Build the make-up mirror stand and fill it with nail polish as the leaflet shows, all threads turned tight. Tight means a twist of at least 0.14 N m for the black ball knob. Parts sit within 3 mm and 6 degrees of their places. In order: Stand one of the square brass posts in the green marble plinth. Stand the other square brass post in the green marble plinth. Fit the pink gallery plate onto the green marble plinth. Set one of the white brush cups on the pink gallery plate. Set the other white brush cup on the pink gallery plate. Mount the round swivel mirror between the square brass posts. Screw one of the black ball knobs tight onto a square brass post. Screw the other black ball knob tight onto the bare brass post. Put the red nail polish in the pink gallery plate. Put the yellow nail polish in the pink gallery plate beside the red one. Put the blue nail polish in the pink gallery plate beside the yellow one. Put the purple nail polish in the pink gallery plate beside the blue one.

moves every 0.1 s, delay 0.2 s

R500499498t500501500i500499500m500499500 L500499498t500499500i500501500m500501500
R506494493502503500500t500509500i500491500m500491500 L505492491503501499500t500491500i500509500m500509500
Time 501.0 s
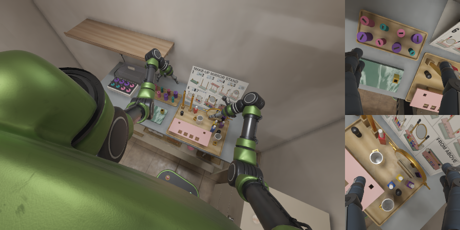C561 R580685359492588547586482548126t500425646i512574647m488574647e573643259 L493686423503599516598500480126t500575645i512426647m488426647e467635330

R515486484505508500500t500512500i500488500m500488500 L511481479507503497500t500488500i500512500m500512500
R527476473508513500500t500511500i500489500m500489500 L518470466512505496500t500489500i500511500m500511500
R535468464510517499500t500510499i500490499m500490499 L522463458515507495500t500489500i500511500m500511500
R540463460511520499500t500511500i500489500m500489500 L524461455516507495500t500489500i500511500m500511500
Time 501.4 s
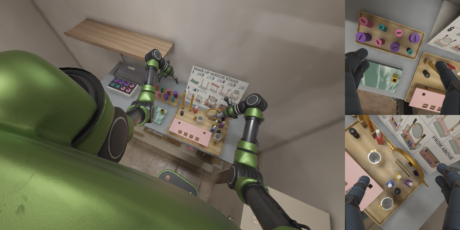C562 R583683356494586550588481543112t500435646i512564647m488564647e573645256 L496682419506598521598499479113t500566646i512436647m488436647e468637326

R542462459512521499500t500511500i500489500m500489500 L524462456515507494500t500489500i500511500m500511500
R542462460512522499500t500512500i500488500m500488500 L521468462513506494500t500489500i500511500m500511500
R542463460512522499500t500511500i500489500m500489500 L516474470510505495500t500489500i500511500m500511500
R542462461512522499500t500500499i500500499m500500499 L511483480507503497500t500489500i500511500m500511500
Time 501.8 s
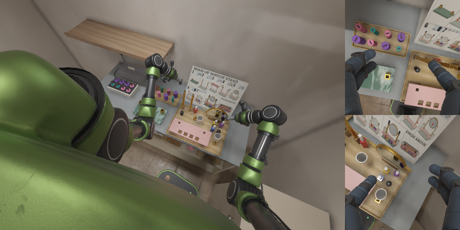C561 R597670344508579561595476519087t500447646i512551647m488551647e572651243 L503669406514592538596498471088t500553646i512448647m488448647e468647312

R542462460512522499500t500508500i500494500m500494500 L505490490t500489500i500511500m500511500
R542462460512522498500t500504500i500496500m500496500 Lt500489500i500512500m500512500
R541462460512521498500 Lt500488500i500512500m500512500
R541462460512521499500t500506500i500495500m500495500 Lt500488500i500512500m500512500
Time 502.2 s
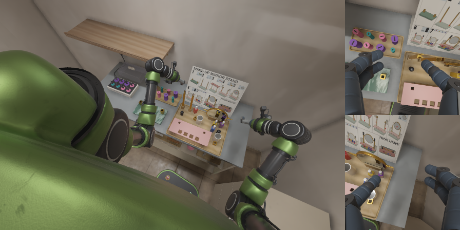C561 R612657331525569567596475490073t500455646i512545647m488545647e570654231 L507664400518588545594497467062t500540646i512461647m488461647e468651303

R541462460513522499500t500515498i500489499m500489499 Lt500495499i500504499m500504499
R542462460512522499500t500505500i500496500m500496500 Lt500486496i500511497m500511497
R542462461511521499500t500496500i500502500m500502500 Lt500496499i500503499m500503499
R542462461510519499500 Lt500489497i500508498m500508498
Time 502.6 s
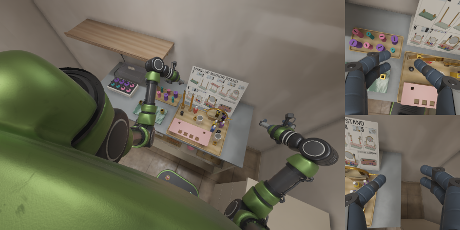C561 R627644318543559568590477463053t500466645i512536646m488536646e568656224 L507664400518588544594497467040t500529645i512472646m488472646e468651303

R542462461509518500500 Lt500503501i500498501m500498501
R542462460507517501500t500498500 Lt500504501i500498501m500498501
R542461460506515502500 Lt500506502
R542461460505514503500 Li500499501m500499501
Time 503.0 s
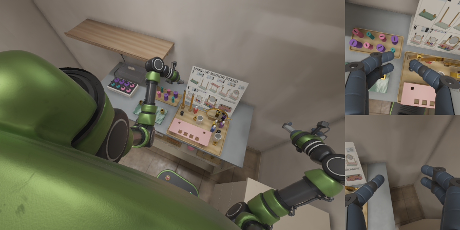C561 R642631305558552563579483441063t500459645i512540647m488540647e569656222 L507664400518588544594497467027t500522644i512477645m488477645e468651303

R543461460504513503500
R543461460503512503500
R542461461503512503500
R542461460503512503500
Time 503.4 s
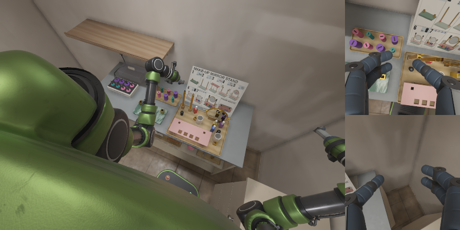C561 R657618291566550556569489428064t500459645i512540647m488540647e579654224 L507664400518588544594497467034t500526645i512475647m488475647e468651303

R542461460503512504500
R542462461503512504500
R540462462503511503500
R535466466503510503500
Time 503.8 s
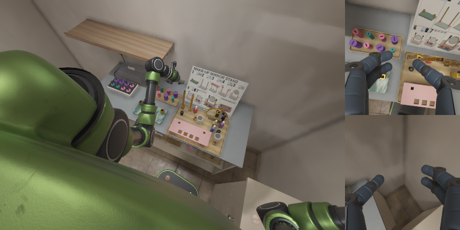C561 R672605278571552548559495419064t500459645i512540647m488540647e595648224 L507664400518588544594497467034t500526645i512475647m488475647e468651303

R528472472502508502500
R518481481501506501500
R509490490
hold
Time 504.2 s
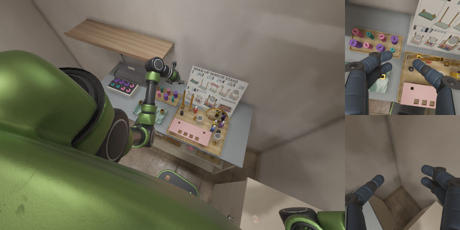C561 R684594267574553542550500413064t500459645i512540647m488540647e610640222 L507664400518588544594497467034t500526645i512475647m488475647e468651303

hold
hold
hold
hold
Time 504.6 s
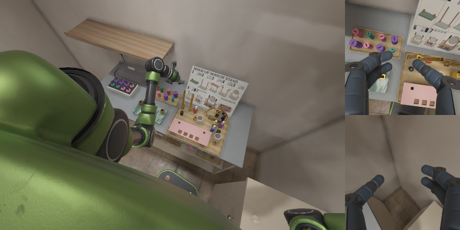C561 R686592265575553540548500412064t500459645i512540647m488540647e612638221 L507664400518588544594497467034t500526645i512475647m488475647e468651303

hold
R498499499
R497498499 L498499498
hold
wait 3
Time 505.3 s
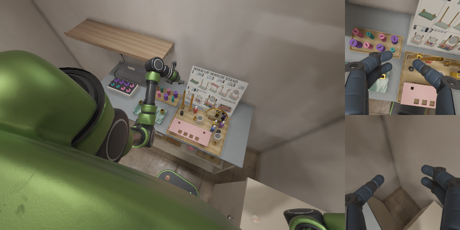C561 R686592266575553540548500412064t500459645i512540647m488540647e612638221 L507663400518588544594497467034t500526645i512475647m488475647e468651303

B501501506
B502502521
B504504538
R497499501500500500500 B504505547
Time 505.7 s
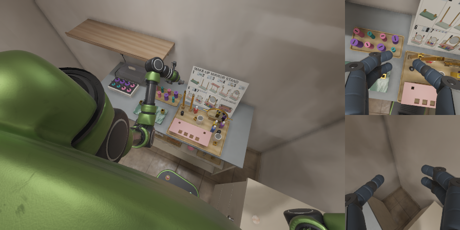C561 R686592266575553540548500412064t500459645i512540647m488540647e612638221 L507663400518588545594497467034t500526645i512475647m488475647e468651304

L497501502 B504505544
B503504530
hold
hold
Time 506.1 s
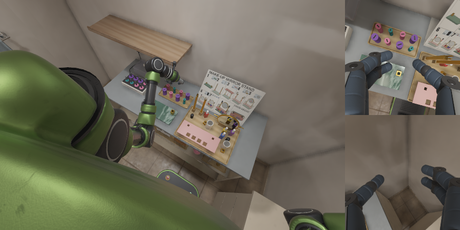C561 R686592265575553540548500412064t500459645i512540647m488540647e612638219 L507664400518588544594497467034t500526645i512475647m488475647e469651303

hold
hold
hold
hold
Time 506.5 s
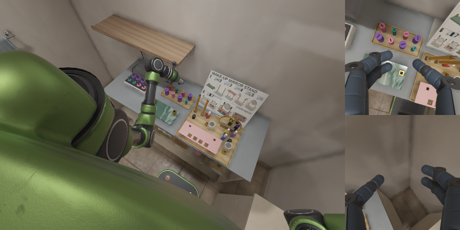C561 R686592265575553540548500412064t500459645i512540647m488540647e612639221 L507663400518588545594497467034t500526645i512475647m488475647e467651303

hold
hold
hold
hold
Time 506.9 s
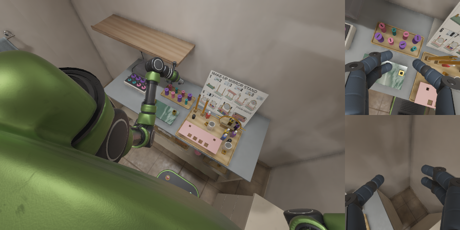C561 R686592265575553540548500412064t500459645i512540647m488540647e612638221 L507664400518588544594497467034t500526645i512475647m488475647e468651303

hold
hold
hold
R498501500 L499501500
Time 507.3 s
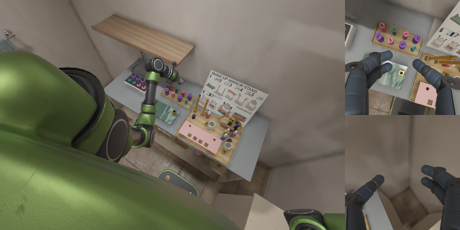C561 R686592265575553540548500412064t500459645i512540647m488540647e612639221 L507663400518588544594497467034t500526645i512475647m488475647e468651303

R498505499e500506501 L499505500e500505501
R498510499e500511501 L499511499e500511501
R499516499e501517501 L499517499e500518501
R499521499e501522501 L499522499e500522501
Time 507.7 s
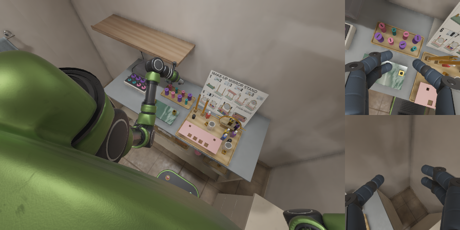C561 R686593265575553540548500412064t500459645i512540647m488540647e612638221 L507664400518588544594497467034t500526645i512475647m488475647e468651303

R499527499e498526501 L499527499e500525500
R499530499e496529500 L499530499e500526499
R499528499e497528500 L498529499e500526499
R498527499e498527501 L498528500e500526500
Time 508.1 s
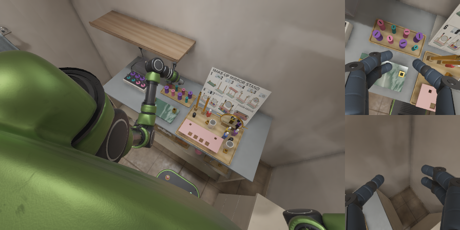C561 R686593265575553540548500412064t500459645i512540647m488540647e612638221 L507664400518588544594497467034t500526645i512475647m488475647e468650303

R498526499e499526501 L499526500e500526501
R498524499e501526501 L499525500e500526502
R499524500e501526501 L499525499e501526501
R499525500e501526501 L499526499e500526501
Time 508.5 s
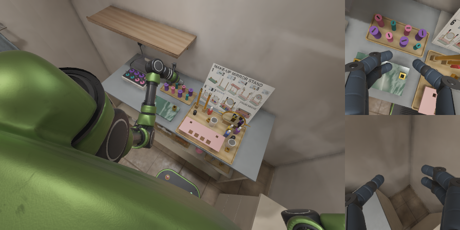C561 R686594265575553540548500412064t500459645i512540647m488540647e611638221 L507665400518588544594497467034t500526645i512475647m488475647e468650303

R499525500e501526501 L499525499e500526501
R499526499e500526501 L499526499e500526501
R499524499e501526501 L499524499e500526501
R499525499e500526501 L499526499e500526501
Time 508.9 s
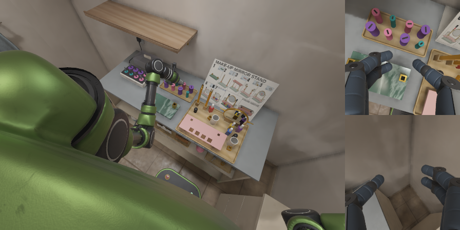C561 R686594265575553540548500412064t500459645i512540647m488540647e611638221 L507665400518588544594497467034t500526645i512475647m488475647e468650302

R499526499e499527501 L499526500e500526501
R499525499e500526501 L499525500e500526501
R498525499e500526501 L499525500e500526501
R498525499e501526501 L499525499e500526501
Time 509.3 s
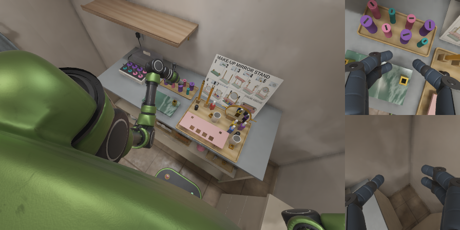C561 R686594265575553540548500412064t500459645i512540647m488540647e611638221 L507665400518588544594497467034t500526645i512475647m488475647e468650303

R498526499e500527501 L499527499e500526501
R499525499e500526501 L499526499e500526501
R499525499e500526501 L499525499e500526501
R499525499e500526501 L499525500e500526501
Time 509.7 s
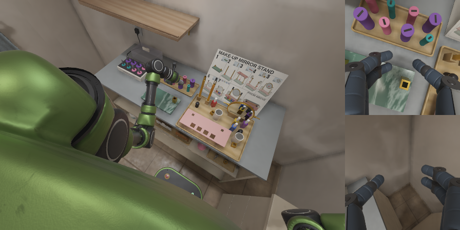C561 R686594265575553540548500412064t500459645i512540647m488540647e611638221 L507665400518588544594497467034t500526645i512475647m488475647e468650303

R499526499e500526501 L499526500e500526501
R499525500e500526501 L499525500e500526501
R499522500e502524501 L499523499e500525502
R499518500e506522502 L499518499e501524503
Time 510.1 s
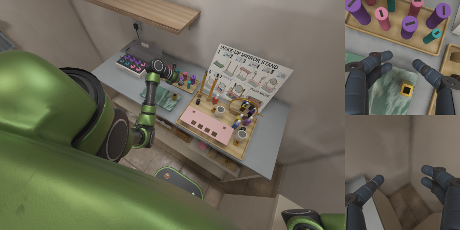C561 R686594265575553540548500412064t500459645i512540647m488540647e611638221 L507665400518588544594497467034t500526645i512475647m488475647e468650303

R499512499e505516501 L499513499e501518503
hold
hold
R498500499
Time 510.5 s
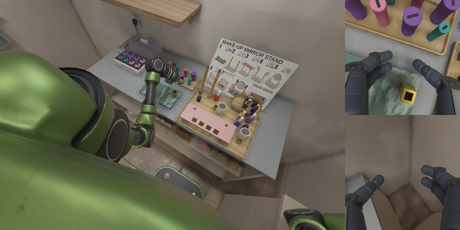C561 R686592265575553540548500412064t500459645i512540647m488540647e612638221 L507663400518588544594497467034t500526645i512475647m488475647e468650303

hold
hold
hold
L512497492506501497500
L526494484513503494500
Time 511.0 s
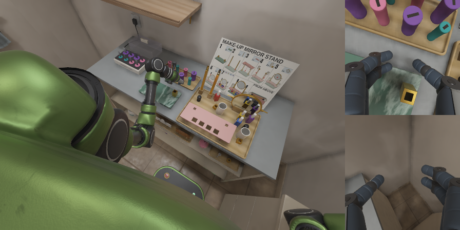C561 R686592265575553540548500412064t500459645i512540647m488540647e612638221 L507663400518588544594497467034t500526645i512475647m488475647e468651303

L541491475520505491500
L549489470524506489500
L553488467526506488500
L554488467527507487500
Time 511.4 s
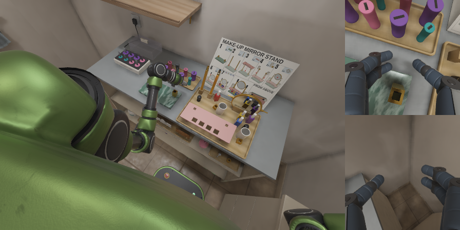C561 R686592265575553540548500412064t500459645i512540647m488540647e612638221 L515662396524581554593497464034t500526645i512475647m488475647e468653295

L554489468527507487500
L554489468527507487500
L553490469526506488500
L551490470525506488500
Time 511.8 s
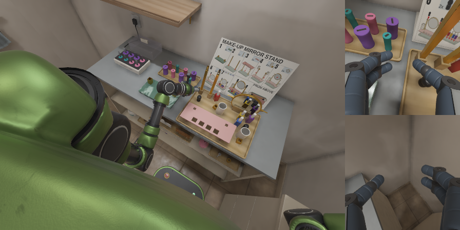C561 R686592265575553540548500412064t500459645i512540647m488540647e612638222 L534657386538556573590496456034t500526645i512475647m488475647e465657278

L543491475522506489500
L533493480517505491500
L519496488510503495500
hold
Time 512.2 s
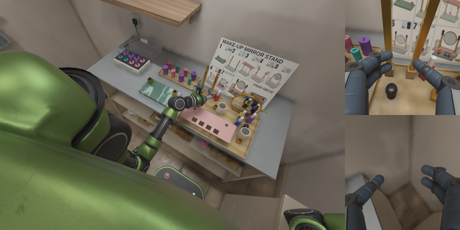C561 R686592266575553540548500412064t500459645i512540647m488540647e612638222 L552653376549527583586499449034t500526645i512475647m488475647e462657270

L502499498502500499500
hold
hold
hold
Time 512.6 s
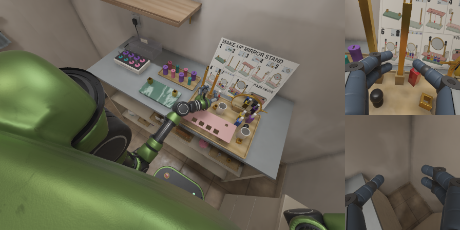C561 R686592266575553540548500412064t500459645i512540647m488540647e612639222 L557652373552518584585500447034t500526645i512475647m488475647e461657269

L503500507
L508501514
L511502519
L511503518
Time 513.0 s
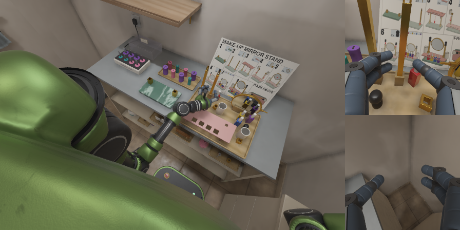C561 R686592266575553540548500412064t500459645i512540647m488540647e612639222 L558652374552517584585500447034t500526645i512475647m488475647e461657269

L509503516
L507502514
L504501509
hold
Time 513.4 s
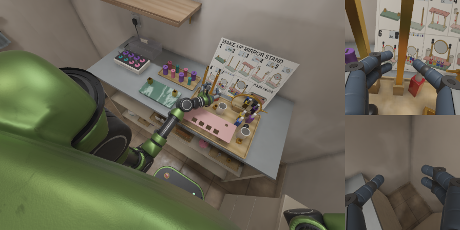C561 R686592266575553540548500412064t500459645i512540647m488540647e612639221 L562653380552517584585500447034t500526645i512475647m488475647e465657275

hold
Lt500496500i500504500m500504500
Li500505500m500505500
Lt500496500i500505500m500505500
Lt500496500i500505500m500505500
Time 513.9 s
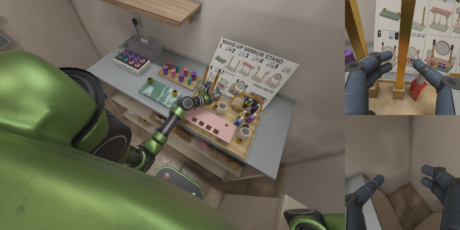C561 R686592265575553540548500412064t500459645i512540647m488540647e612639221 L563654382552517584585500447033t500526645i512476647m488476647e467657277

Lt500496500i500505500m500505500
Lt500496500i500505500m500505500
Lt500496500i500505500m500505500
Lt500496500i500505500m500505500
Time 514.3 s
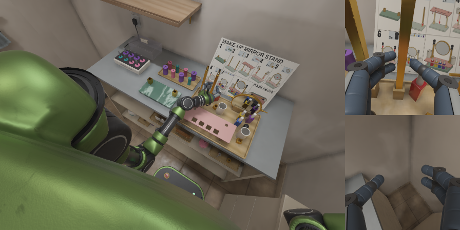C561 R686592265575553540548500412064t500459645i512540647m488540647e612639221 L563654382552517584585500447022t500520645i512482647m488482647e467657277

Lt500496500i500505500m500505500
Lt500496500i500505500m500505500
Lt500500501i500501500m500501500
Lt500491496i500507497m500507497
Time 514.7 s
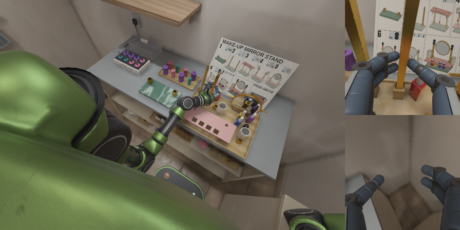C561 R686592265575553540548500412064t500459645i512540647m488540647e612639221 L563654382552517584585500447012t500516645i512487647m488487647e467657277

Lt500482491i500514493m500514493
Lt500475486i500519490m500520490
L499498500t500477488i500518491
L499494500i500519492
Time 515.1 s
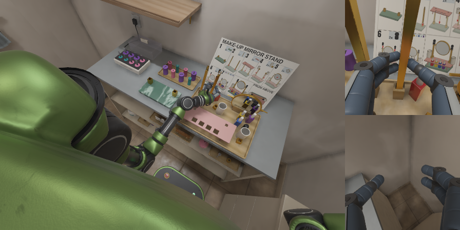C561 R686592265575553540548500412064t500459645i512540647m488540647e612639221 L563654382552517584585500447009t500514645i512489646m488488647e467657277

L499488500i500519491
L499483500
L499481499
L499481499
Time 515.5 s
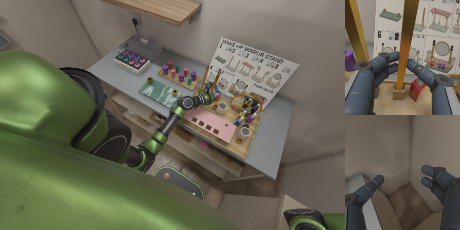C561 R686592265575553540548500412064t500459645i512540647m488540647e612639221 L563652382552517584585500447008t500513644i512489646m488488646e467657277

L498481499
L498480500
L498481500
L499486500
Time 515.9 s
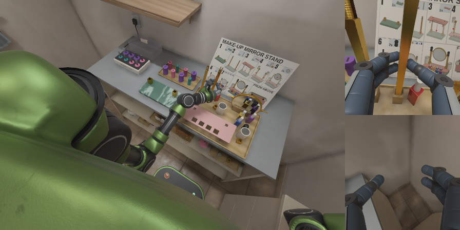C561 R686592265575553540548500412064t500459645i512540647m488540647e612639221 L563646382552517584585500447008t500513644i512489646m488488646e468656278

hold
hold
hold
L486494494500492500500
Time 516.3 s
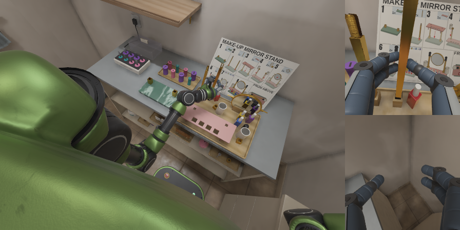C561 R686592265575553540548500412064t500459645i512540647m488540647e612639221 L563641382552517584585500447008t500513644i512489646m488488646e469656279

L473490488500484500500
L458485483500475500500
L449482483501470499500
L442482488501468499500
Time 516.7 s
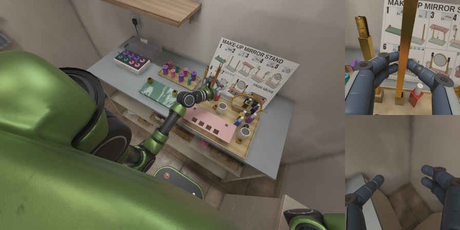C561 R686592265575553540548500412064t500459645i512540647m488540647e612639221 L560640381545518587589500454008t500513644i512489646m488488646e467657276

L438484496501469499500
L437488506501471499500
L437492515501473499500
L438496521500475499500
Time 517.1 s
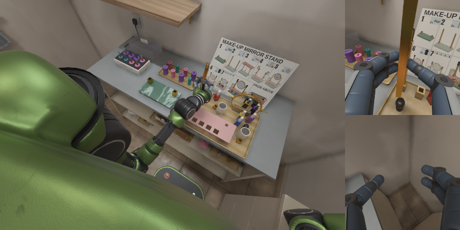C561 R686592266575553540548500412064t500459645i512540647m488540647e612639222 L541635377513517598599500487008t500513644i512489646m488488646e459657268

L438498525500476500500
L439500528500476500500
L440500530500475500500
L441500531500474500500
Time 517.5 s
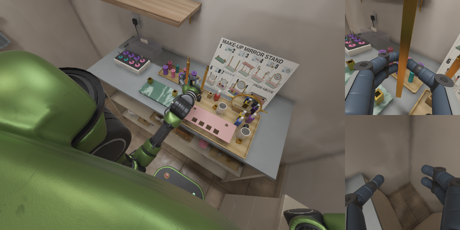C561 R686592266575553540548500412064t500459645i512540647m488540647e612639222 L520633383484517597599499517008t500513644i512489646m488488646e458657266

L441500531500473500500
L441500532500472500500
L441500533500472500500
L441500533500472500500t500479490i500520491m500520490
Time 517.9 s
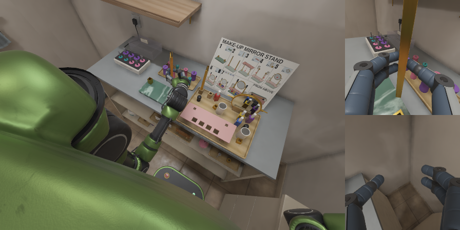C561 R686592266575553540548500412064t500459645i512540647m488540647e612639221 L499633393456517588590499544008t500513644i512488646m488488646e462657270

L442500532500473500500
L446501530500475500500
L452503526500478500500
L466510518499484500500
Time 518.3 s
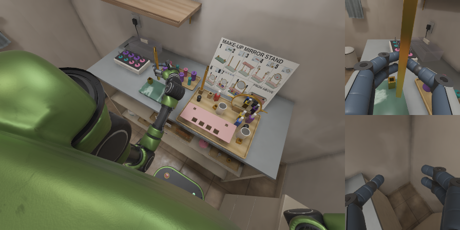C561 R686592265575553540548500412064t500459645i512540647m488540647e612639221 L479633403431517570571499570008t500513644i512489646m488488646e468656281

L480515511499491500500
L491513504
L496507501500499500500
hold
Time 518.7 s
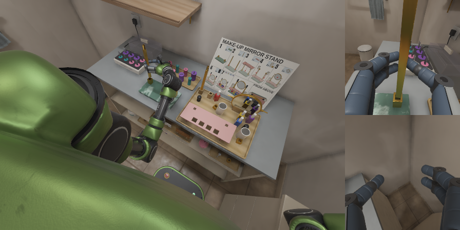C561 R686592265575553540548500412064t500459645i512540647m488540647e612639221 L466635409418517555556499583008t500513644i512489646m488488646e470655289

hold
hold
L500504500500499500500
L500508500500498500500
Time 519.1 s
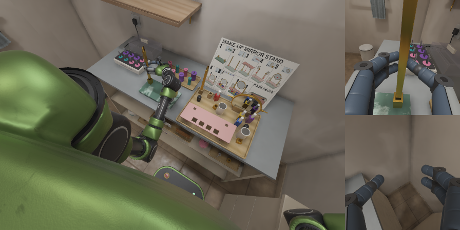C561 R686592265575553540548500412064t500459645i512540647m488540647e612639221 L465638410417517553554499584008t500513644i512489646m488488646e470655289

L500512500
L500514500500498500500
L499520499
L499526499
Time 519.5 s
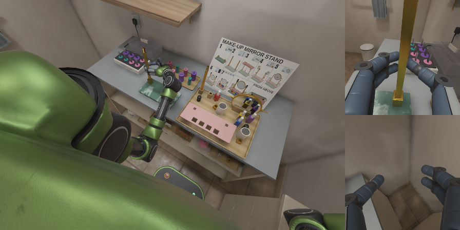C561 R686592265575553540548500412064t500459645i512540647m488540647e612639221 L465640410416516552553499585008t500513644i512489646m488488646e470655290

L499524500
L499518500
L499511500
hold
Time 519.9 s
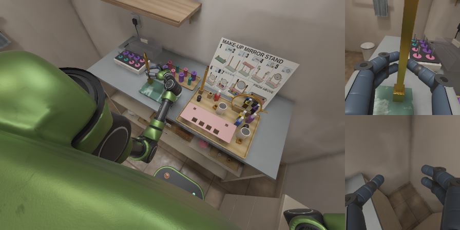C561 R686592265575553540548500412064t500459645i512540647m488540647e612639221 L466648410416516551552499586008t500513644i512489646m488488646e470655289

hold
hold
Lt500489496i500510496m500511496
Lt500501500i500501500m500501500
Lt500501500i500499500m500499500
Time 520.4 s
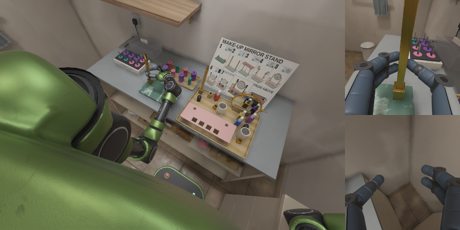C561 R686592266575553540548500412064t500459645i512540647m488540647e612639222 L466650410416516551552499586008t500513644i512489646m488488646e470655288

Lt500502500i500497500m500497500
Lt500503500i500496500m500496500
Lt500506500i500492500m500493500
hold
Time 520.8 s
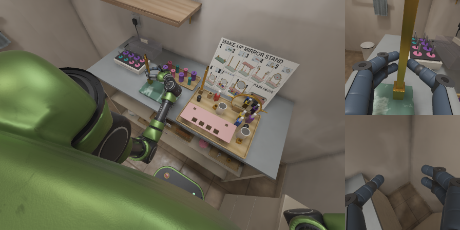C561 R686592266575553540548500412064t500459645i512540647m488540647e612639221 L466650410416517551552499586013t500516645i512486647m488485647e470655288

Li500495500
Lt500502501
hold
hold
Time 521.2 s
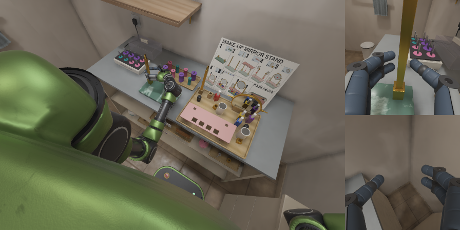C561 R686592265575553540548500412064t500459645i512540647m488540647e612639221 L466650410416517551552499586025t500521645i512479647m488479647e470655288

hold
R487504509500498500500t500508500i500492500m500492500 L510497492
R475508519500495499500t500512500i500488500m500488500 L519494483499502499500t500504500i500497500m500496500
R461514530500493499500t500512500i500488500m500488500 L517491472498507497500t500512500i500488500m500488500
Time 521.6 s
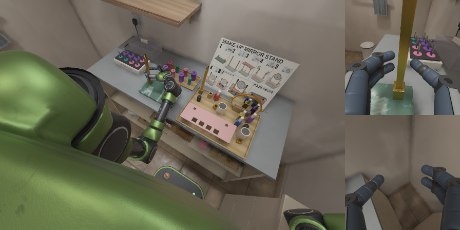C561 R686592265575553540548500412064t500459645i512540647m488540647e612639221 L466650410416517551552499586026t500522646i512479647m488479647e470655288

R455516536499491499500t500502500i500498500m500498500 L504488465496512495500t500518500i500482500m500481500
R452516537499491499500t500511497i500492498m500492498 L483487463495518493500
R454515535500491499500t500502500i500498500m500498500 L467486465494521491500
R457515533500492499500t500511497i500491498m500491498 L457485469494522491500
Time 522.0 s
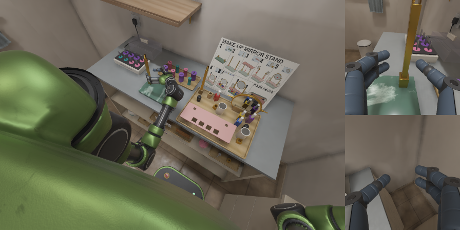C561 R673597276572553546555499416043t500469646i512530647m488530647e605643224 L470647401421521558559500580051t500535646i512467647m488466647e468656281

R460514532500492499500t500499501i500499501m500499501 L455483473494521492500
R461514532500492499500t500505499i500496499m500496499 L455483477494520493500
R459516534499491499500t500497502i500501501m500501501 L452481481494519494500
R455517536499491499500 L447478484494519495500
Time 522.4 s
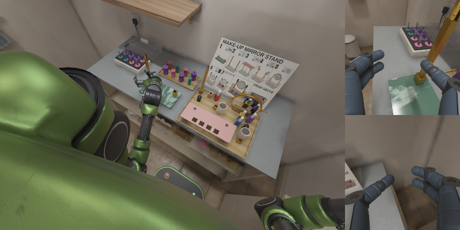C561 R659602288568552552562498422030t500477644i512524646m488524646e595648228 L457643391441534573577499563063t500540646i512461647m488460647e461656262

R452518538500491499500 L443474488493519496500
R449518540500490499500 L440472491493518497500
R448518541500490499500t500499500 L438471493493517498500
R448519542501491499500 L438473493492516499500
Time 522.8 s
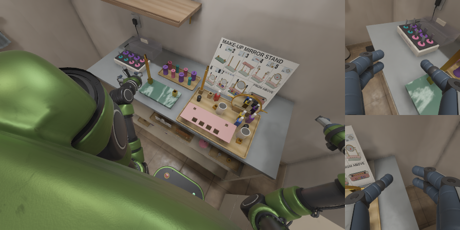C561 R643609300563551559570496429033t500475646i512525646m488525646e584652230 L439636386460543581589498545063t500541646i512461647m488460647e465656260

R448519541502492498500 L445476493493514499500
R448519541503493498500 L456481494494511500500
R448520540504495498500 L471487495496507500500
R449520540505496498500
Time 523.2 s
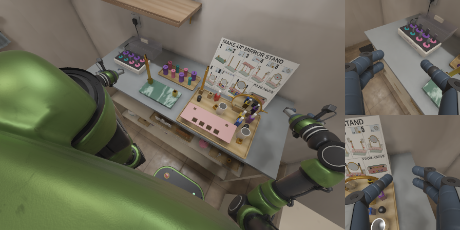C561 R626615315557550565577495436034t500474646i512525646m488525646e573654229 L420627384477550583596499528063t500541646i512461647m488460647e457656279

R450521540505497497500
R450520541506497497500 L500499499499500500500
R449520541506497497500
R448520541507497497500 L500499499
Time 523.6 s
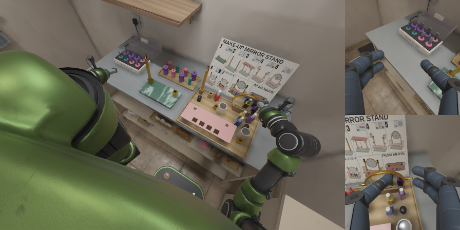C561 R611621328556545569579496439034t500474646i512525646m488525646e564656225 L415625383480553583597500523063t500541646i512461647m488460647e450655286

R448520540506497497500
R449520540506497497500
R449520541506497497500
R449520541507497497500
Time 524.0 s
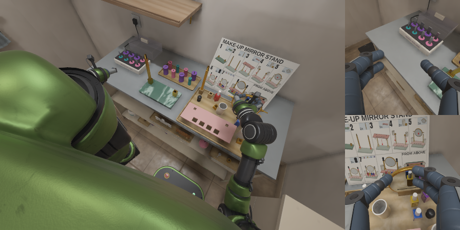C561 R591629344556537574581497441034t500474646i512525646m488525646e560656222 L415625383480553582597500523063t500541646i512461647m488460647e450655286

R449519541507497497500
R449519541506497497500
R449519541506497497500
R449519541506497497500
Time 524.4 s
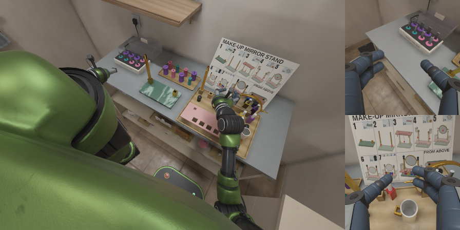C561 R573636359555530578582498443034t500474646i512525646m488525646e558656226 L415625383480553582597500523063t500541646i512461647m488460647e450655286

R450519539506497497500
R451519538506497498500
R458516533505497498500
R466513526504497498500
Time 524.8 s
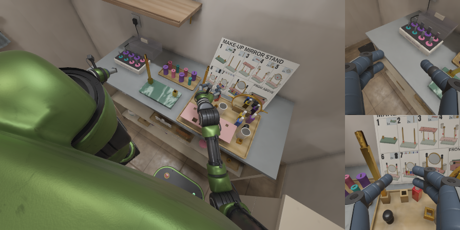C561 R555642373554522581584499445034t500474646i512525646m488525646e555654235 L415625383480553582597500523063t500541646i512461647m488460647e450655286

R478507516
R489503507
hold
hold
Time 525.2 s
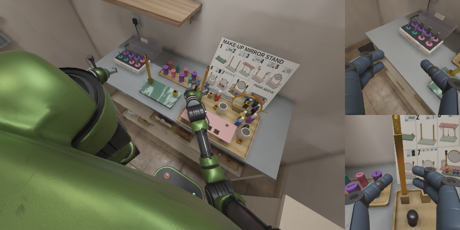C561 R544647382552518584585500447034t500474646i512525646m488525646e551652242 L415625383480553582597500523063t500541646i512461647m488460647e450655286

hold
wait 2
R502499499 L501499498
R503499498
hold
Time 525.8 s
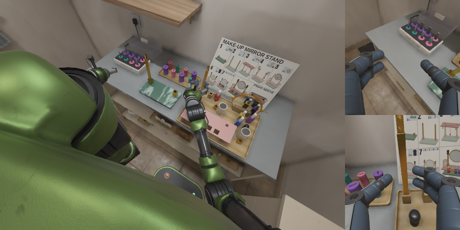C561 R544647382552518584585500448034t500474646i512525646m488525646e550652243 L415625383480553582597500523063t500541646i512461647m488460647e450655286

hold
hold
R501500500
R505501506
R509502513
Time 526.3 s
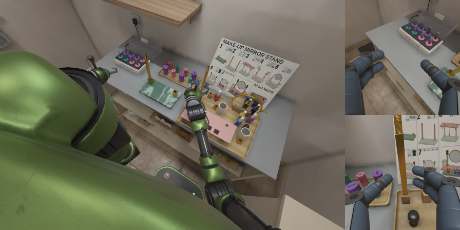C561 R545647382552518584585500448034t500474646i512525646m488525646e551652243 L415625383480553582597500523063t500541646i512461647m488460647e450655286

R511503517
R512503517501500501500
R511502515
R509501512
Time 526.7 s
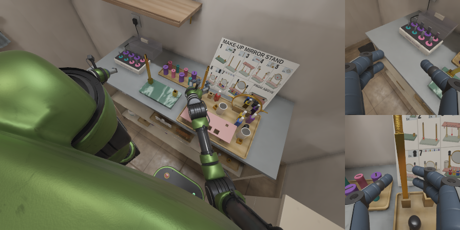C561 R547648386552518584585500448034t500474646i512525646m488525646e551651246 L415625383480553582597500523063t500541646i512461647m488460647e450655286

R506501507
hold
hold
Rt500504500i500496500m500496500
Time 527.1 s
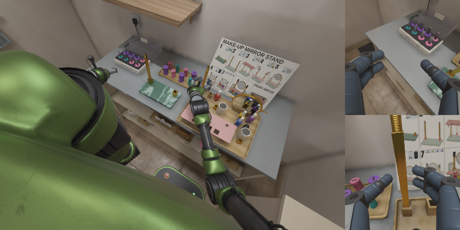C561 R550649391552517584585501448034t500474646i512525646m488525646e551649250 L415625383480553582597500523063t500541646i512461647m488460647e450655286

Rt500505500i500495500
Rt500505500m500495500
Rt500505500i500495500m500495500
Rt500505500i500495500m500495500
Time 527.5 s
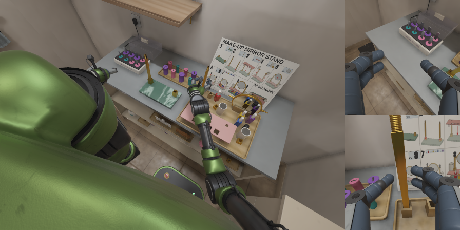C561 R550649391551517584585501448027t500478646i512521646m488522646e551649250 L415625383480553582597500523063t500541646i512461647m488460647e450655286

Rt500505500m500495500
Rt500505500i500495500m500495500
Rt500505500i500495500m500495500
Rt500505500i500495500m500495500
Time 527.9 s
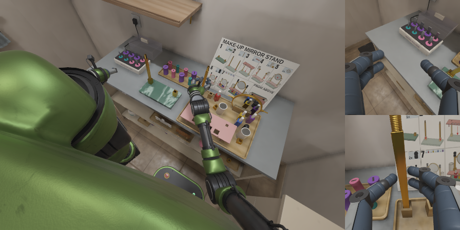C561 R550649391551517584585501448016t500483646i512516646m488516646e551649250 L415625383480553582597500523063t500541646i512461647m488460647e450655286

Rt500501500i500495500m500499500
R501499499t500509496i500494497m500493497
Rt500518491i500487494m500486494
R501498499t500525486i500482491m500481491
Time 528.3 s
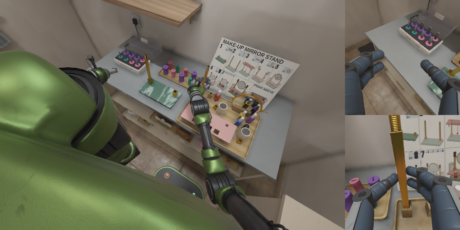C561 R550649391551517584585501448011t500485646i512513647m488514647e551649250 L415625383480553582597500523063t500541646i512461647m488460647e450655286

R500493499
R500487499t500523488i500481491m500481491
R500482499m500480491
R500481498t500522489
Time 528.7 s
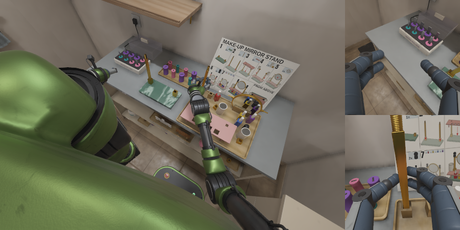C561 R550648391551518584585501448008t500488644i512513646m488513646e551649250 L415625383480553582597500523063t500541646i512461647m488460647e450655286

R500480498
R500481499
R500480499
R500481499
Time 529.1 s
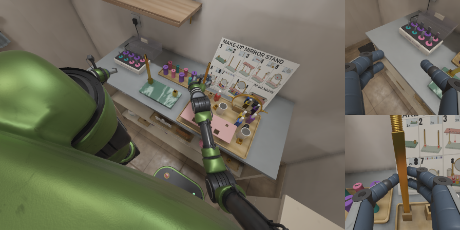C561 R550642391551518584585501448008t500488644i512513646m488513646e551649251 L415625383480553582597500523063t500541646i512461647m488460647e450655286

R500485499
hold
hold
hold
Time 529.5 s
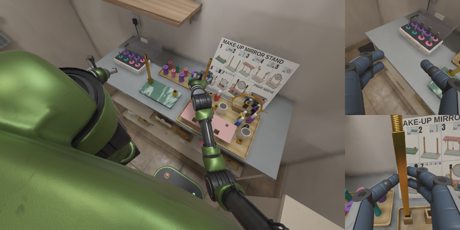C561 R550636391551518584585501448008t500488644i512513646m488513646e551648252 L415625383480553582597500523063t500541646i512461647m488460647e450655286

hold
R483496495
R464493492500501500500
R445489489500501499500
R436487487500502499500
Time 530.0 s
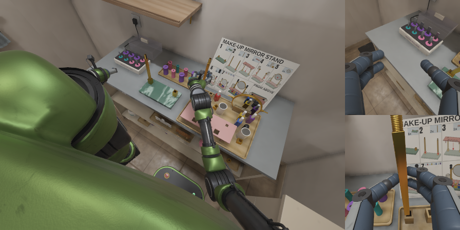C561 R547636391551518584585501448008t500488644i512513646m488513646e550648252 L415625383480553582597500523063t500541646i512461647m488460647e450655286

R432486486
R432486486500502500500
R437487487
R444491488500501500500
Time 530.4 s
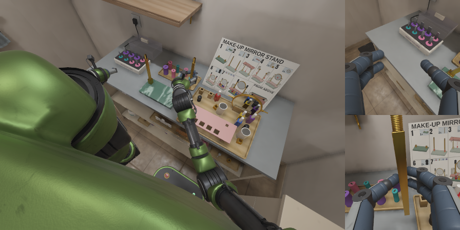C561 R526632387553517583584500446008t500488644i512513646m488513646e543647253 L415625383480553582597500523063t500541646i512461647m488460647e450655286

R460500491
R476510494
R490511497
R497507498
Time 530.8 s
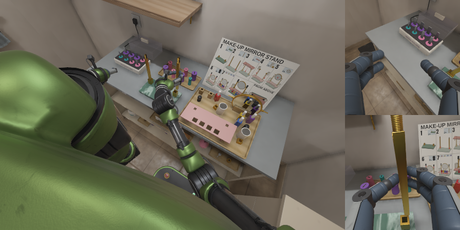C561 R508630383554517582583500445008t500488644i512513646m488513646e535644255 L415625383480553582597500523063t500541646i512461647m488460647e451655286

L501498499
Rt500521489i500480490m500480490
hold
hold
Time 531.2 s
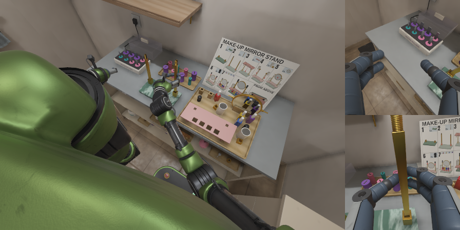C561 R506633383554517582583500445008t500488644i512513646m488513646e533644255 L415625383480553582597500523063t500541646i512461647m488460647e450655286

R500503498500503500500
R499506498501506500500
R498510498
R499513498
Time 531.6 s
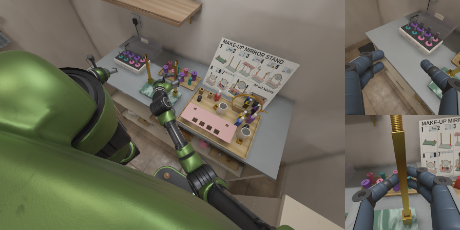C561 R506634383556518581583499444008t500488644i512513646m488513646e533644255 L415625383480553582597500523063t500541646i512461647m488460647e450655286

R500519498500501500500
R501524498
R500523498
R500518498
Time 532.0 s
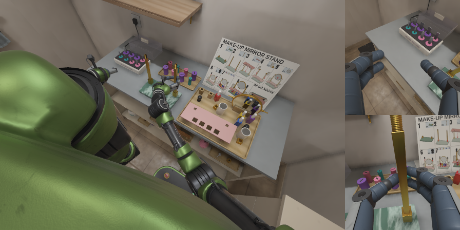C561 R506639383559517579580500440008t500488644i512513646m488513646e532643255 L415625383480553582597500523063t500541646i512461647m488460647e450655286

R500510499
hold
hold
hold
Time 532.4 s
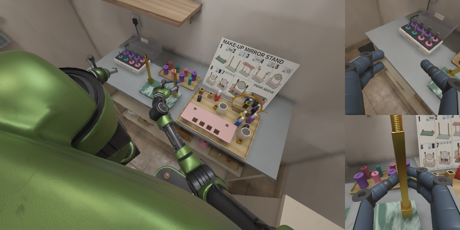C561 R506645383559517579580500440008t500488644i512513646m488513646e533644254 L415625383480553582597500523063t500541646i512461647m488460647e450655286

Rt500511496i500490496m500489496
Rt500501500i500499500m500499500
Rt500499500i500501500m500501500
Rt500498500i500503500m500503500
Rt500497499i500503499m500503499
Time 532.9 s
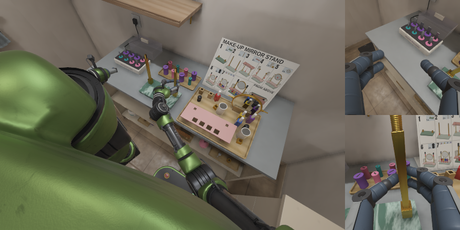C561 R506645383559517579580500440010t500487645i512514647m488514647e533643255 L415625383480553582597500523063t500541646i512461647m488460647e450655286

Rt500494500i500506500m500506500
R500499498t500493500
Rt500495501
hold
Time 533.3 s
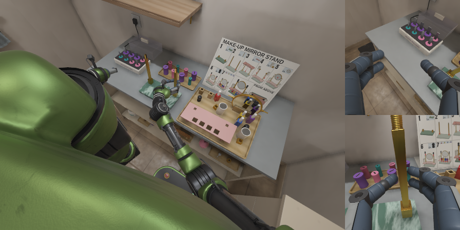C561 R506645383559517579580500440019t500482645i512518646m488518646e533643254 L415625383480553582597500523063t500541646i512461647m488460647e450655286

hold
hold
hold
hold
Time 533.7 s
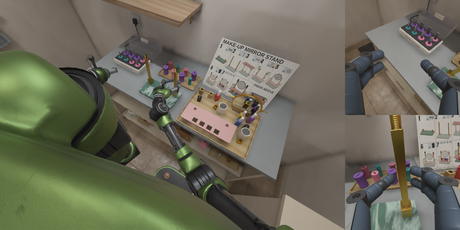C561 R506645383559517579580500440025t500478645i512520647m488521647e533644254 L415625383480553582597500523063t500541646i512461647m488460647e450655286

hold
hold
hold
hold
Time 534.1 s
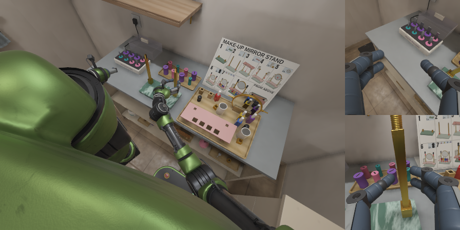C561 R506645383559517579580500440025t500478645i512520647m488521647e533644254 L415625383480553582597500523063t500541646i512461647m488460647e450655286

hold
R492496487
R485494476501498498500t500496500i500505500m500504500
R484493469502493492500t500487500i500513500m500513500
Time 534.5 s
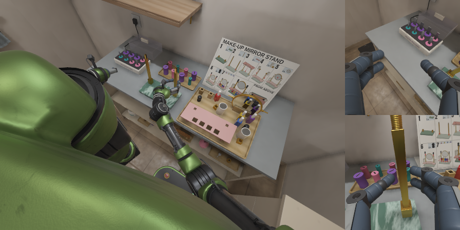C561 R506645382559517579580500440025t500478645i512520647m488521647e533644254 L415625383480553582597500523063t500541646i512461647m488460647e450655286

R491494471503487485500t500479500i500521500m500521500
R502498479504482478500t500474500i500526500m500526500
R510500487504480475500t500473500i500528500m500528500
R515501492505479475500t500474500i500524500m500525500
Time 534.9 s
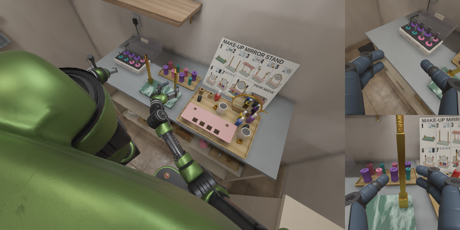C561 R502643374552509585585492448054t500464646i512535647m488535647e535647248 L416625383480553582597500523063t500541646i512461647m488460647e451655286

R515500494505480476500t500477500i500520500m500520500
R514499495505481476500i500514500m500514500
R514499495505482477500t500492499i500510499m500510499 L500499498
R514499496505481477500
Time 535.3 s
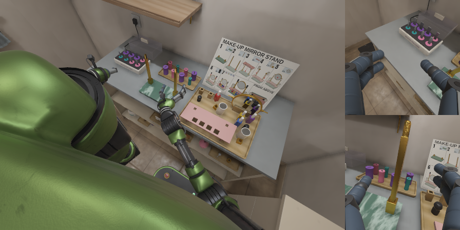C561 R505644371533495594590471466109t500436646i512561647m488562647e544652238 L415625383480553582597500523063t500541646i512461647m488460647e450655286

R515499496505480476500
R516498496505478474500
R516498495505477473500
R516497495506476473500
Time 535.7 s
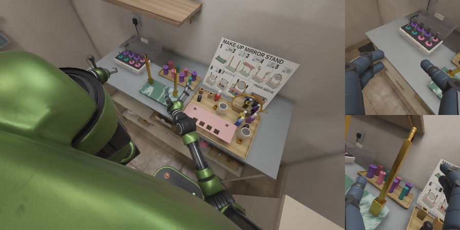C561 R509644371509484598584448483126t500428645i512571647m488571647e550654233 L415625383480553582597500523063t500541646i512461647m488460647e450655286

R515498495506476473500
R516498495506476473500
R516497496505477473500
R517497496505477473500
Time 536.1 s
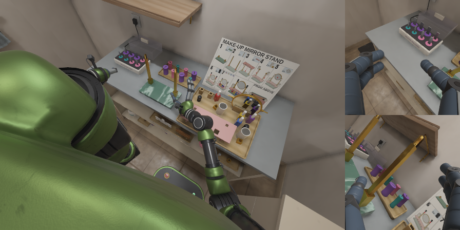C561 R515644369473480594562422502126t500428645i512571646m488571647e554655232 L415625383480553582597500523063t500541646i512461647m488460647e450655286

R517498495505477472500
R517498494505477472500
R517498493505477472500
R517498493505478473500
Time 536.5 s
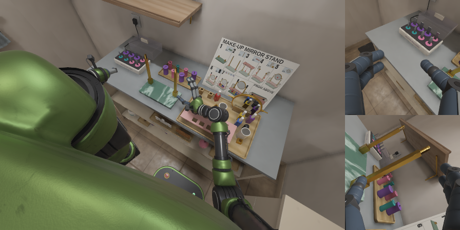C561 R520643368443489581532406509126t500428645i512571646m488571647e557653239 L415625383480553582597500523063t500541646i512461647m488460647e450655286

R517498492505478473500
R516497491505477473500
R516497489504477473500
R516497488504477473500
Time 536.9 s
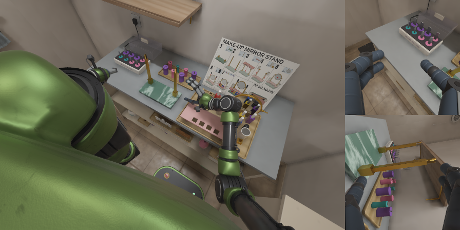C561 R525643365423506563498400507126t500428645i512571646m488571647e560650248 L415625383480553582597500523063t500541646i512461647m488460647e450655286

R516497487505478473500
R515497486505477472500
R514497485505477472500
R514497484504477472500
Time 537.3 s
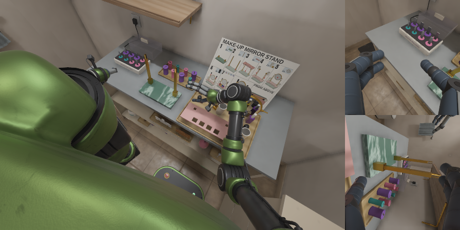C561 R530643361414530542466406497126t500428645i512571646m488571647e563646258 L415625383480553582597500523063t500541646i512461647m488460647e450655286

R514497484504477473500
R514498483505477473500
R515500483505477473500
R515502482505478473500
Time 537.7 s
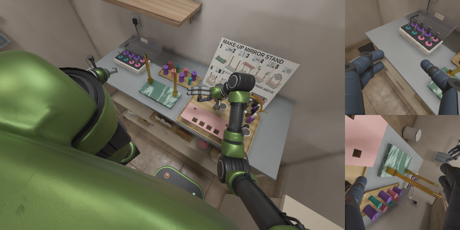C561 R535643356420556521441423479126t500428645i512571646m488571647e563641265 L415625383480553582597500523063t500541646i512461647m488460647e450655286

R515504481505478472500
R516507479505478472500
R516509478505477472500
R518513477504477473500
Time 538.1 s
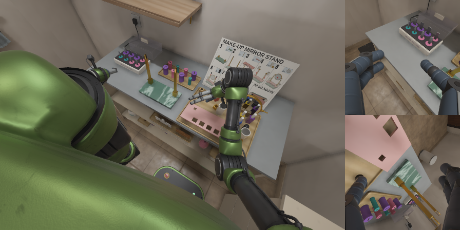C561 R541645349438578506428446457126t500428645i512571646m488571647e560640267 L415625383480553582597500523063t500541646i512461647m488460647e450655286

R518517475504477473500
R519520474505477473500
R519523473505478473500
R519523474505479475500
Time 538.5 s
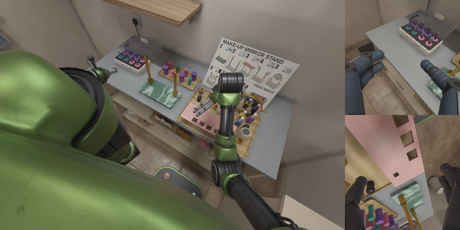C561 R547650342466594498429473435126t500428645i512571646m488571647e557643263 L415625383480553582597500523063t500541646i512461647m488460647e450655286

R516520477504483479500
R512514483503487484500
R507508490
R504504495501496496500
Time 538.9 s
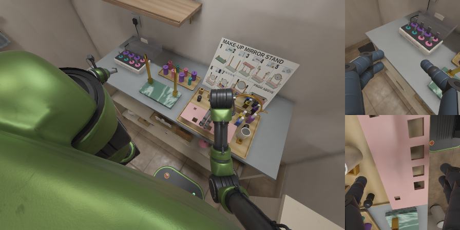C561 R554658334494600499442496418126t500428645i512571646m488571647e554649250 L415625383480553582597500523063t500541646i512461647m488460647e450655286

hold
hold
hold
hold
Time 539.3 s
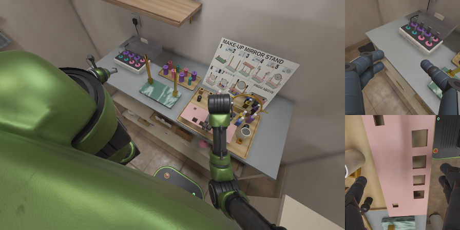C561 R556659332500600500447500415126t500428645i512571646m488571647e554651246 L415625383480553582597500523063t500541646i512461647m488460647e450655286

hold
R499499498
R499500498
hold
R500500499
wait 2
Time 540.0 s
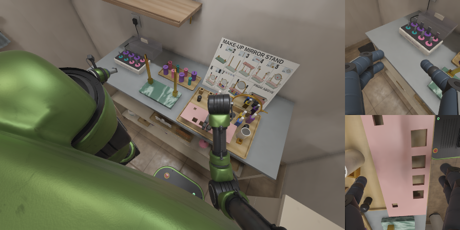C561 R555659332500600500447500415126t500428645i512571646m488571647e554651246 L415625383480553582597500523063t500541646i512461647m488460647e450655286

R500509499
R501519499
R501525499500501499500
R501523499
R500515499
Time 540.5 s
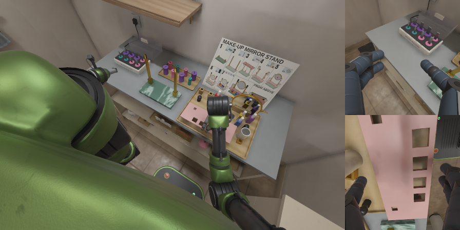C561 R555663332500600500447500415126t500428645i512571646m488571647e554652244 L415625383480553582597500523063t500541646i512461647m488460647e450655286

hold
hold
Rt500505500i500495500m500496500
Rt500506500m500495500
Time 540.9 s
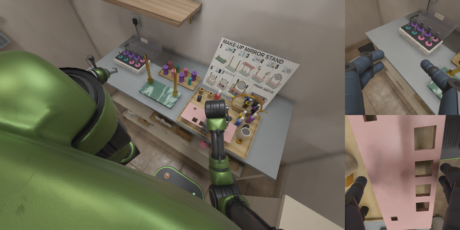C561 R555668332501600500446500416126t500428645i512571646m488571647e554652242 L415625383480553582597500523063t500541646i512461647m488460647e450655286

Ri500495500m500495500
Rt500505500i500495500m500495500
Rt500505500i500495500m500495500
Rt500501500i500499500m500499500
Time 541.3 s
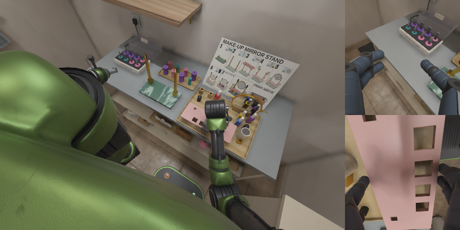C561 R555668332501600500446500416116t500433645i512566647m488566647e554652241 L415625383480553582597500523063t500541646i512461647m488460647e450655286

Rt500511502i500492502m500493502
Rt500522503i500484503m500484503
Rt500532502i500476503m500476503
R500493498
R500485498t500531501i500475502m500475502
R500479499
R500477499
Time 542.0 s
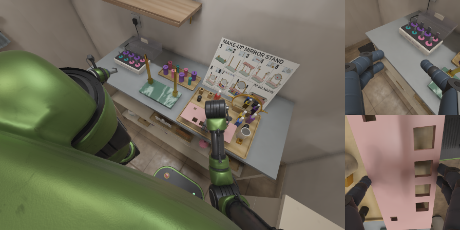C561 R555668332501600500446500416110t500437645i512564647m488564647e554652242 L415625383480553582597500523063t500541646i512461647m488460647e450655286

R500483499
hold
hold
hold
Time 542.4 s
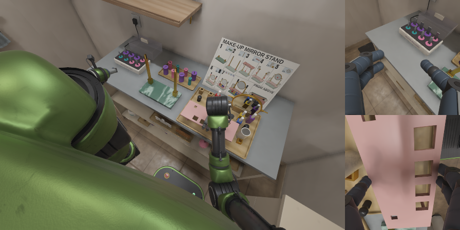C561 R555662332501600500446500416110t500437645i512564647m488564647e554651244 L415625383480553582597500523063t500541646i512461647m488460647e450655286

R501498499
hold
hold
R503480501501500501500
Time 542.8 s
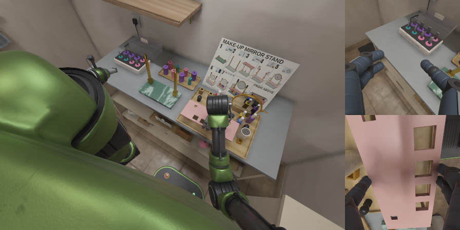C561 R555661332501600500446500416110t500437645i512564647m488564647e554651245 L415625383480553582597500523063t500541646i512461647m488460647e450655286

R506463505
R509459513
R509470518
R506484514
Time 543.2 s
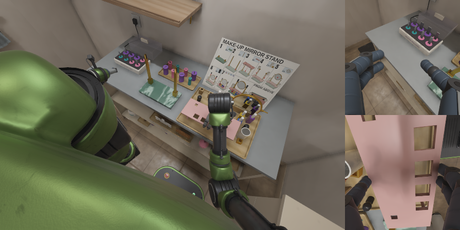C561 R556656333500600500446500416110t500437645i512564647m488564647e554650248 L415625383480553582597500523063t500541646i512461647m488460647e450655286

R503492507
hold
hold
hold
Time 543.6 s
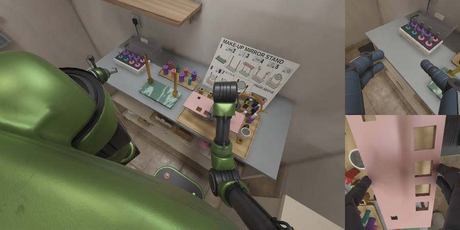C561 R558649338500600500446500416110t500437645i512564647m488564647e554647255 L415625383480553582597500523063t500541646i512461647m488460647e450655286

hold
B498504500
B493514500
B486528499
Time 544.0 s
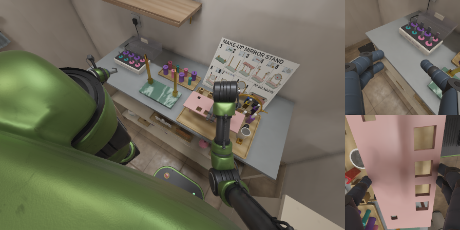C561 R558649338500600501446500416110t500437645i512564647m488564647e554647256 L415625383480553582597500523063t500541646i512461647m488460647e450655286

B479540499
B475547499
B475548499
B478543499
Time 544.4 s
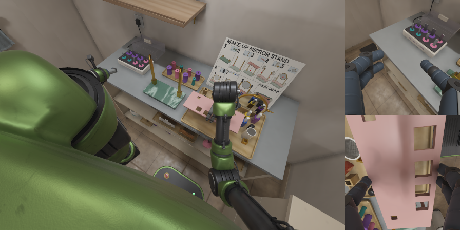C561 R557649338499600501446500416110t500437645i512564647m488564647e552647256 L414624383480553582597501523063t500541646i512461647m488460647e448655286

B483532499
B491518500
hold
hold
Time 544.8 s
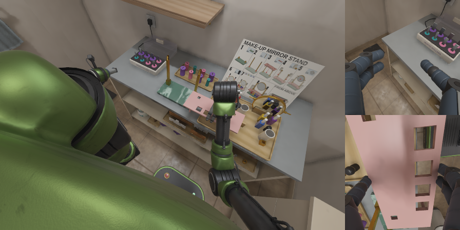C561 R560648338501600500446501416110t500437645i512564647m488564647e557647255 L416626383481554582597500523063t500541646i512461647m488460647e453655286

hold
hold
hold
hold
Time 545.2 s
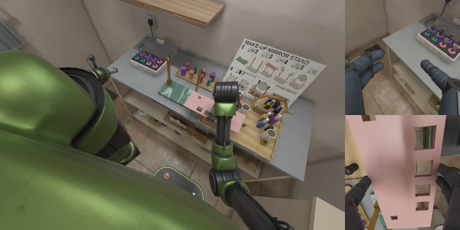C561 R559649338499600500446500416110t500437645i512564647m488564647e553647256 L415625383480553582597501523063t500541646i512461647m488460647e449655286

hold
hold
hold
hold
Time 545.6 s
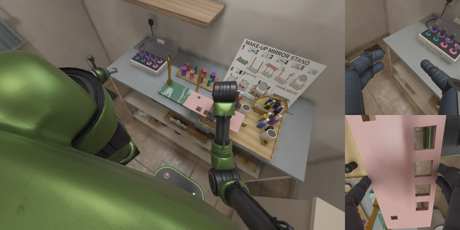C561 R559649338500600500446500416110t500437645i512564647m488564647e555647256 L415625383480553582597500523063t500541646i512461647m488460647e451655286

hold
hold
R493487504
R485475509
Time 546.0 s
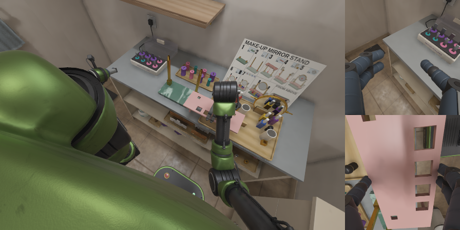C561 R558649338500600500446500416110t500437645i512564647m488564647e554647256 L415625383480553582597500523063t500541646i512461647m488460647e450655286

R477462515
R471455519500501499500
R468450521
R467448522
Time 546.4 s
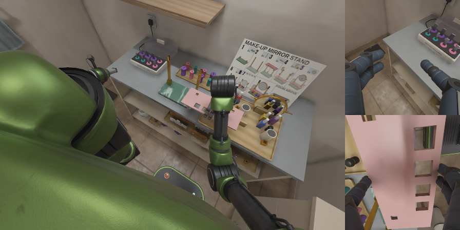C561 R554642341500600500446500416110t500437645i512564647m488564647e552643261 L415625383480553582597500523063t500541646i512461647m488460647e450655286

R467450523
R467453526
R466459532
R465465538
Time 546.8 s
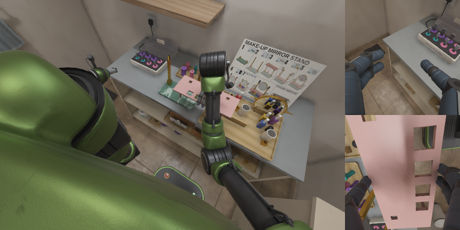C561 R543626349501600500445501416110t500437645i512564647m488564647e545632275 L415625383480553582597500523063t500541646i512461647m488460647e450655286

R465474544
R466482548501499501500
R468490551
R470495552501499502500
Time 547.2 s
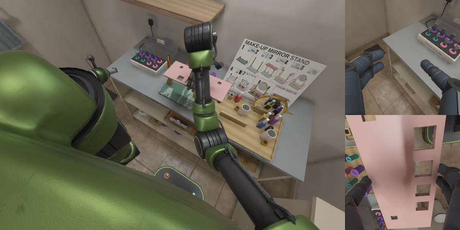C561 R533615360501600500445500416110t500437645i512564647m488564647e537618287 L415625383480553582597500523063t500541646i512461647m488460647e450655286

R473499548
R477502541502499502500
R484508527
R492513514
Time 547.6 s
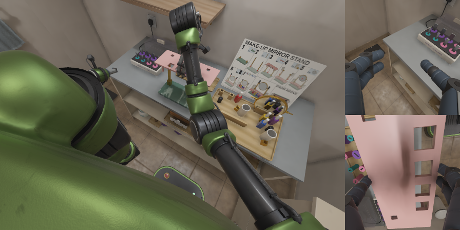C561 R522612377500600499446500416110t500437645i512564647m488564647e533602295 L415625383480553582597500523063t500541646i512461647m488460647e450655285

R498512505
hold
R501501499
hold
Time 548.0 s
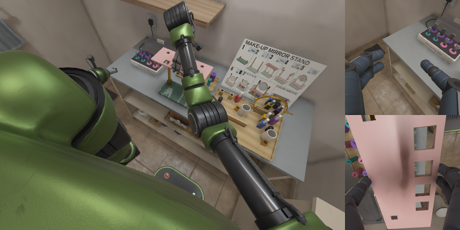C561 R516615387499600500446500416110t500437645i512564647m488564647e531596297 L416625383480553582597500523063t500541646i512461647m488460647e451655285

hold
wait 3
R501498497
hold
hold
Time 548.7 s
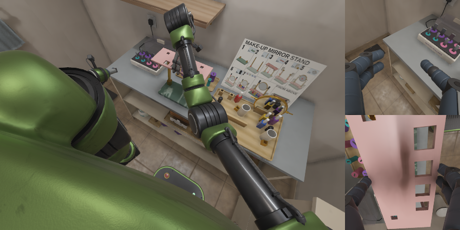C561 R516616387499600501446500416110t500437645i512564647m488564647e531597297 L415625383480553582597500523063t500541646i512461647m488460647e450655285

hold
R501502499
R502505499
R502508499
R501507499
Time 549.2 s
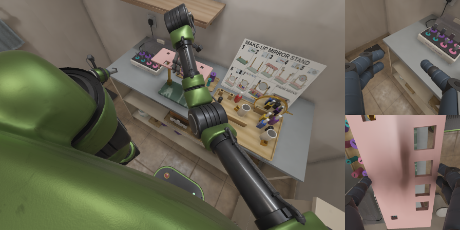C561 R516616387499600501446500416110t500437645i512564647m488564647e531597296 L415625383480553582597500523063t500541646i512461647m488460647e450655285

R501504498
R500501498
hold
hold
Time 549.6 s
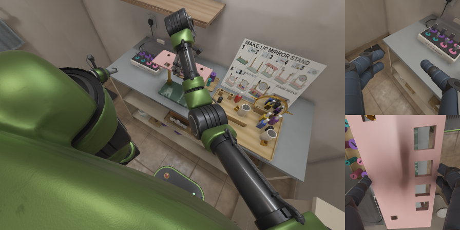C561 R517619387499600501446500416110t500437645i512564647m488564647e532599296 L415625383480553582597500523063t500541646i512461647m488460647e450655285

R500510498
R501523498
R501536498
R501540498
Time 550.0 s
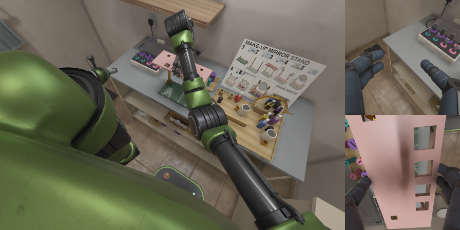C561 R516621387499600501446500416110t500437645i512564647m488564647e532599296 L415625383480553582597500523063t500541646i512461647m488460647e450655285

R500541498
R500542498
R500542498
R501542498
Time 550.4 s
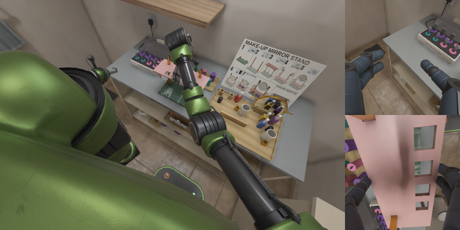C561 R517636387499600501446500416110t500437645i512564647m488564647e533605293 L415625383480553582597500523063t500541646i512461647m488460647e450655285

R501542498
R501541498
R500539498
R500536498
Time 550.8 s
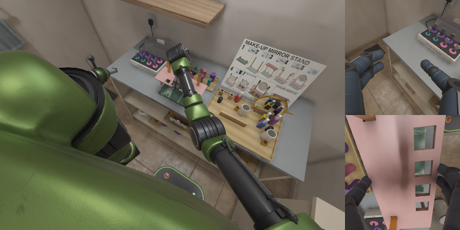C561 R517651387499600501446500416110t500437645i512564647m488564647e533610291 L415625383480553582597500523063t500541646i512461647m488460647e450655285

R500527499
R500519498
R501509498
hold
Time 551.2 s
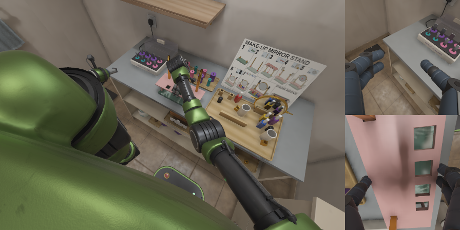C561 R517663387499600501446500416110t500437645i512564647m488564647e534613289 L415625383480553582597500523063t500541646i512461647m488460647e450655285

hold
R500501498t500523502i500480502m500482502
Rt500508501i500493501m500494501
Rt500499500i500501500m500501500
Rt500498500i500502500m500502500
Rt500497500i500503500m500503500
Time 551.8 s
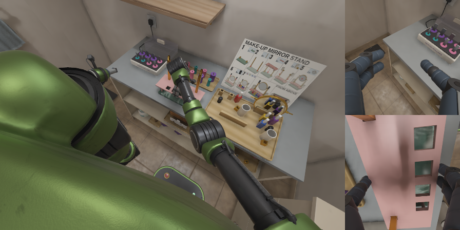C561 R517665387499600501446500416110t500437645i512564646m488565647e534613289 L415625383480553582597500523063t500541646i512461647m488460647e450655286

Rt500497501i500504501m500504501
Rt500492500i500505500m500505500
Rt500494500m500503500
Rt500496500i500501500
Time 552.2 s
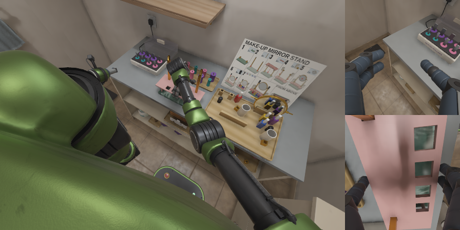C561 R516665387499600501446500416120t500432645i512569646m488570647e534613289 L415625383480553582597500523063t500541646i512461647m488460647e450655285

hold
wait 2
R501484499
R501470499 L504498499500501500500
R501457499500501500500 L520495499500509501500
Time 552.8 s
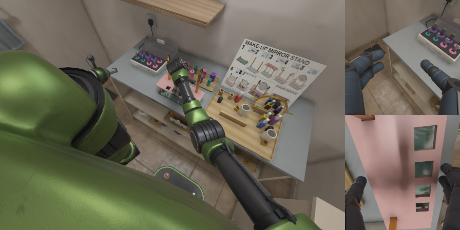C561 R516665387499600501446500416126t500427645i512571646m488571647e534613289 L415625383480553582597500523063t500541646i512461647m488460647e450655286

R501453498500502501500t500505500i500495500m500496500 L538492500500518501500
R502447498500506503500t500512500i500487500m500488500 L554489501500525500500
R504442499500511506500t500512500m500488500 L562488502498528498500
R511438501501517511500t500512500i500488500m500489500 L565487501496529495500
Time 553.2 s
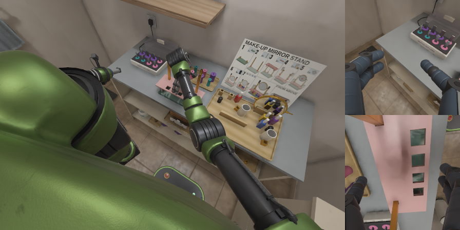C561 R517651387498600501445500416122t500430646i512569647m488569647e534611290 L423623383490553584599501511063t500541646i512461647m488460647e450655286

R519439503503522515500t500511500i500488500m500489500 L566486501495529493500
R531447506506525518500t500512500i500488500m500488500 L567487499495526492500
R540458509508526520500t500511500i500488500m500489500 L568488497495522491500
R548471511510526521500t500511500i500489500m500489500 L568489495497517491500
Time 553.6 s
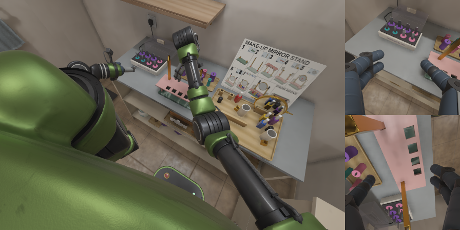C561 R521631388485599505430493429092t500445646i512553647m488554647e536606294 L446619384521556580597495478063t500541646i512461647m488460647e449653293

R552479513511526522500t500505500i500495500m500495500 L568491493498513490500
R554484513511526522500t500505500i500496500m500495500 L568492492499508489500
R555486512512526522500t500502500m500498500 L568494491499505489500
R556487509512526522500t500509499i500493499m500494499 L568494490500504489500
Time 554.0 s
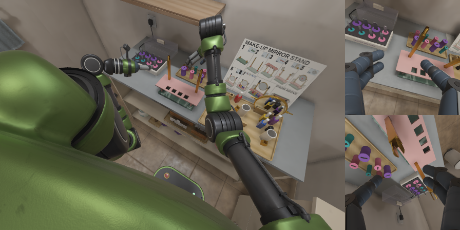C561 R536621393466591524414480452070t500456646i512542647m488544647e547607295 L470616383542556572590484460063t500541646i512461647m488460647e452652297

R558487506512526522500t500502500i500498500m500498500 L568495490501503489500
R560486502511526522500t500508499i500494500m500493500 L568494489501503490500
R562485498510526522500t500498500i500502500m500501500 L568495488502503492500
R564484492510526522500i500502500m500501500 L567496485503504495500
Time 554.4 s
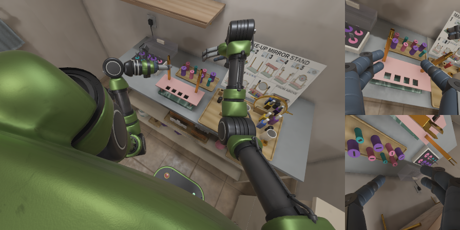C561 R555616398455575548411462476061t500461645i512538646m488540646e559612293 L493614381551550570586473456063t500541646i512461647m488460647e459654292

R565483489510526522500 L567498482505505498500
R566483486509526522500 L566500478507506503500
R566482485509526523500 L566501475509507507500
R566482484509526523500 L564503472510507511500
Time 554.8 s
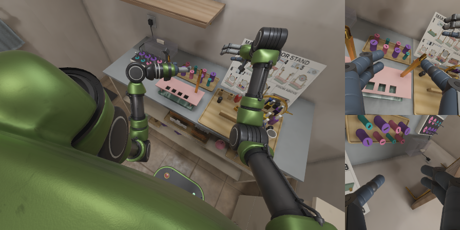C561 R576610396456556570420441497063t500460645i512539646m488540646e571618288 L517614376557545569582470451063t500541646i512461647m488460647e464655287

R566483483509526523500 L564504471511507512500
R565483480509526523500 L563506469510506513500
R563484477508526523500 L562508468509504512500
R560486471508526524500 L561511467506501511500
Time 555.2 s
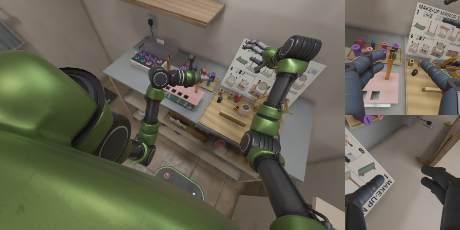C561 R599604392468537587441420512063t500460645i512539646m488540646e582622282 L539615368557544570581487443063t500541646i512461647m488460647e469656285

R558486466507526524500 L559514466503499509500
R556487461507525524500 L558518466499496508500
R554488458506524524500 L557521465497494506500
R553489457506524525500 L556523465495492505500
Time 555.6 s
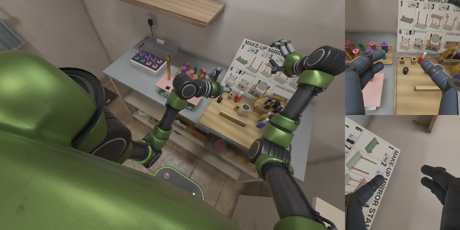C561 R621599383488523597470406518063t500460645i512539646m488540646e590626275 L560619357551547572581501442063t500541646i512461647m488460647e475655284

R552489456506524525500 L555524465494491504500
R551489455506524525500 L555525465494491503500
R549490453507524524500 L554525465494491502500
R545491450507524524500 L553526464494493500500
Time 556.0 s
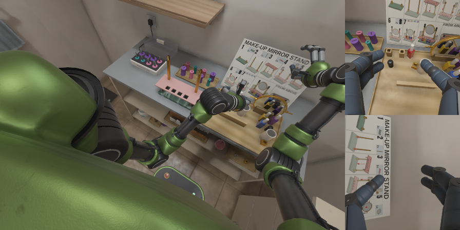C561 R640595369511515598504401515063t500460645i512539646m488540646e596629268 L579628346541554573586503450063t500541646i512461647m488460647e483654283

R541492447508524524500 L551526462494495498500
R535494442509524524500 L549527461495500495500
R530497439510524523500 L546528459496503492500
R525498437511524523500 L543531458499509491500
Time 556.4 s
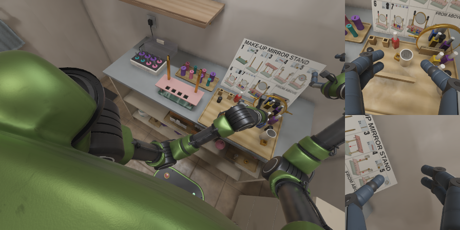C561 R656592351534514593535406501063t500460645i512539646m488540646e601631260 L598637334534560573590500457063t500541646i512461647m488460647e492651280

R522499436512524522500 L541533457503513491500
R521500435512524522500 L539534458509518493500
R520501435511524522500 L536534460513521495500
R518505435510524523500 L530530466514520497500
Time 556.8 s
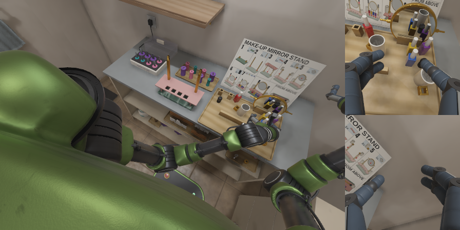C561 R666592330555515582556421476063t500459645i512539646m488540646e603637249 L614648320547556569585492449063t500541646i512461647m488460647e494651277

R515510435510524523500 L523524473512517498500
R510516435509524524500 L514514483508511499500
R506520436508524525500
R503525437507523526500
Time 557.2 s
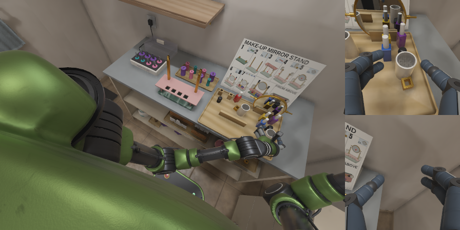C561 R673595307571524566565442451063t500459645i512539646m488540646e602641239 L625658308563544564572499431063t500541646i512461647m488460647e493652275

R501529439506522526500
R499532440506521526500
R498534441507520525500
R496537443509518521500
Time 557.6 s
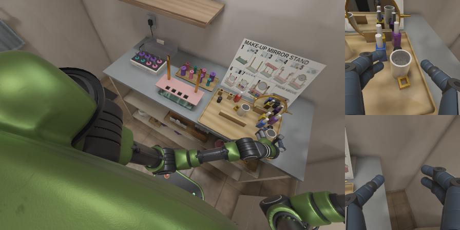C561 R675604285577542548563467429063t500459645i512539646m488540646e598646230 L626658307565542563570500428063t500541646i512461647m488460647e493652275

R494539447512516517500
R492538458513511510500
R491533470513507504500
R493521484509503500500
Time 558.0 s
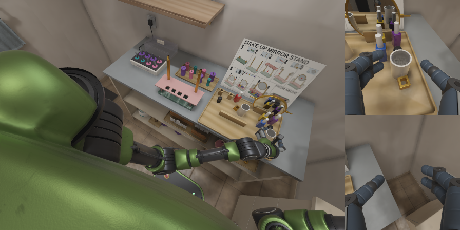C561 R674618266573556538552491415063t500459645i512539646m488540646e590650221 L626658307565543563570500428063t500541646i512461647m488460647e493652275

hold
R498502498
hold
hold
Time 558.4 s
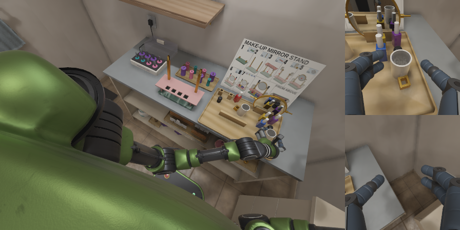C561 R673625260574553541549500413063t500459645i512539646m488540646e578654216 L626658307565543563570500428063t500541646i512461647m488460647e493652275

hold
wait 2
R498499501 L498499500
R497499501
R497499501
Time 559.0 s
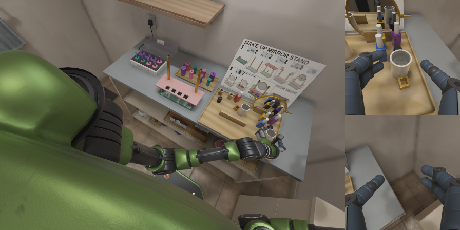C561 R673625260574553541548500413063t500459645i512539646m488540646e578655216 L626658307565543563570500428063t500541646i512461647m488460647e493652275

L498499500
hold
hold
L501509503
L503517505500500499500
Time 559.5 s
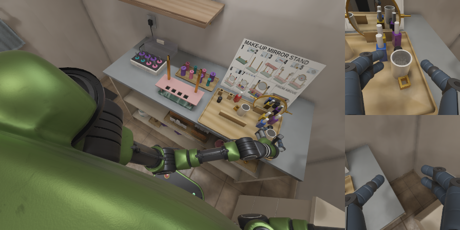C561 R672625260574553541548500413063t500459645i512539646m488540646e577655216 L626658307565543563570500428063t500541646i512461647m488460647e493652275

L506522508
L507519509
L509515510
L509510510
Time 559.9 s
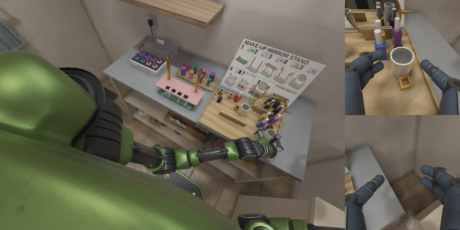C561 R672625261574553541548500413063t500459645i512539646m488540646e577655216 L627663309565542563570500428063t500541646i512461647m488460647e493652275

L506506507
hold
hold
Lt500496500i500504500m500504500
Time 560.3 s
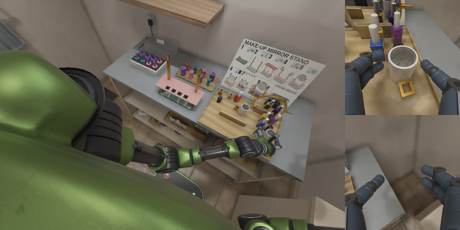C561 R672625260574553541548500413063t500459645i512539646m488540646e577655216 L630668312565542563570500429063t500541646i512461647m488460647e496651276

Lt500495500i500505500m500505500
Lt500495500
Lt500495500i500505500m500505500
Lt500495500i500505500m500505500
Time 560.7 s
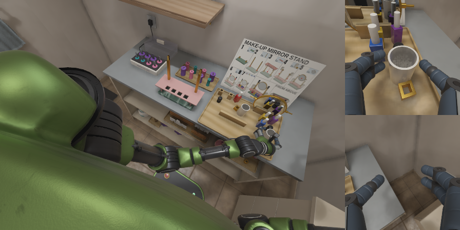C561 R672625260574553541548500413063t500459645i512539646m488540646e577655216 L630668313565542563570500429056t500537646i512464647m488463647e496650277

Lt500495500i500505500m500505500
Lt500495500i500506500m500506500
Lt500494500i500506500m500506500
Lt500499500i500501500m500506500
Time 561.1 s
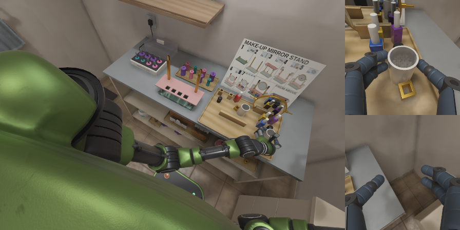C561 R672625260574553541548500413063t500459645i512539646m488540646e577655216 L630668312565542563570500428047t500532646i512468647m488468647e496650277

Lt500496499i500503499m500502499
L499499500t500491497i500507498m500506498
Lt500486496i500510497m500509497
L499497500t500485496i500511497m500510497
L499491500
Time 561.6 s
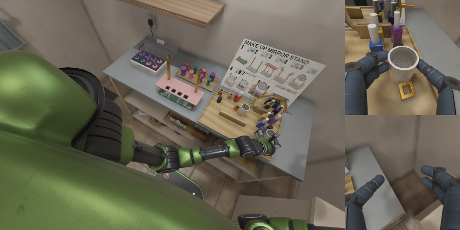C561 R672625260574553541548500413063t500459645i512539646m488540646e577655216 L630668312565542563570500428042t500530645i512470647m488471647e496650277

L499484500m500511498
L499479499
L499479499
L499484499
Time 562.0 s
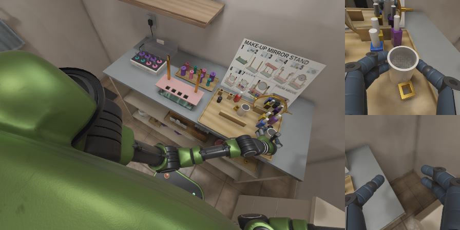C561 R672625260574553541548500413063t500459645i512539646m488540646e577655216 L630665313565542563570500428041t500529645i512471647m488471646e497650277

hold
L498496500
hold
hold
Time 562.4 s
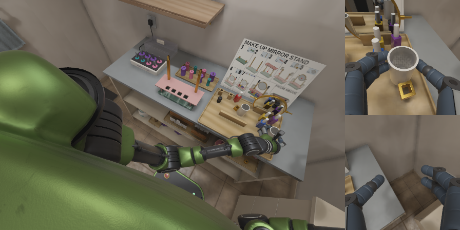C561 R672625260574553541548500413063t500459645i512539646m488540646e577655216 L630660312565542563570500428041t500529645i512471647m488471647e497650277

hold
L487491505500497500500
L474483511500493500500
L459473518500488500500
L451467522500485500500
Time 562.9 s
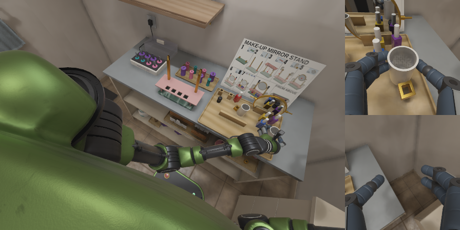C561 R672625260574553541548500413063t500459645i512539646m488540646e577655216 L630660313565542564570500429041t500529645i512471647m488471647e497650277

L446463525500483500500
L445463526500483500500
L445463526500482500500
L445463526500482500500
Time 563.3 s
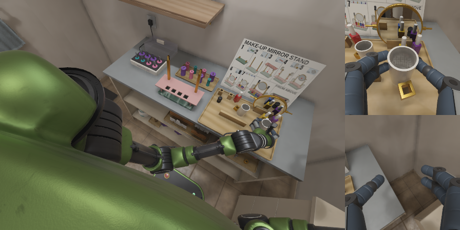C561 R672625260574553541548500413063t500459645i512539646m488540646e577655216 L615650320554542573580500440041t500529645i512471647m488471647e489653276

L445463525500482500500
L444462525500482500500
L444463526500482500500
L444463526500482500500
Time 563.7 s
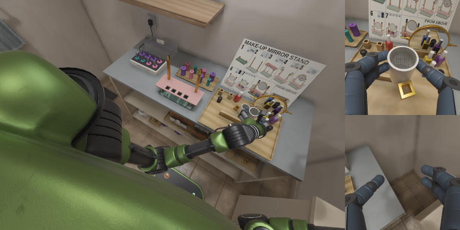C561 R672625260574553541548500413063t500459645i512539646m488540646e577655216 L596637329539543582590500457041t500529645i512471647m488471647e484654275

L445463526500483500500
L445462526500483500500
L445463526500482500500
L445464528500482500500
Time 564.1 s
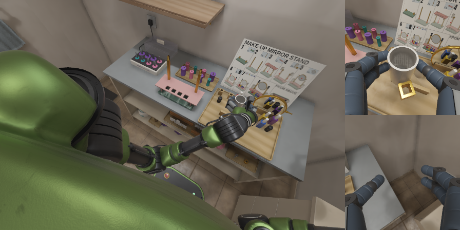C561 R672625260574553541548500413063t500459645i512539646m488540646e578655216 L577625338522543588597499476041t500529645i512471647m488471647e482655276

L445468531500482500500
L445471535500483500500
L446477539500483500500
L448481543500484500500
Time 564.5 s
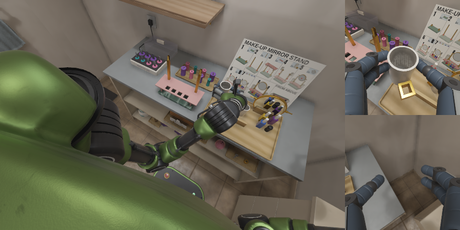C561 R672625260574553541548500413063t500459645i512539646m488540646e578655216 L558613347504543590600499496041t500529645i512471647m488471647e484654279

L449487546500484500500
L450490549500484500500
L451493550500485500500
L451493550500485500500
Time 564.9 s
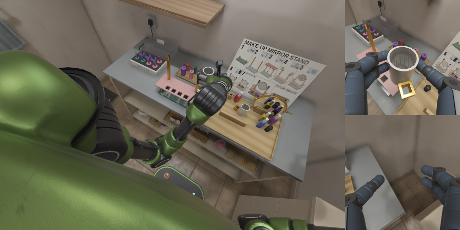C561 R672625260574553541548500413063t500459645i512539646m488540646e578655216 L540607361487544589599499515041t500529645i512471647m488471647e486653285

L451494550500485500500
L451494550500485500500
L451493551500485500500
L451493551500486500500
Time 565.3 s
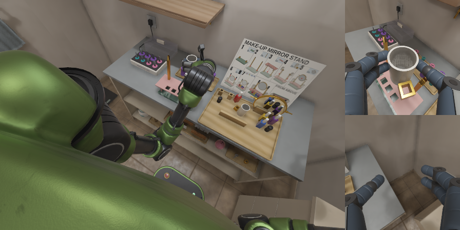C561 R672625260574553541549500413063t500459645i512539646m488540646e578655216 L523604378471544585594499533041t500529645i512471647m488471647e486651293

L451493551500486500500
L451494550500486500500
L454495547500486500500
L459497541500488500500
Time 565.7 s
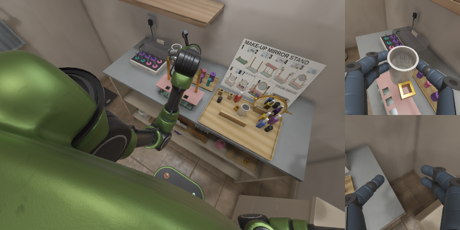C561 R672625260574553541549500413063t500459645i512539646m488540646e578655216 L506603396457544578587499549041t500529645i512471646m488471647e486648303

L471505529500491500500
L483512516
L493512506
L497507501
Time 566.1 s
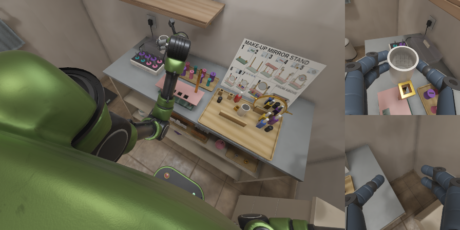C561 R672625260574553541549500413063t500459645i512539646m488540646e578655215 L492602410446545571579500561041t500529645i512471646m488471647e484645312

hold
hold
hold
hold
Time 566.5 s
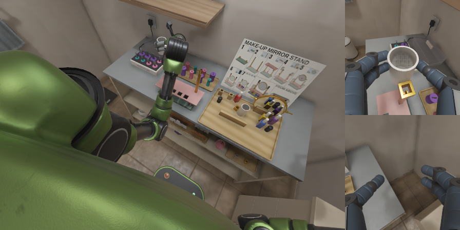C561 R672625260574553541548500413063t500459645i512539646m488540646e578655216 L490605412444545570578500562041t500529645i512471646m488471647e482646311

hold
L500502499
L501506499
L501509499
L500508499
L499506499
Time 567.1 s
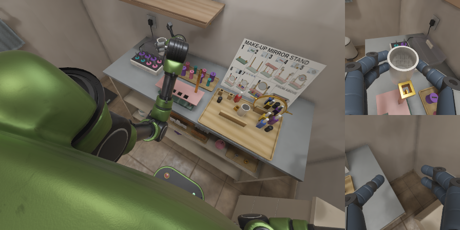C561 R672625260574553541548500413063t500459645i512539646m488540646e578655215 L490607412444545570578500562041t500529645i512471646m488471647e482646311

hold
hold
hold
L499513499
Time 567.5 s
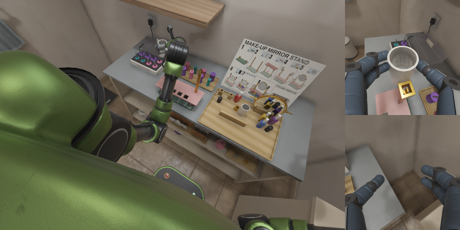C561 R672625260574553541548500413063t500459645i512539646m488540646e578655215 L490609412444545570578500562041t500529645i512471646m488471647e481647309

L499528499
L499541499
L499546499
L499548499
L499549499
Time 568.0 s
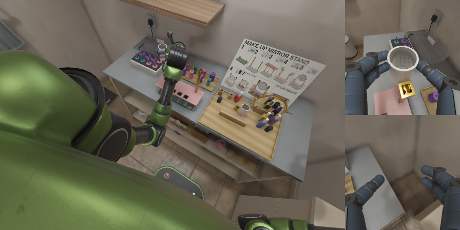C561 R672625260574553541548500413063t500459645i512539646m488540646e578655215 L490616412444545570578500562041t500529645i512471646m488471647e479649304

L499548499
L499548499
L499547499
L499544499
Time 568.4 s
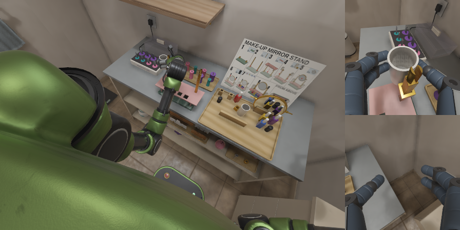C561 R672625260574553541548500413063t500459645i512539646m488540646e578655216 L490633412444545570578500562041t500529645i512471646m488471647e475653296

L499536499
L499525499
L499513499
hold
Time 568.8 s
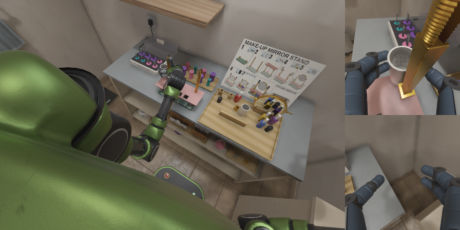C561 R673625260574553541548500413063t500459645i512539646m488540646e578655216 L490648412444545570578500562041t500529645i512471646m488471647e472655290

hold
hold
hold
hold
L500500500
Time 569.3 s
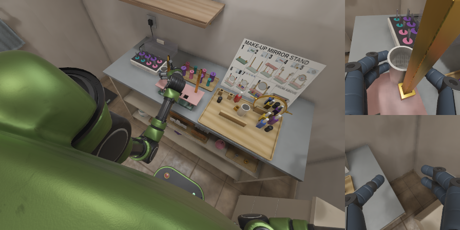C561 R673625260574553541548500413063t500459645i512539646m488540646e578655216 L490652412444545570578500562041t500529645i512471646m488471647e471655289

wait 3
L499501499t500494499i500506499m500506499
Lt500501500i500501500m500501500
Lt500502500i500499500m500499500
Lt500502500i500497500m500497500
Lt500503500i500496500m500496500
Lt500507500i500492500m500492500
Lt500507500i500494500
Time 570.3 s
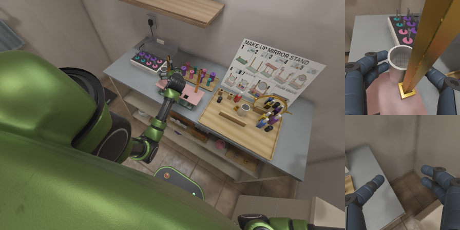C561 R673625260574553541548500413063t500459645i512539646m488540646e578655216 L490652412444545570578500562046t500532645i512468647m488469647e471655289

hold
Lm500498500
hold
hold
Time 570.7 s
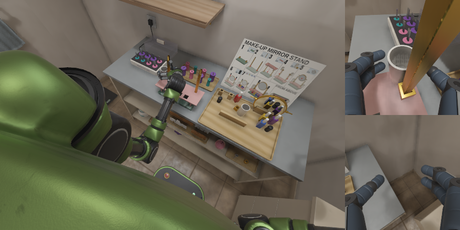C561 R673625260574553541548500413063t500459645i512539646m488540646e578655216 L490652412444545570578500562060t500539645i512462647m488462647e471655288

hold
R490499512500497500500 L506490491
R479499526499493501500 L512480483t500502500i500498500m500498500
R469499540498489502500 L516469480499501499500
R464499547497486502500 L513463485498504498500
R461500552496485503500 L505454499496508495500
R460501554496485503500 L496447513495513491500
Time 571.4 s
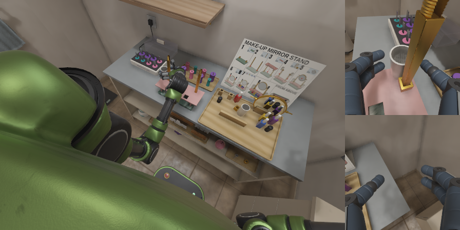C561 R667625268571554545554499416063t500459645i512539646m488540646e577655217 L494647408445545570579500562062t500540645i512461647m488461647e472655288

R461503554496484503500 L484442522494516489500
R461506554496484503500 L474443523494518490500
R461508553496482503500 L460454511497518493500
R459509551497481503500 L449469497500517497500
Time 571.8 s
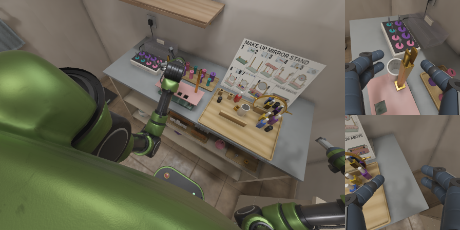C561 R654626286561559553568497426063t500459645i512539646m488540646e576655221 L494631410458553574585496552063t500541645i512461647m488460647e474653296

R458509549498480502500 L441488482504515500500
R457510548499479502500 L439501473506513503500
R457513547500479501500 L438511468506514504500
R458517547500480501500 L438514468505517505500
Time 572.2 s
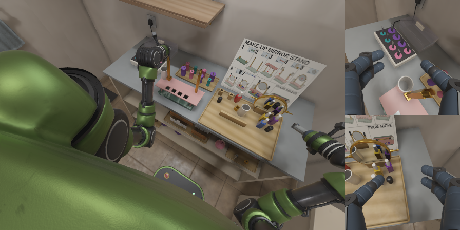C561 R640629304546563562582497443063t500459645i512539646m488540646e577654226 L479618411476556580594492534063t500541645i512461647m488460647e467651302

R461523546499483502500 L438516469504521505500
R463529546498486502500 L439515469504523505500
R467534545497490503500 L440515469502520504500
R469538544497492502500 L444515468500515504500
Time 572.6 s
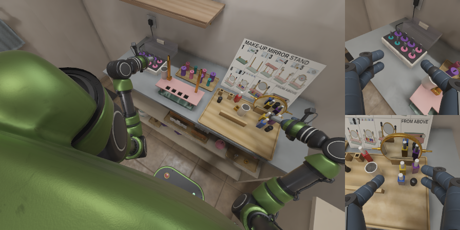C561 R625634321530564571593497463063t500459645i512539646m488540646e576653231 L458623401490550586599496514063t500541645i512461647m488460647e459655289

R472540542497494502500 L454513471496504502500
R474540540497495502500 L466511475494496501500
R478534533497497502500 L481507484495493500500
R483527526497498502500 L491503491497495500500
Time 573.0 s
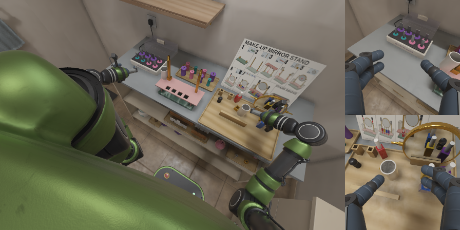C561 R615645335521567571596499473063t500459645i512539646m488540646e574653234 L441627392504548588600500495063t500541645i512461647m488460647e454655285

R489516515
hold
L500499499
hold
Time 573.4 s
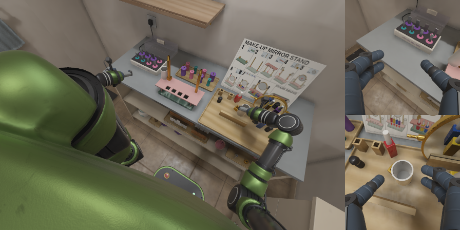C561 R607658347517571569597500476063t500459645i512539646m488540646e573653237 L434630387499553585600500501063t500541645i512461647m488460647e454656284

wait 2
R501499499
R502499498 L501499499
R503499498
R502500498
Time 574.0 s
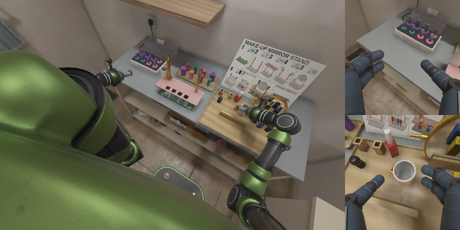C561 R607658347517571569597500476063t500459645i512539646m488540646e573653237 L434630387499553585600500502063t500541645i512461647m488460647e454656284

hold
hold
hold
R501507502
R501515505
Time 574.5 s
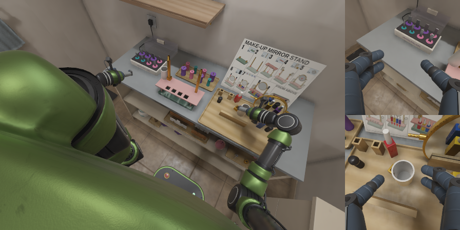C561 R608658347517571569597500476063t500459645i512539646m488540646e573652237 L435630387499553585600500502063t500541645i512461647m488460647e454656284

R502519507500499500500
R502517508
R502514509
R502511508
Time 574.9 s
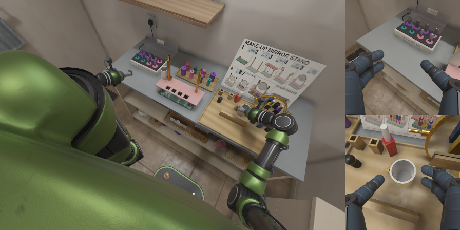C561 R608663349516571569597500477063t500459645i512539646m488540646e573652237 L435630387499553585600500502063t500541645i512461647m488460647e454656284

R501507506
hold
hold
Rt500504500i500496500m500496500
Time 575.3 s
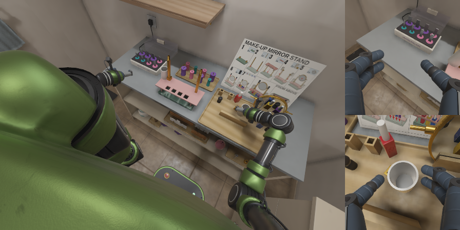C561 R609667352516571569597500477063t500459645i512539646m488540646e573652239 L435630387499553585600500502063t500541645i512461647m488460647e454656284

Rt500505500i500495500m500495500
Rt500505500m500495500
Rt500505500i500495500m500495500
Rt500505500i500495500m500495500
Rt500505500i500495500m500495500
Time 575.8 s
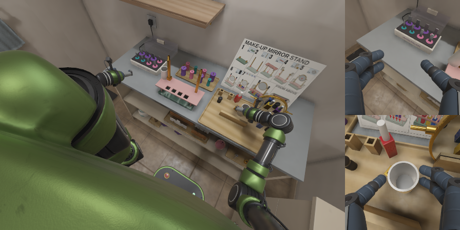C561 R609667352516571569597500477055t500464645i512536646m488536647e573652239 L435630387499553585600500502063t500541645i512461647m488460647e454656284

Rt500505500i500495500m500495500
Rt500505500i500495500m500495500
Rt500501500i500495500m500495500
Rt500503500i500498500m500498500
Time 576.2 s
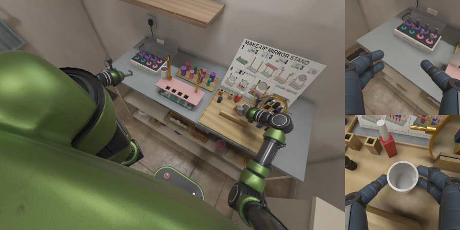C561 R609667352516571569597500477044t500469645i512530646m488531647e573652239 L435630387499553585600500502063t500541645i512461647m488460647e454656284

Rt500508498i500495499m500495499
Rt500514496i500492498m500492498
R500498498t500514496i500491498m500491498
R501492499t500514496i500489497m500489497
R501485499t500513497
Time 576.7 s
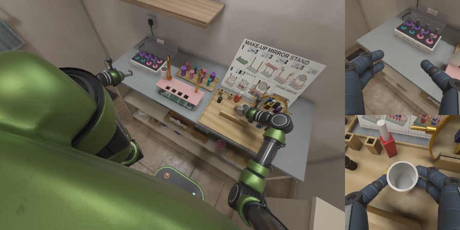C561 R609667352516571569597500477041t500471645i512529647m488529647e573652239 L435630387499553585600500502063t500541645i512461647m488460647e454656284

R501479499
R500478499
R500484499
R500491499
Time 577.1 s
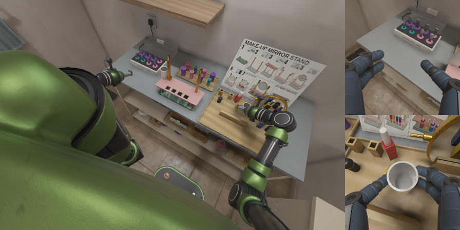C561 R609662352516571569597500477041t500471645i512529646m488529647e574652240 L435630387499553585600500502063t500541645i512461647m488460647e454656284

hold
hold
hold
R490487502
R480474507501499500500
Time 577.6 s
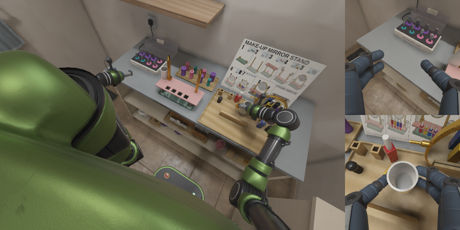C561 R609659352516571569597500477041t500471645i512529646m488529647e575651241 L435630387499553585600500502063t500541645i512461647m488460647e454656284

R469459511501498500500
R464451514
R460446515500498501500
R459445516500497501500
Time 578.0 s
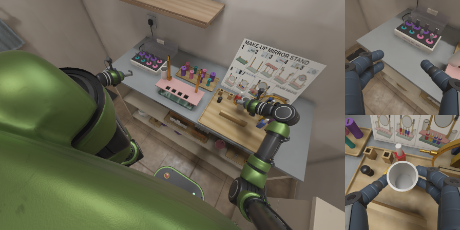C561 R602650355515570569598500478041t500471645i512529646m488529647e574650243 L435630387499553585600500502063t500541645i512461647m488460647e454656284

R459445516500497500500
R459445516500497500500
R459445515500497500500
R459445515500497500500
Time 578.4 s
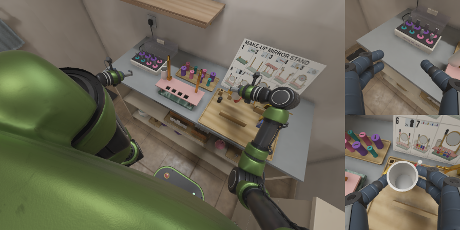C561 R588632360513571570598500481041t500471645i512529646m488529647e574646253 L435630387499553585600500502063t500541645i512461647m488460647e454656284

R457447516500496500500
R455450517501493500500
R451457518500489500500
R448464519500485500500
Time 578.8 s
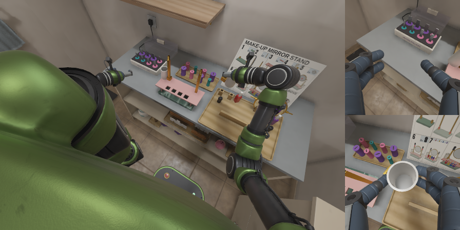C561 R573614366511571570599500485041t500471645i512529646m488529647e571639266 L435630387499553585600500502063t500541645i512461647m488460647e455656284

R447473519500481500500
R451482517500480500500
R464497512500485500500
R479508506500491500500
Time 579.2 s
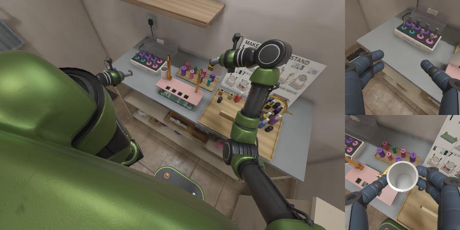C561 R555602373498571570600499503041t500471645i512529646m488529647e567630278 L435630386499553585600500502063t500541645i512461647m488460647e455656283

R491511501
hold
R500501498501499500500
hold
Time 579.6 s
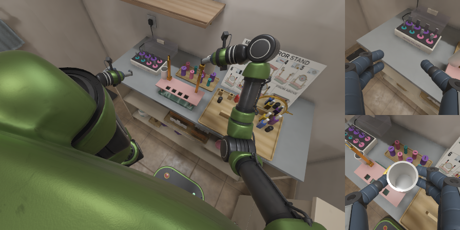C561 R548604376491571569599499514041t500471645i512529646m488529647e564627281 L435630386499553585600500502063t500541645i512461647m488460647e455656283

hold
hold
R501503499500501500500
R501506499500502500500
R501509499
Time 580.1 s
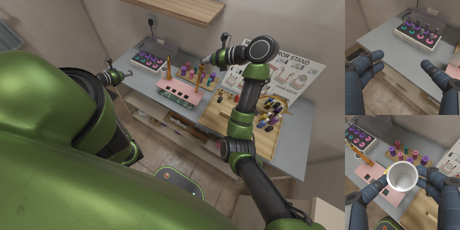C561 R547604376491571570599499514041t500471645i512529646m488529647e564628281 L435630386499553585600500502063t500541645i512461647m488460647e455656283

R500508498
R500506498
hold
hold
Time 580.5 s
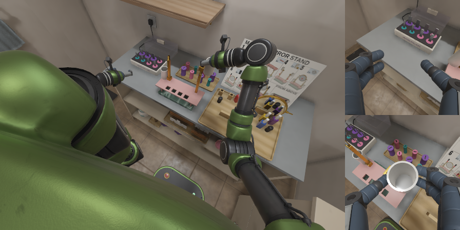C561 R548607376492571570599499513041t500471645i512529646m488529647e564629279 L435630386499553585600500502063t500541645i512461647m488460647e455656283

hold
R501513498
R501528498
R501541498
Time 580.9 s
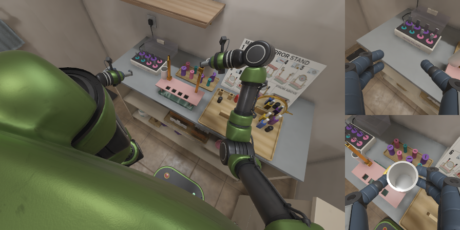C561 R547608376492571570599499513041t500471645i512529646m488529647e564630279 L435630386499553585600500502063t500541645i512461647m488460647e455656283

R500545498
R500547498
R500548498
R500549498
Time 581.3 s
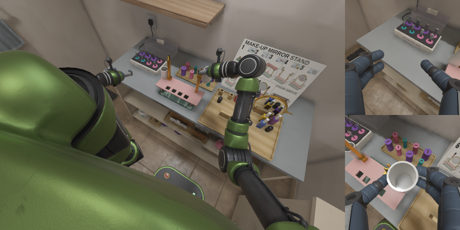C561 R548622376492571570599499513041t500471645i512529646m488529647e563635273 L435630386499553585600500502063t500541645i512461647m488460647e455656283

R501548498
R501547498
R501544498
R500535498
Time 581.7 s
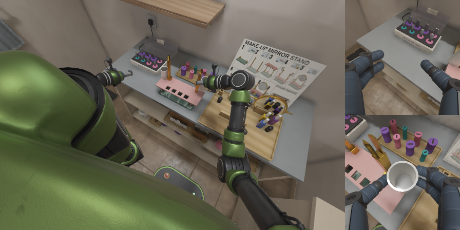C561 R548639376492571570599499513041t500471645i512529646m488529647e563641265 L435630386499553585600500502063t500541645i512461647m488460647e455656283

R500524499
R500512499
R500504499
hold
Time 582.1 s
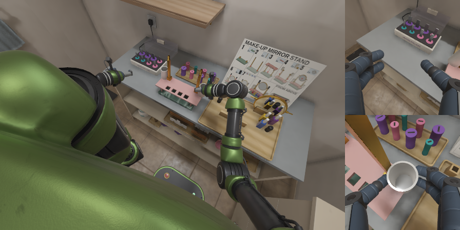C561 R548651376492571570599499513041t500471645i512529646m488529647e562644260 L435630386499553585600500502063t500541645i512461647m488460647e455656284

hold
Rt500506499i500494499m500495499
Rt500499500i500499500m500499500
Rt500498500i500501500m500501500
Rt500497500i500503500m500503500
Rt500497500i500504500m500504500
Rt500493500i500507500m500508500
hold
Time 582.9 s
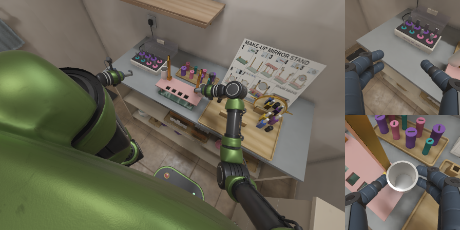C561 R548651376492571570599499513045t500469645i512530647m488530647e562645260 L435630387499553585600500502063t500541645i512461647m488460647e455656284

Ri500505500
Rm500502500
hold
hold
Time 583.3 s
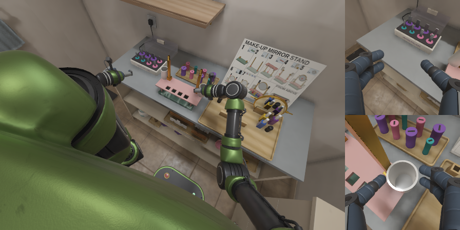C561 R548651376492571570599499513058t500462645i512537647m488538647e562645260 L435630387499553585600500502063t500541645i512461647m488460647e455656284

Rt500499501
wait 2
R502488491
R503477483t500504500i500496500m500496500
R505469475500502501500t500512500i500488500m500488500
R509469470500503501500t500512500i500488500m500488500
R518475464500508500500t500502500i500499500m500499500
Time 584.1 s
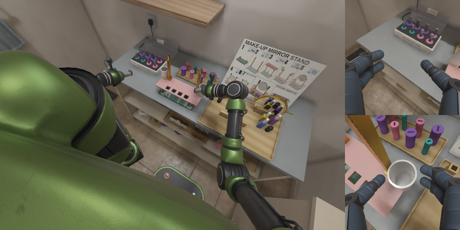C561 R548648374492571570599499513059t500461646i512537647m488537647e562645259 L435630386499553585600500502063t500541645i512461647m488460647e455656283

R529482458500513500500t500506498i500496499m500496499
R537491453500517500500t500504500i500496500m500496500
R542495451500520500500t500506499i500496500m500496500
R544498450500521500500t500508498i500494499m500494499
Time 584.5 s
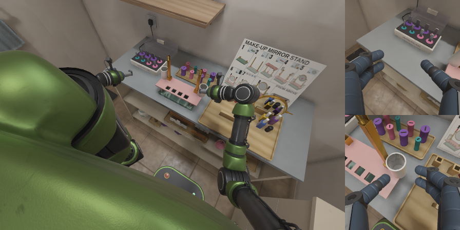C561 R553639363497571570600499505043t500470646i512530647m488530647e563648253 L435630386499553585600500502063t500541645i512461647m488460647e455656283

R545499450500521500500t500501500i500498500m500498500
R545499451500521500500t500503499i500497499m500497499
R543499453500520499500t500497501i500500501m500500501
R537499460500518499500
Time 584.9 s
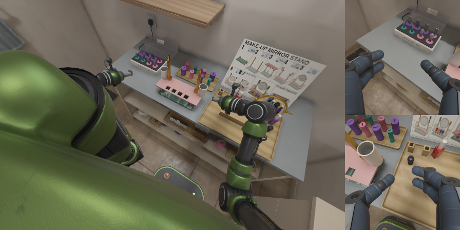C561 R569638346513571569598500481029t500478644i512524646m488524646e563653239 L435630387499553585600500502063t500541645i512461647m488460647e455656284

R529499468500514499500
R518499480500509500500
hold
hold
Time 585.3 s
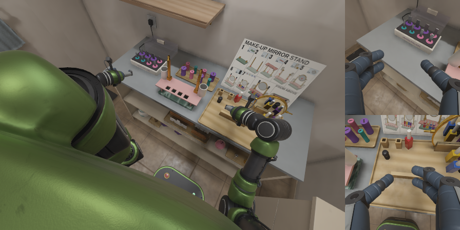C561 R582638332528571565592499461031t500476645i512524647m488524647e562656228 L435630387499553585600500502063t500541645i512461647m488460647e455656284

hold
hold
B500502500
B500507500
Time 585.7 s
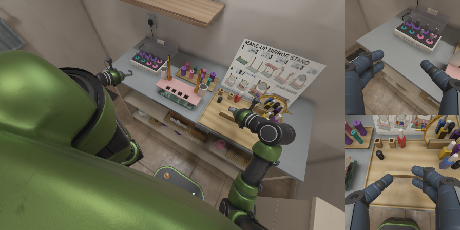C561 R585638330531571564590499457031t500475645i512524647m488524647e562656226 L435630387499553585600500502063t500541645i512461647m488460647e455656284

B500516500
B500525500
B500533500
B500540500
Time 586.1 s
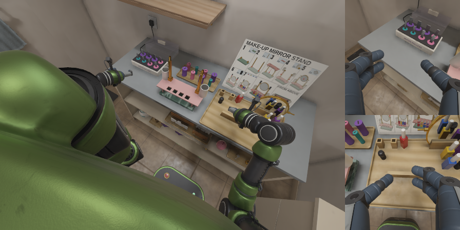C561 R584638330530571564590500457031t500475645i512524647m488524647e562656226 L434629387499553585600500502063t500541645i512461647m488460647e454656284

B500547500
B501553500
B501558500
B500562500
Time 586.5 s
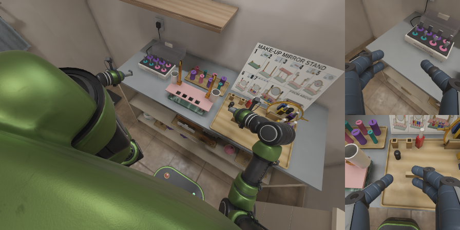C561 R584638330530571564590500457031t500475645i512524647m488524647e564656225 L434630387499553585600500502063t500541645i512461647m488460647e457656283

B500565500
B500567500
B500568500
B500568500
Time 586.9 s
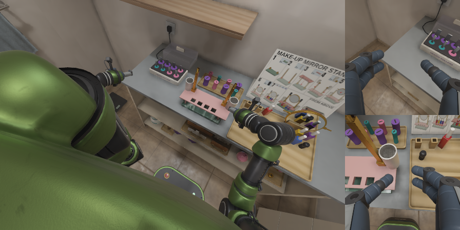C561 R584638330531571564590499457031t500475645i512524647m488524647e565656224 L435630387499553585600500502063t500541645i512461647m488460647e458656282

B501567501
B501565501
B500562500
B500557500
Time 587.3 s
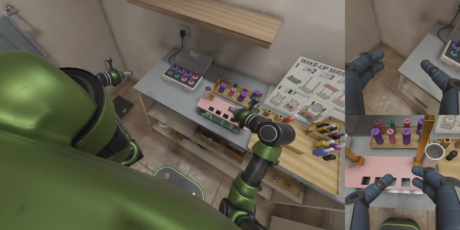C561 R585638330531571564590499457031t500475645i512524647m488524647e565656224 L435630387499553585600500502063t500541645i512461647m488460647e458656282

B500552500
B501546500
B500539500
B500532500
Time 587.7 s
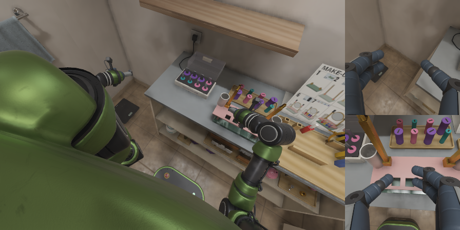C561 R585638330531571564590499457031t500475645i512524647m488524647e565656225 L435630386499553585600499502063t500541645i512461647m488460647e457656282

B500524500
B500516500
hold
hold
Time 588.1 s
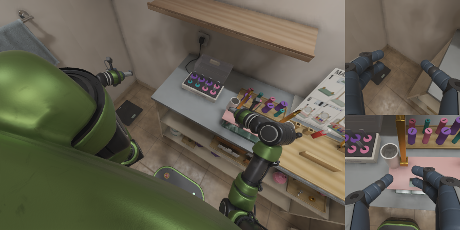C561 R585638330531571564590499457031t500475645i512524647m488524647e564656225 L435630386499553585600499501063t500541645i512461647m488460647e456656283

hold
hold
hold
hold
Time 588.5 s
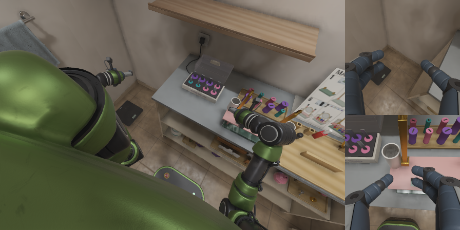C561 R585638330531571564590500457031t500475645i512524647m488524647e562656226 L435630387499553585600500502063t500541645i512461647m488460647e454656284

hold
hold
hold
R515500492501504500500
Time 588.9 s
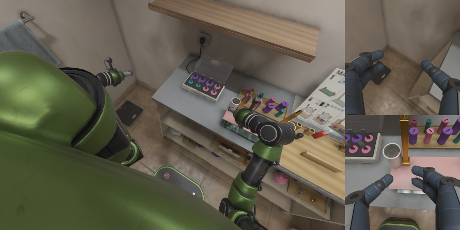C561 R585638330531571564590499457031t500475645i512524647m488524647e562656226 L435630387499553585600500502063t500541645i512461647m488460647e455656284

R529501485502508500500
R546501477503513500500
R554502472504515501500
R560502469504517500500
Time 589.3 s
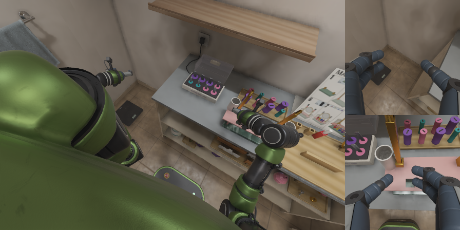C561 R590638327534570563588500452031t500475645i512524647m488524647e562656225 L435630387499553585600500502063t500541645i512461647m488460647e455656284

R562502469504517500500
R562502469504518500500
R562502469504518500500
R562502469504518500500
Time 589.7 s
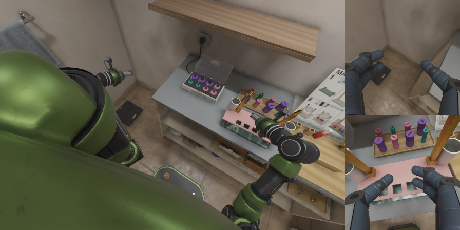C561 R611639318545567558577503437031t500475645i512524647m488524647e561657220 L435630387499553585600500502063t500541645i512461647m488460647e455656284

R563502469503518500500
R563501470503518500500
R563501472503518500500
R564500475503519500500
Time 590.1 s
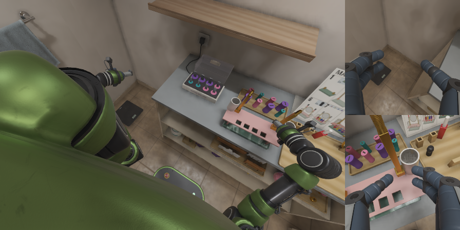C561 R633640308556566551562507422031t500475645i512524647m488524647e562657218 L435630387499553585600500502063t500541645i512461647m488460647e455656284

R565500479502521500500
R567499484500523501500
R568498489499524501500
R568496494498525501500
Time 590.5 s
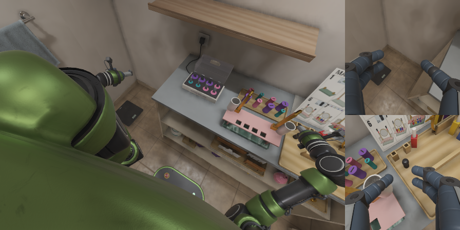C561 R655640299566565539543510410031t500475645i512524647m488524647e568656221 L435630387499553585600500502063t500541645i512461647m488460647e454656284

R569495497498525502500
R569495500497526502500
R569495501497526502500
R569495501497526502500
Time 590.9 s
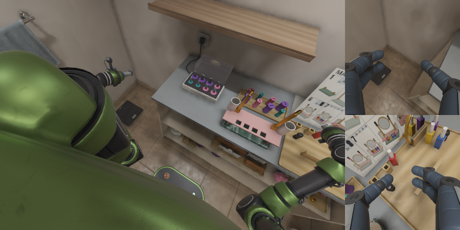C561 R679639297572567517515509402031t500475645i512524647m488524647e580653229 L435630387499553585600500502063t500541645i512461647m488460647e454656284

R569494501497526502500
R569494501497526501500
R569494501497526501500
R568494501497525501500
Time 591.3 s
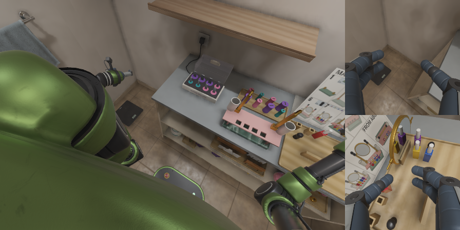C561 R703638297571570492484505401031t500475645i512524647m488524647e596644240 L435630387499553585600500502063t500541645i512461647m488460647e454656284

R565494501498524502500
R555495501498520501500
R541495501499515501500
R523497501499509500500
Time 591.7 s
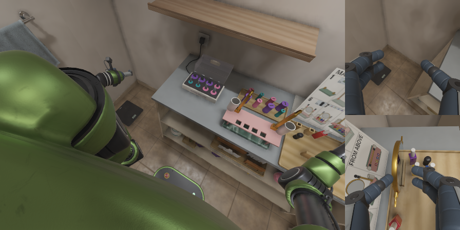C561 R726637296564571470456501410031t500475645i512524647m488524647e613629251 L434630387499553585600500502063t500541645i512461647m488460647e454656284

R510497501
hold
hold
hold
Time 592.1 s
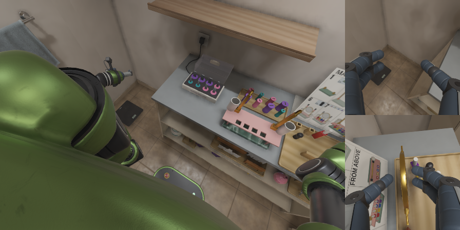C561 R735636296560571462446500416031t500475645i512524647m488524647e621617256 L434630386499553585600500502063t500541645i512461647m488460647e454656284

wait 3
R498499499
R497499500
hold
hold
R499499499
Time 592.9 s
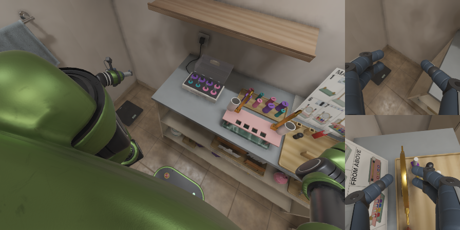C561 R734636297560570462447500415031t500475645i512524647m488524647e621617256 L434630386499553585600500502063t500541645i512461647m488460647e454656284

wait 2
R502508497
R504516495
R507521493
R508520493501500500500
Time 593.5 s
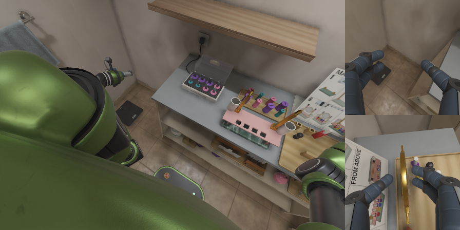C561 R734637297560570462447500415031t500475645i512524647m488524647e621617256 L434630386499553585600500502063t500541645i512461647m488460647e454656284

R508517493
R508513493
R505507495
R503503497
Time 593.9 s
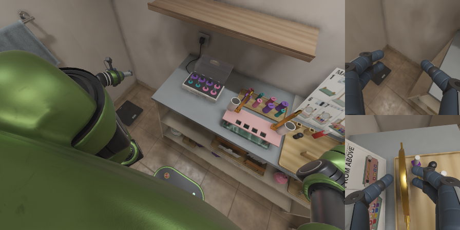C561 R737644295560571462447500415031t500475645i512524647m488524647e622617255 L434630386499553585600500502063t500541645i512461647m488460647e454656284

hold
Rt500503501i500495500m500495500
Rt500504501i500494500m500494500
Rt500505500
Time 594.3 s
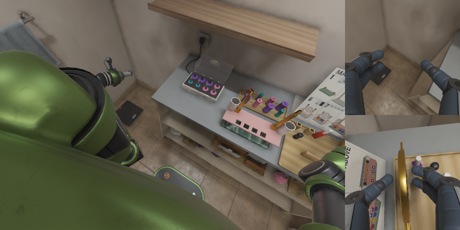C561 R739646294560571462447500415031t500475645i512524647m488524647e623616254 L434630386499553585600500502063t500541645i512461647m488460647e454656284

Rt500506500i500494500m500494500
Rt500506500i500494500m500494500
Rt500506500i500494500m500494500
Rt500506500i500494500m500494500
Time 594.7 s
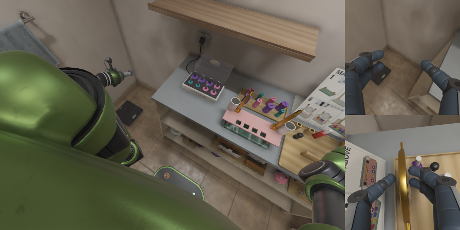C561 R739646294560571462447500415021t500480646i512518647m488518647e623616254 L434630386499553585600500502063t500541645i512461647m488460647e454656284

Rt500506500i500494500m500494500
Rt500501499i500497499m500498499
Rt500510495i500492496m500492496
Rt500519490i500486493m500485493
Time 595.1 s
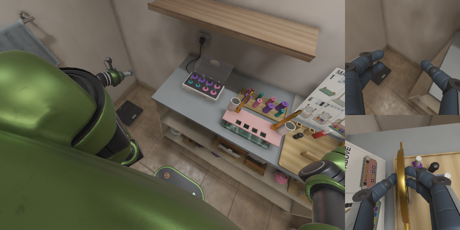C561 R739646294560571462447500415009t500486646i512512648m488512648e623616254 L434630386499553585600500502063t500541645i512461647m488460647e454656284

R499499499t500526486i500481490m500480490
R499497499t500524487i500481491
R499492499
R499485500500500500500
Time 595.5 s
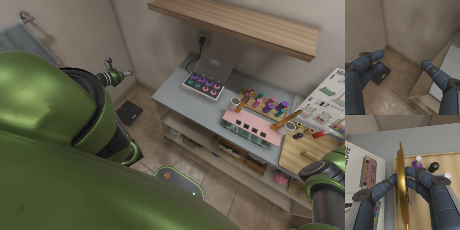C561 R739646294560571462447500415006t500488645i512511646m488511647e623616254 L434630386499553585600500502063t500541645i512461647m488460647e454656284

R499479500
R499477500
R498477499
R498477499
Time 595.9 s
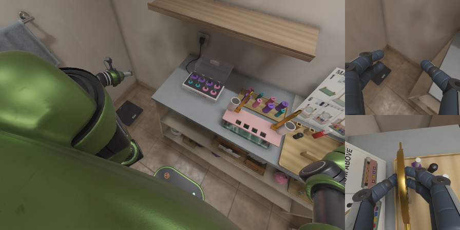C561 R739643294560571462447500416006t500488645i512511646m488511646e623616254 L434630386499553585600500502063t500541645i512461647m488460647e454656284

R499477499
R499478500
R499483500
hold
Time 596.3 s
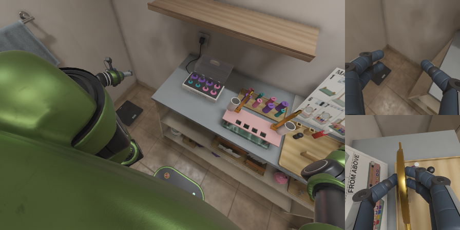C561 R739636294560571462447500415006t500488645i512511646m488511646e624614255 L434630386499553585600500502063t500541645i512461647m488460647e454656284

hold
hold
hold
R487486503
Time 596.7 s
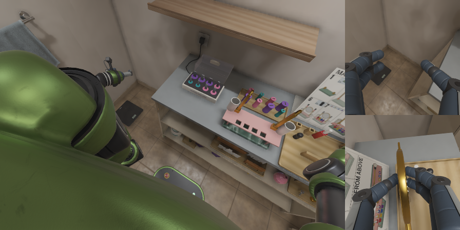C561 R739632294560571462447500415006t500488644i512511646m488511646e624613255 L434630386499553585600500502063t500541645i512461647m488460647e454656284

R475473508500501500500
R462460513499501500500
R456453515
R451451516
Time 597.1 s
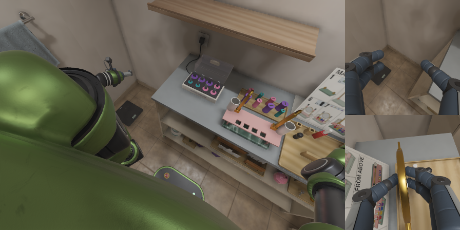C561 R735629295560571462447500416006t500488644i512511646m488511646e623614256 L434630386499553585600500502063t500541645i512461647m488460647e454656284

R448451516
R446452514
R444454513
R442457511
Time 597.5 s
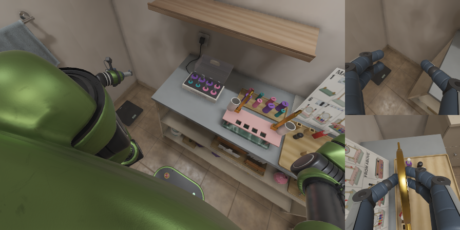C561 R720614300560570462446500416006t500488644i512511646m488511646e618617260 L434630386499553585600500502063t500541645i512461647m488460647e454656283

R440459510
R439461509t500522489
R438462509500500500500
R438462509
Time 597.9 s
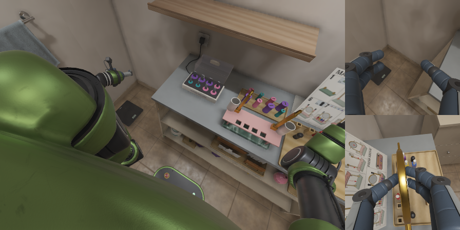C561 R701599304560570462446500416006t500488644i512511646m488511646e612618266 L434630386499553585600500502063t500541645i512461647m488460647e454656283

R438463509
R437466512
R436472516
R435479522499502501500
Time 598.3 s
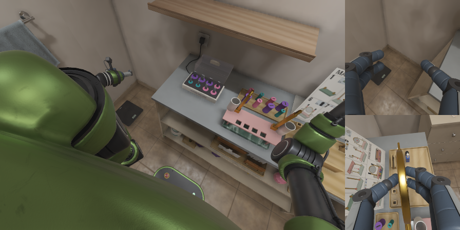C561 R681587308560570462447500415006t500488644i512511646m488511646e605617273 L434630386499553585600500502063t500541645i512461647m488460647e454656283

R435487527498503501500
R436495532497504501500
R438500534496504501500
R439504536496505501500
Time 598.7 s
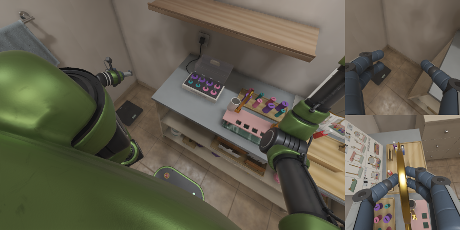C561 R659579314559570461445499416006t500488644i512511646m488511646e595614283 L434630386499553585600500502063t500541645i512461647m488460647e454656284

R440506536496505501500
R440509535497505501500
R441513533497503501500
R448526525499501500500
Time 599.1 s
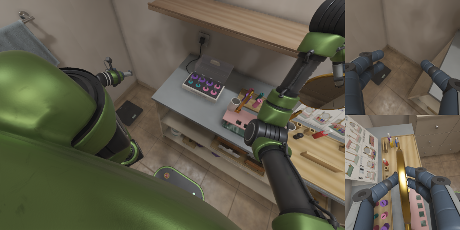C561 R638581326556569454441495419006t500488644i512511646m488511646e581611290 L434630386499553585600500502063t500541645i512461647m488460647e454656283

R457539515501498500500i500480490m500480490
R472547502504496500500
R486547494505495500500
R495541492
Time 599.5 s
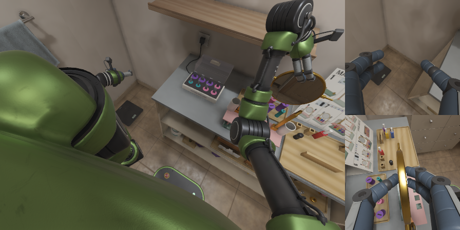C561 R619589336555568452440493421006t500488644i512511646m488511646e569613291 L435630386499553585600500502063t500541645i512461647m488460647e455656283

R499532494502498500500
R499519497
hold
hold
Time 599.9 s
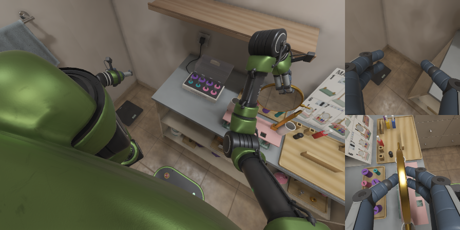C561 R616604335557570457443496418006t500488644i512511646m488511646e566625284 L435630386499553585600500502063t500541645i512461647m488460647e454656283

R500499498
hold
hold
hold
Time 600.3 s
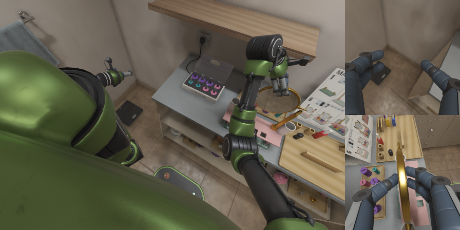C561 R615606335557570458443497418006t500488644i512511646m488511646e566626282 L435630386499553585600500502063t500541645i512461647m488460647e455656283

hold
R501499498
hold
R501498497
hold
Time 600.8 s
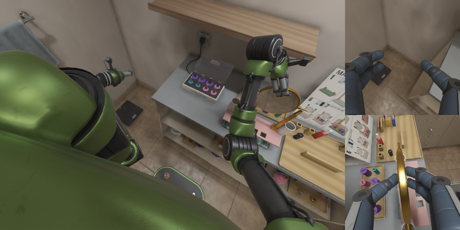C561 R616606335557570458443497418006t500488644i512511646m488511646e566626282 L435630386499553585600500502063t500541645i512461647m488460647e455656283

hold
hold
R500503499
R500506499501500499500
R500509499
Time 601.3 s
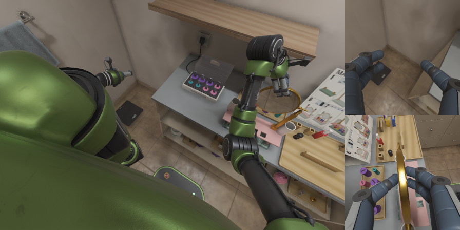C561 R616606335557570458443497418006t500488644i512511646m488511646e566626282 L435630386499553585600500502063t500541645i512461647m488460647e454656283

R500509499
R500511499
R500514499
R500515499
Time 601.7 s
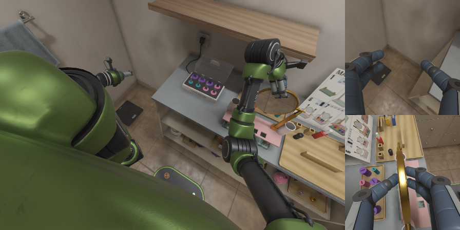C561 R616609335558570458443498418006t500488644i512511646m488511646e566628280 L435630386499553585600500502063t500541645i512461647m488460647e454656283

R500512498t500521490
R501507498
hold
R500500499
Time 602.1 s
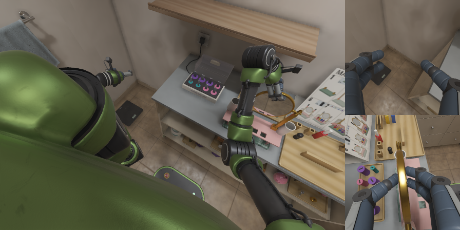C561 R616614335558570458443498418006t500488644i512511646m488511646e565630278 L435630386499553585600500502063t500541645i512461647m488460647e454656283

R500500499
hold
hold
R501501498t500511496i500489496m500489496
Rt500499500i500499500m500499500
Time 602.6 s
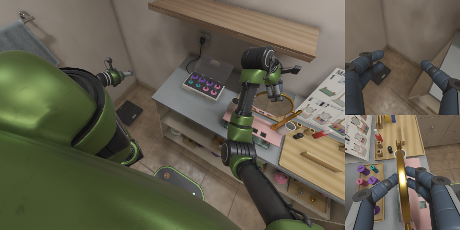C561 R616615335558570458443498418006t500488644i512511646m488511646e566631278 L435630386499553585600500502063t500541645i512461647m488460647e455656283

Rt500499500i500501500m500501500
Rt500498500i500503500m500503500
Rt500497500i500504500m500504500
Rt500494500i500508500m500507500
Rt500494500
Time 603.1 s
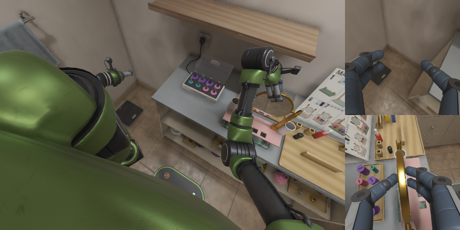C561 R616615335558570458443498418011t500485645i512513647m488513647e566631278 L435630386499553585600500502063t500541645i512461647m488460647e455656283

Rt500496500
Ri500502500
hold
hold
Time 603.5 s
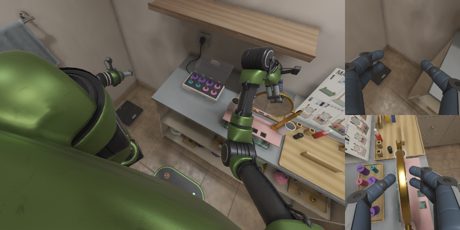C561 R616615335558570458443498418023t500479645i512520647m488519647e566631278 L435630386499553585600500502063t500541645i512461647m488460647e455656283

hold
R494488503
R488476508t500496501i500504500m500504500
R487465509500497501500t500492501i500508500m500508500
R493462505501492502500
R513465493503484504500t500495500
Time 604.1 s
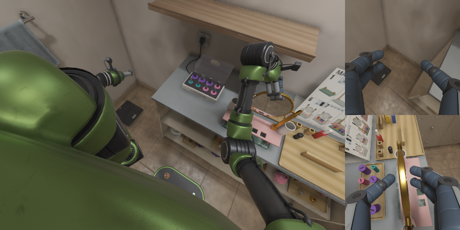C561 R614611337558570458444498417027t500478645i512522647m488521647e565629280 L435630386499553585600500502063t500541645i512461647m488460647e454656284

R533470480505476506500
R549477470506471507500
R556482466506468507500
R558493466506467507500
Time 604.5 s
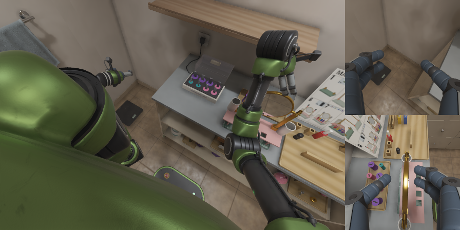C561 R619599335561574473461498408039t500471646i512528647m488527647e568626282 L435630386499553585600500502063t500541645i512461647m488460647e455656283

R556505468506468507500
R551522471505471506500
R545537476504475506500
R537550480503479505500
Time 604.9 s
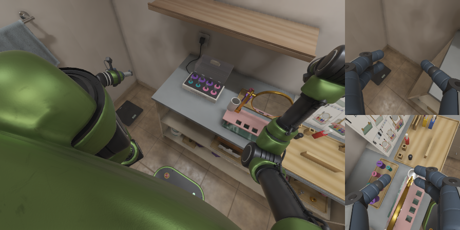C561 R638598325560580501498503400040t500471646i512528647m488528647e585630273 L435630386499553585600500501063t500541645i512461647m488460647e454656284

R532556484503483504500
R529560486503485504500
R528560487503485504500
R528561487502485503500
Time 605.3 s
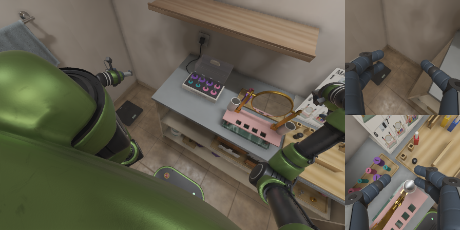C561 R651615319553583518522507403040t500471646i512528647m488528647e593639256 L434630387499553585600500502063t500541645i512461647m488460647e454656284

R528561487502486503500
R528561487502486503500
R529560487502486503500
R528558488502486503500
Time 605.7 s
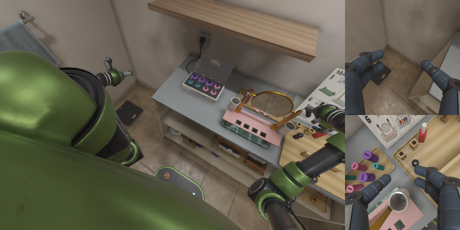C561 R661636316546584528538510408040t500471646i512528647m488528647e591646243 L435630387499553585600500502063t500541645i512461647m488460647e454656284

R526555488502487503500
R522547490502489503500
R517536492502492502500
R510521495501495501500
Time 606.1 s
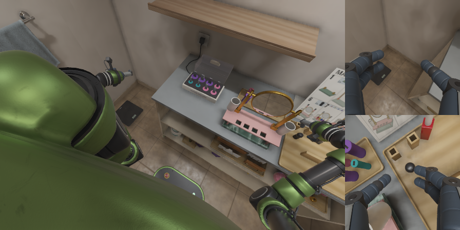C561 R670656312537585537552514416040t500471646i512528647m488528647e592647236 L435630387499553585600500502063t500541645i512461647m488460647e454656284

hold
hold
hold
hold
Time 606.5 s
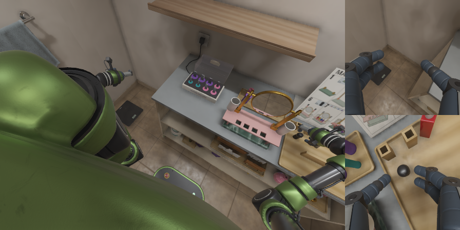C561 R674664311533585540557515419040t500471646i512528647m488528647e594647234 L435630387499553585600500502063t500541645i512461647m488460647e454656284

hold
R499499500
hold
hold
R499499500
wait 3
R502509502
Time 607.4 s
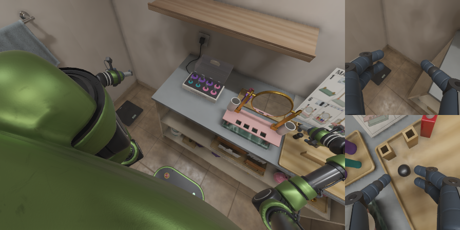C561 R674663311534585540557515419040t500471646i512528647m488528647e594647234 L435630387499553585600500502063t500541645i512461647m488460647e454656284

R505518505
R506523507
R507520508
R504513505
R502506502
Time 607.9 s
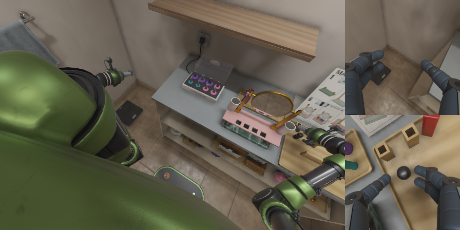C561 R675668313533585540557515419040t500471646i512528647m488528647e594647235 L435630387499553585600500502063t500541645i512461647m488460647e454656284

hold
Rt500505500i500495500m500495500
Rt500506500i500494500m500494500
hold
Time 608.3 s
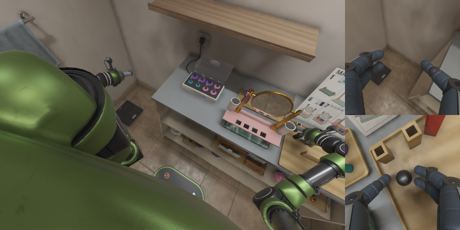C561 R676672314533585540557515419040t500471646i512528647m488528647e595646235 L435630387499553585600500502063t500541645i512461647m488460647e454656284

Rt500506500i500494500m500494500
Rt500506500i500494500m500494500
Rt500506500i500494500m500494500
Rt500506500i500494500m500494500
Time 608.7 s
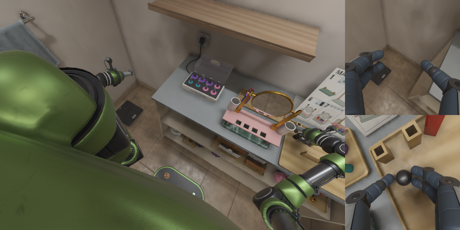C561 R676672314534585540557515419028t500477646i512522647m488522647e595646235 L435630387499553585600500502063t500541645i512461647m488460647e454656284

Rt500500499i500494499m500499499
Rt500505498i500496498m500495498
Rt500510496i500494497m500492497
Rt500513495i500494497m500491497
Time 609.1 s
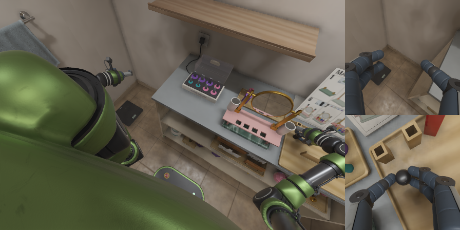C561 R676672314534585540557515419020t500481647i512517647m488518648e595646235 L435630387499553585600500502063t500541645i512461647m488460647e454656284

R500493499t500510497i500495498m500493498
R499487499i500494498
R500481499
R499480500t500509497m500492497
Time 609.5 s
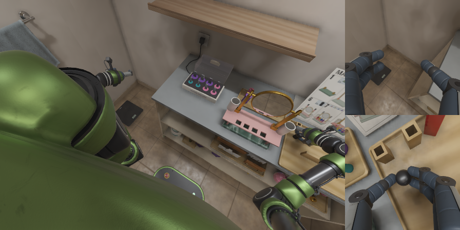C561 R676671314533585540557515419018t500482645i512517646m488518647e595646235 L435630387499553585600500502063t500541645i512461647m488460647e454656284

R500479500
R500480500t500510497i500493498m500491497
R500485499
Rt500510496
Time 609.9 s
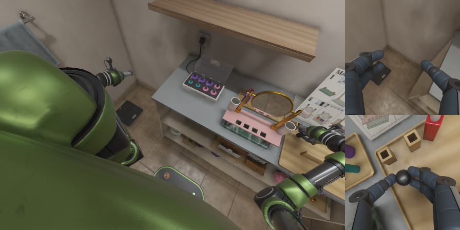C561 R676665314534585540557515419019t500482645i512517646m488518647e596646236 L435630387499553585600500502063t500541645i512461647m488460647e454656284

hold
Ri500492497
Rt500510496
Rm500490497
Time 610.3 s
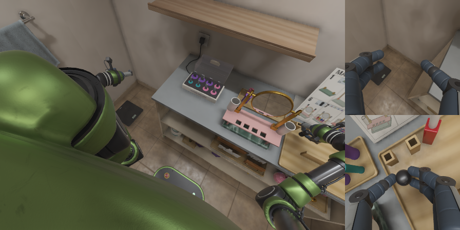C561 R676662314534585540557515419018t500482645i512517647m488518647e597645236 L435630387499553585600500502063t500541645i512461647m488460647e454656284

R499498499t500511496 L499499499
R499495499e500496500 L499496499e500496500
R499491499i500491497e500491500 L499491499e500491500
R500485499t500512496m500489496e500485500 L500485499e500485500
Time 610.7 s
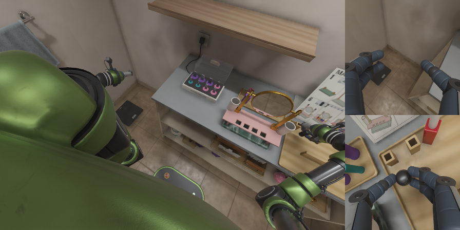C561 R676662314534585540557515419018t500482645i512517646m488518647e597645236 L434630387499553585600500502063t500541645i512461647m488460647e454656284

R500480499e500480500 L500480499e500480500
R500475499e501476500 L500475499e500476501
R499471499e501474501 L499470499e499474502
R499468500e502473501 L499468499e498473504
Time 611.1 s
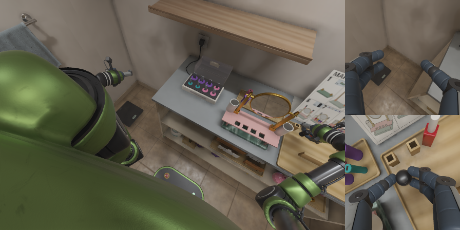C561 R676661314534585540557515419018t500482645i512517646m488518647e597645236 L435630387499553585600500502063t500541645i512461647m488460647e454656284

R499470500e501473501 L499470499e498473503
R499470499e501473501 L499471499e499473502
R500472499e501473500 L500472499e500473501
R500472499e501473500 L500472499e500473501
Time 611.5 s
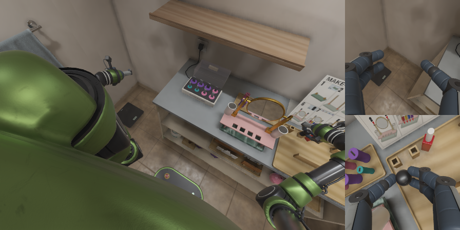C561 R676660314534585540557515419018t500482645i512517646m488518647e597645237 L434628387499553585600500502063t500541645i512461647m488460647e454655285

R500474499e500473500 L500474499e501474500
R499474499e500474500 L499474499e500474500
R499474499e500474500 L499475499e500474500
R499473499e500474500 L499473499e500474501
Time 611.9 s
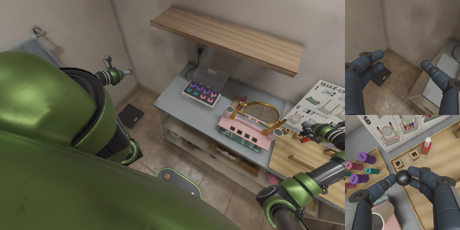C561 R676660314534585540557515419018t500482645i512517646m488518647e597645237 L435628387499553585600500502063t500541645i512461647m488460647e453655285

R500473499e500474500 L499474499e500474500
R500474499e500474500 L500474499e500474500
R500473499e501474500 L500474499e500474500
R499474499e500474500 L500474499e500474500
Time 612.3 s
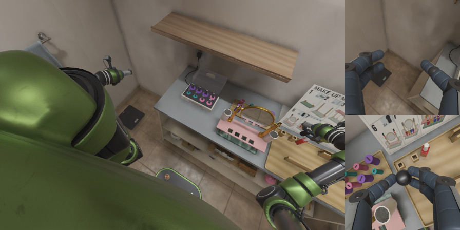C561 R676660314534585540557515419018t500482645i512517646m488518647e597645237 L434628387499553585600500502063t500541645i512461647m488460647e453655285

R499473499e500474500 L499473499e500474501
R499474499e500474500 L499474499e500474500
R500473499e501474500 L499473499e500474500
R500473499e501473501 L499473499e500474500
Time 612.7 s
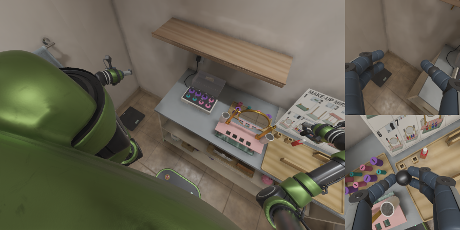C561 R676660314534585540557515419018t500482645i512517646m488518647e597645237 L435628387499553585600500502063t500541645i512461647m488460647e453655285

R500473499e500473500 L500473499e500474500
R499474499e500474500 L500474499e501474500
R499473499e500474500 L500474499e500474500
R499473499e500474500 L499474499e500474500
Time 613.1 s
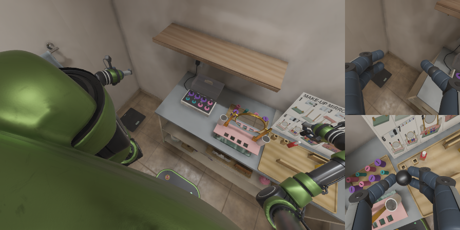C561 R676660314534585540557515419018t500482645i512517646m488518647e597645237 L434628387499553585600500502063t500541645i512461647m488460647e453655285

R499473499e500473500 L499474499e500474500
R499473499e500473500 L499473499e500474500
R500474499e500473500 L499474498e500474500
R500476499e500474500 L499476498e501474499
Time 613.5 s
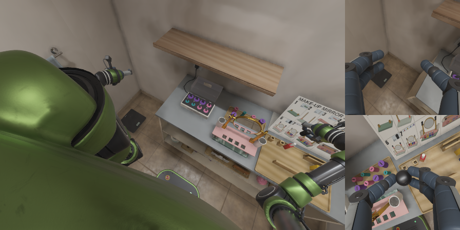C561 R676660314534585540557515419018t500482645i512517646m488518647e597645236 L434628387499553585600500502063t500541645i512461647m488460647e453655285

R500480499e499475500 L499480499e503475496
R499485499e499481500 L500485499e502481497
R499491499e499488500 L500491499e502488498
R499495499
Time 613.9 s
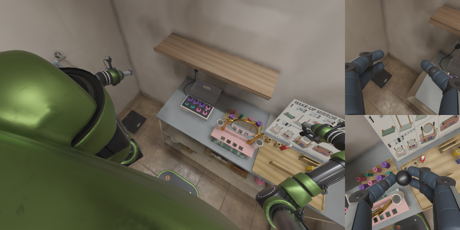C561 R676661314534585540557515419018t500482645i512517646m488518647e597645236 L434629387499553585600500502063t500541645i512461647m488460647e454655284

hold
hold
R486499506500501499500
R470500512500502499500
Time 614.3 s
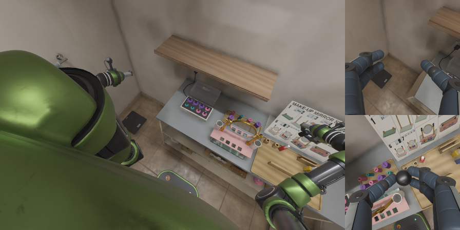C561 R676662314533585540557515419018t500482645i512517646m488518647e597645236 L435630387499553585600500502063t500541645i512461647m488460647e454656284

R454502520500504500500
R445502524500505500500
R440503527500505500500
R438503528501505500500
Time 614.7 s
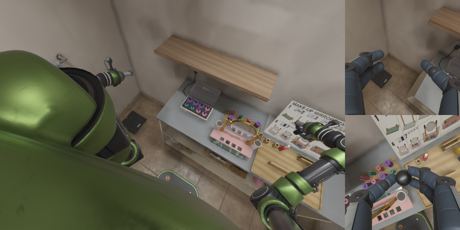C561 R670662317535585539556515418018t500482645i512517646m488518647e591648236 L434630387499553585600500502063t500541645i512461647m488460647e454656284

R438503528501504500500
R439503528
R439502528
R440502528500499500500
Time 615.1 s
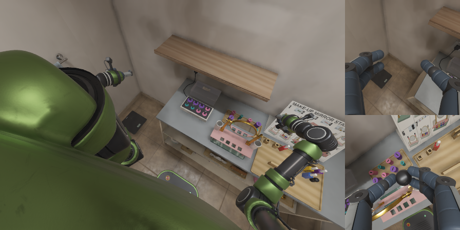C561 R648664327537585537550515415018t500482645i512517646m488518647e579652235 L435630387499553585600500502063t500541645i512461647m488460647e455656283

R440502528500496500500
R440503528500495500500
R440507526
R440512523
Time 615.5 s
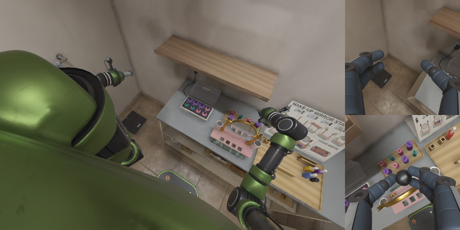C561 R627665337537585537551515415018t500482645i512517646m488518647e571653235 L435630387499553585600500502063t500541645i512461647m488460647e454656284

R443522517501504500500
R448528512501508500500
R459530506501510500500
R470526503501508500500
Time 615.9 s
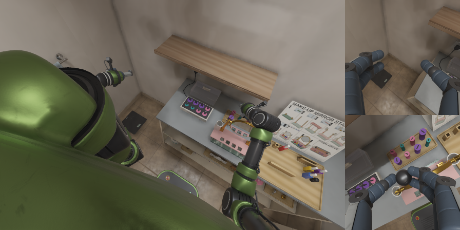C561 R607669346537585538552515416018t500482645i512517646m488518647e566654234 L435630387499553585600500502063t500541645i512461647m488460647e455656283

R484517500
R493508499500502500500
hold
hold
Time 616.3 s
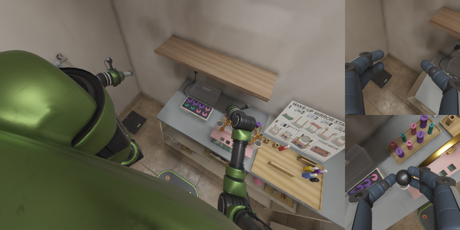C561 R595678348541585534544515411018t500482645i512517646m488518647e562655231 L435630387499553585600500502063t500541645i512461647m488460647e455656284

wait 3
R501499498
hold
hold
R501499498
hold
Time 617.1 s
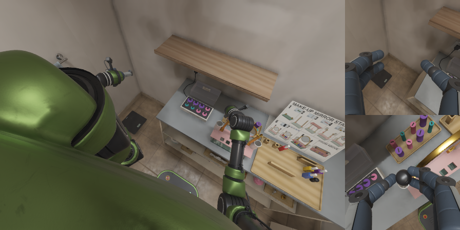C561 R594679348541585534543515411018t500482645i512517646m488518647e561655231 L435630387499553585600500502063t500541645i512461647m488460647e455656284

hold
R501501498
R501503498
R501504498
hold
R500500499
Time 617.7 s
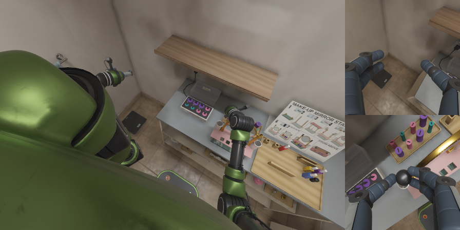C561 R595679347541585534543515411018t500482645i512517646m488518647e562655231 L435630387499553585600500502063t500541645i512461647m488460647e455656284

hold
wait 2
R501500499
R501501499
hold
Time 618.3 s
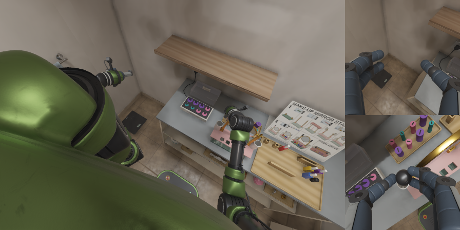C561 R595680347541585534543515411018t500482645i512517646m488518647e561655231 L435630387499553585600500502063t500541645i512461647m488460647e455656284

R500500499
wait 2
R500501499t500511497m500488496
R500503499
R500505498
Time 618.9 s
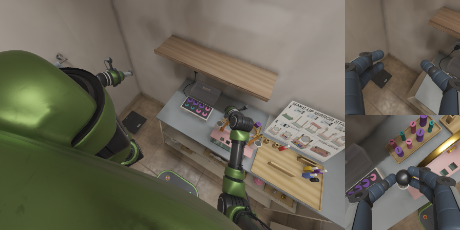C561 R595680348541585534543515411018t500482645i512517646m488518647e561655231 L435630387499553585600500502063t500541645i512461647m488460647e455656284

R500506498
hold
hold
R500504498
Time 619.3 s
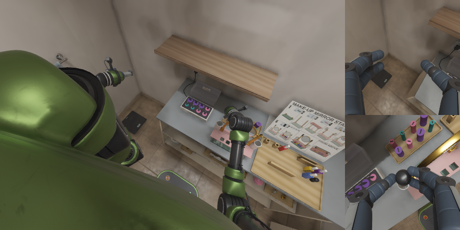C561 R595681348541585534543515411018t500482646i512516646m488517646e561655231 L435630387499553585600500502063t500541645i512461647m488460647e455656284

hold
hold
R500498498m500490497
R500493498
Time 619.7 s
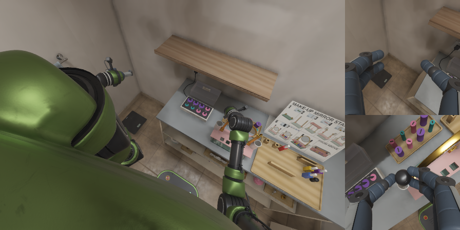C561 R595682348541585534543515411018t500482646i512516646m488517646e562655231 L435630387499553585600500502063t500541645i512461647m488460647e455656284

R500492498
R501492499
hold
R500497498
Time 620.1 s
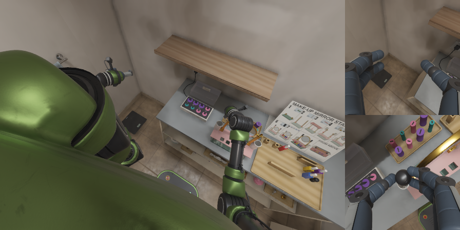C561 R595680348541585534543515411018t500482646i512516646m488517646e561655231 L435630387499553585600500502063t500541645i512461647m488460647e455656284

hold
hold
hold
R501501498
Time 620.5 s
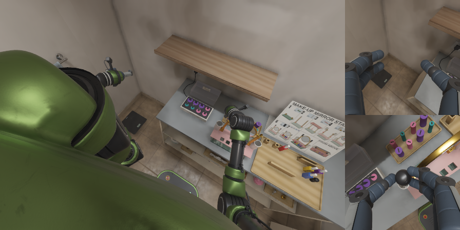C561 R595679348541585534543515411018t500482646i512516646m488517646e562655231 L435630387499553585600500502063t500541645i512461647m488460647e455656284

R501503497t500512495
hold
hold
hold
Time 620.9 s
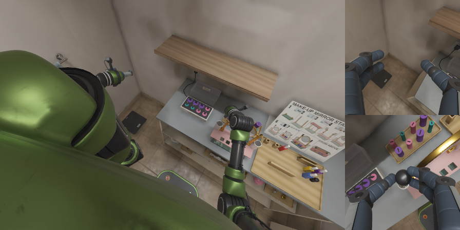C561 R595680347541585534543515411018t500482646i512516646m488517646e561655231 L435630387499553585600500502063t500541645i512461647m488460647e455656283

R500501498
R500504499
R500506499
R501507499
R501505498
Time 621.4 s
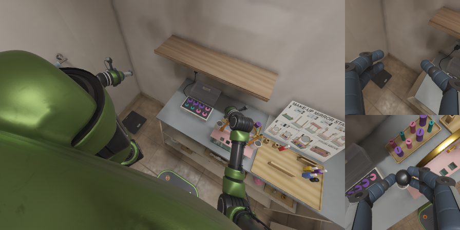C561 R595681347541585534543515411018t500482645i512516646m488517646e561655230 L435630387499553585600500502063t500541645i512461647m488460647e455656284

hold
hold
hold
R500501499
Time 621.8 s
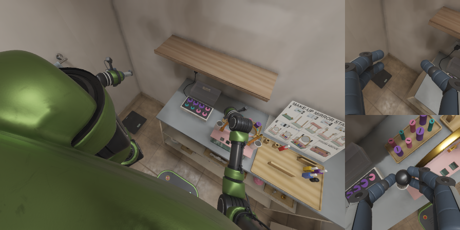C561 R595683347541585534543515411018t500482645i512516646m488517646e561655230 L435630387499553585600500502063t500541645i512461647m488460647e455656284

R500502499t500511496i500493498m500491497
R500503499
R500503498t500508498i500495499m500493498
Rt500502499i500498499m500498499
Rt500499500i500501500m500501500
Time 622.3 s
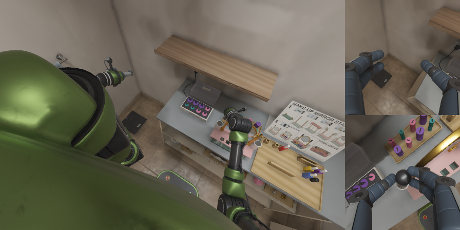C561 R595684347541585534543515411018t500482645i512517646m488517647e561655230 L435630387499553585600500502063t500541645i512461647m488460647e455656284

Rt500498500i500502500m500502500
Rt500497500i500503500m500503500
Rt500496500i500504500m500504500
Rt500494500i500506500m500505500
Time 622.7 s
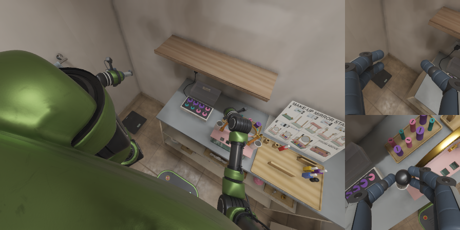C561 R595684347541585534543515411021t500480646i512518647m488519647e561655230 L435630387499553585600500502063t500541645i512461647m488460647e455656284

Rt500496500
hold
hold
R501499499498501501500
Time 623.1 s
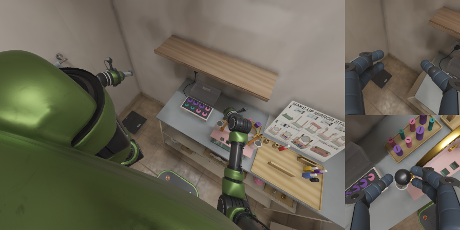C561 R595684347541585534543515411032t500475646i512523647m488523647e561655230 L435630387499553585600500502063t500541645i512461647m488460647e455656283

R502502502487506504500
R503504505474511507500
R503504506465513508500
R502501505463513508500
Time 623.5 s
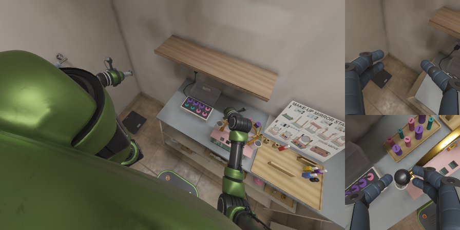C561 R595684348540587530542512410033t500474646i512525647m488524647e562655232 L435630387499553585600500502063t500541645i512461647m488460647e455656284

R500498503465510507500
R500497502468508506500
R499496501471506506500
R500496501475504505500
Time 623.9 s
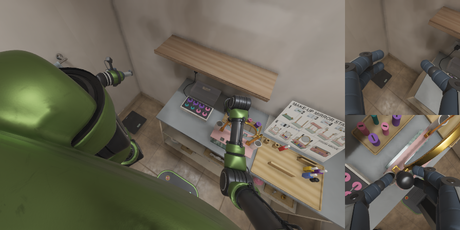C561 R595686348533593486528476407033t500474646i512525647m488524647e566646256 L435630387499553585600500502063t500541645i512461647m488460647e455656283

R499496501478503505500
R500497501481501504500
R500497501485501503500
R500498500488500503500
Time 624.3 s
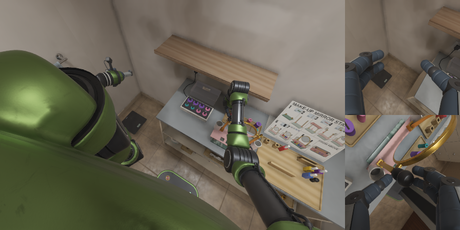C561 R595685349526586455525449418033t500474646i512525647m488524647e569634274 L435630386499553585600500502063t500541645i512461647m488460647e455656283

R500498499492500502500
R500498498495498501500
R499499498498490500500
R498499497499477500500
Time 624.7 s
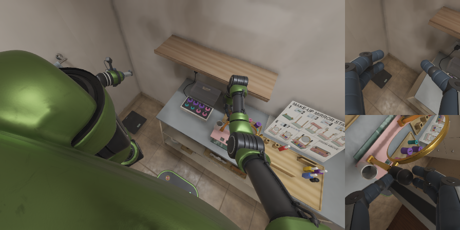C561 R595684349523578442527437427033t500474646i512525647m488524647e571624283 L435630386499553585600500502063t500541645i512461647m488460647e455656283

R496500496500459500500
R495499494500444500500
R495500492500434500500
R496499491500430500500
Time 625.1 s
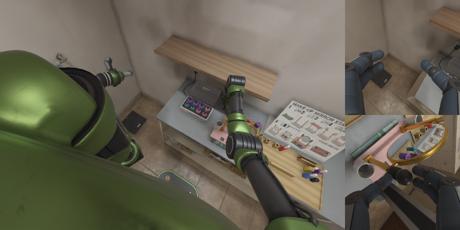C561 R594684349536577447543436436033t500474646i512525647m488524647e568626281 L435630386499553585600500502063t500541645i512461647m488460647e454656283

R499500491500429500500
R500499491500429500500
R502500492499429500500
R503500492499429500500
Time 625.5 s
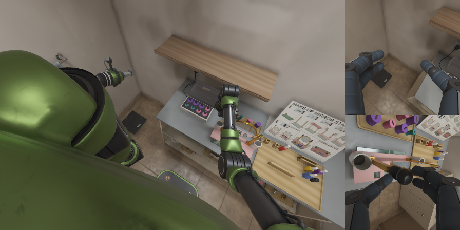C561 R594684347563577489575436486033t500474646i512525647m488524647e563641265 L435630386499553585600500502063t500541645i512461647m488460647e455656283

R504500493500429500500
R505499494500429500500
R506499495500428500500
R507499496500430500500t500505500i500496500m500496500
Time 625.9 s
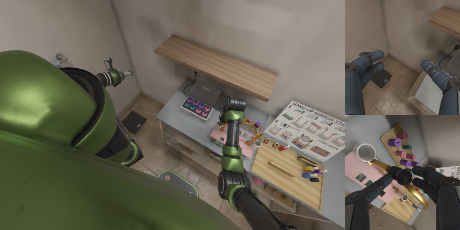C561 R595684347550577540561436547033t500474646i512525647m488524647e564649249 L435630387499553585600500502063t500541645i512461647m488460647e455656283

R506500497500441500500i500495500m500495500
R504500497500457500500t500506500i500495500m500495500
R501500498500484500500t500506500i500495500m500495500
R498499499500510500500t500502500i500499500m500499500
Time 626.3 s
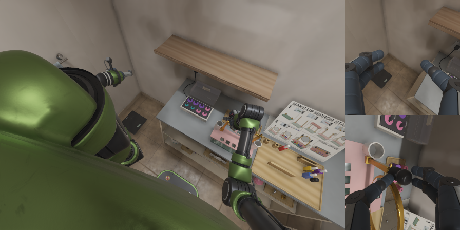C561 R596684346506577564508436576028t500477646i512522647m488522647e568651244 L435630387499553585600500502063t500541645i512461647m488460647e455656284

R495499500500537499500t500504499i500496499m500497499
R493499500500556499500t500507497i500494498m500494498
R492500501500567500500t500508496i500493497m500493497
R493500502500571500500
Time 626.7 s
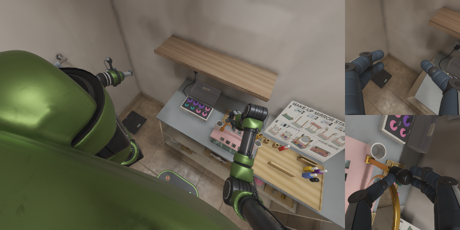C561 R596684346506577564508436576024t500479646i512521647m488521647e567651244 L435630387499553585600500502063t500541645i512461647m488460647e454656283

R494500504500571500500t500508498i500492498m500492498
R496500505500571500500i500493498
R497499505501571500500
R499500505501572500500
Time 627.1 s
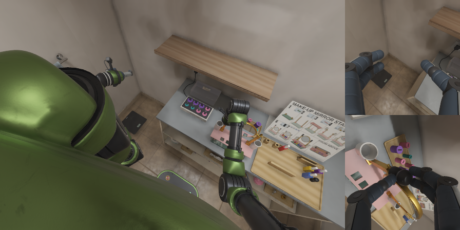C561 R595684347550577540560436548021t500481644i512519646m488519646e564649250 L435630387499553585600500502063t500541645i512461647m488460647e455656284

R501500505501572500500
R502500505501572500500
R504499504501571500500
R504499503500569500500
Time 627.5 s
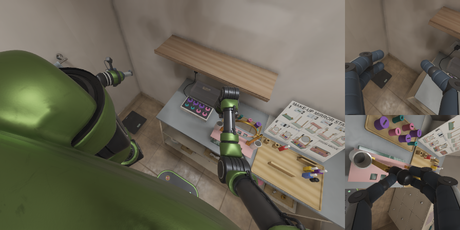C561 R594684348563577489576436487021t500482645i512519646m488519647e563640267 L435630387499553585600500502063t500541645i512461647m488460647e455656283

R504499501500558500500
R503499500500544500500
R502500499501526499500
hold
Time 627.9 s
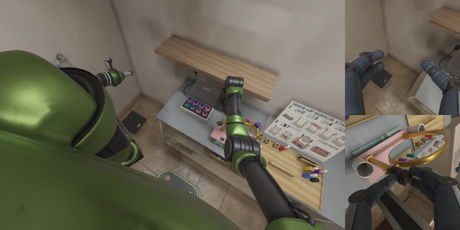C561 R595684349536576446543436437021t500481645i512519646m488519647e569626282 L435630386499553585600500502063t500541645i512461647m488460647e455656283

hold
R500499497500501500500
hold
hold
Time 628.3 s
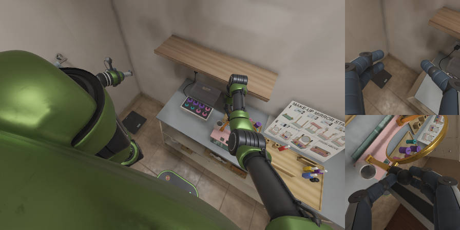C561 R595684349523577440527436428021t500482645i512519646m488519647e571622285 L435630386499553585600500502063t500541645i512461647m488460647e455656283

R500500497500489500500t500504499i500496499m500496499
R498499497500477500500t500501500i500499500m500500501
R496500495500458500500t500498500i500502500m500502500
R495499494500443500500t500497500i500503500m500503500
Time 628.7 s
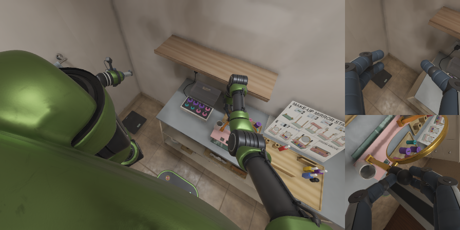C561 R595684349526577442531436430021t500481645i512520647m488519647e571623284 L435630386499553585600500502063t500541645i512461647m488460647e455656283

R496500492500433500500t500496500i500504500m500504500
R497500491500429500500t500496500m500504500
R499500490500429500500t500496500i500501500
R500499490500429499500
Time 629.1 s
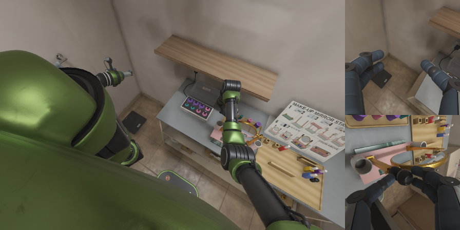C561 R594684348556577470568436463028t500478645i512523647m488523647e565634274 L435630386499553585600500502063t500541645i512461647m488460647e455656283

R501499491500429499500t500499500
R503499492500429499500
R504500493499428500500
R505500494499428500500m500500499
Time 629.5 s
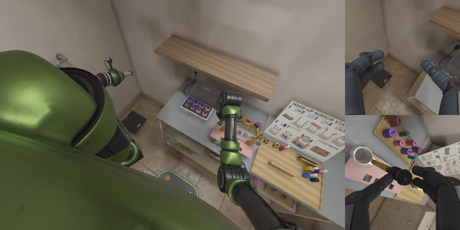C561 R594684347560577522572436526032t500475645i512524647m488525647e563646257 L435630386499553585600500502063t500541645i512461647m488460647e455656283

R505500495500428500500
R506499496500431500500t500504500i500495499m500494499
R506499497500442500500i500494500m500495500
R504499498500457500500t500505500
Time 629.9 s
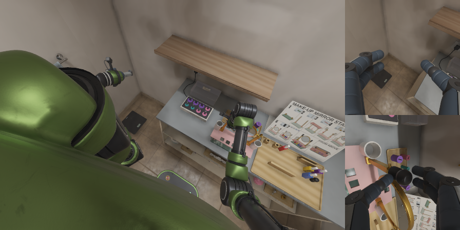C561 R595684346523577560528436571032t500475645i512524647m488525646e565651245 L435630387499553585600500502063t500541645i512461647m488460647e455656284

R501500498500484500500t500502500i500500501m500496500
R498499499500510500500i500498499m500499500
R495500499500537499500t500503499i500495498m500497499
R493500500500556499500t500507497i500492497m500495498
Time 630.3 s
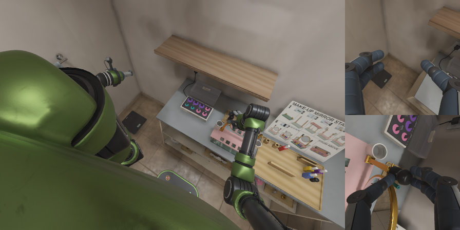C561 R596684346496577564496436577025t500479645i512521647m488520647e569651245 L435630387499553585600500502063t500541645i512461647m488460647e454656283

R492500501500567500500i500494498
R493500502500570500500t500507498i500494498m500494498
R495500504500571500500
R496500505501571500500
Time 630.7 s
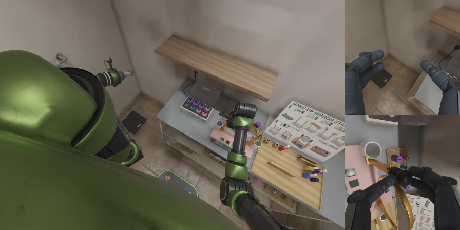C561 R595684347535577553542436564021t500481644i512518646m488520646e565651245 L435630387499553585600500502063t500541645i512461647m488460647e455656284

R498499505501572500500i500494498m500494498
R499499505501572500500m500493498
R500499505500572500500
R501500505500571500500
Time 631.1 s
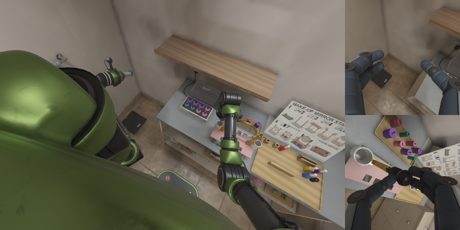C561 R594685348564577509576436511021t500481644i512518646m488520646e563646258 L435630387499553585600500502063t500541645i512461647m488460647e455656283

R503500504501571500500
R505499503501569500500
R504499501501559500500
R503499500500543500500t500504499i500495499m500495499
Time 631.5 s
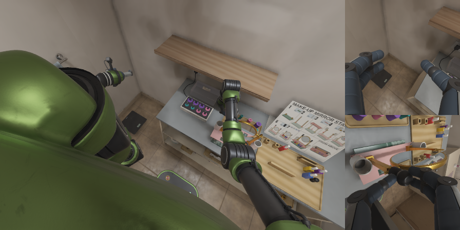C561 R595685349549577458559436451021t500481644i512518646m488520646e565633275 L435630386499553585600500502063t500541645i512461647m488460647e455656283

R501499498500516499500t500502500i500498500m500498500
R498499497501489499500t500499500i500501500m500501500
R496500495501462500500t500498500i500502500m500502500
R495500493500444500500t500496500i500503500m500504500
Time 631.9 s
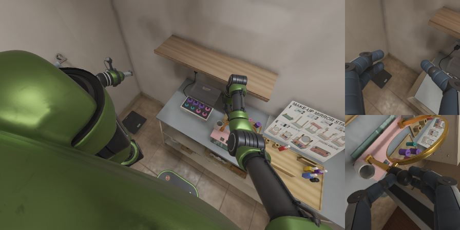C561 R595685349527576441532436431022t500481645i512519647m488520647e570623284 L435630386499553585600500502063t500541645i512461647m488460647e454656283

R496500492500434500500t500497500
R497499491500430500500
R499499491500429500500
R500500491500429500500
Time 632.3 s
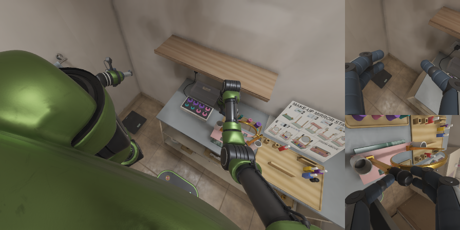C561 R594685348556577470567436463028t500477645i512522647m488524647e565634274 L435630386499553585600500502063t500541645i512461647m488460647e455656283

R501500491500429500500
R503500492500429500500
R504499493500428499500
R505499494500428499500i500501500
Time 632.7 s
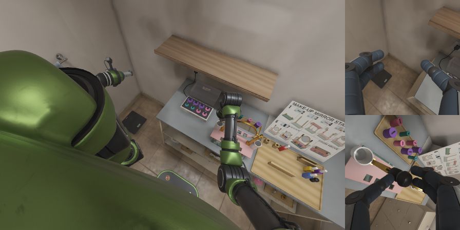C561 R594685347560577522573436526029t500477645i512522647m488524647e563646257 L435630386499553585600500502063t500541645i512461647m488460647e455656283

R506500495500428499500t500499500
R506500496500431500500t500502501i500496500m500495500
R506500497500442500500t500498501i500495500m500494500
R504500497500456500500i500495500
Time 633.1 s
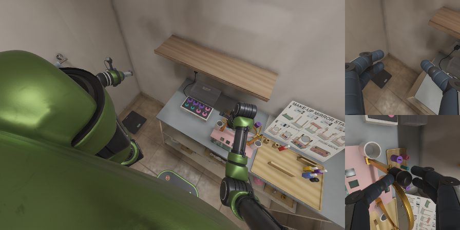C561 R595684347524576560528436571030t500477645i512523647m488524647e565651245 L435630387499553585600500502063t500541645i512461647m488460647e455656284

R502499498500473500500i500495500m500494500
Rt500504499i500498499m500499499
Rt500509498i500497499m500498499
Rt500511497i500496498m500497498
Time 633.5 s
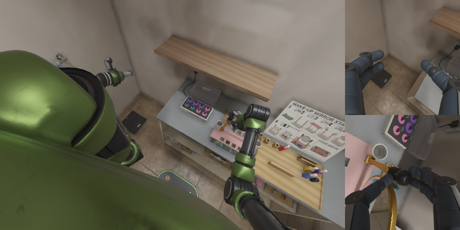C561 R596685346492577564491436576026t500475646i512518647m488518647e569651245 L435630387499553585600500502063t500541645i512461647m488460647e454656283

Rt500507498m500497499
Ri500494498m500495499
hold
hold
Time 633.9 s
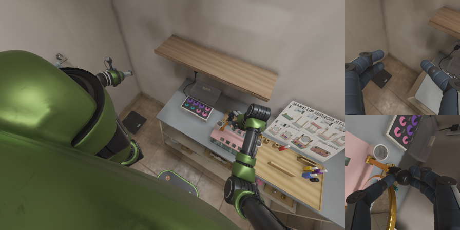C561 R596685346491577563490436576023t500479645i512519647m488519647e569651245 L435630387499553585600500502063t500541645i512461647m488460647e455656283

R500499500
hold
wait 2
R499499498500511500500
R497499499500523500500
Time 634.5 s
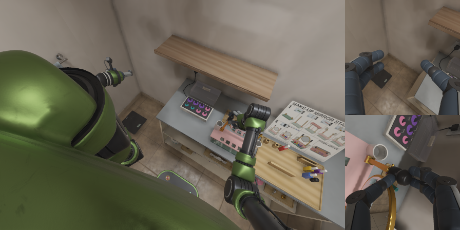C561 R596685346491577563490436576023t500479645i512519647m488518647e570650245 L435630387499553585600500502063t500541645i512461647m488460647e455656283

R495500499500542500500
R494500500500556499500t500507498m500495498
R493500501501566499500i500494498m500494498
R493500502501570500500t500507498
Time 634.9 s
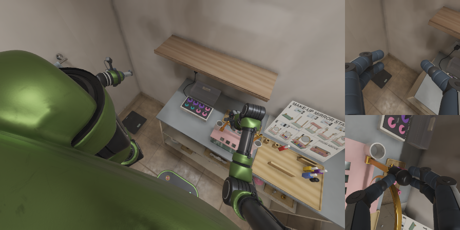C561 R595685347511577563514436576022t500479645i512518647m488519647e567651245 L435630387499553585600500502063t500541645i512461647m488460647e454656284

R495500503501572500500m500493497
R496500505501572500500i500494498
R498500505500572500500
R499499505501572500500
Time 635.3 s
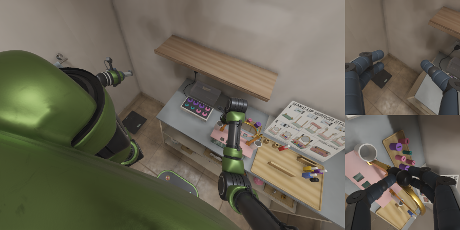C561 R594685348554577534565436542021t500481644i512518646m488519647e564649250 L435630387499553585600500502063t500541645i512461647m488460647e455656284

R500499505501572500500
R501499505501571500500
R503499504501571500500
R504499503500569500500
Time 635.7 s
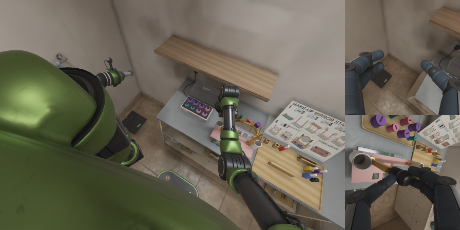C561 R594685348562577482574436479021t500481644i512518646m488519647e563640267 L435630387499553585600500502063t500541645i512461647m488460647e455656283

R504499502500558500500
R503499500500543499500t500504499i500495498m500494498
R501499498501516499500t500501500i500498500m500498500
R499499497501490499500t500499500i500501500m500501500
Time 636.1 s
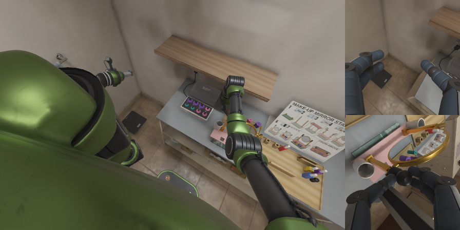C561 R595685349532577444539436434020t500481644i512518646m488519647e569625282 L435630386499553585600500502063t500541645i512461647m488460647e455656283

R496499494500462500500t500498500i500502500m500502500
R495499493500444500500t500496500i500503500m500503500
R495500492500433500500
R496500492500430500500i500502500
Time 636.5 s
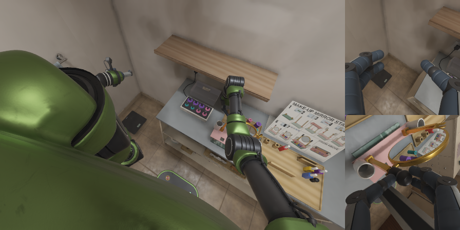C561 R594685349540577450548436440024t500479644i512520647m488521647e568626281 L434630386499553585600500502063t500541645i512461647m488460647e454656283

R499500491500429500500t500501500
R500500491499429500500t500501500i500503499m500502499
R502500491499429500500t500500501i500502500
R503499492500429500500t500498501i500502500
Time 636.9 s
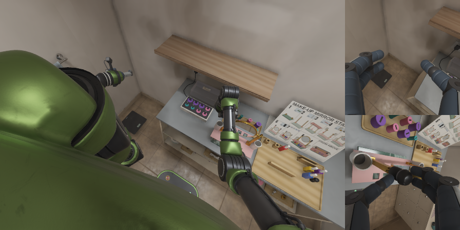C561 R594685348564577496577436494028t500477644i512522647m488523647e563641266 L435630386499553585600500502063t500541645i512461647m488460647e455656283

R504499493500429500500m500501500
R505499494500428500500
R506500495500428500500
R507500496500431500500t500503501i500496500m500496500
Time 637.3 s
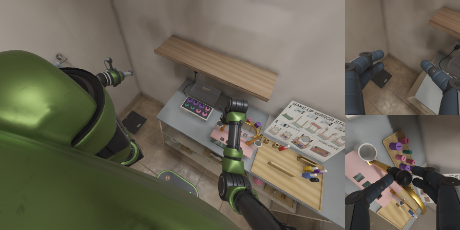C561 R595685347546577545556436553031t500476645i512524647m488524646e564649250 L435630387499553585600500502063t500541645i512461647m488460647e455656283

R506500497500442500500t500504501i500495500m500495500
R504500497500457499500t500499500i500495500
R501499498500484500500i500495500m500499500
R497499499500510500500t500503499i500498499m500499500
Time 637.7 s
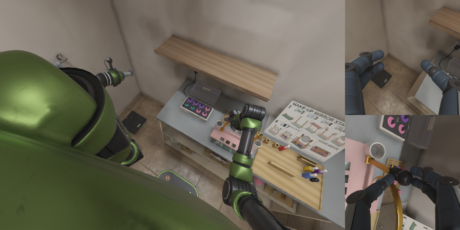C561 R596685347502577564503436577026t500478646i512521647m488522647e568651245 L435630387499553585600500502063t500541645i512461647m488460647e455656284

R495499500500537500500t500508499i500497499m500497499
R493500500500555499500
R493500501500566499500t500505499i500497499
R493499502500570500500i500495499m500496499
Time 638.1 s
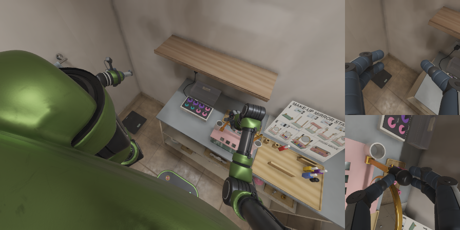C561 R595685347511577563514436576024t500479645i512519647m488521647e567651244 L435630387499553585600500502063t500541645i512461647m488460647e454656283

R494499504501572500500t500504498i500495498
R496499505501572500500
R497500505501572500500t500506499
R499500505501572500500t500507499m500495499
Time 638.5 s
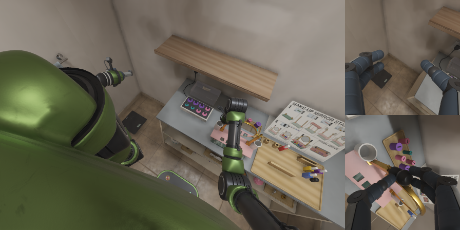C561 R594685348554577534564436542023t500480645i512519646m488520647e564649250 L435630387499553585600500502063t500541645i512461647m488460647e455656284

R500500504500572500500t500506499i500496499
R502499504500571500500
R504499504501571500500t500505498m500494498
R505499503501569500500t500506498i500494498m500493498
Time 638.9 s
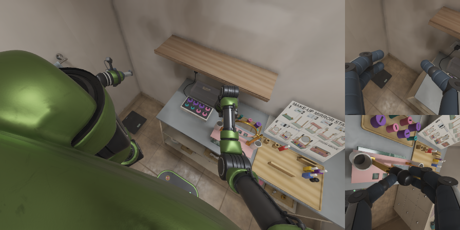C561 R594685349562576482574436479021t500482645i512519646m488521647e563640267 L435630387499553585600500502063t500541645i512461647m488460647e455656283

R504499502501559500500t500504499i500496499m500495498
R503499500500544500500
R502499499500526499500
hold
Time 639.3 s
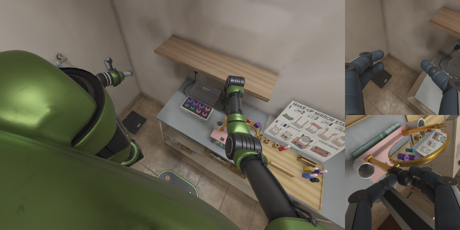C561 R595685349532577444538436434021t500483644i512519646m488521647e569626282 L435630386499553585600500502063t500541645i512461647m488460647e455656283

hold
hold
hold
R500500498500500500500t500506498i500495498m500494498
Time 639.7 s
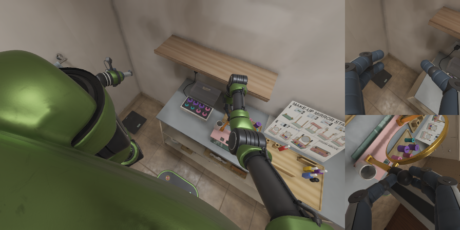C561 R595685349523576440527436428021t500482645i512519646m488521647e571621285 L435630386499553585600500502063t500541645i512461647m488460647e455656283

R500500497500495500500t500503499i500497499m500497499
R499499497500485500500t500499500i500500501m500500501
R498499495500468500500t500498500i500502500m500502500
R496500494500450500500t500497500i500503500m500503500
R495500493500437500500t500496500i500504499m500504499
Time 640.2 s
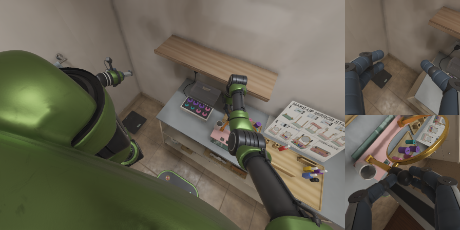C561 R595685349526577441531436430021t500482644i512519647m488521647e570623284 L435630386499553585600500502063t500541645i512461647m488460647e455656283

R496500492500431500500
R497499491500430500500i500502500m500501500
R499499490500429500500
R501500491499429500500t500499500
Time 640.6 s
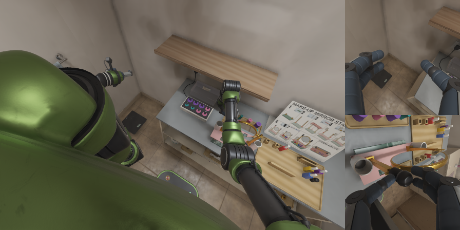C561 R594685348557577470568436463028t500479644i512523646m488525646e565635272 L435630386499553585600500502063t500541645i512461647m488460647e455656283

R503500491499429500500
R504500493500429500500
R505500493500429500500
R505499495500428500500
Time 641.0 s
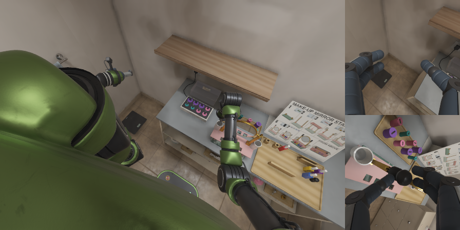C561 R594685347560577522572436526030t500477644i512524647m488525647e563647255 L435630386499553585600500502063t500541645i512461647m488460647e455656283

R506499496500428500500
R506499497500435500500t500503501i500495500m500495500
R505500497500448500500
Rt500503501i500495500m500495500
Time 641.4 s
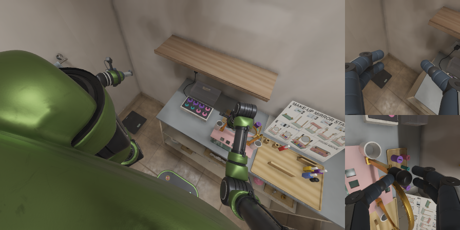C561 R595685347523577560529436571030t500477645i512524647m488525647e566651245 L435630387499553585600500502063t500541645i512461647m488460647e455656284

R500499498500497499500t500504500i500495500m500494500
R496499499500525499500t500501499i500499499m500498499
R494500500500548500500t500504498i500496498m500496498
R492500501500562500500t500507497i500495498m500494498
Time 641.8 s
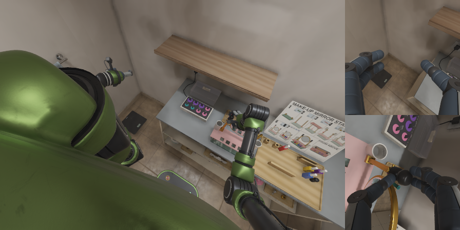C561 R596685346496577564496436577024t500480646i512520647m488521647e569651245 L435630387499553585600500502063t500541645i512461647m488460647e454656283

R493500502500569500500t500508497i500494498m500493498
R494500503500571500500t500507498
R496500504501571500500
R497500504501571500500
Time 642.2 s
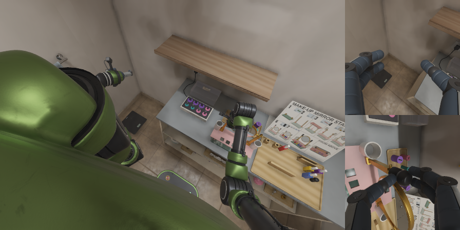C561 R595685347535577553542436564021t500481644i512518646m488520647e565651247 L435630387499553585600500502063t500541645i512461647m488460647e455656284

R498499505501572500500
R500499505500572500500
R501499505500572500500
R502499504500571500500
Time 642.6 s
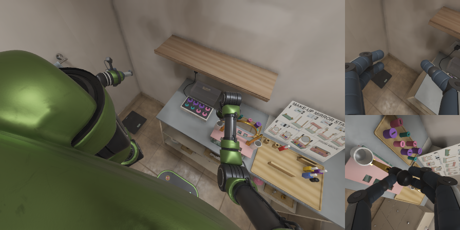C561 R594685348564577509576436511020t500482644i512518646m488520647e563644260 L435630387499553585600500502063t500541645i512461647m488460647e455656283

R504499504501571500500
R504499502501564500500
R504499501501552500500
Rt500503499i500497499m500497499
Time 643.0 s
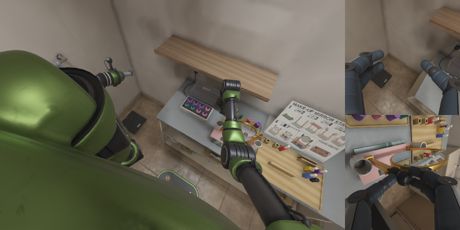C561 R595685349549576458559435451020t500482644i512518646m488520647e566631277 L435630386499553585600500502063t500541645i512461647m488460647e455656283

R500499498501503500500t500499500i500499500m500499500
R497499496500475499500t500498500i500502500m500502500
R495499494500452499500t500497500i500503500m500503500
R494500493500438500500t500497500i500503500m500504500
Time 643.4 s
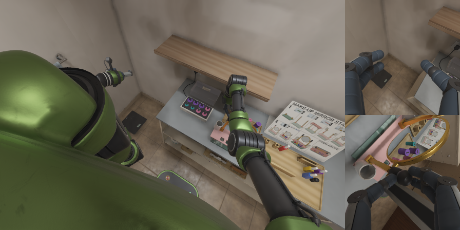C561 R595685349527577442533436430021t500481644i512518646m488520647e570623284 L435630386499553585600500502063t500541645i512461647m488460647e454656283

R496500492500431500500
R498500491500429500500
R500500490500429500500i500501500
R501499491500429500500t500498501i500502500
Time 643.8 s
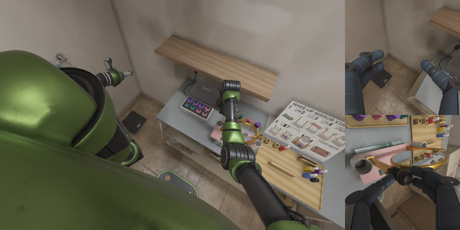C561 R594685348556577470568436463028t500478644i512521646m488524647e565635272 L435630386499553585600500502063t500541645i512461647m488460647e455656283

R502499492500429500500
R503499493500429500500
R505500493499429500500
R506500494500429499500
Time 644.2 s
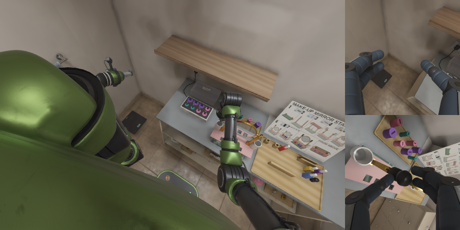C561 R594685347560577523572436526030t500476645i512523646m488524647e563647255 L435630386499553585600500502063t500541645i512461647m488460647e455656283

R507500495500429499500
R506500497500435500500t500505500i500496500m500495500
R505499497500447500500
R503499498500464500500t500505500i500496500m500495500
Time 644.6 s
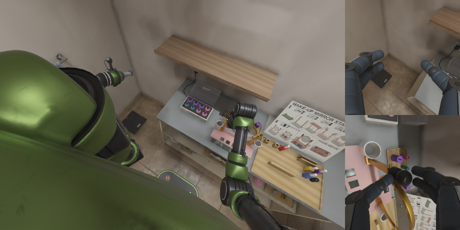C561 R596685347524577560529436571031t500476645i512524646m488524647e566651244 L435630387499553585600500502063t500541645i512461647m488460647e455656284

Rt500499500i500499500m500494500
Rt500502499i500498499m500498499
R499499499500498500500t500506498i500496499m500496498
Rt500507498i500496499
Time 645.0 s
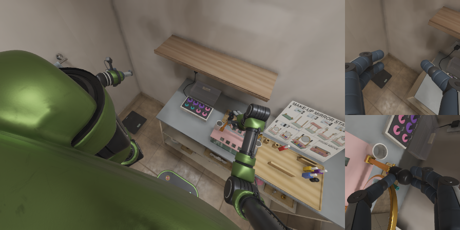C561 R596685346492577564491436576025t500479646i512521647m488520647e569651245 L435630387499553585600500502063t500541645i512461647m488460647e454656283

hold
R500500499500502500500i500496499m500496499
R499500499500511500500m500495499
R497500499500523500500
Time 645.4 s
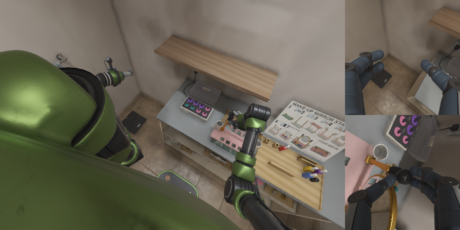C561 R596685346491577563490436576022t500481645i512520646m488520646e570650245 L435630387499553585600500502063t500541645i512461647m488460647e455656284

R495500499500541500500t500505499i500495499
R494500500500556500500i500494498m500494498
R493500501501566500500t500506498m500493497
R493500503501570500500
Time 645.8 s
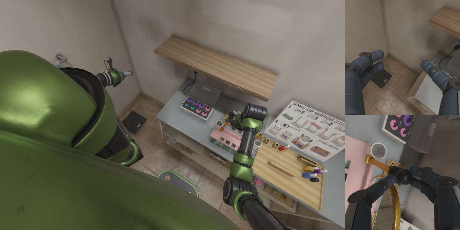C561 R596685346506577563508436577021t500482644i512520646m488520647e567651245 L435630387499553585600500502063t500541645i512461647m488460647e454656284

R495500504500572500500t500506498i500494498m500492498
R496500505500572500500
R498500505500572500500
R499500505501571499500
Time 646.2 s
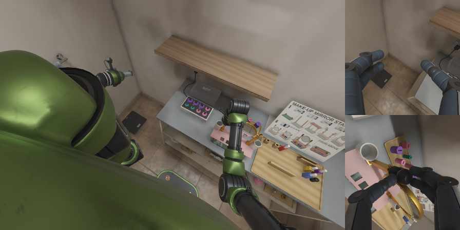C561 R595685347550577540560436548020t500482644i512520646m488519646e564649250 L435630387499553585600500502063t500541645i512461647m488460647e455656284

R501500505501572500500
R502500505501571500500
R504500504501572500500
R504500503500569500500
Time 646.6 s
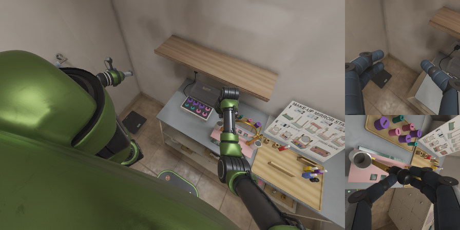C561 R594685348563577489575436487020t500483644i512520646m488519647e564640267 L435630387499553585600500502063t500541645i512461647m488460647e455656283

R504500501500559500500
R503500500501542500500t500504499i500495499m500494498
R501499498501515500500t500501500i500498500m500498500
R499499496501489500500t500499500i500501500m500501500
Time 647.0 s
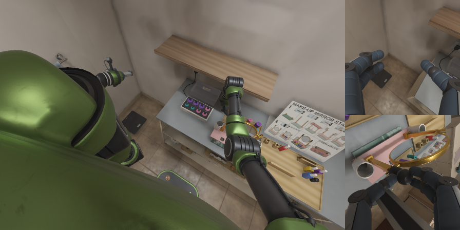C561 R595685349535576446543436437020t500483644i512520646m488519647e569625282 L435630386499553585600500502063t500541645i512461647m488460647e455656283

R496500494500463500500t500498500i500502500m500502500
R495500493500444499500t500496500i500503500m500503500
R495500492500433499500i500503500m500503500
R497499491500429500500m500503500
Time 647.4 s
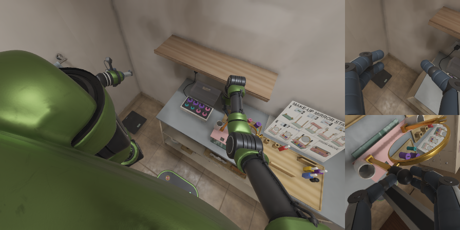C561 R595685349535577447543436436023t500481644i512521647m488521647e568626282 L435630386499553585600500502063t500541645i512461647m488460647e454656283

R499499491500429500500i500500499
R500500491500429500500
R501500491500429500500i500499500
R503500492499429500500
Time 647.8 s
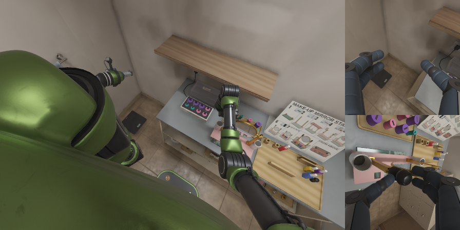C561 R594685348563577489576436486029t500478645i512524646m488524647e564641265 L435630386499553585600500502063t500541645i512461647m488460647e455656283

R504499493499429500500
R505500494500429500500
R506500495500429500500
R506500496500431500500t500502501i500496500m500495499
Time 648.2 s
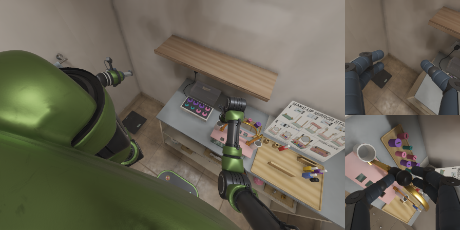C561 R595685347550577540561436547029t500478645i512523646m488524647e564649250 L435630387499553585600500502063t500541645i512461647m488460647e455656284

R506499497500441500500t500503501m500494499
R504499497500457500500i500496500m500494500
R501499498500484500500t500498500i500495500m500499500
R498500499500510499500t500502499i500498499m500499499
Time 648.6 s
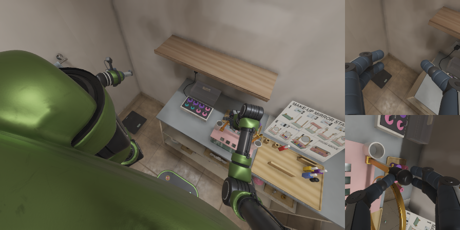C561 R596685347506577564508436576025t500479645i512521646m488521647e568651245 L435630387499553585600500502063t500541645i512461647m488460647e455656284

R495500500500537499500t500506498i500496499m500497499
R493500500500555499500t500508497i500496498m500495498
R492500501500566500500t500505499m500496499
R493500502501570500500m500496499
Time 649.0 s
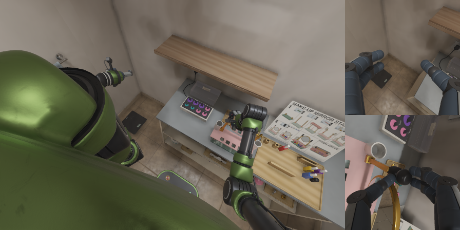C561 R596685346506577563508436577023t500480645i512520646m488520646e567651244 L435630387499553585600500502063t500541645i512461647m488460647e454656283

R495500504501572500500
R496500505501572500500t500505499i500495499m500495499
R497500505500572500500
R499500505500572500500
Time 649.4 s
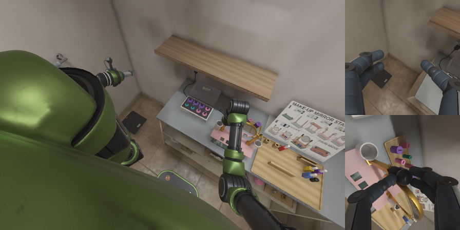C561 R595685347550577540560436548021t500481645i512519646m488520646e564649250 L435630387499553585600500502063t500541645i512461647m488460647e455656284

R501499505501572500500t500506498i500493498m500493498
R502499505501571500500
R503499504501571500500
R504499503501569500500
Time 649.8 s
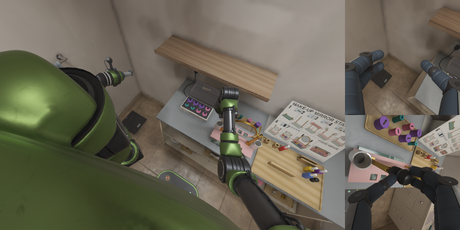C561 R594685348563576488575435487021t500482645i512520646m488520647e563640267 L435630387499553585600500502063t500541645i512461647m488460647e455656283

R504499502501558500500
R504499500501544500500
R502499499501526500500
hold
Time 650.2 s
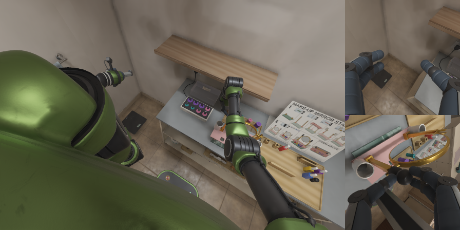C561 R595685349536576446543435437021t500482645i512519646m488519647e569626282 L435630386499553585600500502063t500541645i512461647m488460647e455656283

R500500498500504500500
hold
hold
hold
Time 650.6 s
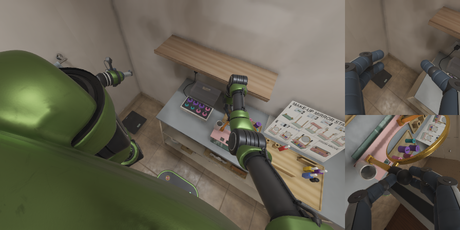C561 R595685349523577440527436428020t500482645i512519646m488519647e571622285 L435630386499553585600500502063t500541645i512461647m488460647e454656283

R499499497500489500500t500503499i500497499m500497499
R498499496500477500500t500499500i500499500m500499500
R496499495500458500500t500498500i500502500m500502500
R496499493500443500500t500497500i500503500m500503500
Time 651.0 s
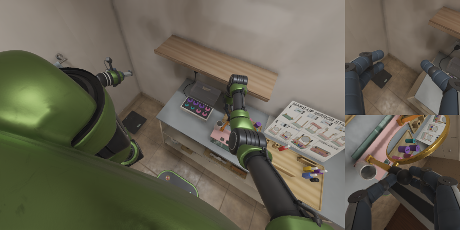C561 R595685349524577440529436429021t500482645i512519646m488519647e571622285 L435630386499553585600500502063t500541645i512461647m488460647e455656283

R496500492500433500500t500497500i500504500m500505500
R497500491500430500500
R498500491500429500500t500498500m500502500
R500500491500429500500
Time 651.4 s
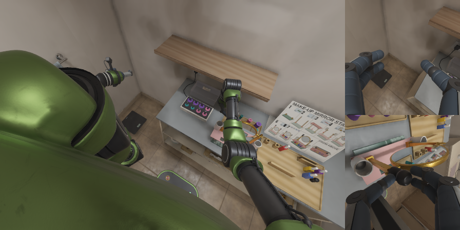C561 R594685348553577464563436457026t500479645i512522647m488522647e565633274 L435630386499553585600500502063t500541645i512461647m488460647e455656283

R502500491500429500500
R503499492500429500500
R504499492500429500500
R505500493500429499500
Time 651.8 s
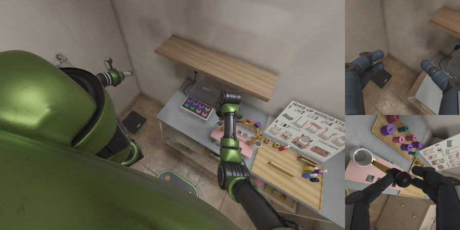C561 R595685347562577516575436518030t500477645i512524647m488524647e563646257 L435630386499553585600500502063t500541645i512461647m488460647e455656283

R507500495500428499500
R507500496500430499500t500503501i500496500m500496500
R506499497500441500500t500499501i500495500m500495500
R504500498500457500500i500495500m500495500
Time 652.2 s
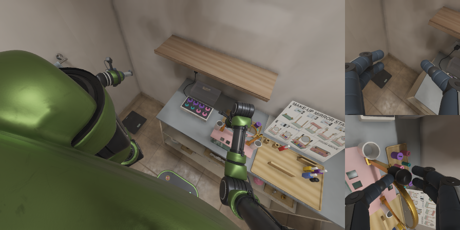C561 R595685347530577557536436568031t500476645i512524647m488524647e565651245 L435630387499553585600500502063t500541645i512461647m488460647e455656284

R500499498500484500500i500495500m500495500
R497500499500510500500t500501500i500498500m500498500
R494499499500538500500t500505499i500498499m500498499
R493500500500556500500t500508498i500496499m500497499
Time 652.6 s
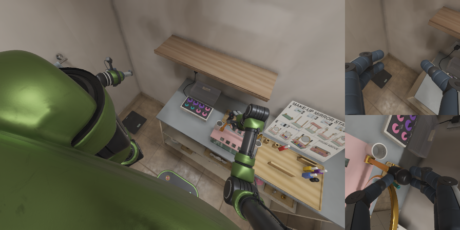C561 R596685346496577564496436576027t500476646i512520647m488520647e569651245 L435630387499553585600500502063t500541645i512461647m488460647e454656284

R493500501500566500500m500496498
R494500502500570500500t500506498i500496499m500494498
R495500504500571500500t500506498i500495498
R496499505500572500500
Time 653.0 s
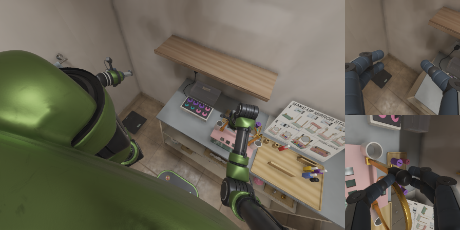C561 R595685347529577557535436568022t500479645i512518647m488519647e565651245 L435630387499553585600500502063t500541645i512461647m488460647e455656284

R497499505500572500500
R499499505500572500500t500506498m500493498
R500499505501572500500i500494498
R501499505501571500500t500507498
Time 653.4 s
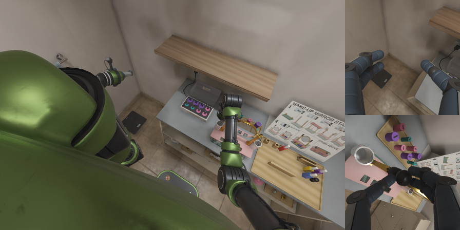C561 R594685348562577516574436519021t500480644i512518646m488519647e563646258 L435630387499553585600500502063t500541645i512461647m488460647e455656283

R503499504501571500500
R504499503501569500500
R504499502500559500500
R503499500500543500500t500505499i500495499m500494498
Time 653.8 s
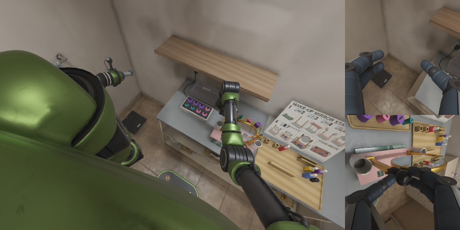C561 R595685349553577464563436457021t500481644i512518646m488519647e565633275 L435630386499553585600500502063t500541645i512461647m488460647e455656283

R501499498500516500500t500501500i500498500m500498500
R498499497501489500500t500499500i500501500m500501500
R496499495501462500500t500498500i500502500m500502500
R495499493501444500500t500496500i500503500m500504500
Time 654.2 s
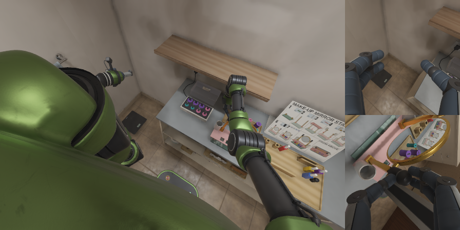C561 R595685349526576441532435430021t500480644i512518646m488519647e570622284 L435630386499553585600500502063t500541645i512461647m488460647e454656283

R496500492500434500500t500497500
R497500491500430500500
R499500491500429500500i500503499m500502499
R500500491500428500500t500499501i500503500m500501500
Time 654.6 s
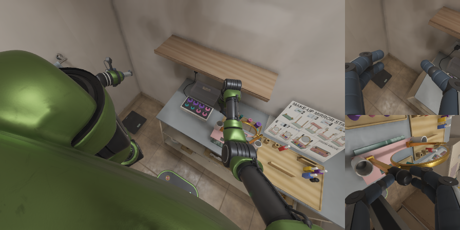C561 R594685348553577464563436456027t500477644i512521647m488522647e565633274 L435630386499553585600500502063t500541645i512461647m488460647e455656283

R501499491500429499500m500501500
R503499492500429499500
R504499493500429499500t500499500
R505500494499429500500
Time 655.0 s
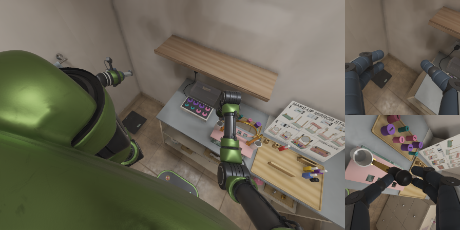C561 R594685347562577516575436518031t500476645i512523646m488524647e563646257 L435630386499553585600500502063t500541645i512461647m488460647e455656283

R506500495499428500500
R507500496500431500500t500504500i500496500m500495500
R506500497500441500500i500495500
R504500497500455500500t500504500i500495500m500494500
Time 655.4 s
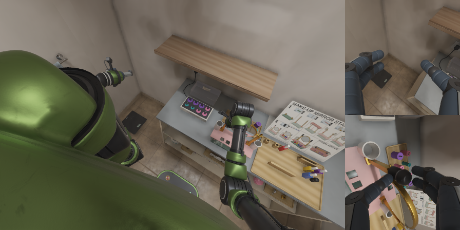C561 R595685347536577553543436564032t500475645i512524647m488524647e565651245 L435630387499553585600500502063t500541645i512461647m488460647e455656284

R502499498500473500500t500504500i500495500m500494500
Rt500501499i500498499m500498499
Rt500504498i500495498m500497498
Rt500505498m500496498
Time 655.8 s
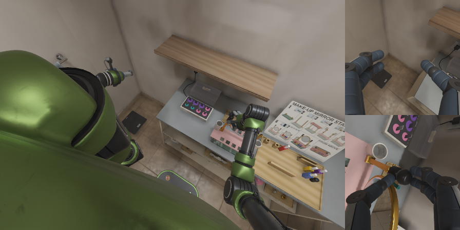C561 R596685346493577564492436576024t500478645i512521647m488519647e569651245 L435630387499553585600500502063t500541645i512461647m488460647e454656284

Rt500506499
hold
R499500499500506500500t500504499i500495499
R498500499500516500500m500496499
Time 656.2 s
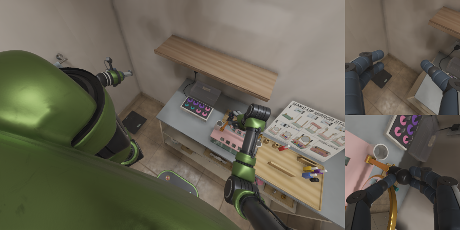C561 R596685346491577563490436576021t500480644i512519646m488518646e570650245 L435630387499553585600500502063t500541645i512461647m488460647e455656284

R496500499501532500500t500504499
R495500500501549500500t500504499i500494498m500494498
R493500501500562500500t500505499i500493498
R493500502500569500500m500493498
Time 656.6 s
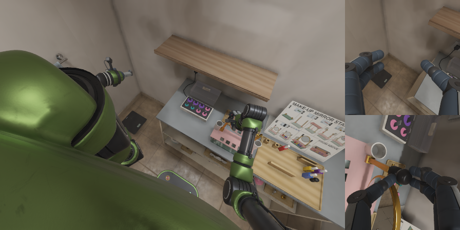C561 R596685346506577564508436577021t500481644i512519647m488518646e568651245 L435630387499553585600500502063t500541645i512461647m488460647e454656284

R494500503500571500500t500506498
R496500504501572500500t500504499i500495498m500495499
R497500505501572500500m500496499
R499500505501572500500
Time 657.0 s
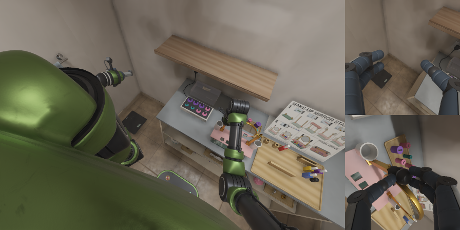C561 R595685347550577540560436548020t500481644i512519647m488518646e564650249 L435630387499553585600500502063t500541645i512461647m488460647e455656284

R500500505500571500500t500503499m500495498
R501500505500571500500
R503500505500571500500
R504500504501571499500t500504499
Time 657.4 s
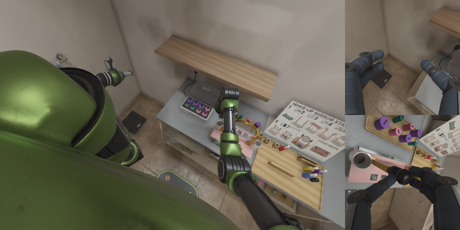C561 R595685348563577488576436487021t500481644i512519647m488518646e563642264 L435630387499553585600500502063t500541645i512461647m488460647e455656283

R505500502501564499500t500505499i500494498m500494498
R504500500501552500500t500504499m500495498
Rt500502499i500497499m500497499
R500499497500503500500t500499500i500500501m500500501
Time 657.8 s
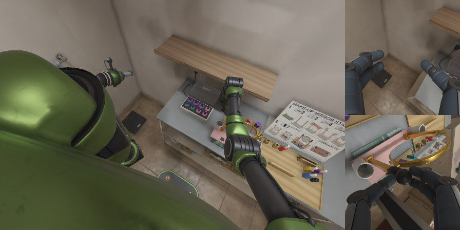C561 R595685349536576447543436437020t500481644i512519646m488518646e568627281 L435630386499553585600500502063t500541645i512461647m488460647e455656283

R497499496500475499500t500498500i500502500m500502500
R495500494500452499500t500497500i500503500m500503500
R495500493500438500500t500497500i500503499m500503499
R496500492500431500500
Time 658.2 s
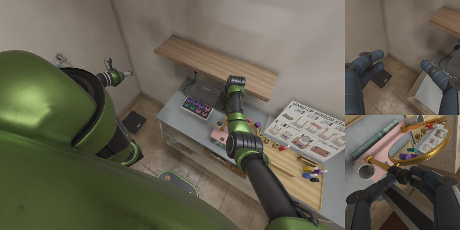C561 R595685349536577447543436436023t500480644i512521647m488519647e569624283 L435630386499553585600500502063t500541645i512461647m488460647e454656283

R498499491500429500500
R499499491500429500500i500501500m500503500
R501499491500429500500
R502500492500429500500t500499501
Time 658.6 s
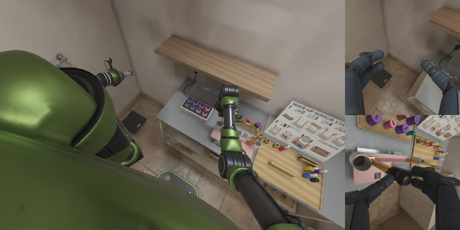C561 R595685348563577489575436486028t500477644i512523646m488522646e564639268 L435630386499553585600500502063t500541645i512461647m488460647e455656283

R504500492499429500500
R505500493499429500500
R506500494500429500500
R506500496500428500500i500501500
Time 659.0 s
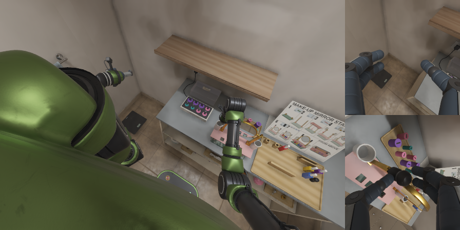C561 R595685347550577540561436547030t500476645i512523646m488524646e563649251 L435630387499553585600500502063t500541645i512461647m488460647e455656284

R506499497500435500500t500504500i500496500m500496500
R505499497500448500500
R503499498500465500500
R501500498500481500500t500504500i500496500m500496500
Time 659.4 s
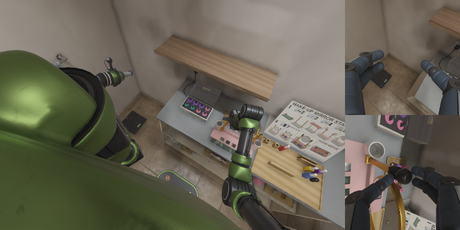C561 R596685347506577564508436576028t500478645i512522646m488523646e567651244 L435630387499553585600500502063t500541645i512461647m488460647e455656284

R500499499t500504500i500501500m500496500
Rt500504500m500500501
Rt500501500i500498500
Rt500503499i500494499m500497499
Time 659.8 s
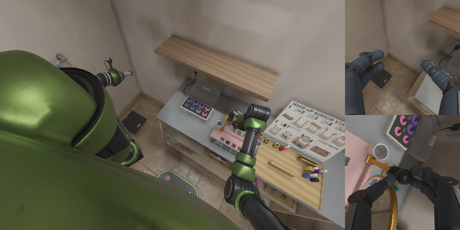C561 R596685346491577563490436576023t500481645i512521647m488520647e570650245 L435630387499553585600500502063t500541645i512461647m488460647e454656283

Rt500503498m500495498
R500500499501501500500t500506497i500494498m500494497
R499500499501508500500t500512495i500491497m500491497
R498500498500518500500t500518492i500486495m500487495
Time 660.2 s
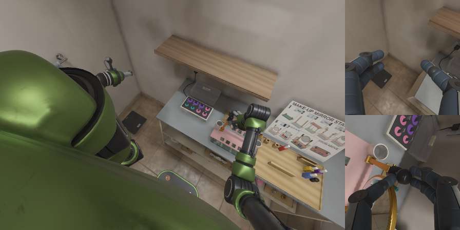C561 R596685346491577563490436576021t500481645i512520647m488519646e570650245 L435630387499553585600500502063t500541645i512461647m488460647e455656284

R496499499500534500500m500486495
R495499499500547500500t500517493i500485495
R493499500500556500500m500486495
R494499501500560500500
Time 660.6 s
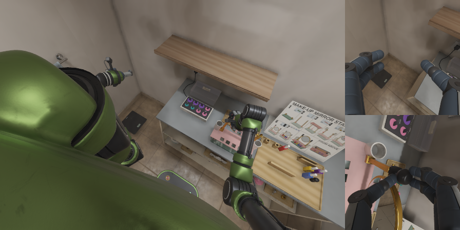C561 R596686346508577563510436576019t500483644i512519646m488518646e568651244 L435630387499553585600500502063t500541645i512461647m488460647e454656283

R494499503500561500500
R496499503500561500500
R497499504501561500500
R498499504501561500500
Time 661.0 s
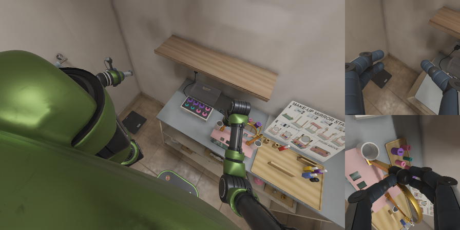C561 R595686347547577543556436553018t500483644i512519646m488518646e564650248 L435630387499553585600500502063t500541645i512461647m488460647e455656284

R498499504501561500500
R500499504500560500500t500519492i500483494m500485494
R500499503500551500500t500522490i500481493m500483493
R501499503501540500500
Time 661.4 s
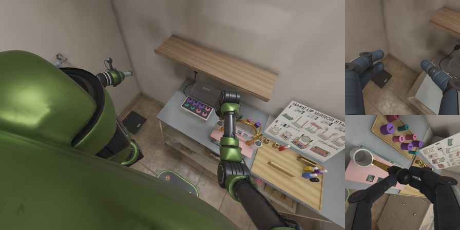C561 R594686348564577502577436503018t500483644i512519646m488517646e563644260 L435630387499553585600500502063t500541645i512461647m488460647e455656283

R502499501501525499500i500482493m500482493
Rm500481492
hold
R501500497
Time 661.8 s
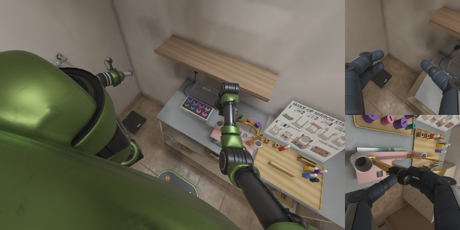C561 R594685349558577474571436470017t500484643i512517646m488519647e564636271 L435630386499553585600500502063t500541645i512461647m488460647e455656283

hold
Rt500519491i500485494m500480491
R501500498501503500500
R501500499501510500500
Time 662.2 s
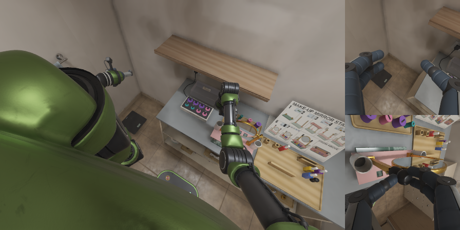C561 R594685348558577473570436469016t500484643i512517646m488519646e564636272 L435630386499553585600500502063t500541645i512461647m488460647e455656283

R502500500500520500500
R503500501500531500500
R504500501500540500500
R505501501501545500500
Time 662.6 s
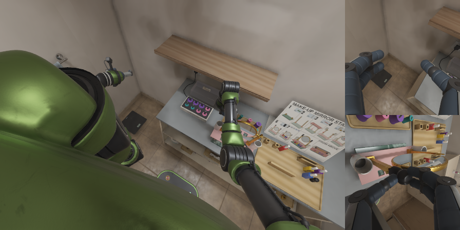C561 R594685349554577466565436460016t500484643i512516645m488518646e565634274 L435630386499553585600500502063t500541645i512461647m488460647e455656283

R505501500501543500500
R504501499500535500500t500518493i500489497m500479491
R502501497500525500500
Rt500516493i500491497m500477490
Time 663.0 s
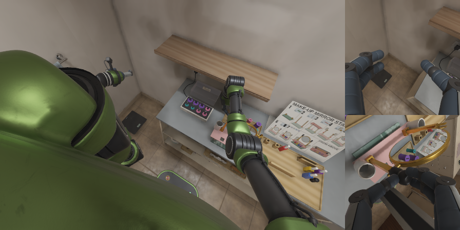C561 R595685349532577445539436434013t500486642i512513644m488519646e569625282 L435630386499553585600500502063t500541645i512461647m488460647e455656283

R500502496
Rt500516493i500491497m500475489
hold
R500502496500501500500
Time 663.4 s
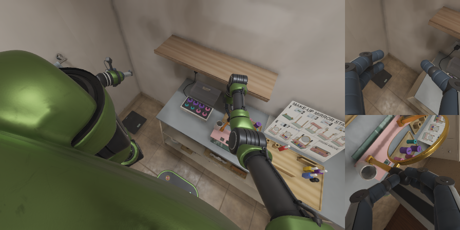C561 R595685350523577440528436429011t500487642i512512644m488519646e571621286 L435630386499553585600500502063t500541645i512461647m488460647e455656283

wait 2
Rt500513495i500493498m500480491
Rt500505498i500497499m500492497
Rt500499500i500501500m500501500
Rt500498500i500502500m500502500
Rt500497500i500503500m500502500
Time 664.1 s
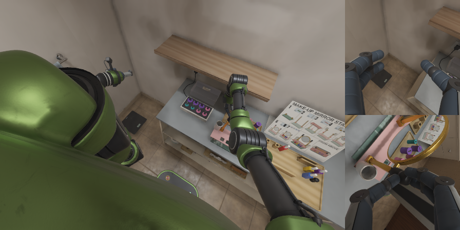C561 R595685350523577440527436428012t500487642i512512644m488520646e571621286 L435630386499553585600500502063t500541645i512461647m488460647e455656283

Rt500496501i500505501m500503500
Rt500486502i500515502m500510500
Rt500486502i500518503m500511500
Rt500489502i500519503m500507500
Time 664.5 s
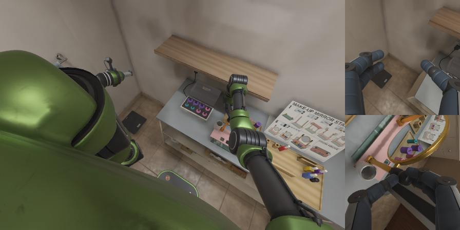C561 R595685349523576440527436428017t500484643i512514643m488523646e571621286 L435630386499553585600500502063t500541645i512461647m488460647e455656283

Rt500494501i500508502m500501500
Ri500501501
Ri500497500m500498500
hold
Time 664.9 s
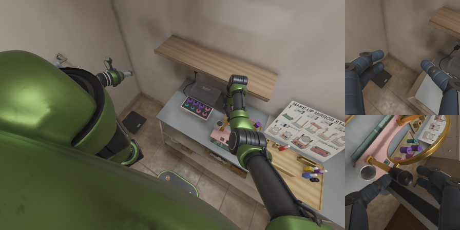C561 R595685349523576440527436428045t500471645i512533647m488532647e571621285 L435630386499553585600500502063t500541645i512461647m488460647e455656283

hold
hold
hold
R500499497
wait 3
R497489505
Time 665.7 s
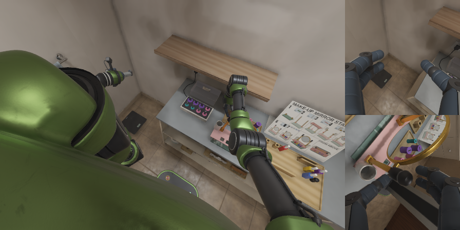C561 R595685349523576440527436428044t500469645i512530647m488530647e571622285 L435630386499553585600500502063t500541645i512461647m488460647e455656283

R493479509
R489472501501497498500t500503500i500497500m500497500
R486475482500493497500t500501500i500498500m500498500
R488487460500488497500t500504499i500496499m500497499
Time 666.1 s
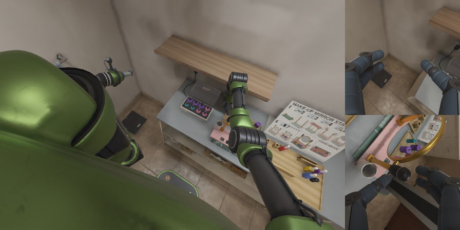C561 R594681351523577440527436428044t500470645i512530647m488530647e571620287 L435630386499553585600500502063t500541645i512461647m488460647e454656283

R493500445500484498500t500500501i500499500m500499500
R499514439499480500500
R503522442499478502500t500499501
R505522452498480503500
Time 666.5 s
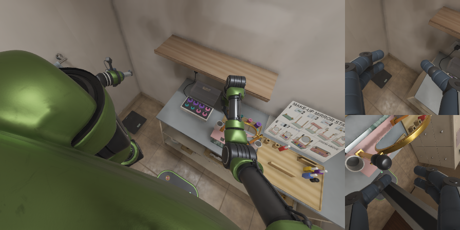C561 R591678339534576445535436432039t500472645i512527646m488528646e567633275 L435630386499553585600500502063t500541645i512461647m488460647e455656283

R505519463499484502500
R503511477499491501500
R501506488499496501500
hold
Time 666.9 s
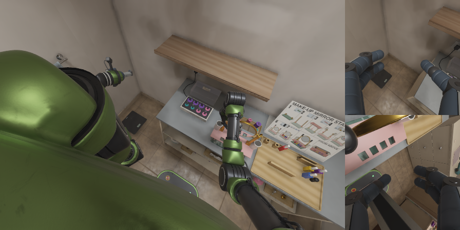C561 R592685324543577453551436442040t500471646i512528647m488528647e564645258 L435630387499553585600500502063t500541645i512461647m488460647e455656284

hold
R501499499500500500500
hold
B500498500
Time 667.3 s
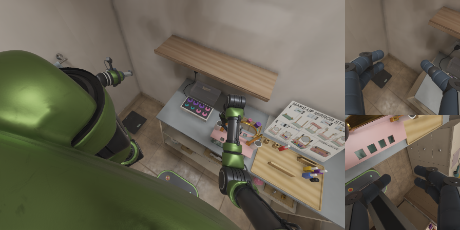C561 R592686323544577453552436444040t500471646i512528647m488528647e564647255 L435630387499553585600500502063t500541645i512461647m488460647e455656283

B501491500
B503481500
B505470500
B507460500
B508452500
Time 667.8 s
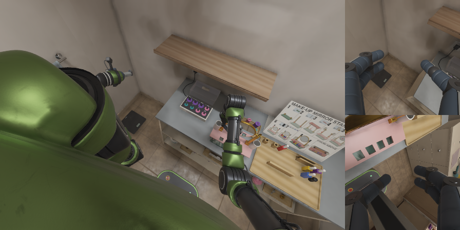C561 R594685322544576453552435444040t500471646i512528647m488528647e567647254 L436631386499553585600499502063t500541645i512461647m488460647e457656282

B509445500
B510440500
B510435500
B511433500
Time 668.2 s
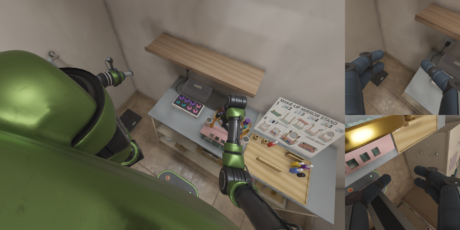C561 R593686322544577453552436444040t500471646i512528647m488528647e568647253 L436630386499553585600500501063t500541645i512461647m488460647e459656281

B511432500
B511433500
B510434500
B510438500
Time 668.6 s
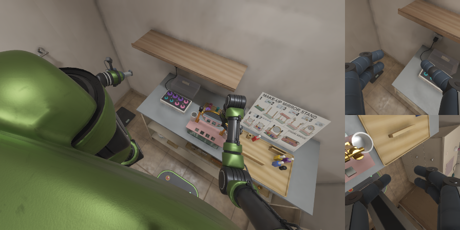C561 R593686323544577453552436444040t500471646i512528647m488528647e564647255 L435630386499553585600500502063t500541645i512461647m488460647e455656283

B509443500
B508450500
B507457500
B506466500
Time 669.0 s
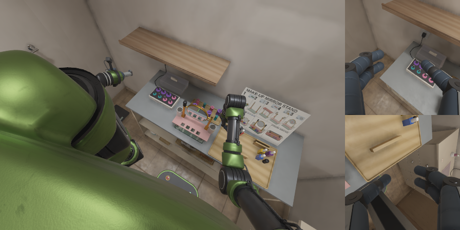C561 R592686323544577453553436444040t500471646i512528647m488528647e563647255 L434630387499553585600500502063t500541645i512461647m488460647e453656284

B504476500
B502486500
hold
hold
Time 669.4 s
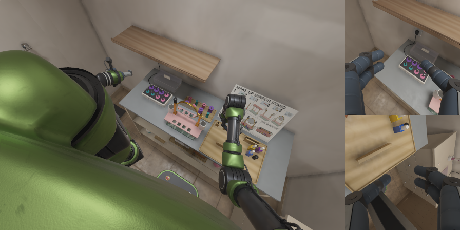C561 R592686323543577453553436444040t500471646i512528647m488528647e563647255 L434630387499553585600500502063t500541645i512461647m488460647e454656284

hold
hold
hold
hold
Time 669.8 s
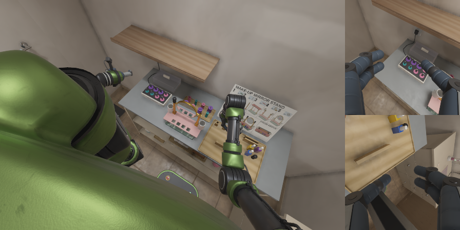C561 R592686323544577453552436444040t500471646i512528647m488528647e564647255 L435630386499553585600500502063t500541645i512461647m488460647e455656283

hold
hold
hold
hold
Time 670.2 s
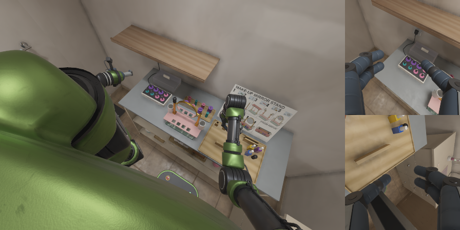C561 R592686323544577453552436444040t500471646i512528647m488528647e564647255 L435630386499553585600500502063t500541645i512461647m488460647e454656283

hold
hold
R514506490501492499500
R528513481502484499500
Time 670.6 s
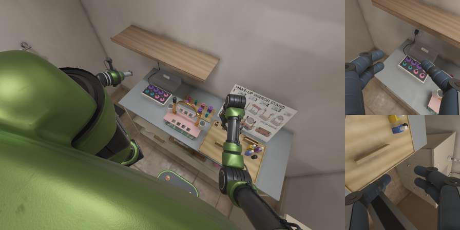C561 R592686323544577453552436444040t500471646i512528647m488528647e564647255 L435630387499553585600500502063t500541645i512461647m488460647e455656283

R541520471503476498500
R548524467503471498500
R551529466503469498500
R552534467502468498500
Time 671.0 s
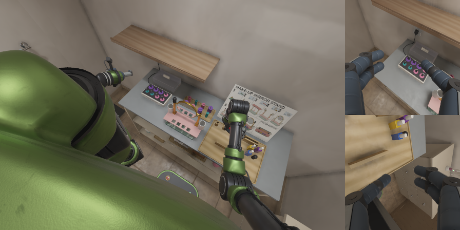C561 R600689318551577461560436451040t500471646i512528647m488528647e565650247 L435630386499553585600500502063t500541645i512461647m488460647e455656283

R550540470501467498500
R548544473500467499500
R545548477499467499500
R543551479498468500500
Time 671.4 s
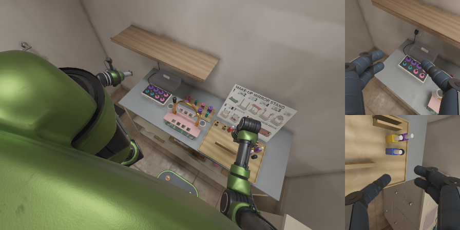C561 R618701309563577485572436474040t500471646i512528647m488528647e565655232 L435630387499553585600500502063t500541645i512461647m488460647e455656284

R541552480497469500500
R538550481497470500500
R532542484497474500500
R525533487498480500500
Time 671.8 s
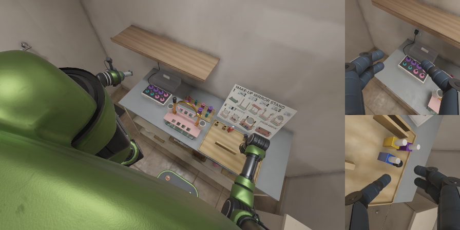C561 R633718302564576508576436504040t500471646i512528647m488528647e565656225 L435630387499553585600500502063t500541645i512461647m488460647e455656284

R515520492499488500500
R507509495
hold
hold
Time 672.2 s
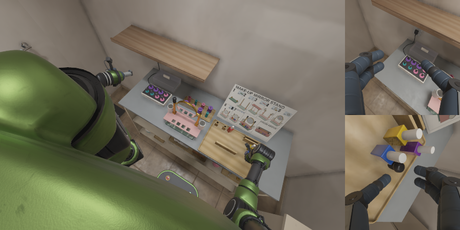C561 R643731298560577522573436525040t500471646i512528647m488528647e568655226 L435630387499553585600500502063t500541645i512461647m488460647e454656284

hold
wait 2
R500500501
hold
hold
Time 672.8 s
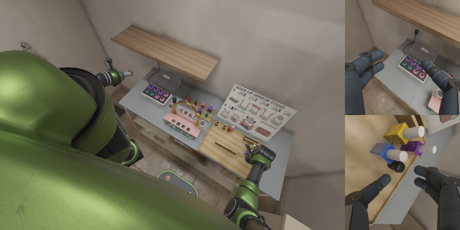C561 R643731298560577522572436526040t500471646i512528647m488528647e568655226 L435630387499553585600500502063t500541645i512461647m488460647e454656284

hold
hold
R502508500
R505516500500500499500
R507521501
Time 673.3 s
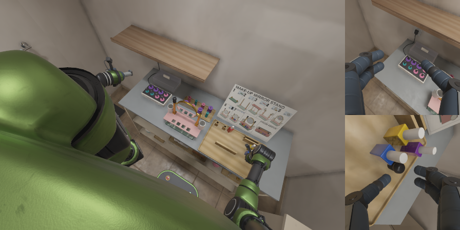C561 R643731298560577522572436526040t500471646i512528647m488528647e568655226 L435630387499553585600500502063t500541645i512461647m488460647e455656284

R508520501
R509517502
R509514502
R506509501
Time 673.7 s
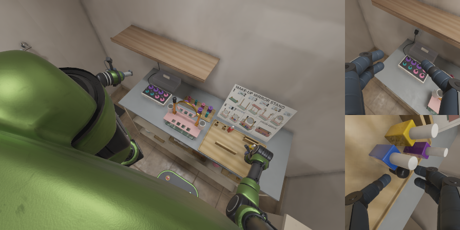C561 R646738299561576522572435527040t500471646i512528647m488528647e571655229 L435630387499553585600500502063t500541645i512461647m488460647e454656284

hold
hold
Rt500505500i500496500m500496500
Rt500506500i500495500m500495500
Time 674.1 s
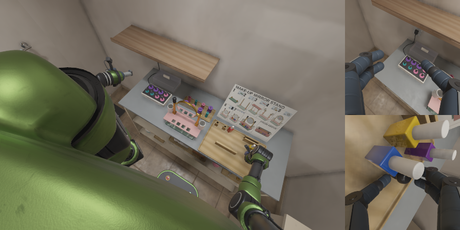C561 R648741299561576522572435527040t500471646i512528647m488528647e574654232 L435630387499553585600500502063t500541645i512461647m488460647e454656284

Rt500506500i500495500m500495500
Rt500506500i500495500m500495500
Rt500506500i500495500m500495500
Rt500506500i500495500m500495500
Rt500506500i500495500m500495500
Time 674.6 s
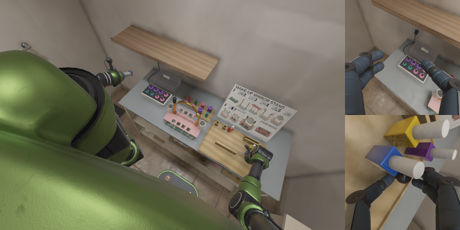C561 R648741299561576522572435527028t500478646i512523647m488523646e574654232 L435630387499553585600500502063t500541645i512461647m488460647e454656284

Rt500506500i500495500m500495500
Rt500502499i500499500m500499500
Rt500506497i500496498m500496498
Rt500510495i500493497m500493497
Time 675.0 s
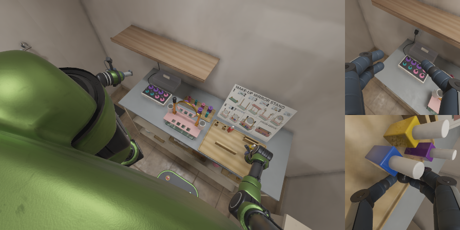C561 R648741299561576522572435527019t500483646i512519647m488519647e574654232 L435630387499553585600500502063t500541645i512461647m488460647e454656284

Rt500513494i500490496m500490496
R500498499t500511496
R500493499
R500487499
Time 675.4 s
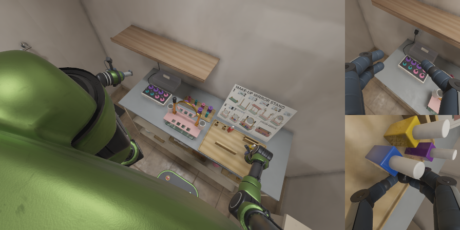C561 R648741299561576522572435527017t500484645i512518646m488518646e574654232 L435630387499553585600500502063t500541645i512461647m488460647e454656284

R500483499
R500481499
R500480499
R501480499
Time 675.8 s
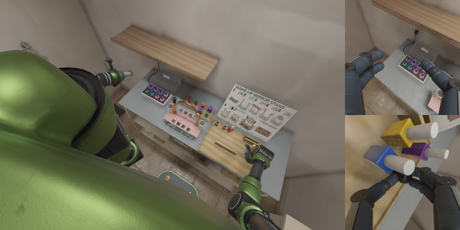C561 R648738299561576522572436527016t500485645i512518646m488518646e573654231 L435630387499553585600500502063t500541645i512461647m488460647e454656284

R500486499
R500492499
hold
hold
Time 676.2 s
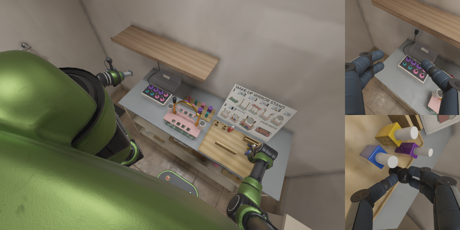C561 R648731299561576522572435527016t500485645i512518646m488518646e571654229 L435630387499553585600500502063t500541645i512461647m488460647e454656284

hold
R511483499500497500500
R520467500500492500500
R515455510500482500500
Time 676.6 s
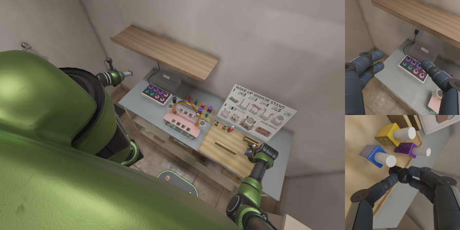C561 R648731299561576522572435527016t500485645i512518646m488518646e571655229 L435630387499553585600500502063t500541645i512461647m488460647e454656284

R500456521500473500500
R483461532500467500500
R472467538500465500500
R465471540500464501500
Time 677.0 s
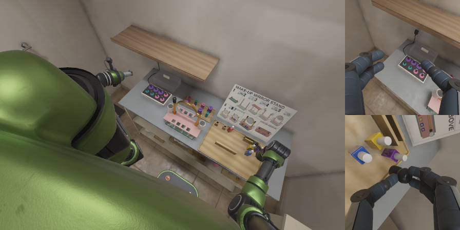C561 R651717304554577535564436542016t500485645i512518646m488518646e573654229 L435630387499553585600500502063t500541645i512461647m488460647e454656284

R463473540500464501500
R462475539500464501500
R461476538501464501500
R459477537501464501500
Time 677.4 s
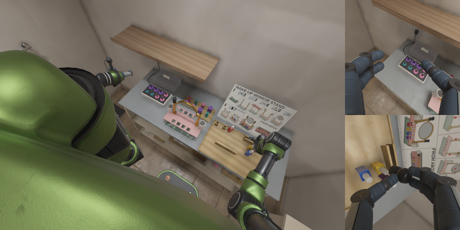C561 R639707318534577554541436565016t500485645i512518646m488518646e573654232 L435630387499553585600500502063t500541645i512461647m488460647e455656284

R458477536501464501500
R456478535500464500500
R455478536501464500500
R455479535500464501500
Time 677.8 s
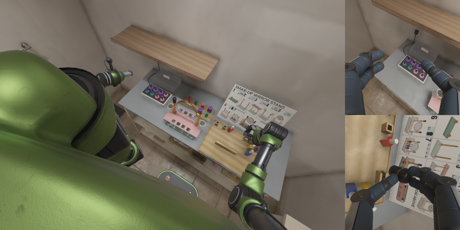C561 R624699332508577563511436576016t500485645i512518646m488518646e574652237 L435630387499553585600500502063t500541645i512461647m488460647e454656284

R455478535501464501500
R456479534500464501500
R456479533501464501500
R458480531501464501500
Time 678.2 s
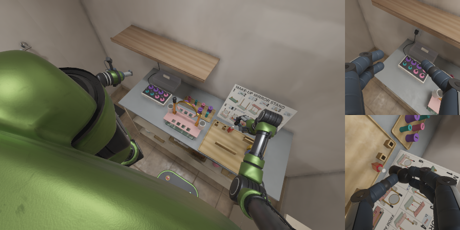C561 R608692344481577561479436574016t500485645i512518646m488518646e575649245 L435630387499553585600500502063t500541645i512461647m488460647e455656283

R458481529501464501500
R457482524500464501500
R455482519500464501500
R450481510501464501500
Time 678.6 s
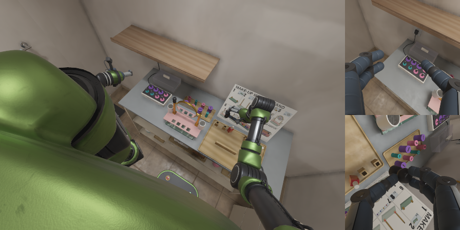C561 R592686355456576548451435558016t500485645i512518646m488518646e576644257 L435630386499553585600500502063t500541645i512461647m488460647e454656283

R446481503501464501500
R445482495501464501500
R447484491501464501500
R453487489501464501500
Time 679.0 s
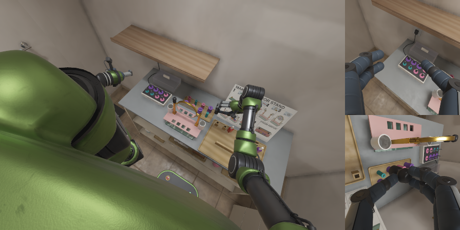C561 R574680358439576525432435532016t500485645i512518646m488518646e573639266 L435630386499553585600500502063t500541645i512461647m488460647e454656283

R460490490501464501500
R467493491501464501500
R472496492501464502500
R476497494501464502500
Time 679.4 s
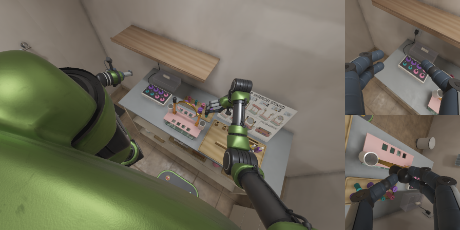C561 R559676354434575498425434500016t500485645i512518646m488518646e568637270 L435630386499553585600500502063t500541645i512461647m488460647e455656283

R480499497501464501500
R486500504501465501500
R492503512501466501500
R500507519500472501500
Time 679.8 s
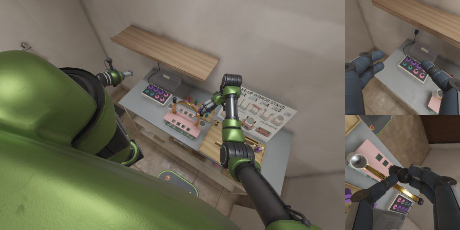C561 R550675352439574471433433468016t500485645i512518646m488518646e564632276 L435630386499553585600500502063t500541645i512461647m488460647e455656283

R505511521501479500500
R506509515501488500500
hold
R502500500
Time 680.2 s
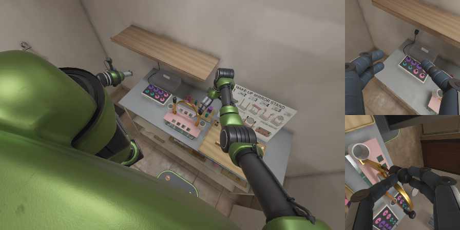C561 R550678358451573453447432449016t500485645i512518646m488518646e563619288 L435630386499553585600500502063t500541645i512461647m488460647e455656283

hold
hold
hold
hold
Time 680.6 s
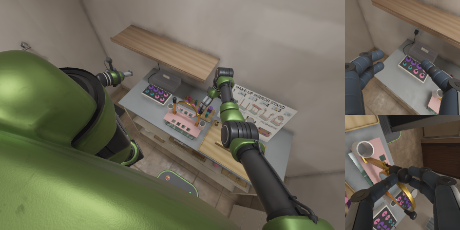C561 R551679360452574452449432447016t500485645i512518646m488518646e563615291 L435630386499553585600500502063t500541645i512461647m488460647e455656283

hold
R501499497
hold
hold
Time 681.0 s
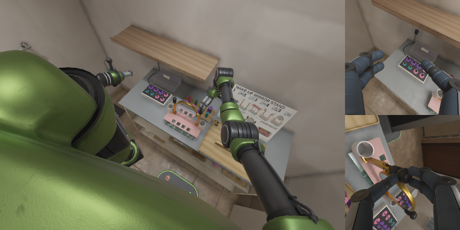C561 R551679360452574452448432447016t500485645i512518646m488518646e563615291 L435630386499553585600500502063t500541645i512461647m488460647e455656283

hold
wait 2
R501501498
R501503498
R501503497
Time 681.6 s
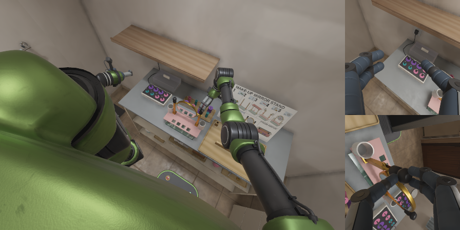C561 R551679359452574452448432447016t500485645i512518646m488518646e563616290 L435630386499553585600500502063t500541645i512461647m488460647e455656283

hold
hold
Rt500509497i500490496
hold
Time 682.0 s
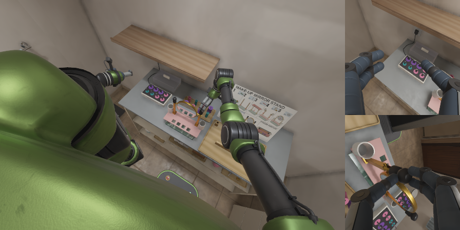C561 R551680359452574452448432447016t500485645i512518646m488518646e563616290 L435630386499553585600500502063t500541645i512461647m488460647e455656283

hold
R501501498
R501503499
R501506499
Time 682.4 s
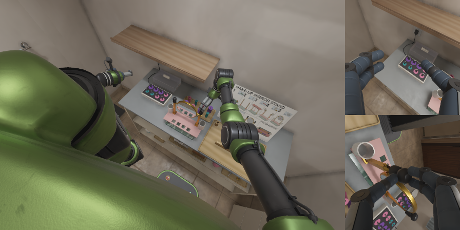C561 R551680359452574452448432447016t500484645i512517646m488517646e563616290 L435630386499553585600500502063t500541645i512461647m488460647e455656283

R501506498
hold
R501502497
hold
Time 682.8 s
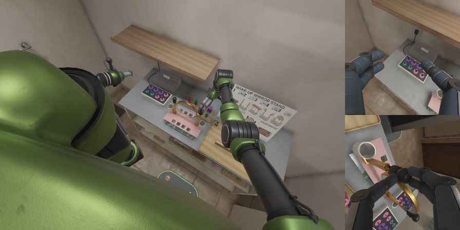C561 R552682359452574452448432447016t500484645i512517646m488517646e563615291 L435630386499553585600500502063t500541645i512461647m488460647e455656283

hold
R500499498
hold
hold
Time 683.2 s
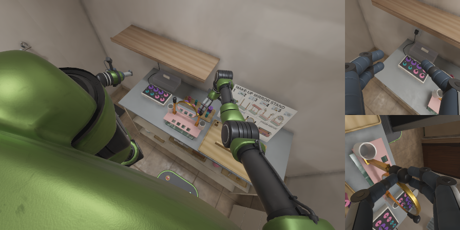C561 R552682359452574452448432447016t500484645i512517646m488517646e563615291 L435630386499553585600500502063t500541645i512461647m488460647e455656283

R500500498
R500502498t500509497i500492497
R500503498t500508497m500493497
R501502498500502500500i500493498m500493498
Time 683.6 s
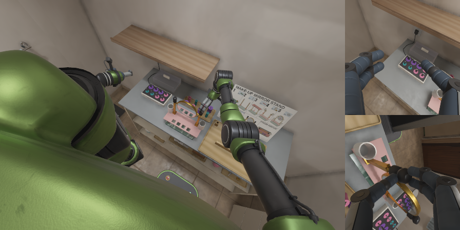C561 R552683359452574452448432447016t500484645i512517646m488517646e563615291 L435630386499553585600500502063t500541645i512461647m488460647e455656283

R502501496500511499500
R503501494500523499500t500507498
R503501491500542500500
R503501488500557500500
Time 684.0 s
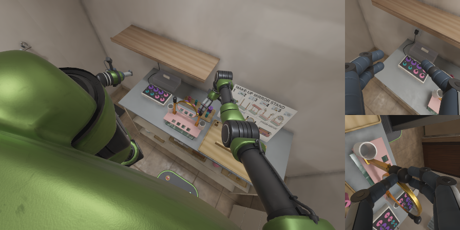C561 R552683359451574454446433449016t500484645i512517646m488517646e563615291 L435630386499553585600500502063t500541645i512461647m488460647e455656283

R503501486500568500500
R501501485500572500500
R498501486500573501500
R495501487499573501500
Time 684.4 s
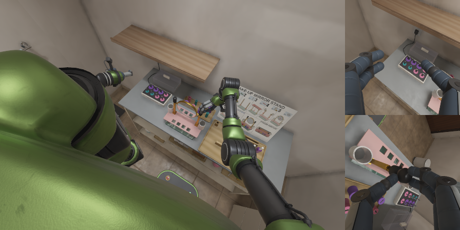C561 R552683358434574489427433487016t500485645i512517646m488517646e565633275 L435630386499553585600500502063t500541645i512461647m488460647e455656283

R493501488499573501500
R491501490499574500500
R490501492500574500500
R489501494500573500500
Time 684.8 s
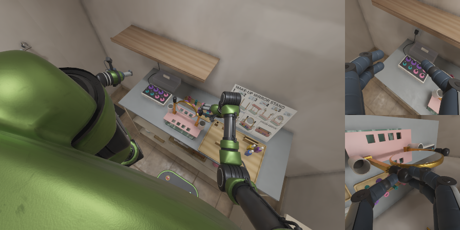C561 R551683356444574537438433540016t500484645i512517646m488517646e562647255 L435630387499553585600500502063t500541645i512461647m488460647e455656284

R489501497500573501500
R489501499500573501500
R489501502500574501500
R490501504500573500500
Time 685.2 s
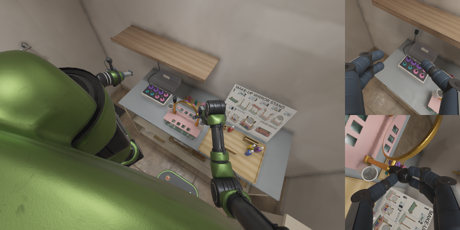C561 R549683355499574567498433574016t500484645i512517646m488517646e555651247 L435630387499553585600500502063t500541645i512461647m488460647e455656284

R491501506500573500500
R493501507500571500500
R495500506500561501500
R498500504500544501500t500505498i500495498m500495498
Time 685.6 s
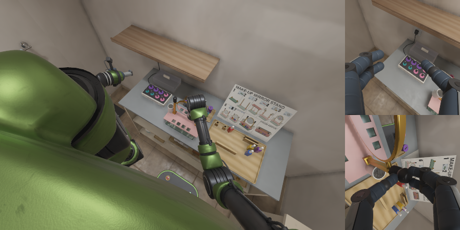C561 R547684356551574545555432549016t500485645i512517646m488517646e548646257 L435630387499553585600500502063t500541645i512461647m488460647e455656284

R501499500500517503500t500501499i500498499m500498499
R504497496500492505500t500499500i500501500m500501500
R505497492499466505500t500498500i500502500m500502500
R506498491499448503500t500497500i500503500m500504500
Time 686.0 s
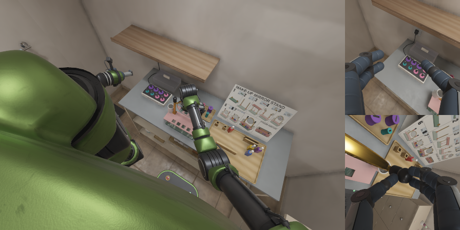C561 R546684357566574511573433513017t500484645i512518646m488518646e544637269 L435630386499553585600500502063t500541645i512461647m488460647e455656283

R506500491500437501500t500496500i500504500m500505500
R507502493500434500500t500492500i500506500m500505500
R508503495500433500500i500503500
R508503497500433500500
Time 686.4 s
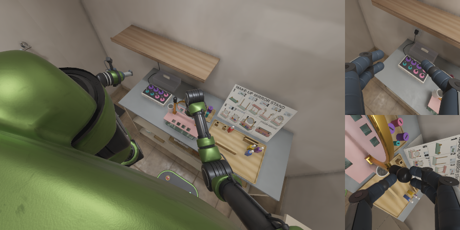C561 R548683356550577540560436548023t500481645i512521646m488521646e548645259 L435630386499553585600500502063t500541645i512461647m488460647e455656283

R507503499500433500500
R507503500500433500500
R507501501501433500500
R506500501501433500500
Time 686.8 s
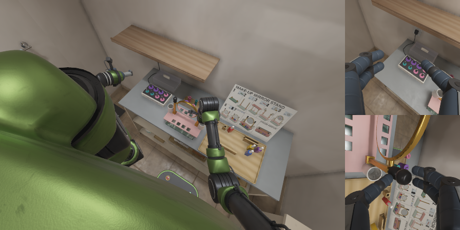C561 R549684356507577563509436576033t500475645i512524646m488524646e555649250 L435630387499553585600500502063t500541645i512461647m488460647e455656284

R505499502500433500500
R505499503500433500500
R504499504500433500500
R503499504500433500500
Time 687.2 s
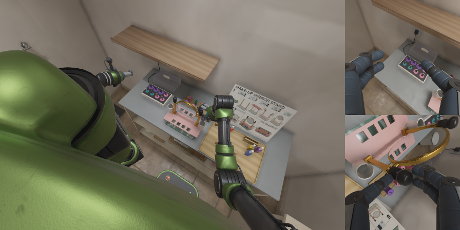C561 R550685357459577550452436560033t500474645i512524646m488524646e560647254 L435630387499553585600500502063t500541645i512461647m488460647e455656284

R502499504500433500500
R501499504501435500500t500504500i500497500m500497500
R500499503501445500500t500505500i500491500m500491500
R499498501501458499500t500505500i500496500
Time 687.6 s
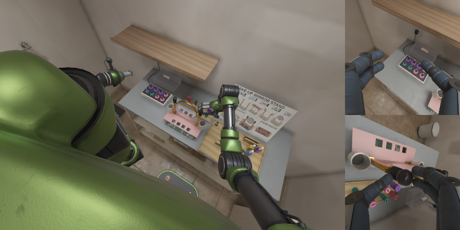C561 R551685358436576506424435508033t500474645i512524646m488524646e564638270 L435630386499553585600500502063t500541645i512461647m488460647e455656283

R500498499501475499500t500499500i500501500m500496500
R500499498t500502499i500499499m500501500
Rt500506498i500496499m500499499
Rt500508498i500494499m500498499
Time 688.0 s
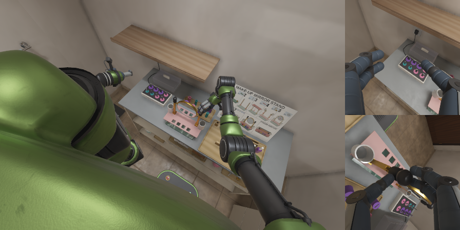C561 R551685358442577471431436467026t500477646i512521647m488519647e563627281 L435630386499553585600500502063t500541645i512461647m488460647e455656283

Rm500497499
Rm500496499
R500499498500505500500i500494499
R501499497500515500500
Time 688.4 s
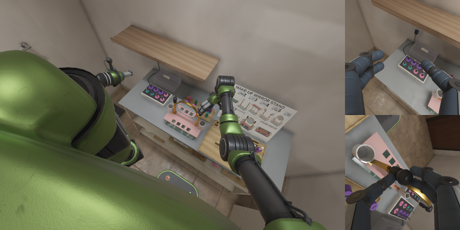C561 R551685358443577470432436464024t500479645i512521647m488519646e563627282 L435630386499553585600500502063t500541645i512461647m488460647e455656283

R501499495500530500500i500494498
R502499492500546500500t500506498m500495498
R501500491500558501500t500507498i500494498
R500500490500565501500i500494498m500494498
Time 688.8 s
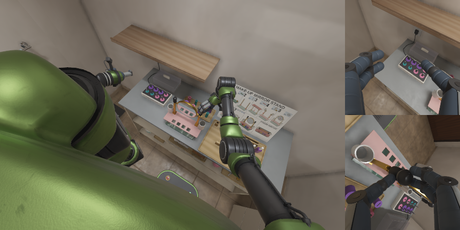C561 R551685358440577479427436475023t500479645i512520647m488519646e564630278 L435630386499553585600500502063t500541645i512461647m488460647e455656283

R499500491500567501500
R497499492500567501500
R496499493500567501500
R495500494500567501500
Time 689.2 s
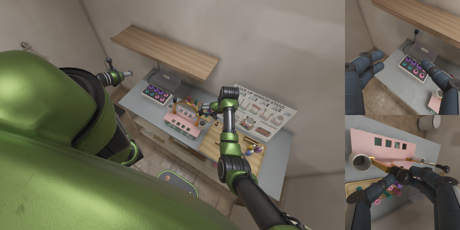C561 R550685357441577525429436529023t500479645i512520646m488519646e562643263 L435630386499553585600500502063t500541645i512461647m488460647e454656283

R494500495500567501500
R494500496500567500500
R494500498500567500500
R494499499500567500500
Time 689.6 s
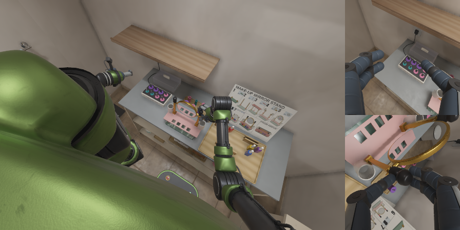C561 R550685356476577560471436571023t500479645i512520646m488518646e558649251 L435630387499553585600500502063t500541645i512461647m488460647e455656284

R494499501500567501500
R494500502501567501500
R495500503501567500500
R496500503501567500500
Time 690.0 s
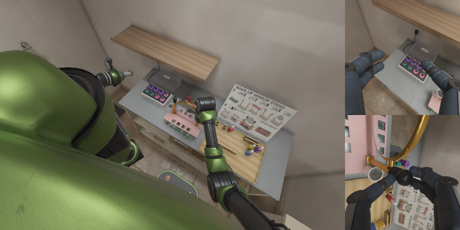C561 R549685356525577559529436571023t500480645i512520646m488518646e552648252 L435630387499553585600500502063t500541645i512461647m488460647e455656284

R497499503500561500500
R498499502501549500500
Rt500503499i500497499m500497499
R501499497501503500500t500499500i500499500m500499500
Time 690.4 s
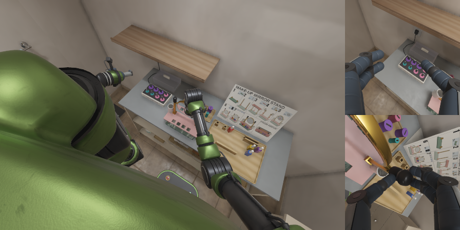C561 R548685357560577524571436530022t500480645i512520646m488519646e546641265 L435630387499553585600500502063t500541645i512461647m488460647e455656283

R502499495500477501500t500498500i500501500m500501500
R503499493500455501500t500497500i500503500m500503500
R504500492500441500500
R505500492501435500500
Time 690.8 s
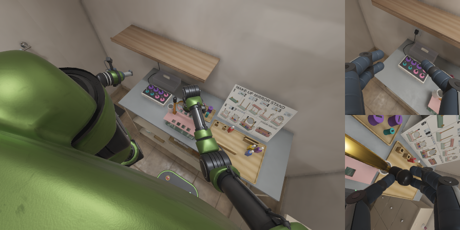C561 R548685357562577515574436519025t500478645i512521647m488519646e546639267 L435630386499553585600500502063t500541645i512461647m488460647e455656283

R506499494500434500500
R507499495500433500500i500501500m500502500
R507499497500433500500t500499500
R507500498500433500500m500502500
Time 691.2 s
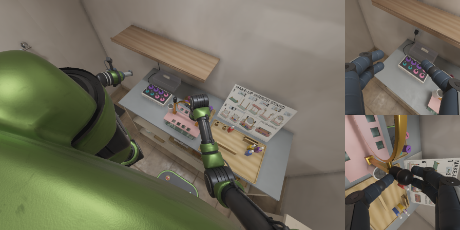C561 R549685356536577553544436563029t500476645i512523646m488522646e551647254 L435630387499553585600500502063t500541645i512461647m488460647e455656284

R506500499500433500500
R506499500500433500500
R506499502501433500500
R505499503501433500500
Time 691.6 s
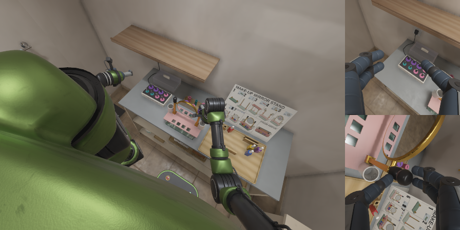C561 R550685356488577563486436576031t500475645i512524646m488524646e557649250 L435630387499553585600500502063t500541645i512461647m488460647e455656283

R504499504500433500500
R503499504500433500500
R502499504500433500500
R502499504501433500500
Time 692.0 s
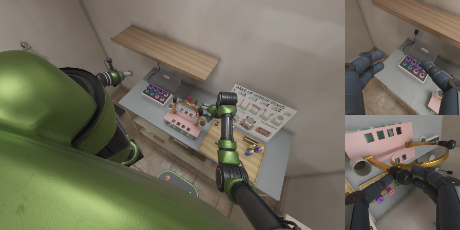C561 R550685357446576536437436543032t500475645i512524646m488524646e562645259 L435630387499553585600500502063t500541645i512461647m488460647e455656283

R500498504501439500500t500507500i500495500m500496500
R500498502501451499500t500509500
Rt500504500m500496500
R501499497500497499500t500499500i500499500m500499500
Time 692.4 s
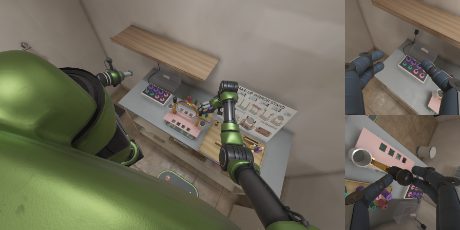C561 R551685358436576488425435486030t500476645i512523646m488523646e564632276 L435630386499553585600500502063t500541645i512461647m488460647e455656283

R501499495500523500500t500502499i500496499m500497499
R501499493500545500500t500507498i500494498m500495499
R501500491500559500500t500509497i500494498m500494498
R500500490500565500500
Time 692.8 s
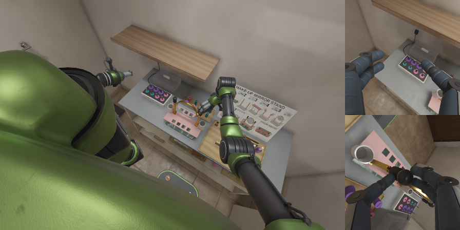C561 R551685358440577479427436475026t500478645i512521647m488521647e564630278 L435630386499553585600500502063t500541645i512461647m488460647e455656283

R499500491500566500500i500494498m500493498
R497500492500566500500t500507498
R496500493500567500500
R495500494500567501500
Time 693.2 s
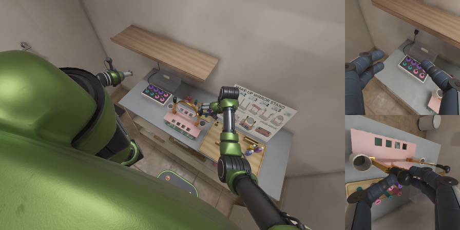C561 R550685357441577524429436529021t500482644i512519646m488521646e562643263 L435630386499553585600500502063t500541645i512461647m488460647e454656283

R494500495500567501500
R494500496500567501500
R494500498500567500500
R494500499501567500500
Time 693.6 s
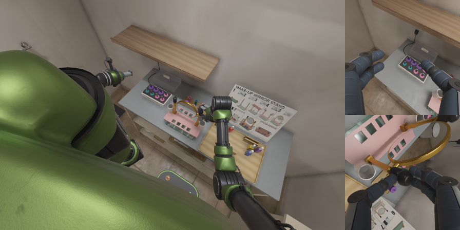C561 R550685356476577559470436571021t500482644i512519646m488520646e558649251 L435630387499553585600500502063t500541645i512461647m488460647e455656284

R494500501501567500500
R494500501501567500500
R495500503501568500500
R496500503501568500500
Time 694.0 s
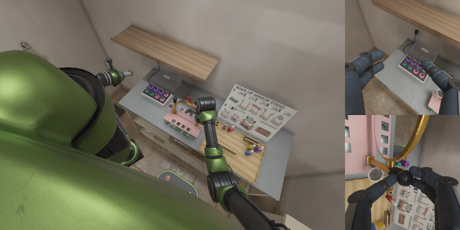C561 R549685356525577559529436571021t500482644i512519646m488521646e552648252 L435630387499553585600500502063t500541645i512461647m488460647e455656284

R498499503501561501500
R499499502501549501500
R500499501500533500500
R500499499500517500500
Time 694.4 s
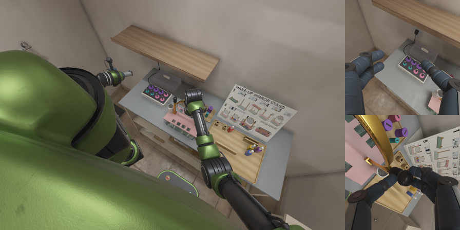C561 R548685357560576524571436529021t500482644i512519646m488521646e546641265 L435630387499553585600500502063t500541645i512461647m488460647e455656283

hold
hold
hold
hold
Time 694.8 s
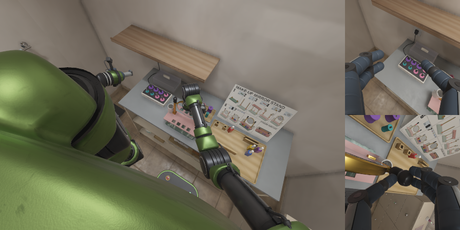C561 R548685357564577506576436508021t500482644i512519646m488521646e545636270 L435630386499553585600500502063t500541645i512461647m488460647e455656283

hold
R501500498501491500500t500504499i500496499m500495498
R501500497501479500500t500501500i500498500m500498500
R502500494500461500500t500499500i500501500m500501500
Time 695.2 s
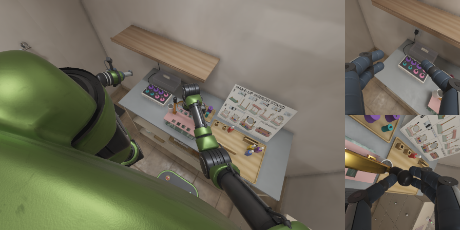C561 R548685357564577506577436508021t500482644i512519646m488521646e545636270 L435630386499553585600500502063t500541645i512461647m488460647e455656283

R503499493500447499500t500498500i500502500m500502500
R505500492500437499500t500497500i500503500m500503500
R506500493500434500500t500497500
R507500494500433500500m500502500
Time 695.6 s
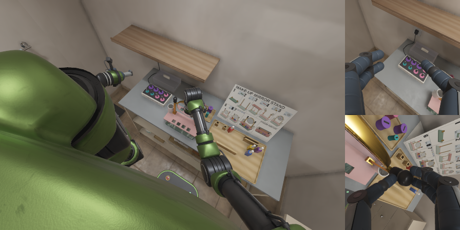C561 R548685357557577529569436535023t500481644i512521647m488522647e547642262 L435630386499553585600500502063t500541645i512461647m488460647e455656283

R507499496500433500500
R507499498500433500500m500500499
R506499499500433500500m500499500
R506500500500433500500
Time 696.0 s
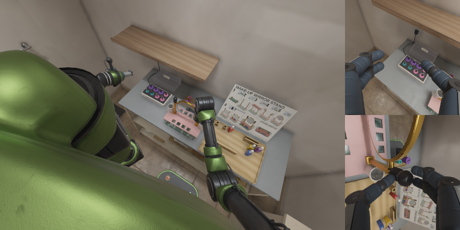C561 R549685356519577561524436573028t500478644i512523647m488524647e553649251 L435630387499553585600500502063t500541645i512461647m488460647e455656284

R506499501500433500500
R506499502500432500500
R505499503501432500500
R504499504501433500500
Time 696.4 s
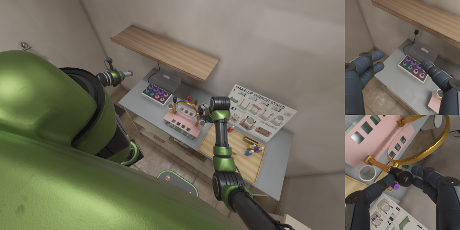C561 R550685357470577557465436568028t500478644i512523647m488524647e559648252 L435630387499553585600500502063t500541645i512461647m488460647e455656284

R503499505501433500500
R501499505500433500500t500501500
R500499505500435500500t500497501i500496500m500496500
R499498504500445500500i500495500m500495500
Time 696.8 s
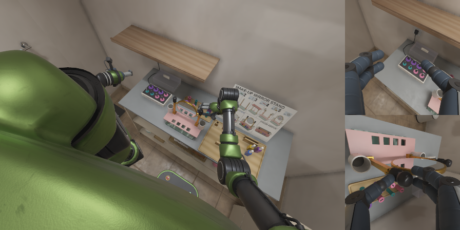C561 R551685358438576519427436522029t500478644i512523647m488524647e563641266 L435630387499553585600500502063t500541645i512461647m488460647e455656283

R499498502501460499500i500495500m500495500
R500499498501485499500i500495500m500495500
R501499495501510499500t500501500i500499500m500499500
R502500492500535500500t500505499i500497499m500497499
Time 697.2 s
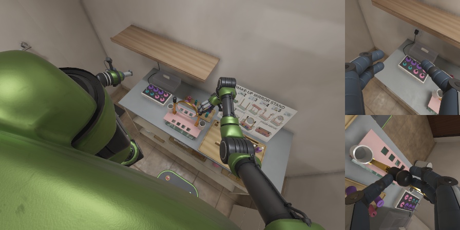C561 R550685358440576476429435472027t500475645i512520647m488520647e564628280 L435630386499553585600500502063t500541645i512461647m488460647e455656283

R502500491500553500500t500506499
R501500491500563500500t500506498i500497498m500496498
R499499491500566500500t500506498i500496498m500495498
R497499492500566500500t500506498i500495498m500494498
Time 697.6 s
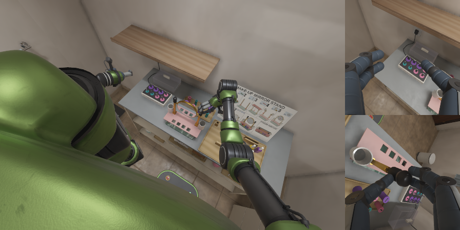C561 R551685358436577493423436492025t500477645i512518647m488518647e564634273 L435630386499553585600500502063t500541645i512461647m488460647e455656283

R496499493500567501500t500506498
R496499494500567501500t500507498i500494498m500494498
R495499494500567501500
R495499495500567500500
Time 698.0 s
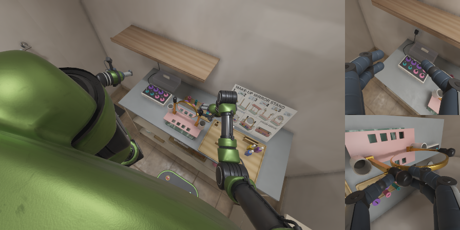C561 R550685357451577540440436548024t500477645i512518646m488518646e561646257 L435630386499553585600500502063t500541645i512461647m488460647e455656283

R494499497500567500500
R494499498500567500500
R494499499501567500500
R494499501501567500500
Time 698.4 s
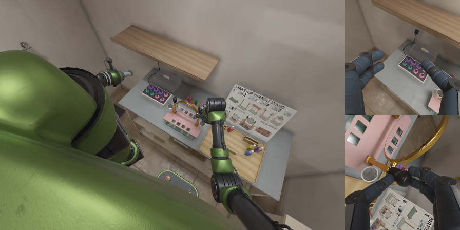C561 R549685356494577564492436577023t500477644i512517646m488518646e556649250 L435630387499553585600500502063t500541645i512461647m488460647e455656284

R495499502501567500500
R495499503501567501500
R496499503501566501500
R497499502501555500500
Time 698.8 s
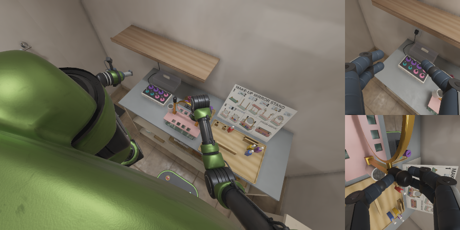C561 R548685357542577549549436559023t500477644i512517646m488518646e550646256 L435630387499553585600500502063t500541645i512461647m488460647e455656283

R498499501500540500500t500505499i500496499m500496499
R500499498500515500500t500502500i500499500m500498500
R501499496501490501500t500499500i500501500m500501500
R503499493501465500500t500498500i500502500m500502500
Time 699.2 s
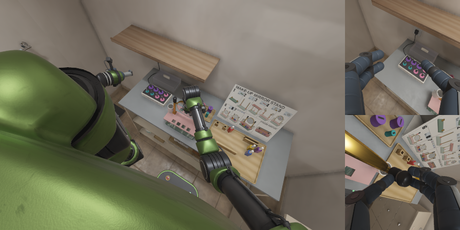C561 R548686357563576513575436516023t500477644i512518646m488518646e545638268 L435630386499553585600500502063t500541645i512461647m488460647e455656283

R504499492501448500500t500498500
R505499492500438500500
R506499493500434500500t500499500
R506500495500433500500
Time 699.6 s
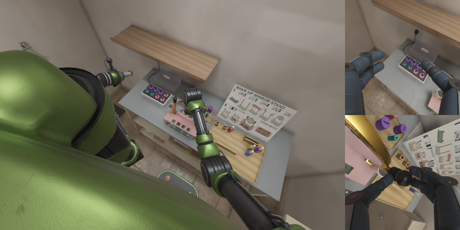C561 R548685356557577530568436535027t500475645i512520646m488520647e547642262 L435630386499553585600500502063t500541645i512461647m488460647e455656283

R506500496500433500500
R506500498500433500500t500501500i500501500m500501500
R506499499500433500500t500502500
R507499500500433500500
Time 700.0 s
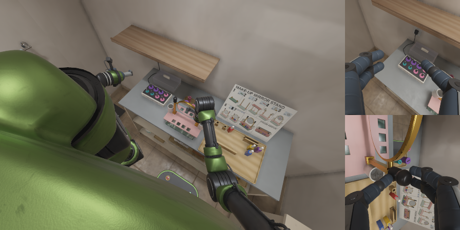C561 R549685356519577561524436573029t500474645i512520646m488520647e553649251 L435630387499553585600500502063t500541645i512461647m488460647e455656284

R506499501500433500500
R506499502500433500500
R505499503501433500500
R504499504501432500500
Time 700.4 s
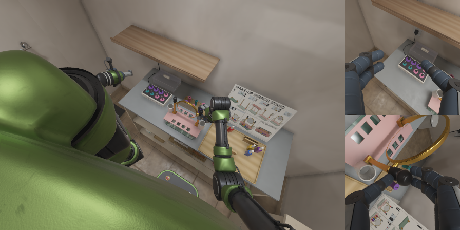C561 R550685357470577557465436568028t500476645i512521646m488521647e559648252 L435630387499553585600500502063t500541645i512461647m488460647e455656284

R503499504501432500500
R502499504500433499500
R500499504500435499500t500498501i500496500m500496500
R499499503501445500500t500499501i500500501m500499500
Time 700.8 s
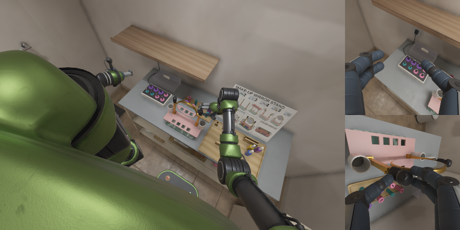C561 R550686358438576518427435522028t500476645i512521646m488521647e563641266 L435630387499553585600500502063t500541645i512461647m488460647e455656283

R499498502501458500500t500502499i500498499m500498499
R500499500501476500500t500507498i500496498m500496498
Rt500507498i500495498
hold
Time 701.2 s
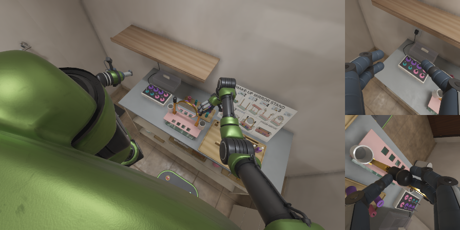C561 R550686358440576475429435471028t500475645i512521647m488519647e564628280 L435630386499553585600500502063t500541645i512461647m488460647e455656283

R500498497500499500500t500506499i500495499m500496499
hold
Rm500495499
Rt500507498i500494498
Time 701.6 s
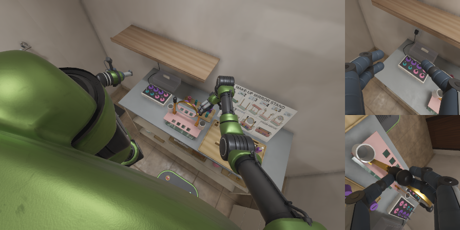C561 R551686358443577470432436464024t500477645i512519646m488518646e563626282 L435630386499553585600500502063t500541645i512461647m488460647e455656283

Rm500495499
hold
hold
Rt500508498m500495498
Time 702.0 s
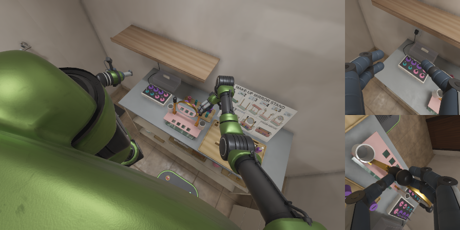C561 R550685358443577470432436464024t500478645i512519646m488517646e563626282 L435630386499553585600500502063t500541645i512461647m488460647e455656283

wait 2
R501498497500510500500
R501498496500522500500
R502499493500540500500
R502499492500553500500
R501499490500562500500
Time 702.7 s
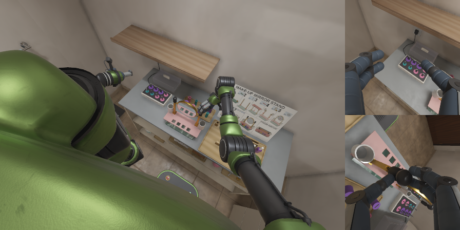C561 R550685358441577476429436471023t500478645i512519646m488518646e563629280 L435630386499553585600500502063t500541645i512461647m488460647e455656283

R499499491500566501500
R498499492500567501500
R496499493500567501500
R496499494500567500500
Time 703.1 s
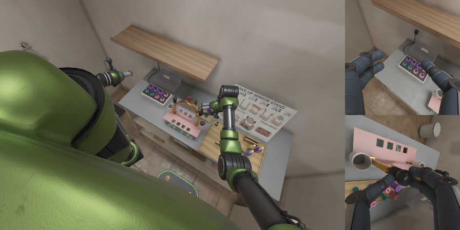C561 R550685357439577518426436522023t500478645i512519646m488518646e563641265 L435630386499553585600500502063t500541645i512461647m488460647e454656283

R495499494500567500500
R495499495500567501500
R494499497500567501500
R494499498501567501500
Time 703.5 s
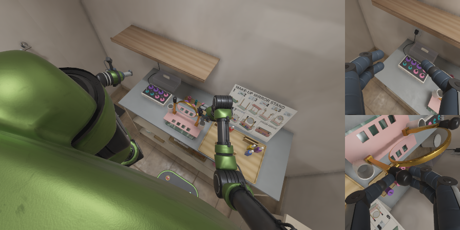C561 R550686356470577556463436568023t500478645i512519646m488518646e558649252 L435630387499553585600500502063t500541645i512461647m488460647e455656283

R494499500501567500500
R494499501501567500500
R494499502500567500500
R495499503500567500500
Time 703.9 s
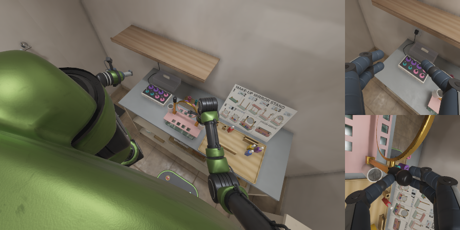C561 R549686356519577561523436573023t500478645i512519646m488518646e553649251 L435630387499553585600500502063t500541645i512461647m488460647e455656284

R496499503501565500500
R497498502501555500500
R499498501501540501500t500505499i500496499m500495499
R500498498501515501500t500502500i500499500m500498500
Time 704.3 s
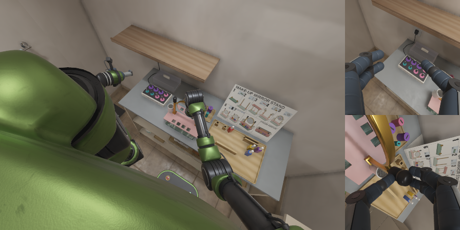C561 R548686357557577529568436536023t500478645i512519646m488518646e547642263 L435630387499553585600500502063t500541645i512461647m488460647e455656283

R501499496501490500500t500499500i500501500m500501500
R502499493500465500500t500498500i500502500m500502500
R503499492500448500500t500497500i500502500m500503500
R505499492500438500500
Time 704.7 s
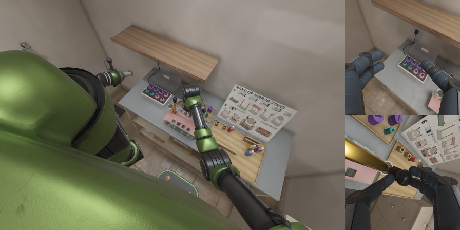C561 R548686357563577513575436515024t500478645i512520646m488518646e545638267 L435630386499553585600500502063t500541645i512461647m488460647e455656283

R506500493500434500500
R507500495500433500500t500501500i500501500m500501500
R507500496500433500500i500502500m500502500
R506499497500433500500t500501500
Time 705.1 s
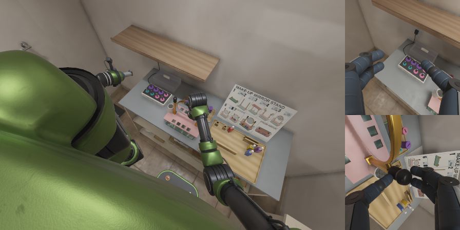C561 R548685356546577545555436553029t500475645i512522647m488521646e550647255 L435630386499553585600500502063t500541645i512461647m488460647e455656283

R506499499500433500500
R506499500500433500500
R506499501500433500500m500501500
R506499502500433500500
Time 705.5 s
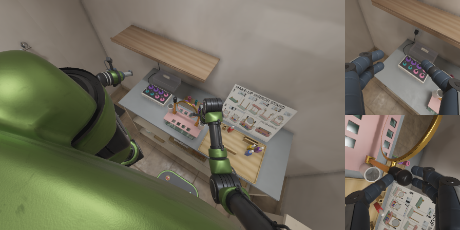C561 R550685356494577564493436577030t500476645i512523647m488523647e556650250 L435630387499553585600500502063t500541645i512461647m488460647e455656283

R505499503501433500500
R504499504501433500500
R503499504500433500500t500499500
R502499505500432500500
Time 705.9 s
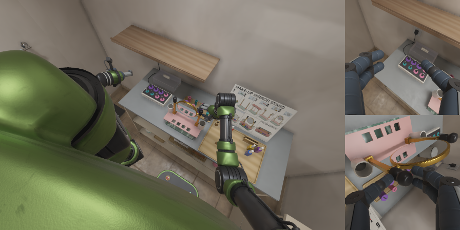C561 R550685357450577541441436549031t500476645i512523647m488523647e561646258 L435630387499553585600500502063t500541645i512461647m488460647e455656284

R500499505500435500500i500496500m500496500
R499498503501445500500i500495500m500495500
R499498501501460499500i500495500m500495500
R501499498501485499500i500495500m500495500
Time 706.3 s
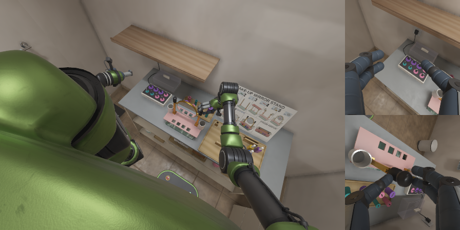C561 R550686358436576493424435493031t500475645i512523647m488523647e564634274 L435630386499553585600500502063t500541645i512461647m488460647e455656283

R501499496500510499500t500501500i500499500m500499500
R502500493500535500500t500505499i500497499m500498499
R501500491500553500500t500508498i500496498m500496498
R501500491500563500500t500509498i500495498m500494498
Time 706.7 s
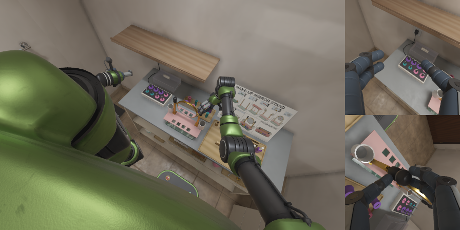C561 R551685358441577476429436472027t500474645i512519647m488518647e564629280 L435630386499553585600500502063t500541645i512461647m488460647e455656283

R499499491500566500500i500494498m500492498
R498499492500566500500
R496499492500567500500
R496500493500567501500t500507498
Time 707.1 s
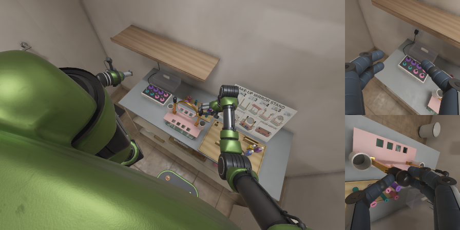C561 R550686357439577518426436522023t500478645i512517646m488518646e563641265 L435630386499553585600500502063t500541645i512461647m488460647e454656283

R495500494500567501500
R495500496500567501500
R494500497500567500500
R494500498501567500500
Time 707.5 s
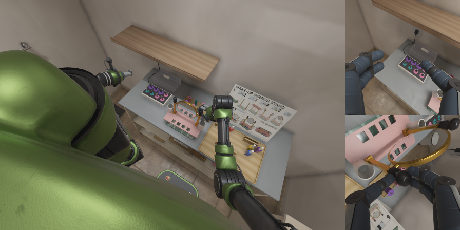C561 R550686356470577556464436568022t500478645i512517646m488518647e558649252 L435630387499553585600500502063t500541645i512461647m488460647e455656283

R494499499501567500500
R494499501501567500500
R495499502500567501500
R495499503500567501500
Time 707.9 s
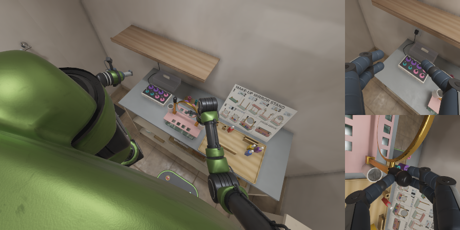C561 R549686356519577561522436573022t500478645i512517646m488518647e553649251 L435630387499553585600500502063t500541645i512461647m488460647e455656284

R496499503501566500500
R497499502501555500500
R498499501501542500500
R499499500501525500500
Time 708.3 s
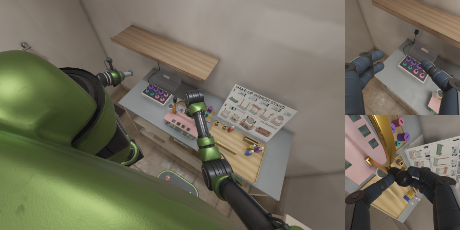C561 R548686357557577529568436536022t500478645i512517646m488518647e547642263 L435630387499553585600500502063t500541645i512461647m488460647e455656283

hold
hold
Ri500495499m500492497
hold
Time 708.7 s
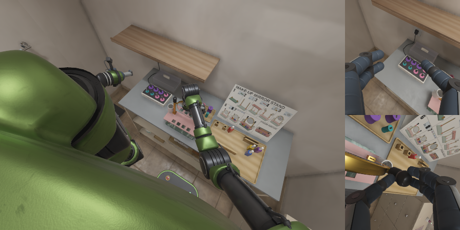C561 R547686357564576506576436508022t500479644i512517646m488518647e545636270 L435630386499553585600500502063t500541645i512461647m488460647e455656283

R501499498500500500500
R501500498500495500500t500503499i500498499m500496498
R501500497500485500500t500501500i500500499m500501500
R502500496500470500500t500498500i500502500m500502500
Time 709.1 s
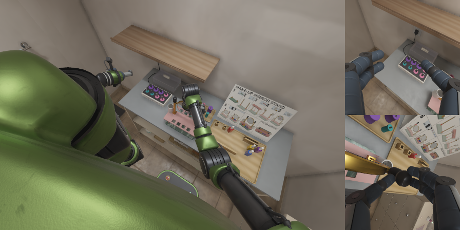C561 R547686357564577506576436507021t500479644i512516646m488518647e545636270 L435630386499553585600500502063t500541645i512461647m488460647e455656283

R503499493500453500500t500497500i500503500m500503500
R504499492500442500500t500497500
R505499492500436500500t500498500m500502500
R506499494500434500500
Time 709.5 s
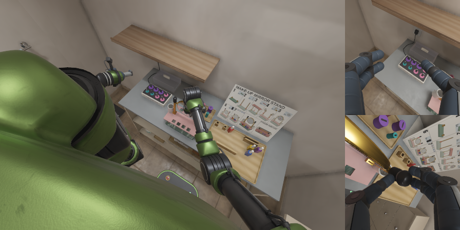C561 R548686357559577525571436529026t500477644i512519646m488520647e546641264 L435630386499553585600500502063t500541645i512461647m488460647e455656283

R506500496500433500500
R507500497500433500500t500502500i500503500m500503500
R507500498500433500500t500501500
R507499499500433500500t500501500
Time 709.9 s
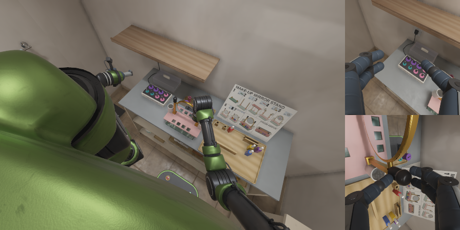C561 R549685356525577559531436570029t500475645i512520646m488522647e552648252 L435630387499553585600500502063t500541645i512461647m488460647e455656284

R506499501500432500500
R505499502501432500500
R505499503501433500500
R505499503501433500500
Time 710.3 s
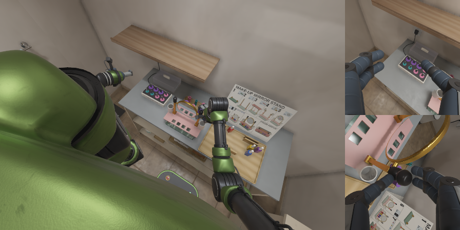C561 R550686357476577559472436571031t500476645i512523646m488524647e558649251 L435630387499553585600500502063t500541645i512461647m488460647e455656284

R504499504500433500500
R502499504500433500500
R501498505500433500500
R500498504501439499500t500498501i500496500m500495500
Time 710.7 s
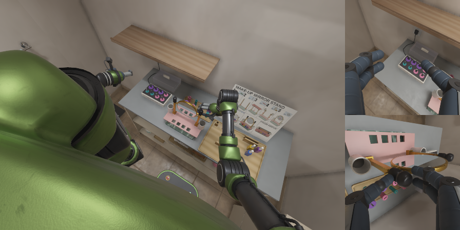C561 R550686357440576524429435529031t500476645i512523646m488524647e563642263 L435630387499553585600500502063t500541645i512461647m488460647e455656283

R499498503501451499500
Ri500496500m500495500
R500499497500498500500i500496500m500495500
R501499494500523500500i500495500m500495500
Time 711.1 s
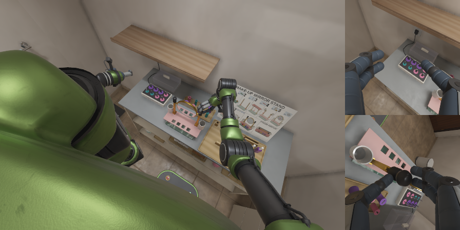C561 R550686358439576479428436475029t500475645i512521646m488521647e564629279 L435630386499553585600500502063t500541645i512461647m488460647e455656283

R502500492500545500500t500502500i500499500m500499500
R502500491500558500500t500506498i500498499m500498498
R500500490500565500500t500509497i500497498m500496497
R498499491500567500500i500496498m500494497
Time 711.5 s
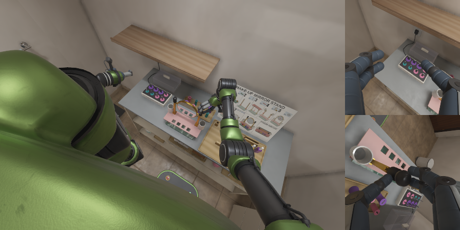C561 R550685358437577487425436486026t500474646i512517647m488518647e564632276 L435630386499553585600500502063t500541645i512461647m488460647e455656283

R497499492500567500500t500506499i500496499m500494499
R496499493500567500500t500504499i500497499m500495499
R495499494500567500500
R495499495500567501500t500505499m500496499
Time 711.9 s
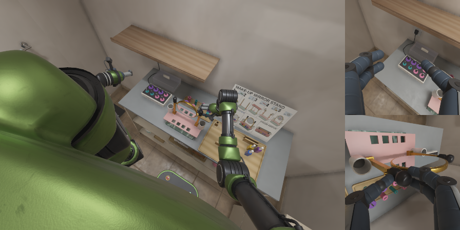C561 R550686357447577535436436542024t500477644i512517646m488518646e561645259 L435630386499553585600500502063t500541645i512461647m488460647e454656283

R495499496500567501500
R494499497501567501500
R494499499500567500500
R494499500500567500500
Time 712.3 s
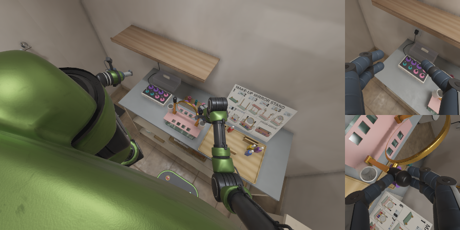C561 R549686356488577563485436575024t500476645i512517646m488518646e556649250 L435630387499553585600500502063t500541645i512461647m488460647e455656284

R494499501500567500500
R495499502501568500500
R496499503501568500500
R497499503501561500500
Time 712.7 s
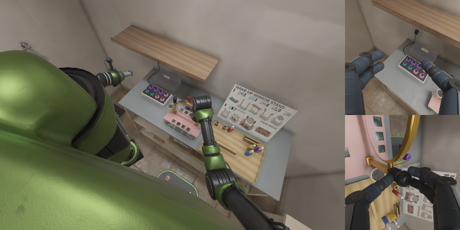C561 R548686357536577553543436564024t500476645i512517646m488518646e550647255 L435630387499553585600500502063t500541645i512461647m488460647e455656284

R498499502500549500500
Rt500502499i500499499m500498499
R500499497501503501500t500499500i500499500m500499500
R501499495501477501500t500498500i500501500m500501500
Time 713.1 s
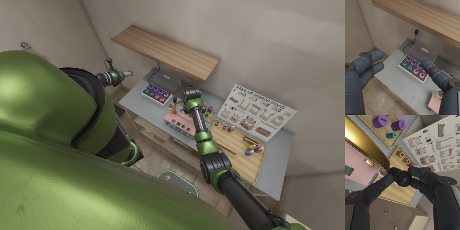C561 R548686357563576515574435519024t500477645i512517646m488518647e545638268 L435630386499553585600500502063t500541645i512461647m488460647e455656283

R502499492501455501500t500497500i500502500m500502500
R504499492500441500500t500498500i500502500
R505499492500435500500m500502500
R506499494500433500500t500502500
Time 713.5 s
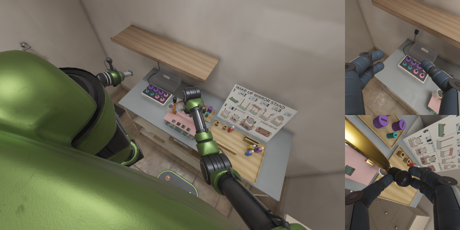C561 R548686357559577524571436529027t500475645i512519646m488519647e546641264 L435630386499553585600500502063t500541645i512461647m488460647e455656283

R506500496500433500500i500503500m500503500
R507500497500433500500m500504500
R507500498500433500500i500503501m500503500
R507499499501433500500t500500501
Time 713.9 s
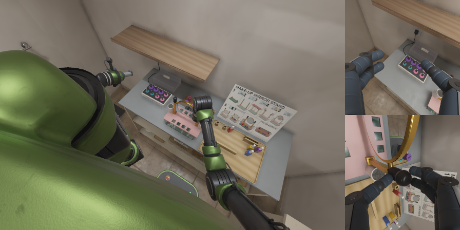C561 R549686356525577559531436571029t500475645i512520646m488521647e552648252 L435630387499553585600500502063t500541645i512461647m488460647e455656284

R506499500501433500500i500502500
R506499502501433500500
R505499503500433500500
R505499504500433500500
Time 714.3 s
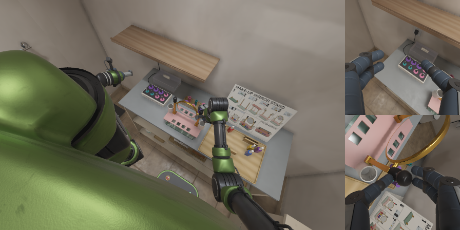C561 R550686357476577560472436571031t500475645i512523647m488524647e558649251 L435630387499553585600500502063t500541645i512461647m488460647e455656284

R504499504500433500500
R502499504500433500500
R501498504501433499500
R500498504501439499500t500501500i500496501m500495500
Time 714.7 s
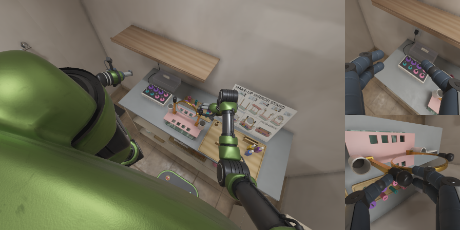C561 R550686358440576524430435530032t500475646i512524646m488524647e563642264 L435630387499553585600500502063t500541645i512461647m488460647e455656283

R499498503501451500500
R499499501500467500500i500495500m500495500
R500499499500483500500i500494500m500494500
Ri500494500m500499500
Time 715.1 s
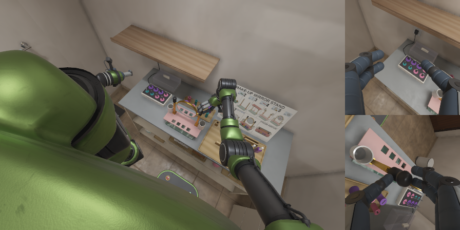C561 R550686358439576479428436475029t500475646i512522647m488521647e564629279 L435630386499553585600500502063t500541645i512461647m488460647e455656283

Ri500494500
R500499497501500500500t500504499i500498499m500497499
Rt500507498i500497498m500494498
Rt500508498i500497498
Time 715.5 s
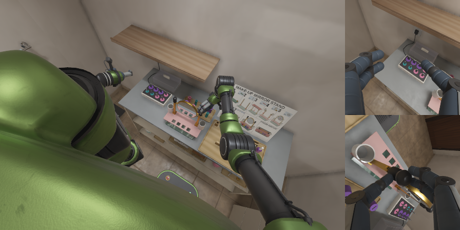C561 R551686358443576470432435465026t500475646i512518648m488519647e563626283 L435630386499553585600500502063t500541645i512461647m488460647e455656283

Ri500496498
Ri500495498m500494498
Rt500507498
R501499498500506500500t500513496i500491497m500489497
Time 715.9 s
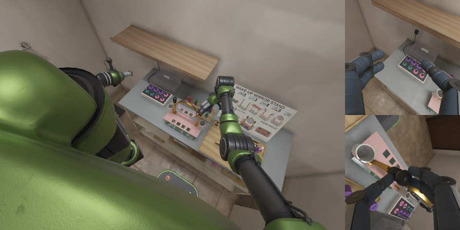C561 R550686358443577470432436465024t500477645i512518647m488518647e563626282 L435630386499553585600500502063t500541645i512461647m488460647e455656283

R501499497500515500500t500519492i500486494m500484494
R501499495500529500500t500521492i500484494m500483494
R501499494500543500500t500521491i500483493m500482492
R501500492500553501500t500522490i500482492m500479491
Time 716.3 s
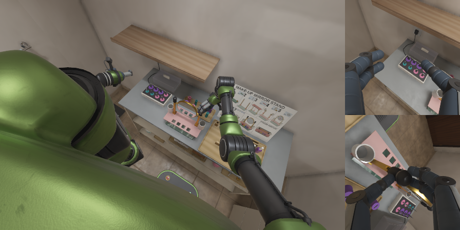C561 R550686358442577474430436469021t500479645i512517646m488517647e563628281 L435630386499553585600500502063t500541645i512461647m488460647e455656283

R500500491500557501500t500522491
R499500491500558501500
R497499492500558501500t500521491
R497499494500558502500
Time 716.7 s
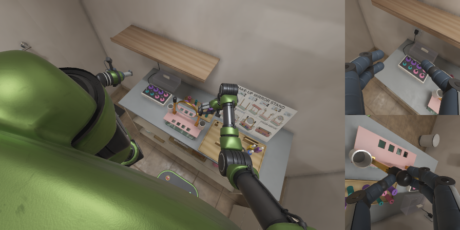C561 R550686357437577510423437511019t500480644i512516646m488517647e563639268 L435630386499553585600500502063t500541645i512461647m488460647e454656283

R496500495500559502500
R495500496500559502500
R495500496500559501500
R494499497501558501500
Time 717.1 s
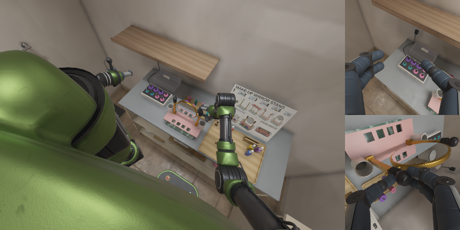C561 R550686356458577547448437557019t500480644i512516646m488517647e560647255 L435630387499553585600500502063t500541645i512461647m488460647e455656283

R494499498501558501500
R494499499501559501500
R494499500501559501500
R495499501502551500500
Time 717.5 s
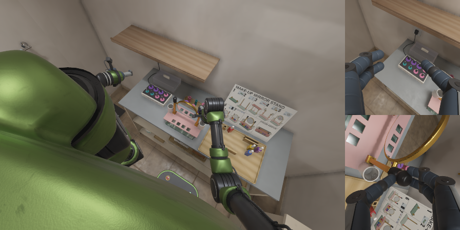C561 R549686356498577563496437577019t500481644i512516646m488517647e555649250 L435630387499553585600500502063t500541645i512461647m488460647e455656284

R496500500502540500500
R498500500502526500500
Rt500519493m500478490
hold
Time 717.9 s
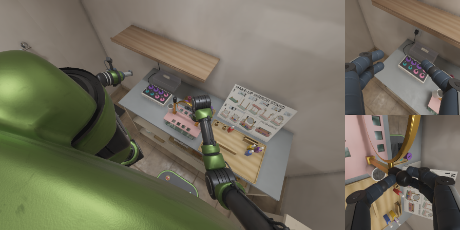C561 R548686356535577553541436565018t500481643i512515646m488517647e551647254 L435630387499553585600500502063t500541645i512461647m488460647e455656283

hold
hold
hold
R500500499502508500500
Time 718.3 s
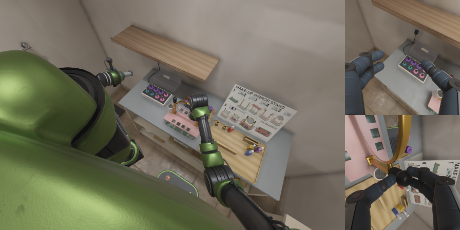C561 R548686356541577549548437560018t500481643i512515646m488517647e550646256 L435630387499553585600500502063t500541645i512461647m488460647e455656283

R499500500502516500500
R498500501501528500500
R498499503501537500500
R497500503501543499500m500477489
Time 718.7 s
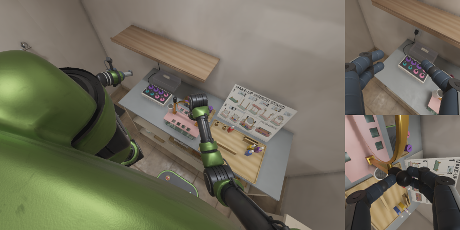C561 R548686356544577546553437557018t500482643i512515646m488517647e549646257 L435630387499553585600500502063t500541645i512461647m488460647e455656284

R498500503502544499500i500484493m500475487
R499500502502538499500t500520492i500485494m500477490
R500500500502530499500
R501500498501518499500i500490497m500474489
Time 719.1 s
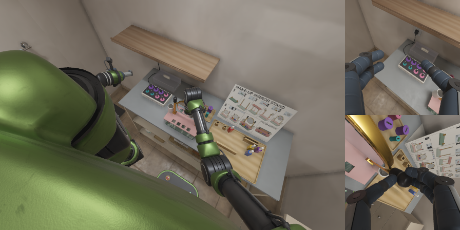C561 R547686357559578522572437529017t500482643i512513644m488520648e546640266 L435630387499553585600500502063t500541645i512461647m488460647e455656283

hold
R501500497
R501500497501501499500
Rt500518492m500473488
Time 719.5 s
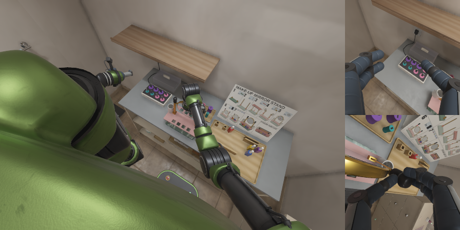C561 R547686357563577506577437508015t500484643i512510644m488521648e545636271 L435630386499553585600500502063t500541645i512461647m488460647e455656283

hold
Rt500509497i500496499m500486495
Rt500500501i500500501m500500501
Rt500498500i500502500m500502500
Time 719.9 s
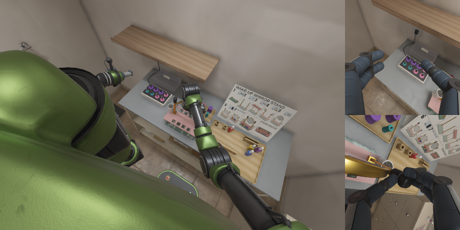C561 R547686357563577506577436507014t500484643i512510644m488521648e545636271 L435630386499553585600500502063t500541645i512461647m488460647e455656283

Rt500497500i500503500m500502500
Rt500496500i500504500m500503499
Rt500490501i500513501m500508498
Rt500489502i500519502m500509498
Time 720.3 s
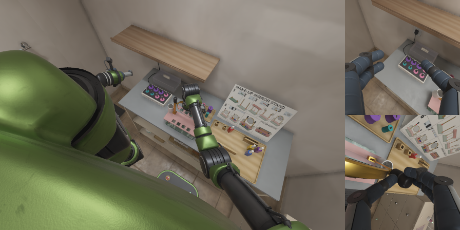C561 R547686357564577506577436507018t500482643i512511644m488524649e545636271 L435630386499553585600500502063t500541645i512461647m488460647e455656283

Ri500521502m500505498
Rt500495501i500510501m500501499
Ri500502501
Rt500498501m500499500
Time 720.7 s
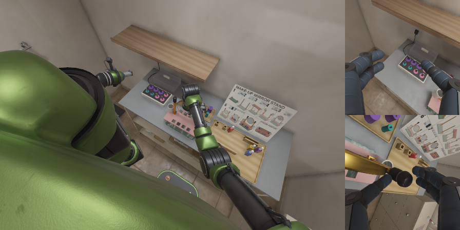C561 R547686357564577506576436507041t500472645i512528646m488531647e545636271 L435630386499553585600500502063t500541645i512461647m488460647e455656283

hold
hold
hold
R493488497
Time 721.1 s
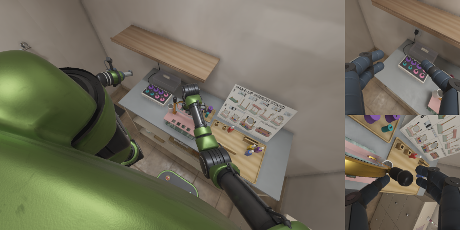C561 R547686357564577506576436507044t500469646i512530647m488531647e545636271 L435630386499553585600500502063t500541645i512461647m488460647e455656283

R487476496502501500500t500505500i500496500m500496500
R492464492506503500500t500506500i500495500m500495500
R506459488511505500500i500495500m500495500
R526459485517508501500t500503499i500498499m500498499
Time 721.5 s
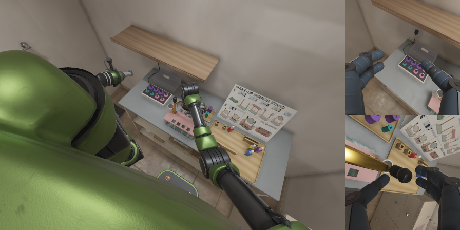C561 R546683357564577506576436507043t500470646i512529647m488530647e544636270 L435630386499553585600500502063t500541645i512461647m488460647e455656283

R543463484521510502500t500508498i500494499m500494499
R556472488525512505500t500501500i500499500m500498500
R563482491527512507500
R566492491528512508500
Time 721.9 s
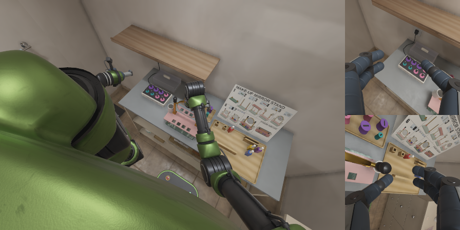C561 R552669353563576515577437490032t500476645i512524646m488525646e548642263 L435630386499553585600500502063t500541645i512461647m488460647e455656283

R565500489528512507500t500498500
R563509488528512506500
R559515489527511506500
R549518492523510505500
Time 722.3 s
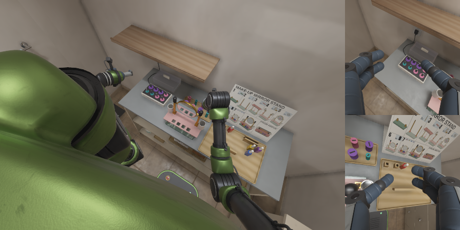C561 R573665351559575530579453461031t500476645i512524646m488524646e556650248 L435630387499553585600500502063t500541645i512461647m488460647e455656283

R538517495518508504500
R523511497512505502500
hold
hold
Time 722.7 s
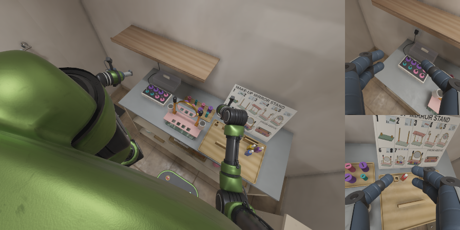C561 R590671350559569543576472441032t500475645i512524646m488524646e560655234 L435630387499553585600500502063t500541645i512461647m488460647e455656284

R500500498500500500500
hold
hold
R501501499 L501500498
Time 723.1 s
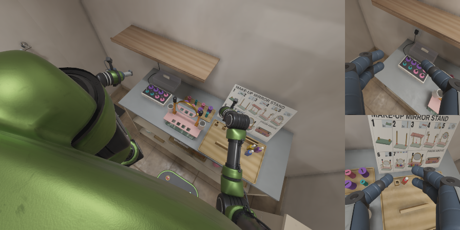C561 R593672349559567545575476438032t500475645i512524646m488524646e560655231 L435630387499553585600500502063t500541645i512461647m488460647e455656283

R501504499e500505501 L501504498e500505500
R501510499e500511501 L500510498e500511500
R500517498e500518500 L500516498e499518501
R500522498e500523500 L500522498e500523500
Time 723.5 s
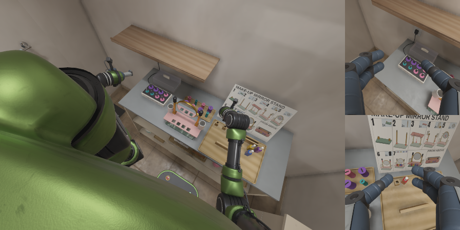C561 R593672350559567545575476438032t500475645i512524646m488524646e560655231 L435630387499553585600500502063t500541645i512461647m488460647e455655283

R500528498e500526499 L500527499e501526499
R500532499e500527499 L500531498e502527497
R500530499e500527499 L501529498e502527498
R500527499e500526500 L501527498e501527499
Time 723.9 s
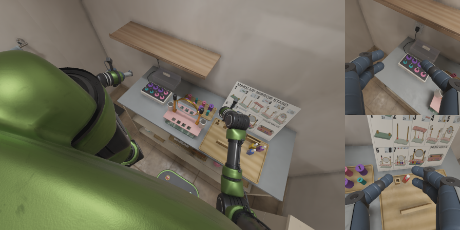C561 R593673349559567545575476438032t500475645i512524646m488524646e560654231 L435631387499553585600500502063t500541645i512461647m488460647e455655283

R500525498e500526500 L501525499e500526500
R500526498e500526500 L500525499e500526500
R501525498e500526500 L500524498e500526501
R501525499e500526501 L500525498e500526500
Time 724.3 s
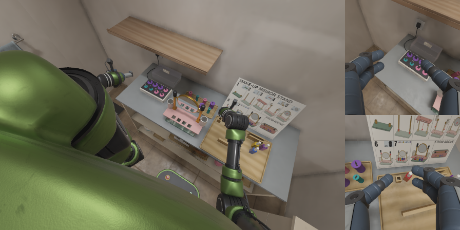C561 R593674349559567545575476438032t500475645i512524646m488524646e560654231 L435632387499553585600500502063t500541645i512461647m488460647e455655283

R501524499e500526501 L500524498e500526501
R500525499e500526501 L500525498e500526501
R500525498e500526500 L501525498e500526500
R500526498e500526500 L501525498e500526500
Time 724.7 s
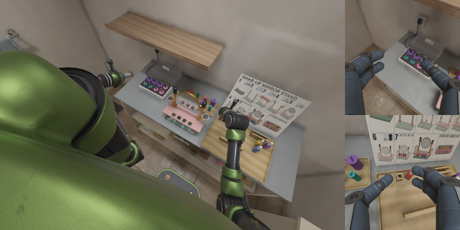C561 R593674350559567545575476438032t500475645i512524646m488524646e560654231 L435632387499553585600500502063t500541645i512461647m488460647e455655283

R500525498e500526500 L501525499e500526500
R500525499e500526501 L500524499e499526501
R500525499e500526501 L500525499e500526501
R501524499e500526501 L500524498e499526501
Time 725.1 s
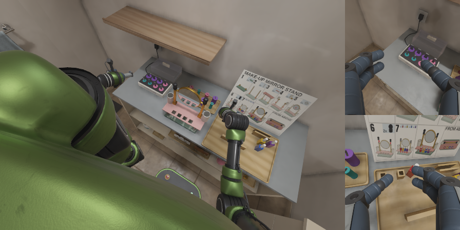C561 R593674349559567545575476438032t500475645i512524646m488524646e560654231 L435632387499553585600500502063t500541645i512461647m488460647e455655282

R501525499e500526500 L500525498e500526500
R501524499e500526500 L500524498e500526501
R500523499e500526501 L500522498e499526502
R500519498e500525502 L501518499e497525504
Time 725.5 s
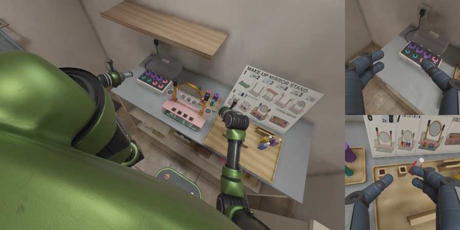C561 R593674349559567545575476438032t500475645i512524646m488524646e560654231 L435632387499553585600500502063t500541645i512461647m488460647e455655283

R500513498e500519502 L501512499e498518504
hold
hold
L500500498
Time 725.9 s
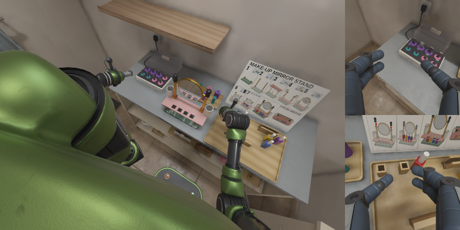C561 R593672349559567545575476438032t500475645i512524646m488524646e560655231 L435630387499553585600500502063t500541645i512461647m488460647e455655284

hold
R500500499
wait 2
R508499497504502501500
R521498495510504502500
R533498493515507504500
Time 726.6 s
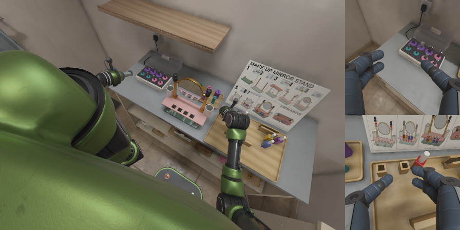C561 R593672349559567545575476438032t500475645i512524646m488524646e560655231 L435630387499553585600500502063t500541645i512461647m488460647e455656284

R539497493518508504500
R537497493517508504500
R531497494514507503500
R521498495510505502500
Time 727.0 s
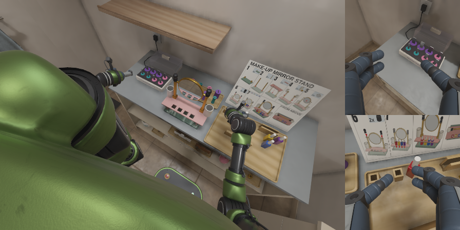C561 R602672348560563550571488431032t500475645i512524646m488524646e561656227 L435630387499553585600500502063t500541645i512461647m488460647e455656284

R511499497
R505499498
hold
hold
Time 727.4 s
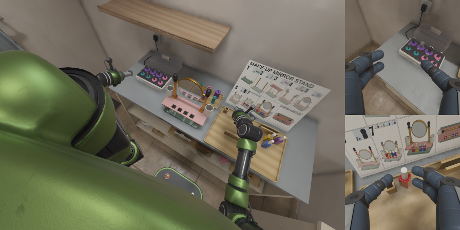C561 R611671347561558554566500425032t500475645i512524646m488524646e561656223 L435630387499553585600500502063t500541645i512461647m488460647e455656284

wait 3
R499500500
hold
hold
R500500499
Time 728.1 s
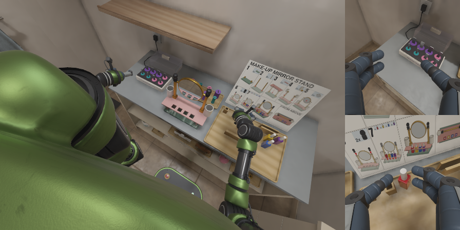C561 R611671347561557554566500425032t500475645i512524646m488524646e561656223 L435630387499553585600500502063t500541645i512461647m488460647e455656284

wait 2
R503508501
R506516503500499500500
R509519505
R509517505
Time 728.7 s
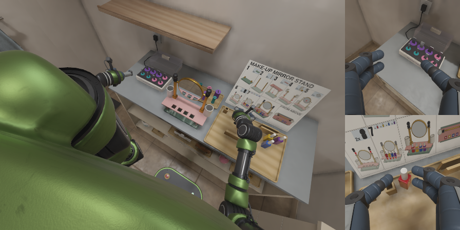C561 R611672348561557554566500425032t500475645i512524646m488524646e561656224 L435630387499553585600500502063t500541645i512461647m488460647e455656284

R510514506
R509511506
R507506504
hold
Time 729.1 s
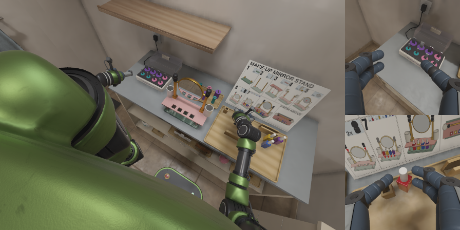C561 R614678350561557555567500426032t500475645i512524646m488524646e562656225 L435630387499553585600500502063t500541645i512461647m488460647e455656284

R501500500
Rt500504500i500496500m500496500
Ri500495500m500495500
Rt500504500
Rt500504500i500495500m500495500
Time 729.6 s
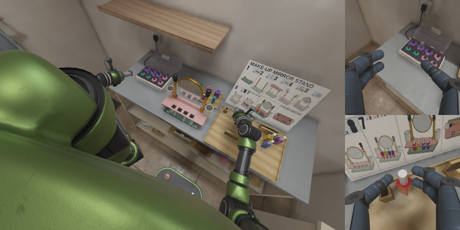C561 R615680351561557555567500426031t500476645i512523646m488523646e563656227 L435630387499553585600500502063t500541645i512461647m488460647e455656284

Rt500504500i500495500m500495500
Rt500504500i500495500m500495500
Rt500504500i500495500m500495500
Rt500504500i500495500m500501500
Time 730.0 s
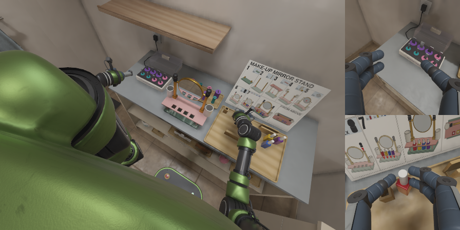C561 R615680351561557555567500426019t500481645i512517647m488517647e563656227 L435630387499553585600500502063t500541645i512461647m488460647e455656284

Rt500504500i500495500
Rt500499500i500495500
Rt500502499i500498499m500496499
Rt500505498i500496498m500493499
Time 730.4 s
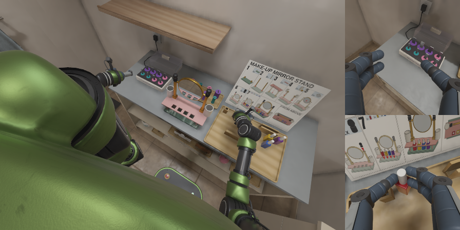C561 R615680351561557555567500426013t500485645i512513647m488516647e563656227 L435630387499553585600500502063t500541645i512461647m488460647e455656284

R500498499i500497498
R500492499m500496499
R500485499i500496498
R500480499i500495498
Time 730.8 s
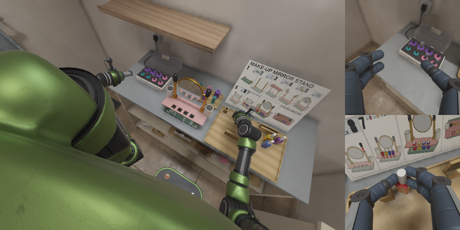C561 R615680351561557555567500426010t500485645i512512647m488513647e563656227 L435630387499553585600500502063t500541645i512461647m488460647e455656284

R500479499
R500484499
hold
hold
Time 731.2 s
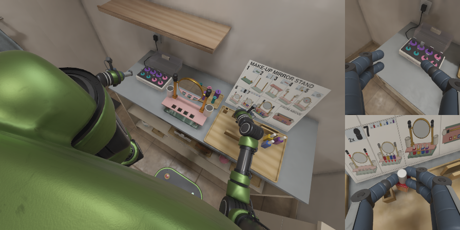C561 R615674351561557555567500426010t500486645i512512647m488512646e563656228 L435630387499553585600500502063t500541645i512461647m488460647e455656284

hold
hold
R493483493500498500500
R484469487500496500500
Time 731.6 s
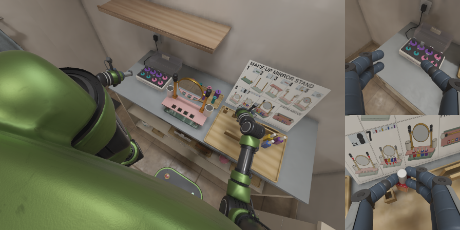C561 R615672351561557555567500426010t500486645i512512647m488512646e563656228 L435630387499553585600500502063t500541645i512461647m488460647e455656284

R467465481500494500500
R452471478499493500500
R441480477499493501500
R437485477499494501500
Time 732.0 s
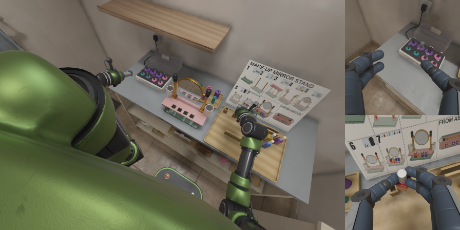C561 R608663347558557558570500429010t500486645i512512647m488512646e562656225 L435630387499553585600500502063t500541645i512461647m488460647e454656284

R436488477500494501500
R436489477500494500500
R435490478500493500500
R434490481499493500500
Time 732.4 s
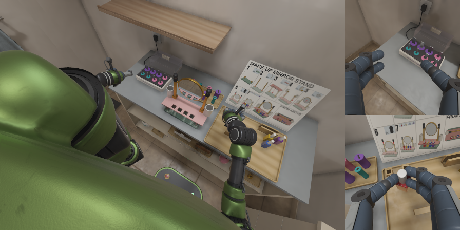C561 R587658340553558561576500434009t500486645i512512647m488512646e558657216 L435630387499553585600500502063t500541645i512461647m488460647e455656284

R434492489499491501500
R433493498499490501500
R434496509499488501500
R436498519499487501500
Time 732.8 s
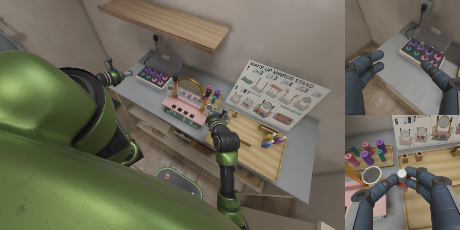C561 R564655335548559565581499442009t500486645i512512647m488512646e558657209 L435630387499553585600500502063t500541645i512461647m488460647e455656284

R439500527498487501500
R441502532498486501500
R442502535498486501500
R442502536499485501500
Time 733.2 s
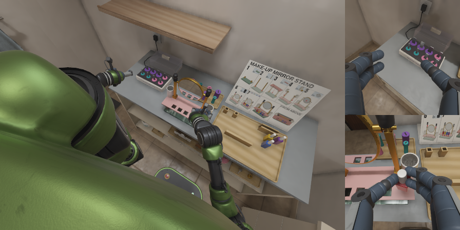C561 R542655341538560570589499454009t500486645i512512647m488512646e557657216 L435630387499553585600500502063t500541645i512461647m488460647e455656284

R442502536499485501500
R443502535499486501500
R447502532499487501500
R454504528499488501500
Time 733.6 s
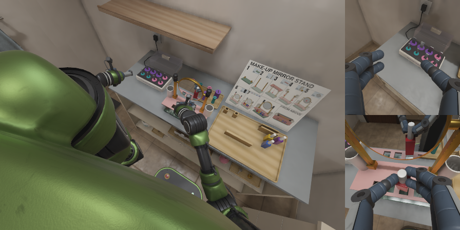C561 R521656354525562574595498469009t500486645i512512647m488512646e552655230 L435630387499553585600500502063t500541645i512461647m488460647e455656284

R468510519499491501500
R482515511
R493513503
hold
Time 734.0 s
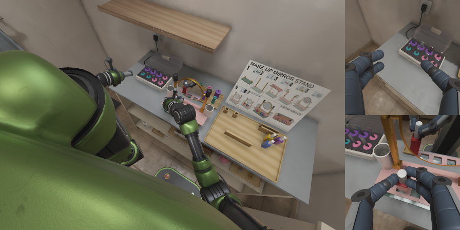C561 R507659363515563576598499481009t500486645i512512647m488512646e546652241 L435630387499553585600500502063t500541645i512461647m488460647e455656283

hold
hold
hold
R500503498
R500508498
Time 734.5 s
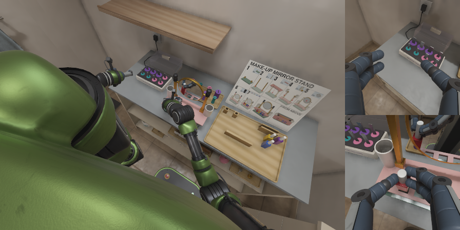C561 R505661364514563576598499482009t500486645i512512647m488512646e546652242 L435630387499553585600500502063t500541645i512461647m488460647e455656284

R500514498
R500518498
R500523498
R500527498
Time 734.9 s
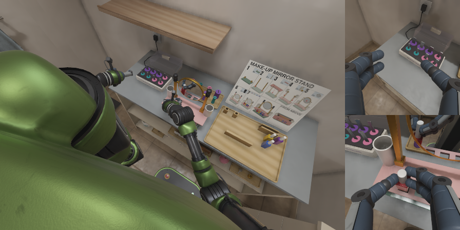C561 R505665364514563576598499482010t500486645i512512647m488512646e546652241 L435630387499553585600500502063t500541645i512461647m488460647e455656284

R500525498
R501519499
R501510499
hold
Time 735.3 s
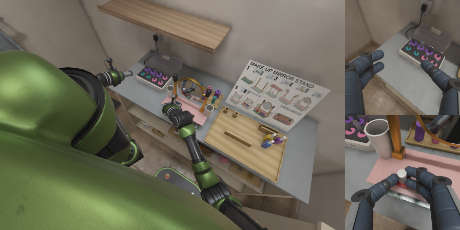C561 R505673364514563576598499482010t500486645i512512647m488512646e547652239 L435630387499553585600500502063t500541645i512461647m488460647e455656284

hold
hold
Rt500502500i500497499m500499500
Rt500500501i500499500m500500501
Rt500498500i500502500m500502500
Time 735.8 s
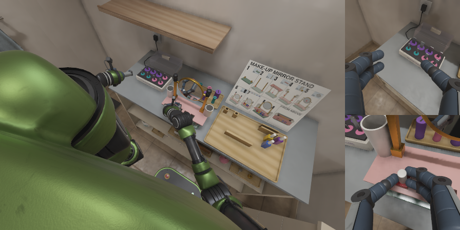C561 R505675364514563576598499482010t500486645i512512647m488512646e547653239 L435630387499553585600500502063t500541645i512461647m488460647e455656284

Rt500497500i500503500m500503500
Rt500496499i500504499m500505499
Rt500494500i500507500m500507500
Rm500506500
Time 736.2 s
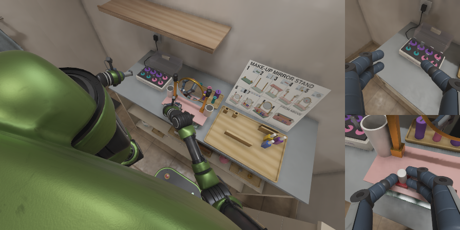C561 R505675364514563576598499482014t500483645i512514647m488514646e547653239 L435630387499553585600500502063t500541645i512461647m488460647e455656284

hold
Rm500503500
Ri500501500
hold
hold
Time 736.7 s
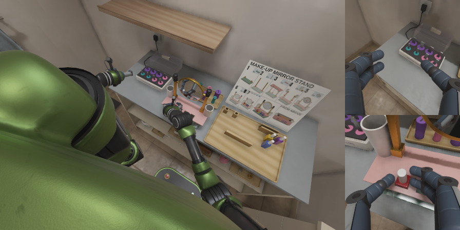C561 R505675364514563576598499482026t500478645i512521647m488521646e547653239 L435630387499553585600500502063t500541645i512461647m488460647e455656284

R498488490
R497477481t500497500i500503500m500503501
R499469473499500499500
R506468470498502498500
R522471470496505497500m500501500
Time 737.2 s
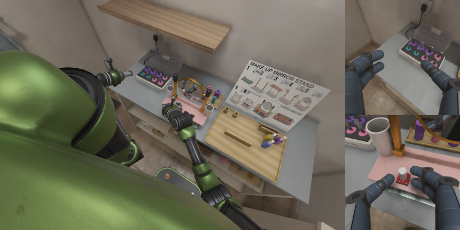C561 R504671360514563576598499483029t500477645i512522647m488522646e547653237 L435630387499553585600500502063t500541645i512461647m488460647e455656283

R538476471494508496500
R552480472492511495500
R559483472491512494500
R562484473492512494500
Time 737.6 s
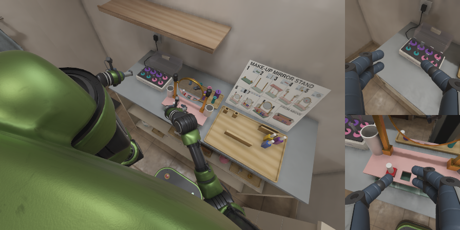C561 R513662351521566572597494477032t500475645i512524647m488524647e550654233 L435630387499553585600500502063t500541645i512461647m488460647e455656284

R563486473494510495500
R564488474498507497500
R565490475503502499500
R567494476510496502500
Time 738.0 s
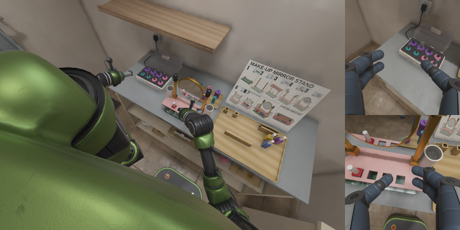C561 R534657342533571563593486466032t500475645i512524647m488524647e553656228 L435630387499553585600500502063t500541645i512461647m488460647e455656284

R568496477516492504500
R569497478519492505500
R568497480518495504500
R568497482514501503500
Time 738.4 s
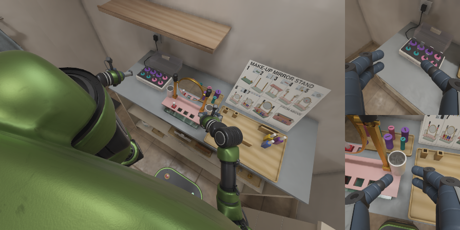C561 R556655334528564572595493470032t500475645i512524647m488524647e558657214 L435630387499553585600500501063t500541645i512461647m488460647e455656284

R567497483509508501500
R566497483503514500500
R565498483499519500500
R565500483497521499500
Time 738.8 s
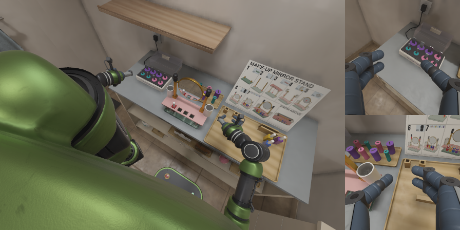C561 R580653329527553580595501468032t500475645i512524647m488524647e554656203 L435630387499553585600500502063t500541645i512461647m488460647e455656284

R565502483497521499500
R565508482497519499500
R564513481497516500500
R562521480498512501500
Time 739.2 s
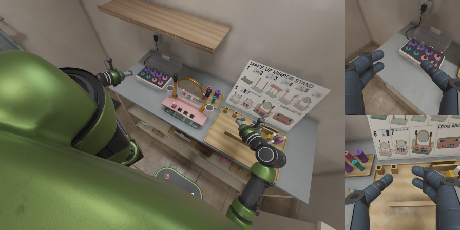C561 R603654323545555571585500447032t500475645i512524647m488524647e553656205 L435630387499553585600500502063t500541645i512461647m488460647e455656284

R560526480499508501500
R558529480500506501500
R554529480
R546526482500503501500
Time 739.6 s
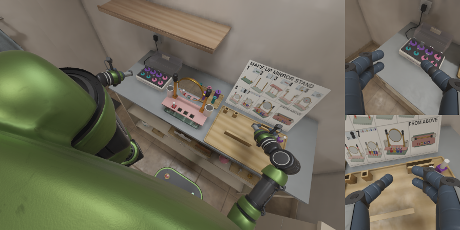C561 R624661317553557563577500436032t500475645i512524647m488524647e554657209 L435630387499553585600500502063t500541645i512461647m488460647e455656284

R536521486
R522513491500502500500
hold
hold
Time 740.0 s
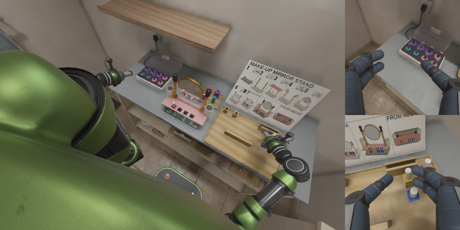C561 R639670312554557562575501434032t500475645i512524647m488524647e556657213 L435630387499553585600500502063t500541645i512461647m488460647e454656284

hold
hold
R502508502
R505516504
R507520506
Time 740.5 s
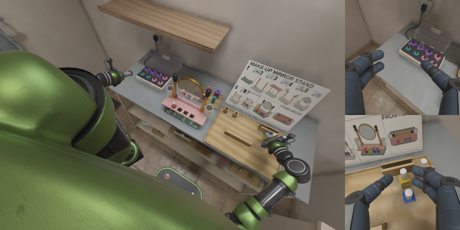C561 R641671311555557561574500433032t500475645i512524647m488524647e557657213 L435630387499553585600500502063t500541645i512461647m488460647e455656284

R508518507
R508515508499499500500
R508511508
R506506506500500500500
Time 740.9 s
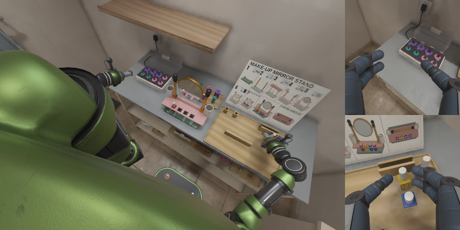C561 R643677313555557561574500433032t500475645i512524647m488524647e558657214 L435630387499553585600500502063t500541645i512461647m488460647e455656284

hold
hold
Rt500504500i500495500m500495500
Rt500505500
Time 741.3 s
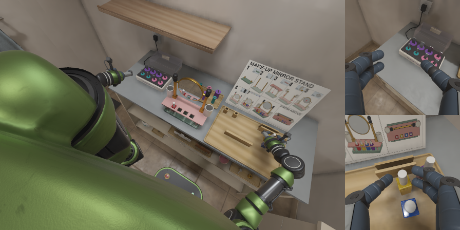C561 R645680316555557561575500433032t500475645i512524647m488524647e561657216 L435630387499553585600500502063t500541645i512461647m488460647e454656284

Rt500505500i500495500m500495500
Rt500505500i500494500m500495500
Rt500505500i500494500m500495500
Rt500505500i500494500m500495500
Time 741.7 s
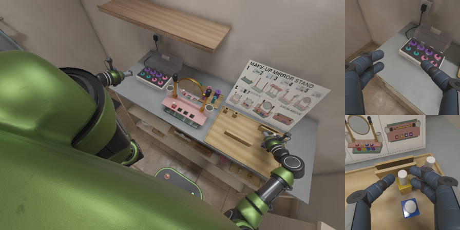C561 R645680316555557561574500433024t500479645i512520647m488520647e561657216 L435630387499553585600500502063t500541645i512461647m488460647e455656284

Rt500505500i500494500m500494500
Rt500505500i500494500m500494500
Rt500501500i500494500m500499500
Rt500502499i500498499m500497499
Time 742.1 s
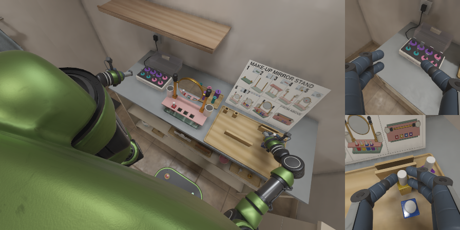C561 R645680316555557561574500433013t500485646i512513647m488515647e561657216 L435630387499553585600500502063t500541645i512461647m488460647e455656284

Rt500505498i500497498m500495498
Rt500507497i500497498m500494498
R499499499i500496498
R499493499
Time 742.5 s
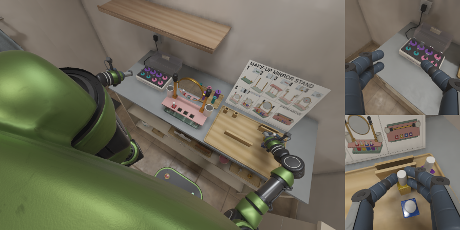C561 R645680316555557561574500433011t500485646i512511647m488514647e561657216 L435630387499553585600500502063t500541645i512461647m488460647e455656284

R500486499
R500479499i500495498
R501478499t500504499i500497499m500495498
R500484499
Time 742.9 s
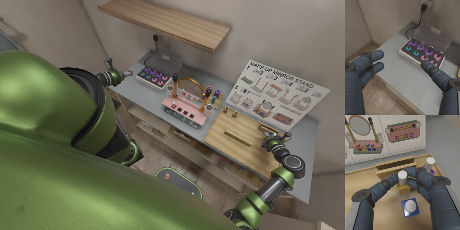C561 R645678316555558561575500433009t500486645i512511647m488514647e561657216 L435630387499553585600500502063t500541645i512461647m488460647e454656284

Rt500505499i500496499
Rt500506498m500495498
Ri500495498
hold
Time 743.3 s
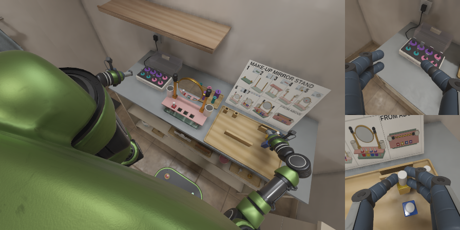C561 R645672316555558561574500433010t500486645i512511647m488513647e562657217 L435630387499553585600500502063t500541645i512461647m488460647e455656284

Rm500494498
R501489500500497500500
R504472503500491500500
R495461506500486500500
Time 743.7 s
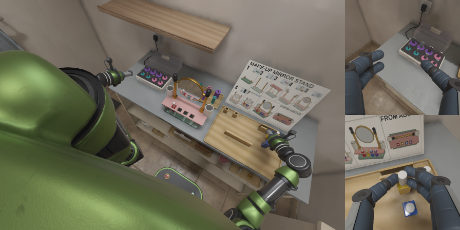C561 R645672316555557561574500433009t500486645i512511647m488513647e562657217 L435630387499553585600500502063t500541645i512461647m488460647e454656284

R474463509500483499500
R452472510500483499500
R438481509500484499500
R433487508500485500500
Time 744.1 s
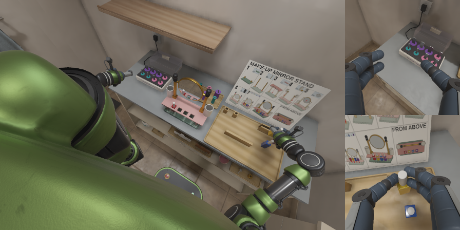C561 R643662318546557568583500444009t500486645i512511647m488513647e566656220 L435630387499553585600500502063t500541645i512461647m488460647e454656284

R432490508500485500500
R433491509500486500500
R433491509500486500500
R433492509500486500500
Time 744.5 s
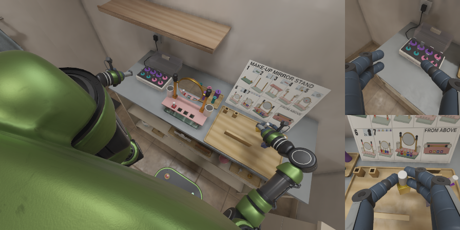C561 R621657321534557575591499460009t500486645i512511647m488513647e561657217 L435630387499553585600500502063t500541645i512461647m488460647e455656284

R433492509500485500500
R433493510500483500500
R434495511500481500500
R434497513500479500500
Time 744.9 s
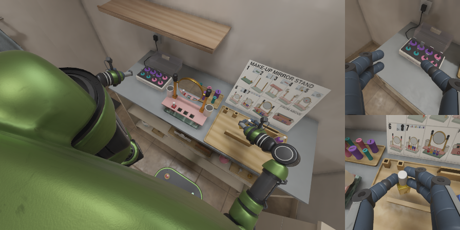C561 R597654325522557579597498475009t500486645i512511647m488513647e557657212 L435630387499553585600500502063t500541645i512461647m488460647e455656284

R435499515500477500500
R435501517500474500500
R436503518500472499500
R437504520500471499500
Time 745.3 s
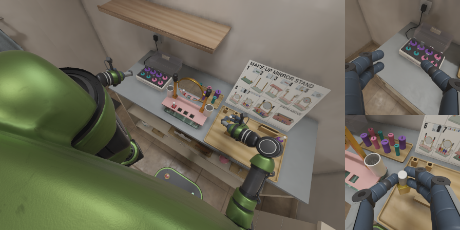C561 R574653330503558582600497498009t500486645i512511647m488513647e557657213 L435630387499553585600500502063t500541645i512461647m488460647e455656284

R437504523500472499500
R439503527500473500500
R440503531499474500500
R442503535499476500500
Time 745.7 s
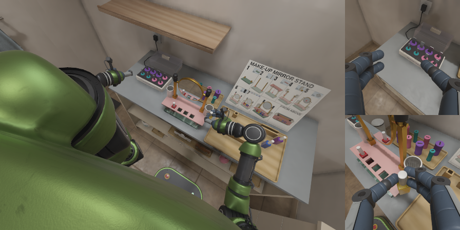C561 R554654335481558579596496526009t500486645i512511647m488513647e560656222 L435630387499553585600500502063t500541645i512461647m488460647e455656284

R444503538500477500500
R448503538500480500500
R453502536500482500500
R463506527500486499500
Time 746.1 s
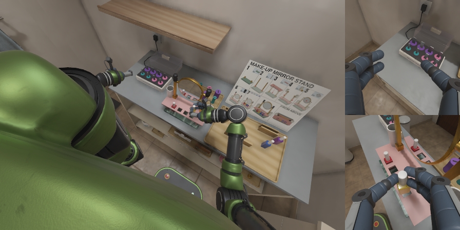C561 R530656348456559568582496556009t500486645i512511647m488513647e560653239 L435630387499553585600500502063t500541645i512461647m488460647e455656284

R477512517500491499500
R489515507
hold
Rt500504499i500497499m500496499
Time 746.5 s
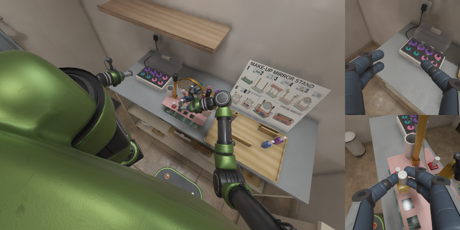C561 R517658357446559559572496570009t500486645i512511647m488513647e558647254 L435630387499553585600500502063t500541645i512461647m488460647e455656283

R501500499
hold
hold
hold
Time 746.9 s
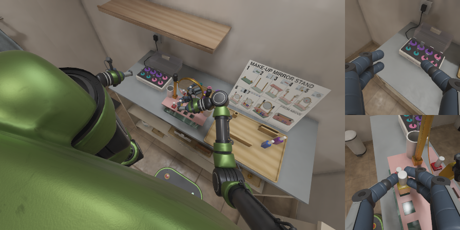C561 R515661359445559558570495571010t500486646i512511647m488513647e558647255 L435630387499553585600500502063t500541645i512461647m488460647e455656284

hold
hold
R501499498
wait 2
R501503498499499500500
R501508497499498500500
R501513497499498500500
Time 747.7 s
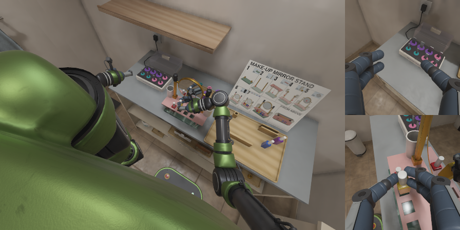C561 R515661359445560558570495571010t500486646i512511647m488513647e558647255 L435630387499553585600500502063t500541645i512461647m488460647e455656283

R501517498
R500523498
R500527499
R500526498
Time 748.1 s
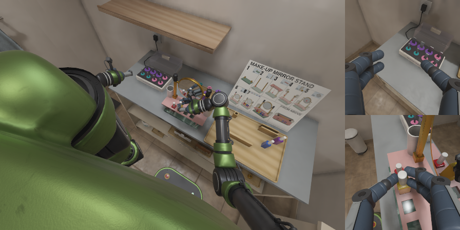C561 R516665359444560557569496573010t500486646i512511647m488513647e558647255 L435630387499553585600500502063t500541645i512461647m488460647e455656283

R501520498
R501511498
hold
hold
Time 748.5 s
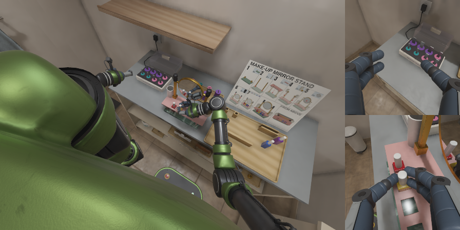C561 R516674359443560556569496573010t500486646i512511647m488513647e558648254 L435630387499553585600500502063t500541645i512461647m488460647e455656283

hold
R500499499t500503499i500498500m500497499
Rt500501500i500499500m500499500
Rt500499500i500501500m500501500
Rt500498500i500502500m500502500
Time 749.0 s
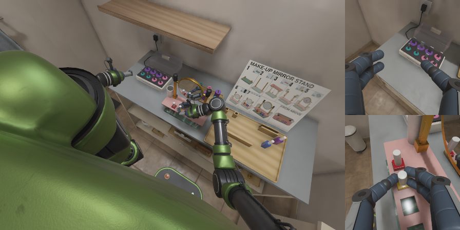C561 R516675359444560556569496573010t500486646i512511647m488514647e558648253 L435630387499553585600500502063t500541645i512461647m488460647e455656283

Rt500496500i500504500m500504500
Rt500495500i500505500m500505500
Rt500494499i500508499m500507499
Rm500505499
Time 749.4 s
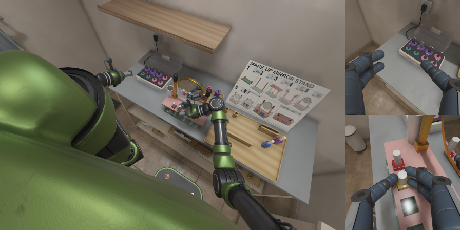C561 R516675359444560556569496573014t500484646i512513647m488516648e558648254 L435630387499553585600500502063t500541645i512461647m488460647e455656283

Rt500497500
Rt500499500m500501500
hold
hold
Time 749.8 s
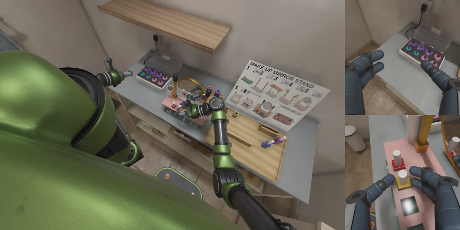C561 R516675359444560556569496573026t500478645i512520646m488522647e558648254 L435630387499553585600500502063t500541645i512461647m488460647e455656283

R506489492
R513479485
R520473479500501500500
R524473475500502500500t500497500i500503500m500502500
R530479468500504500500
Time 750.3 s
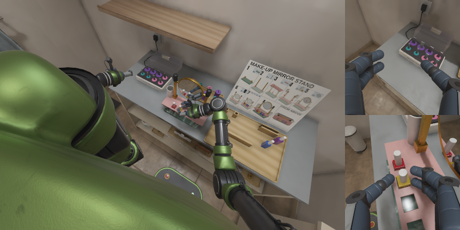C561 R517672357444560556569496573027t500478645i512521646m488522647e559648252 L435630387499553585600500502063t500541645i512461647m488460647e455656283

R535485462500507501500
R541493456500509501500
R544497453500511501500
R546500452500512501500
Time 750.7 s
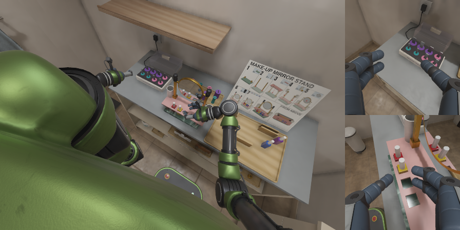C561 R525665349446560558571496570031t500475645i512523646m488523647e561652243 L435630387499553585600500502063t500541645i512461647m488460647e455656283

R547501453500513501500
R549501456501515501500
R552500459501518501500
R555499464502521501500
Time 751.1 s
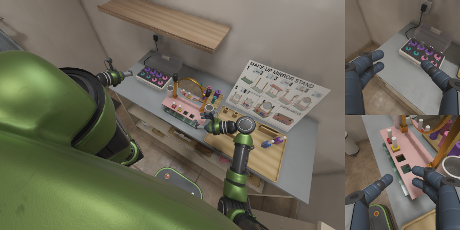C561 R543664332454560566581497559032t500475645i512524646m488524647e561656226 L435630387499553585600500502063t500541645i512461647m488460647e455656284

R558498470502523501500
R560498474502523501500
R561499477501523499500
R562499478500522498500
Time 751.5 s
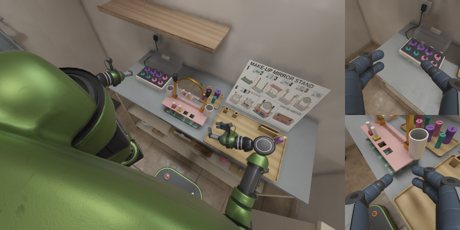C561 R562664320470558576592498539032t500475645i512524646m488524647e556657211 L435630387499553585600500502063t500541645i512461647m488460647e455656284

R562499479500521496500
R562499479499520496500
R562500479499519495500
R563501480499519496500
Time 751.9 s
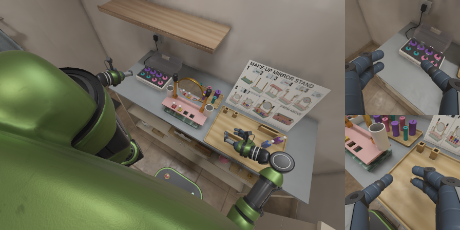C561 R583664312491557581599496514032t500475645i512524646m488524647e552656207 L435630387499553585600500502063t500541645i512461647m488460647e455656284

R563503481499518497500
R564506483500517500500
R563508484501515502500
R563511486502513504500
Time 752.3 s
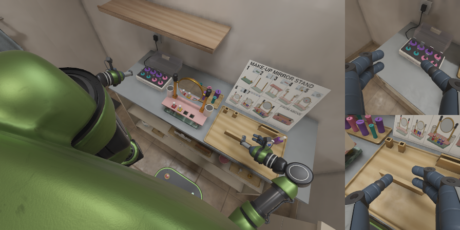C561 R605664306511558581599492492032t500475645i512524646m488524647e552657209 L435630387499553585600500502063t500541645i512461647m488460647e455656284

R560513487502511504500
R551513490502509504500
R539510492501507504500
R524506495501505503500
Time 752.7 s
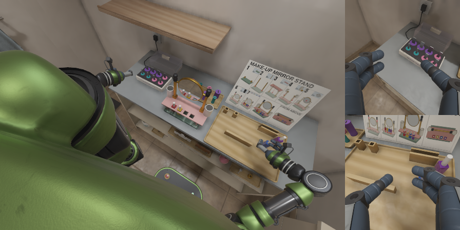C561 R627668301521558579597496477032t500475645i512524646m488524647e558657214 L435630387499553585600500502063t500541645i512461647m488460647e455656284

hold
R502500498500501500500
hold
R499499499
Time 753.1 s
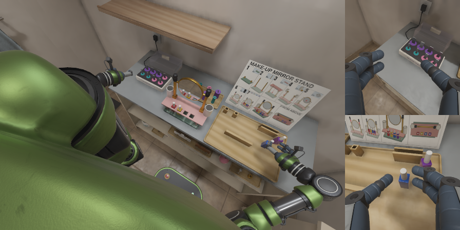C561 R637671300524557578595501470032t500475645i512524646m488524647e563657216 L435630387499553585600500502063t500541645i512461647m488460647e454656284

hold
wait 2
R499500500
hold
hold
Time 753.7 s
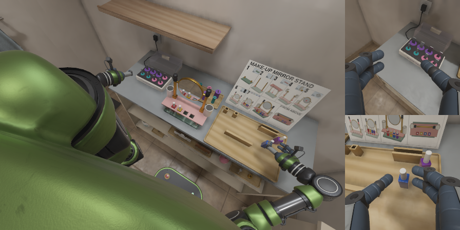C561 R637671300524557578595500470032t500475645i512524646m488524647e563657216 L435630387499553585600500502063t500541645i512461647m488460647e454656284

hold
R501508503
R502516506
R502520509
R503519510
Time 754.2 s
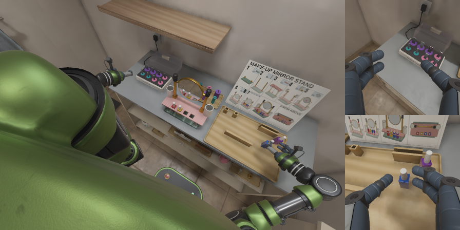C561 R637671300524557578595500470032t500475645i512524646m488524647e563657216 L435630387499553585600500502063t500541645i512461647m488460647e455656284

R503515510
R504511511
R502506508
hold
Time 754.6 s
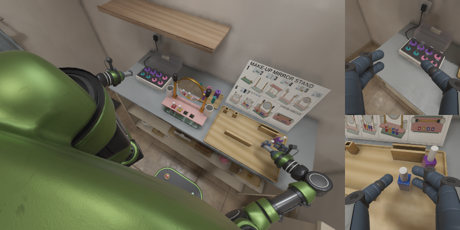C561 R638678304524557578595500470032t500475645i512524646m488524647e565657217 L435630387499553585600500502063t500541645i512461647m488460647e454656284

hold
Rt500504500i500496500m500495500
Rt500505500i500495500m500494500
hold
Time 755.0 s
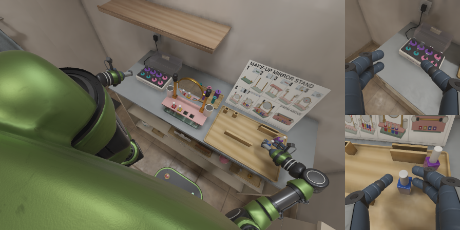C561 R639680306524557578595500470032t500475645i512524646m488524647e566656218 L435630387499553585600500502063t500541645i512461647m488460647e454656284

R500500499t500505500i500495500m500494500
Rt500505500i500495500m500494500
Rm500494500
Rt500505500i500495500m500494499
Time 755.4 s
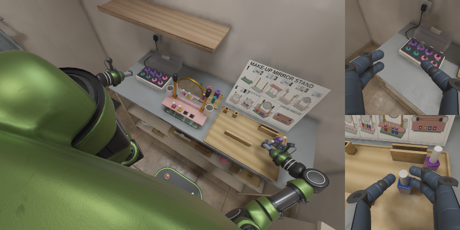C561 R639680306524557578595500470022t500480645i512519646m488518647e566656218 L435630387499553585600500502063t500541645i512461647m488460647e454656284

Rt500505500i500495500m500494499
Rt500499500i500495500m500499499
Rt500499500i500495500
Rt500502499i500499500m500498499
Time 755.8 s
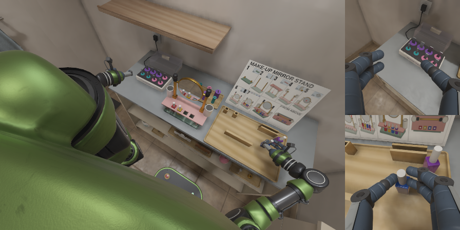C561 R639680306524557578595500470012t500484646i512514647m488513647e566656218 L435630387499553585600500502063t500541645i512461647m488460647e454656284

Rt500507498i500499499m500496499
R500498499t500509498i500498499m500495499
R500492499
R500486499t500506498i500496498m500494498
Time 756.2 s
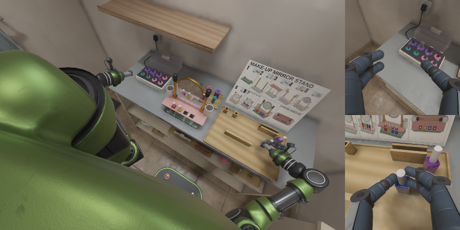C561 R639680306524557578595500470011t500484646i512512647m488513647e566656218 L435630387499553585600500502063t500541645i512461647m488460647e454656284

R500480499t500505498i500495498
R500479499
R500484499
hold
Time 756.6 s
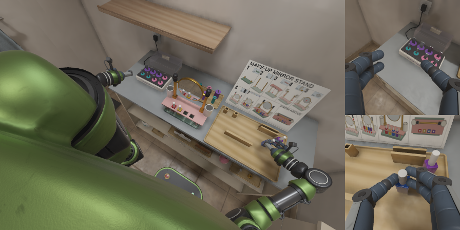C561 R639676306524558578595500470010t500486646i512513647m488513647e566656218 L435630387499553585600500502063t500541645i512461647m488460647e454656284

hold
hold
hold
R484492505503500503500
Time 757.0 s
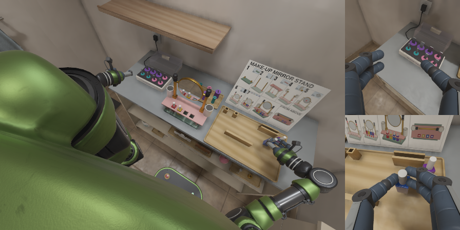C561 R639672306524558578595500470010t500486645i512513647m488512647e567656218 L435630387499553585600500502063t500541645i512461647m488460647e454656284

R468485511506500506500
R451479516508500508500
R443477518509499508500
R438478518507499507500
R436479516506499505500
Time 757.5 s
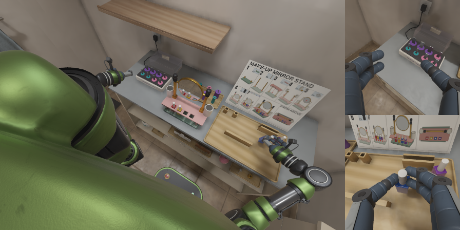C561 R630669309522555581595507470010t500486645i512513647m488512647e562657216 L435630387499553585600500502063t500541645i512461647m488460647e454656284

R434481514
R433483512
R433485512
R433486513500500500500
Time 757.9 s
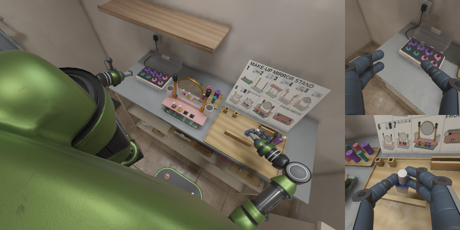C561 R609661315518551584595515471010t500486645i512513647m488512647e552657209 L435630387499553585600500502063t500541645i512461647m488460647e455656284

R433488516499500499500
R434491519498500498500
R435494523498499497500
R436496528497499497500
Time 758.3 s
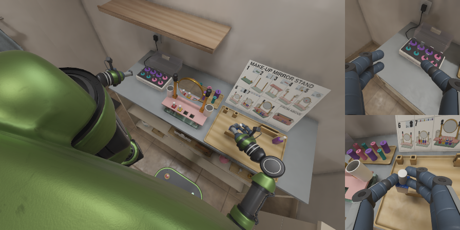C561 R586657320518551584595514471010t500486645i512513647m488512647e548655198 L435630387499553585600500502063t500541645i512461647m488460647e455656284

R438498532497499496500
R439500534496500496500
R439501535496500495500
R439501535495500495500
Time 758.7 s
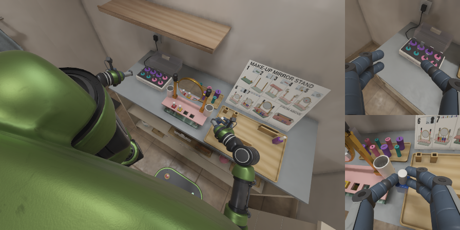C561 R566655328520553582595510470010t500486645i512513647m488512647e555656198 L435630387499553585600500502063t500541645i512461647m488460647e455656284

R439501535495500495500t500504498m500493497
R440501534495500496500
R443501531496500496500
R450503527496499496500
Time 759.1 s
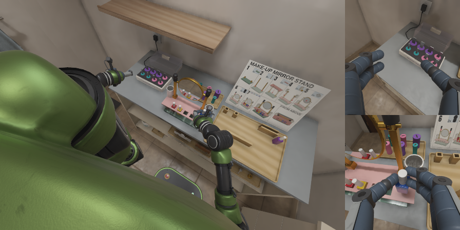C561 R543656341524556579595502469010t500486645i512513647m488512647e558657213 L435630387499553585600500502063t500541645i512461647m488460647e455656284

R465509519
R480515510
R492513503
R499507500500500500500t500504499i500497499m500496499
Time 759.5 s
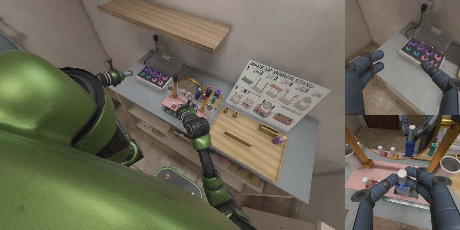C561 R525658351527559576595495469010t500485645i512512647m488511646e553656227 L435630387499553585600500502063t500541645i512461647m488460647e455656284

hold
hold
hold
R500499498
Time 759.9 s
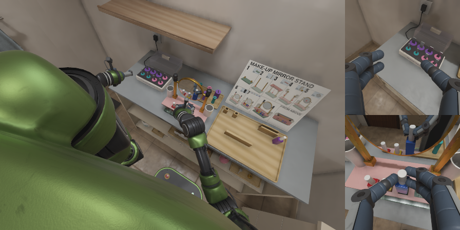C561 R523661353527559576595495470010t500485645i512512647m488512646e552656228 L435630387499553585600500502063t500541645i512461647m488460647e455656284

R501501498500499500500
R501505497
R502511498500498500500
R501516498
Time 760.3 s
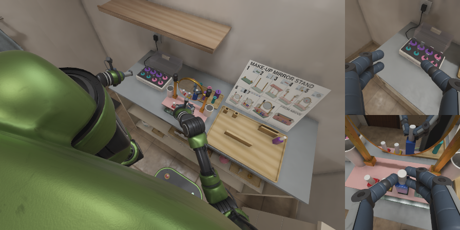C561 R523662353527559576595495470010t500485646i512512647m488512647e553656228 L435630387499553585600500502063t500541645i512461647m488460647e455656284

R501521498
R500526498
R500526499
R500523499
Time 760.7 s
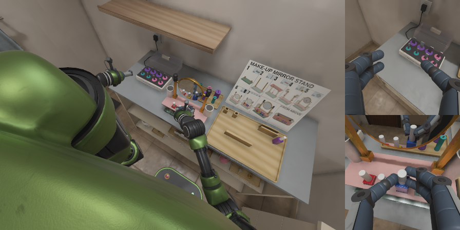C561 R524668352526559576596495471010t500485646i512512647m488512647e553656226 L435630387499553585600500502063t500541645i512461647m488460647e455656284

R500515498
hold
R500502498
hold
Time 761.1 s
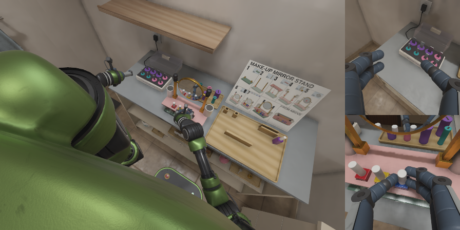C561 R524675352526559576596495471010t500485646i512512647m488512647e554656224 L435630387499553585600500502063t500541645i512461647m488460647e455656284

hold
Rt500502499i500499499m500498499
Rt500500499i500499500m500499500
Rt500498500i500502500m500502500
Rt500497500i500503500m500503500
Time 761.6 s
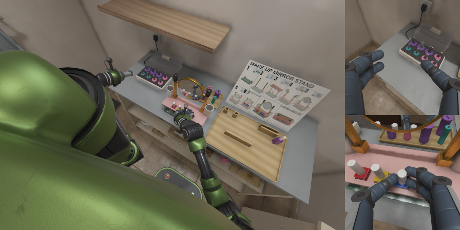C561 R524675352526559576596495472010t500485645i512513647m488512647e554656224 L435630387499553585600500502063t500541645i512461647m488460647e455656284

Rt500496500i500504500m500504500
Rt500494500i500508500m500508500
hold
Rt500497500
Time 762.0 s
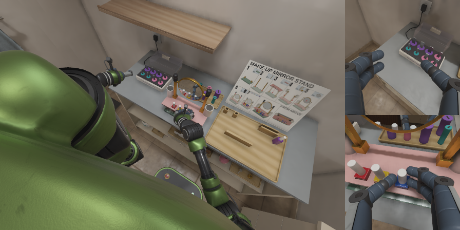C561 R524675352526559576596495472017t500481645i512516647m488515647e554656224 L435630387499553585600500502063t500541645i512461647m488460647e455656284

Ri500502500
hold
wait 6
R498489490
R496479481t500498500i500503500m500503500
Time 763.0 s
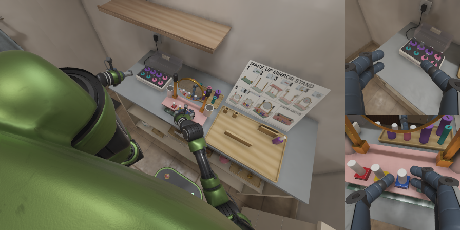C561 R524675352526559576596495472027t500477645i512521647m488521647e554656224 L435630387499553585600500502063t500541645i512461647m488460647e455656284

R498471473500502500500
R506471470500504500500t500498500
R524479472501507500500i500501500
R543489476501510500500
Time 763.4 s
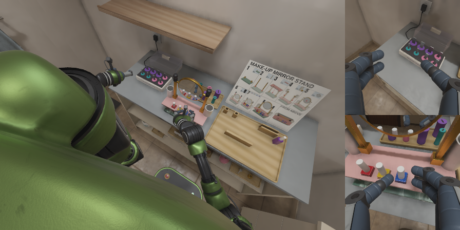C561 R523669346527560576595495471031t500476645i512524647m488523647e555656221 L435630387499553585600500502063t500541645i512461647m488460647e455656284

R557497480501513500500
R563501482501514500500
R564502483501515500500
R565503483501515500500
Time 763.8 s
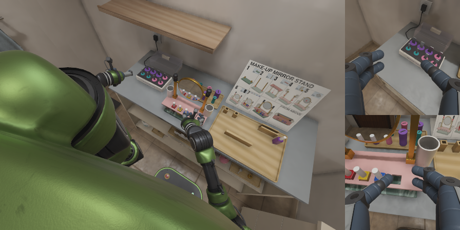C561 R537665339535559573591496460032t500475645i512524647m488524647e558657213 L435630387499553585600500502063t500541645i512461647m488460647e455656284

R565503482501515500500
R565503482501515499500
R565502482501515499500
R565502483501515500500
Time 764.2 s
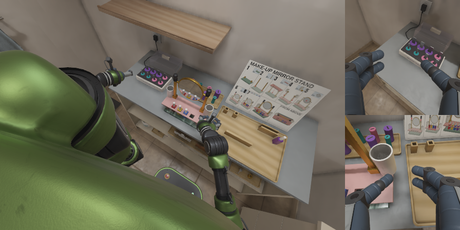C561 R560666333547559566583496445032t500475645i512524647m488524647e559656205 L435630387499553585600500502063t500541645i512461647m488460647e455656284

R565503483501515500500
R565503483501514500500
R564503483501514500500
R565502482501515500500
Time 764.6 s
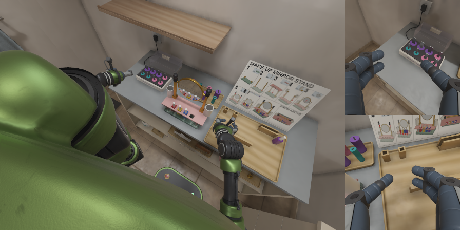C561 R582667328557558558572497431032t500475645i512524647m488524647e557656200 L435630387499553585600500502063t500541645i512461647m488460647e455656284

R565502482501515500500
R565502483501515499500
R565503483501515500500
R565503483501515500500
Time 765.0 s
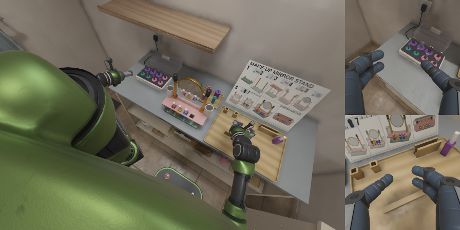C561 R605668322566558548560498420032t500475645i512524647m488524647e554656201 L435630387499553585600500502063t500541645i512461647m488460647e455656284

R565502483501515500500
R565503483500514500500
R564502484501514500500
R560502484501514500500
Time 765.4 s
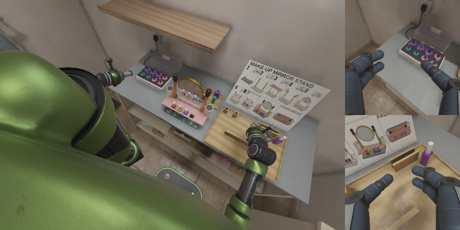C561 R628669317573558537545499411032t500475645i512524647m488524647e554656206 L435630387499553585600500502063t500541645i512461647m488460647e455656284

R551502486501512499500
R539501489500509499500
R523500493
R510500496500503500500
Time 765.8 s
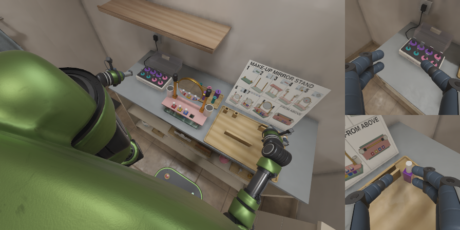C561 R647670312578557526531500405032t500475645i512524647m488524647e557657213 L435630387499553585600500502063t500541645i512461647m488460647e454656284

hold
hold
hold
R500499499
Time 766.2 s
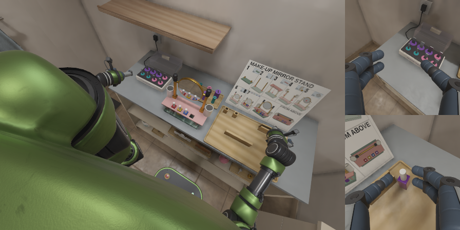C561 R652671311579557523528500404032t500475645i512524647m488524647e559657215 L435630387499553585600500502063t500541645i512461647m488460647e455656284

hold
R502504500
R504512501
R507518502
R509519502
R511517502
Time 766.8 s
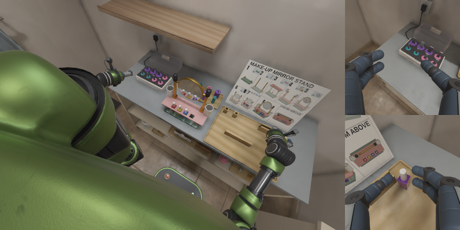C561 R652672311579557523528500404032t500475645i512524647m488524647e559657216 L435630387499553585600500502063t500541645i512461647m488460647e455656284

R512513502
R510509502
R507504501
hold
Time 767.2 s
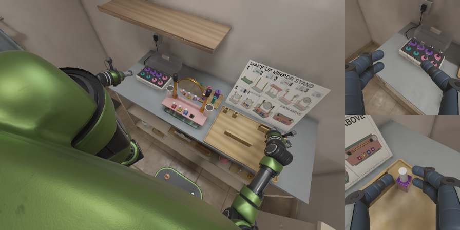C561 R656678312579557523528500404032t500475645i512524647m488524647e561657217 L435630387499553585600500502063t500541645i512461647m488460647e455656284

hold
Rt500505500i500495500m500495500
hold
Rt500505500i500495500m500495500
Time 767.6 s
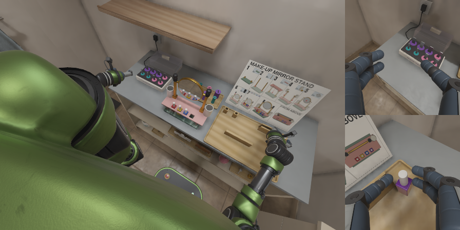C561 R657679313579557523528500404032t500475645i512524647m488524647e562657218 L435630387499553585600500502063t500541645i512461647m488460647e454656284

Rt500505500i500495500m500495500
Rt500505500i500495500m500495500
Rt500505500i500495500m500495500
Rt500505500i500495500m500495500
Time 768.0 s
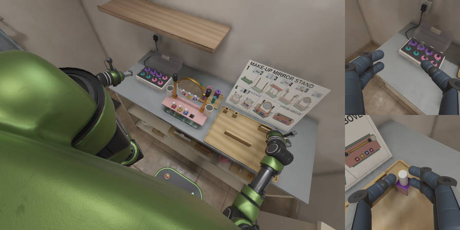C561 R657679313579557523528500404019t500481645i512518647m488518647e562657218 L435630387499553585600500502063t500541645i512461647m488460647e455656284

Rt500505500i500495500m500500499
Rt500501500i500495500
Rt500501499i500499499m500498499
Rt500504498i500496498m500495499
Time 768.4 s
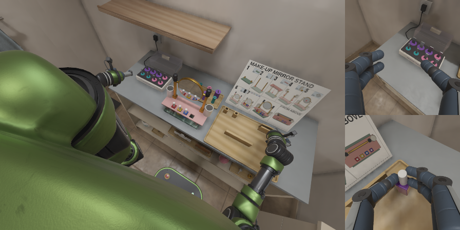C561 R657679313579557523528500404011t500486646i512513647m488515647e562657218 L435630387499553585600500502063t500541645i512461647m488460647e455656284

Rt500507498i500496498m500494499
R500496499t500506498
R500489499
R500482500i500495498
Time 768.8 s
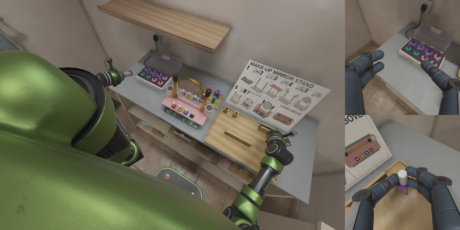C561 R657679313579557523528500404010t500487645i512513647m488514646e562657218 L435630387499553585600500502063t500541645i512461647m488460647e455656284

R500478499
R499481499
hold
R500494499
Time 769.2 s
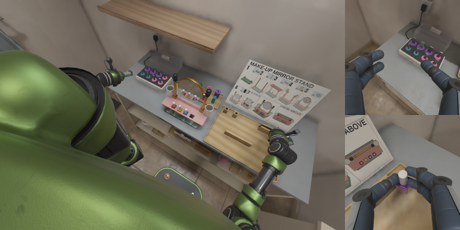C561 R657674313579557523528500404009t500487645i512513647m488514646e562657219 L435630387499553585600500502063t500541645i512461647m488460647e454656284

hold
hold
hold
R485497499500495500500
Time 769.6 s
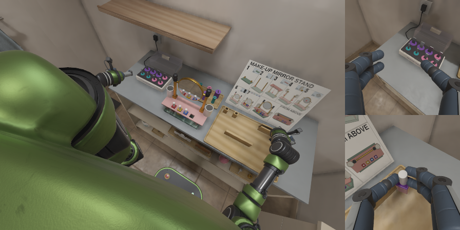C561 R657672313579557523528500404009t500487645i512513647m488514646e562657219 L435630387499553585600500502063t500541645i512461647m488460647e454656284

R469494499500491500500
R451491498500486500500
R441488498499483500500
R436487498499481501500
R435487499499481501500
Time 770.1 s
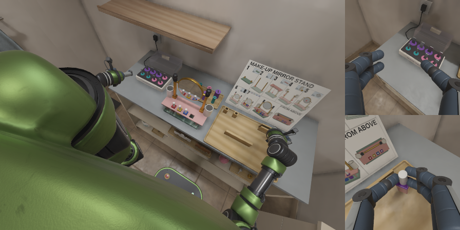C561 R649670313577557529536500407009t500487645i512513647m488514647e558657215 L435630387499553585600500502063t500541645i512461647m488460647e454656284

R435487499500481501500
R435487499500480500500
R434487500499480500500
R434488501499480500500
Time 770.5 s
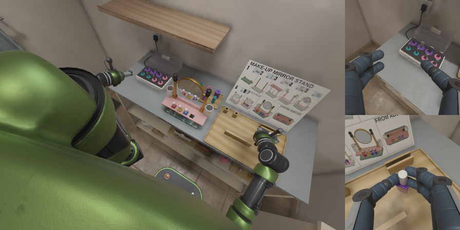C561 R627666313568558544555499417009t500487645i512513647m488514646e551656205 L435630387499553585600500502063t500541645i512461647m488460647e455656284

R434488505499481501500
R435490509500481501500
R436491514500482501500
R438493519500482501500
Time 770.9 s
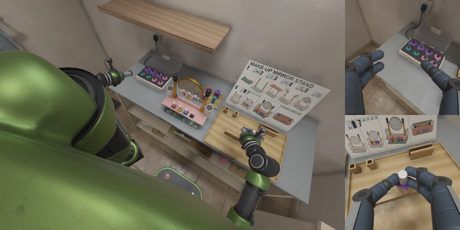C561 R604662314556559558573498431009t500487645i512513647m488514647e548655195 L435630387499553585600500502063t500541645i512461647m488460647e455656284

R439494525499483501500
R441495529499483501500i500496499m500494498
R441496531499484500500
R442496532500484500500
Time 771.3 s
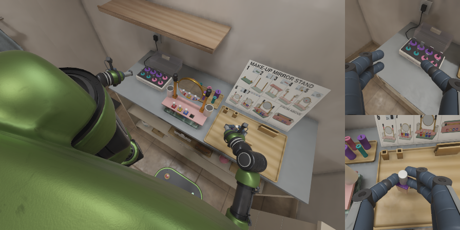C561 R582659320543559568585498448009t500487645i512513647m488514646e552655194 L435630387499553585600500502063t500541645i512461647m488460647e455656284

R442496532500484501500
R442496532500484501500
R442496532499484501500
R443496531499484501500
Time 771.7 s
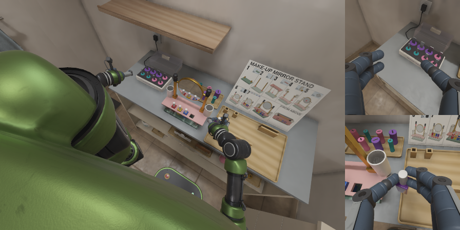C561 R562658331530560574593498464009t500487645i512513647m488513646e557656203 L435630387499553585600500502063t500541645i512461647m488460647e455656284

R447496529500485501500
R454499525500487500500
R468506517500491500500
R482513508
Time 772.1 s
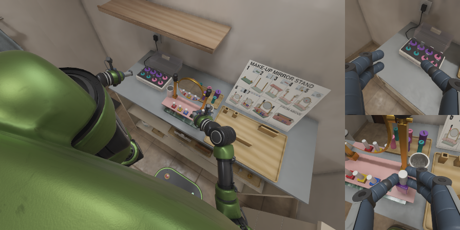C561 R542657342515561578598498482009t500487645i512513647m488513646e557657216 L435630387499553585600500502063t500541645i512461647m488460647e455656284

R493512502
Rt500502500i500497499m500496499
hold
R500500499t500503499
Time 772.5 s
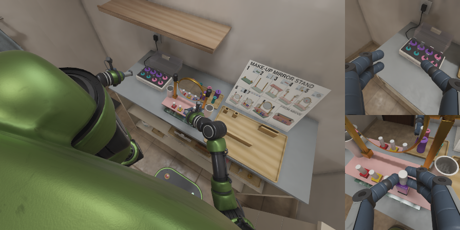C561 R533661347510561579599498490009t500487645i512513647m488513646e557657221 L435630387499553585600500502063t500541645i512461647m488460647e455656284

hold
hold
R501503498500498501500
R502508498500496501500
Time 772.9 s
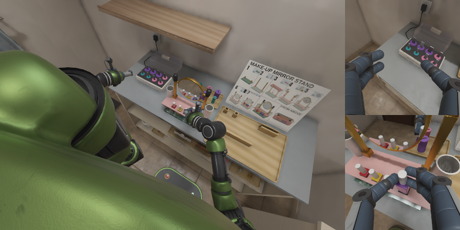C561 R533661347509561579599498490010t500486646i512513647m488513647e557657221 L435630387499553585600500502063t500541645i512461647m488460647e455656284

R502514498
R501517498
R500523498
R500528498
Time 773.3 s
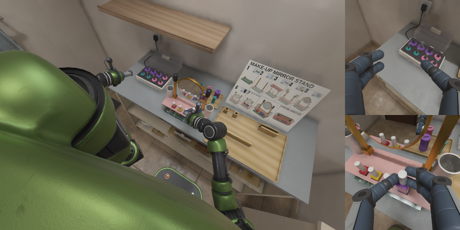C561 R533664347506561579600499493010t500486646i512513647m488513647e557657220 L435630387499553585600500502063t500541645i512461647m488460647e455656284

R500526499
R501520499
R501511499
hold
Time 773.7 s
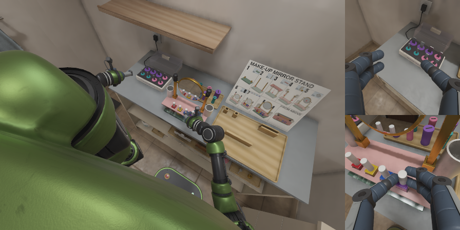C561 R533672347506561579600499493010t500486646i512513647m488513647e557657218 L435630387499553585600500502063t500541645i512461647m488460647e455656284

R500501498
hold
hold
hold
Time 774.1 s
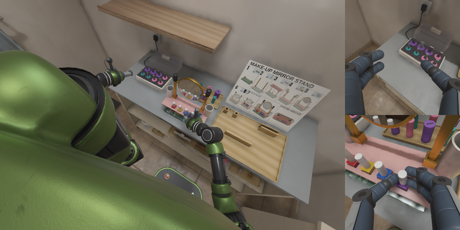C561 R533675347506561579600499493010t500486646i512513647m488513647e557657217 L435630387499553585600500502063t500541645i512461647m488460647e455656284

Rt500502499i500499499m500498499
Rt500500501i500499500m500499500
Rt500498500i500502500m500502500
Rt500497500i500503500m500503500
Rt500496499i500504500m500505500
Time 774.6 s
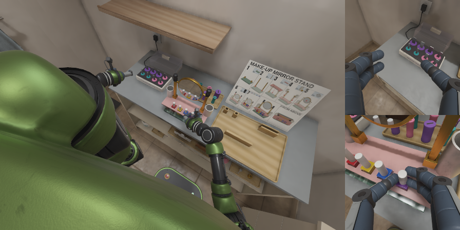C561 R533675347506561579600499493011t500486646i512513647m488513647e557657217 L435630387499553585600500502063t500541645i512461647m488460647e455656284

Rt500493500i500508500m500507500
Rt500494500i500506500
Rt500496500
hold
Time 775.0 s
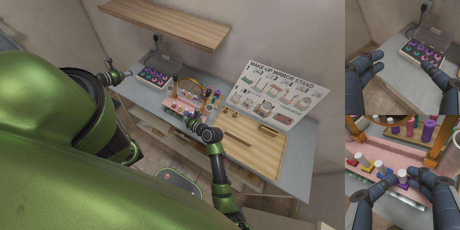C561 R533676347506561579600499493019t500481646i512517647m488518647e557657217 L435630387499553585600500502063t500541645i512461647m488460647e455656284

hold
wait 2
R499490491
R499480483
R498472475
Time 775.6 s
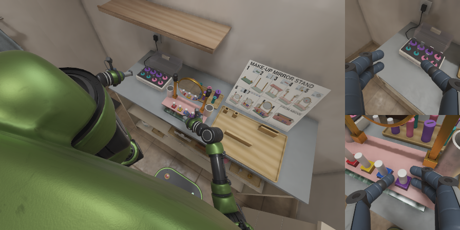C561 R533675347506561579600499493027t500477646i512521647m488521647e557657217 L435630387499553585600500502063t500541645i512461647m488460647e455656284

R497468473t500496500i500504500m500504500
R493465471t500488500i500512500m500512500
R489462470t500482500i500518500m500518500
R484459468
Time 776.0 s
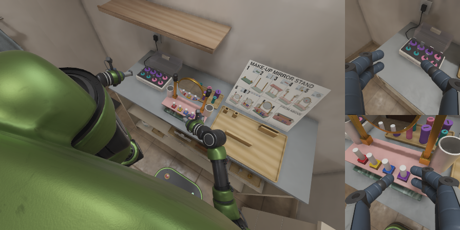C561 R532666339506561579600499493030t500475646i512523647m488523647e558657212 L435630387499553585600500502063t500541645i512461647m488460647e455656284

R482458468
R484462472
R487470478
R492482486
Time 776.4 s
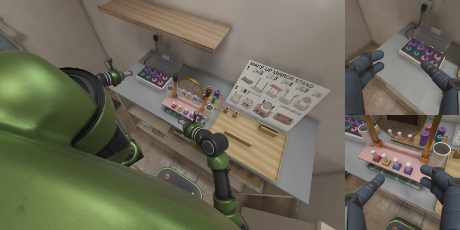C561 R527653329506561579600499493062t500459646i512539647m488539647e559657208 L435630387499553585600500502063t500541645i512461647m488460647e455656284

hold
Ri500501500
hold
hold
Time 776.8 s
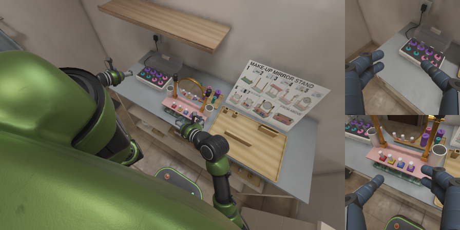C561 R524647324506561579600499493063t500459646i512539647m488540647e559657208 L435630387499553585600500502063t500541645i512461647m488460647e455656284

hold
hold
hold
hold
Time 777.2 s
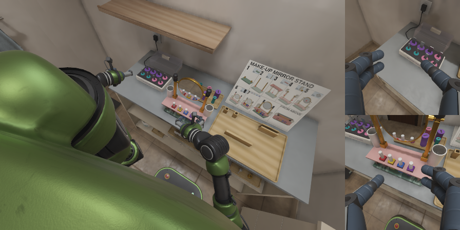C561 R524647324506561579600499493064t500459646i512540647m488540647e559657208 L435630387499553585600500502063t500541645i512461647m488460647e455656284

hold
hold
hold
hold
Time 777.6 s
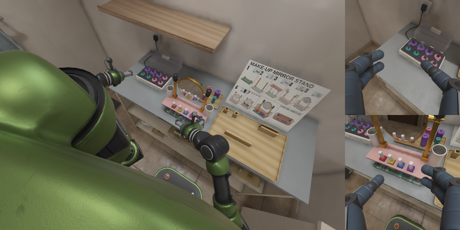C561 R524647324506561579600499493064t500459646i512540647m488540647e559657208 L435630387499553585600500502063t500541645i512461647m488460647e455656284

done
